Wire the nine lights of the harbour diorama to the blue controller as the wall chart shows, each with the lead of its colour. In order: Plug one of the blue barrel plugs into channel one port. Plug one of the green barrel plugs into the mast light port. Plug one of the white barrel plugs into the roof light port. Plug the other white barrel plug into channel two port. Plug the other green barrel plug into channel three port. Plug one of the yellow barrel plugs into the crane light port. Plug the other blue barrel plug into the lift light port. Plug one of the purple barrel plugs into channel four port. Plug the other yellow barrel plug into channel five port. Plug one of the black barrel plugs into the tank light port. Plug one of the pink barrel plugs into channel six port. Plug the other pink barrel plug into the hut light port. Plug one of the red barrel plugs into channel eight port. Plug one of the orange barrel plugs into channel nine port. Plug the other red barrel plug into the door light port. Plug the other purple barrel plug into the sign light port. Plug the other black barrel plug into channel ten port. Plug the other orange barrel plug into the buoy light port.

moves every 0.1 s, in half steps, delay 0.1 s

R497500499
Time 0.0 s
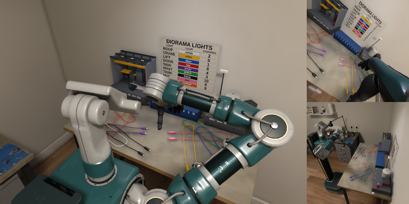C534 R508630414500600499545501589096t515488623i521606624m504606625r487607622l472604602e570594353

R497496499
R497488499e502490499
R496474499e502476499
R496462499e502464499
R496454499e501458497
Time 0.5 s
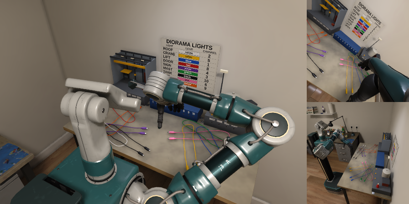C534 R508627414500600499545501589096t515488623i521606624m504606625r487607622l472604602e570589353

R497442499e501452496
R497444499e501452497
R497450499e501454497
R496456499e502456499
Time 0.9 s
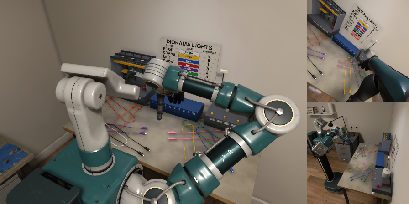C534 R509616414500600499545501589096t515488623i521606624m504606625r487607622l472604602e570580353

R497454499e502456499
R497450499e502454499
R497450499e501454497
R496452499e501456497
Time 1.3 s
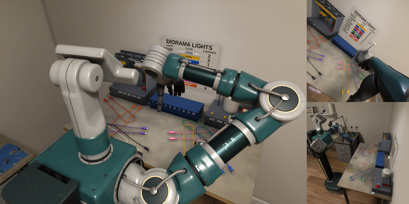C534 R509608414500600499545501589096t515488623i521606624m504606625r487607622l472604602e570572353

R496458499e502460499
R496458499e502460499
R497456499e502458499
R497454499e501456497
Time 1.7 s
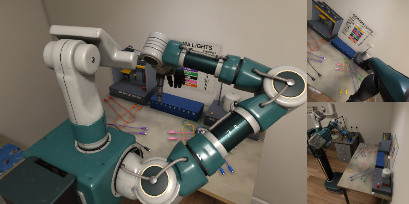C534 R508598414500600499545501589096t515488623i521606624m504606625r487607622l472604602e570561353

R497454499e501456497
R496456499e502458499
R496458499e502458499
R496466499e504462499
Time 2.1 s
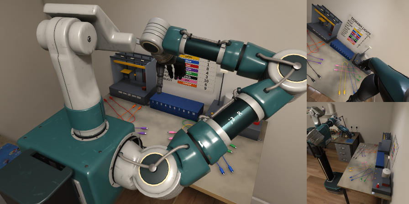C534 R509589414500600499545501589096t515488623i521606624m504606625r487607622l472604602e570552353

R497478499e504474499
R497490499
hold
hold
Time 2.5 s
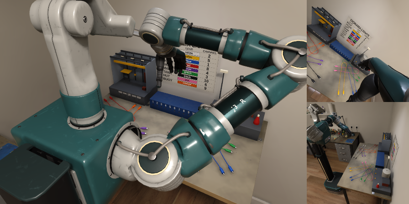C534 R509585414500600499545501589096t515488623i521606624m504606625r487607622l472604602e570549353

hold
hold
B503502503
B510507510
B521515520
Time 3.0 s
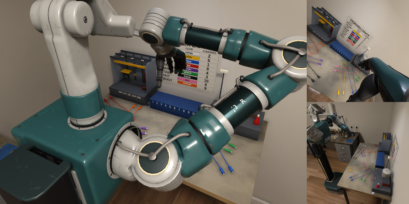C534 R508585414500600500545501589096t515488623i521606624m504606625r487607622l472604602e570549354

B532523531
B541530539
B546535545
B549537548
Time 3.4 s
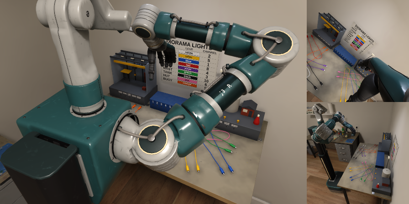C534 R499585431500600500538500592096t515488623i521606624m504606625r487607622l472604602e565548376

B550538550
B548536548
B544533544
B538528538
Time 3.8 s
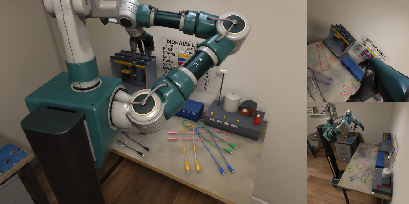C534 R477585464500600499524501597096t515488623i521606624m504606625r487607622l472604602e549549422

B530522530
B520515519
B509507509
hold
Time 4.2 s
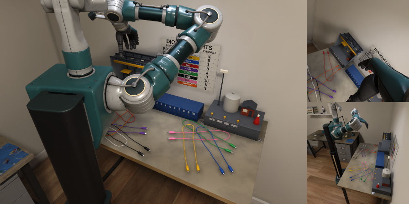C534 R465585479500600499517501599096t515488623i521606624m504606625r487607622l472604602e542549438

hold
hold
hold
hold
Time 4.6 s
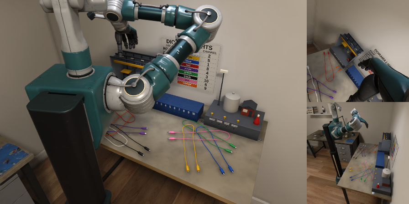C534 R465585478500600500516500599096t515488623i521606624m504606625r487607622l472604602e542549439

hold
hold
hold
E499500
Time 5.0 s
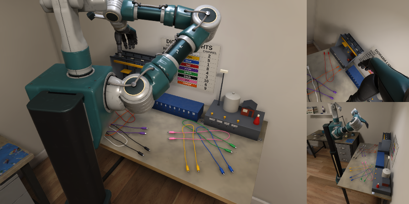C534 R464585479500600499516501599096t515488623i521606624m504606625r487607622l472604602e541549439

R496500498 E484505
E456513
E420524
E390532
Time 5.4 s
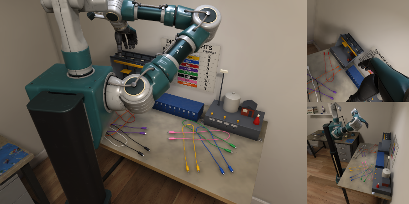C534 R464585479500600499516501599096t515488623i521606624m504606625r487607622l472604602e541549439

E376537
E380535
E404528
E439518
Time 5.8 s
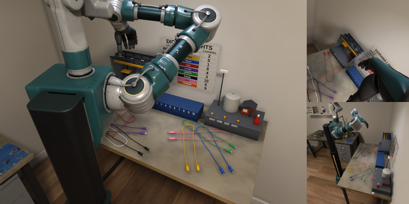C534 R464585479500600499516501599096t515488623i521606624m504606625r487607622l472604602e541549439

hold
hold
hold
hold
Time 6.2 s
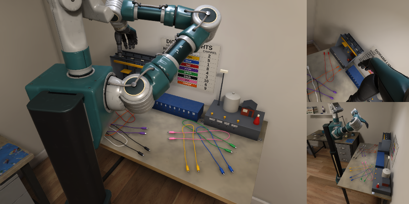C534 R464585479500600499516501599096t515488623i521606624m504606625r487607622l472604602e541549439

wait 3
Ri499500500m500491500r500498500
Ri497500500m500470494r500475500l501490505
Ri495500500m501447474r501445484l504460505
Ri495500500m502448453r502440459l507438484
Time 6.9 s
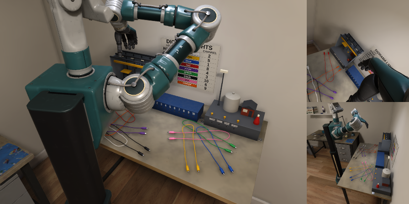C534 R464585479500600499516501599096t515488623i520606624m504595625r487600622l472603603e541549439

Rm502469456r503460446l506447457
Rm501490474r501486461l503474455
Rr501499483l500497472
Rr500500495l500500493
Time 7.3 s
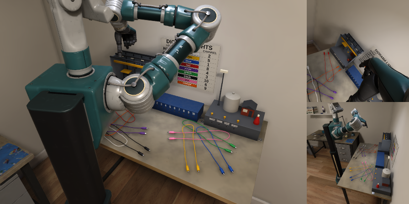C534 R464585479500600499516501599072t515488623i515605624m506544575r490540569l479538566e541549439

Rm500500499l501500498
Rr500500499l501500498
Rl501500498
hold
Rl500500499
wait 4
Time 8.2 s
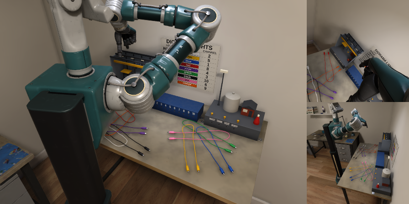C534 R464585479500600499516501599072t515488623i515605624m506544574r490540566l479539560e541549439

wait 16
R497500500
R495498507501500502500
R493496519505498509500
R490494538510498515500e513516497
R489492557514498519500e517520496
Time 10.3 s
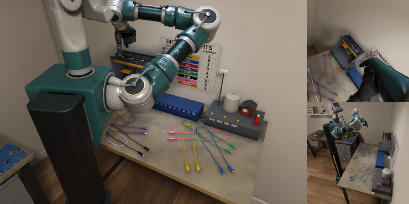C534 R463585483495600502515498599072t515488623i515605624m506544574r490540566l479539560e542550439

R489488576521496524500e519524494
R495482592526494527500e525534492
R507478605531494529500e531540489
R520476615538494528500e531544487
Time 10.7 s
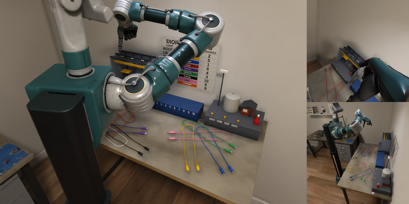C534 R462582498480597515514487598072t515488623i515605624m506544574r490540566l479539560e545554439

R533476620542494524500e532546485
R547478618548492519500e532548482
R562480611550490512500e533550480
R572490599549490505500e533554477
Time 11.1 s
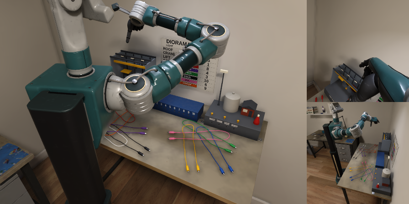C534 R471576526463582543512458590072t515488623i515605624m506544574r490540566l479539560e552564435

R580500584548490498500e530550474
R583514568545488490500e527546474
R583524553541486483500e526544472
R577536537535486480500e525542471
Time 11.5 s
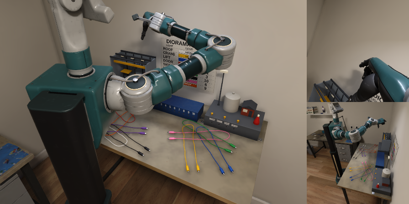C534 R485577541462570561504436577072t515488623i515605624m506544574r490540566l479539560e556571432

R569544522530484477500e519536476
R560548511523484478500e517530474
R551548504517486477500
R540546497513488481500
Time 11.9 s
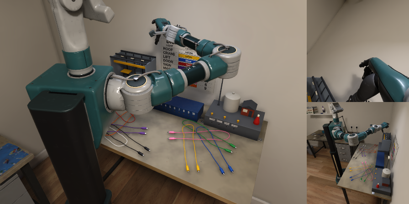C534 R501587546466563570483423561072t515488623i515605624m506544574r490540566l479539560e561579425

R529538494508490485500
R519526494506494489500
R509512495503496495500
hold
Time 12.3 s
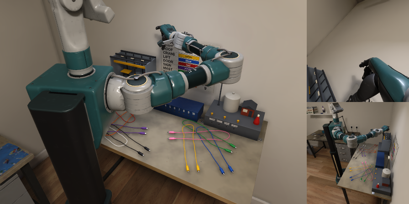C534 R506593545468562571474422556072t515488623i515605624m506544574r490540566l479539560e562582423

hold
R496500498
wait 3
R499500498
R503506497502498496500
R510518494503496492500
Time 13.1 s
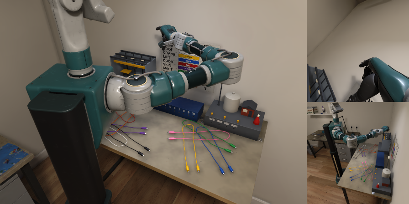C534 R506593546467562571474422556072t515488623i515605624m506544574r490540566l479539560e562582423

R522534489504492486500
R532552482504486480500e508516485
R544570475505482475500
R552594463501478470500
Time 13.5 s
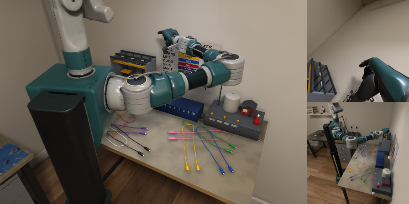C534 R510599544469563571464423552072t515488623i515605624m506544574r490540566l479539560e563583421

R560612448497474466500
R568632428491468463500
R578650406483464459500
R588664382476460457500e510534460
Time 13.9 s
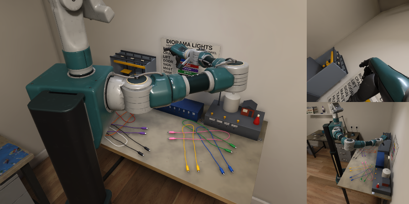C534 R525625532473572564435437543072t515488623i515605624m506544574r490540566l479539560e566587413

R597670355466456458500e510536454
R605672327457456460500e509528452
R609656305450456464500e508514461
R612636287443456470500e506512461
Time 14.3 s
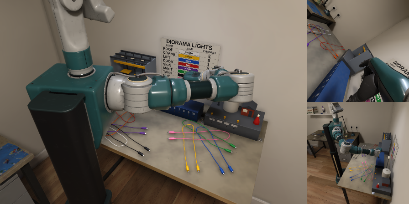C534 R542656506479588542413464533072t515488623i515605624m506544574r490540566l479539560e568592405

R611608277438460474500e505510464
R607580275435464480500e503508463
R598550286437470486500
R584526303440476489500
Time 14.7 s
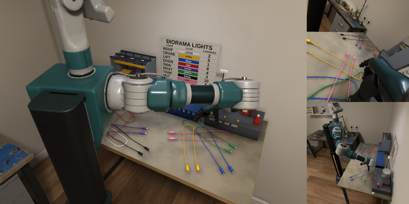C534 R565680461490600500402491516072t515488623i515605624m506544574r490540566l479539560e569594396

R569506329445480492500
R552494362454486495500
R537488396463490497500
R523488435476494497500
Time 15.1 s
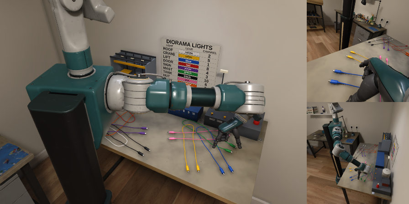C534 R581683422498592460400499503072t515488623i515605624m506544574r490540566l479539560e570594389

R511492467
hold
R497498497498500501500
hold
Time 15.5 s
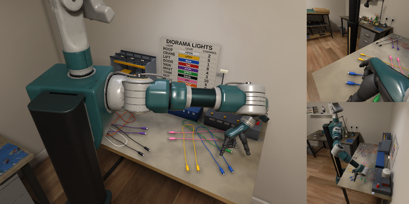C534 R584682415500589454400500501072t515488623i515605624m506544574r490540566l479539560e570593388

hold
hold
hold
R494498500
R493498498
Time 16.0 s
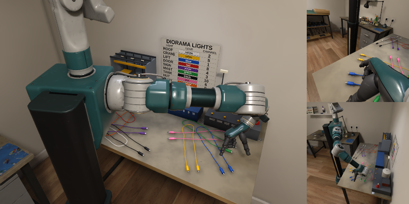C534 R584682416499588453400500500072t515488623i515605624m506544574r490540566l479539560e570594389

hold
hold
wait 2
R497514500t500504501i500491502
R496532501t500509502i500485502
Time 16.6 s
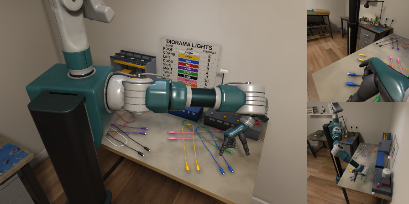C534 R583682416500588453400500500072t515488623i515605624m506544574r490540566l479539560e570593388

R494546500t500511501i500484497
R494548500500500497500t500512500i500488493
R496542495t500510496i500490485
R496532493t500510491i501489486
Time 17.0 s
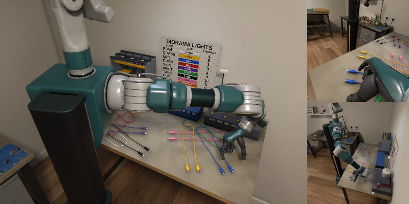C534 R583690416500588453400500501051t515499625i515587622m506544574r490540566l479539560e569597393

R496516493t500512483i501490490
Rt500510486i501490496
Rt501511490i501491499
R499498498t501511496i501495499
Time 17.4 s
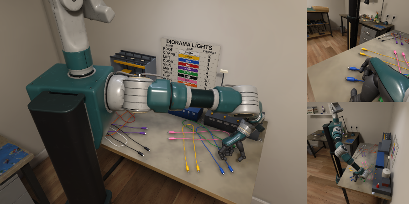C534 R583694415500588453400501501028t516515609i517572608m506544574r490540566l479539560e569599395

Rt502510499i501495500
Rt500502499i500498499
Rt500504498i501491496m500500498r500500498l500501498
Rt500499500i500499500m501500500r500501500l500501500
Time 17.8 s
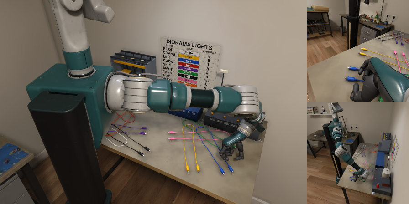C534 R583694415500588453400501501015t517525606i517567608m506544574r490540566l479539560e569599395

Rt501502500i500500501m500500501r500500501
R496500495t500500501i500501502m500500501r500500501l500500501
R495504491t500508498i501492497m500500498r500500498l500500498
R495506488t500502500i500499500m500500501r500500499l500499500
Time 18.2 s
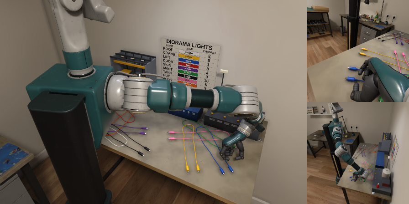C534 R583694415500588453400501501013t517526606i518565607m506544574r490540566l478539560e569599395

R495506488i499502501m500500501r500500501
R495506488501500502500r500500501
R495506488t500499501r500500501
R496508490i500501500
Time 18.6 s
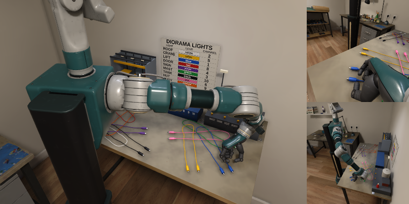C534 R583696413500588453400500501011t517528606i518565608m506544574r490540566l478539559e569600394

R495508491
R495508491500502500500
R495506491
R496508490
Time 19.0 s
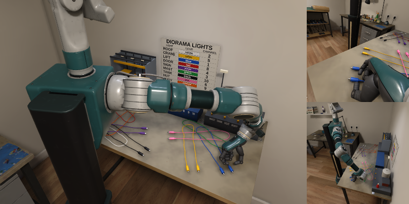C534 R582698411499588453400500502011t517528607i518565608m506544575r490540566l478539560e568600394

R495508491
R496508493
R496508493
R496510493
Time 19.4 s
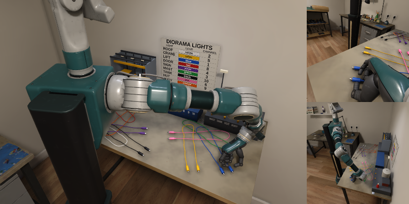C534 R582700410499588453400500502011t517528607i518565608m506544575r490540566l478539560e568601394

R495510494
R496510495
R496510495
R497508497
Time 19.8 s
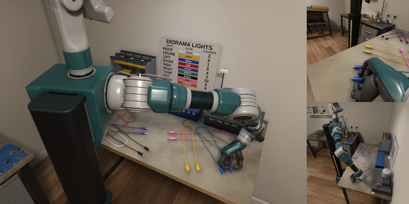C534 R582702409499588453400500502011t517528607i518565608m506544575r490540566l478539560e568602395

R499508498
R499508498
R496498498
hold
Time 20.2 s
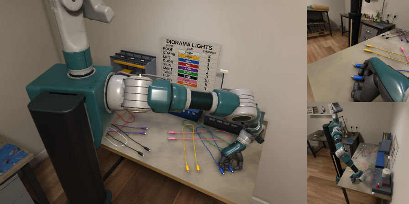C534 R582704409499588453400500502011t518528606i518565607m506544574r490540566l478539560e568604396

hold
hold
hold
hold
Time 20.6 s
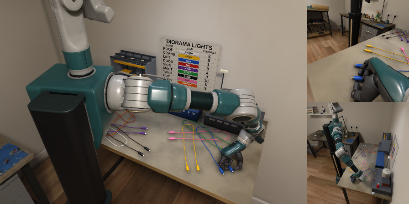C534 R582704409499588453400500502011t518528606i518565608m506544575r490540566l478539560e568603395

hold
hold
R496498501
R494498502
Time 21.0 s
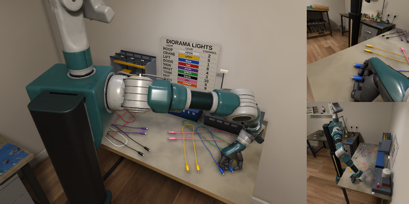C534 R582704409499588453400500502011t518528606i518565608m506544575r490540566l478539560e568603395

R492498507
R492498507
hold
hold
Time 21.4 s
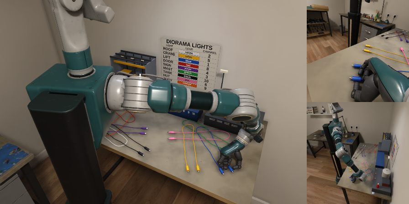C534 R581704410499588453400500502011t517528606i518565608m506544575r490540566l478539560e568603396

hold
R497500497t500503500i500497500
R497502497t500505500i500495500
hold
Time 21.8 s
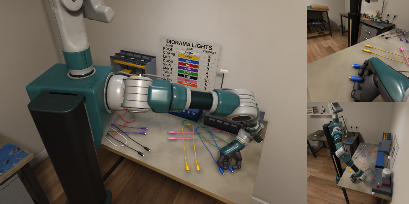C534 R581704410499588453400500502010t518529606i518564608m506544574r490540566l478539560e568603396

Ri501495500
R499504498i501495500
Rt500502500i501495500
R496504498t499502500i500495500
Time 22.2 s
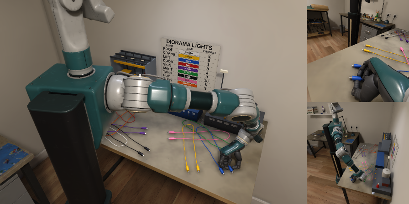C534 R581704410499588453400500502003t518533606i519558608m506544574r490540566l478539560e568604396

Rt499499500i500499500
Rt500508496i501492496m500500498r500500498l501501499
Rt501517491i503485491m500500497r500500497l501501497
Rt502522487i504481487m500500497
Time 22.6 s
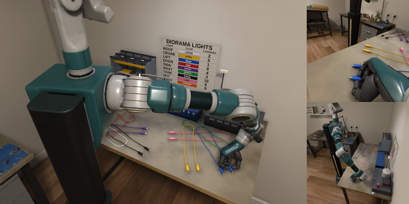C534 R581704410499588453400500502001t519534606i519556607m506544573r490540565l479539558e567604396

Rm500500497r500500497l501500497
Ri504481488m500500497r500500497l501500498
Rt502521488m500500497l500500498
R493492501500498500500m500500497r500500497l500500498
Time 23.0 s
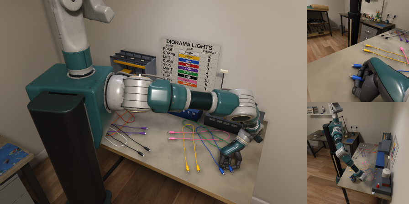C534 R581704410499588453400500502000t519535606i519556607m506544570r490540561l479539555e567604396

R487474506500494500500
R470458526502482496500t502519488i504483488m500500497r500501497l500501498
R445448550502464493500t501515491i503486491m500500497r500501497l500501498
R421454574505448490500t500510494i502490494m500500497l500501498
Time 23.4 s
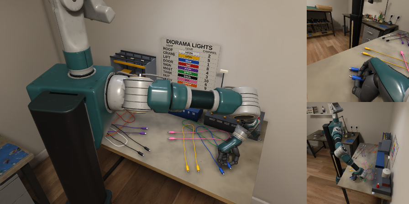C534 R577699414504589454400501493000t519535606i519556608m507544566r490540559l479540553e568600394

R410464589506438489500t500509495i502491495m500500497r499501498l500501498
R404476597506432489500m500501498
R402484595506432489500r499501499l500501499
R402488595509432492500r500502499e481508585
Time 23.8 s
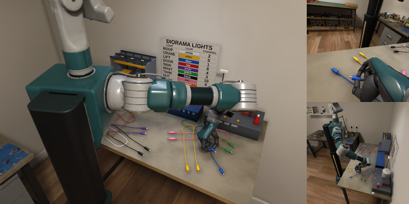C534 R561692432529589465413510452000t518535606i519556608m507544563r490541556l478541551e568598399

R403490592510432494500t501512493i502489493
R404492594512432495500t501514492i502487492
R403494592512432495500i502488492
R404496591513432497500i503487492
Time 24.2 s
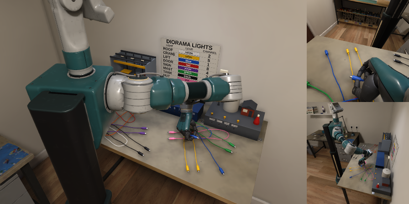C534 R542690452544589490445518419000t518535606i519556607m507545563r490543555l478542551e563600417

R404496591514432498500i502488492
R407498591514432501500t501511494i500490494m500501499
R407498591514432501500
R408500590513432502500t501510495i501491495e436500576
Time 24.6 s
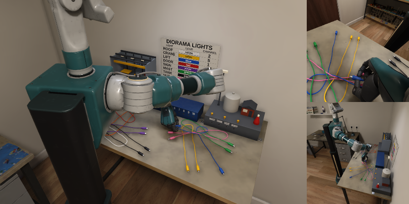C534 R524690472543588519488527404001t518535606i519556607m507545562r490543555l478542551e553603435

R407500591514432504500
R408500593514432507500m500500501
R410502591512432508500t501512493i502489493
R415504592511432509500t502514492i503487492
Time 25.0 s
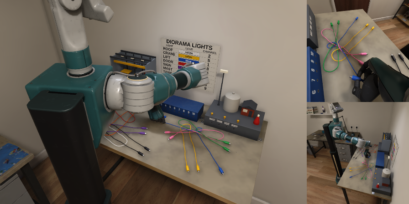C534 R503690494522586546536537414001t518535606i519556608m506546562r490543555l478542551e537603452

R419508596511432509500t502516490i502485490
R434512592508436509500t503518488i500484488
R452516579507446508500t504520487i503482487
R474518562505460506500t503521487i503481486
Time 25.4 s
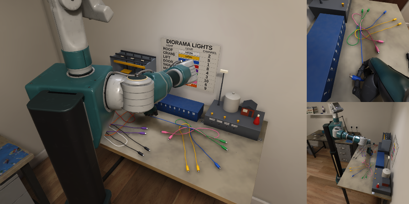C534 R488693513495584554566544439000t518535606i519556607m506546563r490543555l478542551e528604458

R491520542502472506500
R503514524501484504500
R502506509t503519489i504483488
R498500501t502514492i503486491m500500499
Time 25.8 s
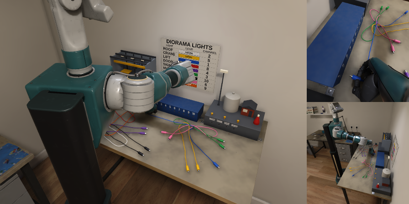C534 R487696519485583554573547449000t518535606i519556608m506546563r490543555l478542551e527605459

Rt501510495i502490494m500500498r500501499l500501499
R497500497502500499500t501509496i502491495m500500499
hold
Rt501509495i501491494m500500501r500500501l500499501
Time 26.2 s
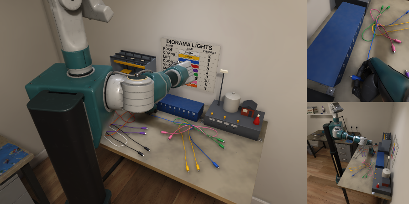C534 R487696519485583554573547450001t519535606i520556608m507546561r490544555l478543550e527605459

hold
hold
R495500504
R494502508
R496502514
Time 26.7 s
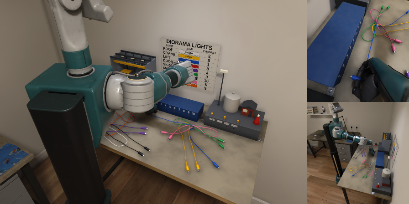C534 R487696519485582555573547450001t519535606i520556608m506546562r490544556l477542551e527605459

R502500517
R507498520
R509498519
R507500515
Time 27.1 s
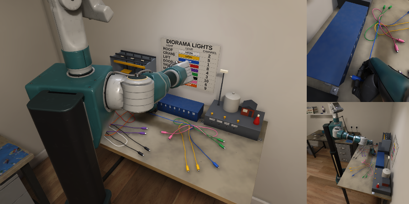C534 R488696523485583554573547450001t519535606i520556608m506546562r490544556l477542551e525606460

R505500512
R504498507
R504498507
Rt502512494i502489493l501500500
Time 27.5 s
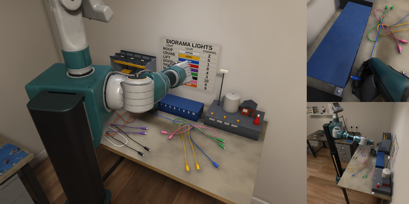C534 R489696525485583554573547450001t518534606i520556608m506546562r490544556l477542551e525606460

Rt503514493i502487492
Rt503516491i503486490
Rt503518490i504484489
Rt503520488i504482486
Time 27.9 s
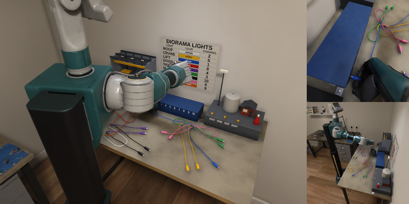C534 R489696526485582554573547450001t518535606i519556608m507546562r490544556l478542551e524606460

Rt503521488i504481486
hold
hold
R507496505
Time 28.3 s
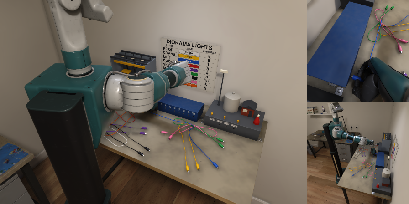C534 R489696526485582555573547450001t518535606i519556608m507546562r490544556l478542551e524606460

R512496511498500501500
R515494514
R513494512
R510494512500500500500
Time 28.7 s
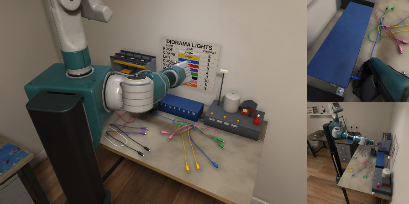C534 R489696527484583554573547450000t516536606i519556608m507546562r490544556l478542551e524606460

hold
R509496511
R509498511t507519488i505480484
hold
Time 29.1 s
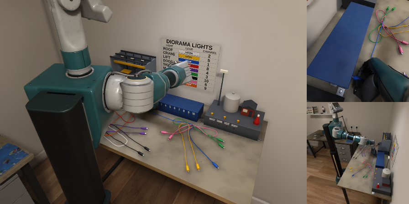C534 R490696527483583553573547450000t515536605i519556608m507546562r490544556l478542551e524606460

R509500511
hold
hold
R502498499
R496496493
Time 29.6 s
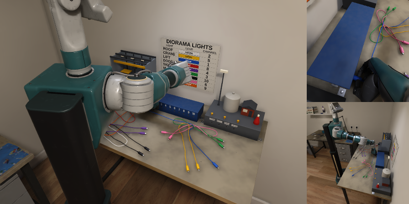C534 R490696528483583554573547450000t516535605i519556608m507546562r490544556l478542551e524606460

R495496494
hold
R498496494
hold
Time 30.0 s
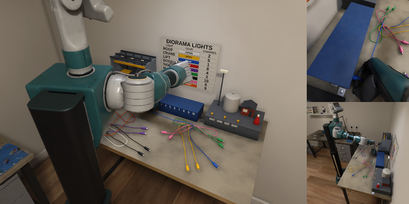C534 R490696527483583554573547450000t518535606i519556608m507546562r490544556l478542551e525606460

hold
R498498494t502511495i502489493
R496498493t499500500i500499500
Rt499499500i499501500
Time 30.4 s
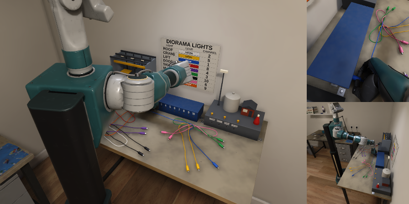C534 R490696527483583553573547450001t519535606i521556609m507546562r490544556l478542551e525606460

R495496494t499498500i497501499
R496494490499502498500t500497500i499502499
R501488486t500497500i499503499
R505482485499504498500t500494500i499508499m500499504r500498503l500499503
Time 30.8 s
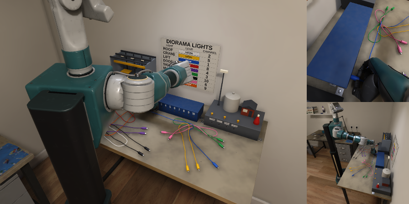C534 R489695526484583553572546449004t518532606i519558608m507546562r490544556l478542551e526605460

R512478477499506498500t500496500i499507500m500499506r500499503
R522472452496518498500r500498506l501498506
R535466422495532497500m500500506r500499503
R550468396490548495500m500500505r500497504l500500503
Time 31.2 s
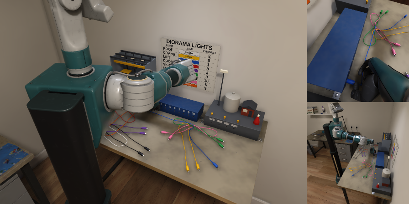C534 R492691521488584553570545445012t518528606i518565608m506544567r490542559l478540554e529603458

R561474384488558495500m500499505r500498503l500500502
R568482383483566496500m500499503r500499503l500500502
R573486386483570496500
R582492390483572499500r500500502
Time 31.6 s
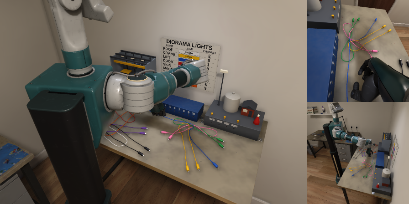C534 R507686496512589545541537416012t518528606i518566608m507543573r490540564l478539558e544600447

R590494396482574500500r500500502l500500501e565492428
R602496407480578504500m500500501e562490422
R607498418481578506500
R616504429484580509500
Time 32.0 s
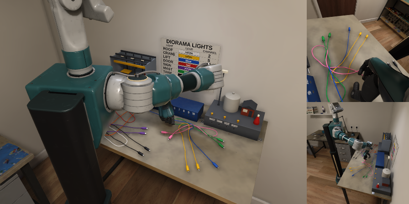C534 R523685478527593526500527404012t518528606i518566608m507543574r490540566l478539559e554599436

R621508438485578510500
R624510445488578513500
R624514448489576515500
R624520451490576516500
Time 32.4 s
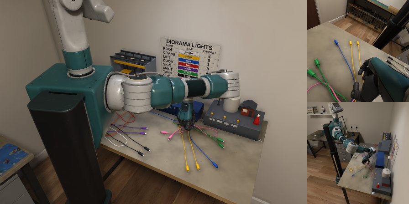C534 R550687463525597498442513420012t518528606i518566608m507543574r490540566l478539560e564599416

R618526453493574517500
R598532457496564514500
R572534464498552510500
R543532473500534506500
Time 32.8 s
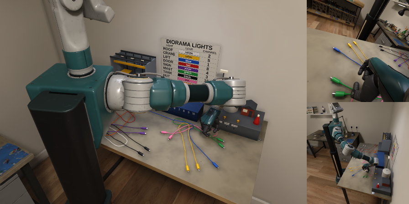C534 R572693454509598484410501456012t518528606i518566608m507543574r490540566l478539560e565603411

R522528483500522503500
R505516490
R499506496
R497498497502500499500
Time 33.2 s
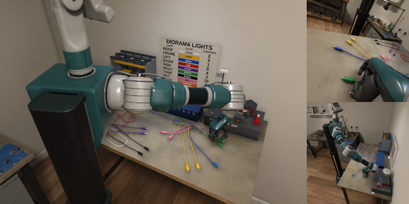C534 R577697451504598483405499469012t518528606i518566608m507543574r490540566l478539560e564606412

hold
hold
R499500496500502500500
R502500493500508500500
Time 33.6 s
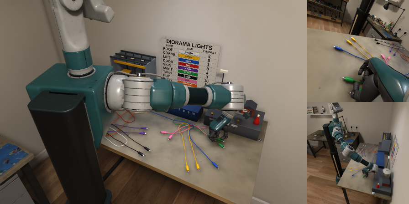C534 R577698451505599483405499469012t518528606i518566608m507543574r490540566l478539560e564606411

R502502490502512499500
R502504487502512499500
R501506489500512500500
R502506490500510500500
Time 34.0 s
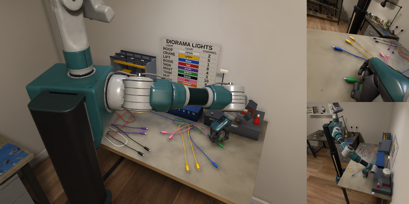C534 R578698449504599484403500476012t518528606i518566608m507543574r490540566l478539560e564606410

R501506492502510499500
R501508492502508499500
R501510492499508498500
R499510493
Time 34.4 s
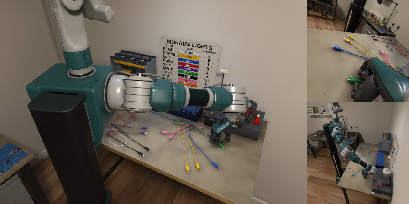C534 R578700448503599484401500483012t518528606i518566608m507543574r490540566l478539560e564607409

R499510496500504500500
R497508497
R497508497
R496508498
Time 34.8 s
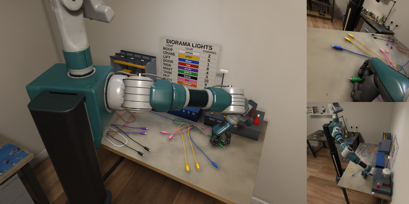C534 R579702447502599483401500485012t518528606i518566608m507543574r490540566l478539560e564608409

R496508498
R499508498
R497498497t499500500
Rt499500501
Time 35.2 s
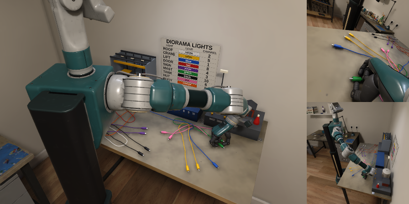C534 R579704447502599483401500485011t518528606i518566607m507543574r490540566l478539560e563609410

hold
R499498498
hold
hold
R499500498t500503500i500497500
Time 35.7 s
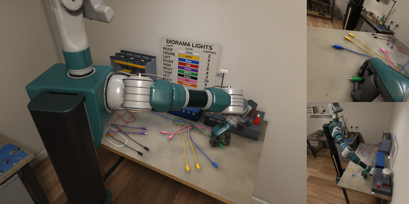C534 R579704447502599483401500485011t517529606i518566608m507543575r490540566l478539560e564609410

R499502498t500505500i500495500
hold
R496504498i501495500
Ri501495500
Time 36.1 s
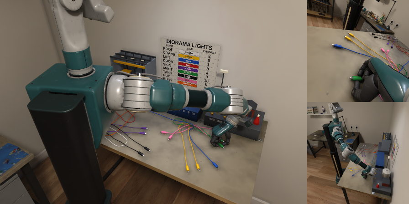C534 R579704447503599483401500485006t518532606i518562608m507543575r490540566l478539560e564609410

R495504497
Rt499503500i500495500
Rt500502499i500497499m500500499r500501499
Rt501511495i502490494m500500497r500500498l501500498
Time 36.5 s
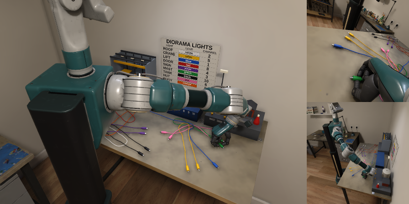C534 R579704447503599483401500485003t518533606i518558608m507543574r490540566l478539560e563609410

Rt502518490i503484489r500500497
Rt503520489i504483488m500500497r500500497l501500497
Rt502520489i503482489m500500497r500500497
Rm500500497r500500497l501500498
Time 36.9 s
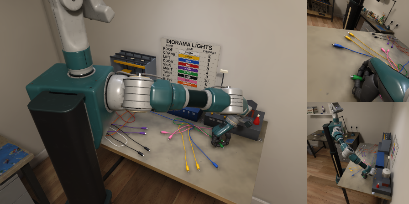C534 R579704447503599483401500485000t518535604i519556606m507543571r490540563l479540557e563609410

Rm500500497r500500497l500500498
Rm500500497r500500497l500500498
hold
R495500497m500500497r500501497l500501498
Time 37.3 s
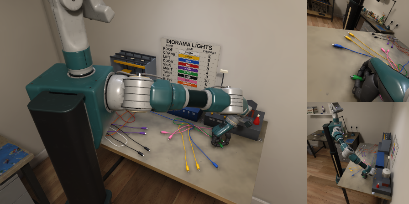C534 R579704447503599483401500485000t518536605i519556606m507543567r491540560l479540555e563609410

R493490492
R490482488
R487484479t502517490i503484490m500501498r499501498l500501498
R483494475t502513493i502487493m500501498
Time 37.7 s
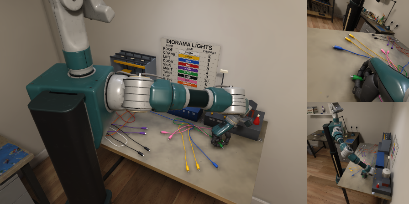C534 R578702445503599483401500485000t517536605i519556607m507544564r490541557l479541552e565607406

R487506479t502509496i502491496m500501497l500501498
R492512488t502508496i501492495m500501498r500501499
R495510497m500501499r500502499
hold
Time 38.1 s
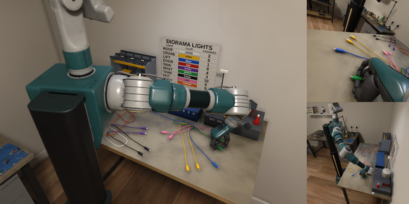C534 R576704443503599483401500485001t518535606i520556608m507545562r490542556l478542551e566606404

hold
hold
Rt500508496i501492496m500500501
R499498498t500504498i501496498
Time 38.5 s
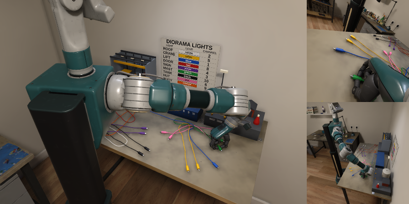C534 R576704443502599483401500485001t519535605i519556607m507545562r490543555l478542551e566607405

R500498497496502498500t500499500i500499500m500500499
R499498498486502496500i500501500m500500499
R499498498474500494500t500498500i500501500
R497500503466500495500t500498500i500502499
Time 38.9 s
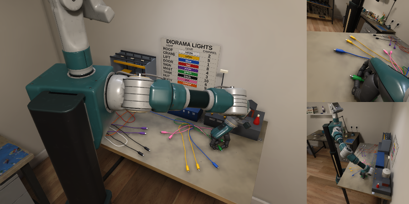C534 R577704442504597477401500486003t519534606i518558608m507545562r490543555l478542551e565607406

R498498501465500493500t500496501i499503500
R497498500472500495500t500493501i499508500m500499505r500499502l500499501
R497498497478500496500t499495500m500500507r500498506l501498505
R496498495487500498500t499499500i499504500m500499509r500498505l500498504
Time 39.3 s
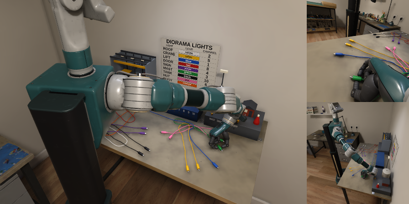C534 R577704442506590457401500486011t519528607i518563607m507545564r490542556l478541551e560613417

Rm500499507r500499507l501499506
Rl500499504
Rm500500503r500500504l501499504
Rl500500502
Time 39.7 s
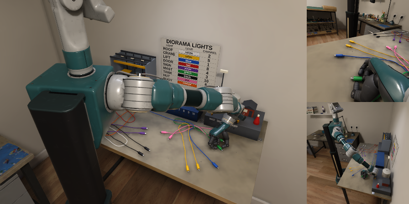C534 R577704442507588453401500486011t518528606i517566607m507544572r490541564l479539558e558614419

Rr500500502
hold
hold
hold
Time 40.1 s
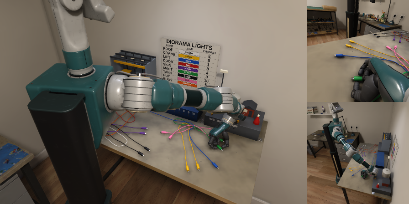C534 R577704442507588453401500486011t518528606i517566607m507544574r490541566l478539559e558614419

R494498500
R491498502
R491498505
R491498505
Ri500500501
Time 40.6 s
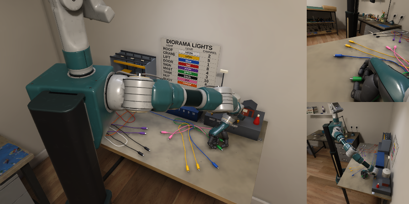C534 R576704443507588453401500486011t518528606i517565607m507544574r490541566l478539559e558614420

hold
hold
hold
hold
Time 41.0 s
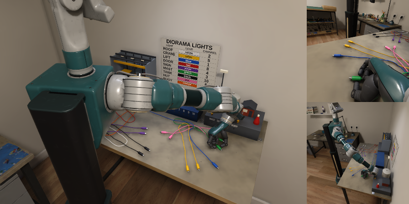C534 R576703443507588453401500486011t518528606i518565608m507544574r490541566l478539559e558615420

R497500497t500504500i500496500
R497504497t500505500i501495500
hold
R497506497i501495500
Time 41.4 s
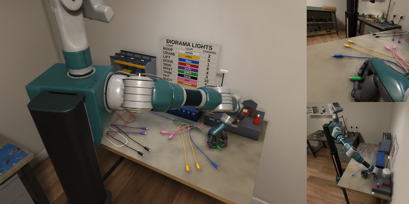C534 R576704443507588453401500486008t518531607i518563608m507544574r490541566l478539559e558615420

Ri500495500
R496508495t499502500
Rt499503500i500495500
R497506497t499503499i500497499
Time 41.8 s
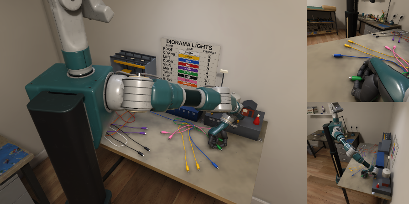C534 R576704443507588454401500486004t518533606i518559607m507544574r490541566l478539559e557615421

Rt501512494i502489494m500500498r500500498l501500498
Rt502519489i504483489m500500497r500500497
Rt502521487i504481488l501500497
Rm500500497r500500497
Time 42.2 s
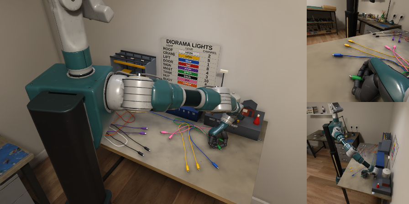C534 R576704443507588454401500486001t519535605i519556606m507544572r490541564l479539558e557615421

Rm500500497r500500497l500500498
Rt501521488m500500497l500500498
R495494494500498500500m500500497r500500497l500500498
R492476494500494500500
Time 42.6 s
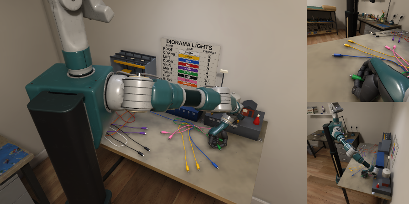C534 R576704443507588454401500486000t519535606i519556606m507544568r490540561l479539555e557615421

R488454492502482496500t502519488i504482489m500500497r500501497l500501498
R479440491503466492500t501515491i503486492m500500497l500501498
R472442490505450490500t500510494i502490495r500501497l500501498
R470452489506440492500t500509495m500501497l500501498
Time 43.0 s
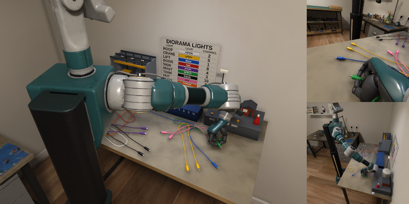C534 R574695442518589457405504470000t519536606i519556607m507544564r490541558l479540552e564604412

R470462489509436492500t500511494r499501498
R470470489509436492500t500510495l500501499
R471476491510436494500r499502499
R472482492510434494500i501491495
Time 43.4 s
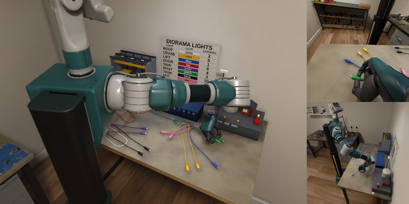C534 R570689441536589473424512437001t518535606i519556607m507545562r490542556l478541551e567598407

R473486497512434495500t501512494i502490495m500500501
R476490500513436497500t501510494i502491495e506484479
R481492506513436499500
R484496509511436501500t501512493i499490494
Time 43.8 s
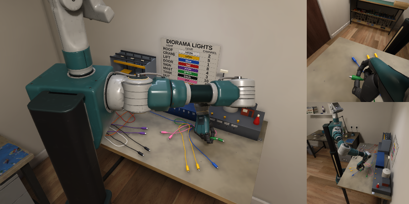C534 R565686441546589500460521411001t518535606i522556607m507545563r490543556l478542551e568595402

R488500516511436501500t501510494i499491495
R491504523513436502500t501510495
R496506530514434504500
R498508534512434505500
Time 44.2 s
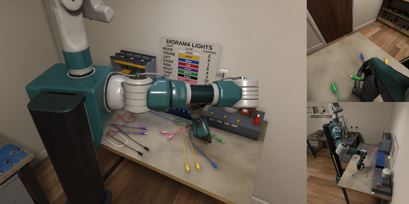C534 R563686446540588527502529404001t518535606i519556607m507545563r490543556l478542551e569594397

R503510540511436506500t501512494i502490495
R505514546511436509500t502511495i502491496
R512516550511436509500t502513493i502489494
R513520555509436511500t502515492i503487493
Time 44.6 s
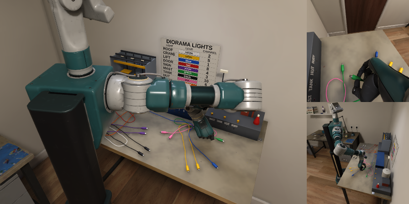C534 R563689456515586550546539420001t519535606i519556607m507545563r490543556l478542551e570593392

R516522555508442509500t502517490i502485490
R518524551507452508500t502519489i502483489
R517522541504466505500t502520487i504482488e499502517
R513520531501478504500t502521486i504481487e499502520
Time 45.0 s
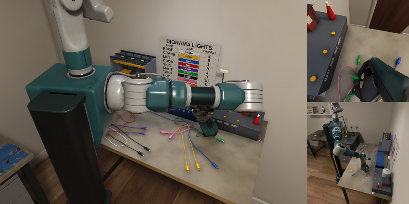C534 R565693466492583555568545442000t519536606i519556607m507545563r490543556l478542551e569593392

R507512520501488502500e499500517
R504506507t502517489i503484490m500500499
Rt501513493i502488493r500501499l500501499
R497498497500500500500t501509495i502491495
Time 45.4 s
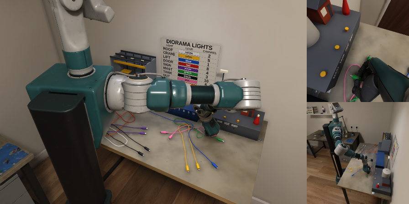C534 R567696471485582554573547450000t519536606i519556607m507545563r490543556l478542551e569594395

R497498497i501491495
Rl501499501
hold
Rr500499501
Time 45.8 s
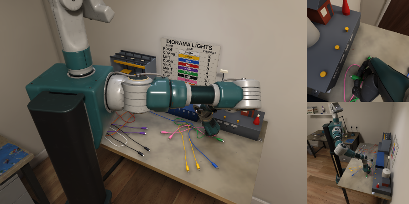C534 R567696471485582554573547450001t519535606i519556607m507545562r490544555l478542550e569593395

hold
R501500507
R504504517
R507504526
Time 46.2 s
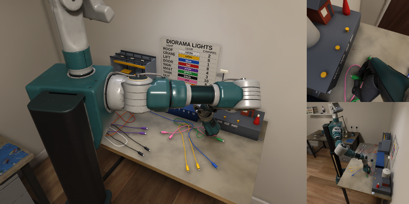C534 R568696472485582554573547450001t519535606i519556607m507545562r490543556l478542551e569594395

R509500526
R510498523
R510498518
R507498515
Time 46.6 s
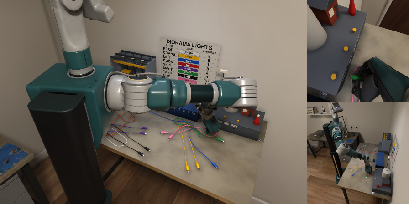C534 R570697478485582554573547450001t519535606i519556607m507545562r490543556l478542551e568595400

R504498510
R502498509
R504498505
R503498503t501510495m500500501
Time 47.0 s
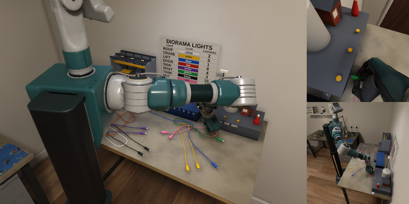C534 R571697479485583554573547450000t518535606i519556607m507545562r490543556l478542551e568595402

R501498502t502513494i502489494
Rt503515492i503487492
Rt503517490i503485490
Rt503519489i503483489
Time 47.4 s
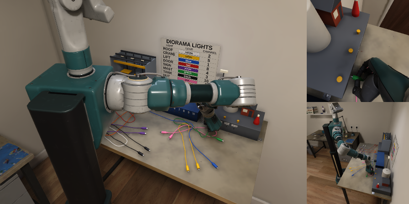C534 R572697480485582554573547450000t518535606i519556607m507545563r490543556l478542551e568595402

Rt504521487i504481487
Ri504481487
hold
R502496506
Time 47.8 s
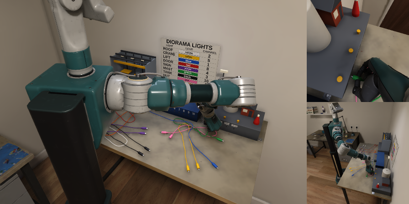C534 R572697480485582554573547450000t518536606i519556607m507545563r490543556l478542551e568595402

R506492510500498500500
R507490515498496501500
R507492518
R504492517500498500500
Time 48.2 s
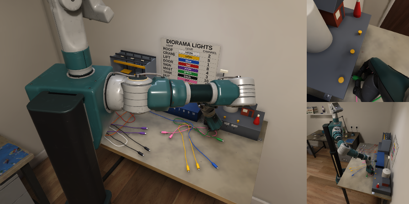C534 R573696480483583553573547450000t516536606i519556607m507545563r490543556l478542551e568595403

hold
R502492514
R502494514
hold
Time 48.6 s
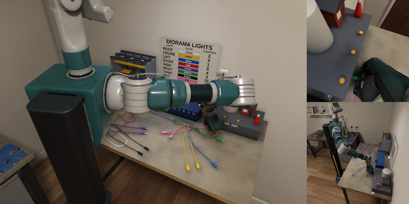C534 R573696480483583553573546450000t516536606i519556607m507545563r490543556l478542551e568595403

R502496517
hold
R500496516500498500500
hold
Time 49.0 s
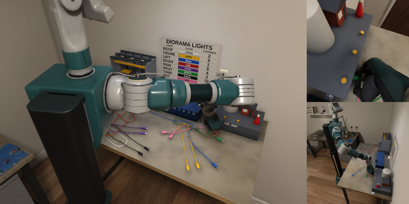C534 R573696481483583553573546451000t516536605i519556607m507545563r490543556l478542551e568595403

hold
R497496500
R496498490
R495498488t506521487
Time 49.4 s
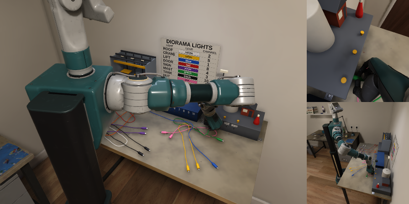C534 R573696481483583553574546451000t517536606i519556607m507545563r490543556l478542551e568595403

Rt505519489i504483489
Rt504515492i503487492m500500499r500501499l500501499
Rt503514493i502488493
Rt503516491i503486491
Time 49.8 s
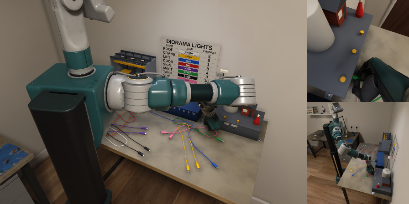C534 R572696481482583553574547452000t519535606i519556607m507545562r490543555l478542550e568595402

Rt501509496i501492496l500500501
R498498494t499500500i499499499m500500501r500499501l500499501
R498498491t500499500i500501500
R496500490t500499499i500501499
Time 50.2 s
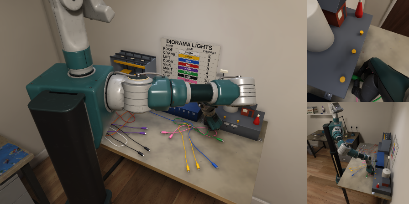C534 R572696480482583553574547451003t519533607i519557608m507545563r490543556l477542551e568595402

R496498490t500499499i500502499
R496492490t499498499i499502499
R499486490t499493500i499508500m500499504r500498502l501499502
R499482490t498493500m500499506r500498506
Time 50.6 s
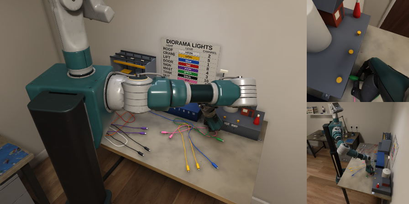C534 R572695478483583553574546451007t519531606i518560607m507545564r490542556l478541551e569594400

R496476483t498497500r500500505l501498506
R489466469t499501500m499500506r500499503l500499503
R479460452m499500505r500500502
R466456437m500500505r500500502l500500502
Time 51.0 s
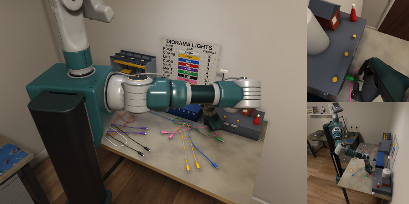C534 R571690474483583553574546451012t517528606i518566607m506544570r490541561l478540556e569593395

R454460429r500501503
R450464433501500502500r500500502
R455472441r500500502l501500502
R461480452
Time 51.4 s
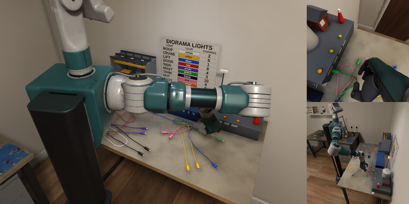C534 R563683461482583553574547451012t518528606i518566607m507544574r490541564l478539558e570589381

R471488467r500499501
R486494483r500499501l500500501
hold
hold
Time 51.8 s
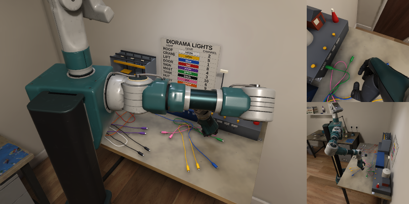C534 R559680455482583553574547451012t518528606i518566607m507544574r490540566l479539559e569588375

R497498500
B500501500
B502508500
B506521500
R494498500 B512537501
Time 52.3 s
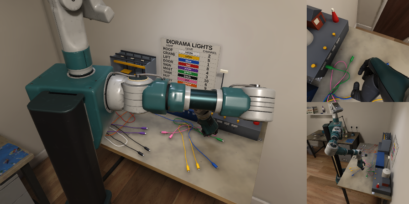C534 R558681456482583553574547451012t518528606i518566607m507544574r490540566l478539560e568588375

B516550501
B518558502
B518560501
B517556501
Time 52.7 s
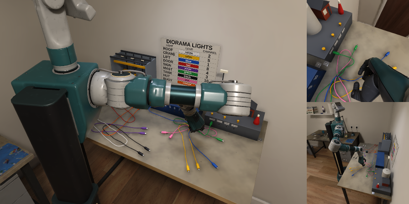C534 R538680466482583553574547452012t518528606i518566607m507544574r490540566l478539560e546588387

B515548501
B511536501
B506521501
hold
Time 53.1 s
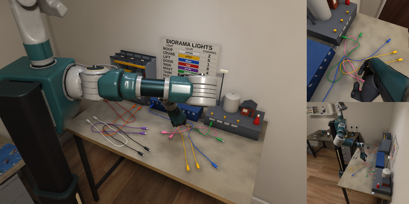C534 R520680475482583553574547452012t518528606i518566607m507544574r490540566l478539560e531588394

hold
hold
hold
hold
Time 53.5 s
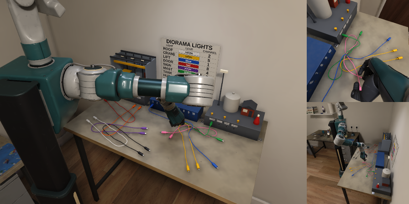C534 R521681474482583553574547452012t518528606i518566607m507544574r490540566l478539560e531588394

hold
hold
hold
hold
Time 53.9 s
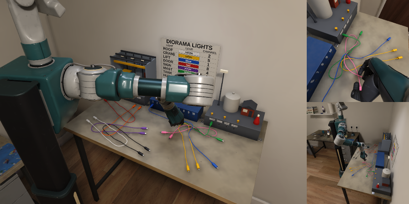C534 R520680475482583553574547452012t518528606i518566607m507544574r490540566l478539560e531588394

R483488501500498497500
R464480504499496496500
R436480508498494494500
R413490512498492491500
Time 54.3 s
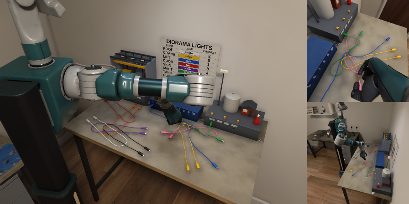C534 R514678476482584552576545453012t518528606i518566607m507544574r490540566l478539560e532588397

R387500515498488489500
R371508518498486486500
R364512519498486486500e482542642
R361514519498486486500
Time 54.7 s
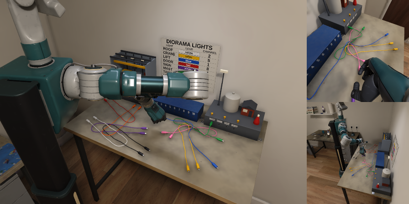C534 R494679479485586549583538459012t518528606i518566607m507544574r490540566l478539560e532593411

R361514519498486486500
R361516516498486486500
R361514516498486486500e406562649
R360514517498486486500e382540654
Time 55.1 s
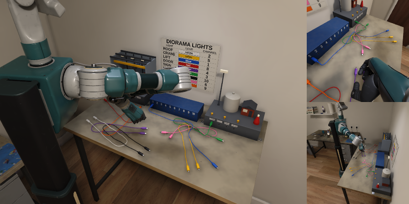C534 R463682483490588546591527468012t518528606i518566607m507544574r490540566l478539560e517608450

R360516517500484484500e357512656
R361514519500484484500e345510633
R362514518500484484500
R362516518501484486500
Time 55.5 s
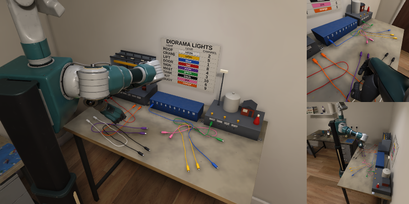C534 R439685486494589545595518476012t518528606i518566607m507544574r490540566l478539560e494610473

R362518518501484486500
R365520518501484486500
R374522518501484486500
R387526518502486487500e385540495
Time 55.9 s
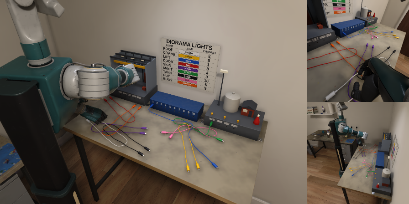C534 R410689491499589545599507488012t518528606i518566607m507544574r490540566l478539560e457620484

R412528517504488489500e415544483
R439530515503490492500e442540481
R468530514e467526486
R483528511502496499500e484520487
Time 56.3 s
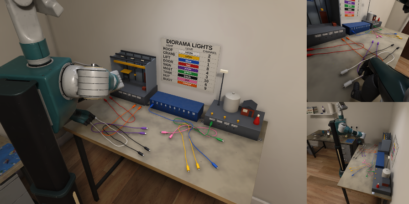C534 R396695494502588547600500494012t518528606i518566607m507544574r490540566l478539560e443627481

R494516505502496499500e494512492
R497506500
hold
R500498500
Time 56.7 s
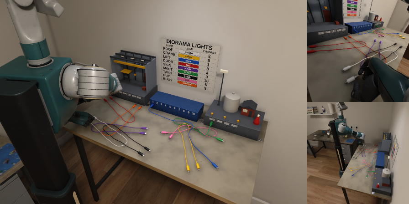C534 R395697495502588547600500496012t518528606i518566607m507544574r490540566l478539560e442629480

hold
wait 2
R502500499
R503502497
hold
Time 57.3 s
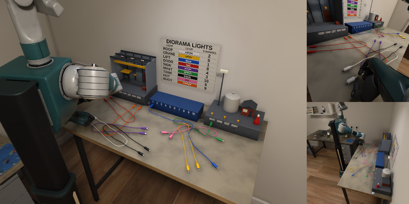C534 R396698495502588547600500496012t518528606i518566607m507544574r490540566l478539560e443629480

hold
hold
R498502510500492500500t499497500i499503500e509504498
R500506521500484500500e516508497
R501514523499482498500e519510494
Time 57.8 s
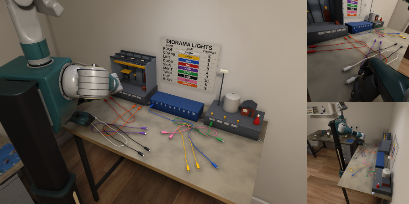C534 R396698496501588547600500498012t517528606i517566607m507544574r490540566l478539560e443629480

R501520517500486500500t500499500e513510494
R501520510500490500500e509512492
R498516504e508516491
R498512501e505518488
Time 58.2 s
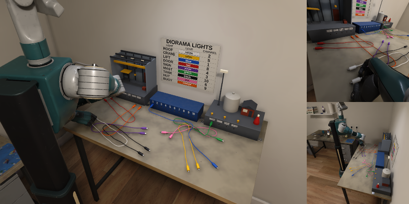C534 R396701500496588547600500508016t517526606i517569608m507544574r490540566l478539560e446631479

R499510498e505516488
Re503510492
hold
hold
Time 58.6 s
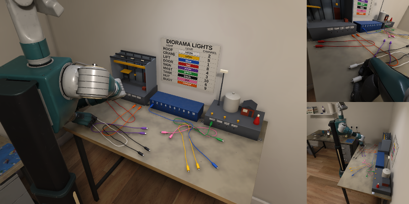C534 R396703500496588547600500509016t517526606i517569608m507544574r490540566l478539560e447634476

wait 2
R499502498t501505500i501495500
R499506498e503512492
R499506498e505518488
R502508499i500495500e507520486
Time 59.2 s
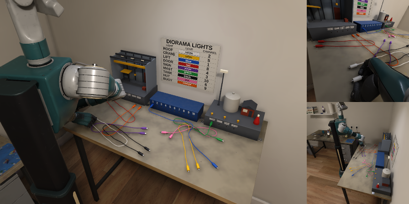C534 R395704500496588547600500509012t518528606i518565608m507544574r490540566l478539560e447635476

Re505516488
R502510499t499502500i500498500
Rt499501500i500500501e505516488
Rt499507497i501493497m500500499r500500499l500500499
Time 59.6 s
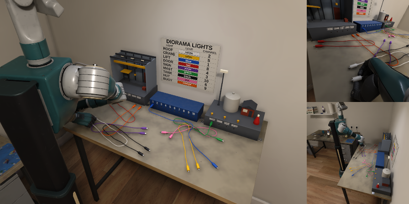C534 R396704500496588547600500509009t518529606i518563607m507544574r490540566l478539560e448638474

R499508498t501515493i503485492m500500497r500500497l501500497e505518485
Rt501521489i504480488e504516486
Ri503483491m500500497r500500497
Rt501518492m500500497r500500497l501500498
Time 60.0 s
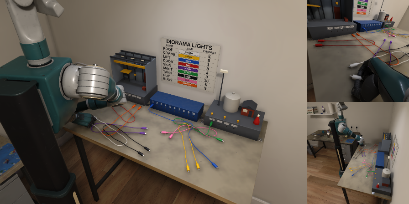C534 R395704500496588547600500509000t519535603i519557604m507544572r490540563l479539557e449641471

Ri503484492m500500497l500500498
Rt501518490i503483490m500500497r500500497l500500498
Rt501518489i503482489m500500497r500500497l500500498
hold
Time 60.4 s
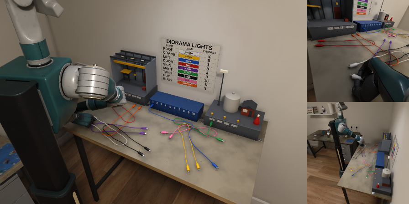C534 R395704500496588547600500509000t519536605i519557606m507544568r490540560l479539555e449641471

R503496500t501519489m500500497r500501498l500501498
R505480503498502501500
R512460514498506504500t501519488i503481488m500500497l500501498e517470523
R519444528498512510500t501516491i503484491r499501498e525446539
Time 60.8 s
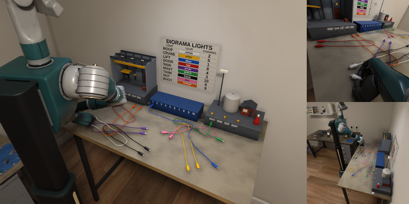C534 R396702501496589546600501508000t519537605i519557607m507544565r491541558l479540552e451639473

R537444553497522515500t500512494i502487494m500501498l500501498e540428547
R555456577495534522500t500510495i502490495e555420545
R567470590495540528500r500502499e562420536
R572482596496542532500t501512493i503487493e565442518
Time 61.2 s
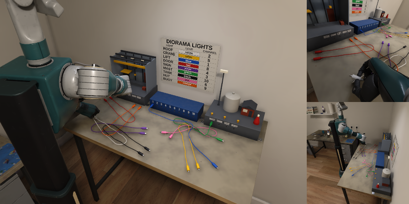C534 R403693510493589545599510494000t518536606i518557608m507545563r490541556l478541551e457628480

R572492596499542533500t501515491i501485491
R571498595502542533500t502517489i502484489
R566504593505538530500t502519488i504482488l500500501
R561512587505534525500t503520486i504481486
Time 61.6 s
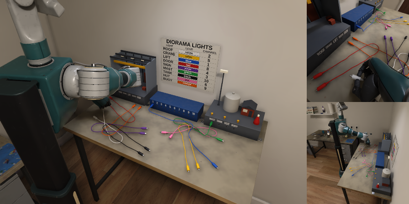C534 R419691532486587548586534463000t518536606i519557608m507545562r490543555l478541550e471620481

R551518572506526519500
R537520555505516512500
R524518537505508506500t502520487
R514516525503504503500
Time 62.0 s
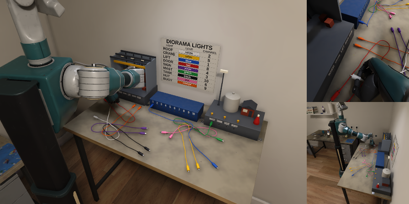C534 R428694546484584553575545451000t519536606i519557607m507545562r490543555l478542551e472621480

R507512515501504502500t501518488i504482488
Rt501514491i503486491m500500499l500501499
R500500500t500510494i502490494r500501499
Rt500509495i502491495
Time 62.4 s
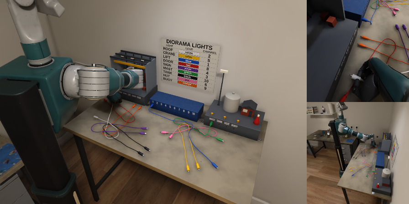C534 R430696550485583554573547449000t519536606i519557607m507545562r490543555l478542551e471621480

hold
Rm500500501r500500501
hold
hold
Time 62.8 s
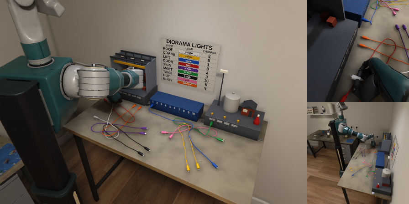C534 R430696550485583554573547450000t519536606i519557608m507545562r490544555l477543550e471621480

R496498498
hold
hold
hold
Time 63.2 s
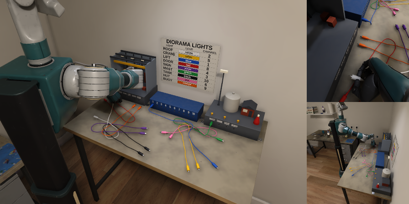C534 R430696550485583554573546450000t519536606i519557608m507545562r490544556l477543550e471621480

R502500512
R505500525
R509500532
R509500526
R510498518
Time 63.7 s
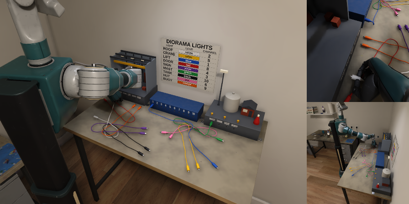C534 R431696554484583554573547450000t519536606i519557608m507545562r490544556l477543550e469621481

R506498510
R504498507
R502498506
Rt501510495i501490494l501499501
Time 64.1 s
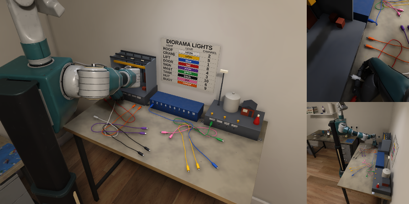C534 R433696557484583554573547450000t518536606i519557608m507545562r490544556l477543550e467621482

Rt502513493i502488492
R501498502t503515492i503486491
Rt503517490i504484489
Rt503519489i504482488
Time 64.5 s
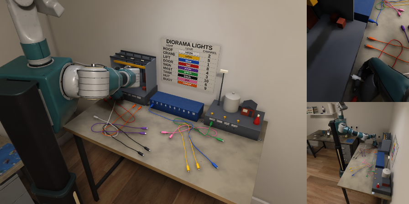C534 R433696557484583554573547450000t518536606i518557608m507545562r490544556l478542551e467620482

R505496503t503520487i504481486
R511494509500498500500
R513492512
R515492514498498501500i504480486
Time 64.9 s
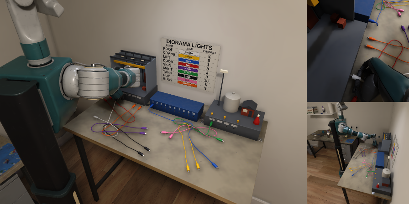C534 R433696558483583554573547450000t518537605i519557608m507545562r490544556l478542551e467620482

hold
R512492511
hold
R509496511
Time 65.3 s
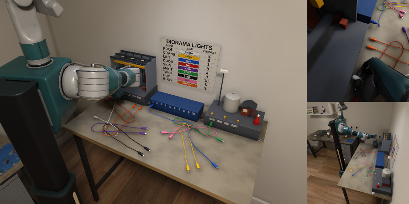C534 R434696558482583553573547450000t516537605i518557608m507545562r490544556l478542551e467620482

R509498511
R505500506
hold
R507500505t506519488i505480485
hold
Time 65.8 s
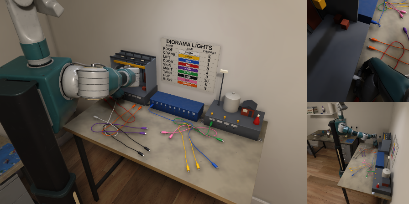C534 R434696559482583553573547451000t516537605i518557608m507545562r490544556l478542551e467620482

hold
R502498499
R496498493
R496498493
hold
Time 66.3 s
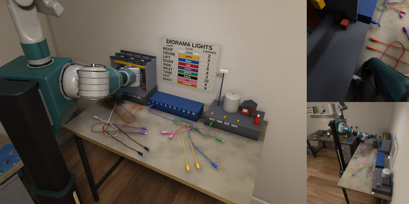C534 R434696559483583553573547451000t517537605i518557608m507545562r490544556l478542551e467620482

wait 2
R498498494t504515491i504484489
R496498493t501505498i501494497
Rt500499500i500501500
R495496491
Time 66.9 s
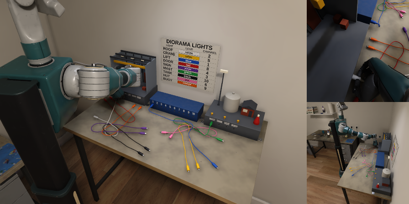C534 R434695558483583553573547451000t518536606i518557608m507545562r490544556l478542551e468620482

R495494488t500498500i500502500
R497488487t500498500i500503500
R501484489t499494500i499507499m500499502r500499501l500499501
R500478484499498498500t499494501m500499506r500500503
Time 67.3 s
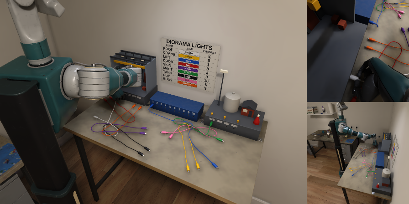C534 R434694557483583553573547450003t518534606i518559608m507545562r490544556l478542551e469619481

R493472464498494494500r500499504l501498505
R482466442497488490500t500498500m500500506r500498507l501499504
R463472416496482483500m499500506l501498504
R445480399496476477500r500500503l500500504
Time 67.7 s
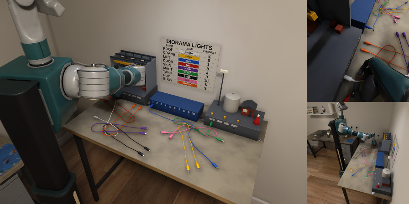C534 R432689550483584551577544453011t517528607i517565608m507544569r490542561l479539555e474617481

R432490390495470473500m500500504r500500502l500500504
R431496388495468470500
R431502388498468470500m500500501
R429508389501468470500r500499501e436500518
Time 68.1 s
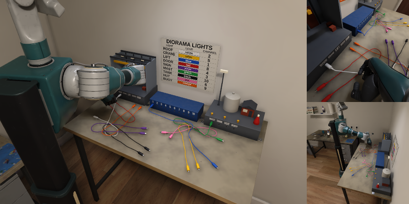C534 R420687526491588546592525470011t518528606i517566608m506544574r490541565l478539559e470618482

R432514395502468472500e425496520
R438520406502468472500e416500516
R453530430502474477500e429518503
R466536458503482482500e450532490
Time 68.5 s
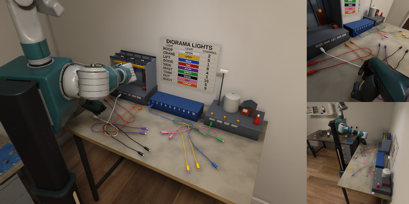C534 R409689508497589546599509490011t518528606i517566608m506544574r490540566l479539560e459618485

R483536483502490490500e473540484
R492530497500494494500e488530486
R497518503e496516493
R497506500500498500500
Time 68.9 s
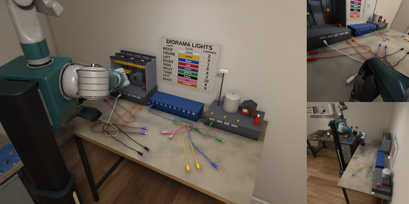C534 R405696503500588547600500499011t518528606i517566608m506544574r490540566l479539560e452624482

R499500498
hold
hold
hold
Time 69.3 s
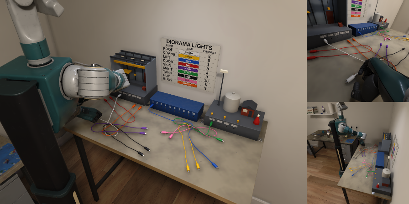C534 R404697503500588547600500500011t518528606i517566608m506544574r490540566l479539560e452625482

Rt500497500i500503500
R498500504t499494500i499505500
R499502508502498499500e503506497
R499504511e505508496
R499506508i500501500e505506496
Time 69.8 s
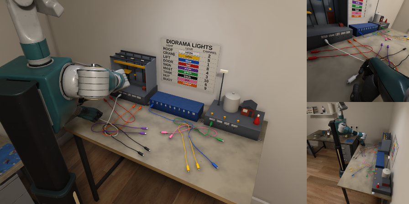C534 R405698505500588547600500501019t517523606i517570608m506544574r490540566l479539560e452626482

R499504508500498500500
R499506508
R502506509
R501508507500498500500
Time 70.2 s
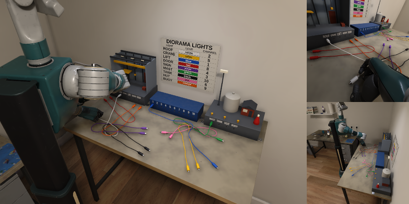C534 R405699507500588547600500501020t517523606i517571608m506544574r490540566l479539560e452626482

R500508506
R498508507
R500508506
R498510504e500512494
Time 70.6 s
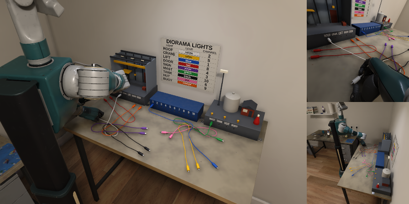C534 R405701509499588547600500502020t517523606i517571608m506544574r490540566l479539560e452626482

R498512501500498500500e503516492
R498512501
R500510500
R499510498
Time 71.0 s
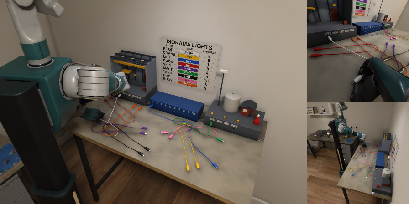C534 R405703510499588547600500503020t517523606i517571608m506544574r490540566l479539560e452628480

R499508498
R499500498t500500501
hold
hold
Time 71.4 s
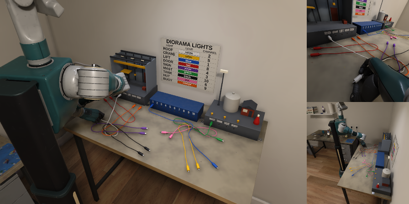C534 R405703509498588547600500503020t517523606i517571608m506544574r490540566l479539560e452628480

hold
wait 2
Rt500502500i500498500
R499502498t500505500i500495500
R499504498
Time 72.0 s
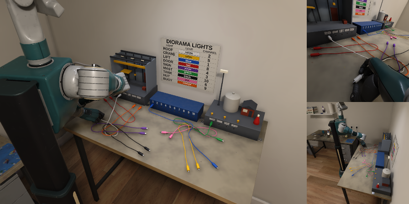C534 R405703509498588547600500503019t517523606i517571608m506544574r490540566l479539560e452628480

R500506497t500504500i500495500
R502506499i501495500
Ri500499500
Rt499502499i500497499
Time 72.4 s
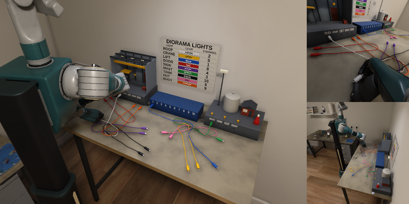C534 R405703509498588547600500503013t518526606i518565608m506544574r490540566l479539560e452628480

Rt500511496i502488495m500500498r500500498l500500498
Rt501519492i504481490m500500497r500500497l501500497
Rt502521491i504480489m500500497
Rt501519492i503484492m500500497r500500497l501501497
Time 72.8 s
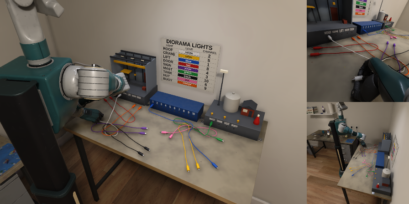C534 R405704510499588547600500503004t518532604i519558605m506543572r490540564l479539558e452628480

Rt501514494i502488495m500500497r500500497
Rt502516493i503486493m500500497l500500498
Rt502517491i503484491m500500497r500500497l500500498
Rt502517490i503482490m500500497l500500498
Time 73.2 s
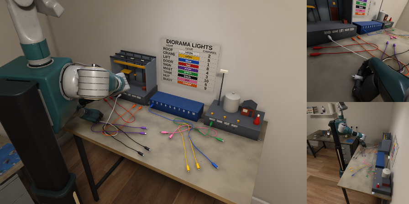C534 R405704509499588547600500503000t518536604i520557605m506544568r491540561l479540555e452628480

Rt502518490m500500497r500501497l500501498
hold
Rt502518489i504481489m500501498r499501498l500501498
hold
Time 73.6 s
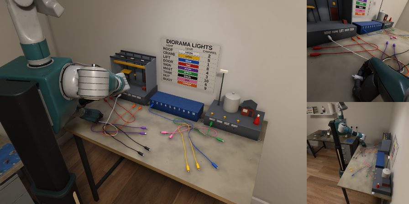C534 R405704509499588547600500503000t518537605i519557606m506544564r490541557l478541552e452628480

hold
Rt502519488m500501499r500502499l500501499
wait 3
R493492501
R488484505e497506497
R479486510t502517490e492516491
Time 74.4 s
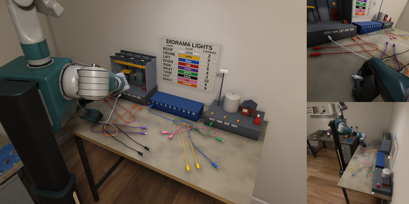C534 R405704509499588547600500503000t518537605i519557607m506545563r490543556l478542551e452628480

R477496510t501513493i503485492m500500499r500501499e487526485
R480506507t501509495i502489494l500500499e485524486
R490514503t501508496i502490495e491522487
R496512501e495514491
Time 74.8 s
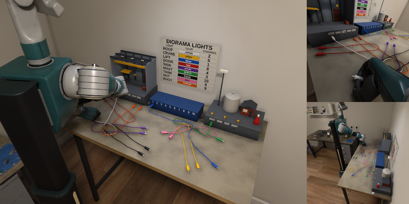C534 R401702512499588547600500503000t518536605i518557608m506545562r490544555l478542550e450632478

Rl500500501
Rt501510495i502489494m500500501r499499501
Rt501512494i502487493
Rt502514492i503485491l501500500
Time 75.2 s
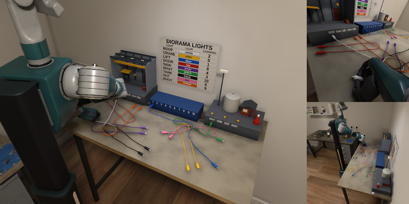C534 R401704512499588547600500503000t518536605i519557608m506545562r490543555l477542551e449634477

Rt500507496i501492496
R500500500500502500500t500500501i499500500m500500499r501501499l500500499e503508495
R502502499t500499500i500501500e505514490
Rt500499500i500502500e504516489
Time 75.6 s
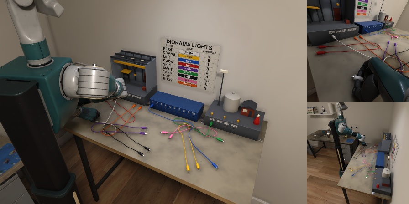C534 R400704512499588547600500503002t518535606i519557608m506545562r490543555l478542550e450635476

Rt500498500i500502500
Rt500497500i500503500l500500501
Rt500492502i499508501m500499505r499499502
R499500498t499492502i498509500m500499506r500498506l501499504
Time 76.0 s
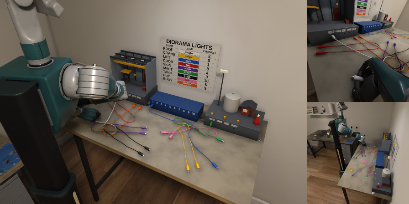C534 R401704512499588547600500502004t518533605i519559607m506545562r490544555l477542550e450636475

R499500498t499492502i498509501m500500507r500497508l501497506
Rt498494501i498506500m500500506r500499505l501498507
Rt499498501i500502501m500499507r500499506l501498506
Rt499503499i500496499m500499504r500499503l501500503
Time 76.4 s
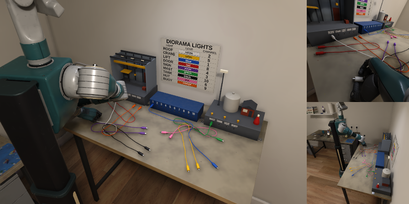C534 R401703512499588547600500502016t518526606i517569607m506544570r490541562l478540557e450636475

Rt500511497i502489496m500499500r500499500l501500499
Rt501517493i503484492m500500497r500500497
Rt501515494i502487494m500500497l501500497
Rt500493503i499507504m500500502r500500502l500500502
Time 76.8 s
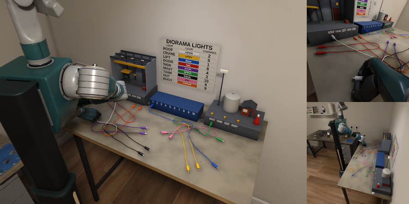C534 R401704512499588547600500502002t518534604i519560604m506543572r490540563l479539558e450636475

R499500496t499490504i498508505m500500503l500500502
R502500490t499489504i498509505
R504500486t499493502i499504502m500500502r500500504l500500501
R504502483r499501503
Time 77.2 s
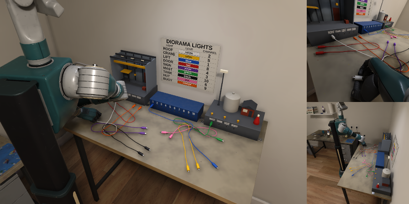C534 R401703511499588547600500502011t518529606i517566608m506543573r490540565l479539559e451636475

R502504487i500501500e503496503
Rr500500499
Rt499500500
Rt498501500
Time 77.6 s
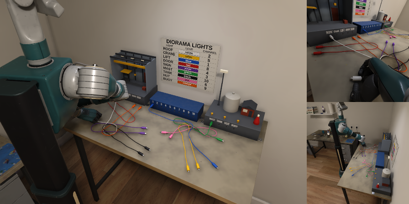C534 R401703510499588547600500502015t518525607i517567608m506543574r490540568l479539559e451636476

hold
Rt498502500i499500500
hold
Rt498503499i500499500
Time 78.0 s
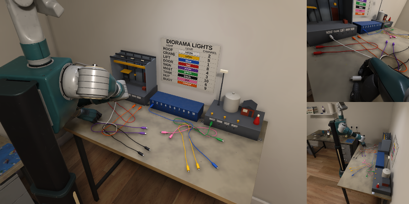C534 R401703510499588547600500502014t518526607i517567608m506543574r490540566l479539559e451636476

hold
R500506497t498503499
hold
R500506497t498502500i500499500
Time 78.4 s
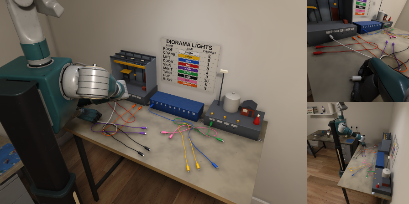C534 R401703510499588547600500502012t517528606i517566608m506543574r490540566l479539559e451636476

R500508497
Rt498502500
hold
R500506497
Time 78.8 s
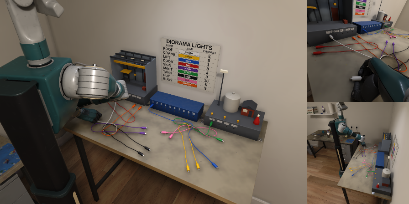C534 R401704510499588547600500502011t517528606i517566608m506543574r490540566l479539559e451636476

hold
Ri500498501
hold
hold
Rt499500500
hold
Ri499499500
hold
R497504497
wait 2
Rt500499501
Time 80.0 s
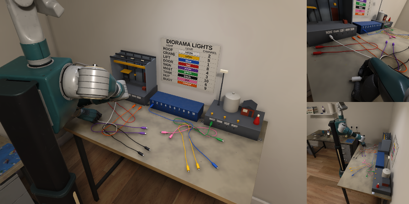C534 R402703510499588547600500502010t517529606i517565608m506543574r490540566l479539559e451636476

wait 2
R499490496e502488509
R498478491i499500500e500472518
R498468486i500501500e501464523
R499472477e503474516
R499484474500498500500e504486507
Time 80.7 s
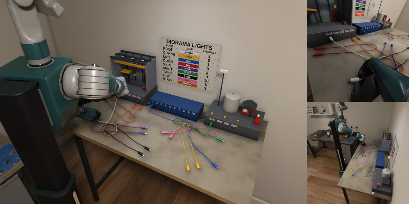C534 R402700508499588547600500502011t517528606i517565608m506543574r490540566l479539559e451631478

R500494476e501492504
R500500484
hold
hold
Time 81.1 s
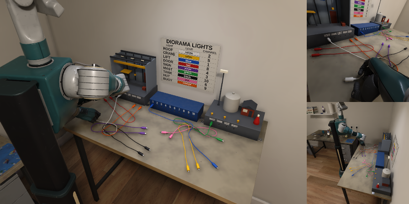C534 R402698504498588547600500503011t517528606i517566608m506543574r490540566l479539559e452629480

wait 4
R500500503500502500500
R499500508500504500500
R499502511500506500500e498510494
R498502510500506500500e498514491
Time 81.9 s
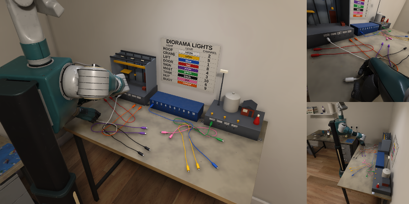C534 R402698505499588547600500502011t517528606i517566608m506543574r490540566l479539559e451629480

R499504508e498514491
R498504510500504500500e496510495
R498506510500504500500e495510494
R497506508500506500500e495510494
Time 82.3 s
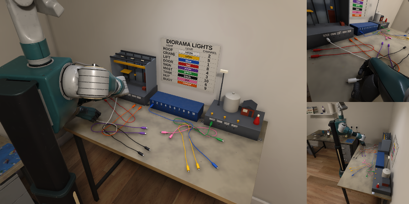C534 R402699507501588547600500499011t517528606i517566608m506543574r490540566l479539559e451632478

R498506507e495510494
R498508507500504500500e495510494
R500508506e496510493
R500510506500502500500e496512493
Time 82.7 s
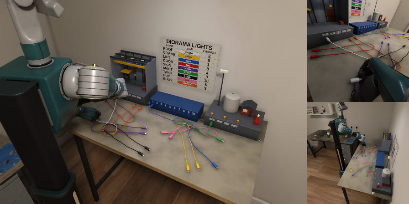C534 R402700509502589546600500495011t517528606i517566608m506543574r490540566l479539559e450634477

R500512503500502500500e498514491
R498512501e497514490
R497508500e498514488
R499508498e500516487
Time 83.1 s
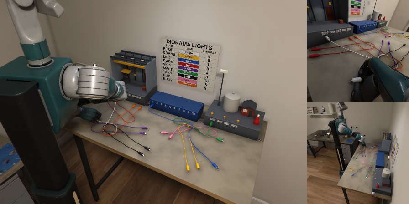C534 R402703510503589546600500494011t517528606i517566608m506543574r490540566l479539559e449637475

R500510497e501516489
R500510497e498512491
R499500498e498498501
Rt500500501
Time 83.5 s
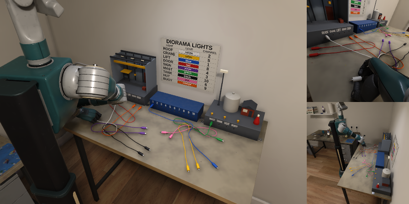C534 R401704510503588547600500494011t518528606i518566608m506543574r490540566l479539559e450639473

hold
R500500497
hold
hold
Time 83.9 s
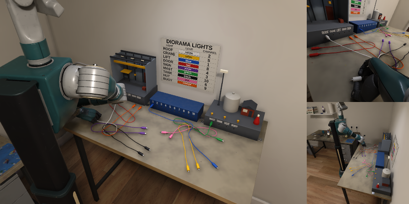C534 R401703510502589546600500494011t518528606i518566608m506543574r490540566l479539559e450638474

hold
R499502498
R499504498
R499506498
hold
Rt499500500
R502506499
hold
hold
R499504498
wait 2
R500502497
Ri499499500
hold
Rt498500500
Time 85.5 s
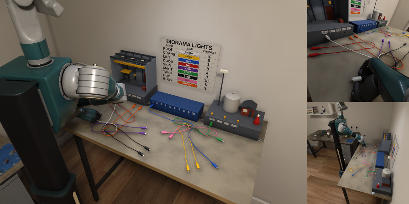C534 R402703510503589546600500494011t518528606i517565608m506543574r490540566l479539559e450638474

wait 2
R499490496t498500501
R499478493502498499500
R500468484502492499500t500500501e513480515
R502470475502488499500t501500500e517472520
R502482472500488500500i500501500e514474517
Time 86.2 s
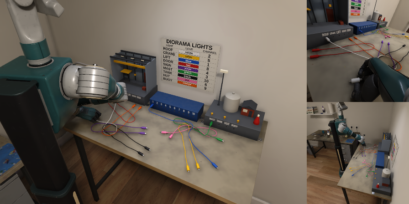C534 R402699508501588547600500498011t516528607i517565608m506543574r490540566l479539559e452635476

R502494475500490500500t501500499e509482511
R500500484
R499500493
Ri500499500
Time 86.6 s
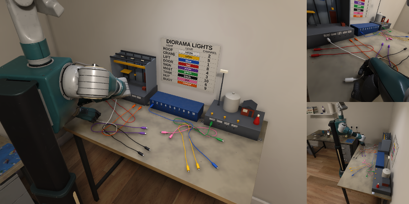C534 R402698504499588547600500503012t517528606i517566608m506543574r490540566l479539559e453633477

hold
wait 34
R498500504500502500500
R497502508500504500500e491494505
R496502511500506500500e488490508
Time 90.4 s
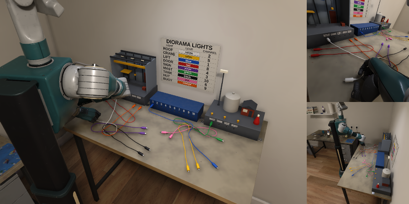C534 R402698505499588547600500502011t517528606i517565608m506543574r490540566l479539559e453633477

R496502511502506499500e490494503
R498504510502506499500e493504498
R498506510500506500500e495510494
R499506508e498510494
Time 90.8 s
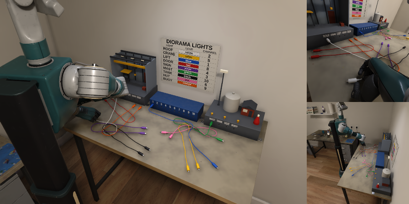C534 R402699507501588547600500498011t517528606i517565608m506543574r490540566l479539559e451632478

R498506510500504500500e496510493
R498506507500504500500e494512492
R497508505500506500500e494512492
R498510504e494512492
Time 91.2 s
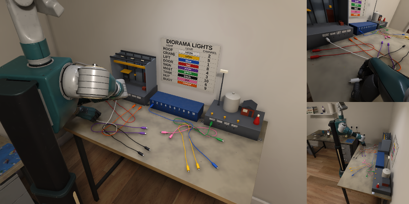C534 R402700509503588547600500495011t517528606i517565608m506543574r490540566l479539559e450634476

R498510504e495512491
R500510503502502499500e496510493
R498510501
R500510500
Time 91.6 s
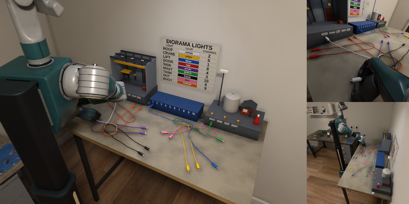C534 R402702510504588547600499493011t517528606i517565608m506543574r490540566l479539559e449637475

R499508498
R499510498
R499512498
R499498498t500500501
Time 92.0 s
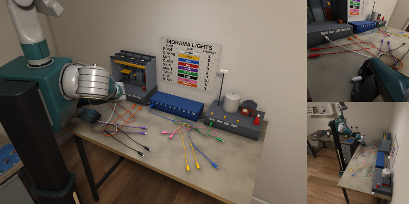C534 R401704510504588547600499493011t518528605i518566607m506543574r490540566l479539559e448637474

hold
hold
hold
R500500497
hold
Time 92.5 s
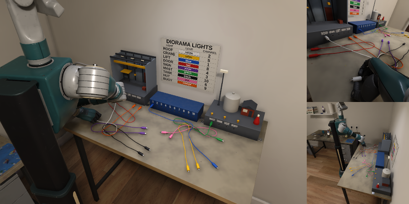C534 R401703510504588547600499493011t518528606i517565608m506543574r490540566l479539559e448637475

Rt499500500
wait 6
R499502498
R499504498
R499506498
hold
hold
Rt498499501
hold
hold
R499500498
hold
hold
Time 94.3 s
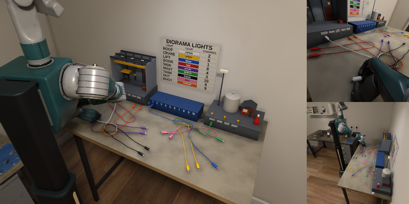C534 R401703510504588547600500493011t518528606i518565608m506543574r490540566l479539559e449637474

hold
R499500498
hold
hold
hold
Rt499499501
hold
R499504498
R499506498
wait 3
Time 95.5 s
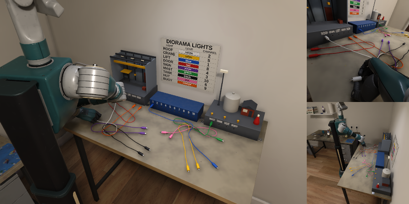C534 R401703510504588547600500493011t518529606i518566608m506543574r490540566l479539559e448637475

hold
hold
hold
hold
hold
hold
Rt498498502i500501500
hold
hold
hold
Ri500499500
Rt498497502
hold
hold
hold
Rt498497501
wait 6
Rt498498502
hold
Ri500501500
hold
hold
hold
Ri500499500
hold
hold
hold
hold
Rt498498501
hold
hold
hold
Rt498498501
hold
hold
Rt498498500
hold
hold
Ri499501500
hold
hold
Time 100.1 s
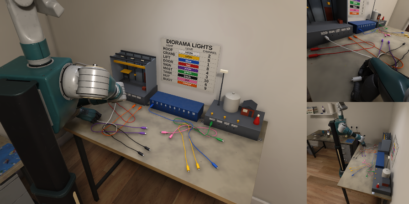C534 R402704510504588547600500493012t517528605i517565607m506543574r490540566l479539559e448637475

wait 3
Rt498498501i499501501
hold
hold
Rt498493501i499505501
R497500497t498492502i499506501
Ri499507501
R499500498t498495501
Rt499499500i500498499
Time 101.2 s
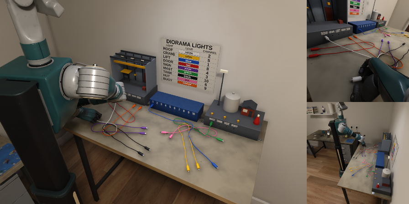C534 R401703510504588547600500493020t516522606i517571608m506543574r490540566l479539559e449637475

Rt500505499i501492498m500500498r500501498l500500498
Rt501512497i502487495m500500497r500500497
R499502498500500500500t502516496i503486494m500500497r500500497l501500497
Rt501498502i499505502m500500502r500500501l500500502
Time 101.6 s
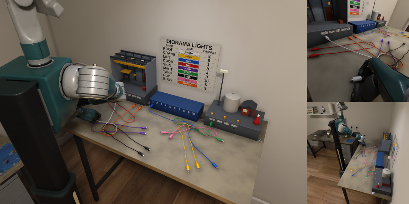C534 R401704510504588547600500493005t517531604i519560604m506543572r490540564l479539557e448637475

Rt500491503i499504504
Rt500499501i500497501m500500501r500500501l500500501
Rt501512496i503484493m500500497r500500497l501500498
Rt502520491i504480488
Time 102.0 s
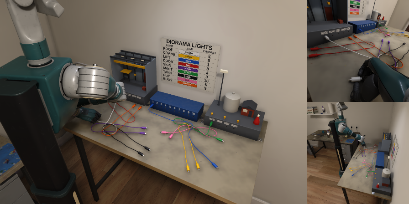C534 R401704510504588547600500493009t518528606i518561606m506543574r490540565l478539559e449637475

Rt502519491i503484491m500500497r500500497l501500497
Rt501513494i502487494m500500497r500500497
Rt500508497i501490497m500500497l501500498
Rt501508496m500500497r500500497l500500498
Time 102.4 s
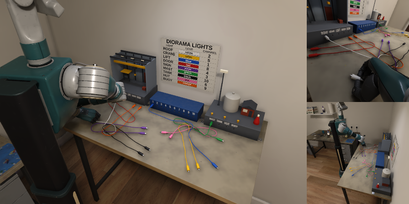C534 R401704510504588547600500493000t518535605i519556606m506543569r490540561l479539556e448637474

Rt501510495i503488494m500500497l500500498
Rt501512495i503487494m500500497r500501497l500500498
R500502500t501512494i503486493m500500497l500501498
R500504500t501514493i503485492
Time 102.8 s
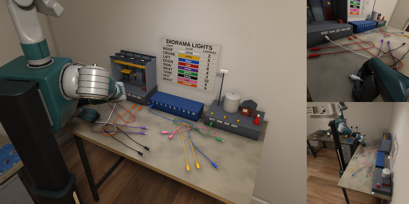C534 R401703510504588547600500493000t518535606i519556607m507543566r491540558l479539553e448637475

R499506498t501516491i503484490m500501498r499501499l500501499
R499506498t502518490i504482488r499501499l500501499
Rt502521488i504479486m500501499
Rt502521487i504479485m500501499r500501499l500501499
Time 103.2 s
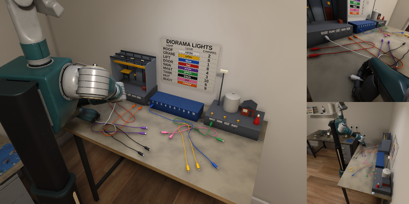C534 R401704510504588547600500493000t518535606i519555608m507544563r490542557l478541552e448637475

Rr500502499
hold
hold
R504488499
R514468498500502503500e521478516
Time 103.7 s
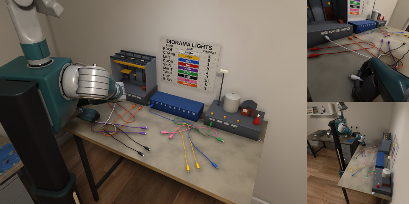C534 R401704510504588547600500493000t518535606i519555608m507545563r490543556l478542551e448637475

R540452500500506506500e547456528
R565450499498510510500e570438532
R597458499499516514500e595418532
R616468498499520517500e612410520
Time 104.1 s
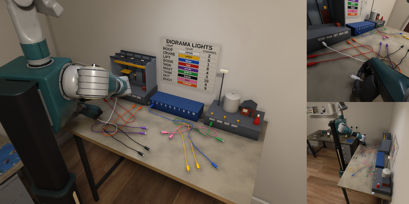C534 R410695510501589546599505488000t518535606i519555608m507545563r490543556l478542551e462625480

R629478497498522520500e622412504
R631486496497522521500e628434477
R631490496500522521500
R629494497500520521500
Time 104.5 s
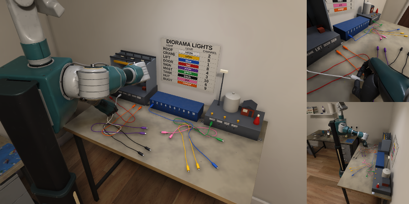C534 R436691510496589546595518474000t518535606i519555608m507545563r490543556l478542551e488612477

R629498497501520520500
R628500499503520519500
R629502500503520519500
R628504501503520519500
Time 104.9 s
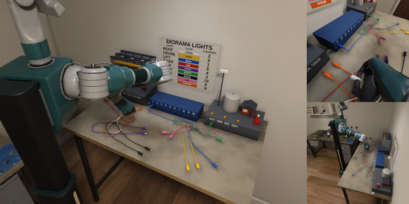C534 R459691510490587548588530463000t518535606i519555608m507545563r490543556l478542551e505607465

R620508505504518517500
R607512511506516516500
R584516518505512512500
R559520520502510509500
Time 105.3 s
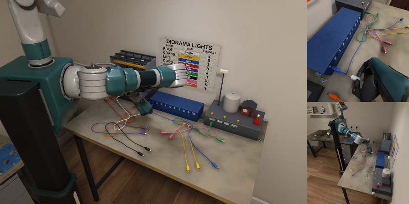C534 R485693512485584553576543452000t518535606i519555608m507545563r490543556l478542551e520603446

R534518521
R521516519501504502500
R509508511
R501502502501500502500
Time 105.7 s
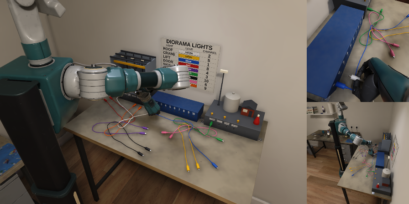C534 R492696516485583554573546450000t518535606i519555608m507545563r490543556l478542551e520604446

hold
hold
hold
R502500509
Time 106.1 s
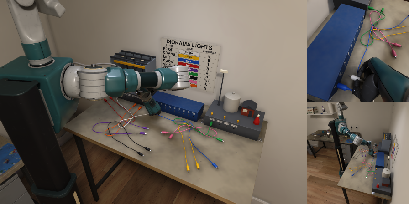C534 R493696516484582554573547450000t518535606i519555608m507545563r490543556l478542551e520604446

R504500517
R507498520
R506498516
R506498513
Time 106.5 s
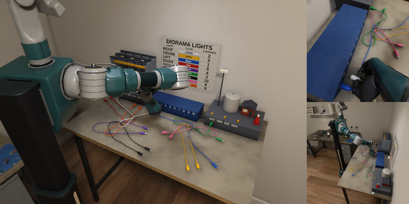C534 R494696520484583554573547450000t518535606i519555608m507545563r490543556l478542551e519604447

R505498509
R504498507
R504498505
hold
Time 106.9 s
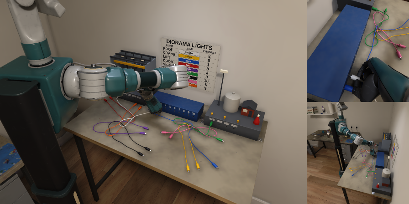C534 R495696521484583554573547450000t518535606i519555608m507545563r490543556l478542551e519604448

R503498503
hold
hold
R504496505
R506492510
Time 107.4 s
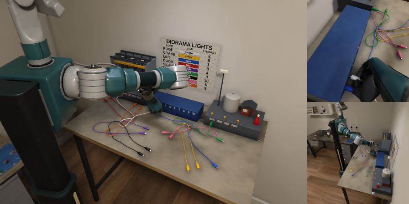C534 R495696522484583554573547450000t518535606i519555608m507545563r490543556l478542551e519604448

R509490513500502500500
R507492515498502501500
R506492516
R505492515
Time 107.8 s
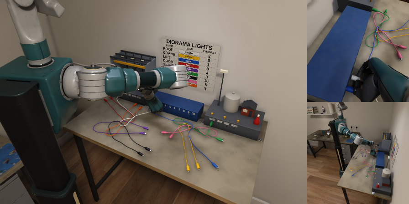C534 R496696522484583553573547449000t516535606i519555608m507545563r490543556l478542551e519604448

hold
R505496512
hold
R502498511
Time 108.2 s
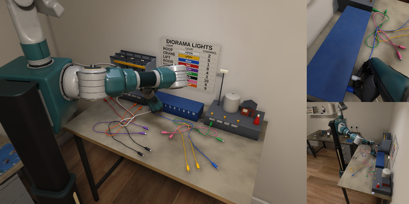C534 R496696523484583553572547449000t516535606i519555608m507545563r490543556l478542551e519604449

hold
hold
R499496498
R496496493
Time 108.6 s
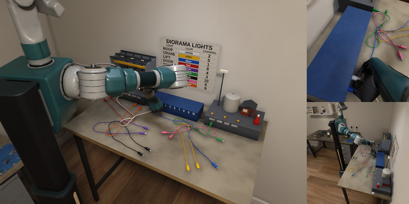C534 R496696523484583553572547449000t516535606i519555608m507545563r490543556l478542551e519604449

R495498491
hold
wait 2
Rt502511494i502488493
R496496493t499500500i500499500
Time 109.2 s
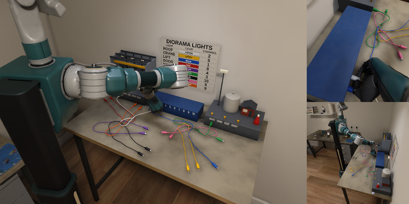C534 R496696523484583554572547449000t517535606i519555609m507545563r490543556l478542551e519604448

R495498491t500499500i500501500
R495498491t499498500i499502500
R497494490t500498500i500502499
R502488487499502498500t500497500i500502499
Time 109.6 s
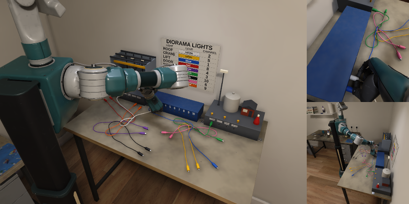C534 R496695522484583554572547449002t518534606i519557609m507545563r490543556l478542551e519604448

R507482486t500493500i499509499m500499504r500498504l500499503
R512478480499504498500t500495500m500499506r500499503
R525472458499512496500t500498500i499506500r500498507l501498506
R544468431498520491500m500500506r500500504l500499503
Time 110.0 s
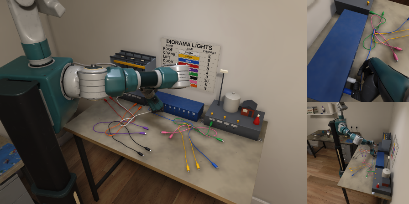C534 R497693519485583553572546448012t517528606i518564608m507544566r490542558l478541553e521602445

R562472410495530488500m500500506r500500504l500500503
R576480398493538485500r500500502l500500502
R586488398489542483500r500500502
R593494402487544485500
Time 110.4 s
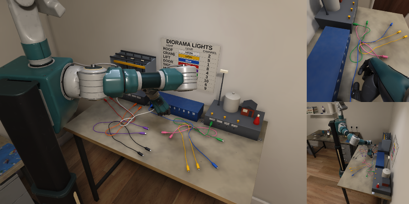C534 R512687500504586551562538431012t517528606i518566608m507544573r490541564l478540558e528598430

R599496410486546483500r500500502l501500501
R603498414486546483500m500500501r500499501
R608500421484546485500r500499501e508488469
R612502425484546487500r500499501l500499501e504492483
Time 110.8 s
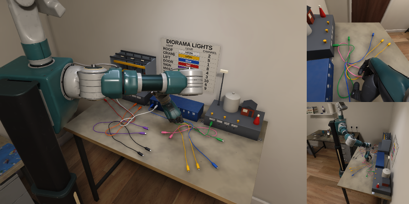C534 R533687482528589537540525412012t517528606i518566608m507544574r490541565l479540559e530596421

R613504429482546489500
R612508428481546490500
R609514428479544491500
R603520436481540493500
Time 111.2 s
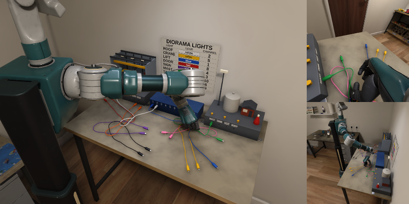C534 R557689467542589515511511401012t517528606i518566608m507544574r490540566l478539560e530596421

R582526448485532495500
R559528465489526496500
R537528479492516497500
R522524489496510498500
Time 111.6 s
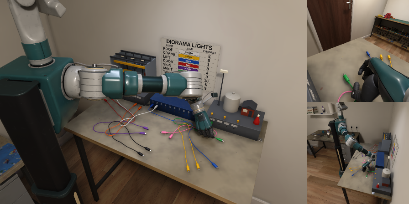C534 R572694457546589497491501400012t517528606i518566608m507544574r490540566l478539560e529601425

R508514494499504498500
hold
hold
hold
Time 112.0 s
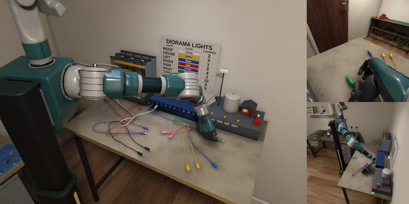C534 R575697456546588494487500401012t517528606i518566608m507544574r490540566l478539560e527604429

hold
R510502499
R521508500
R524514500
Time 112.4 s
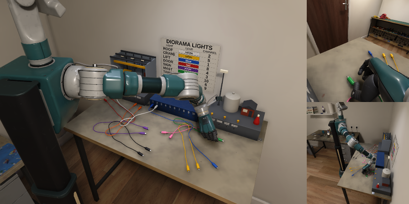C534 R578698456546588493487500401012t517528606i518566608m507544574r490540566l478539560e527605430

R518516500502502499500
R510516499
R504514499
R500512497
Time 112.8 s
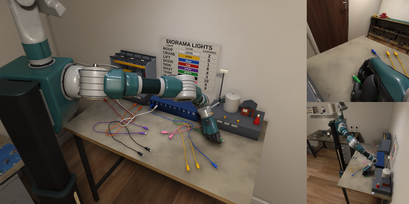C534 R581702456547588494486500401012t517528606i518566608m507544574r490540566l478539560e525608433

R497510497
hold
R497500500
hold
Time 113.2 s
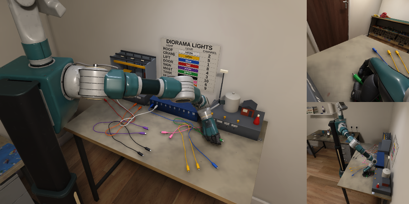C534 R581703456547588494486500401012t517528606i518566608m507544574r490540566l478539560e524610434

hold
hold
hold
hold
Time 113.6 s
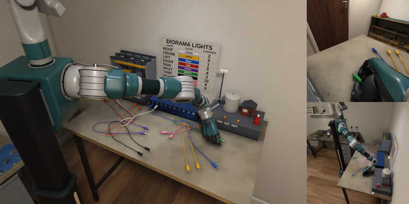C534 R581704456547588494486500401012t517528606i518566608m507544574r490540566l478539560e524610434

R497496497
hold
hold
R496496498
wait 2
R497500497t500505500i500495500
R497502497
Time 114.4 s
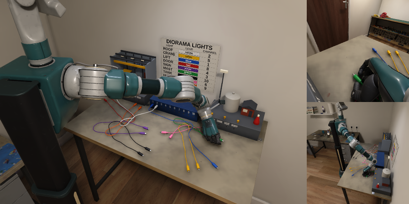C534 R581703456547588494486500401012t517528606i518566608m507544574r490540566l478539560e524610434

R496504498i500494500
R496504498i501494500
Rt500497500i500499499
R497504500t500505497i501492496m500500498r500500498l501501499
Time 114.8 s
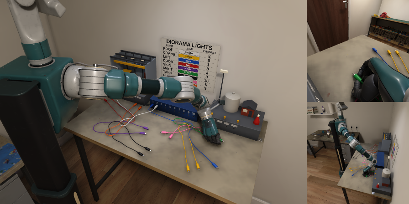C534 R581704456547588493486500401005t518532607i518560608m507544574r490540566l478539560e524610434

Rt501514492i503486491m500500497r500500497l501500497
Rt502520489i504482488m500500497
Rt502517491i504485490m500500497r500500497l501500497
Rt502519490i504482489m500500497r500500497l501500497
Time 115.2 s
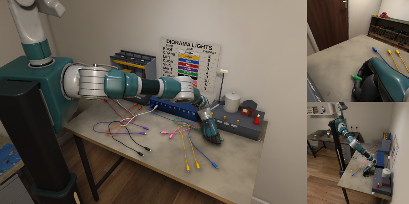C534 R581704457547588494486500401000t518535604i519557606m507544572r490540563l479539557e523611435

Rm500500497
R496500495m500500497r500500497l500500498
Rm500500497r500500497l500500498
hold
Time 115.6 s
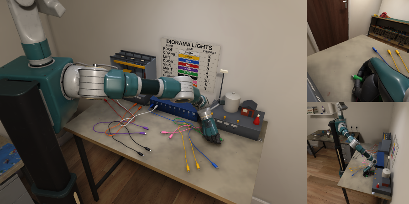C534 R581704457547588494486500401000t518536605i519557607m507544568r490540561l479539554e523611434

R495492497500498500500t502519488m500500497r500501498l500501498
R490476501
R477458507503492500500t502517490i504483488m500500497r500501498
R454448521508484501500t502512493i503486491l500501499
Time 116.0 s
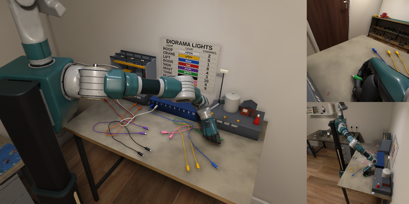C534 R580703457547588494487500401000t517536605i518557608m507544565r491540558l479540552e525609433

R429452531513476502500t501508495i502490494m500501498r499501498
R407462542514468504500t501509495i502489494l500501499
R397472549515464505500t502512493i503488492r499501499l500501499e512468474
R391480554515462505500t502514492i503486491r500502500
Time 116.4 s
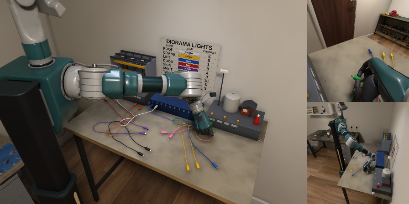C534 R565693464545589510505508400000t517535605i518557608m507545562r490541556l478541551e530598422

R392488555516462507500t503516491i504484490r500502500
R391492554515460508500t503518489i504482488
R394494554515460511500t503519488i504482487
R393496557515460511500t502515491i503485490r500500499
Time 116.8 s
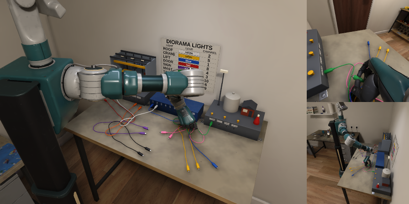C534 R544690476535589530531519407000t518535605i519556608m507545562r490543556l478542550e530596422

R395498558515462511500
R393500560513462512500t502511494i502489493
R396502560512460514500t501507496i501492495
R399502563512458514500e488504539
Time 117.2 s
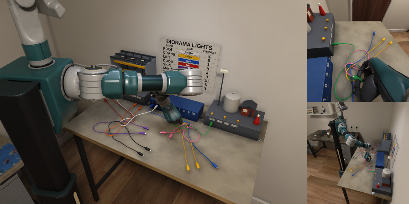C534 R525690487520587544550530419000t518535605i519557608m507545562r490543555l478542550e529597426

R404504566510460515500
R412508570509462513500
R430516565508466512500
R454520557506472510500
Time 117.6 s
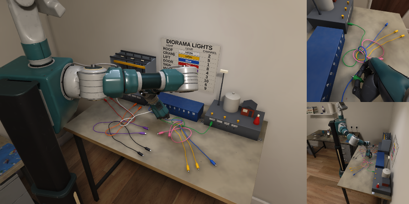C534 R503691503496584553568541440000t518535605i519556607m507545562r490543555l478542550e525600437

R480520544505480509500t502510495i502490494
R495518531502488506500t502512494i503488493l500500501
R501512517t502514492i503486491
R499504508500498500500t501510495i502490494
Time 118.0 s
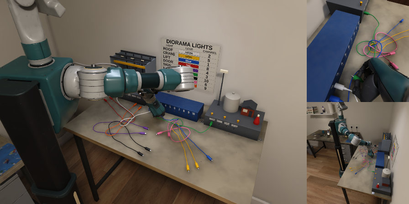C534 R499695511485583554573546449000t518535605i519556607m507545562r490543555l478542550e524602440

R498500501t501507496i501492495
hold
Ri502492495
hold
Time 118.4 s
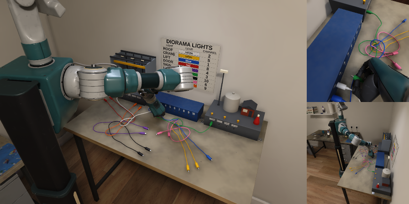C534 R499696512484583554573546450000t518535605i519556607m507545562r490543555l478542551e523602441

hold
hold
R499500498
hold
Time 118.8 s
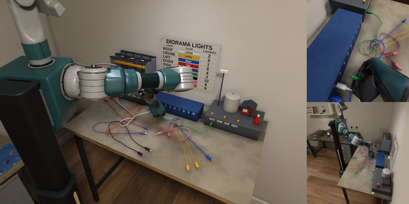C534 R499696512485583554573546450001t518535605i519557607m507545562r490543555l478542551e523602440

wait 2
R498498501495492504500
R500498506491486505500
R505498515491486505500
R507498520494490502500
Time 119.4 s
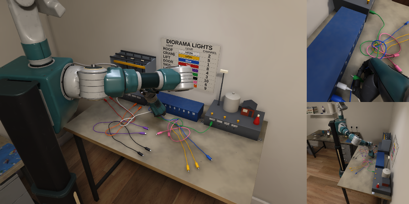C534 R499696513480584550575546453001t518535605i519556607m507545562r490543555l478542551e523602441

R511498525
R510498523498498501500
R507498518
R506498510
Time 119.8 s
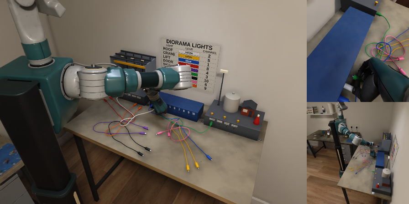C534 R501696518477585547576546454001t518535605i519556607m507545562r490543555l478542551e522602443

R505498506
R504498505
Rt502510495i501490494
Rt503512494i502488493
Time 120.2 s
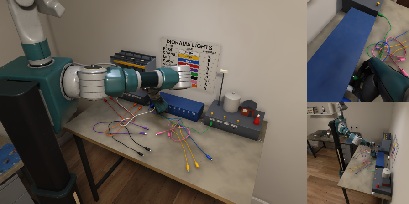C534 R502696519476585547576546454001t517535605i519556607m507545562r490543555l478542551e522602444

Rt503514492i502486491
Rt504516491i504485490
Rt504518489i504483488
R504496505t504519488i504482487
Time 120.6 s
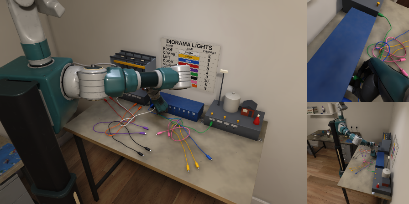C534 R502696519477585547576546454000t518535605i519556607m507545562r490543555l478542551e522602444

R508494509i504483488
R510492512500500500500
R509492513500498500500
R509492513500498500500
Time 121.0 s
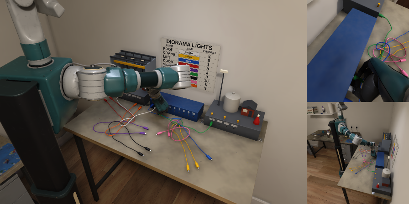C534 R503696520476585547576546455000t517535605i519556607m507545562r490543555l478542551e522602444

hold
R506494513500500500500
R503496510
R502498506
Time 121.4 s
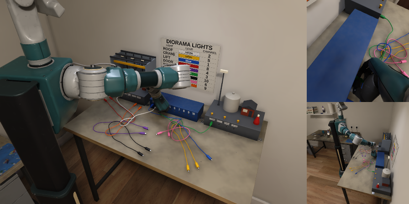C534 R503696521475585546576546455000t517536605i519556607m507545562r490543555l478542551e521602445

R504498507
hold
hold
R500498500
R496498493
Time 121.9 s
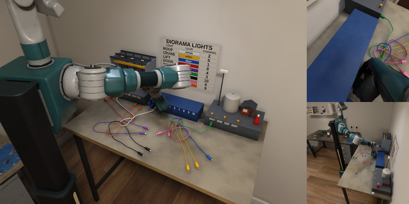C534 R503696521475585546576546455000t517536605i519556607m507545562r490543555l478542551e521602445

R495498491
hold
hold
hold
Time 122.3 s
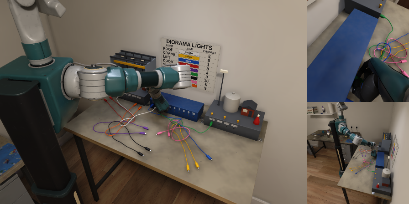C534 R503696521475585546576546455000t519535606i519556607m507545562r490543555l478542551e522602444

hold
R495498494t501510495i502490495
Rt499500500i500499500
R495498491t500499500i500501500
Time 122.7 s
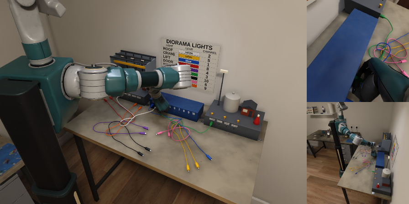C534 R503696521475585546576546455000t519535606i519556608m507545562r490543555l478542551e522602444

R495498491t500498500i500502500
R497494490500502500500t500497500i500502499
R501488489500504500500t500497501i499503500
R505482485502506499500t499494501i499507500m500499504r500498504l501498502
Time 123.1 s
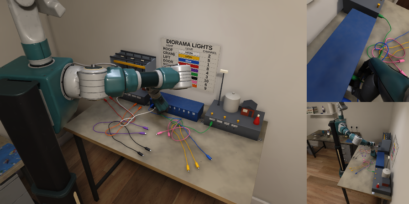C534 R503695519476585546576546454005t519532606i518559607m507545562r490543555l478542551e523601443

R507478478500510497500t499496500i499507500m500499506r500499504l501498503
R517472452498526494500m500501507r500498507l501498506
R524466424498544491500t499500500m500500506r500499504
R532472405495560488500m499500506
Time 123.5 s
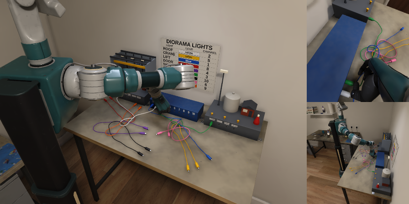C534 R506690512484586548571544445012t518528606i518565607m507545569r490541561l479539555e524599439

R535480399494570487500r500500502l500500502
R536490401491576487500r500500502l500500502
R536494404490576488500m500500501r500500502
R536498404488576489500r500500502e508496475
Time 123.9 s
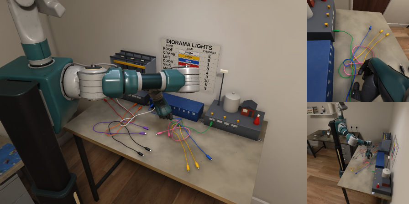C534 R515687490518589543535535413012t517528607i518566607m506544574r490540564l478539559e528598429

R539498404488576489500r500500502l501500501e508494472
R539498404487576490500e508494469
R539500404485576495500e509494464
R537502405485576497500
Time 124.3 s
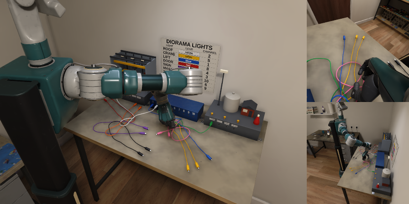C534 R523687472538590522493527404011t517528607i518566607m506544574r490540566l479539560e530597424

R539502404485576497500
R539502404483574499500
R539504404483574501500
R539506404485576505500
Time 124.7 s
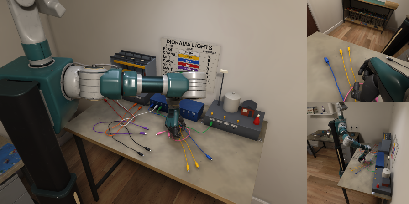C534 R531688452542590490446517418011t517528607i518566607m506544574r490540566l479539560e531595416

R540510402487576506500
R540514405488574508500
R537520408487570509500
R530524422491560508500
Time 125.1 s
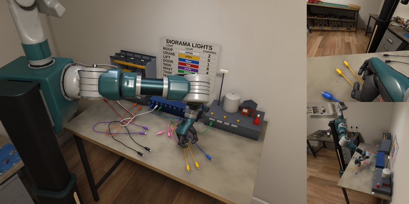C534 R539690432525590463411507455011t517528607i518566607m506544574r490540566l479539560e532594407

R522528439492548506500
R512528458497532505500
R505526475498520504500
R500514487498510501500
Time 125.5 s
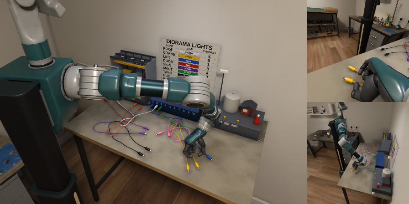C534 R543697421507588454401500485011t517528607i518566607m506544574r490540566l479539560e531596406

hold
hold
hold
hold
R500504487500496500500
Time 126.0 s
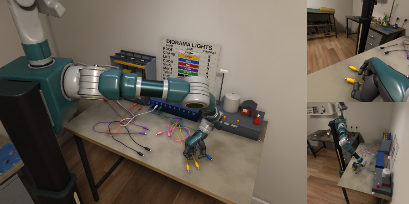C534 R543697420506588453401500487011t517528607i518566607m506544574r490540566l479539560e531597406

R502510477501492502500
R502516475501492502500
R502518480502494499500
R498516488
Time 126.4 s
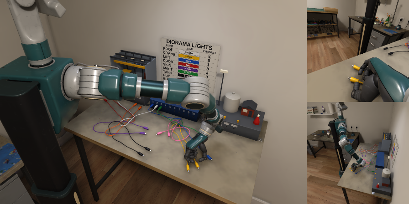C534 R544700416508588454402500482011t517528607i518566607m506544574r490540566l479539560e531597406

R498514494
R499512498
R499508498
R497504500
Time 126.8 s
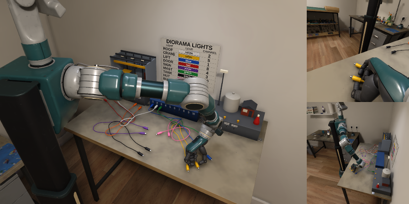C534 R544703416509588454402500482011t517528607i518566607m506544574r490540566l479539560e531599407

hold
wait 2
R497500497t500505500i500495501
R497502497
R499504498
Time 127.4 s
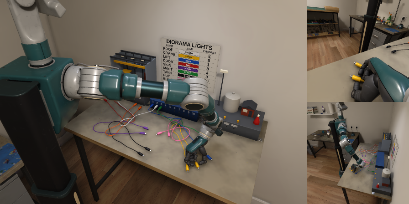C534 R544704416509588454402500482008t517531607i518564608m506544574r490540566l479539560e531599407

R499504498i501494500
R499506498t500501500
R500506500500498500500t500502500i501494500
Rt500503500i501495500
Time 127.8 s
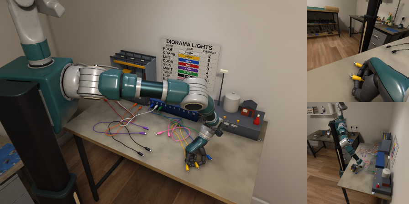C534 R544704416508588454402500482003t518533606i519559608m506544574r490540566l479539560e531600408

Rt500502498i500497498
R499504498t501510494i502489493m500500498r500500498l500500498
Rt501517489i503483488m500500497r500500497
Rt502519489i504482488m500500497l501500497
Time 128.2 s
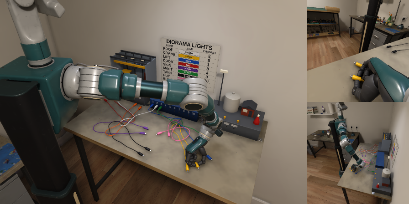C534 R544704416509588454402500481001t519535605i520557607m506544573r490541565l479539559e531600408

Rt501520489i503481488m500500497r500500497
Rt502520488m500500497r500500497l501500497
R495492504502498499500m500500497
R489476509502494499500m500500497r500500497l500500498
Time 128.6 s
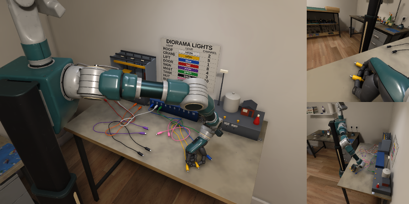C534 R544704416509588454402500481000t518535606i519556607m506544569r490540561l480539556e531599408

R472460526502486496500t502519489i504482488m500500497l500500498
R449452551503474495500t502514492i503486491m500500497r500501497l500500498
R427456575505462493500t501510495i502490494m500500497l500501498
R416466590506452492500t501509495i502491495m500500497r500501497l500501498
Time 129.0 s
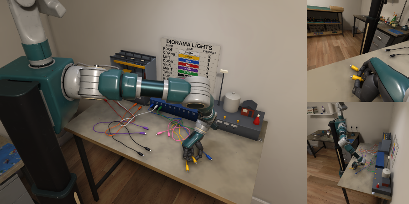C534 R540698421515589457404502472000t518535606i519556608m506544566r491540559l479539553e532595404

R412476597506448492500m500501498r499501498e499508554
R409484599506446492500l500501499
R409488599508448494500r499502499
R407492595509448495500
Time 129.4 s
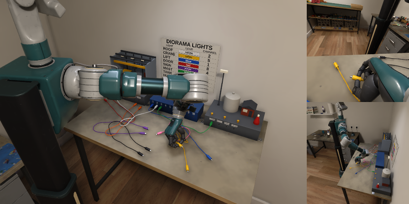C534 R521692443535589471423510437001t518535606i519556608m506545563r490542556l479541551e531597417

R409492596512448495500t501510495i501490494l500501500
R410492595512448495500t501509495
R410494595510448497500i502491495
R410496595512448498500
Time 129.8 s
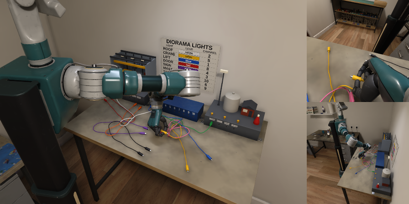C534 R506691461544589490446517417001t518535606i519556608m506545563r490543556l478542551e527601430

R410496595513446500500
R409498594513446500500e446512594
R410498592511448501500
R412498594511448501500
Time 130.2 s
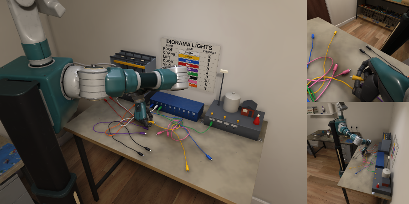C534 R488690481545589513480524405001t518535606i520556608m506545563r490543556l478542551e518605450

R413498595511448504500
R413500595511448504500
R413500595511448504500
R413502593510446505500t502510495i501490494
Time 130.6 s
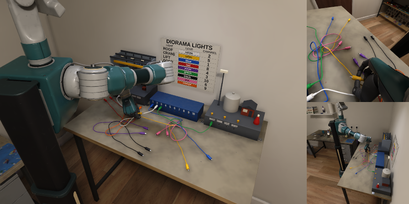C534 R468690504533587536518532407001t518535606i520556608m506545563r490543556l478542551e501607469

R415502594511446507500t502512493i501488492
R416502596509446508500t502515492i500486491
R418504599509446508500t503517490i500484489
R424508602508444509500t503519489i502483488
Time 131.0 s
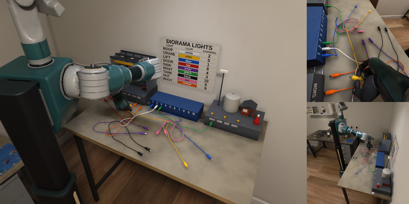C534 R453691521515586549545538420001t518535606i520556608m506545563r490543556l478542551e491607476

R436514594508448509500t504521487i503481486
R455518580506456508500i504481487
R477520559505468506500
R494518542504478505500
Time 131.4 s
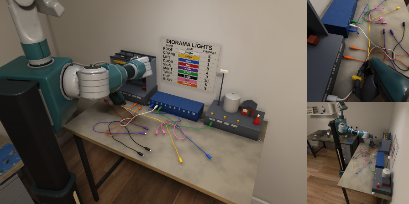C534 R438694542490583555569545444000t518535606i519556607m506545563r490543556l478542551e479609482

R502512524503486503500
R502506509t503518489i504483488
Rt501516492i503485491m500501499r500501499l500500499
Rt501511495i502489494m500501498l500501499
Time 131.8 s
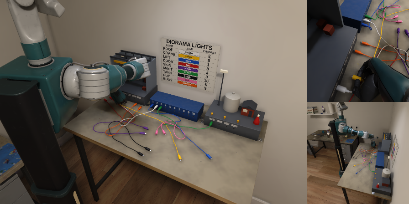C534 R438696547484582555573547451000t518536606i519556607m506545563r490543556l478542551e478609482

Rt501510495i502490495m500500499l500500499
hold
Rl501500500
hold
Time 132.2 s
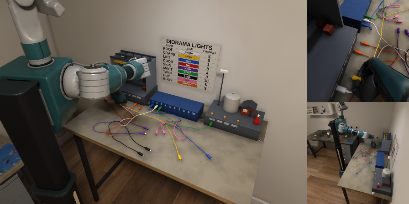C534 R438696547484582555573547450001t517535606i519556608m506545561r490544555l478542550e478610482

R500500503
R505500512
R510500518
R511498519
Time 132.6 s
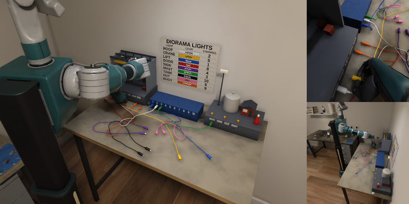C534 R439696548484582555573547450001t517535606i519556608m506545562r490544555l478542550e478610482

R509498516
R505498512
R502498509499500498500
R501498507
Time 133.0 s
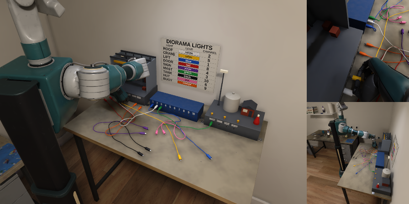C534 R441696552484582555573547450001t517535606i519556608m506545562r490544555l478542550e477610483

R501498507
Rt502513494i502487493m500500501r500499501l500499501
Rt502515492i502485491
Rt503517491i503484490
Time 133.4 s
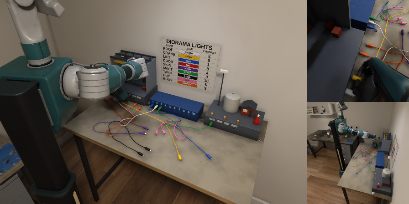C534 R442696553484583554573547450000t517535606i519556608m506545562r490543555l478542550e476610483

Rt503519489i504482488
Rt504521486i504479485
R504498507500504500500
R506498513498506501500
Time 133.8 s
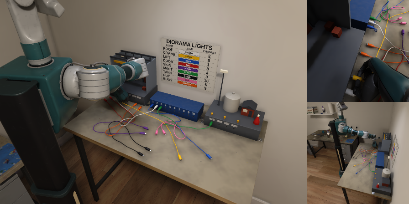C534 R442696553484583554573547450000t517536606i519556608m506545562r490543556l478541551e476610483

R507496515498508501500
R509496513500510500500
R510496512500508500500
R510496512500506500500
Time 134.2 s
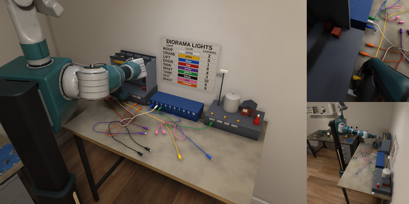C534 R442696554487583554570547445000t516536606i519556608m506545562r490543556l478541551e474611483

hold
R506500508
R505500506
R506500508
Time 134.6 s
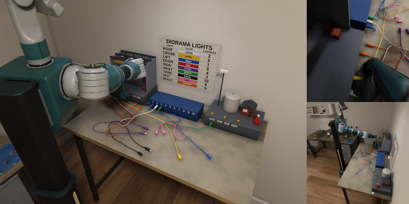C534 R443696555487583554569547444000t515536606i519556608m506545562r490543556l478541551e474611484

hold
hold
R500498500
R496498493
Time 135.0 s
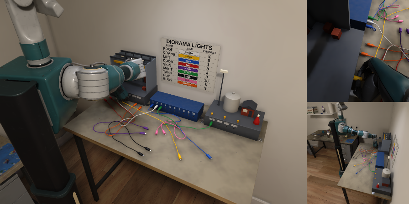C534 R443696555487583554569547444000t515536606i519556608m506545562r490543556l478541551e473611484

R496498493
hold
R498498494
hold
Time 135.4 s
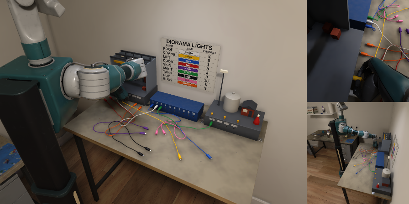C534 R442696554487583554569547444000t516535606i519556608m506545562r490543556l478541551e474610483

hold
R498498494t504520487i504482487m500500501
R496498493t502510494i501492494m500499505r500498503l501498502
R495498491t501498499i499505499m500498510r500499505l501498505
R495498491t501493501i499510500r500498506l501498508
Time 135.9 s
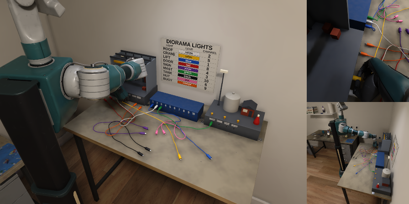C534 R442696554487583554569547444000t517535606i519556607m506544565r490542557l478540552e474610483

R497494487t501492502i499511501
R504488486500502500500t500493501m500500502r500500502
R510482484500504500500t500498499i500502500m500500502r500500502
R514480480500506500500i500499500r500500502
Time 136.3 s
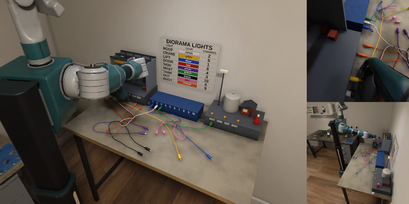C534 R443694551488583554568547443013t518527607i518567608m506543573r490541563l479539559e477609483

R532474457499516496500r500499503
R554470430498526494500t500501500r500500502
R575474409495538491500
R589480401494544492500
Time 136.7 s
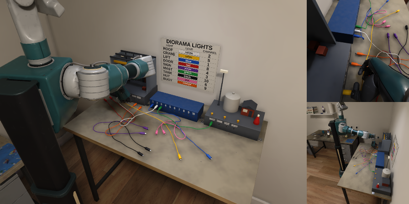C534 R453689540500584554559544432012t518528606i518566608m506543574r490540566l479539559e489605478

R595488398492550491500
R595492398492550491500
R595496398489552491500
R596496400488552492500
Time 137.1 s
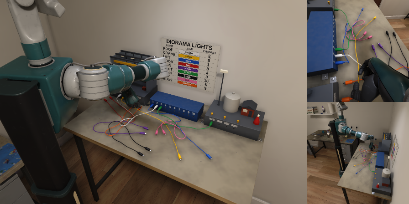C534 R471687522519586547539538416011t518528606i518566608m506543574r490540566l479539559e500604471

R597498401488552492500
R597498401489550493500e561490432
R596500400488550495500e558486429
R599498400486552496500
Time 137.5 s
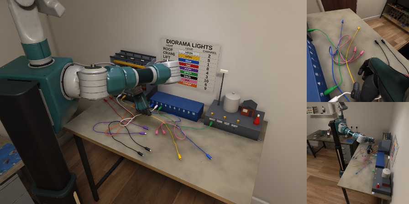C534 R491687501536588531508530405011t518528606i518566608m506543574r490540566l479539559e513603458

R599500400486552496500
R597500401487550498500
R597502401489550499500
R597502401487550500500
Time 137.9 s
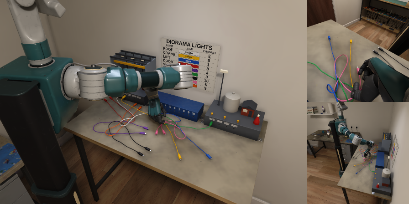C534 R512687481545589508475521405011t518528606i518566608m506543574r490540566l479539559e523601442

R599504400486550502500
R599504400486550502500
R599506400487552503500
R599508400488552505500
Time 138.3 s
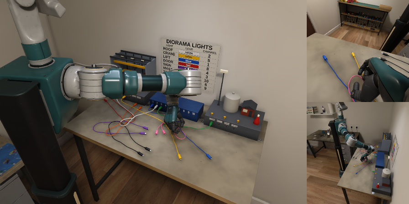C534 R532688460542589484443512418011t518528606i518566608m506543574r490540566l479539559e529598426

R597514401488550505500
R591518404488548505500
R576522419491542505500
R556524436495534504500
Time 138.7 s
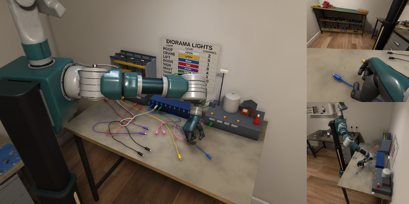C534 R552693438527589463416503445011t518528606i518566608m506543574r490540566l479539559e530600417

R533526459497524503500
R518524474497514503500
R505514488498506501500
hold
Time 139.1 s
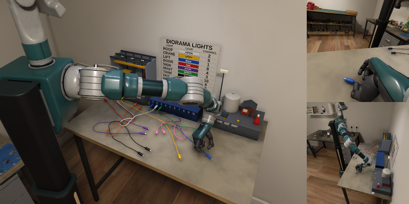C534 R558697432520588458410500456011t518528606i518566608m506543574r490540566l479539559e529604420

hold
hold
hold
R502504490499500498500
R508508482
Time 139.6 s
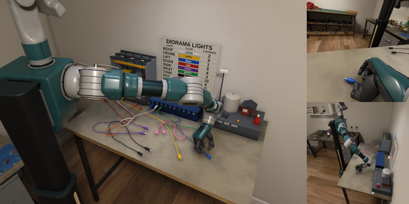C534 R558697432521589458410500456011t518528606i518566608m506543574r490540566l479539559e529604419

R509514479
R508516485500498500500
R502518490e493516519
R500514494
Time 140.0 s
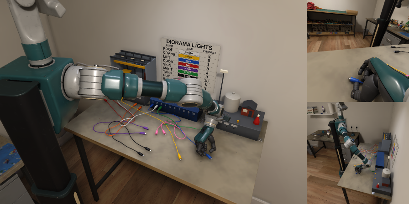C534 R560701429521588458411500455011t518528606i518566608m506543574r490540566l479539559e528606421

R499510498
R497508497
hold
hold
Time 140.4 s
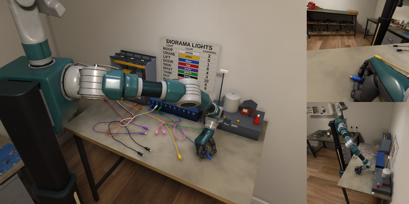C534 R560703429521588458411500455011t518528606i518566608m506543574r490540566l479539559e528608422

hold
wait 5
R496500498t500504500i501495500
R496502498
Rt500504500i501495500
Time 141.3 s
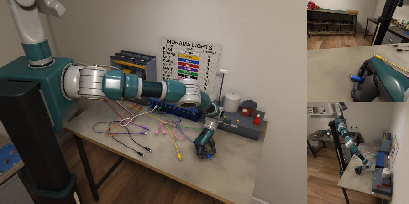C534 R560704429521588458411500455009t518530606i518564608m506543574r490540566l479539559e528608422

R499502498i500495500
Rt500502500i500495500
R496504498t499502500i500495500
Rt499503500i500495500
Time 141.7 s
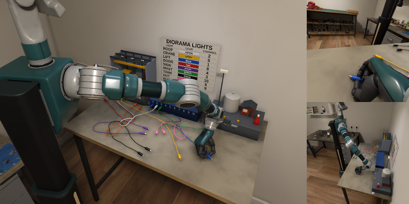C534 R560704429521588458411500455003t518533606i519558608m506543574r490540566l479539559e527608423

R497502497t500503498i501497498
R499502498t501511494i502490493m500500498r500500498l500501498
Rt502518489i504483488m500500497r500500497l501500497
Rt502520489i504482488m500500497l501500497
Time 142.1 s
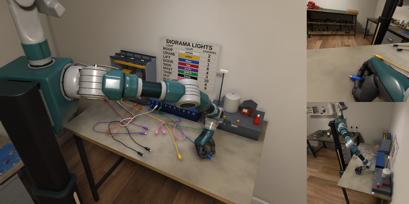C534 R560704429521588458411500455000t518534605i519556606m506543572r490540564l479539558e527608423

Rt502520488i504481488m500500497r500500497l501501498
Rt502521488m500500497r500500497l501500498
R493492501m500500497l500500498
R488476505502496499500m500500497r500500497l500500498
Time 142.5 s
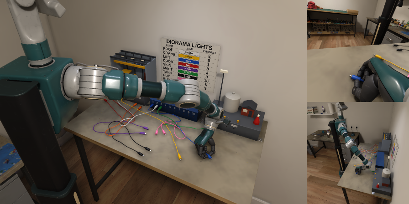C534 R560704429521588458411500455000t519535606i519556607m506543569r490540561l479540555e527608423

R472460519503488497500t501519488i504482488m500500497l500500498
R449452539503476495500t501514491i503486491m500500497r500501497l500501498
R426456561506466495500t500510494i502490494m500500497r500501497l500501498
R413466574508460494500t500509495i502491495m500500497l500501498
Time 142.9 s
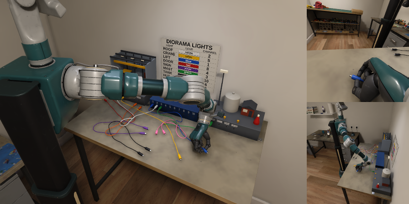C534 R553697435528588462417503445000t519535606i519556608m507543566r490541558l479540553e530601418

R406476581509456495500m500501498r500501498
R403482583509454495500l500501499
R401486584510452497500t501512494i502489494m500502499r499502499
R400488583512452495500t501514492i502487492e489504554
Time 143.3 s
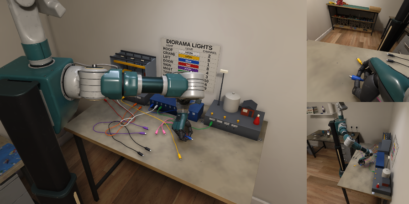C534 R533692454542589481441511420001t518534606i521556608m506544563r490542556l478542551e530598422

R401492582510454497500t502516490i501485490
R404492582512454498500t503518488i499483488
R404494582511454501500t504520487i503482487
R403496580511454501500t503518490i503483489
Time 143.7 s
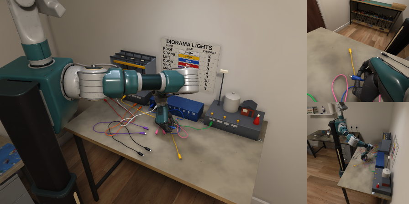C534 R514690472546589503470519407001t518535606i519556608m506545562r490543556l478542551e526600435

R403498580511454501500t502517490i503484489
R404498582511454501500t502512493i503488493m500500499r500501499l500501499
R404496582513452502500t501509495i502491495e456508575
R404498582511452504500e452506573
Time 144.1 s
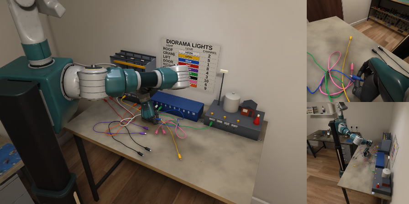C534 R497690487542588521497525403001t518535606i519556608m507545562r490543555l478542550e520603446

R406498581511452504500m500500501l501499500e449504570
R406500581510454505500
R407500582511454507500
R406500583511454507500
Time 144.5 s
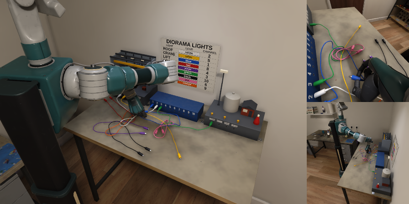C534 R478690504530587539527532409001t518535606i520556608m506545562r490544555l478542550e510604461

R407502582509452508500t502510494i501490494r500500501l500500501
R407504582509452508500t502509495i501491495
R412506585508450509500t502512494i501489493
R418510589508450509500t502514492i500487491
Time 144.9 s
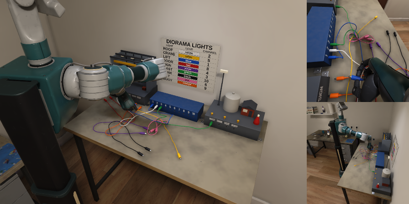C534 R457691524507585552556540427001t518534606i521556608m506545563r490544556l478542551e495606474

R434514583506454510500t502516491i501485490
R452518570505462509500t503518489i504484489
R473518552505472506500t502521487i504481487
R491516536503482503500t502522486i504480486
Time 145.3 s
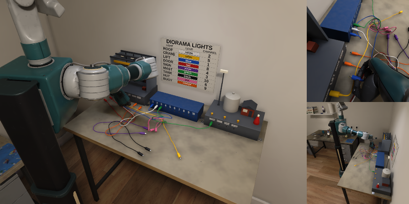C534 R446694539487583554571546446001t518535606i519556607m507545563r490544556l478542551e487608478

R500512521501490502500
Rt502518489i504483489
R498500501501498502500t501514493i502487492m500500499r500500499l500501499
Rt501510495i502490495
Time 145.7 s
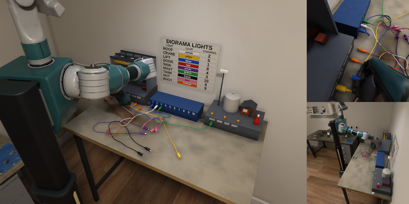C534 R446696542484583554573547450001t518535606i519556608m507545563r490544556l478542551e486609479

hold
Rl501499500
hold
R500500497
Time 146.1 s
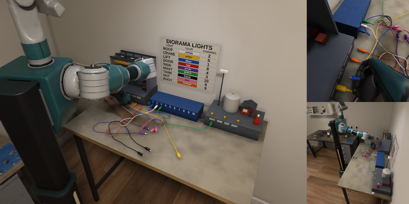C534 R446696542484582554573547450001t517535607i521556608m507545562r490543555l478542550e486609478

hold
hold
hold
R499502498497508500500
R501502502496516501500
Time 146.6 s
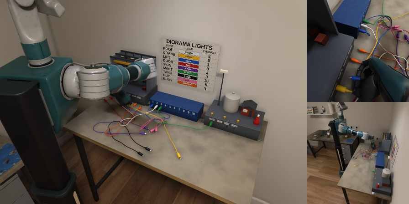C534 R446696542484582554573547450001t517535607i521556608m507545562r490543555l478542550e487609478

R504502507496518501500
R506500513498512501500
R507500518t503511494i500490494m500500501r500500501
R509498516
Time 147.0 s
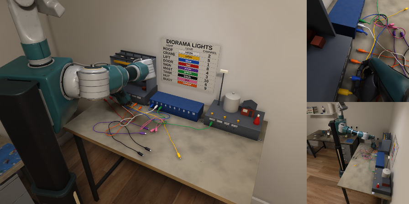C534 R448696544488584554566547442001t517535607i521556608m507545562r490543555l478542550e484610479

R506498513
R505498509
R501498507
R501498507
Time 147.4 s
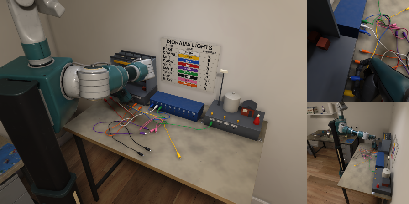C534 R449696547488584554566547442001t518534607i523556608m507545563r490543556l478542550e483610480

Rt503514493i498487492
Rt504516491i499485490
Rt505518490i500484489
Rt505520488i503483489
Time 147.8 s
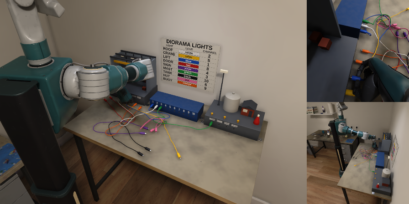C534 R449696548488583554566547442001t517534607i519555608m507545563r490543556l478542550e483610480

Rt505522486i504482488
Rt505523485i504481487
R507500502
R512498508499498498500
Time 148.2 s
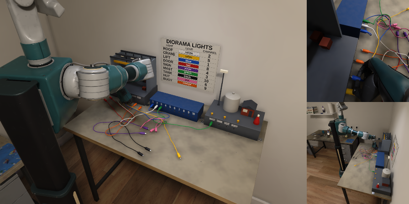C534 R449696548488583554567547442001t517535606i519555608m507545563r490543556l478542550e483610480

R515496511497494500500
R515494514498492501500
R513494512
R510494512500496500500
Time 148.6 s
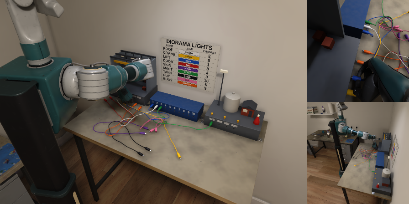C534 R450696549485584552569547444000t516535606i519555608m507545563r490543556l478542550e483610480

hold
R509496511
R508498509
R506498508
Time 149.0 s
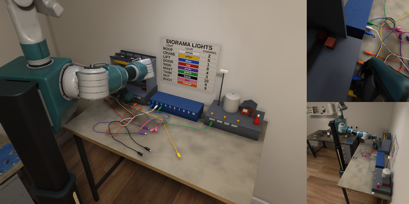C534 R451696549484584551569547445000t515535606i519555608m507545563r490543556l478542550e483609480

hold
hold
R500498500
R496498493
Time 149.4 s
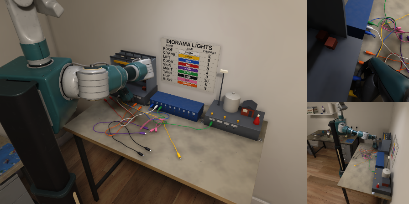C534 R451696549484584552569547445000t515535606i519555608m507545563r490543556l478542550e483610480

R496498493
hold
hold
R498498494t504512493i502490494
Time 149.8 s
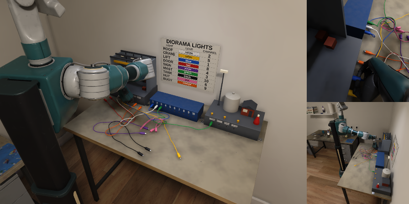C534 R450696549484584552569547445000t517535607i519555608m507545563r490543556l478542550e484609480

R496498493t499500500i500499500
R496498493t500499500i500501500
R495498491t499499500i500501500
R497494490t500498499i500502499
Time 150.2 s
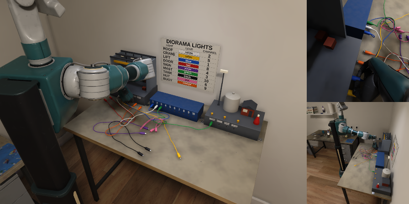C534 R450696549485584552569547445003t517533608i519557608m507545563r490543556l478542550e484609480

R500488487500502500500t500498499i500502499
R504482486t500492500i499509499m500499504r500498503l501498502
R507478481500506497500t500495500m500498507r500499503l501498505
R515470459499514493500t500498500m500498507r500498506l500499504
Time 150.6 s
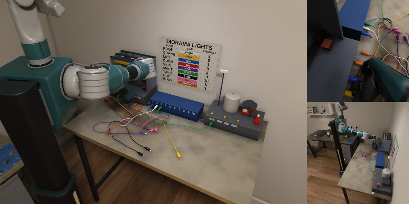C534 R450694546485584552569547444008t517530607i519560607m507545563r490543557l478541551e486608479

R520464431495528488500i499502500m500499507r500499504l500499506
R528470400491544484500m500500505
R535480384487558479500r500500502l501499504
R539490377482564476500r500500502
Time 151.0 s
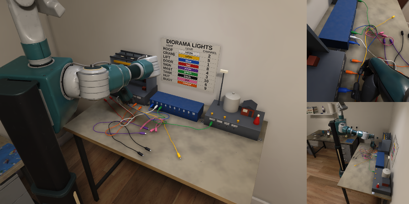C534 R455688534500586551561540432012t517528607i517566607m507543572r490541562l478539557e492605476

R539496377479568478500
R539502377476568481500m500500501r500500502
R539508377474566482500e529522470
R541516381473564484500e527504477
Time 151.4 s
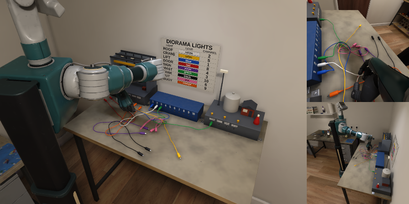C534 R466687506534590528524520405012t517528607i517566607m507543574r490541565l479539559e498609471

R541524388474562488500r500499501e529502475
R535530415479550491500e525512474
R530536440483536496500
R521534466489522496500
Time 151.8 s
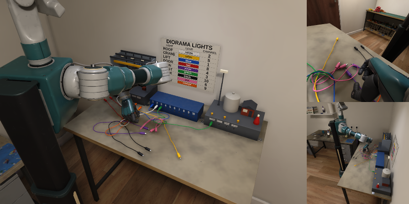C534 R473691487546589501491505401012t517528607i517566607m507543574r490540566l479539559e503609467

R514528483493512498500
R505516493
R500506497
hold
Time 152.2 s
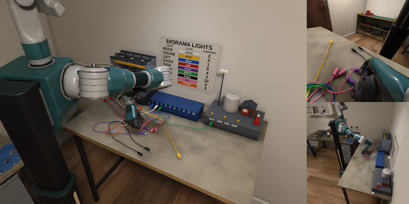C534 R477697482547588491480500402012t517528607i517566607m507543574r490540566l479539559e503613464

hold
hold
R507502499500510500500
R517506499501520502500
R521512497501524502500
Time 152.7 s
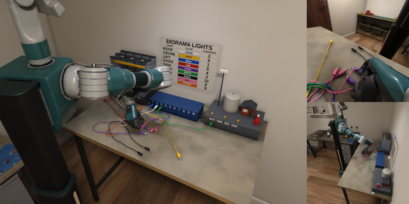C534 R478698482546588489476500403012t517528607i517566607m507543574r490540566l479539559e504613463

R520518496501522502500
R513520497500514500500
R507518499500508500500
R499514498
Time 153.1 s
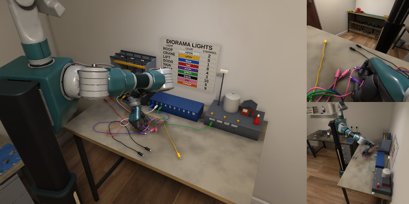C534 R482701482544589484464500407012t517528607i517566607m507543574r490540566l479539559e506614461

R499510498
R499506498
R499502498t501500500
hold
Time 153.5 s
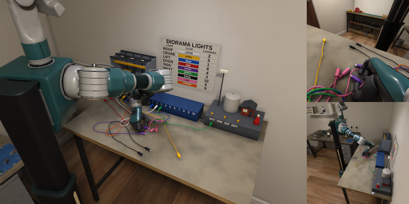C534 R482703482543589483463500407012t517528606i517566607m507543574r490540566l479539559e505616461

hold
hold
hold
R500500497t500504500i500497501
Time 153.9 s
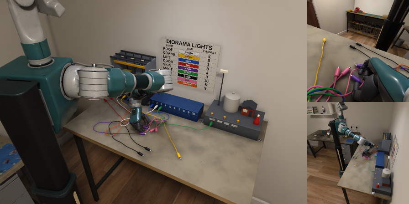C534 R482703482543589483464500407012t518528606i517566607m507543574r490540566l479539559e505616461

R502500496t500505500i501496501
Ri501495500
R500502497t500498500i501495500
R499504498i500495500
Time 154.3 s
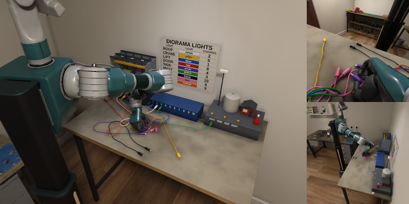C534 R482703481543589483463500407007t518531607i518563608m507543574r490540566l479539559e505616461

R499506498i500495500
Ri500495500
Ri501495500
Ri501495500
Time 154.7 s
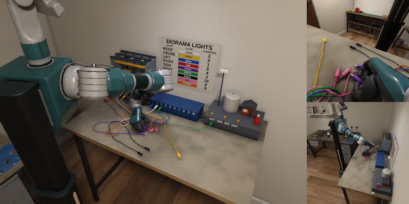C534 R482703481543589483463500407007t518529606i518559608m507543574r490540566l479539559e505616461

Ri500495500
Ri500495500
Rt499504499i500496498m500500499
Rt501513495i502489493m500500497r500501498l500501498
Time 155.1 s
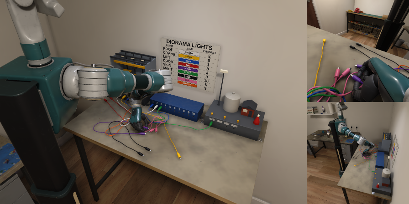C534 R482703481543589483464500407005t518529606i519555608m507543574r490540566l479539559e505616461

Rt502521490i504483487r500500497l501500497
Rt502521489i504481486m500500497
Ri502480486m500500497r500500497l501500497
Rt502519490m500500497r500500497
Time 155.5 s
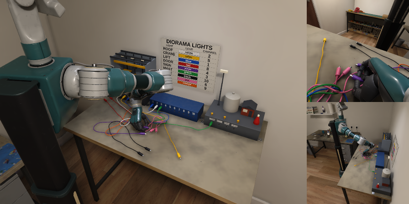C534 R482704482543589483463500407000t518534605i520554607m507543571r490540563l479539557e505616461

Rt502519489m500500497l500500498
R486502502t502520488i504479486m500500497r500500497l500500498
R473500505
R458494512m500500497r500501497l500501498
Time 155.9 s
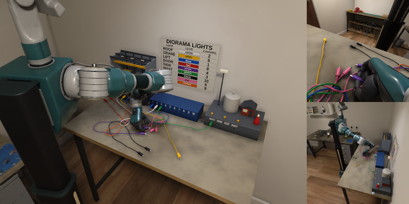C534 R481704482543589483463500407000t518535606i519554608m507543567r491540560l479539554e504616462

R453486516
R476460518504488499500m500500497r499501498
R506434516511472498500t503516491i504482488r499501498l500501499
R533436517518456500500t503511494i503486492m500501498l500501498
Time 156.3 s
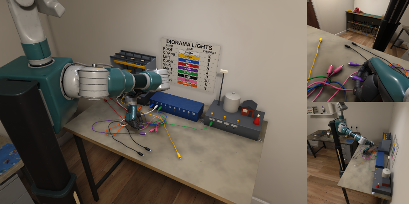C534 R475698486544589487469502405000t516535606i519554609m507543564r490541557l479540552e503613464

R542458519520444502500t502510495i502487493l500501499
R546478524521438503500m500502499r500502499l500501499
R548488525521436506500
R548492525521436509500
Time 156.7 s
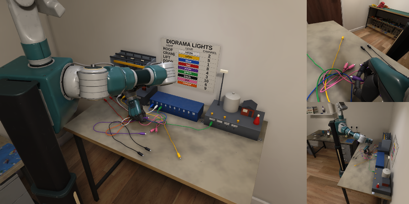C534 R483691490543589513501514401000t516534606i520555609m507545562r490542556l478541551e509606462

R549496524520436512500
R548498522519436513500t503513493i502485490
R549500524519436516500t503510495i501487492e548468433
R549506527516438515500t503513493i502485490
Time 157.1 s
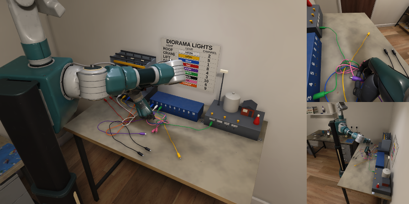C534 R493690496524588541541529414001t516534606i520554609m507546562r490543556l478542550e518600452

R549510532514440517500t504515492i504483489
R544518536510450515500t504517490i504481487
R540520537508460512500t504519488i505480485
R529522533504474507500t504521486i505478483
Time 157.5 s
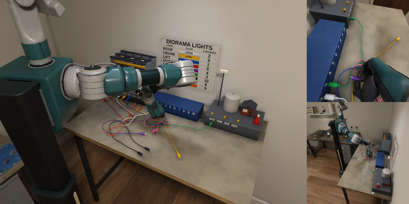C534 R501692503495584554567543440001t516534606i519554609m507546562r490543556l478542550e525596439

R518518524503486503500t504522486i505477482
R506512513501494502500t504521487i505478484
Rt504516491i504482488
Rt503512494i503486491m500500499r500501499l500501499
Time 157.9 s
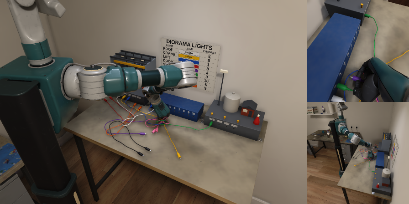C534 R506696509484582554573547450000t516534606i519554609m507546562r490543556l478542550e525597438

Rt503510494i503487492l500501500
R499498498i503487492
R503498503m500500501l500500501
R508496512r500499501
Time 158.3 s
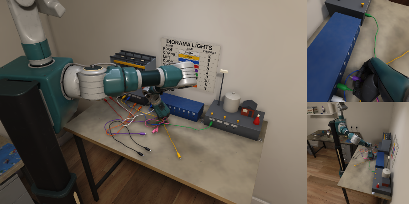C534 R506696509484582554573547450001t516534607i519554609m507546561r490544555l478543550e525597438

R511496519
R513496521
R510498518
R506498513
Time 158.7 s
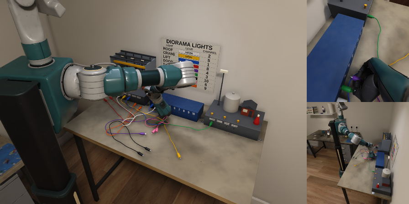C534 R508696512484582554573547450001t517534606i519554609m507546562r490543556l478542551e525597440

R502498509
R502498506
R502498506
R501498504t503513493i503485490
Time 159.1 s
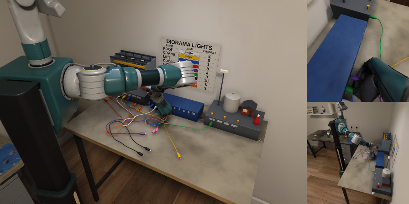C534 R509696515484583554573547450001t516534607i519554609m507546562r490543556l478542551e524597441

Rt504515491i504483488
Rt504517490i504481487
Rt504519488i504479485
Rt505522486i506477482
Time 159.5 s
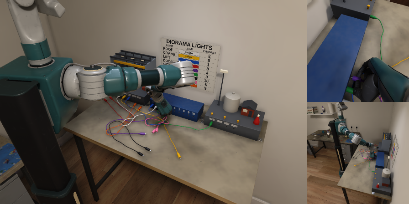C534 R509696515484582554573547450001t516534606i519554609m507546562r490543556l478542551e524597441

R502496509500504500500i505477482
R505496515500510500500
R506494516500514500500
R506494516500516500500
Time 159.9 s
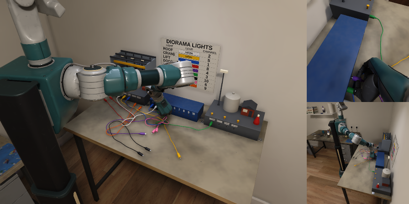C534 R509696515486583554571547448000t515535606i519554609m507546562r490543556l478542551e523597442

R505494515500514500500
R503492516
R503494513501504502500
R503496513
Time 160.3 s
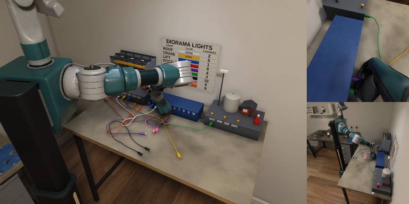C534 R510696516490583555566546441000t513535606i519554609m507546562r490543556l478542551e522598444

hold
R501496510
R502496512
hold
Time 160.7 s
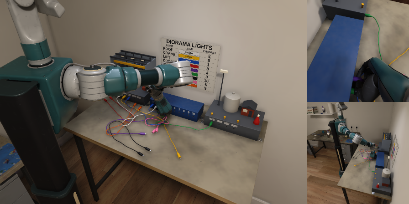C534 R510696517490583555565547441000t514535606i519554609m507546562r490543556l478542551e522598444

hold
R500496500t508522486i505478484
R496498493
R495498491
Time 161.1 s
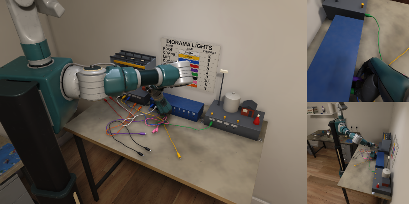C534 R510696517490583555565547441000t515535607i519554609m507546562r490543556l478542551e523598444

R496498493
Rt506519488i504481487
Rt506516490i503484490
Ri504483489
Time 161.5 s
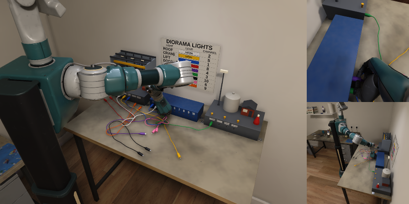C534 R510696516490583555566547441000t516534607i519554609m507546562r490543556l478542551e523598443

Rt503509495i502491495
R498498494t499500500i500499500
R498498491t499499500i499500500
R496498493t499498499i497501499
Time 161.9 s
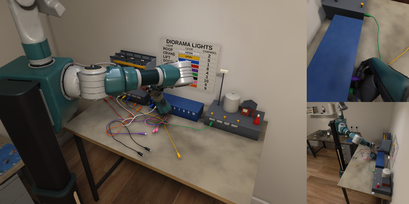C534 R510696516490583555566547441002t516533608i521555610m507546562r490543556l478542551e523598443

R498496491i499501499
R498490488499502498500t500498499i500502499
R501484486500504497500t500493500i499511498m500499504r500499504l500499501
R503480485t501491501m500499506l500498503
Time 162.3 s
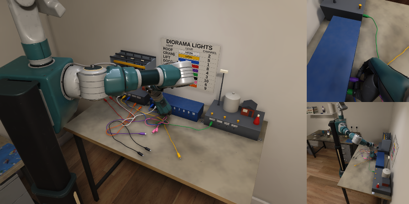C534 R510695514491583555565546440006t515531607i519557609m507546562r490543556l478542551e523598442

R505474469500514497500t502496500i499507499r500498507l501498506
R507466441495530494500t502502500m500500506l502497505
R508466414492548491500t501504499m500500505r500500503l501499504
R508474401490562488500m500499505r500500502l501499503
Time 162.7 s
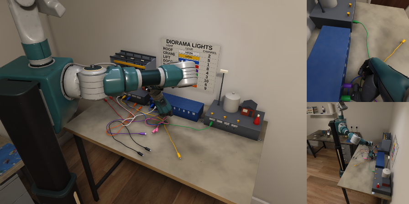C534 R512690506501584554558543431014t517526607i517566608m507544570r490541563l479539557e526595438

R506484400487570485500r500500502e505496488
R506492400484574487500t500501500l500500502e500502497
R506496403482574489500e502502493
R506498400482574492500r500499501
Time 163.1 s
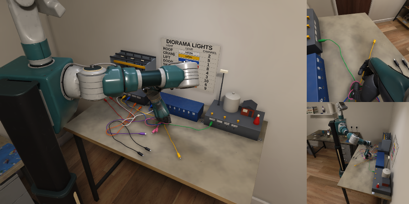C534 R515687483534588535516531406011t517528606i517566608m507543574r490541565l479539559e527595433

R506500400481574493500
R508502398479574497500
R509504400479574500500
R509506400480574501500
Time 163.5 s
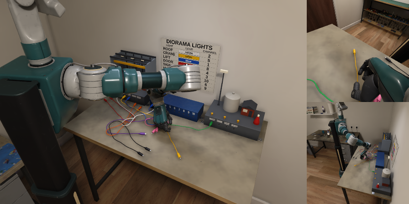C534 R517687462545589501468518407011t517529606i517566608m507543574r490540566l479539560e529596427

R511512402481572503500
R512518403481570506500
R511526412484564509500
R510530428488552508500
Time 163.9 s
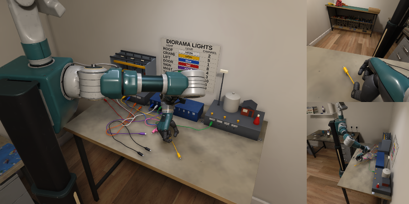C534 R519691442535589470428505431011t517529606i517566608m507543574r490540566l479539560e531596417

R508532451491536505500
R507530471495522504500
R503522485497512503500
R501510492
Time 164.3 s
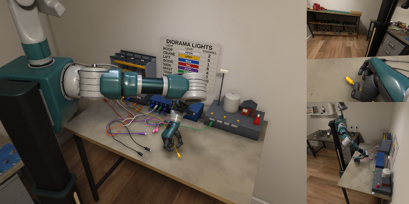C534 R521697434525588460416500446011t517529606i517566608m507543574r490540566l479539560e531598415

hold
hold
R495496485
R492494472503500500500
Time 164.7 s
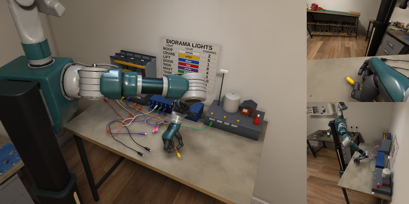C534 R521698434525588460416499446011t517529606i517566608m507543574r490540566l479539560e531598415

R490496464
R490502467
R493510480
R499514493
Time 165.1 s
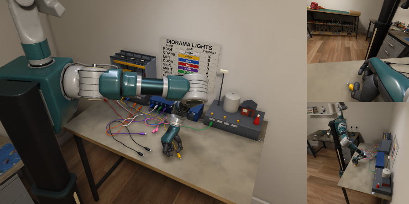C534 R519698428525588461415500447011t517529606i517566608m507543574r490540566l479539560e531596410

R507512505
R512506508
R516504510
R515506508
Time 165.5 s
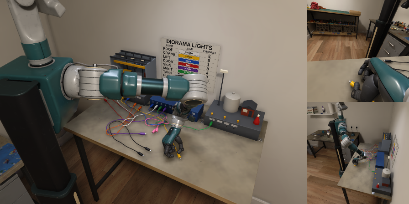C534 R521700429525588460415500447011t517529606i517566608m507543574r490540566l479539560e531597412

R510510505
R504510505
R501506502
hold
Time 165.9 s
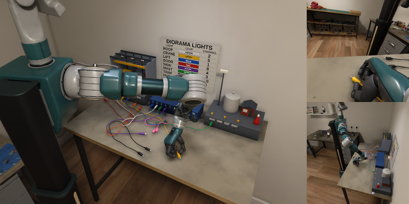C534 R524702430525588460415500447011t517528606i517566608m507543574r490540566l479539560e531599414

hold
hold
R499502498e500498506
R499506498500500497500e499500511
R499508498
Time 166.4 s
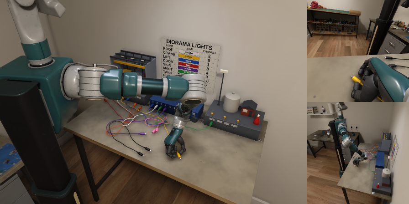C534 R524702430525589461415500447011t517528606i517566608m507543574r490540566l479539560e531599414

R497508500
R499508498
R499508498
R499498498
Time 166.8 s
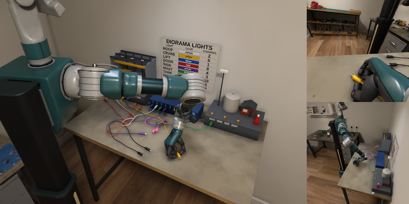C534 R524704430526588460415501447011t518528606i518566607m507543574r490540566l479539560e530599416

hold
hold
hold
hold
hold
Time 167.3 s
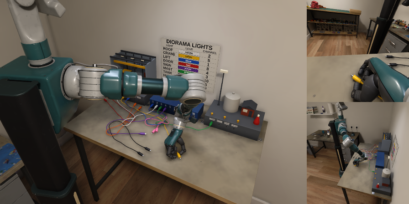C534 R524704430526588460415501447011t517528606i517566608m507543574r490540566l479539560e531599416

Rt500505500i500495500
hold
hold
Ri501495500
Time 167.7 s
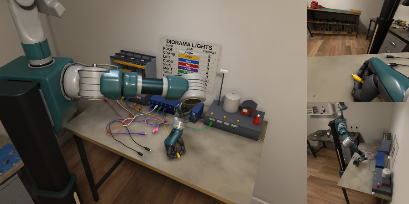C534 R524704430526588460415501447006t517532606i518562608m507543574r490540566l479539560e531599416

Ri501495500
Rt500502500i501495500
Rt501503497i501496497r500500499l500500499
Rt502511493i502490493m500500497r500500497l501500497
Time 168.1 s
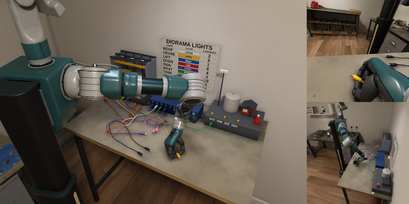C534 R524703430526588460415501447002t517533607i519558608m507543574r490540566l478539559e531599416

Rt502517489i503485488
Rt502516491i503485490m500500497r500500497
Rt502517492i503484491m500500497r500500497l501500497
Rt501512495i502488494m500500497
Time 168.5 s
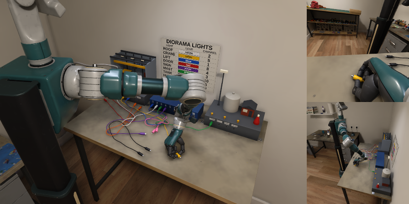C534 R524704430526588460415501447000t518535605i519557607m507543571r490540563l479539557e531599416

R497502500t501508497i502491496m500500497r500500497
R497504500t501508496m500500497r500500497l500500498
R497504497m500500497l500500498
R497504497t501510495i501489494m500500497r500501498
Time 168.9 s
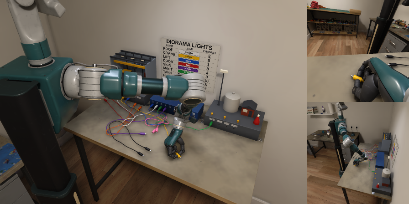C534 R524704430526588460415501447000t518535605i520557607m507544566r491540559l479539553e530599416

Rt501513493i502487492m500500497l500501499
Rt501515492i502486491m500501498r499501499l500501499
Rt502517491i504484490r499501499
Rt502519489i504483488m500501499l500501499
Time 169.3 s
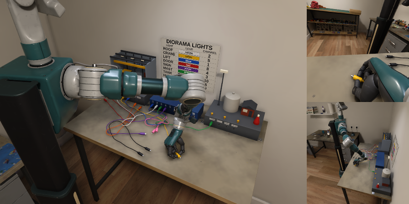C534 R524704430526588460415501447000t518535605i519556607m507544563r490541558l479540552e530599416

Rt502520488i503482487r500501499
Ri504482488r500501499l500501499
Rl500501499
R499500498500498500500
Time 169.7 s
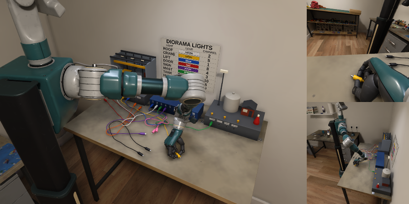C534 R524704430526588460415501447001t518535605i519557607m507545563r490542556l478541551e530599416

R497486503502496499500r500502499
R495466510502492499500
R491450529505476496500t502518489
R485446547508458494500t502513493i503486491m500501499
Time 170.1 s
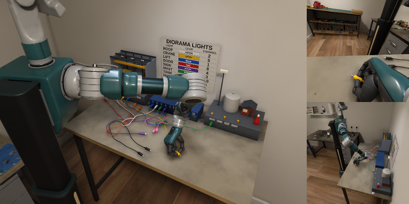C534 R524698433529589464420502440000t518536605i519557608m507545563r490543556l478542551e531597414

R481456567512444492500t501509496i502490494r499500499l500501499
R480468575515438493500t501507496i502491495
R480480578516434494500
R480486578516432494500m500499501l500499501
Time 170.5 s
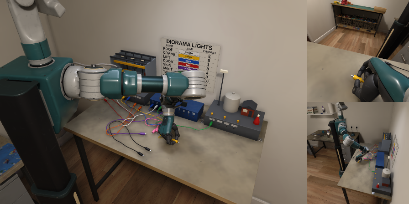C534 R521692446542589484446511417001t518535606i519556608m507546562r489543555l478543550e531596417

R478492576516432497500
R480494575516434500500e493498535
R481496577517434501500e495494528
R481496577517434504500e495494522
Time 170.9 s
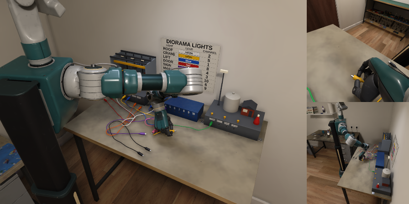C534 R517690465543588519495523403000t518535606i519556608m507545563r489543555l477542551e529596426

R480498575515434505500
R483500575515434505500r500500501
R483502575515434508500t501509496i501490494
R484502577513434510500l501500500
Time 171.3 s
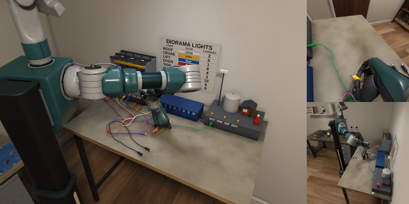C534 R514690479527587541532533411000t518535606i519556608m507545563r489543555l477542551e529596429

R488506579512434511500t501511494i502489492
R492512580510436512500t502514493i503487491
R499516572508444512500t502516491i503485489
R505518561506456510500t502518490i502483488e496496514
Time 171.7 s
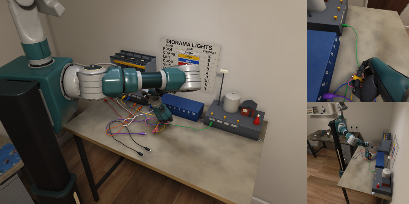C534 R511692496498584554564543436000t518535606i520556607m507545563r489543556l478542551e528596429

R509520545504470507500t503521487i504480486e494500518
R509516532503482503500
R505512515501492502500t503520488i504481487
Rt502516491i503484490m500501499r500500499
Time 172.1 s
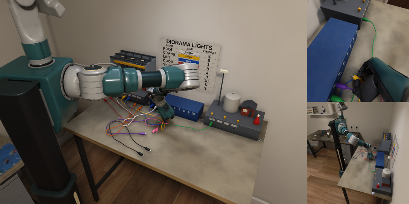C534 R512696505484582554573547451000t518536606i519556608m507545563r489543556l478542551e527596433

Rt501512494i502488493r500501499l500501499
Rt501510495i502489494
R499498498
Rt502511494l501500501
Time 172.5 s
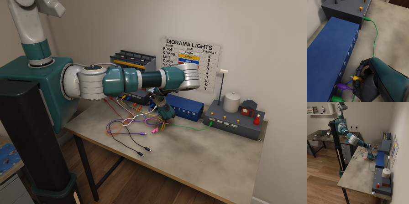C534 R512696505484582554573547451001t517535606i522556608m507546562r490544555l477543550e527596433

hold
hold
R501498507
R507498518
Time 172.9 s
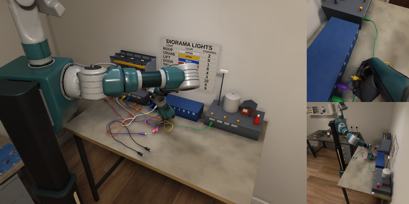C534 R513696506484582554573547450001t517535606i521556608m507546562r490544555l478543551e527596433

R511498525
R511498525
R508498519
R505498512
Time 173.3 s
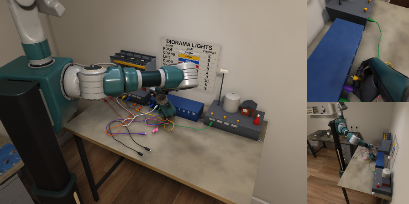C534 R515696511484582554573547450001t517535606i521556608m507546562r490544555l478543551e526596436

R504498507
R502498506
Rt502512494i500488493m500499501r500499500l500499500
Rt503514492i501486491
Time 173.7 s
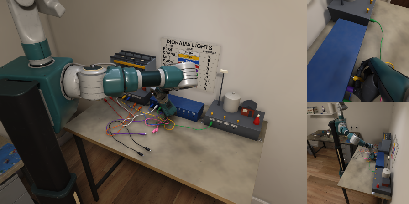C534 R516696512484582554573547450000t516535606i521556609m507546562r490544555l478542551e526596436

R501496502t503517490i501484489
Rt504519489i503482488
R502498499t504520488i504481486
Rt504522486i504479484
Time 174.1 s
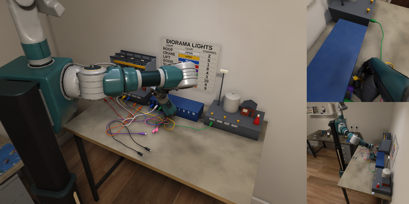C534 R515696512484582555573547451000t516535606i519556609m507545563r490543555l478542551e526596437

R499498496
R494498487
R492498481t504521486
R491498484t503517490i503483488m500501499
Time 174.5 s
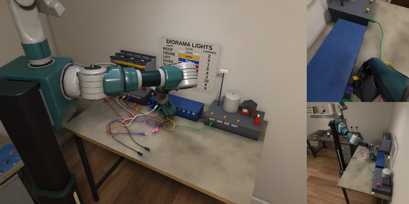C534 R515696511484582555573547451000t516536606i519556609m507545563r490543555l478542551e526596436

R494498492t502513493i502487492r500501499l500501499
Rt502511494i502489493
Rl501500500
Rr500500501
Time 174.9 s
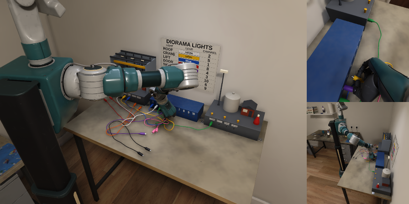C534 R514696510484582555573547450000t516535606i519556609m507546562r490544555l477542550e527596435

R499502498496496501500
R498504501491490505500
R500504506491490505500
R502502509493492504500
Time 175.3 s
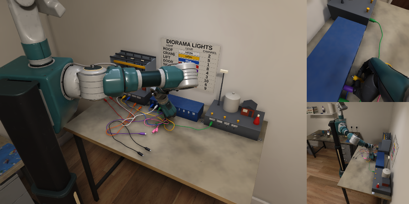C534 R514697510480584551574547452000t516535606i519556609m507546562r490544556l478542550e526596435

R505502509
R504500507
R502498506
R502496506t503513493i503487492m500499501
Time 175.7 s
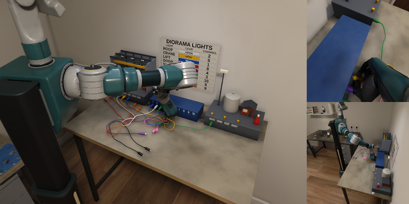C534 R515697512478585548575546452000t516535606i519556609m507546562r490544556l478542550e526596437

R504496507t503516491i503485490
Rt504518490i504483488
Rt504520488i504481486
Rt505521486i505479484
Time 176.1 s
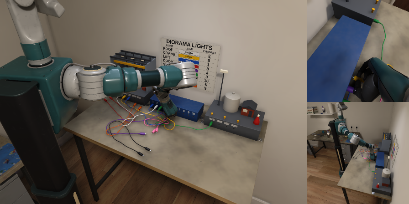C534 R515697512478585548575546452000t515536606i519556609m507545563r490544556l478542550e525596438

Rt505522486i505478484
R500498500
R492498488
R489498481
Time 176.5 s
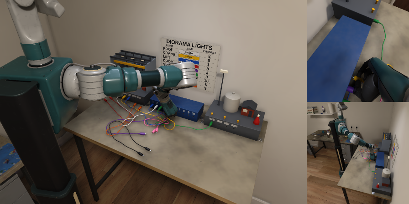C534 R515697512478585548575546452000t516536606i519556609m507545563r490544556l478542550e526596437

R489498483i505479484
Rt504518489i504483487m500501499r500500499
R495498497t503514493i503486491l500501499
Rt503512494i503488492
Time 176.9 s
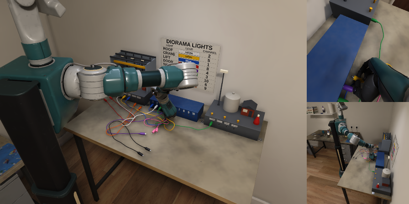C534 R514697510478585548575546452000t516536607i518556609m507546562r490544555l478542550e526596436

Rl500500501
R499498498
R499496498
R500490500
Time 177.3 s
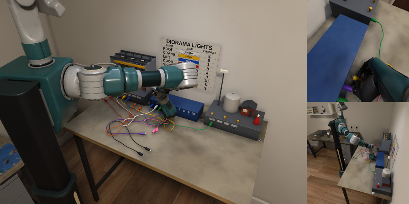C534 R514697509478585548575546452000t517535607i518556609m507546562r490544555l478542551e526596436

R501486502
R502488506
R505492509
R505496509
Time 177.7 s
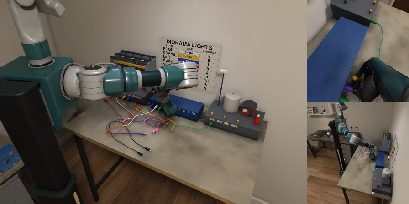C534 R515695511478585548575546452000t517535607i518555609m507546562r490544555l478542551e526596436

R504498507
R502498506
R504496505t502513493m500499501r500500501
Rt502515491i503485490
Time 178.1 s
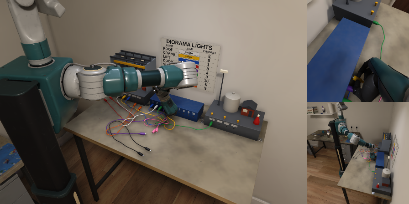C534 R516695512478585548575546452000t516535607i518556609m507546562r490544555l478542551e526596436

R503496503t503518490i504483489
Rt504520488i504481486
Rt505522487i505480485
Rt505523485i505478483
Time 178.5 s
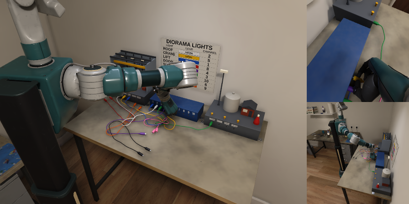C534 R516695512478585548575546452000t516536607i519556609m507545563r490544556l478542551e526596436

R504496507500502500500
R506496513500506500500
R506496516500508500500
R506494516500510500500
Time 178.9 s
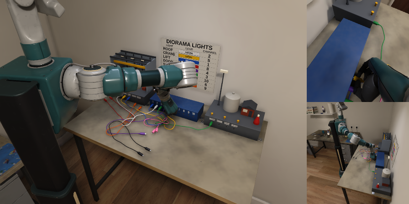C534 R516695513479585548574546451000t515536607i518556610m507545563r490544556l478542551e526596437

R506494516500508500500
R506494513
hold
R505496512
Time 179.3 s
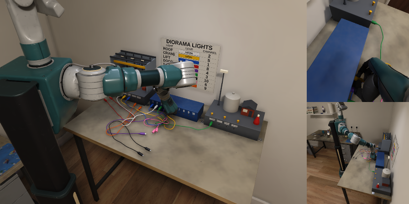C534 R516695513480585548571546447000t514536606i518556610m507545563r490544556l478542551e525596439

hold
R505498512
hold
R501496507500502500500
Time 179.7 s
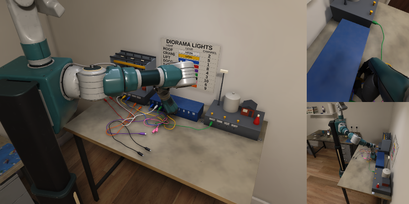C534 R517695514480585548571546447000t514536606i519556610m507545563r490544556l478542551e525596439

hold
hold
R499498498
R497498490
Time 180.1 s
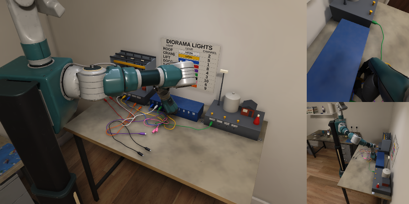C534 R517695514481586548571546446000t514536606i519556610m507545563r490544556l478542551e525596439

R497498490
hold
R496498493500500500500
hold
Rt506523485i505478481
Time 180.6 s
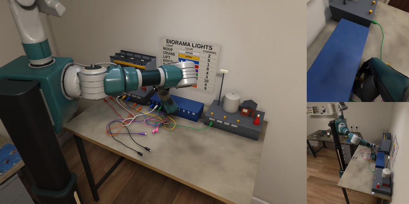C534 R517695514480585548571546447000t516536607i519556610m507545563r490544556l478542551e525596438

Rt503512494i502487492
R496498493t499500500i500499500
R497498490t500499500i500501500
Rt500498500i499502500
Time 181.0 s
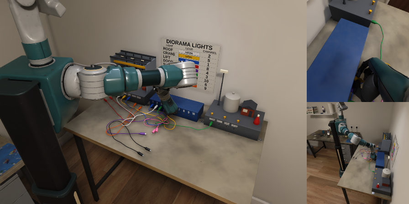C534 R517695513480585548571546447000t516535607i519556610m507545563r490544556l478542551e525596438

R495494491t500498499i499503499
R497490490500502500500t500497500i500503500
R500484487t500493500i499509499m500499504r500498503l501498502
R500480484500504497500t501494501i499508499m500499506r500499503l500499503
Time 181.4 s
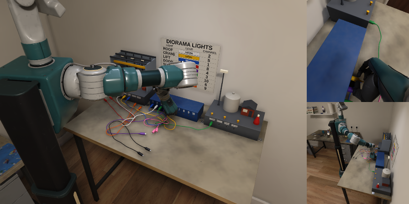C534 R516694511481585549570547446005t516532607i519559610m507545563r490544556l478542551e526596436

R491474468499514496500t501497499i499505498m500500506r500498506l501498505
R473466441498532491500m499500506r500499503
R455468417495550485500m499500506
R441478406492564481500r500500502l500500502
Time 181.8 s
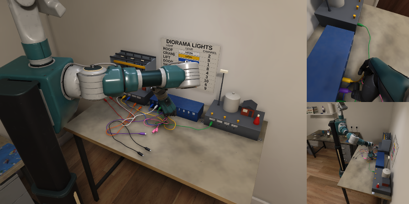C534 R514688503491586550564543436012t517528606i518566608m506544570r490541561l478540556e528594432

R434490404487570482500e488510532
R429498405484574482500r500500502l500500502e484512543
R431500407483574483500r500500502
R429502405480574486500l501500501
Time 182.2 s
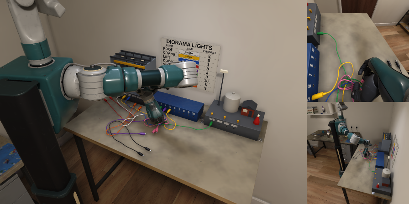C534 R503687484524589538530530410012t517528606i518566608m506544574r490541563l478539558e526595436

R431504404480574488500r500500502l501500501
R430508402477576491500r500499501
R431512404476574494500r500499501
R435518406476574497500r500499501
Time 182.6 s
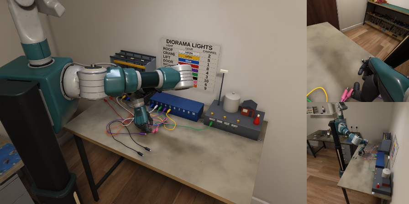C534 R490688464543590507483515403012t517528606i518566608m506544574r490541565l479539559e523601441

R446526415479566500500e503520485
R461534430483556501500
R480536452487540503500
R494536468491526502500
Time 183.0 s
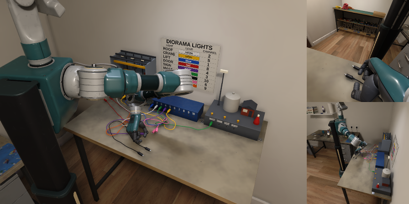C534 R480693447540589477445503417012t517528606i518566608m506544574r490540566l479539559e523605439

R499524483496512501500
R499512493
hold
hold
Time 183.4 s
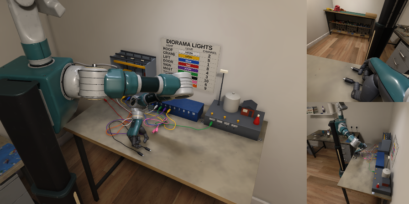C534 R480697444537588471438500421012t517528606i518566608m506544574r490540566l479539559e523608438

hold
R509504492500502500500
R518508487500504500500
R521514485
R517518489
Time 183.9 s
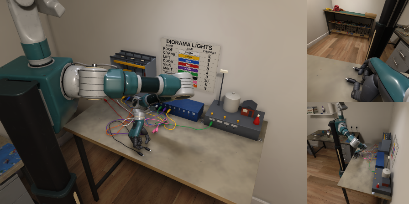C534 R483699442536588470437500422012t517528606i518566608m506544574r490540566l479539559e524608435

R509520492
R505518496500502500500
R500514497
R499510498
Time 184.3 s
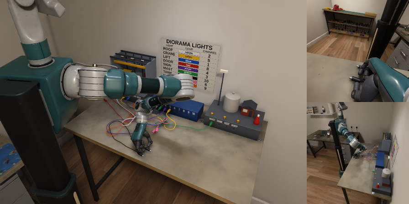C534 R485702441536588470436500423012t517528606i518566608m506544574r490540566l479539559e524609435

hold
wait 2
Rt500505500i500495500
hold
Ri500495500
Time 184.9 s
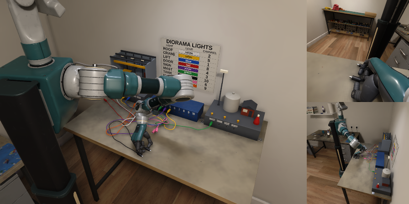C534 R485703441536588470436500423009t517530606i518564608m506544574r490540566l479539559e524609435

Ri501495500
Ri501495500
Rt501501500i501495500
Rt500502500i500495500
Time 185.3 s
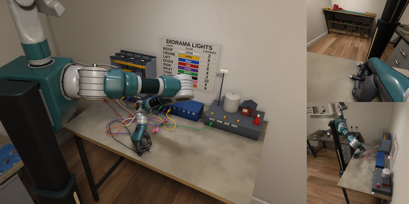C534 R485703441536588470436500423003t517533606i519558608m506544574r490540566l479539559e524609435

Rt500502499i500496498
Rt501511494i502489493m500500498r500500498l500500498
Rt503518489i504483487m500500497r500500497
Rt503520488i504482487l501500497
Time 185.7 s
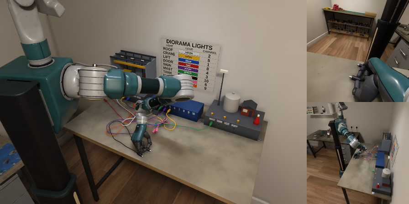C534 R485703441536588470436500423001t517534606i519556608m506544573r490540566l479539559e524609435

Rt503521488i504481487m500500497r500500497
R497502497m500500497r500500497l501500498
R497504497t502517491i503483490m500500497l500500498
R499504498t501512493i502487492m500500497r500500497l500500498
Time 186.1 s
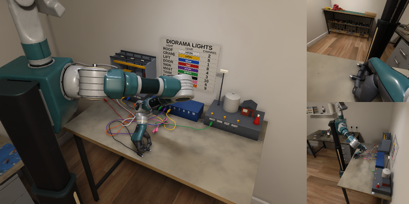C534 R485703441536588470436500423000t518535606i519556608m506544569r490540562l479539556e524609435

R499504498t501511494i502488493m500500497l500500498
R499504498t501514493i502486492m500500497r500501497l500501498
Rt501516491i501484490m500500497l500501498
Rt502518490i502483488r500501498l500501498
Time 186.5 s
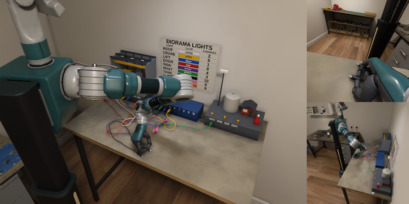C534 R485704441536588470436500423000t518535606i520556608m506544565r491540559l479540553e524610435

Rt503520488i504481487m500501498r499501498
Rt503521487i504480486l500501499
Rr499501499
Rr500502499
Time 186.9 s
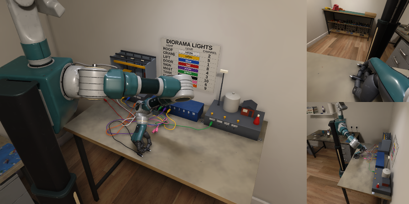C534 R485704441536588470436500423000t517535605i519556607m506545563r490541556l478542551e524610435

R500502500
R503486500503496500500
R513466502504492499500
R541450507506478498500
R569448512509464495500
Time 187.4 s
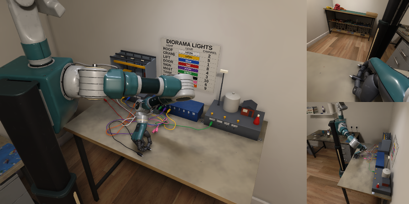C534 R487699442537589473439501420000t517535606i519556608m506545563r490543556l478542551e526606432

R597456518515450495500
R613468522517442496500
R622480522519436497500
R624486523518434500500
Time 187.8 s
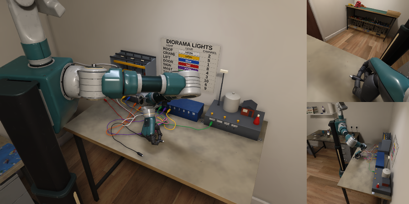C534 R508692447545589497471512405000t517535606i519556608m506545563r490543556l478542551e530598422

R626490524520434502500
R627494523518432503500
R627496523518432506500
R629498524518432508500
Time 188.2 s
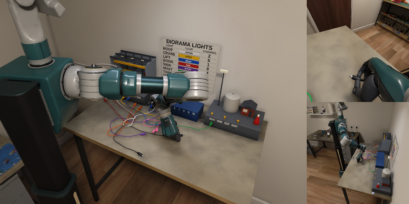C534 R530691452539589525509523403000t517535606i519556608m506545563r490543556l478542551e532593409

R629500524516432510500
R629504524516432513500
R625508530513434515500
R621512534513436515500
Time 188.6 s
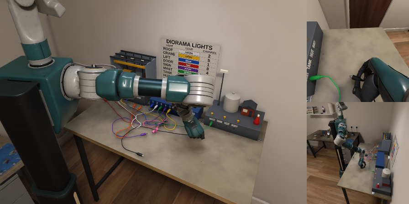C534 R555691458515587548548536420000t517535606i519556608m506545563r490543556l478542551e531588394

R599516536510446512500
R575518536506460508500
R546518532504476505500
R526516525503486503500
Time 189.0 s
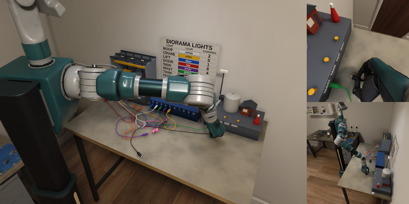C534 R574694466488583554570546445000t517535606i519556608m506545563r490543556l478542551e531589397

R510508515503494500500
hold
hold
hold
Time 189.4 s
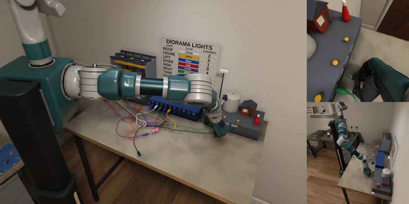C534 R578696469484582554573547450000t517535606i519556608m506545563r490543556l478542551e532591402

R497498497
R497498500
R501498507
R505498515
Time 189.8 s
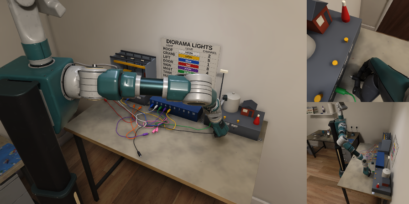C534 R578696469484582554573547450000t517535606i519556608m506545563r490543556l478542551e532591402

R507498518
R507498518
R505498515
R502496509
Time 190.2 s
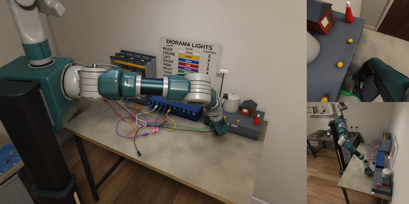C534 R580696473484582554573547450000t517535606i519556608m506545563r490543556l478542551e532593405

R502496506
R501496504
R500498503
hold
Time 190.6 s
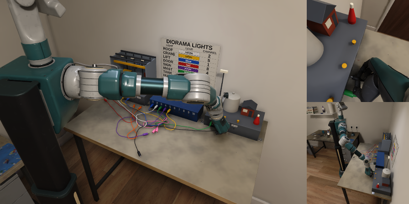C534 R581696474484582554573547450000t517535606i519556608m506545563r490543556l478542551e532593406

hold
hold
hold
hold
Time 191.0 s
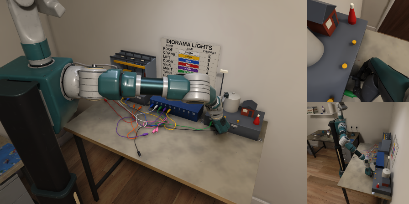C534 R581696475484582554573547450000t517535606i519556608m506545563r490543556l478542551e532593407

R498498501
R502496509498502501500
R505494515498504501500
R503494519498506501500
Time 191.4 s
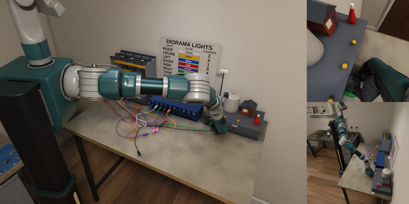C534 R581696475484583554572547450000t516535606i519556608m506545563r490543556l478542551e532594408

R501494520500508500500
R500494518500506500500
R500494518
hold
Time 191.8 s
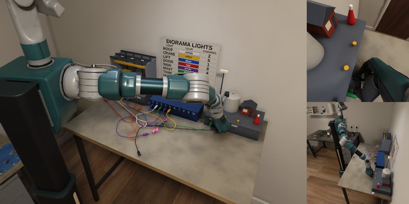C534 R581696476486583554570547446000t515536606i519556608m506545563r490543556l478542551e532594409

R500498516
hold
R499500514
R498498513
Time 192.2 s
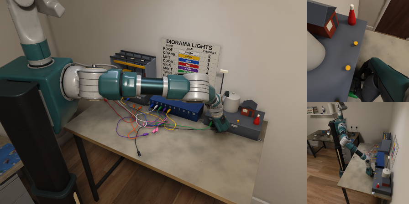C534 R582696477486583554570547446000t515536605i519556608m506545563r490543556l478542551e532594410

hold
hold
R496498501
R492498491
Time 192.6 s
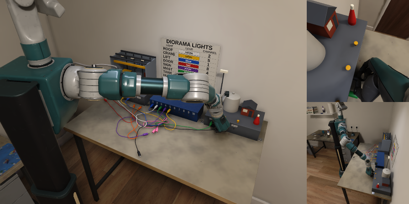C534 R582696477486583554570547446000t515536605i519556608m506545563r490543556l478542551e532594409

R492498488
hold
hold
Rt503516490i503485490
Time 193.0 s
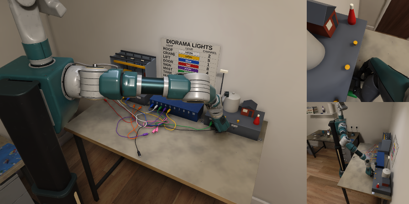C534 R581696476486583554570547447000t517535606i519556608m506545563r490543556l478542551e532594408

R494498492t501506497i501494497
R494498490t500499500i499500500
R494496490500502500500t499499500i499501500
R492492488500504500500t499498500i500502500
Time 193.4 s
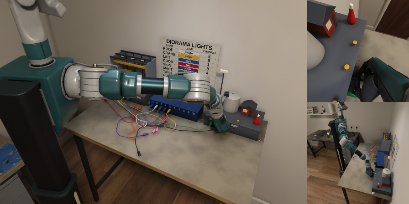C534 R581696476486583554570547447001t518534606i518556608m506545563r490543556l478542551e532594408

R492486488499506498500t499498500i500502499
R492480488499508498500t499494500i499507499m500500502r500499501l500499501
R490474488499512498500t500495500i499508500m500499506r500499502l500499504
R470472486499528496500i499506500r500498506l500499503
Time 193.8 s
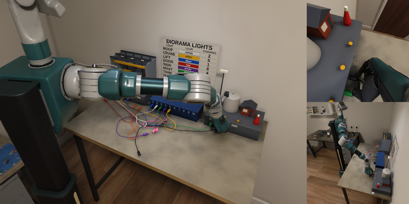C534 R580694473488583554568546443006t517531606i518560608m506545563r490543556l478541551e532592405

R449470486496548493500m500500506r500499504l501499506
R430474492495564491500m500500506r500497504
R424480497492570491500r500498503
R419490504491574492500r500499503l500500502
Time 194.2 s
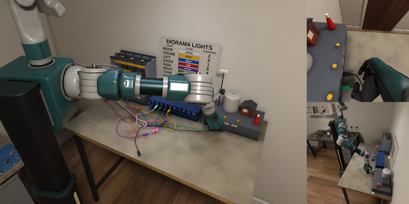C534 R571688471511585552546542422012t517528606i517566608m506544572r490540562l479540558e532590402

R420494508491576492500
R418496512489576493500m500500501
R420498511488576495500r500501501l500499501e492520577
R419500514487576498500r500501501e488522581
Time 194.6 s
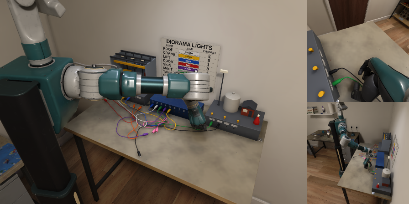C534 R556687472537587533503534406012t517528606i517566608m506543574r490539564l478540559e531594415

R422500517487576500500r500501501e485520581
R422502517486576502500r500500501
R426498518488576502500
R426500518490576503500
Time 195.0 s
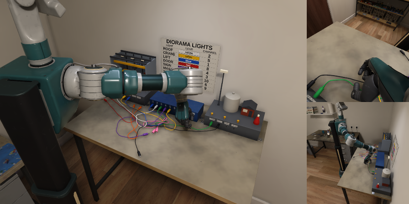C534 R544687474546588506460527412012t517528606i517566608m506543574r490540565l478539560e529597426

R426502518490574506500
R425504517490574506500
R426504516491574508500
R428504514492576509500
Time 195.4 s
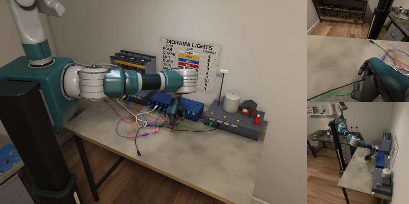C534 R529687477539589476421519442012t517528606i517566608m506543574r490540566l478539560e526602435

R428506514493576511500
R428508511495574510500
R428512509496574511500
R433516505499572511500
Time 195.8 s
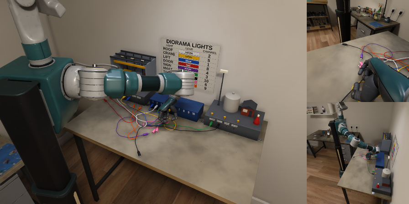C534 R512689479511589455401510495012t517528606i517566608m506543574r490540566l478539560e525606434

R437522504502568512500
R449524499502556509500e510502462
R461526494501544507500e507502468
R474526491502532506500e505504478
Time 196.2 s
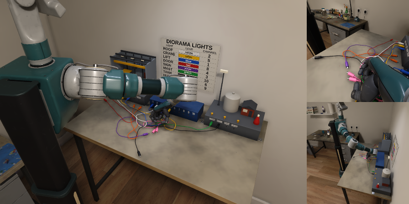C534 R500693480487588455406503534012t517528606i517566608m506543574r490540566l478539560e527607429

R485524492503522503500
R494516492503512500500
R496506495
hold
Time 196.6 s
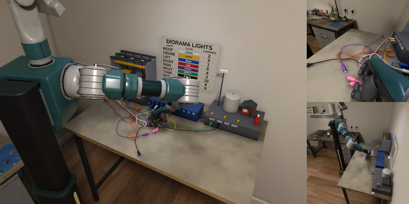C534 R497697479477588459413501549012t517528606i517566608m506543574r490540566l478539560e527607425

hold
hold
hold
hold
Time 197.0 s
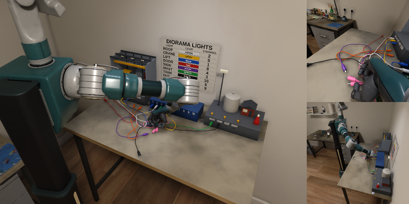C534 R497697479477588459413500550012t517528606i517566608m506543574r490540566l478539560e527607425

hold
R499498496500518500500
R501496492500538500500
R502496487501556502500
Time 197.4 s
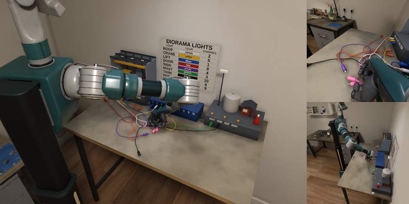C534 R497697479476588460415500553012t517528606i517566608m506543574r490540566l478539560e528607424

R504496486501562502500
R504500489502562499500
R502500490502554499500
R501502492502544499500
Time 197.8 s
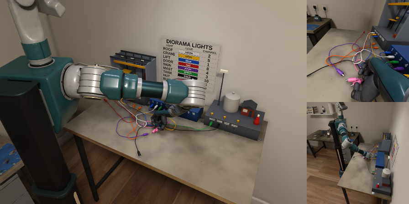C534 R497697478461588475446500584012t517528606i517566608m506543574r490540566l478539560e531600409

R500502494500532500500
R500500497500518500500
hold
hold
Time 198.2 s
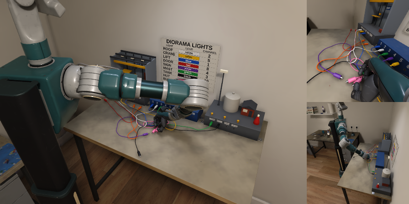C534 R498697477456588483464500593012t517528606i517566608m506543574r490540566l478539560e531598406

R496500498
hold
R490502495t500497500i500503500
R482504492
R475510490500498500500t500498500
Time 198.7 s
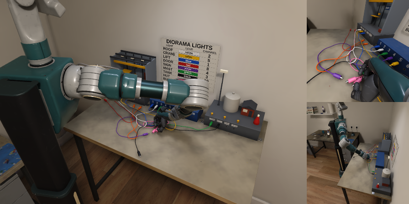C534 R497698477456588483464500593013t517527606i517566608m506543574r490540566l478539560e531599406

R478516490
R484518493
R490518495
R495514497
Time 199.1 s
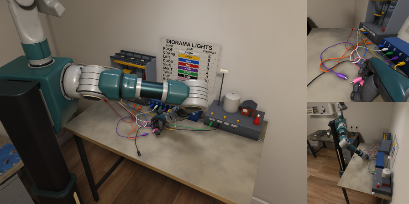C534 R494701475456588482463500593016t517525606i517569608m506544574r490540566l478539560e531600407

R496510498
R496508498l501500500
R497508497500498500500
R497506497
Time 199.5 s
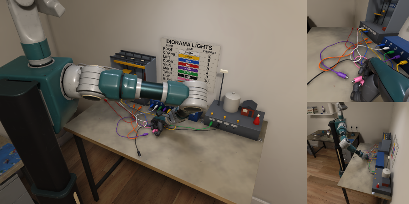C534 R493703475457588483463499593016t517525606i517569608m506543574r490540566l479539560e531601407

Rr499501501
Rm500500501l500501500
hold
hold
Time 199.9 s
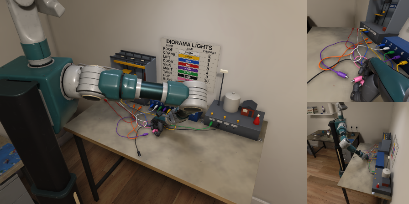C534 R494703475457589484462499593016t517525606i517569608m506544574r490540566l479539560e531601407

R495506497501500492500m500500502
R495506497505500478500l501500499
R495506497510500468500
R496504495511500467500r500500501l500499500
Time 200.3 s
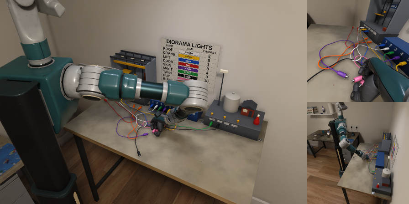C534 R494703475463592485463500593016t517525606i517569608m506543574r490540566l479540560e531600406

R497506497509500474500m501500501
R497506497507500481500
R497504500505500488500
Ri499500501m500500499r500500499
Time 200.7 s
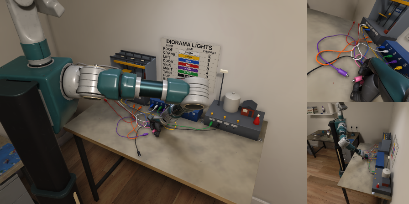C534 R494704475480598492463500593016t518525606i518569607m507543575r490540567l478539560e531597405

Rt499500501
Ri499500501
hold
Rt499504501i500496501
Rt500505501
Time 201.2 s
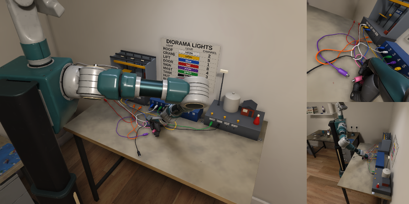C534 R494704475483598493463500593015t518525606i517568607m507543575r490540566l478539560e531596405

R499502498t500505500i501495500
Ri501495500
Ri500495500
R494506500t499502500i500495500
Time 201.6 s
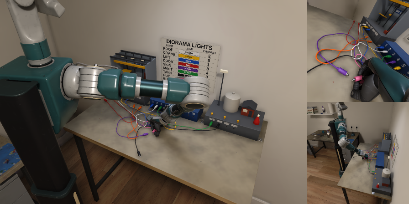C534 R495704475483598493463500593009t518529606i518562608m507543575r490540566l478539560e531596405

R494506500t499503500i500495500
R496508498t499501500i500498500
Rt501510496i502491495m500500498r500500498l501501498
R496508498t502518492i504484491m500500497r500500497
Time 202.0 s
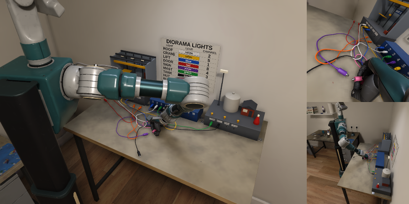C534 R494704475483598494463500593007t518530606i518560607m507543574r490540566l478539560e531596405

Rt502521489i504481488m500500497l501500497
Rt502519492i503484491m500500497r500500497l501500497
Rm500500497r500500497
Rt502518491i503484491m500500497l500500498
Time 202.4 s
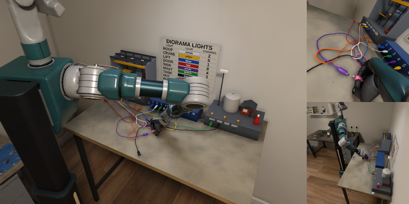C534 R495704475483598494463500593000t518535604i519556605m507543571r490540562l479539556e531597405

Rt502519490i503483490m500500497r500500497l500500498
hold
Ri503482489m500500497r500501497l500501498
hold
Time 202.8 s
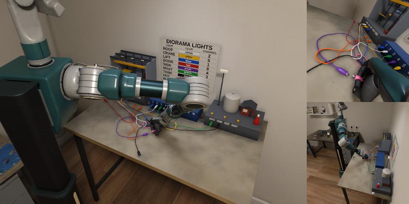C534 R495704475483598494463500593000t518536604i519556606m507543567r490540559l479539554e531596405

Rm500500497r500501498l500501498
hold
hold
Rt503519489m500501498r500501499l500501499
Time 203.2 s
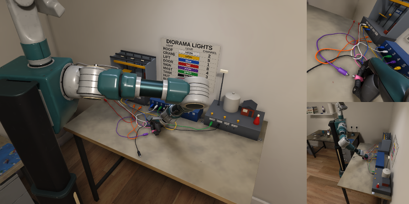C534 R495704475483598494463500593000t517536604i519556606m507544564r490541557l478541552e531596405

hold
hold
Ri503481489m500501500r500501499
hold
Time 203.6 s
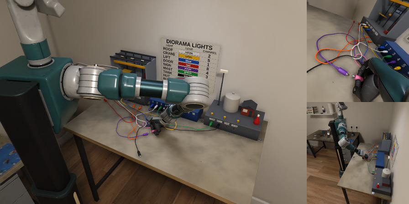C534 R495704475483598494463500593000t517536604i519556606m507545563r490542556l478542551e531596405

hold
hold
hold
hold
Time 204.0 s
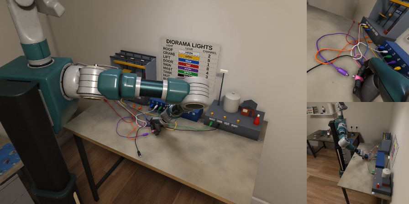C534 R494704476483598494463500593000t517536604i519556606m507545563r490542556l478542551e531596405

R494498487499494498500
R492490472499490498500
R489486454499482498500
R486484441500478500500t503519489r499501500
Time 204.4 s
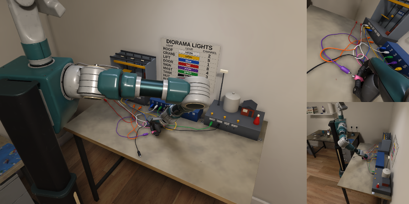C534 R494703472484598492459500591000t517536605i519556608m507545563r490542556l478542551e531596404

R485488434500474500500t503515493i503484490m500500499r499501499l500501499
R487494432500474500500t502510496i502488493m500500498
R489502441500476500500t502509497i502489494m500500499
R491508452500480500500t502509496
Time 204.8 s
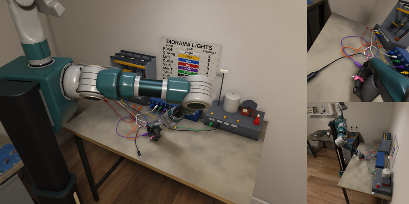C534 R492702459486598490444500583000t517536605i519556608m507545562r489543555l478543550e531591398

R494512468499486498500
R496512480
R497508490
R498504494500498500500t503511494i498489493m500500501l501499501
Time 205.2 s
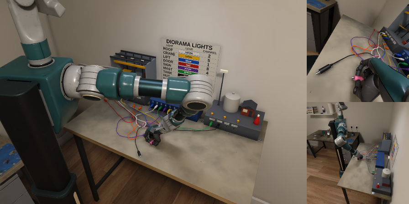C534 R492704454487599489437501578000t516536606i523555608m507545562r489543555l478543550e531591396

Rt504513493i499487492r500500501
Rt504515491i499485490
Rt505517490i501483489
R500504500t505520488i504482488
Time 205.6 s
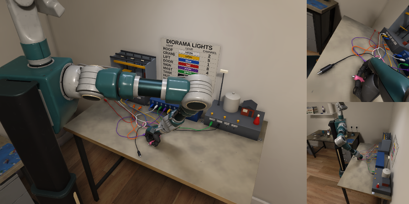C534 R491704453487599489436500577000t517536605i519556608m507545563r490543556l478542551e531591396

Rt503518490i503484490
R502504499499502498500t501507497i501493497
R504504499498502501500t499499500i500500501
R504504499492502509500t500499500i500501500
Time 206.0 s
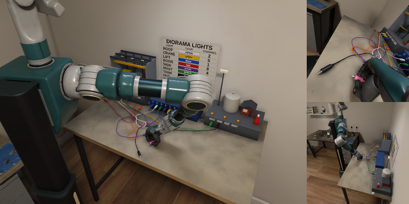C534 R491704453487598489437500577000t517535605i519556608m507545563r490543556l478542551e531591396

R504504499483502520500t500498500i500502500
R503506500477502525500t501497501i500502500
R501504502475500526500t500495501i499506500m500500501r500499501l500500501
R500504500478500521500t501491501i499509500m500499505r500498503l501498503
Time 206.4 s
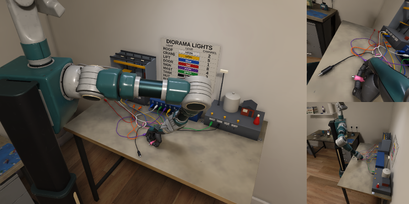C534 R491704452473594478437500578003t516533605i519558607m507545563r490543556l478542551e531593399

R500504500485500516500t500490502i498510501m500498507r501497504l501498505
R499504498491502511500t500491502i498508501m500498507r500499506l500499504
Rt500497502i499504502m499499507r500499507l500499507
Rt500502500i500498500l500499504
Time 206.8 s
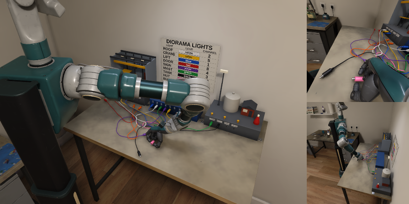C534 R491703452464588470437500578014t518525606i517567607m507543570r490540562l478540556e531596402

Rt500509498i501491498m500501500r500500501l501500501
Rt501515495i503485494m500500497r500500497l501500497
Rt501515494i503486493
Rt501510497i502492497m500500497r500500497l501501497
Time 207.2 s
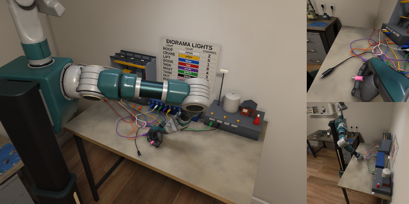C534 R491704452463588470437500578002t518534604i519558604m506543570r490540563l479539557e531597402

Rt500504499i500497500m500500497r500500497
Rt500499501i499500502m500500497l501501498
Rt499496502i498503503m500500497r500501497l500500498
R500500500i499501502m500501499r500501499l500501499
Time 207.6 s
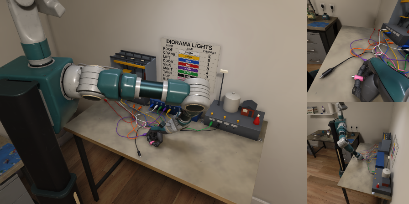C534 R491704452463588470437500578002t518534604i519558606m506543566r490540560l479540554e531597402

R503500503t499498502m500501502r500501501l500500501
R504502507m500500505r500500504l500499503
R503502510m500500505l500499504
Rm500500504r500500503
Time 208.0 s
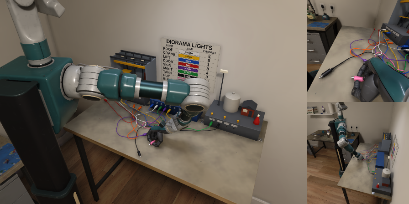C534 R492704453463588470437500578004t519532606i518559607m506543570r490541562l479539556e531597403

R502504506r500500502
Rt499500500m500500502
hold
hold
R500502503t499502500i500499501r500500501l500500501
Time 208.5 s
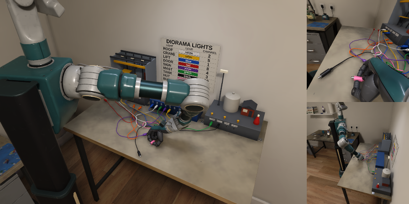C534 R492704454463588470437500578004t519532606i519559607m506543573r490541564l479540558e531597403

R500500503t500509496i501493497m500500499r500500499l500500499
R500502503t501516492i503487493m500500497r500500497l500500498
R500504503t502521487i504482488
R500504500t501518490i503484491m500500497r500500497l501501498
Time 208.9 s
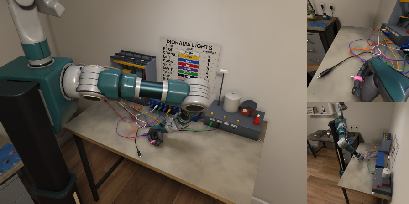C534 R492704454463588470437500578000t519535605i519557606m506543571r490541562l478540557e531597403

R499506498t502520488i504483490m500500497r500500497l501501498
Rm500500497l501501498
Rt501520488m500500497r500500497l500500498
Rm500500497l500500498
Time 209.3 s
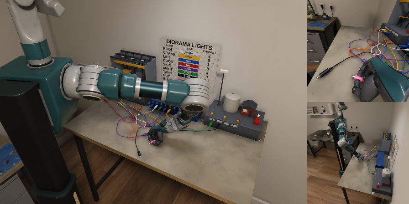C534 R492704454463588470437500578000t519536605i519557606m506544567r490541559l479541554e531597403

hold
Ri504482489m500501497r499501498l500501498
hold
hold
R500486503499494498500m500501499r500502499
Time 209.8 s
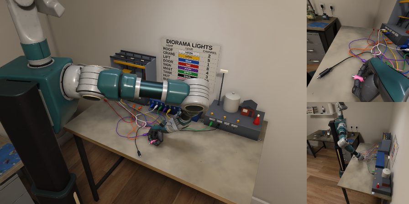C534 R492704454463588470437500578000t519536605i519557606m506545563r490541556l478542551e531597403

R502468506497484497500
R503456516498468494500t501519489i503483490
R507458520496454493500t501514492i503487493m500500499r500501499l500501499
R509464526496442493500t501510495i502491496
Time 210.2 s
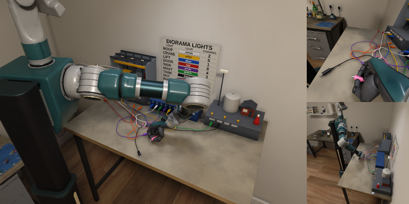C534 R493697456473589463423503564000t518536606i519556607m506545562r490543556l478542551e531596404

R513474528495436491500e496516564
R513480531497432490500t501512493i502489494e493518569
R513484531499432490500t501515491i501486491m500500501e490518572
R511488528499432490500t502517490i502485490l500499500
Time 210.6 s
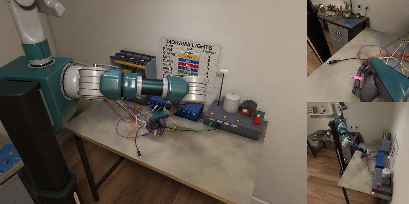C534 R497693462498589455403510524000t518536606i519557607m506545562r490543555l478543550e530600417

R512490526501432489500t502519488i503483489r500500501
R512492526502430490500t503521487i503481488
R512494526503432492500t503520487
R509494526503432492500i504482488
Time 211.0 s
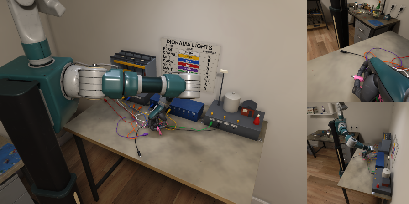C534 R501691467521589460403515483000t518536606i519556607m506545563r490543556l478542550e528602426

R511494525505432490500t502519488i503483489
R511496525506432492500
R514498525508432494500i504483489
R512498526509432495500t502515491i502487492m500500499r500500499l501501500
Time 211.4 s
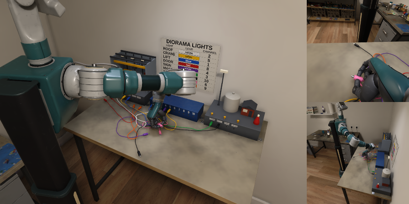C534 R505691474543589482426523437000t518536606i519556607m506545563r490543556l478542550e525603436

R512496524509432495500t501510494i501490495e494492521
R512498524509432495500t501509495i501492496
R514498525510432497500
R512500524509434498500m500500501
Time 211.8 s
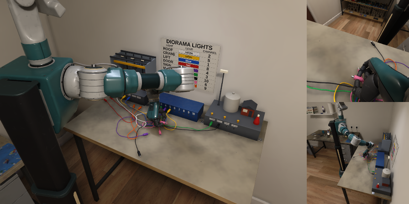C534 R508691479548588506458529414000t518535606i519557607m506545562r490543555l478542550e524602438

R514500522510434499500
R515500524508432501500
R515500524510432502500
R515500527508432503500
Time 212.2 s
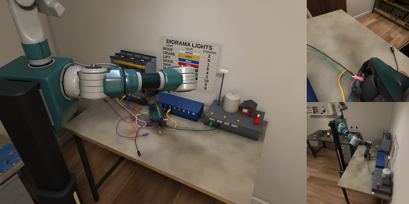C534 R511691485538586532501535406000t518535606i519557607m506545563r490543555l478542550e525600437

R516502525508434503500
R518504527508432506500e512484468
R519506528508434506500e513484466
R520508530506436508500t502511494i502490494l500499501e511486467
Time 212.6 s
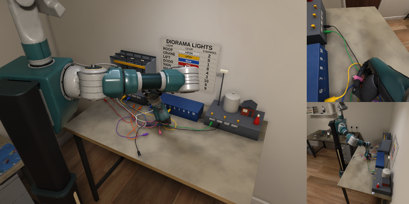C534 R514692492515585551541541419000t518535606i519557607m506545563r490543555l478542550e528598431

R519512531505440506500t502513493i503488493
R519514531504450505500t502515492i503486492
R516514528504462505500t502517490i504485490
R514514522503472503500t502519489i504483489
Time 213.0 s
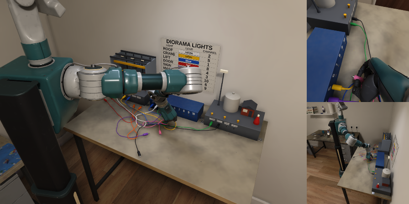C534 R517695499490583555568546443000t519536606i519556607m506545563r490543555l478542551e529596426

R511512519501480502500t501516491i503486491l500501499
R506508510501488502500t500511495i502490495m500500499
Rt500510495i502491495
hold
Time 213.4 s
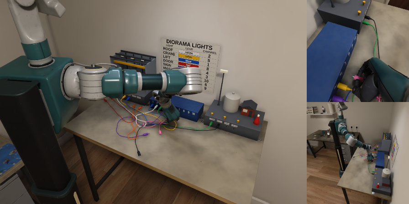C534 R519697502483582554573548451000t518536606i519556607m506545562r490543555l478542550e529597426

hold
hold
hold
hold
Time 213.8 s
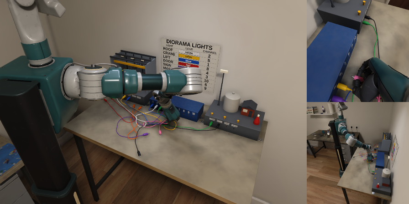C534 R519696502483582555573548451000t518536606i519557607m506545562r490543555l478542550e529597426

R502502512
R507504523
R509502529
R511500525
R510498518
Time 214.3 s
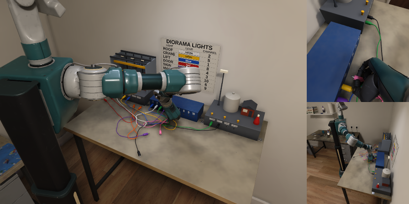C534 R521697506483582555573548451000t518536606i519557607m506545562r490543555l478542550e528598430

R505498512
R501496507
R501496507
Rt501512494i501488494m500500501r499500501l501499501
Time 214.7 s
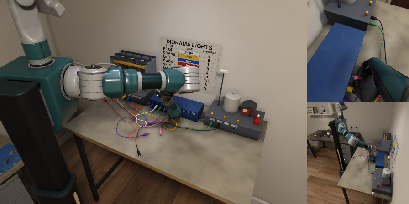C534 R522697509483582555573548451000t518536606i519557607m506545562r490543555l478542550e528598431

Rt502514492i502486492
Rt502516491i501484491
R497496503t503518489i500483489
Rt504520488i503481487
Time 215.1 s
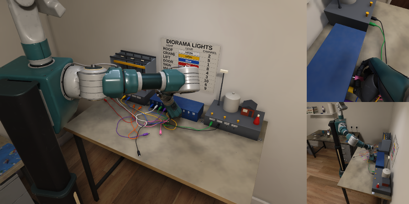C534 R522697509483582555573548451000t516537605i520557608m506545563r489543556l478542551e528598431

Rt505520487i504480486
hold
R498498501500502500500
R502492509499506498500
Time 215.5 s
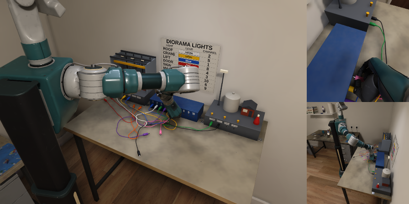C534 R522697509483582555573548451000t516537605i519557607m506545563r489543556l478541551e528598431

R505488515497512500500
R506488516498516501500
R506490516501516502500
R505492515500512500500
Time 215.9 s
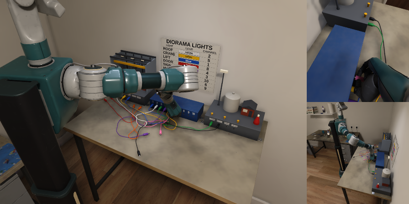C534 R523696511487583554568547444000t515537605i518557608m506545563r489543556l478541551e527598434

R503490513500508500500
R503492513
R505494512
R505496512
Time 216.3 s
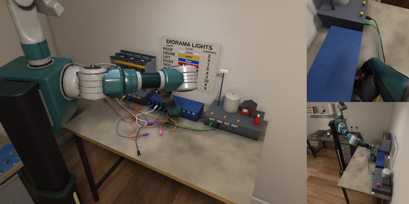C534 R523696511489583554565547440000t514537605i518557608m506545563r489543556l478541551e526598434

hold
R503496513502500499500
hold
hold
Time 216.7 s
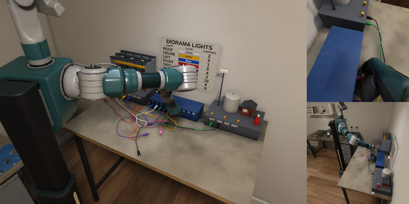C534 R523696512489583554565547440000t515537605i518557608m506545563r489543556l478541551e526599435

R499496498
R498496491
R497498490
hold
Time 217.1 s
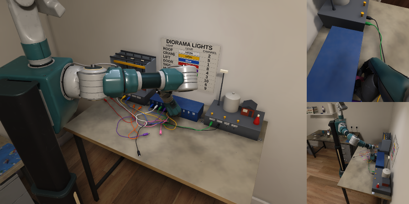C534 R523696511490583555565547441000t515537605i518557608m506545563r489543556l478541551e526599434

hold
R498496494
hold
Rt504519489i504482488m500500501
R496498493t503508496i502492494m500499505r501498504l500500502
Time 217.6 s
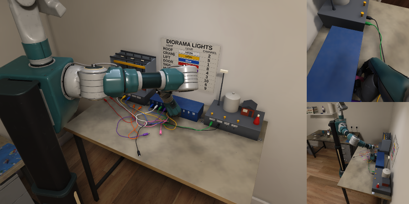C534 R523696511489583555565547441000t516537606i519557608m506545563r489543556l478541551e527598434

R497498490t502497501i500504499m500501507r501496506l501497505
Rt502492501i499509500m500499509r500498505l501498505
R497494490500502500500t501491501i498509500m500499507r500500503
R498490489500504500500t500492501r500500502l500500502
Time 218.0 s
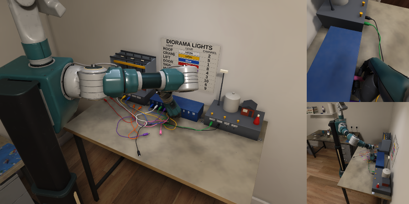C534 R523696510490583555565547441007t518532607i518562607m507544571r490540562l479539556e527598433

R498484489502504499500t500497500r500500502l500500502
R500480487500506497500t500500499i500499500r500500502
R496472477499516496500i500499500r500500502l500500502
R485466461495536494500r500500502
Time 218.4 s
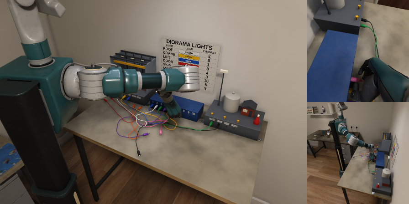C534 R523692507494583555562546437012t518528606i517566608m506544574r490540564l478539558e528597430

R474468451492554491500
R467476452490566488500r500500501
R462486459487572488500
R462494464485574489500e480510551
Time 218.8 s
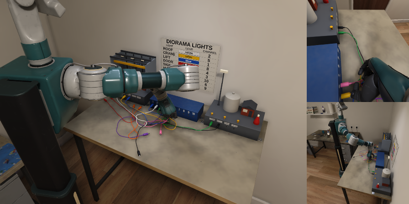C534 R519687498518586549538539417012t518528606i517566608m507544574r490540566l478539559e528597432

R466496469485574492500e477510554
R469496473484574493500
R471498475483574496500
R473502478482574497500
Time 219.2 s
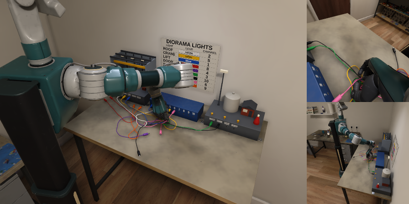C534 R513687491543588519487527405012t518528606i517566608m506544574r490540566l478539559e522600443

R475502480483574499500
R473504481483574501500
R473506478484574503500
R474508475484574506500
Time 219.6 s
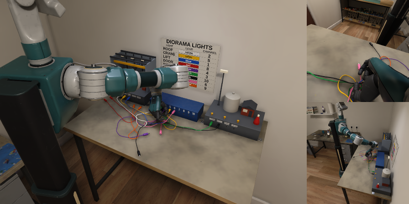C534 R509688487544589489446517417012t518528606i517566608m507544574r490540566l478539559e520603447

R477512473487572509500
R478518471488568510500
R482524473489560509500
R486528475494548508500
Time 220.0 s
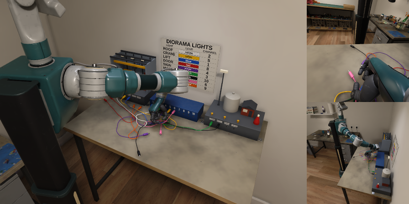C534 R503691480524588460410505456012t518528606i517566608m507544574r490540566l478539559e520608444

R492528478495536507500
R494528481498524504500
R497522487498514501500
hold
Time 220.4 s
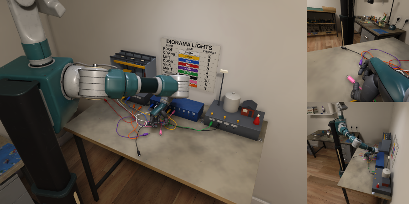C534 R502696477513588455404501473012t518528606i517566608m506544574r490540566l478539559e521611441

hold
R499500498501500502500
hold
hold
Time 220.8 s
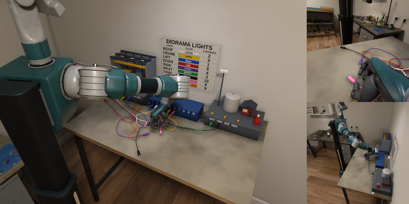C534 R502697476512588454403500475012t518528606i517566608m507544574r490540566l478539559e520612441

R498502488
R500508479
R502514475
R502516480
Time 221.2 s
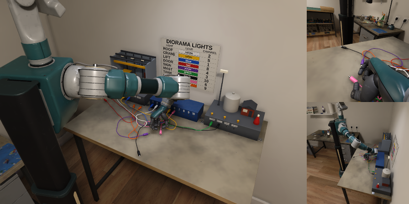C534 R503699474512588454403500475012t518528606i517566608m506544574r490540566l478539559e521612439

R500516487500498500500
R498516494
R499512498
R499510498
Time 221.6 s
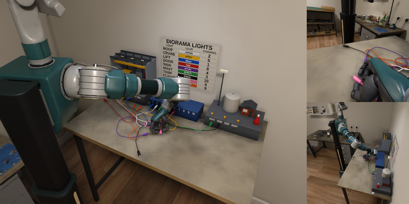C534 R503702472512588454403500474012t518528606i517566608m507544574r490540566l478539559e521613439

hold
hold
hold
R499500498t500502500i501497500
R499502498t500505500i501495500
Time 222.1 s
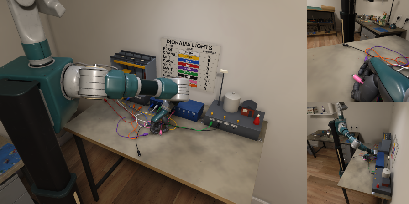C534 R503703472512588454403500474012t518528606i517566608m507544574r490540566l478539559e520614439

R496504498
R497506497i500495500
Ri500495500
R500506497t499502500
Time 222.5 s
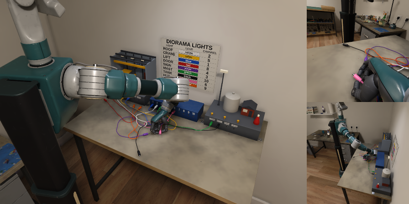C534 R503703472512588455403500474005t518532606i518560607m507544574r490540566l478539559e520614439

Ri500495500
Rt500503499i501496499
Rt500512494i502489494m500500498r500500498l501500498
Rt502520489i504482489m500500497r500500497
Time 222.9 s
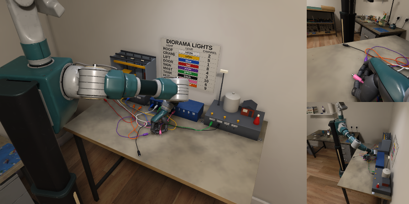C534 R503704472512588455403500474003t518533606i519558607m507544574r490540566l478539559e520614439

Rt502521488i504481488m500500497l501501497
Rm500500497r500500497
Rm500500497r500500497l501500498
R503494497500498497500i504481488m500500497l500500498
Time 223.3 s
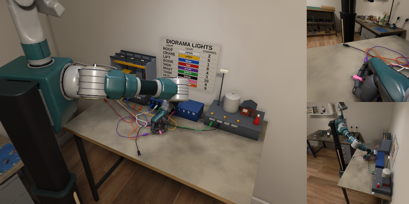C534 R503704472512588455404499474000t518536605i519557607m507544570r490540562l479540556e520614439

R507476496500494497500m500500497r500500497l500500498
R523458493502482496500t503520488i505480487m500500497l500500498
R542446488505464493500t502517490i504483489m500500497r500501497l500501498
R564450482508446491500t502513493i503487492m500500497r500501497l500501498e518456487
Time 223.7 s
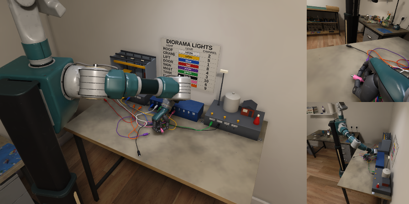C534 R506698472517588457406502466000t518536606i518557608m507544566r490540559l479540554e522612438

R575462480509436489500t501512494i502488493m500500497l500501498
R582476480511434491500t502514492i503486491m500501498r499501498
R584484478511432491500t502516491i502484490l500501499
R584488478512432492500m500501499r499501499
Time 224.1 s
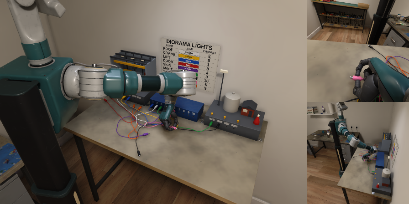C534 R523692468538589476429511430000t516535606i522557608m507544563r490541556l478541551e525604434

R582490480513432494500t504517490r500502499
R582492480513432497500t504514492i503486491
R584494478514432498500i503487492
R584496478514432501500i503486492
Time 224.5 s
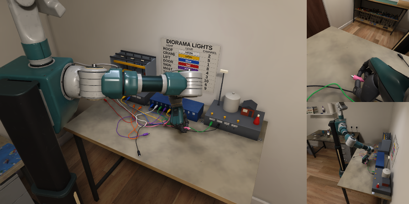C534 R540691466546589505470521407000t517536606i518556608m507545562r490543555l478542551e529599424

R584496478515432503500t502512493i502488493
R583498477514432504500t503515492i503487492
R583500477514432504500t503517491i502484490
R584502478514432507500t504519489i500483488
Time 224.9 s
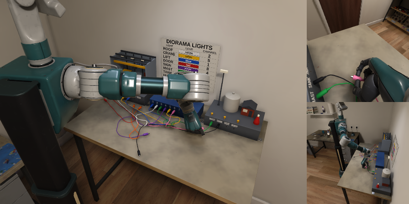C534 R557690463535587534514531406000t517536606i521556608m507545562r490543555l478542551e532593408

R587502481513432510500t504521487i503481487
R586504484512432511500t504521486i504481486
R583508489510434512500
R577514498508440512500
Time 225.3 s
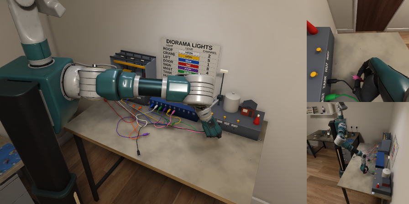C534 R574691460509585552553541425000t518536606i519556608m507545562r490543555l478542551e531589396

R565516508505450509500
R547518518505464506500
R530516519503476503500
R516512515503486500500
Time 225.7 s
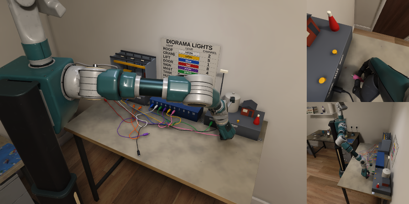C534 R585695462487583555570547446000t518536605i519556608m507545562r490543555l478542551e532590398

Rt503519489i504482488
R498500501500498500500t502515492i503485491l500500499
R497496497500500500500t502510495i502489495m500501499r500501499
Ri502490495
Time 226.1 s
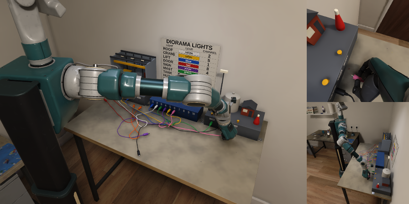C534 R587696464484582554573547450000t518536606i519556608m507545562r490543555l478542550e532592402

R496498498500500500500m499500500
R494498502497492503500t501510495m500500501r500500501l500500501
R494498508493486504500
R498498513493488504500
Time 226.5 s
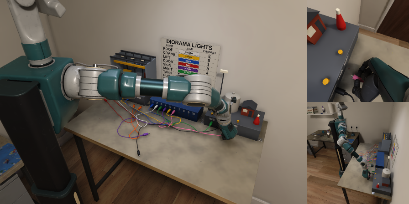C534 R587696464481583553574547452001t518535606i519556609m506545562r490544555l478542550e532592402

R503498519496492501500
R507498520498496501500
R508496519
R505496515
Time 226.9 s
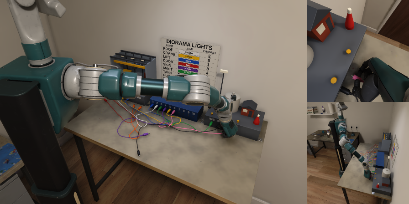C534 R588697468478584550575547454001t518535606i519556609m507546562r490544556l478542551e532594406

R503496510e498504523
R501496507
R502496506
Rt502511494i502489493l501500500
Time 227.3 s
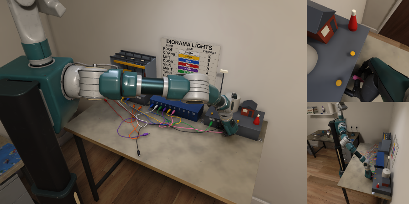C534 R589696470478584549575547454001t518535606i519557609m507546562r490544556l478542551e532595410

Rt502514492i502487491m500499500
R498496504t503516491i502485489
Rt503518490i499483488
Rt504520488i502482487
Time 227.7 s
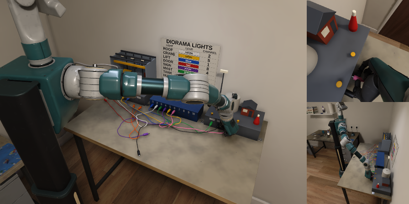C534 R590696470478584550575547454000t516536606i519556607m507545562r490544556l478542551e531595410

Rt505521487i504481487
R497496503
R501494510500506500500
R501492517500512500500
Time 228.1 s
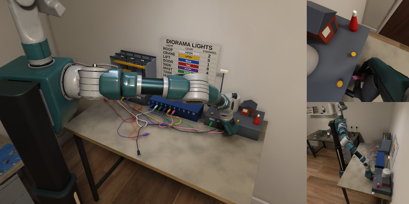C534 R590696471478584549575547454000t517536606i519556607m507545562r490544556l478542551e531596410

R501492520500516500500
R500494518500514500500
R500492516500512500500
R500492516
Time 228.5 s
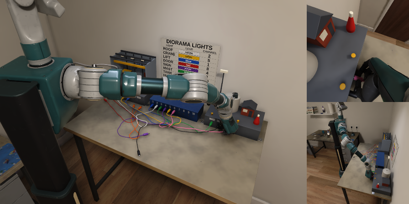C534 R590696472482584550570547446000t515536605i519556608m507545562r490544556l478542551e531596413

R500494516
R500496516
R498498513
hold
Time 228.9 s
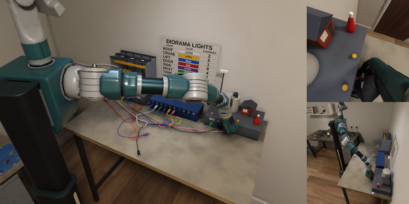C534 R591696473483585550569547445000t515536605i519556608m507545562r490544556l478542551e531596414

hold
R494498500
R494498490
R494498490500500500500t507521486
Rt506520487i504482488
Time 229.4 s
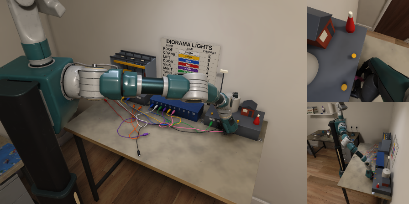C534 R590696472483584551569547445000t516536606i519556608m507545562r490544556l478542551e531596413

R495498494t505516491i502486492m500501499r499500499l500500499
Rt504514492i502487493
Rt505517490i503485491
Rt502509495i500492495m500500501
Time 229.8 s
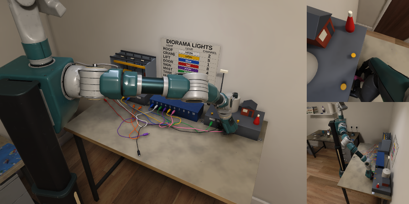C534 R590696472483584551569547445000t518536606i520556608m507546561r489544555l478542550e531596412

R496498493t499500500i499499500m500499501r501500501l500500501
R495498491t500499500i500501500
R494498490t500499500i500502500
R494494490t500498500i500502499
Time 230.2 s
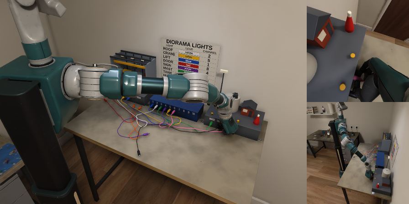C534 R590696471483584551569547445002t518534607i519558609m507545562r490543556l477542551e531596411

R497488490t499497500i500502499
R497484490t499493500i499507499m500499504r499499502l500500501
R498480489i499507500m500498507r500498506l501498505
R493470480497500497500t500498499m500498508r500499504l502497505
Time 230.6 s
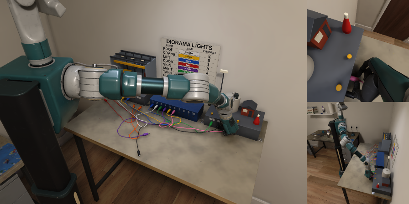C534 R590695469483584551569547445007t517530607i518560607m507544563r490543556l477542551e532594409

R484458463495498494500t500501500m500500506r500498506l501498505
R471446441492496488500m500501505r500499504l500500503
R454438421489492483500r500498503l500500503
R444434413485490479500r500500502
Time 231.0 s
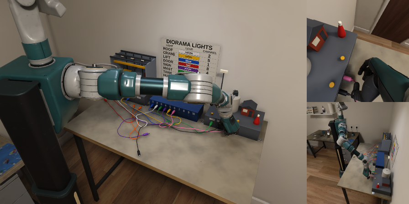C534 R588688463486587548571542444012t517528607i518566608m507543572r490541563l478540557e532589399

R441438416483490477500r500500502
R445450429486492480500e474472417
R455462444490494485500l500500501e475480434
R469478464494496490500
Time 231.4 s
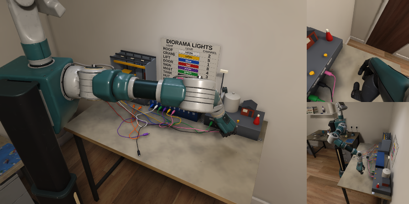C534 R578676446497593538580525445012t517528607i518566608m507544574r490540566l479539559e527581377

R484490482
hold
hold
hold
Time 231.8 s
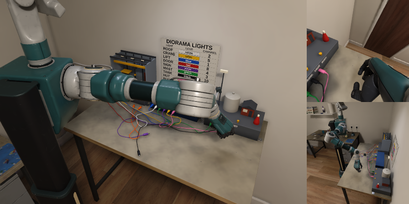C534 R574673441501594535582520446011t517528607i518566608m507544574r490540566l478539560e524580372

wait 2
R495500504
R490500516504500502500
R477504541514500507500
R457506573522500513500e512504529
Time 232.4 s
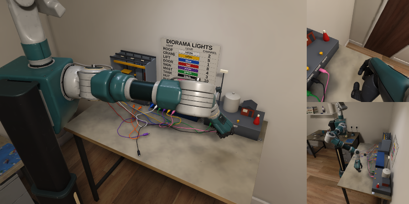C534 R573673443500593537582521446011t517528607i518566608m507544574r490540566l478539560e525580373

R434510604531500521500e518506545
R410512629540502529500e519508553
R383510650549506539500e519516563
R352508663553510552500e519524568
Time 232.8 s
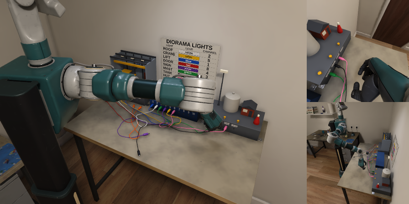C534 R561675462489583554577542452011t517528607i518566608m507544574r490540566l478539560e528581379

R324502669554516567500e517532578
R295492667553522581500e515540585
R275480658551528596500
R262464643545536611500e502560588
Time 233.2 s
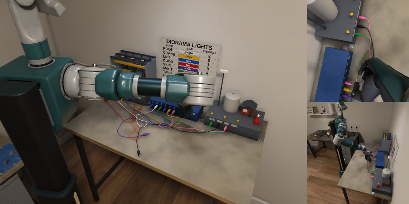C534 R528674496467548581545584468011t517528607i518566608m507544574r490540566l478539560e531587395

R262448622534542626500e492584580
R272436600523548638500e483600567
R297426579512552650500e473608560
R324422561502556659500e462614554
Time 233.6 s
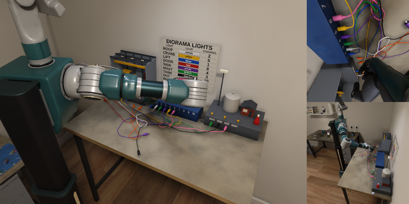C534 R478661525480495598449586494011t517528607i518566608m507544574r490540566l478539560e529607414

R359430544489558662500e450620540
R397444530480560664500
R432466516473560665500
R462494501469562664500
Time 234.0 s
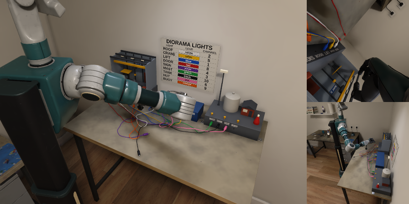C534 R455650534525507597404492526011t517528607i518566608m507544574r490540566l478539560e518631421

R482518489465564656500
R495542475463564647500
R499558462461564636500
R498572449461564623500
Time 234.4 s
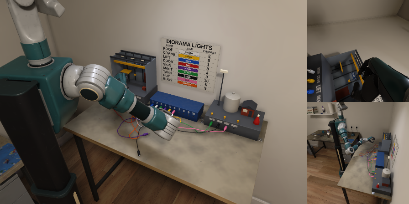C534 R452657530525561575473430566011t517528607i518566608m507544574r490540566l478539560e501651415

R493574440460562610500
R491574437461560596500e418552454
R487566435465554582500e428540459
R485558439468546567500e439530463
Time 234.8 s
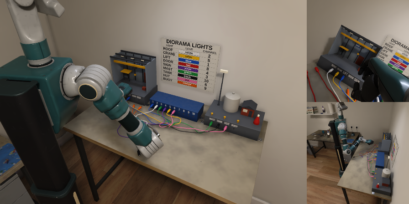C534 R450672518494587550549459577011t517528607i518566608m507544574r490540566l478539560e485662406

R484546445472538553500e449524468
R486534456477530541500e459516477
R490524467484522527500e472510482
R493512480492512515500
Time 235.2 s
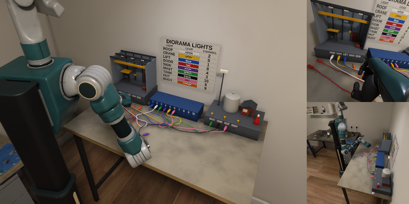C534 R446681507473588538575495566011t517528607i518566608m507544574r490540566l478539560e476666401

R495504491
R496500498498500501500
hold
hold
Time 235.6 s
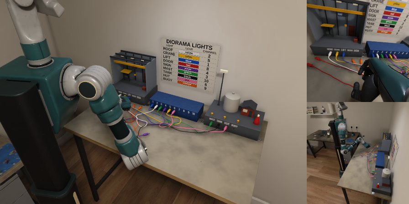C534 R446682506470588537578500563011t517528607i518566608m507544574r490540566l478539560e475666400

R497500503500502500500
R489504518500506500500
R477508538500514500500
R465512564500522497500
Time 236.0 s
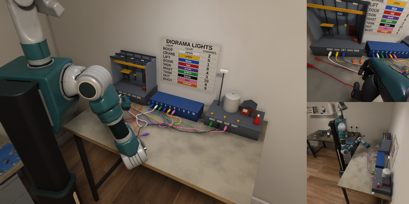C534 R445683508471588537579500561011t517528607i518566608m507544574r490540566l478539560e471667404

R452516583500526497500e436512594
R444520598500530500500e460494626
R443522606500534500500e480476646
R443524609500538500500e468464651
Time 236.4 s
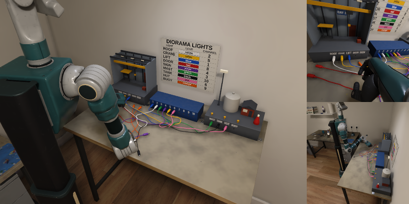C534 R436687526479588542589500545011t517528607i518566608m507544574r490540566l478539560e461667427

R445524608502538499500e436460631
R447524598500534500500e416458608
R449526585500528500500e426448598
R461524568500520500500e451446584
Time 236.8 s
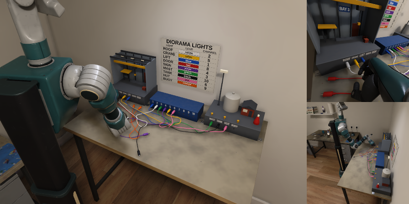C534 R427691545489588545597500524011t517528607i518566608m507544574r490540566l478539560e451661446

R475522551500516500500e466452568
R485522531500510500500e476464546
R490518519500506500500e483474530
R495512510
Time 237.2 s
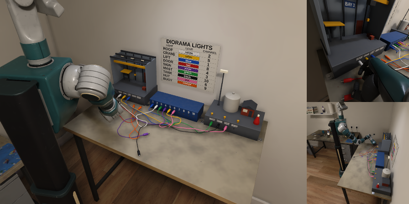C534 R421696557495588546599499512011t517528607i518566608m507544574r490540566l478539560e443652461

hold
hold
hold
R497500500
R497500505
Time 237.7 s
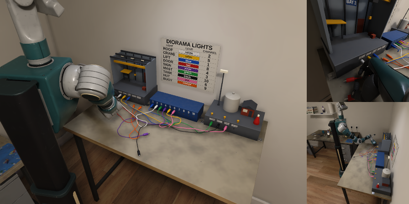C534 R421698558495589546599499511011t517528607i518566608m507544574r490540566l478539560e442650462

R497500508e498488513
R498502510501500502500e500486516
R498504510e497486515
R497506508e493488514
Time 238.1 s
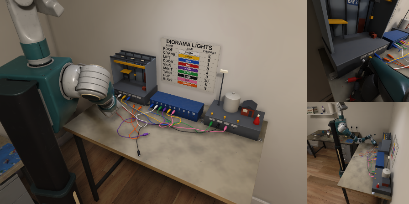C534 R420698560495588547599500511011t517528607i518566608m507544574r490540566l478539560e441648465

R497504508500502500500e493488514
R498504507e493486514
R498506507e495486512
R498508507e493486511
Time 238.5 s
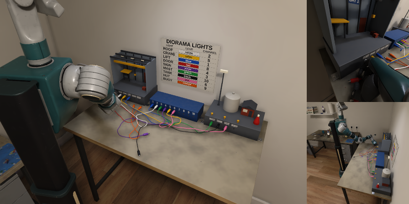C534 R420699562495588547600500510011t517528607i518566608m507544574r490540566l478539560e440646467

R500510506e493490511
R498510504e494490508
R498510501e495490507
R497508500e495490507
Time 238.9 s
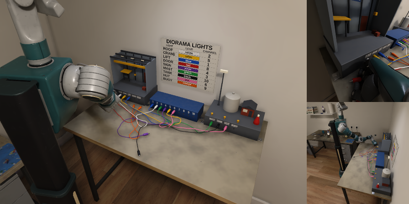C534 R420702563495588547600500510011t517528607i518566608m507544574r490540566l478539560e439644469

R499510498e497492505
R497510497e498492507
R499494498e498498501
hold
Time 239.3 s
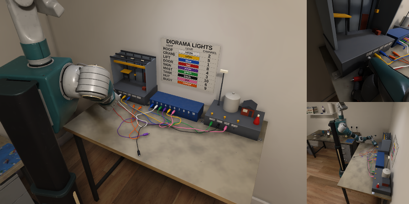C534 R420703564495588547600500510011t518529606i518566608m507544574r490540566l478539560e439643469

hold
hold
hold
hold
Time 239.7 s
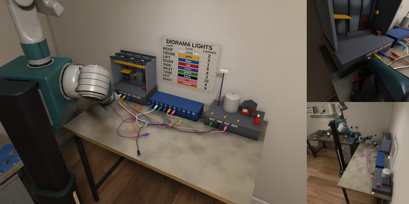C534 R420702564495588547600500510011t517529607i518566608m507544574r490540566l478539560e439643469

hold
R499502498
R499504498
R500506497e501492507
R500506497e503490510
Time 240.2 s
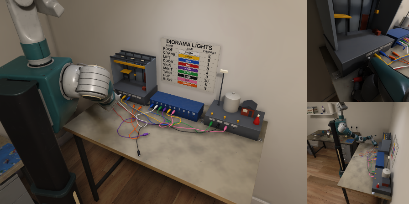C534 R420703564495588547600500510011t517529607i518566608m507544574r490540566l478539560e439643469

R502508499e502490509
R499498498e497498500
R502498499
hold
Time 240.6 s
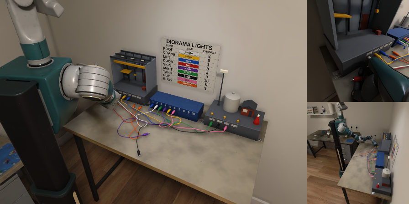C534 R419703564495588547600500510011t518528606i518566608m507544574r490540566l478539560e440642470

hold
hold
hold
Rt500502500i500499500
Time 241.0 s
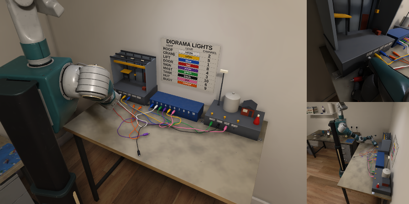C534 R420703564495588547600500510012t517528607i518566608m507544574r490540566l478539560e440642470

Rt500505500i500495500
R500498497
Ri501495500
Ri501495500
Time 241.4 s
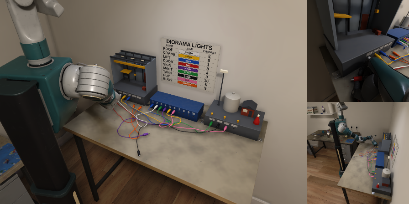C534 R420703564495588547600500510006t518532607i518562608m507544574r490540566l478539560e440642470

Ri500499500
Rt501504497i501494497m500500499r500500499l501500499
Rt501510494i502490494m500500497r500500497l501500497
Rt501507495i502491495e501494507
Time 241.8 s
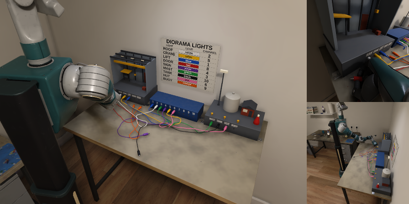C534 R420703564495588547600500510002t518534606i519558607m507544573r490540566l479539559e440642470

Rt501508496i502491496m500500497r500500497
R499500498t501509496m500500497r500500497l501500498
R499502498t501510496i501491496m500500497l501500498e500490506
R499504498t500511495i500490496m500500497r500500497l500500498e501488510
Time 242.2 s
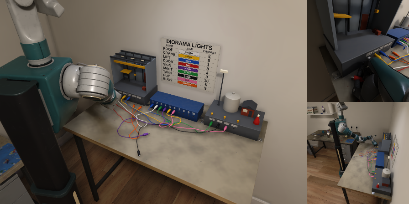C534 R420703564495588547600500510001t518534606i520556606m507544570r490540562l479539557e440642470

Rt501512494i500490495m500500497r500500497l500500498e502490509
Rt501513493i501489494m500500497l500500498
R499504496t502515492i503487493m500500497r500501497l500501498e500494506
Rt502517490i503485491m500500497l500501498e501492507
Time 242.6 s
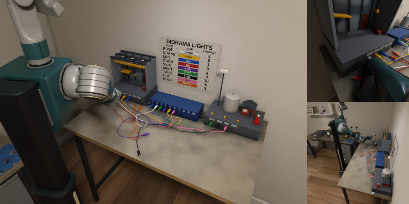C534 R420704564495588547600500510000t518535606i519556607m507544565r491540559l479540554e441640472

Rt503519489i504483490m500501498
Rt503521487i504481488r499501499l500501499
Rr499501499l500501499
hold
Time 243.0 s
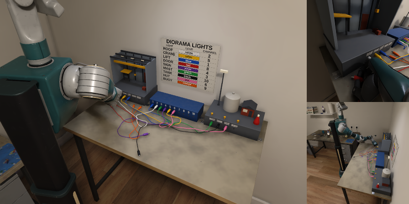C534 R420704564495588547600500510000t518535606i519556607m507545563r490541557l479541552e442639473

Rr500501499
R499498493501502502500
R499482483e524500500
R505468466500504503500e551502498
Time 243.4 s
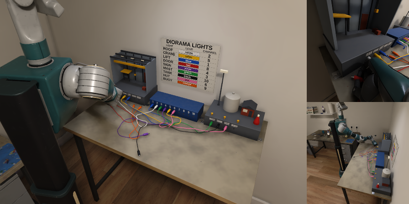C534 R420703563495588547600501509000t518535606i519556607m507545563r490542556l478542551e442639473

R523456446498506504500e574516485
R547456428498510507500e591528467
R570462416498514510500e604530456
R589470413496518511500e609524449
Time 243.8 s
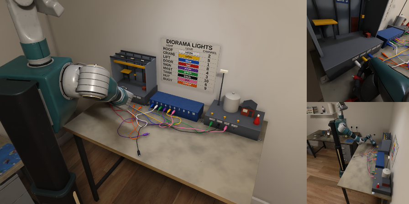C534 R428694550494588546600505503000t519536606i519556608m507545563r490542556l478542551e462644467

R599480413496520514500t502521486i505480486r500501500e607520440
R603486414496520514500e602514431
R606490417498520513500e599508426
R607492419498520513500e595502424
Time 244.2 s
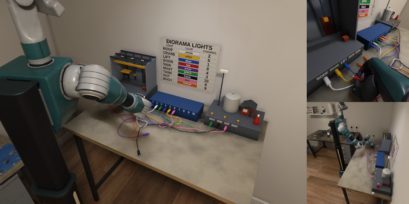C534 R445691535492589545599513491000t519536606i519556608m507545563r490543556l478542551e478647457

R610492422498520513500e591494419
R611494426499518514500e589486416
R613496429499518514500e585478412
R615498431500518513500e582468411
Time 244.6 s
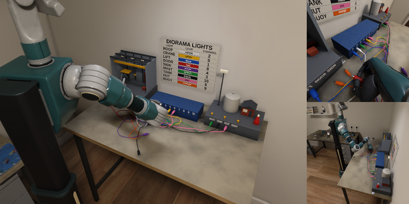C534 R470690518489588546594524477000t519536606i519556608m507545563r490543556l478542551e501645436

R614498434500520513500e576458411
R614500437500518513500e572450412
R615500438500518513500e568440413
R618500438500518513500e563430417
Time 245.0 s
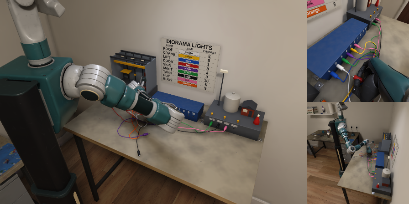C534 R494690505487587548588533465000t519536606i519556608m507545563r490543556l478542551e515635419

R620502440502520514500e557422422
R616504445503518513500
R613508454503518513500
R603512467502516512500
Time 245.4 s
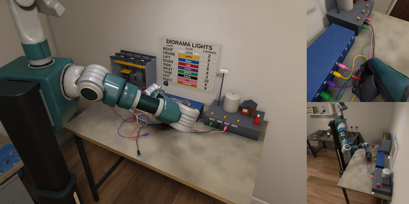C534 R514691496485585551580540456000t519536606i519556608m507545563r490543556l478542551e523624407

R582516482502514509500
R558518497502510506500
R535518507501506504500
R520514512
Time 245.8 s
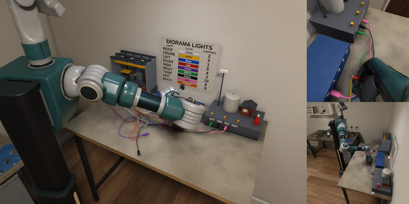C534 R531695493484583554573546450000t519536606i519556608m507545563r490543556l478542551e526617403

R508506506500502500500
hold
R497498497
hold
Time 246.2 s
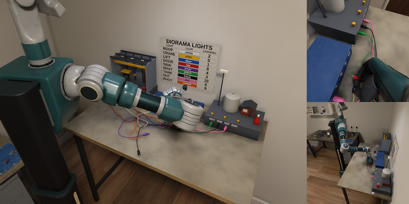C534 R532696495485583554572547449000t519536606i519556608m507545563r490543556l478542551e526618403

hold
R498500501497492503500
R498500504490484506500
R502500512488482508500
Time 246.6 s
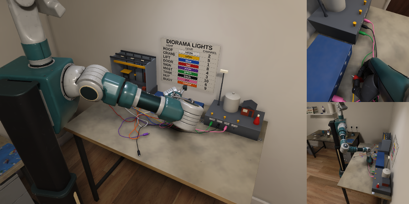C534 R532696495482583552574547451000t519536606i519556608m507545563r490543556l478542551e526618403

R507500518491488505500
R510500521496494501500
R511498522
R507498518
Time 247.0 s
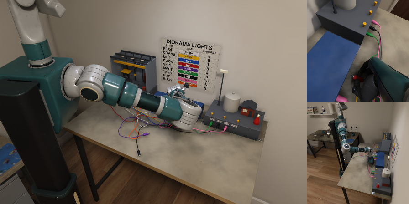C534 R533697498476585546576546454000t519536606i519556608m507545563r490543556l478542551e525620407

R508498512500500500500
R504496507
R504496505
R505496506
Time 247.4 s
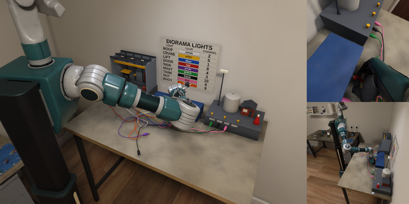C534 R535697500475586546576546454000t519536606i519556608m507545563r490543556l478542551e524622410

hold
hold
hold
hold
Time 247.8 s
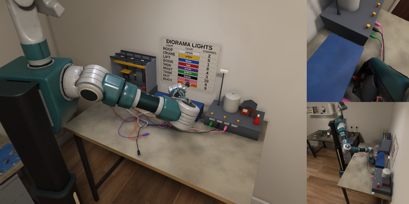C534 R535697500475586546576546454000t518536606i518556608m507545563r490543556l478542551e524622410

R495496491
R490496482
R487498482
hold
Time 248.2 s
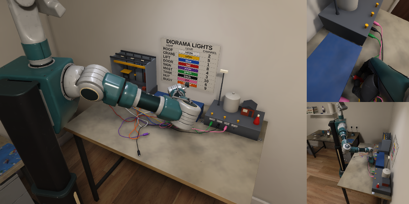C534 R534696499476585546576546454000t519536606i519556608m507545563r490543556l478542551e524621408

hold
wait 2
R500496497
R502494499
R503494503
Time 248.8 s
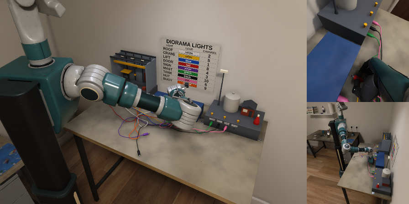C534 R534696498476585546576546454000t519536606i519556608m507545563r490543556l478542551e525620407

R502494509
R503496510
R503498510
R504498507
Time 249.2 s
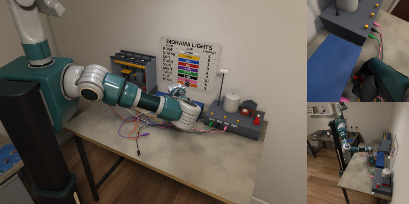C534 R535695500475585546576546454000t519536606i519556608m507545563r490543556l478542551e524622409

R504496505
hold
R503496503
hold
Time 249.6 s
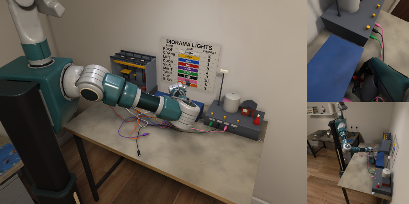C534 R535695501475585546576546454000t519536606i518556608m507545563r490543556l478542551e524622410

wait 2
R504494505
R508492509500498500500
R510492512500496500500
R509492513500494500500
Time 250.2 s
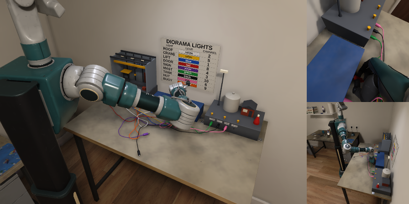C534 R536695501475586545576546455000t517536606i518556608m507545563r490543556l478542551e524622410

R506492513500494500500
R506492513500496500500
Rt505521486i505479484
R503494510
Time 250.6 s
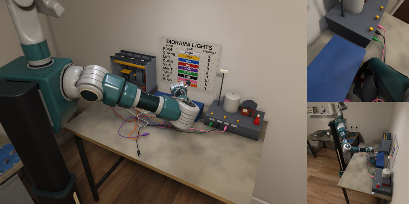C534 R536695501473586543577546457000t516536606i518557609m507545563r490543556l478542551e524622411

R503496510
R505496512
hold
hold
R500496506
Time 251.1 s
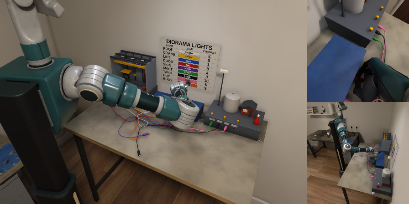C534 R536695502473586543577546457000t516536606i518557609m507545563r490543556l478542551e524623411

R495496497
hold
R493496498
R494496500
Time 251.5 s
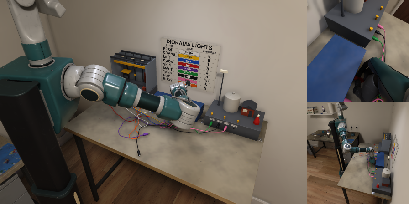C534 R536695501473586544577546457000t517536606i518556609m507545563r490543556l478542551e524622410

hold
hold
R498496504500500500500t505521486
R502498514500504500500
R505498522500510500500
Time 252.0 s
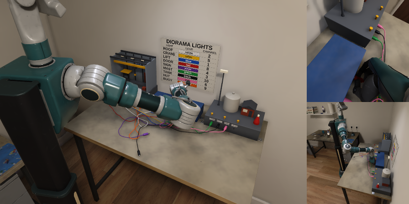C534 R536695501473586543577546456000t517536606i518556609m507545563r490543556l478542551e524623411

R508498522500512500500
R507496518500510500500
R507496515500508500500t504521486
hold
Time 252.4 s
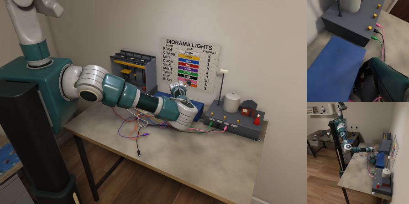C534 R536695503476586544573546450000t517536606i518557609m507545563r490543556l478542551e522625413

R502496511
hold
hold
R503496510
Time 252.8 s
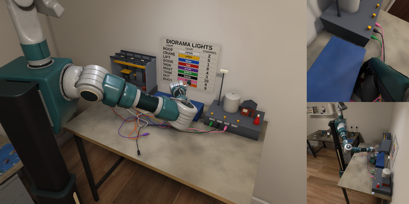C534 R536695503476586545573546449000t516537606i518557609m507545563r490543556l478542551e522625414

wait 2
R499496498
R495498488
R495498488
hold
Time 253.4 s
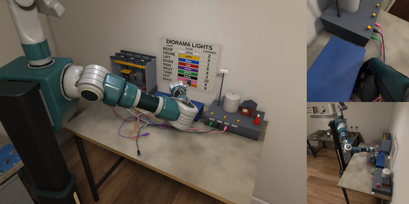C534 R536695503476586545573547450000t517536606i518557609m507545563r490543556l478542551e523624413

hold
R494498492t501511494i502488493
Rt499500500i500499500
R495498491t499499500i499501500
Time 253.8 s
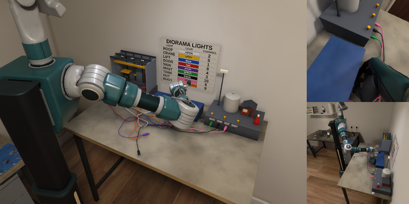C534 R536695502476586545573547450000t518536606i520556609m507545563r490543556l478542551e523624412

R495494491t499498499i497502499
R494492490t500498499i499502499
R494486490t500497500i499503500
R494480490t500492502i498509499m500499504r500498503l500499501
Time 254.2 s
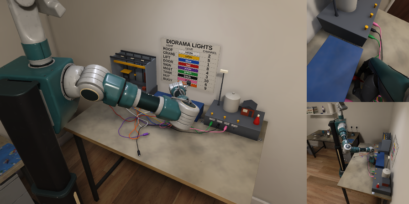C534 R536695500476586545573546450003t517534606i519559609m507545563r490543556l478542551e524623411

R488476489500498497500t500495501i499507499m500498507r500497504l500498505
R461472486499494493500m500498508r500498507l500499504
R428468483497490487500m499500506l500499503
R392474490497486481500m499501504r500500504l500500502
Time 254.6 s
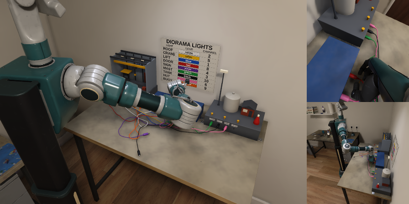C534 R531690498478587544576544451011t517528607i518566608m507543570r490540562l478540555e525619408

R368484502500484479500m500501503
R355494518502482477500r500500502l501500502e467558544
R359496531500480476500i500499500m500500501r500500502e454568563
R364500548502480475500l501500502e441574579
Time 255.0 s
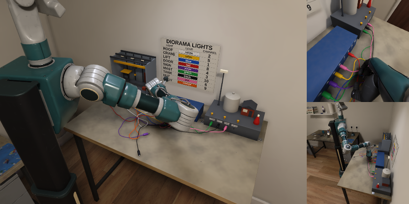C534 R509687498485590541585533459012t517528607i518566608m506544574r490540564l478540557e522626412

R369504559502480475500e431572588
R374506568505478475500e423562595
R381508576505478475500l500499501e419548593
R392516577506478476500e418536586
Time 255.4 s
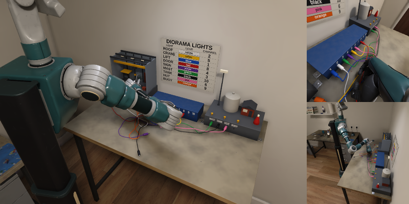C534 R484688510495591541594518472011t517528607i518565608m506544574r490540566l479540559e508640430

R403522575507480478500e422526578
R427530560507484484500e437518556
R452532546505488488500
R475530529505492493500
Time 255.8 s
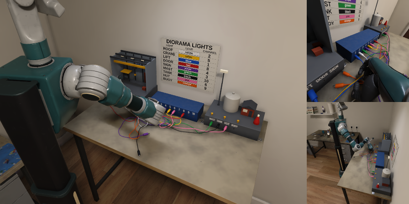C534 R465692525503589545599504486011t517528607i518565608m506544574r490540566l479539559e493646446

R489526518503494495500
R495516507
hold
hold
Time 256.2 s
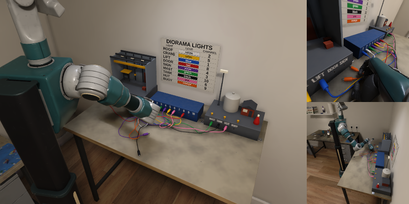C534 R462697530505588546599500490011t517529607i518565608m506544574r490540566l479539559e488648448

hold
R500500500
R500502506500498500500
R499502508
R499502511
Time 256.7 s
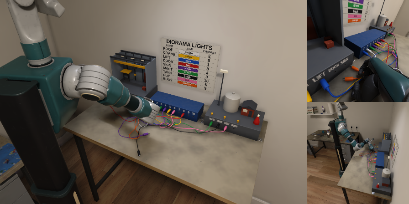C534 R462698531505588546600500491011t517529607i518565608m506544574r490540566l479539559e488648449

R501502510501498502500
R501502510
R501502507500498500500
R498504510
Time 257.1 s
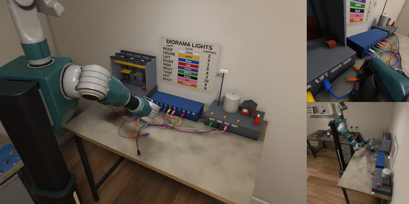C534 R462698533503588547600500492011t517529607i518565608m506544574r490540566l479539559e487647449

R498504510500498500500
R499506508500498500500
R501506507
R499508508500498500500
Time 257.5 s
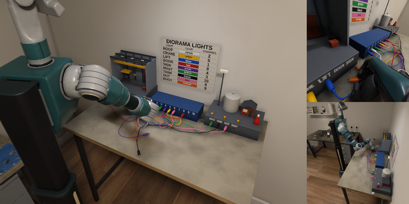C534 R462700535503589546600500493011t517529607i518565608m506544574r490540566l479539559e487647450

R498508507
R500508506502498499500
R498510504
R498510501
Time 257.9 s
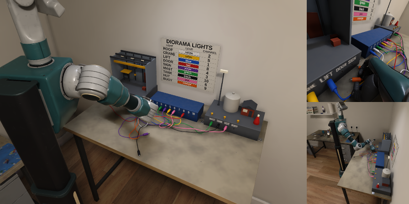C534 R463702536503588547600500494011t517529607i518565608m506544574r490540566l479539559e486647451

R499510498
R499508498
R499498498
Ri499501500
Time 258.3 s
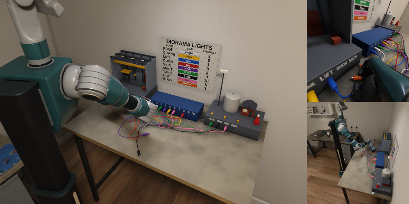C534 R462703537503588547600500494010t517529606i518565608m506544574r490540566l479539559e485648451

Rt500499500
hold
hold
hold
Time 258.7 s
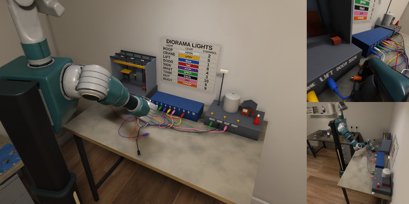C534 R463703537503588547600500494012t517528606i517566608m506544574r490540566l479539559e485648451

Rr499500500
Rt500502500i500498500
R499502498t500505500i501495500
hold
R499504498i501495500r501500500
R499504498t500502500i500495500
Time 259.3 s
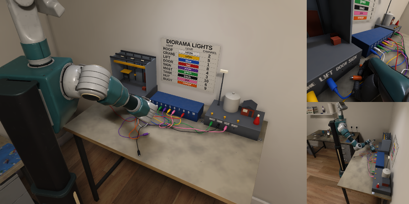C534 R463703537503588547600500494007t518531607i518562608m506543574r489540566l479539559e485648450

R499504498t500502500i500495500
R499504498t500503500i500501500
Rt500506497i501493496m500500499r500500499l500501499
Rt501514492i503485491m500500497r500500497l501501498
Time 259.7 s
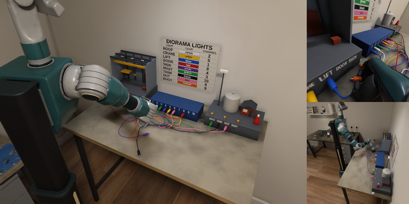C534 R463703537503588547600500494004t518533607i518559608m506543574r490540566l479539559e485648450

Rt503521487i505479486l501500497
Rm500500497r500500497l501500497
R496500498i504481488m500500497r500500497
Rm500500497r500500497l500500498
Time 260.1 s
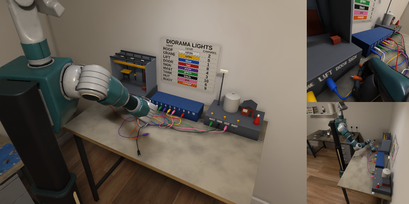C534 R463703537503588547600500494000t519535605i519556606m506543571r490540563l479539557e485648450

Rt501520488m500500497r500500497l500500498
Rt501520487i504480487m500500497r500500497l500500498
hold
Rt501521487m500500497r500501497l500501498
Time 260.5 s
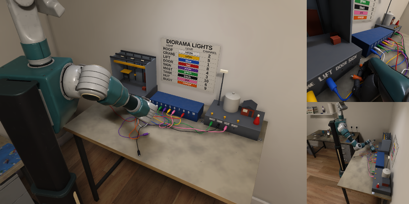C534 R463703537503588547600500494000t519536606i519556607m506544566r490540560l479539554e485648450

R497486490
R496470477500502503500
R509454458500506506500t501520487i504480487m500501498r499501498l500501499
R527450440499508508500t501516490i503484490l500501499
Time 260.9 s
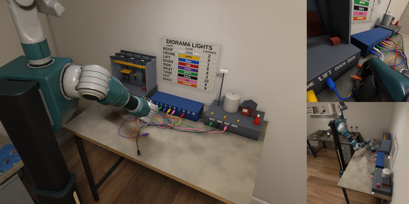C534 R462700534502588547600501494000t519536606i519556608m506544564r491541557l479540552e488648448

R556456424498514513500t500512493i502488493m500501498l500501498e568482444
R578464415497518515500t500513492i503486492m500501499r500501499l500501499e579476430
R593476415497520518500t500516491i503484490r500502499e583468419
R600484417498522520500t501518489i503482488e581462410
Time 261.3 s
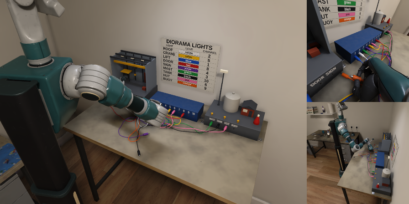C534 R472692521499589546599509485000t519535606i519556608m506545562r490542556l478542550e499645439

R605488423500522521500i504483489e577450408
R608492426501522520500t500513492i503487492e574440408
R611496429501520520500t500510494i502489494e569428412
R614498434501520520500e562418415
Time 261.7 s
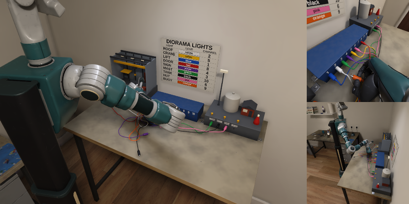C534 R493690505493588547593523471000t519535606i519556608m506545562r490543555l478542550e514636420

R617500437501520520500e554408425
R618502441503520519500e546402434
R615506449504520517500t500513493i503487492m500500501e537406448
R609508462504518517500t500515492i503485491
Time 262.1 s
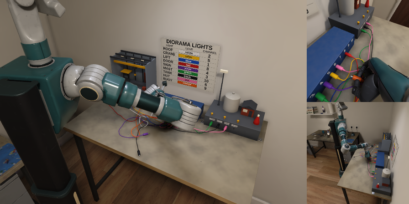C534 R519690491487586550583537458001t519535606i519556608m506545562r490543555l478542550e527614402

R590514479505516515500t501517490i504484489
R568518497503512510500t501519489i504482488
R541522507501506507500t501521487i504480486
R524518513501504504500
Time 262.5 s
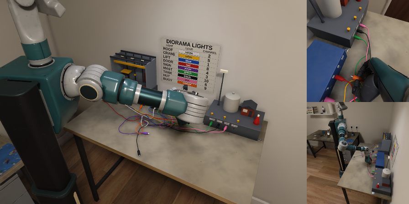C534 R535693488485583554575545451000t519535606i519556608m506545563r490543555l478542550e529608400

R509510511t500517491i503484490m500500499
Rt500512494i502488493l500500499
Rt500511494i502490494
Rt500511494l501500500
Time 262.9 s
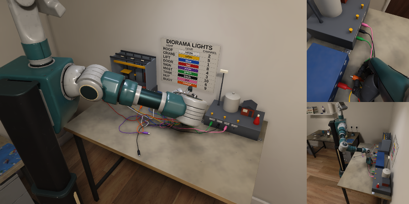C534 R538696491484582555573547450001t519535607i519556608m506545562r490543555l478542550e528611401

hold
hold
hold
R505502506
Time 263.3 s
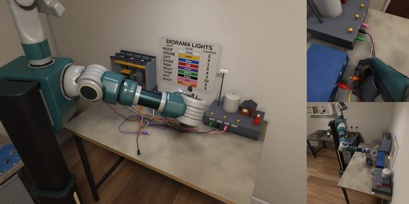C534 R538696491484582554573547450000t517535607i525555608m506545562r490544555l478542550e528612401

R513504512
R516502518
R513498518t503512494i496490494m500500501l500500501
R507498515
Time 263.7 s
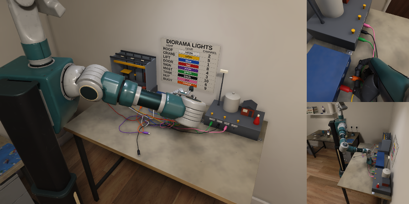C534 R540696493484582554573547450000t517535607i525555608m506545562r490544555l478542550e527614403

R505498509
R504498507
R501498507
hold
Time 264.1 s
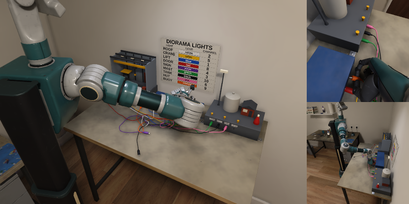C534 R542696495484582554573547450000t517535607i525554608m506545563r490544555l478542551e526616404

Rt505514491i497488491
Rt505516490i497486490
Rt505518488i499484488
Rt505520488i503483488
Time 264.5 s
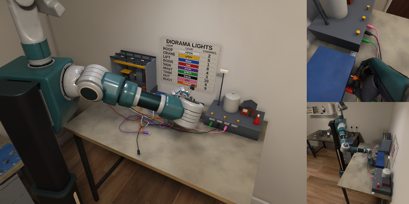C534 R542697496484582554573547450000t518535606i520555608m506545563r490544555l478542551e526617405

Rt504522486i504481487
Rt504523485i505481486
R499498498
R494498490
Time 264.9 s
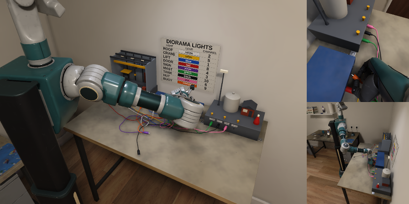C534 R542696496484582554573547450000t520535607i519555608m506545563r490544555l478542551e526617404

R489498483
R490498485t502521487i504483488
R494496492t501516490i503486491m500500499l500500499
Rt501512493i502490494r500500499
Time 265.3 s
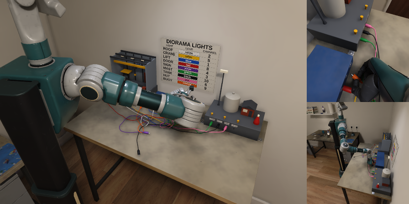C534 R541697494484582555573547450000t520535607i519555608m506545563r490544555l478542551e527615403

Rt501511494i502491495
hold
R496498495500494500500r500500501l501500501
R495498494498488501500
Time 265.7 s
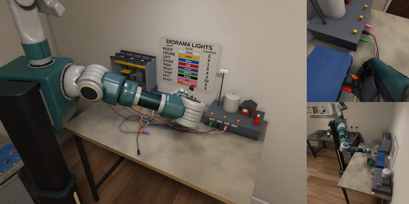C534 R541696494484582555573547450000t520535607i519555608m506545562r490544555l478542550e527615403

R492496494496482501500
R492496494496480501500
R493496495497482503500
R493496495498486501500i501490494m500500501
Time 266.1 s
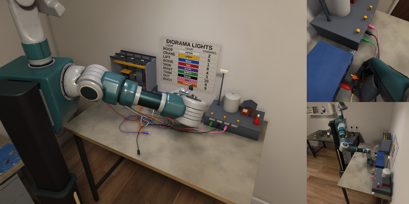C534 R539696493477583550578547459000t520535607i520556609m506545562r490544556l478542551e528612402

R495496497498490501500
hold
hold
hold
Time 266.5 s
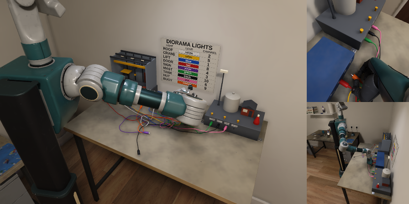C534 R539696492473583548580547463000t520535607i519555608m506545563r490544556l478542551e528611402

R500500500
R504500505498492501500
R508500509496484501500
R509498511
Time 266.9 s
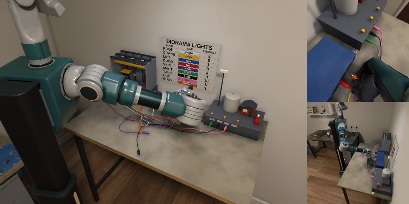C534 R540696493470584545581547466000t520535607i519555608m506545563r490544556l478542551e528612403

R508498512
R505498509
R504498507500500500500
R504498507t500511494
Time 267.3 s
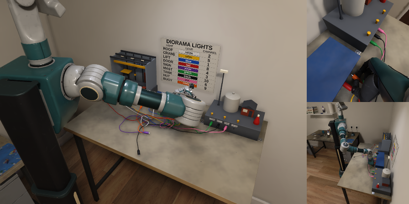C534 R541696495469584544582547467000t520535607i519555608m506545563r490544556l478542551e527614404

R502498506
Rt500512493i502489493
Rt501514492i503487492
R500496503t501516490i502484489
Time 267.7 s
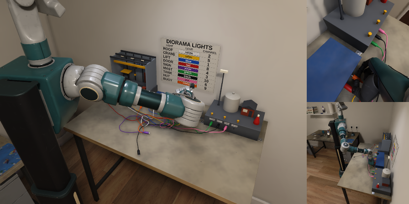C534 R542696496469584544582547467000t519535606i522556609m506545563r490544556l478542551e527615405

Rt502518489i501482486
Rt503520487i504481485
Rt504522486i505479484
R498498501
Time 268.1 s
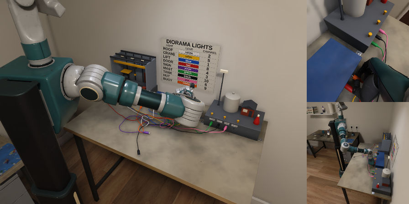C534 R542696496469584544582547467000t518535607i518556609m506545563r490544556l478542551e527615405

R498496504500502500500
R501492510500506500500
R503490516500512500500
R503490519500516500500
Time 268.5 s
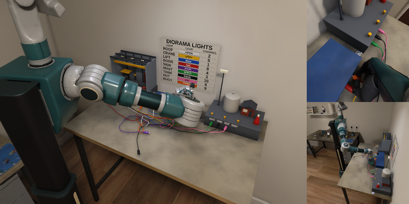C534 R542696496470584544581547465000t518536607i518556609m506545563r490544556l478542551e527615405

R502490517500516500500
R503490516500512500500
R503490516502508499500
R503492513
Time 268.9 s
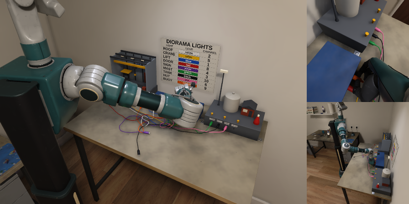C534 R542695497473585546577547457000t517536607i518556609m506545563r490544556l478542551e526618407

R502494511
R501494510
R499496511
hold
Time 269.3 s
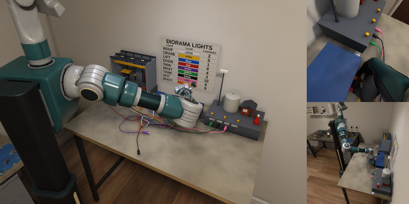C534 R542695498474585546576547456000t517536607i518556609m506545563r490544556l478542551e526618408

hold
R501494510
hold
R500496503
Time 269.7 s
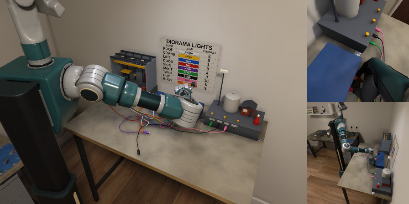C534 R542695498474585546577547456000t517536607i518556609m506545563r490544556l478542551e526618408

R496496493
R494496490
hold
hold
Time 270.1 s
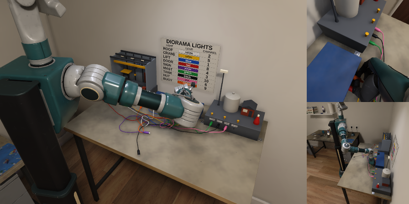C534 R542695498475585547577547456000t519536607i518556609m506545563r490544556l478542551e526617407

hold
R495498494t503519487i505481485
R494498492t501509495i502490494
Rt499500500i500500501
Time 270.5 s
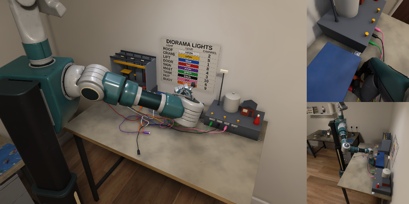C534 R542695498474585547577547457000t519536607i518556609m506545563r490544556l478542551e526617407

R494496490t499499500i500501500
R492492488500498500500t500498500i500502500
R491488489t500498499i500502499
R491482492t500496500i499504500
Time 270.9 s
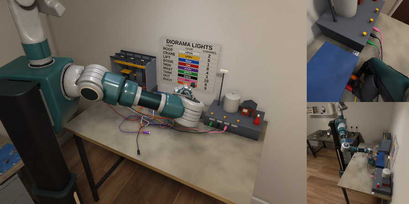C534 R541694496474585546577547457002t519534607i518557609m506545563r490544556l478542551e527616406

R485478495499496498500t499492501i499509499m500499505r500498503l500498504
R458472497499488496500t499495501m500498507r500499503l500499503
R422470501499482490500t499498499m500498507r500499505l501498506
R390476510500476487500i500501500m500500506r500499503l500500503
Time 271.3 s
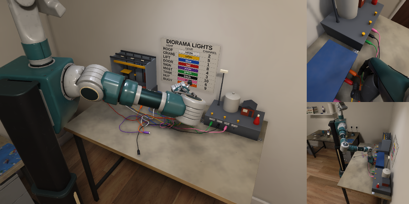C534 R536690495473585545580545461012t518528608i517566608m506544568r490542559l478541554e528613404

R372482523500472487500m500500505r500497504l500500503
R364490532502470487500t499500500i500499500r500499505l500500502
R365494536502468487500m500500502r500499504
R366498541502468487500e468562551
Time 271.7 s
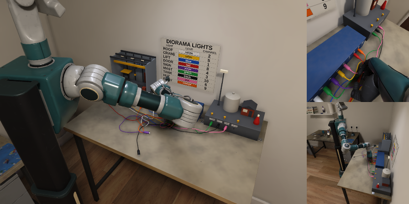C534 R508687501473588539591536480011t517528606i517566608m506543574r490540565l478540558e524622409

R369498544504470486500r500500501l500500501e460562561
R368498549504470486500e452564567
R371498552505468488500e446562570
R372500557507468486500l501499501e442554573
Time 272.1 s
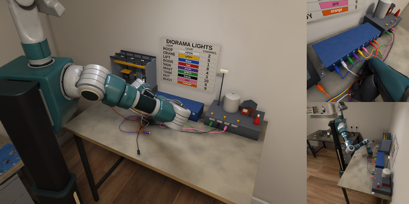C534 R485687509474590536596529498011t517528607i517566608m506543574r490540566l478540559e517632419

R376502558508468488500e437544575
R376502561508468488500e433538576
R377502563508468488500e432532574
R377504563511468488500e429526571
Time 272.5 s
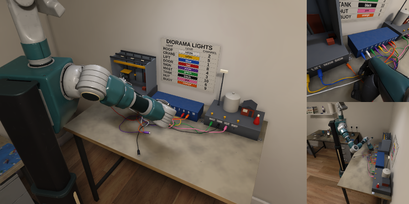C534 R457687523474590534595519524011t517528607i517566608m506543574r490540566l479539560e501643439

R379504564511468488500e428518567
R380508563511468491500e426512564
R380510563511468491500e426508561
R386518561512468492500e428506554
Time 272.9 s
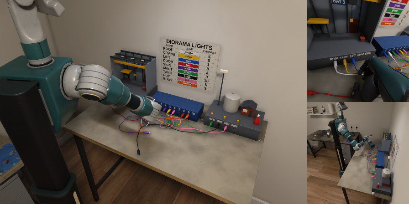C534 R437689535473590534590510543011t517528607i517566608m506543574r490540566l479539560e490646449

R395522556512468492500e431504546
R417524545510474494500e445502531
R441526532507482496500e459502522
R466526521506488498500
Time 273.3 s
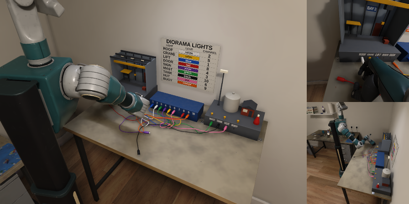C534 R416694546471589535579502561011t517528607i517566608m506543574r490540566l479539560e474647460

R479524513504492499500
R490514506
R494506500
hold
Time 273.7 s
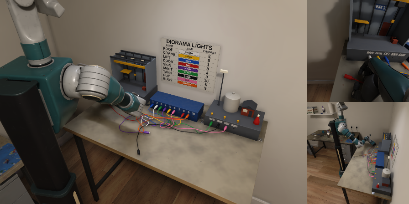C534 R413697548470588536577500564011t517528607i517566608m506543574r490540566l479539560e472647460

hold
hold
R493504511
R487508522
R482512528
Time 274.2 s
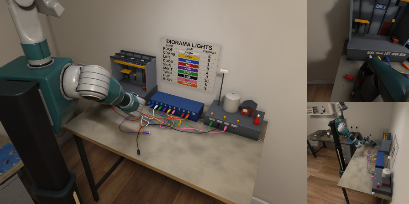C534 R413698550470588536577500564011t517528607i517566608m506543574r490540566l479539560e471647460

R484516524
R490518516
R494516508
R497514503
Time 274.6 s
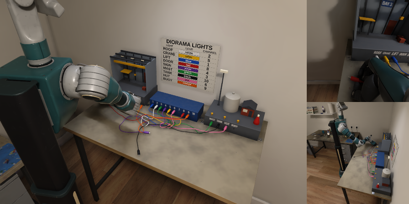C534 R411701554470588536577500564011t517528607i517566608m506543574r490540566l479539560e465647463

R497510500
R496506498
hold
hold
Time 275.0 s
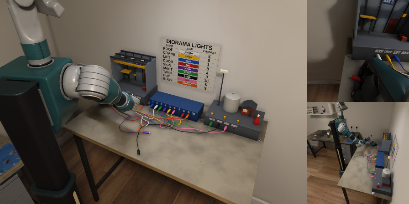C534 R410703555470588536577500564011t517529606i517566608m506543574r490540566l479539560e464648463

hold
Rt500505500i500495500
hold
Ri501494500
Ri501494500
Ri501494500
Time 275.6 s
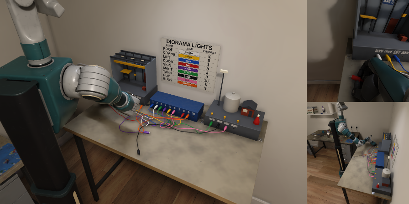C534 R410703554470588536577500564005t517533606i518561608m506543574r490540566l479539560e464648463

Rt500501500i500494500
Rt500502498i500496497
Rt501511494i502490493m500500497r500500498l500500498
Rt503519488i504484487r500500497
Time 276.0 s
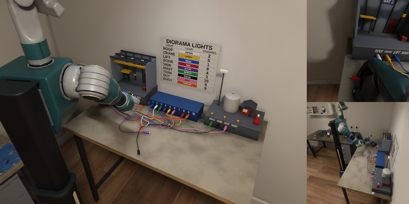C534 R410703555470588536577500564002t517533606i519556608m506543574r490540566l479539560e464648463

R499498498t502515492i503487491m500500497l501500497
Rt501512494i502489494m500500497r500500497l501501497
R499500498t501509496i502491496m500500497r500500497
R499502498m500500497l500500498
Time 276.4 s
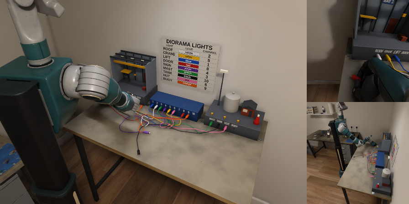C534 R410703554470588536577500564000t518535606i519556607m506543570r490540563l479539556e464648463

R497504500m500500497r500500497l500500498
R499504498
Rt501510495i500490495m500500497r500501497l500501498
R499504498t502512493i501488493m500500497l500501498
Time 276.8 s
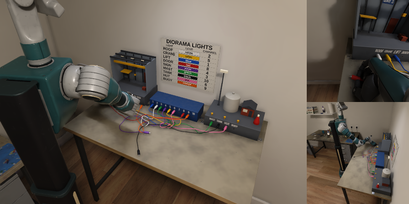C534 R410703555470588536577500564000t518535606i520556607m506544566r490540559l479540554e464648463

Rt502515492i502486492
Rt502517490i503484490m500501498r499501498l500501498
Rt503519489i504483489
Rt503521487i504481487
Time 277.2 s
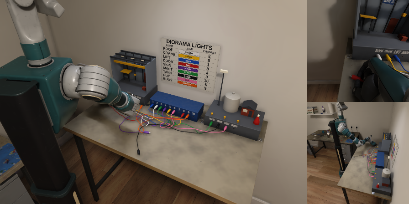C534 R410703555470588536577500564000t518535606i519556607m506544564r490541557l478541552e464648463

Rr500502499
hold
hold
hold
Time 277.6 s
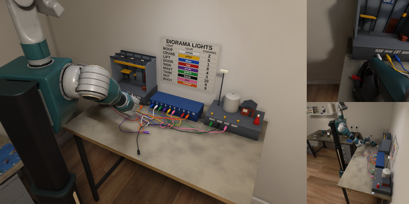C534 R410703555470588536577500564000t518535606i519556607m506545563r490543556l478542551e464648463

R502484496500502500500
R508462491498508501500e514490504
R523442478494524505500t503519488i504482488m500501499e520490502
R540440463489542512500t502514492i503486492e520498496
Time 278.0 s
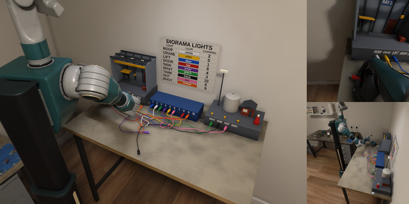C534 R411701554470588536578501562000t518535606i519556607m506545563r490543556l478542551e465647463

R555454450487556516500t502513493i503487493e517510486
R565470447486564520500t502515491i503485491e513514478
R570484446486566520500t502518489i504483489e511518472
R575492449488566523500t502520487i504482487e512520468
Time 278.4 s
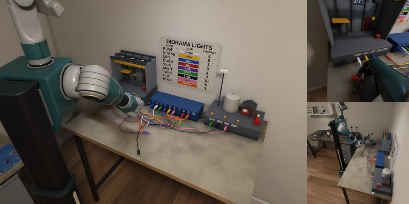C534 R423691544474588539595516526001t518535606i519555608m506545562r490543556l478542551e470649459

R575500452491566523500i504481487e515522466
R580502458494568526500e517520464
R581506465498568525500i504481486e516520463
R580510474500564524500t502519488i504482487e513518466
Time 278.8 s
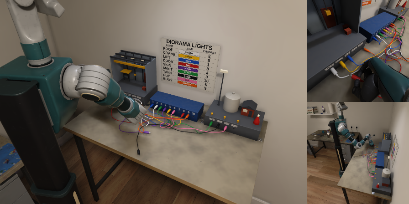C534 R437690536477587544594531487000t519535606i519555608m506545562r490543556l478542551e473652453

R570518490501554520500t501515491i503485490e508512475
R556524507503540516500t500511493i502489493
R537524518502526509500t500509495i502491495
R521520519503514503500
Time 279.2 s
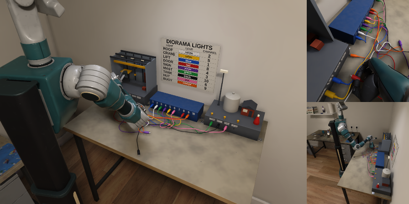C534 R452693535483583552577545454000t519535606i519556608m506545562r490543556l478542551e474655448

R508510512
hold
R500498497500500500500
hold
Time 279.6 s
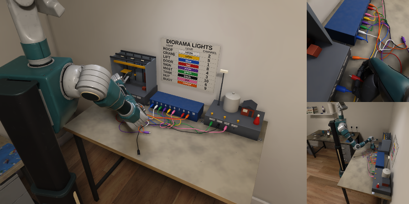C534 R455696537485583554573546450001t518535606i520556608m506545562r490543556l478542551e473655448

hold
hold
R499500508
R501500520
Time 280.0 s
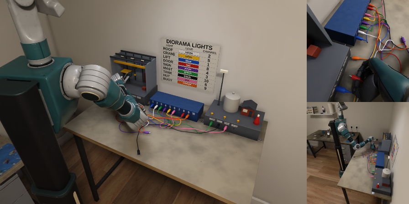C534 R455696537485583554573546450001t518535606i520556608m506545562r490543556l478542551e474655448

R505500525
R507500520
R506498513
R504498507
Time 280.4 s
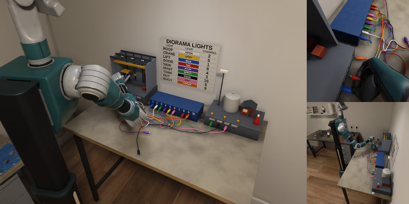C534 R456696542485583554573546450001t518535606i520556608m506545562r490543556l478542551e472653451

R502498506
R504498505
R504496505
Rt502511494i501488493
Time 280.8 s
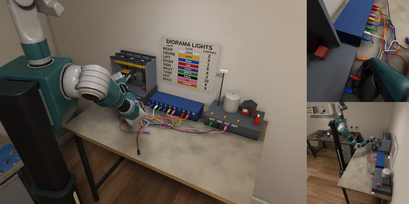C534 R457697543485583554573546450001t517535606i520556608m506545562r490543556l478542551e472653453

Rt503513492i502486491m500500501
Rt503516491i502485489
Rt504518490i503483488
Rt504519488i504482487
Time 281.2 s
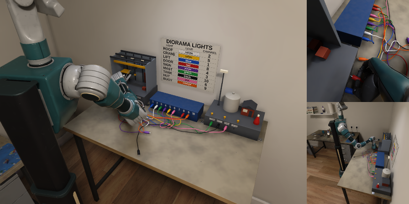C534 R457696543484583554573546450001t517535606i519556608m506545563r490543556l478542551e472653453

R504498502t504520487i505481485
R511496507500500500500
R513496510498498501500
R513496512
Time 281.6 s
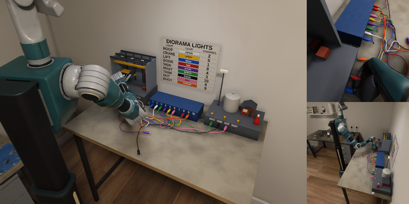C534 R457696543484583554573546450000t517535606i519556608m506545563r490543556l478542551e472652453

R512496511
R511494509500500500500
R511494509
R511498509
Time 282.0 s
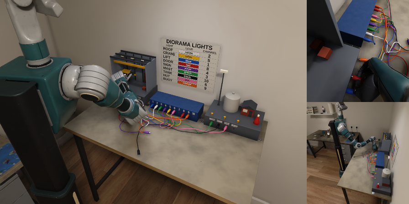C534 R458696544483583553574546451000t516535606i519556608m506545563r490543556l478542551e473652454

hold
R505500503
hold
hold
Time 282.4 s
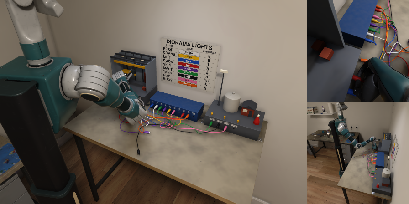C534 R459696545483583553574547451000t516535606i519556608m506545563r490543556l478542551e473652454

R502500499
R496500493
R495500491
hold
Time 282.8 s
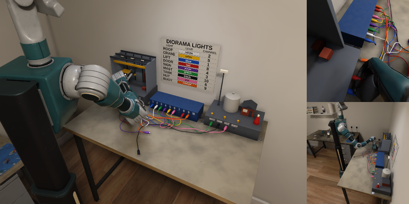C534 R458696545483583553574547451000t517535606i519556608m506545563r490543556l478542551e473652454

R498498494
hold
hold
Rt502511494i502489493
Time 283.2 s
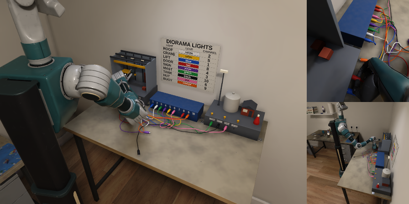C534 R458696544483583553574547451000t518535606i519555608m506545563r490543556l478542551e473652453

R496500493t499500500i500499500
R496498493t500499500i500501500
R495496494t499498500i497501499
R495494491t500497500i499502499
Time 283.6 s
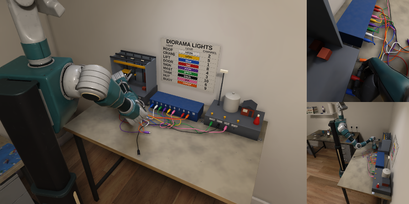C534 R458696543483583553573547450002t518534606i519557609m506546563r490543556l478542551e473652453

R497488490499498498500t500496501i499503500
R500480487499496498500t499493501i498510499m500499504r500498504l500499503
R499474483499492496500t499496500i498508499m500498507
R490464464495478488500t500498499i499505499m500498507r500498507l501498506
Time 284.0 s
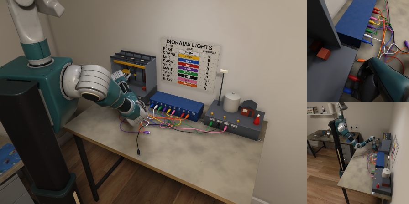C534 R458693542482584552575546452011t517528607i518563608m506545565r490542557l478541552e474653452

R476454447490462479500m500499507l500499504
R464458439488450474500r500500503l500500502e535492489
R459468443490446469500r500500502l500500502e533488493
R464480455492450472500r500500502
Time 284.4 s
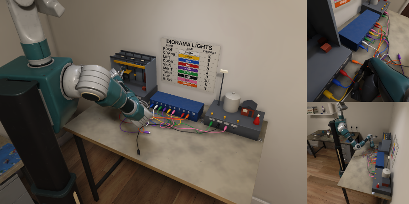C534 R453686531482589542591531472012t518528606i517566608m506543573r490541563l478540556e479652449

R470486468496462480500m500500501r500500502
R483492483497480490500r500500502l501500502
R492496494499492496500
hold
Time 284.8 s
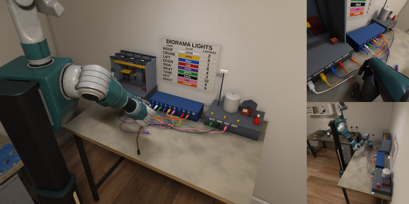C534 R449683525485592536598519492012t518528606i517566608m506543574r490541565l479539559e483651448

R499500498
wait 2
R496500498499498498500
R495500497496494498500
R492500497493488498500
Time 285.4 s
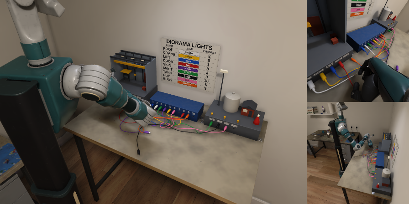C534 R449684525485592535598519494012t518528606i517566608m506543574r490541566l479539559e483651448

R490500495492482497500
R488502492489478496500
R487504490485474495500
R485504489482468494500
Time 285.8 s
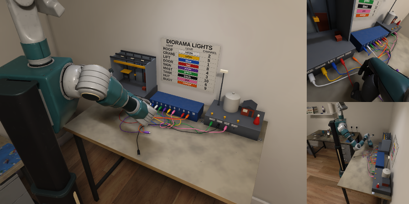C534 R447684524483594528599517503012t518528606i517566608m506543574r490541566l479539559e484650449

R485504486479462491500
R484504482477458491500
R485506479475454490500
R485506476472450489500
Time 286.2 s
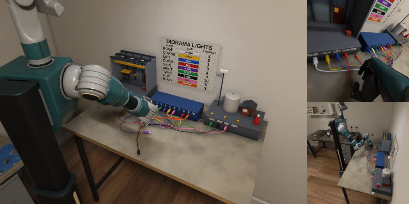C534 R444685521483598510596514525012t518528606i517566608m506543574r490541566l479539559e486647451

R486506475470444489500
R488506474467442489500
R492506470466438487500
R496506464464434486500
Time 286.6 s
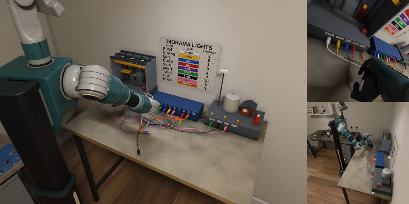C534 R442687516491599485581516556012t518528606i517566608m506543574r490541566l479539559e488644453

R499504462461432486500
R503502461459430485500
R509502461457428487500
R513502460456424488500
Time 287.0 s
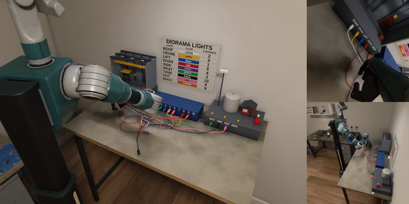C534 R444687506518589458545530584012t518528606i517566608m506543574r490541566l479539559e492638456

R517500459453424488500
R522498461453422488500
R526496462451422489500
R528496463450422490500
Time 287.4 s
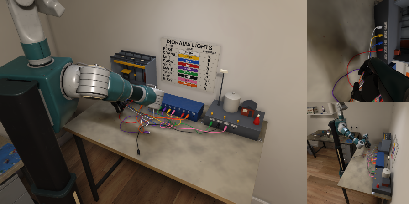C534 R448687499546574450508553585012t518528606i517566608m506543574r490541566l479539559e494634458

R531492466448422492500
R534492469448424494500
R535492470445424497500
R536492472445426497500e518468508
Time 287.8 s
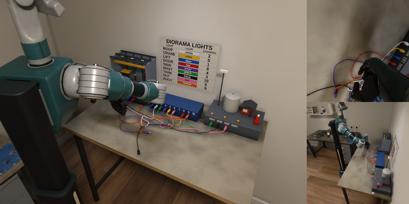C534 R456685493574554461472579555012t518528606i517566608m506543574r490541566l479539560e498629459

R536492474445426500500e518466508
R535492476444430503500e518466506
R533494477444432506500e517472501
R533494477446434507500e517470501
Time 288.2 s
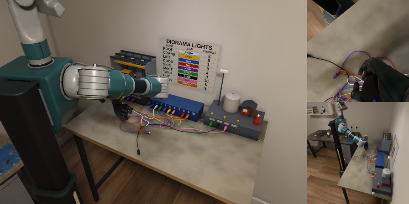C534 R464683489589544485456590503012t518528606i517566608m506543574r490541566l479539560e501623461

R530496477447438509500e517472501
R529496478448442510500e514474501
R527498479449444512500e516474500
R524498479449448514500e516470500
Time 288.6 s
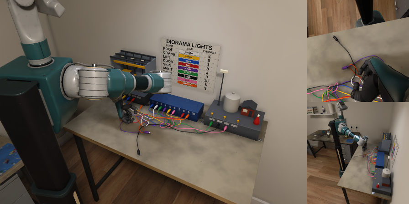C534 R471683485587549510463576447012t518528606i517566608m506543574r490541566l479539560e505616461

R523498478451452516500e513474500
R522498479453456516500e513476497
R519500479456458516500e513478497
R515500477460462518500e510480497
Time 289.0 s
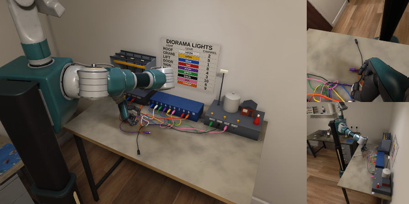C534 R476683481575563518479549416012t518528606i517566608m506543574r490541566l479539560e508611461

R513502478462466517500e510482497
R512500477465470517500e510482497
R510500478467474517500e509482498
R507498481472476516500e507486496
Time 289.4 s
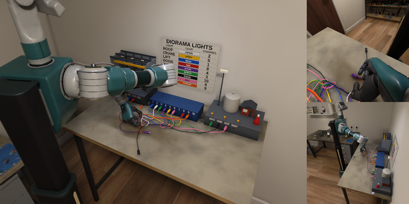C534 R478684477562577517496524403012t518528606i517566608m506543574r490541566l479539560e510607460

R507500484475480514500e507488496
R507500484476482512500e506490498
R505500485481486511500e506490498
R502498487485488510500
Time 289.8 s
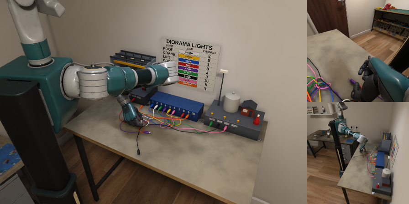C534 R480685473552585510508507401012t518528606i517566608m506543574r490541566l479539560e511605460

R502498490490492506500
R499498493491494505500
R499500496
hold
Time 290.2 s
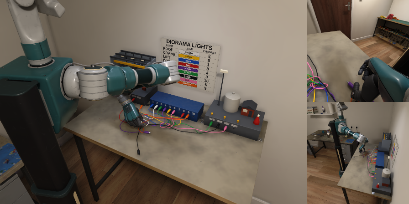C534 R480685472547588507514500401012t518528606i517566608m506543574r490541566l479539560e511604459

hold
hold
R495516497
R490532495
R490546495
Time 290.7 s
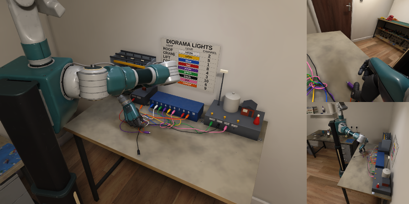C534 R480686471547588507514500401012t518528606i517566608m506543574r490541566l479539560e511605459

R492548497
R497544497500498500500
R502534499
R503518497
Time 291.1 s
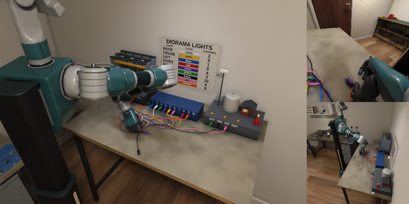C534 R479695471547588507514500401012t518528606i517566608m506543574r490541566l479539560e508610461

hold
hold
hold
hold
R510502502500504500500e503492500
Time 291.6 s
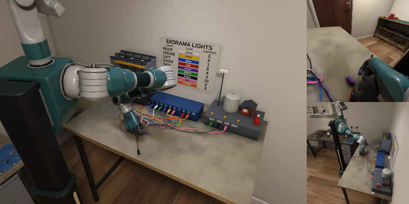C534 R479697471547588507514500401012t518528606i517566608m506543574r490541566l479539560e508612461

R520508504500506500500
R524514506500506500500
R518518503500504500500
R510516502
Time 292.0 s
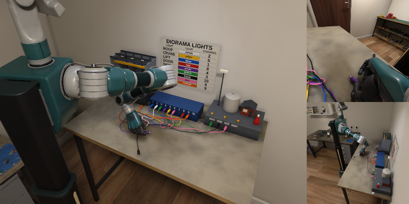C534 R484700472547588505511500401012t518528606i517566608m506543574r490541566l479539560e508611460

R503514500500502500500
R500512500
R499510498
hold
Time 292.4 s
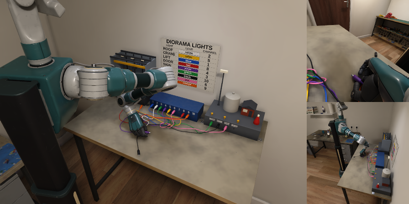C534 R484703472547588504510500400012t518528606i517566608m506543574r490541566l479539560e508612460

hold
hold
R499500498t500505500i501495500
R499504498
hold
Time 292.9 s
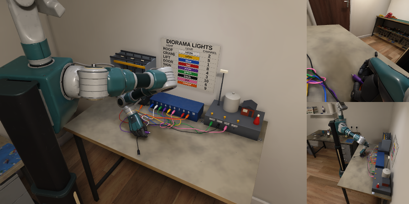C534 R484703472547588504510500400009t518530606i518564608m506543574r490541566l479539560e508613460

R497506497i500495500
hold
R499506498t499502501i500496501
Rt499503501i500496501
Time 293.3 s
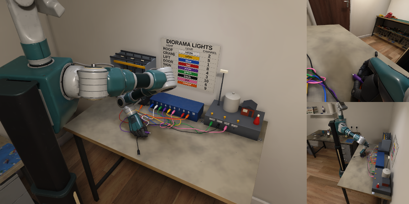C534 R484703472547588504510500400004t518532606i518559607m506543574r490541566l479539560e508613460

Rt499499500i500496500
Rt500503498i501496498
Rt500512493i502489493m500500498r500500498l500500498
Rt502520489i504484489m500500497r500500497
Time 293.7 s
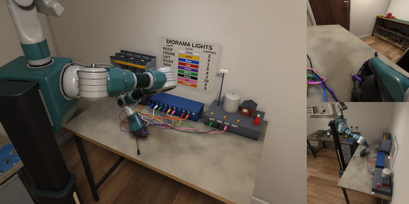C534 R484703472547588504510500400004t518532606i518558607m506543574r490541566l479539560e508613460

Rt502521489i504482489m500500497l501500497
Rm500500497r500500497
Ri504482489m500500497r500500497l501500498
Rt502520489i504481488m500500497l500500498
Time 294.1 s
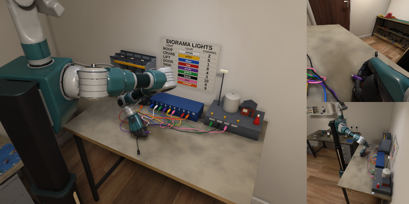C534 R484704472547588504510499400000t518535605i519557607m507543571r490541563l479540557e508613460

R499502498m500500497r500500497l500500498
R497488500503498500500
R495470507503496500500t503520488i504481487m500500497r500501497l500501498
R487450524507488502500t503519488i504482487m500500497l500501498
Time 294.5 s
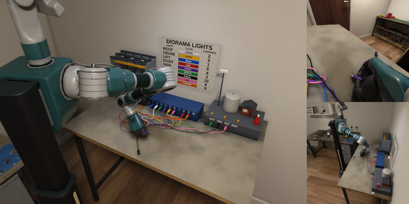C534 R484703472546588505510500401000t517536606i519557608m507543567r490540560l479540554e508613460

R475442548512478505500t502515491i503485490m500500497r500501497l500501498
R461450575518466508500t501510495i502489494m500500497l500501498
R454464594523456512500t501508496i502491495m500501498
R449478604524450516500r499501499
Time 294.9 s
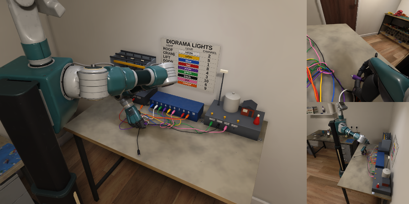C534 R479692484540589521528510404000t517536606i518557608m507543563r490541557l478541551e507606464

R449488607524448519500t501511495i502488494m500502500l500501499e478474529
R450496608523448520500r499502499
R450498611521446522500t502513493i502486492
R456506609518448521500t503516491i503485490r500501500
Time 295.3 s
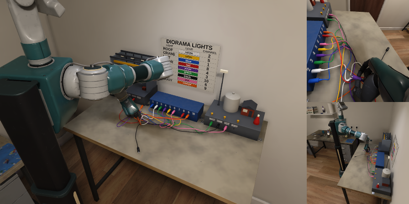C534 R470690504520588543553527420000t517535606i518556608m507545562r490542556l478542551e504602468

R463512605515452521500t504518490i504483489
R479518586510462518500t504520488i504481487
R493520566506474513500t504522486i504479485
R504520544505484509500
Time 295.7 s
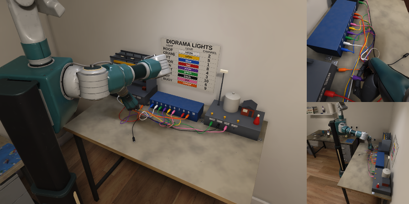C534 R462693527490584554571544445000t516536606i518556608m507545563r490543556l478542550e501602471

R506518529504492505500
R505512515t504520488i504481487
Rt504517491i503484490m500500499r500500499
R497500500500500500500t503512494i502488493
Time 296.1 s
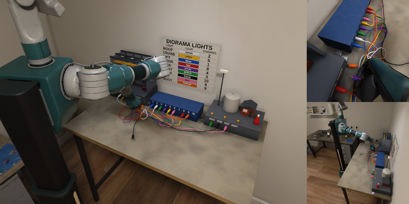C534 R463696533484582555573547450000t516536606i519556608m507545563r490543556l478542550e500604471

hold
Rt503514492i502486491
Rt503511494i500489493
Ri500489494
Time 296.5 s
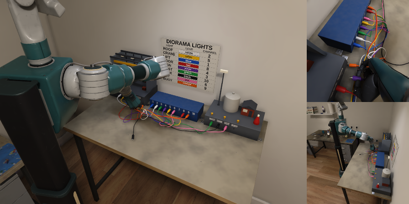C534 R463696533484582555573547450000t515536606i520556608m507545562r490543555l478542550e500604471

Rm500500501
R502498506498506501500
R507496515497514503500
R511496522497514503500
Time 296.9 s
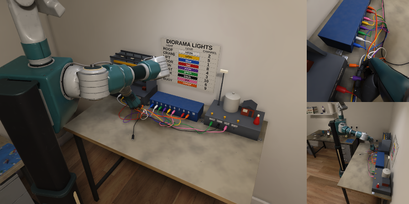C534 R463696534485582555571547448000t516535606i521556608m507545562r490543555l478542550e500604471

R510496521
R509498516
R506498510
R504498507
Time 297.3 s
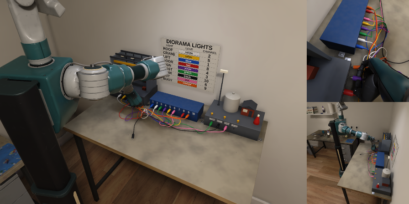C534 R466696538487583554568547444000t516535606i521556608m507545563r490543555l478542550e499604472

R501498507
Ri500488493
Rt504514492i501486491
Rt504516491i501484490
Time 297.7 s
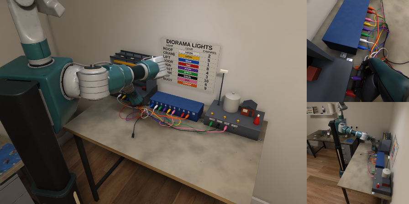C534 R466696539487583554568547444000t515536606i521556609m507545563r490543555l478542550e498604472

Rt505518489i502482488
Rt505520487i504481486
Rt506522486i505479485
R501498504
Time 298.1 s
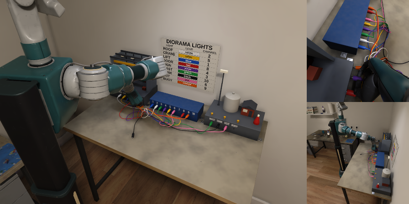C534 R466696539487583554568548444000t515536606i519556608m507545563r490543555l478542550e498604472

R505496509500504500500
R507496515500508500500
R509496516500510500500
R507496515500510500500
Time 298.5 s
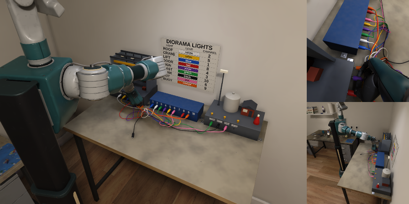C534 R467695540488583554566547442000t513536606i518556608m507545563r490543555l478542550e497604473

R506494513
R506494513500504500500
R508496512
R506498510
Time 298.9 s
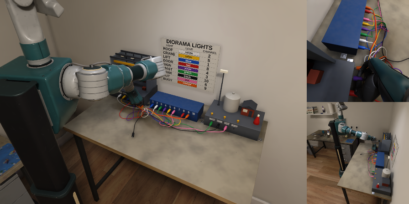C534 R467695540489583554564547440000t513536606i518556608m507545563r490543555l478542550e497605473

R505500512
hold
hold
hold
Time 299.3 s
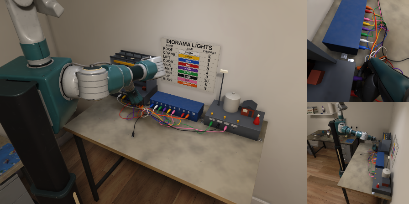C534 R467695541490583554564547439000t513536606i518556608m507545563r490543555l478542550e496605473

hold
R500496500
R498496494
R498496494
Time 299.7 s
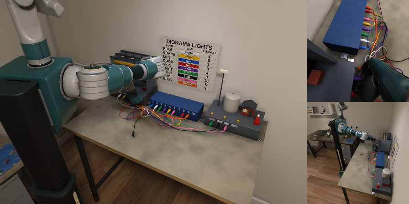C534 R467695541490583554564548440000t513536606i518556608m507545563r490543555l478542550e496605473

hold
hold
hold
R496498495r500500501l500500501
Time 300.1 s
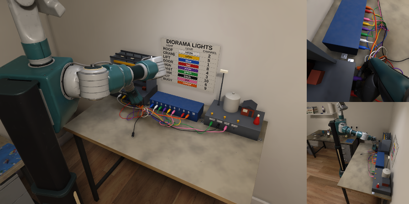C534 R467695541490583554564547440000t514536606i519556608m507545563r490543555l478542550e497605473

R495498494t505516491i503485490m500499503r500499502l501499502
Rt504504498i501499496m500498507r500499503l501499503
R495496491t503494500i499508499m500499507r500498508l501497507
R495492488t503492501i498510499m500499509r500498506l500498504
R497486487t502491501i498509500m499501508r500499505
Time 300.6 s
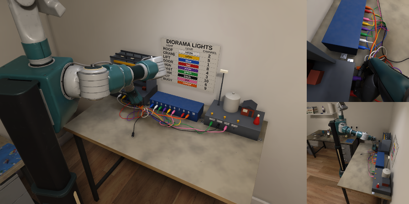C534 R467695540490583554564547439003t517534606i519560607m507543569r490541561l479540555e498604473

R498482486t501496500i499505500m499500506r500500503l500500502
R497476481t500499499i500501500m500500501r500500502
R489462465i500499500m500500499r500500502
R476446444l501500502
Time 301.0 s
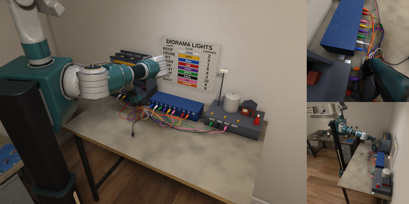C534 R467691537490583554564547439013t518528606i517567607m506543575r490541565l478539558e501601471

R459430422
R446424406
R435422400
R433424400e510466497
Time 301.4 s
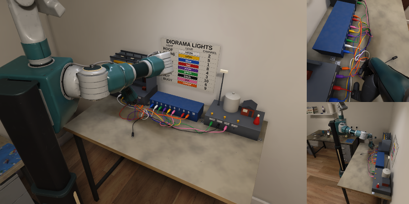C534 R460679523490583555564548440012t517528606i517566607m506544574r490541566l479539559e506596467

R435430406e497472505
R443438415e494478508
R452452431498502501500e492484509
R463466447
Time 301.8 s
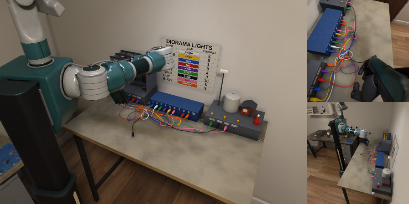C534 R448665505490583555564547440012t517528606i517566607m506544574r490541566l479539560e506591468

R478480471
R490492488
hold
hold
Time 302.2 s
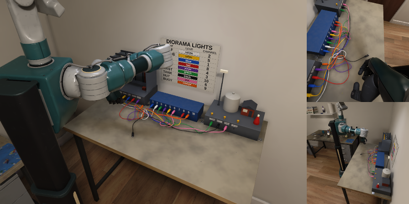C534 R443660498490583554564547439012t517528606i517566607m506544574r490541566l479539560e505589469

hold
hold
hold
R496500498
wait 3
R497502497500502500500
R502512490497512505500
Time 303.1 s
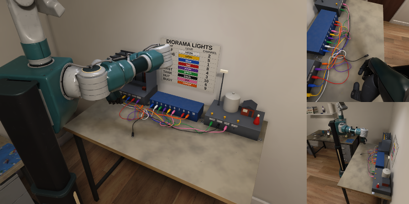C534 R443661498490583554563547439012t517528606i517566607m506544574r490541566l479539560e504589469

R507530478488532513500e517516483
R516548463478560524500e532524467
R520566449471586530500e539538453
R522574436463610534500e550544436
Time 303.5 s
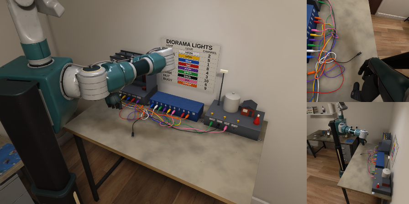C534 R445668493495588548538546419012t517528606i517566607m506544574r490541566l479539560e507592467

R521576429455632533500e553546423
R521572432448650529500e554546412
R524566442443660522500e553540402
R529558457441664517500e548530399
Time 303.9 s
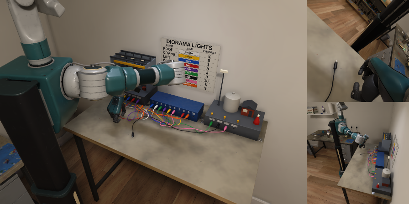C534 R451685477506599509435511425012t517528606i517566607m506544574r490541566l479539560e519603448

R540550473440660509500e542518401
R553544489441650505500e536508406
R562540499447634503500e528502416
R564532504457612502500e521498429
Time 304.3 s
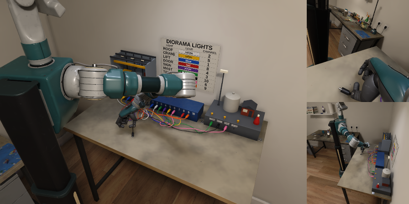C534 R459693472492596472400494507012t517528606i517566607m506544574r490541566l479539560e525606434

R555524503469584500500
R538516502482552500500
R516506500492524499500
R503500500
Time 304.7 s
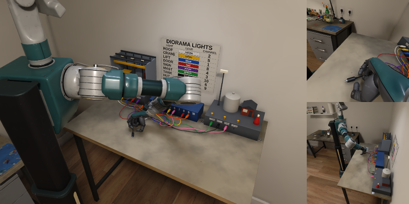C534 R468697473473588462418499557012t517528606i517566607m506544574r490541566l479539560e528605423

hold
hold
hold
R488504489500492500500
R480508483500488500500
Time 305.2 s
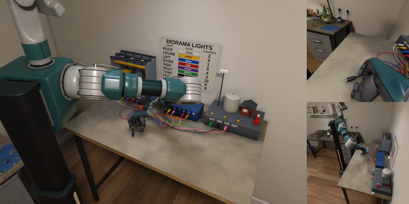C534 R468697473473588462418500557012t517528606i517566607m506544574r490541566l479539560e529605422

R477514480500486500500
R483518483502488499500
R488518489
R492516494500496500500
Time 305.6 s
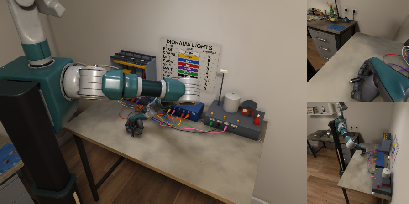C534 R465701469477589460413500550012t517528606i517566607m506544574r490541566l479539560e528607424

R497512497
R497510497
hold
hold
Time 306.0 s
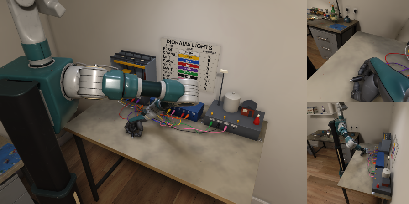C534 R465703469477588459413500549012t517528606i517566607m506544574r490541566l479539560e527609425

hold
Rr500499500
hold
hold
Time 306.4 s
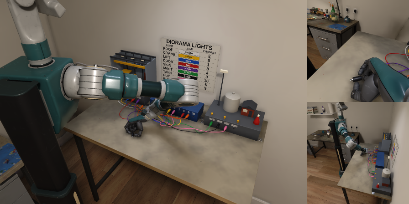C534 R465703469477588459413500549012t517528606i517566607m506544574r490540566l479539560e527609425

hold
R499502498t500504500i500497500
R499504498t500505500i500495500
R499506498
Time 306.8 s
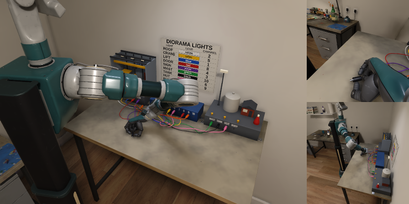C534 R464703469477588459413500549009t518530606i518565607m506544574r490540566l479539560e527609425

R499508498i501495500
Ri501496500
R500510497t499502500i500496500
R499508496t499503500i499501500
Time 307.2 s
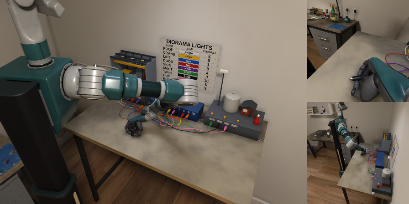C534 R464703469477588459413500549006t519532606i519561607m506544574r490540566l479539560e527609425

Rt499502499i500497499r500501500
Rt500511495i502489495m500500497r500501498l500500498
Rt502518490i504482490r500500497
Rt502520489i504481489m500500497r500500497l501500497
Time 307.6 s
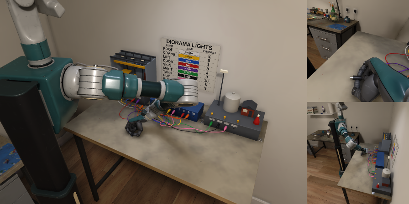C534 R464703469477588460413500549001t518535605i519558606m506544573r490540565l479539559e527609425

Rm500500497r500500497
Rm500500497r500500497l501501497
Rt501519489m500500497r500500497
R502500496499502498500i504482490m500500497r500500497l500500498
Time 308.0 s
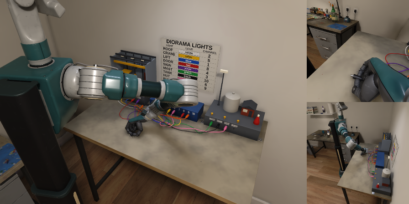C534 R464704469477589460413500549000t519537605i519557605m506544568r490540561l479540555e527609425

R505482496499508498500t501519488m500500497r500501497l500500498
R514464498497518497500
R528454502499534496500t501517489i504483490m500500497r500501497l500501498
R541458502496548493500t500513492i503487493m500500497l500501498
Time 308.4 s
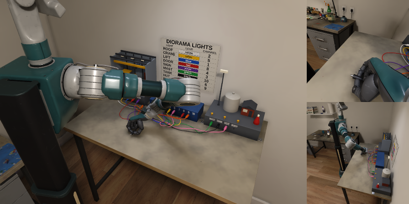C534 R466699470475588461417501556000t519537606i519557606m506544566r490541558l479540553e528607422

R552466503495560491500t500509495i502491496r500501497
R556474504495564491500m500501498l500501498
R556482504494566492500r500501499
R556486504492568494500r499502500
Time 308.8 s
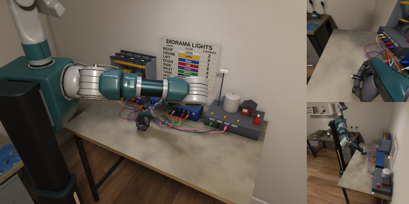C534 R477693471466589470446508584000t519536606i519557607m506544562r490542556l478541551e531598409

R556490504492568494500
R555492503492566494500
R549492502492560497500
R545492504493556498500
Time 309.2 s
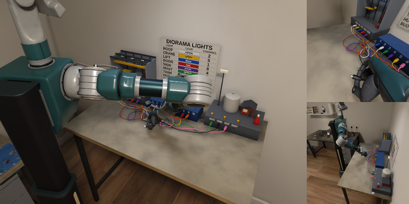C534 R490691472457589484494515599000t519536606i520557607m506545562r490543556l478542550e532591398

R542496503492554499500
R539496503492552499500
R539496503492552499500
R544496502492556499500
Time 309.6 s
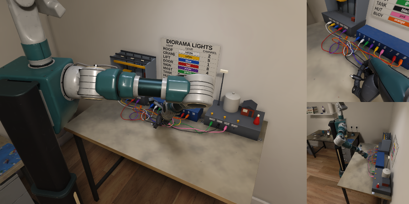C534 R498691473454588493525520595000t519536606i520557607m506545562r490543556l478542550e531588395

R548498504491560502500
R551500504491564502500
R554500504490566503500
R554498504491568505500t500510495i501489494l500500501
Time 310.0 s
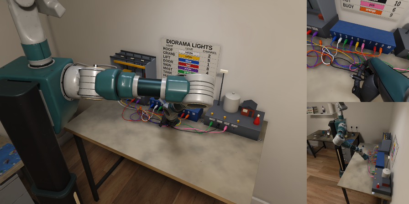C534 R508691475453588507561526575000t519536606i520557607m506545562r490543556l478542550e531587392

R556498504492568506500t500509496i501490495
R556500504492568506500
R555500506494568508500t500509495i501491495
R553502507494568508500t501511494i501490494
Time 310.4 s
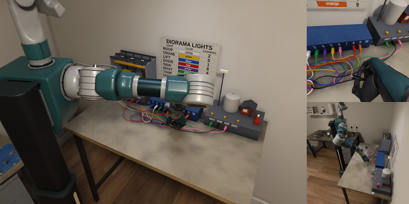C534 R520690476456586524586534538000t519536606i520557608m506545562r489543556l478542551e531587392

R553502507497568508500
R555504509497568508500t501513493i503488493
R554504511498566510500t501515492i503486491
R554508514499564508500t501517491i503484490
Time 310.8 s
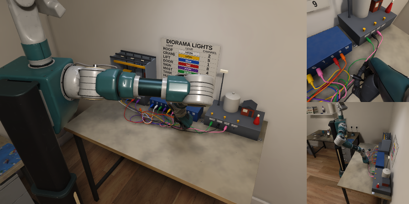C534 R531691479465585540591540494000t519536606i518557607m506545562r489543556l478542551e531589395

R551512517499562508500t501518489i504483488e504514536
R542514519501552507500t502520487i505481486e505512543
R532514522502542506500i504481486
R524516522503530503500
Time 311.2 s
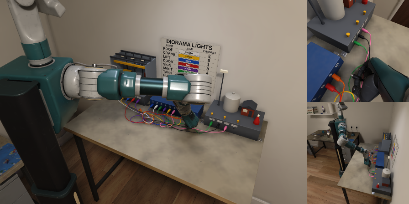C534 R543694484480582553578546458000t520537605i519557607m506545562r489543556l478542551e532592404

R517516517500520503500t501516491i504484490m500501500r500500499l501500500
R509508511500510500500t500512494i503487492m500501499l500501499
Rt500508497i502491495
hold
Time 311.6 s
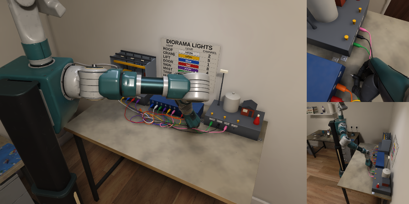C534 R545696487484582555573547450000t520536606i519557607m506546561r490543555l477543550e532593408

Rm500500501l501499500
hold
hold
hold
hold
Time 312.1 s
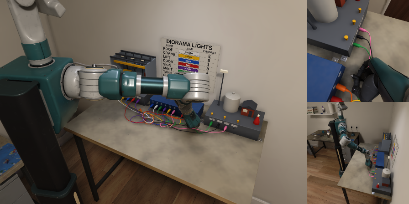C534 R545696486484582555573547450000t520536606i519557608m506546562r490543555l478542550e532593408

hold
R497498503497490503500
R497498508494482505500
R502498514493482504500
R504498517496488501500
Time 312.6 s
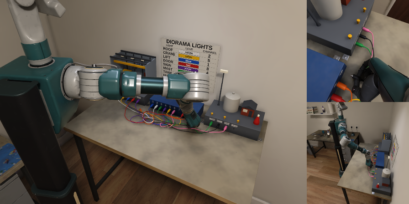C534 R545696488477584550576547455000t520536606i519557608m506546562r490543555l478542550e532594410

R507498520498494501500
R510496521
R509498516
R505498512
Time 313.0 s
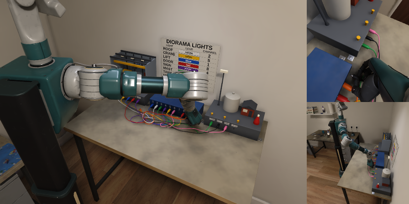C534 R547696492475584549577548457000t520536606i519557608m506546562r490543555l478542550e531594412

R502498506
R504496505
Rt500511494i502488493l500500501
Rt500513492i502487491
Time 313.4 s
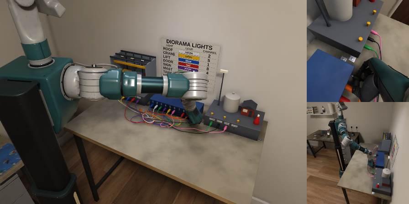C534 R548696493475584549577548457000t519536606i519557608m506546562r490543555l478542550e531595414

Rt501515491i503485490
Rt502517490i504483489
Rt502519488i503482487
Rt502520488i504481487
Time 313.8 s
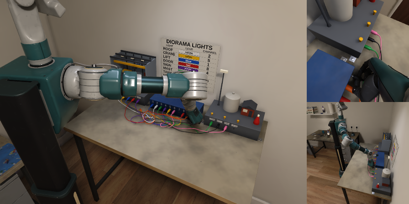C534 R548696493475584549577548457000t519536606i519557607m506546562r490543555l478542551e531595414

hold
R500496503
R502494509499502498500
R505492515499504498500
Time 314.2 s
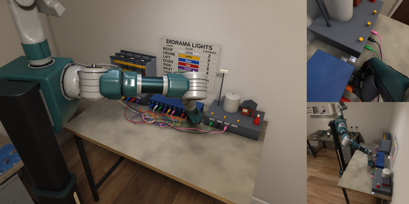C534 R548696493476584549577547457000t518537606i519557607m506546562r490543555l478542551e531595414

R503492519500506500500
R501492517500508500500
R502492517500506500500
R500492516500504500500
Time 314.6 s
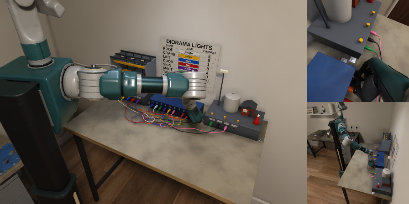C534 R549696494478585548575547452000t516537606i519557607m506546562r490543555l478542551e531595416

R502494514
R502496514t507519488
hold
R500496516
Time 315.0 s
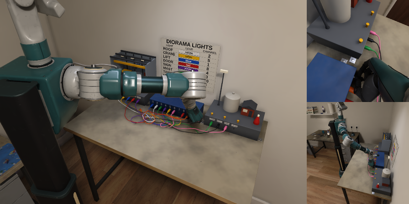C534 R549696494478585548574546451000t516537605i519557607m506546562r490543555l478542551e531596417

hold
hold
hold
R498496504
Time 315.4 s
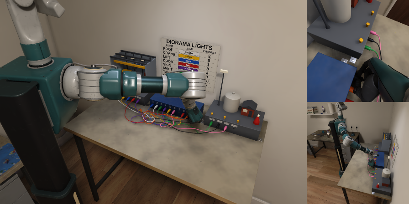C534 R549696495478585548574547451000t517537606i519557607m506546562r490543555l478542551e531596417

R494498492
hold
hold
R495496494t503516491i503484490l501500500
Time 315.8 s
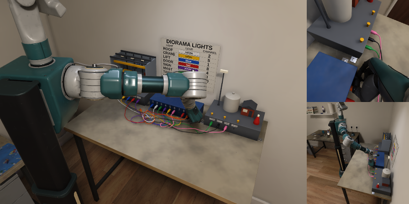C534 R548696495478585549574547452000t519537606i519557607m506546562r490543555l478542551e531595416

Rt503512494i502488493m500500499
Rt503514493i503486492
R497498497t503517490i503483488m500499500
R499500498t502519488i503481486m500500501
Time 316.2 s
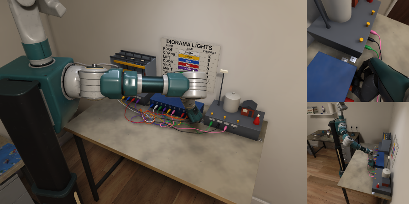C534 R548696495478585549574547452000t520536606i519557608m506546562r490543555l478542551e531595416

R499500498t503520487
hold
hold
hold
Re499512493
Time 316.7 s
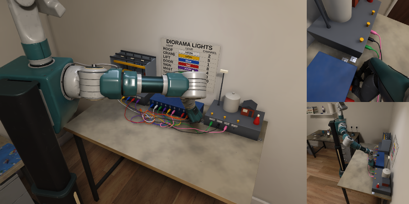C534 R548696495478585549574547452000t520536606i519557607m506545563r490543555l478542551e531596416

R500498497e498520486
Re498524488
Re498520491
Re497524487
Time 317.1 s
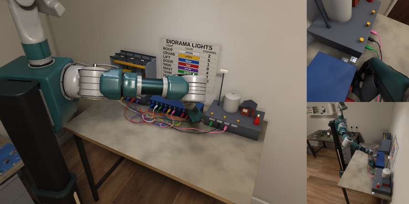C534 R548696495478585548574547452000t520536606i519556607m506545563r490543555l478542551e531599413

hold
Re497522490
Re495524485
Re495528488
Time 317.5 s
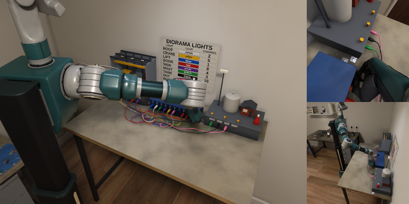C534 R548696495478585549574547452000t520536606i519556607m506545563r490543555l478542551e530603411

Re494528487
Re494526490
R499498498e492528488
Re492530491
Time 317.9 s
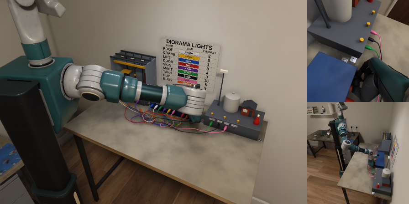C534 R548696495478585549574547452000t520536606i519556607m506545563r490543555l478542551e529607409

Re490536488
R500498500e487540488
Re484544487
Re481546487
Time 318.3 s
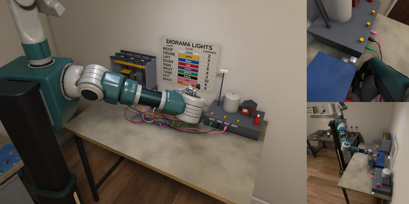C534 R548696495478585548574547452000t520536606i519556607m506545563r490543555l478542551e527614406

Re478550490
Re474556491
Re469560492
Re465562496
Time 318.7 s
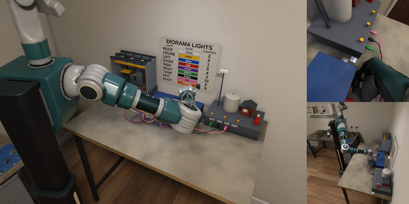C534 R548696494478585548574547452000t520536606i519556607m506545563r490543555l478542551e522626403

Re460564500
Re457564505
Re454564511
Re451562516
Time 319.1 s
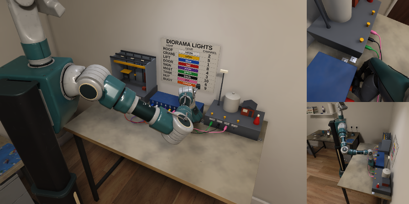C534 R548696494478585549574547452000t520536606i519556607m506545563r490543555l478542551e516635403

Re447560521
R498496501e446558525
Rt502519489i504482487e445554531
R497498500t501510495i502491494e457538526
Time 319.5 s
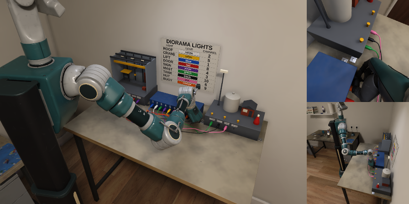C534 R548696494477584549574547452000t520536606i519556607m506545563r490543555l478542551e503650408

R497498497t501500500i500499500e478518514
Rt501499500i500501500
R496496495t500498500i499501500
R493492495t500498500i500502499
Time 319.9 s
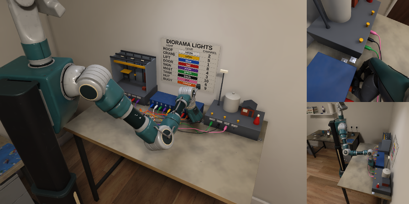C534 R549696494478585549574547452003t520534607i519558608m506545563r490543555l478542551e500652409

R492486494500502497500t500498499i500503499
R491480492t499494500i499508499m500499505r500499502l500499501
R489476491499500496500t498496500m500499506r500498506l501498505
R468470488495500491500i499505500m500500506r500498504l500498504
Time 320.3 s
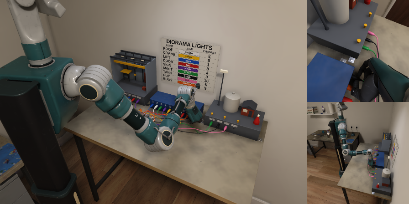C534 R548694493479585549574546451007t520531606i519561607m506545563r490543556l478542551e500652407

R435462485491500484500i499501501m500500506r500498506l501498504
R400464485489502475500t499500500m500499505r500499505l501499504
R383470489487502469500i500499501m500499504l501500504e474518488
R374480497486502468500e474518504
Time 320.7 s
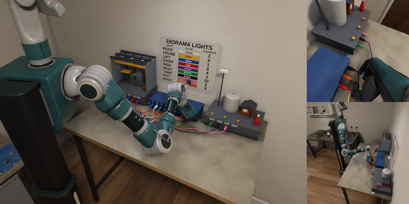C534 R534687490491590543579533448012t518528606i517566608m506544572r490540564l479539557e496655403

R374484503484500466500m500500501r500500502e473518521
R382490506486500468500m500500501l500500501e464522531
R395492506488500471500e419544535
R405494505489500475500e364564535
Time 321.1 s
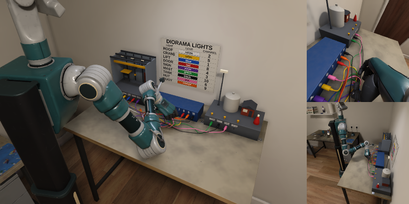C534 R514685490510593535583511446011t517528606i517566608m506544574r490540566l479539559e491658406

R398498503485500473500e334562531
R390498504484500469500e345542528
R399502508487500469500e381522520
R421508509489500475500e416510516
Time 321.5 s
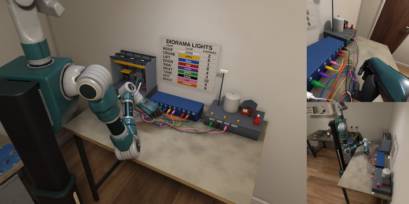C534 R495684490528593526584490446011t517528606i517566608m506543574r490540566l478539560e463669413

R451516510493500482500e452502512
R472520511497498490500
R487514506
R494506502499500498500
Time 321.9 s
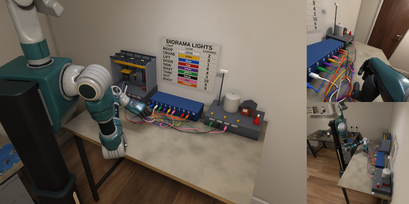C534 R484687493540589521581476447011t517528606i517566608m506543574r490540566l478539560e451670415

hold
hold
hold
Rt502501501i500502501
Rt520511503i499511507m500499510r500499503
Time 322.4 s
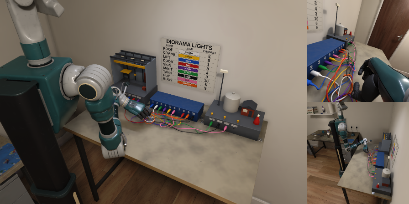C534 R483687493540589520581475447011t518528607i517566608m506543574r490540566l478539560e451670416

Rt540528497i499540509m498518539r499504528l500499510
Rt545546485i505565495m497567549r495541553l494515537
Rt529556471i507562482m498600523r493587540l485555542
Rt500553468i509539480m500592490r494599504l479579518
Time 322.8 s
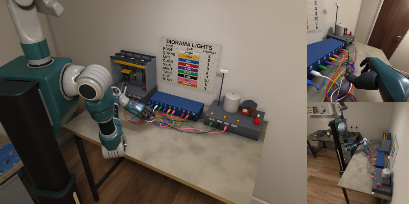C534 R483687493540589520581475447023t563561602i518618614m503580624r488557610l478543584e451670416

Rt490533478i506512491r496568479l485565494
Rt491513490i503500500m501513490l494533483
Rt497497504i496481516m500487509r500502498l499510491
Rt496482511i491453527m499438520r501468518l501489507
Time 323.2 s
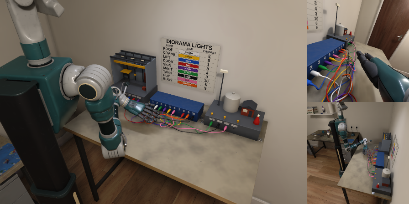C534 R483687493540589520581475447027t559602574i526639601m504650606r482643600l459618590e451670416

Rt486468514i492422524m501403492r505418511l510447513
Rt474458506i497424510m502413459r507404471l517423488
Rt471460496i500454499m500453451r506432451l515437463
Rt477471494i499486497m500488474l512471462
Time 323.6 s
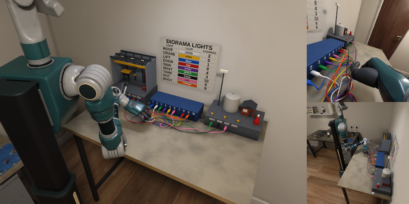C534 R483687493540589520581475447000t540567587i517558627m505548593r488549597l469551593e451670416

Rt488486495i500498500m501498493
Rt494494498i500498499m501500496r500500494l501499494
R497504500t497497498i500496499r500501496l501500495
R494516502t498498499
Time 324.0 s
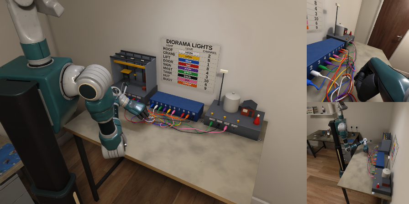C534 R483687493540589520581475447000t523545581i517550625m506543576r490540568l477538563e451670416

R494528502l500501498
R496534501
R497532500
R497524500i500499500
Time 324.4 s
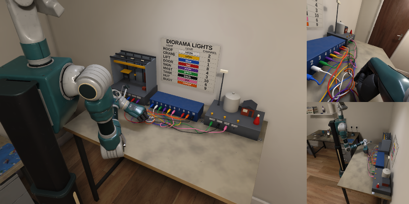C534 R483694494540589520581475447000t521544580i517548625m506544574r490540567l478539560e450670415

R497516500
R497508497
hold
hold
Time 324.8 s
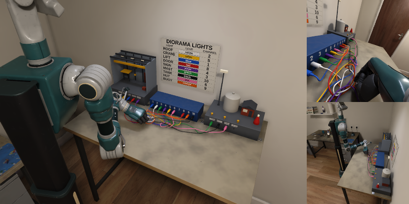C534 R483696493540589520581475447000t521544580i517547624m506544574r490540567l478539560e449670415

hold
hold
hold
R500498500
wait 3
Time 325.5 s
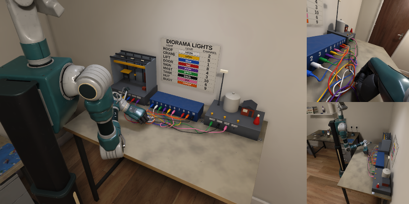C534 R483696494540589520581475447000t521544580i517547624m506544574r490540567l478539560e449670415

hold
R497504500
R496508498
R496510498
R497510497
R499510498
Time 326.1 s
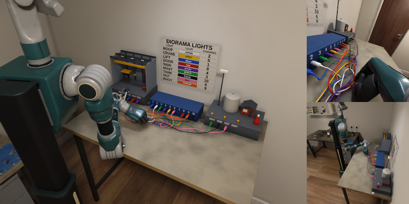C534 R483697494540589520581475447000t521544580i517547624m506544574r490540567l478539560e449670415

R499510498
R499508498
R499506498
R499504498
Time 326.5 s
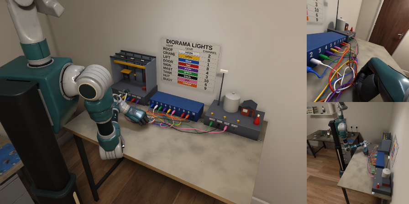C534 R483700494540589520581475447000t521544580i517547624m506544574r490540567l478539560e449670415

Ri500501500
R499498498
hold
Ri500499500
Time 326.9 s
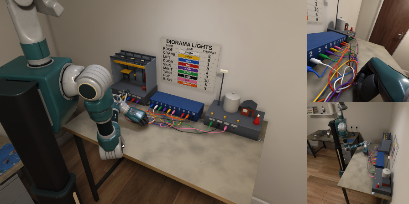C534 R483700494540589520581475447000t521544580i517548624m506544574r490540567l478539560e449670414

Ri500498500
Ri500499500
R497500500i500501500
hold
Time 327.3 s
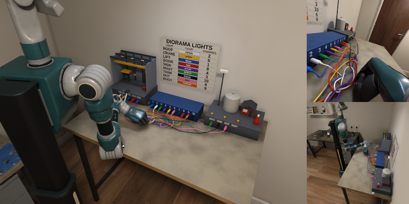C534 R483700494540589520581475447000t521544580i517547624m506544574r490540567l478539560e449670414

R495500494
R493500485i499502501
R488500476
R484498472
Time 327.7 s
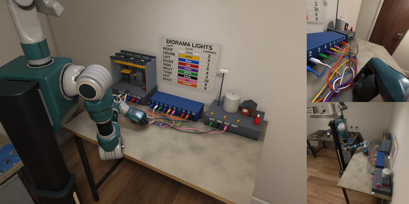C534 R482700493540589520581475447000t521544580i518546624m506544574r490540567l478539560e449670413

R485498470i499503501
R485500470
R486500475
R487500479
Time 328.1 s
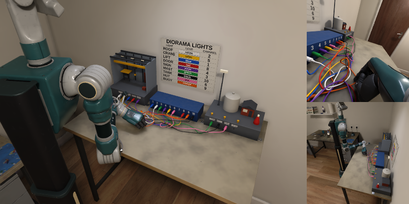C534 R480700487540589521581476447000t521544580i517548625m506544574r490540567l478539560e447671408

R494500487
hold
R499500498
hold
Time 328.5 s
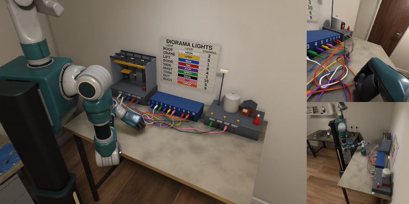C534 R479700485540589520581475447000t521544580i517549625m506544574r490540567l478539560e447671406

hold
R494500487
R492500475i500499500
R487500466
R487500464
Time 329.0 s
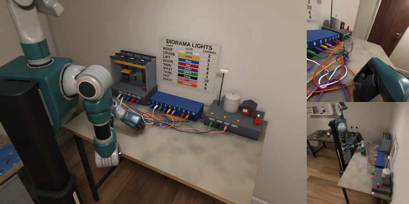C534 R478700482540589520581475447000t521544580i517548625m506544574r490540567l478539560e446671402

R486500462i500501500
R486500462e504496465
R487500464
R487500464
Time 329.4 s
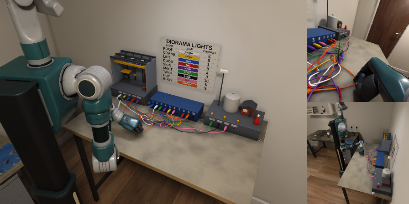C534 R476700476540589520581475447000t521544580i517547624m506544574r490540567l478539560e446670397

R487500464500500500500
R487500464
R487500466
R488500468
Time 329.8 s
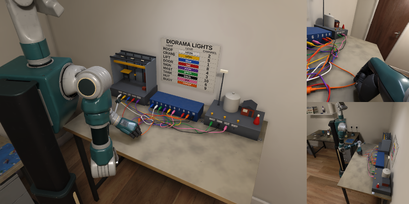C534 R473700468540589521581476447000t521544580i517548624m506544574r490540567l478539560e445669388

R488500474i499500500
R492500478i500499499
Ri500497499
Ri500497499
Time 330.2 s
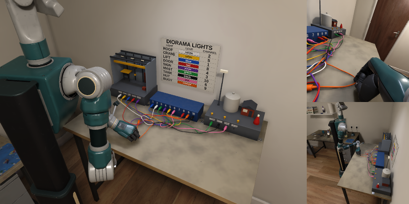C534 R472700463540589521581475447000t521544580i517547623m506544574r490540567l478539560e444668384

Ri500496499
Ri501496498
Ri501496498
Ri501496498
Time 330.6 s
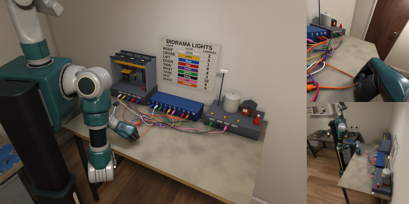C534 R472700463540589521581475447000t521544580i518542622m506544574r490540567l478539560e444668384

Ri500499499
R497500500i499504502
Ri499507503
Ri499507503
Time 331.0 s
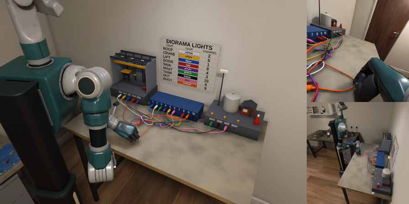C534 R471700463540589521581475447000t521544580i518542622m506544574r490540567l478539560e444668385

Ri499507503
hold
Ri499505502
hold
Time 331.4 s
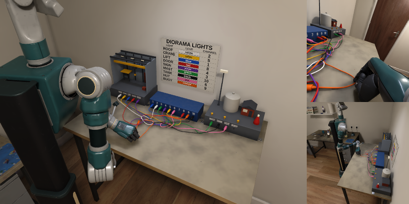C534 R471700463540589521581475447000t521544580i518546624m506544574r490540567l478539560e444668385

Ri499505501
R499502496
R502500487
R505500478i499502501
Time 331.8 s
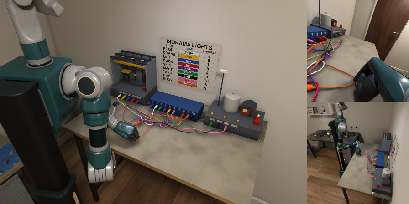C534 R471700463540589521581475447000t521544580i518547624m506544574r490540567l478539560e444668384

R508500469
R511502467i500499500e517490467
R514502467
R517502470
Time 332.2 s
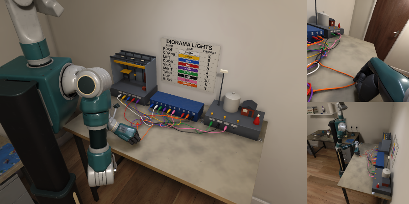C534 R473700457540589521581475447000t521544580i518545623m506544574r490540567l478539560e446666379

R518500472
R516500476
R514500480i499503501
R510500487500500500500
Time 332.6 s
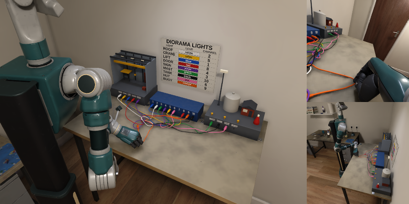C534 R477700451540589521581476447000t521544580i518544623m506544574r490540567l478539560e449664373

R505500493
Ri499502500
Ri500501500
hold
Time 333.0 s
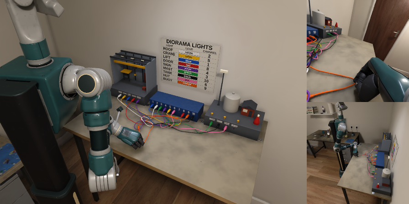C534 R478700450540589521581476447000t521544580i518545623m506544574r490540567l478539560e449663372

Ri500499500
R499500498i500498499
R505500493i500497499
R512500487i500497499
R520500480i500497499
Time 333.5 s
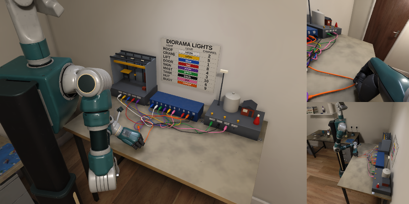C534 R479700449540589521581476447000t521544580i518541621m506544574r490540567l478539560e450663370

R525500476
R525500474
R523500475
R522500476e522486476
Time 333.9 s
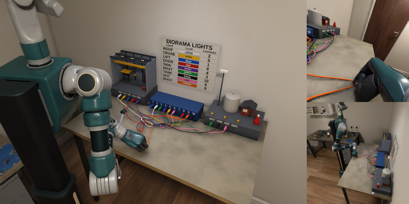C534 R484700445540589521581476447000t521544580i519539620m506544574r490540567l478539560e452661367

R520498477i499502501
R518500482
R514500485i499502501
R509500492i499505502
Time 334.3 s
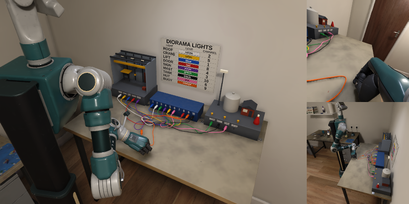C534 R488700441540589521581476447000t521544580i519540621m506544574r490540567l478539560e456658362

Ri499507503
hold
Ri499504502
Ri500501500
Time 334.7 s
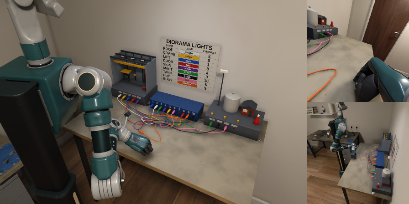C534 R489700440540589521581476447000t521544580i517548625m506544574r490540567l478539560e456657361

hold
R497498500
R497484505501498502500i500499500
R495470512503492503500
R492456525505482506500
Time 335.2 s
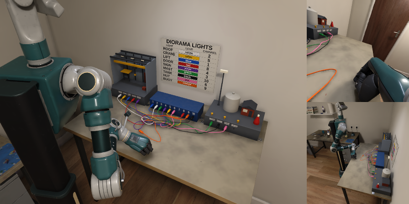C534 R489698441539589522582477448000t521544580i517547624m506544574r490540567l478539560e457657361

R490452535508470512500i500501500e508488485
R491454545510462515500e514484483
R488462547511460517500e531482484
R489472546510462515500i500499500
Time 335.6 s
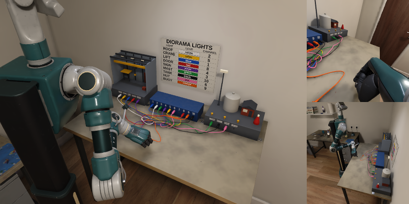C534 R487690447528590532591485462000t521544580i518547624m506544574r490540567l478539560e458655359

R491480539507466515500
R493486532505474512500i500499500
R492490525503480510500i500501500
R493494519502484506500
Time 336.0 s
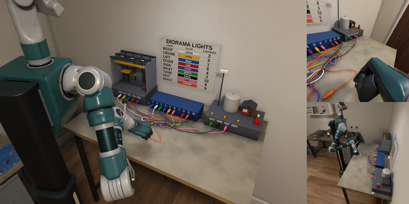C534 R485685456509590542599497485000t521544580i517547624m506544574r490540567l478539560e468652358

R493494514501488504500
R497496508501492504500
Ri500502501
R498500501500500500500
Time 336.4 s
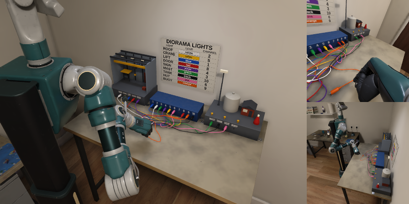C534 R484684458503590543600500492000t521544580i518546624m506544574r490540567l478539560e470651358

hold
Ri499501500
Rt500500502i499503501
Rt499499516i498516504
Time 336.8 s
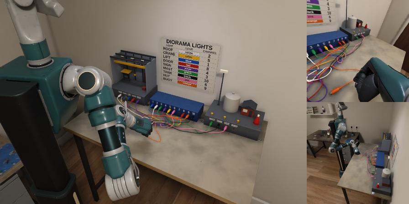C534 R484684459503590543600500493000t521544580i517547624m506544574r490540567l478539560e470651358

Rt497484537i497535505
Rt495456541i498546501l501500500
Rt496450528i500543496
Rt497459508
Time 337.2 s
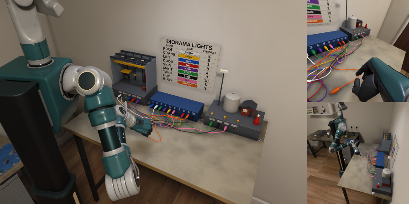C534 R484684458503590543600500493016t518530615i515578629m506544574r490540567l478539560e470651358

Rt499480498
Rt499492498
hold
hold
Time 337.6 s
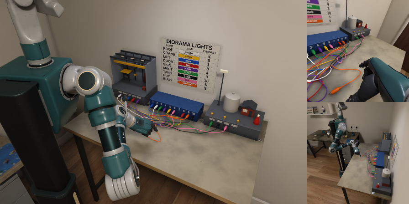C534 R484684458503590543600500492071t515489623i516605624m506544574r490540567l478539560e470651358

R498510510500482500500t500506501i499497501
R497518518503462500500t500511501i499492501e564458482
R497526524503446500500t500512501i499488501e589440481
R494528526503440500500t500511499i500488499e597434491
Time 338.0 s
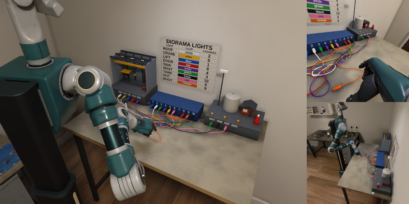C534 R483687461494590544599500514057t515498624i515596626m506544574r490540567l478539560e480645355

R493532529503438500500t500510493i500489492e596434502
R492532531503438503500t500512485i501488485e595434516
R492532528503442503500t500511484i501489484e590438526
R495528525501448502500t501509488i501490489
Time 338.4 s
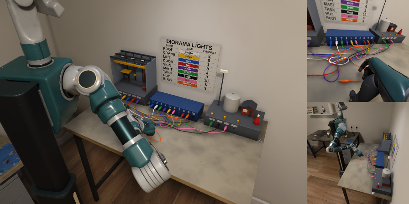C534 R482694467476589539585500552034t515513612i516580612m506544574r490540567l478539560e498633358

R496524520501458502500t501511494i501490496
R496516514501470502500t501510498i501490499
R495508507501484502500t501510499i500495500
Rt501506500i501495500
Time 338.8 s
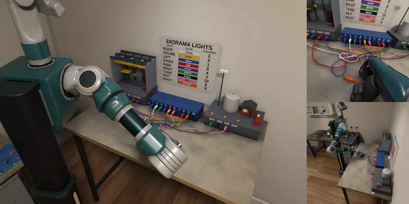C534 R481698470467588534572500570016t517525606i517568607m506544574r490540567l478539560e507627363

R497500500t500499499i501496498m500500499r500500499l501500499
Rt499494500i500498500m500500501l501500500
Rt500499500
Rt501502500i500500501m500500501
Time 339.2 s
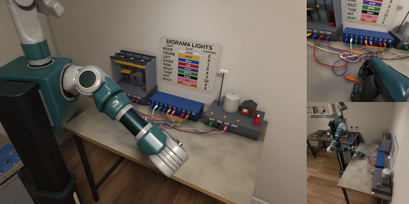C534 R481698470467588534571500570016t516523606i518566607m506543574r490540566l479539560e507627363

Rt501504500
R497500503t500503499i500496499m500500499
R492504509t501510497i502489496m500500497r500500498l500500498
R486508517t500501500i500499500m500500499r500500501l500500499
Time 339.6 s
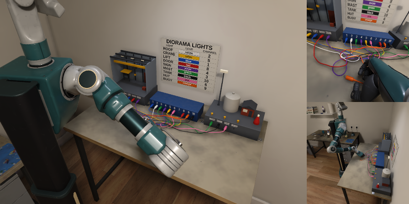C534 R481698470467588534571500570011t517528606i518564607m506543574r490540566l479539560e507627363

R483512520t500499501i499503501m500500501r500500501l500500501
R485516516499502498500r500500501l500500501
R489518512
R492516506
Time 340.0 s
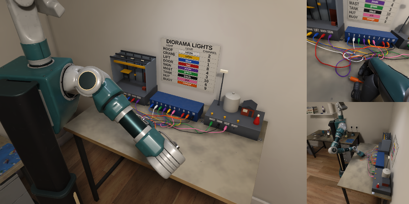C534 R478700473467588533572500570011t517529606i518565607m506543574r490540566l478539560e505632366

R495514504i500501500
R497510500
hold
hold
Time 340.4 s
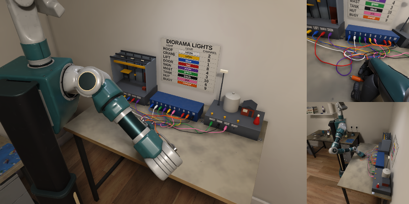C534 R478703474467588533572500569011t517528606i518566607m506543574r490540566l478539560e503635366

hold
R498502501t500505500i500495500
R498504501
R498506501
Ri501495500
R499506498i501495500
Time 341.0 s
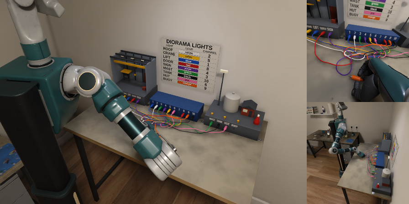C534 R478704474467588533572500569005t518532606i518562608m506543574r490540566l478539560e503636366

Rt500502500
Rt499503500i500495500
R497504500500500500500t499499500i499500500
Rt500508497i501492496m500500498r500500498l501500499
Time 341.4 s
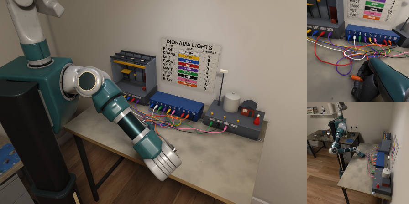C534 R478704474468588534572500569002t518533606i519558608m506543574r490540566l478539560e503636366

Rt501516491i503486490m500500497r500500497l501500497
Rt502521488i504481487m500500497
Rt502521488i504481487m500500497r500500497l501500497
Rm500500497r500500497l501501497
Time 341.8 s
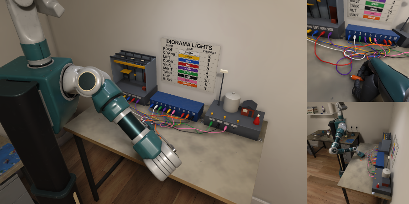C534 R478704474468588534572500570000t518535605i519556607m506543571r490540563l479539557e503636366

R503494500m500500497e510488502
R510476499498504501500m500500497r500500497l500500498e521476500
R530458495497510503500t503519489i504482488m500500497l500500498e530460498
R561450488493520504500t502514492i503486491m500500497r500501497l500500498e537446494
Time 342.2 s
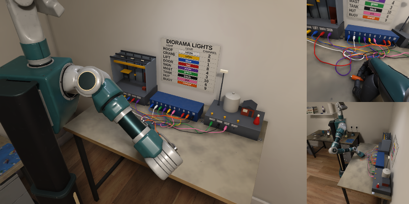C534 R479701474468588534573501568000t518535606i519556608m506543568r490540560l479540554e506632366

R591454483491530505500t501510494i502490494m500500497r500501497l500501498e540434492
R612464478489538509500t501509495i502491495m500500497l500501498e538432492
R625476477491542511500t501511494i502489494m500501498r500501498e529436491
R630484476489544512500t502514493i503487492m500501498l500501499e523446493
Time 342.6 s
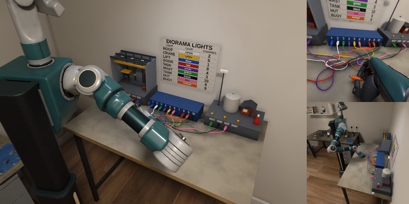C534 R495693470470589535584507554000t518535606i519556608m507544564r490541557l479540552e511622365

R632488476489544512500t502516491i503485490m500501499r500502499e505472488
R633492473489544512500t502515491i503486491m500501499e483510480
R633494474492544512500t502513493i503488493l500501500e478526487
R630496473493544514500t501510494i502490494r499501499e483532499
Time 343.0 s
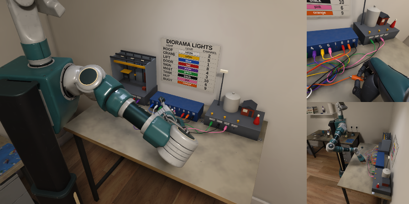C534 R522691465473589537595518526000t517535606i519556608m507545563r490542556l478541551e513616362

R627498476495544512500e500516513
R621500475495542512500t501509495
R604498480496534511500t502511494i503489494
R579498485499526508500i502490494
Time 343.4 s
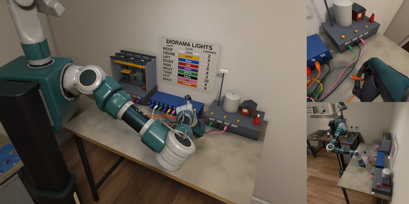C534 R548690460475588542596529496001t517535606i519556607m507545562r490543555l478542551e512620364

R549498490498516504500
R522500495498508501500t502510495i496492495
Ri500491494
Rt501509495
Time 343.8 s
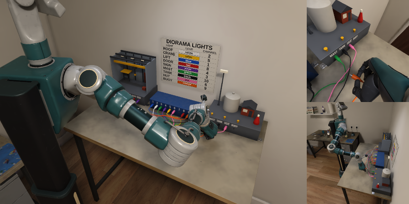C534 R560690458477587544593533484001t518535606i519556608m507545562r490543555l478542551e514620367

hold
hold
R509496495500506500500
R520494493500510503500e508492506
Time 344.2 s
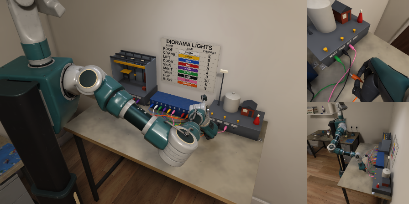C534 R560690458477587544593533484001t518535606i518556608m507545562r490543555l478542551e514620367

R532496491501512504500
R536498493501512504500
R536500493500512503500
R535498494498512504500
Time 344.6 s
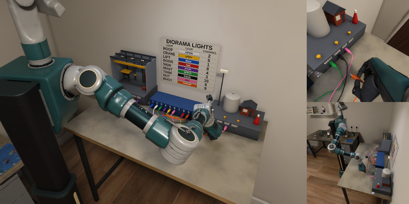C534 R566690457478586546590536476001t518535606i518556608m507545562r490543555l478542551e516619369

R533500495498512504500
R532500494500510503500
R526502494500508503500
R519500494501506502500
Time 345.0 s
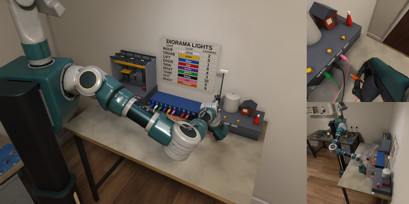C534 R573690456479586547587538470001t518535606i519556608m507545562r490543555l478542551e517619372

R509498498501504502500
hold
hold
hold
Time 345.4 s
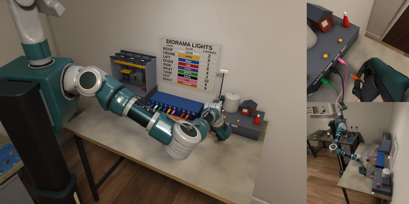C534 R575690456479585548586539467001t518535606i519556608m507545562r490543555l478542551e518619373

R499498498
hold
R510500499500504500500
R524500498500508503500e513492521
R536502496500512503500
R539502496501512504500
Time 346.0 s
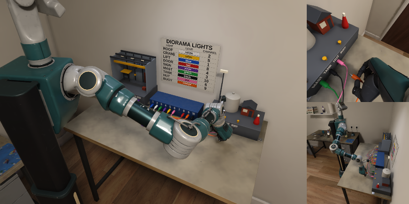C534 R578690456480585549585540465001t518535606i519556608m507545562r490543555l478542551e518619374

R537504497501512504500
R537502500501512504500
R535506501500514503500
R534506503501514504500
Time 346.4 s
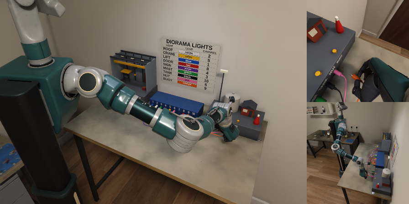C534 R586692455482584551580543458001t518535606i519556608m507545562r490543555l478542551e521618380

R532510507501512504500
R529512509501510504500
R523512512501508502500
R515510511500506500500
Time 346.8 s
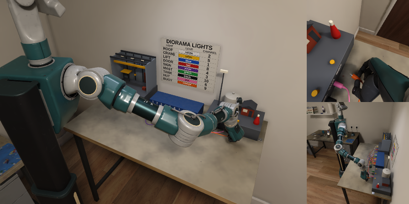C534 R593694457483583553575546452001t518535606i519556608m507545562r490543555l478542551e523620388

R506508508500504500500
hold
hold
hold
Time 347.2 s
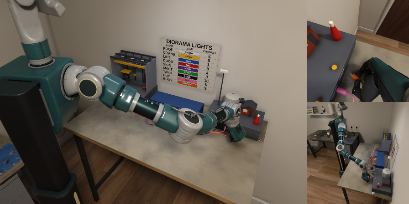C534 R595696459484583554573547450001t518535606i519556608m507545562r490543555l478542551e523622392

R497496500500494500500
R497496500498486501500
R496496501497482503500
R497496500496484501500
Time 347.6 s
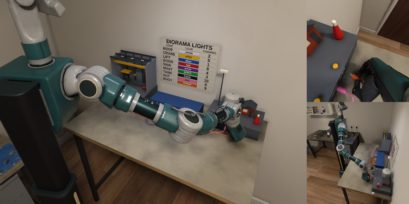C534 R595696459480583552576547455001t518535606i519556608m507545562r490543555l478542551e523622393

R497496503496486501500
R497496500497488500500t500509496i502490494
R496498498498492501500
hold
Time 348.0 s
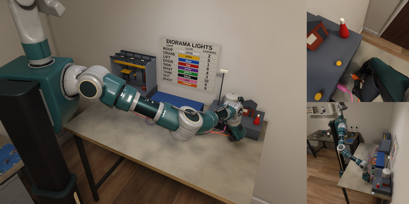C534 R595696460475584548579546460001t518535606i519556608m507545562r490543555l478542551e523621395

hold
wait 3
R497496497
R496494495
hold
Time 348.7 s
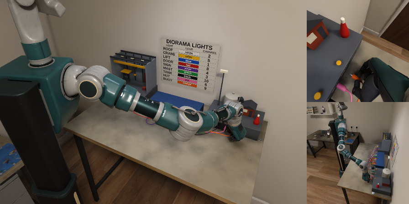C534 R595696460475584548579547460001t518534606i519556608m507545562r490543555l478542551e523621395

hold
hold
hold
R504500505498492501500
R511502509496486501500
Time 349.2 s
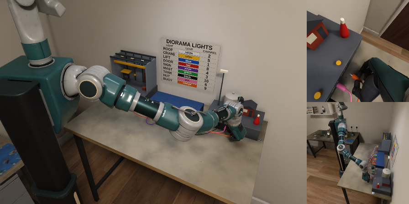C534 R595695460475584548579546461001t518534606i519556608m507545562r490543555l478542551e523621395

R510502515496488501500
R505498512
R502496509
R502496506
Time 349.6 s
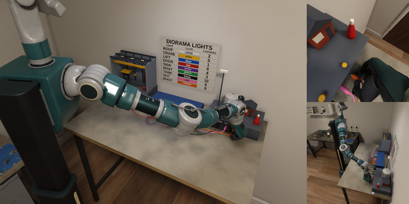C534 R597696463471585544581546465001t518534606i519556608m507545562r490543555l478542551e524622402

R504496505
R501496504
R500496503t500511494i502490493
Rt501513493i503488492
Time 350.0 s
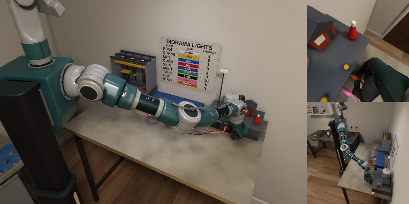C534 R598696464471585544581546465001t518534606i519556608m507545562r490543555l478542551e523623405

Rt501515491i503486490
Rt502517490i504484489
Rt502519488i504483487
R500494506500502500500t502521486i504481485
R502490511500508500500t503523486i505480485
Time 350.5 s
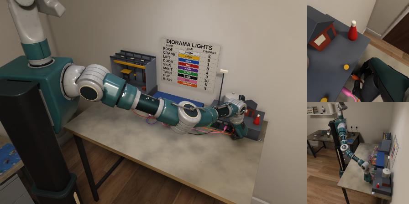C534 R598696464471585544581546464001t517535606i519556608m507545562r490543555l478542551e523623406

R503490516500512500500
R502490517500516500500
R500492516500514500500
R499490514502510499500
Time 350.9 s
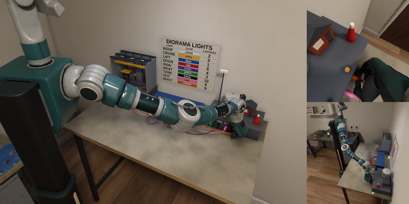C534 R599696465474585545577546456000t515536606i518556609m507545562r490543555l478542551e523623408

hold
R499494511502502499500
R499496511
R499498511
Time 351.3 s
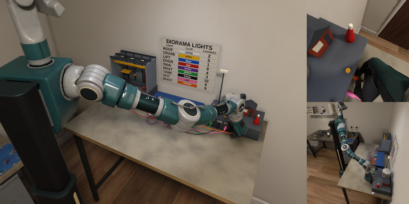C534 R599696466476585546576546454000t515536606i518556609m507545562r490543555l478542551e523623408

hold
hold
R495496497
R492496488
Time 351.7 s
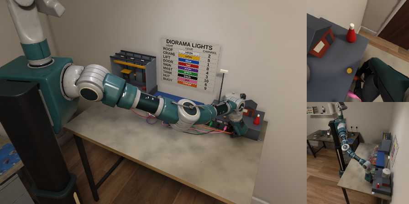C534 R599696466476585546576546454000t515536606i518556609m507545562r490543555l478542551e523623408

R493496485
Rt504517490i504482486
Rt504517490
Rt504519489i505481485
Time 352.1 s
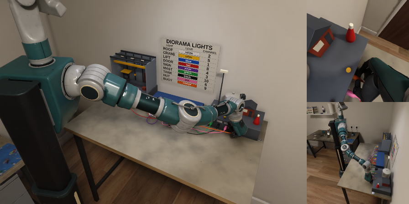C534 R599696466476585546576546455000t517536606i519556609m507545562r490543555l478542551e524623406

R495496494t504521487i505479483
R494496492t502511494i502488492
Rt500500499i501500500
R494496490t500499500i500501500
R494494490t499498500i499502500
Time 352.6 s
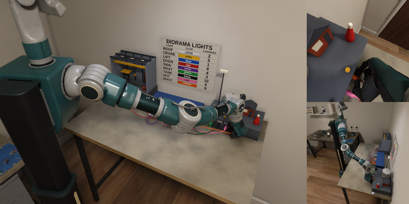C534 R598696465476585546576546455000t518535606i520556609m507545562r490543555l478542551e524623405

R495496491t499498500i499503500
R496492493t499497501i499503500
R499488493t499492500i498508499m500499504r500498504l501498503
R501484492t500493500m500498507r500499503l500499503
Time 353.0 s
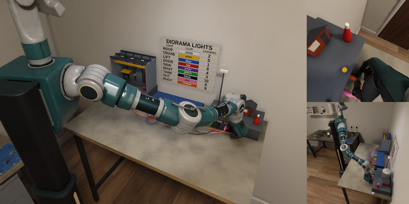C534 R598695463476585546576546455005t517532607i519559609m507545562r490543555l478542551e524622404

R500478487t500498499m500499508r500498507l500499504
R500468479m500499507r500499504l501498504
R499462472t501502500m500500505l501498504
R500462469r500500502l501499504
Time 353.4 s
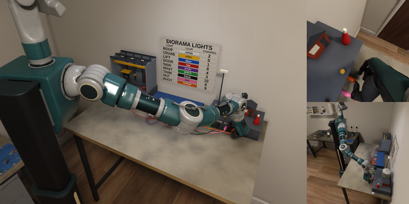C534 R599691461476585546576546455012t517527606i517566608m507543571r490541562l478540555e525620401

R498472476m500500502r500500502l500500502
Rr500500502l500500502
Rr500500502
hold
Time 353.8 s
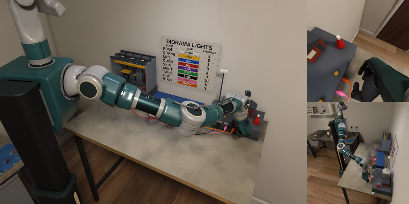C534 R600686457476585546576546455011t518528607i517566608m507543574r490541564l478539559e526616396

hold
R499476483t500497500i500503500r500499501
R501454467t499491501i499508500
R503432448t498487502i498513501
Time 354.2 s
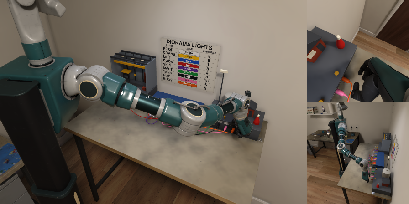C534 R600685457476585546576546455012t518528607i517566608m507543574r490541565l478539559e526616395

R502426438
R502420432501498502500
R501422433
R500432442
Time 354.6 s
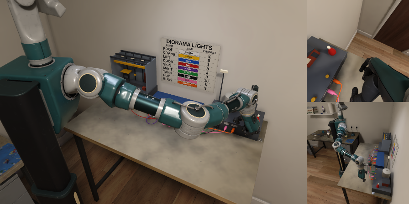C534 R602669443476585547576546455031t516515609i516579609m507543574r490540566l478539559e525609381

R501444452
R501458465500500500500
R499466472
R499474480
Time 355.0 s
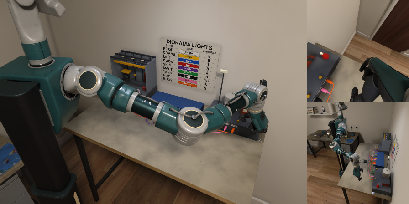C534 R602659435476585547576547455031t516515609i516579609m507543574r490540566l478539559e523610378

R497480484
R497488490
hold
hold
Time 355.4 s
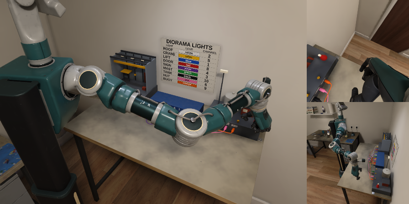C534 R602655431476585547576547455031t516515609i516579609m507543574r490540566l478539559e523610376

hold
hold
hold
R497500503
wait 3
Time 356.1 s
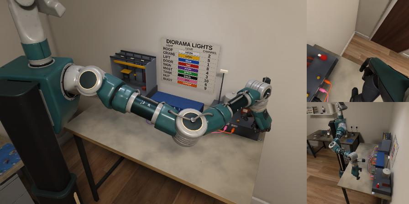C534 R602656432475585547576547455031t516515609i516579609m507543574r490540566l478539559e523610376

hold
hold
hold
hold
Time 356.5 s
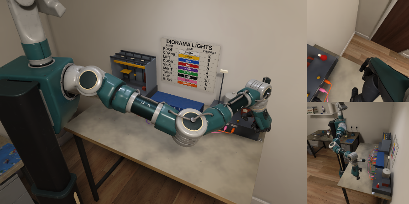C534 R602656432475585547576547455031t516515609i516579609m507543574r490540566l478539559e523610376

hold
hold
hold
hold
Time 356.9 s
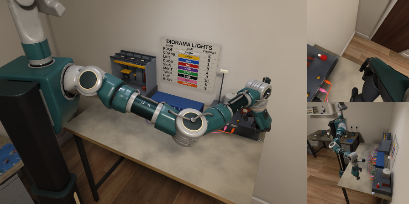C534 R602656432475585547576547455031t516515609i516579609m507543574r490540566l478539559e523610376

done
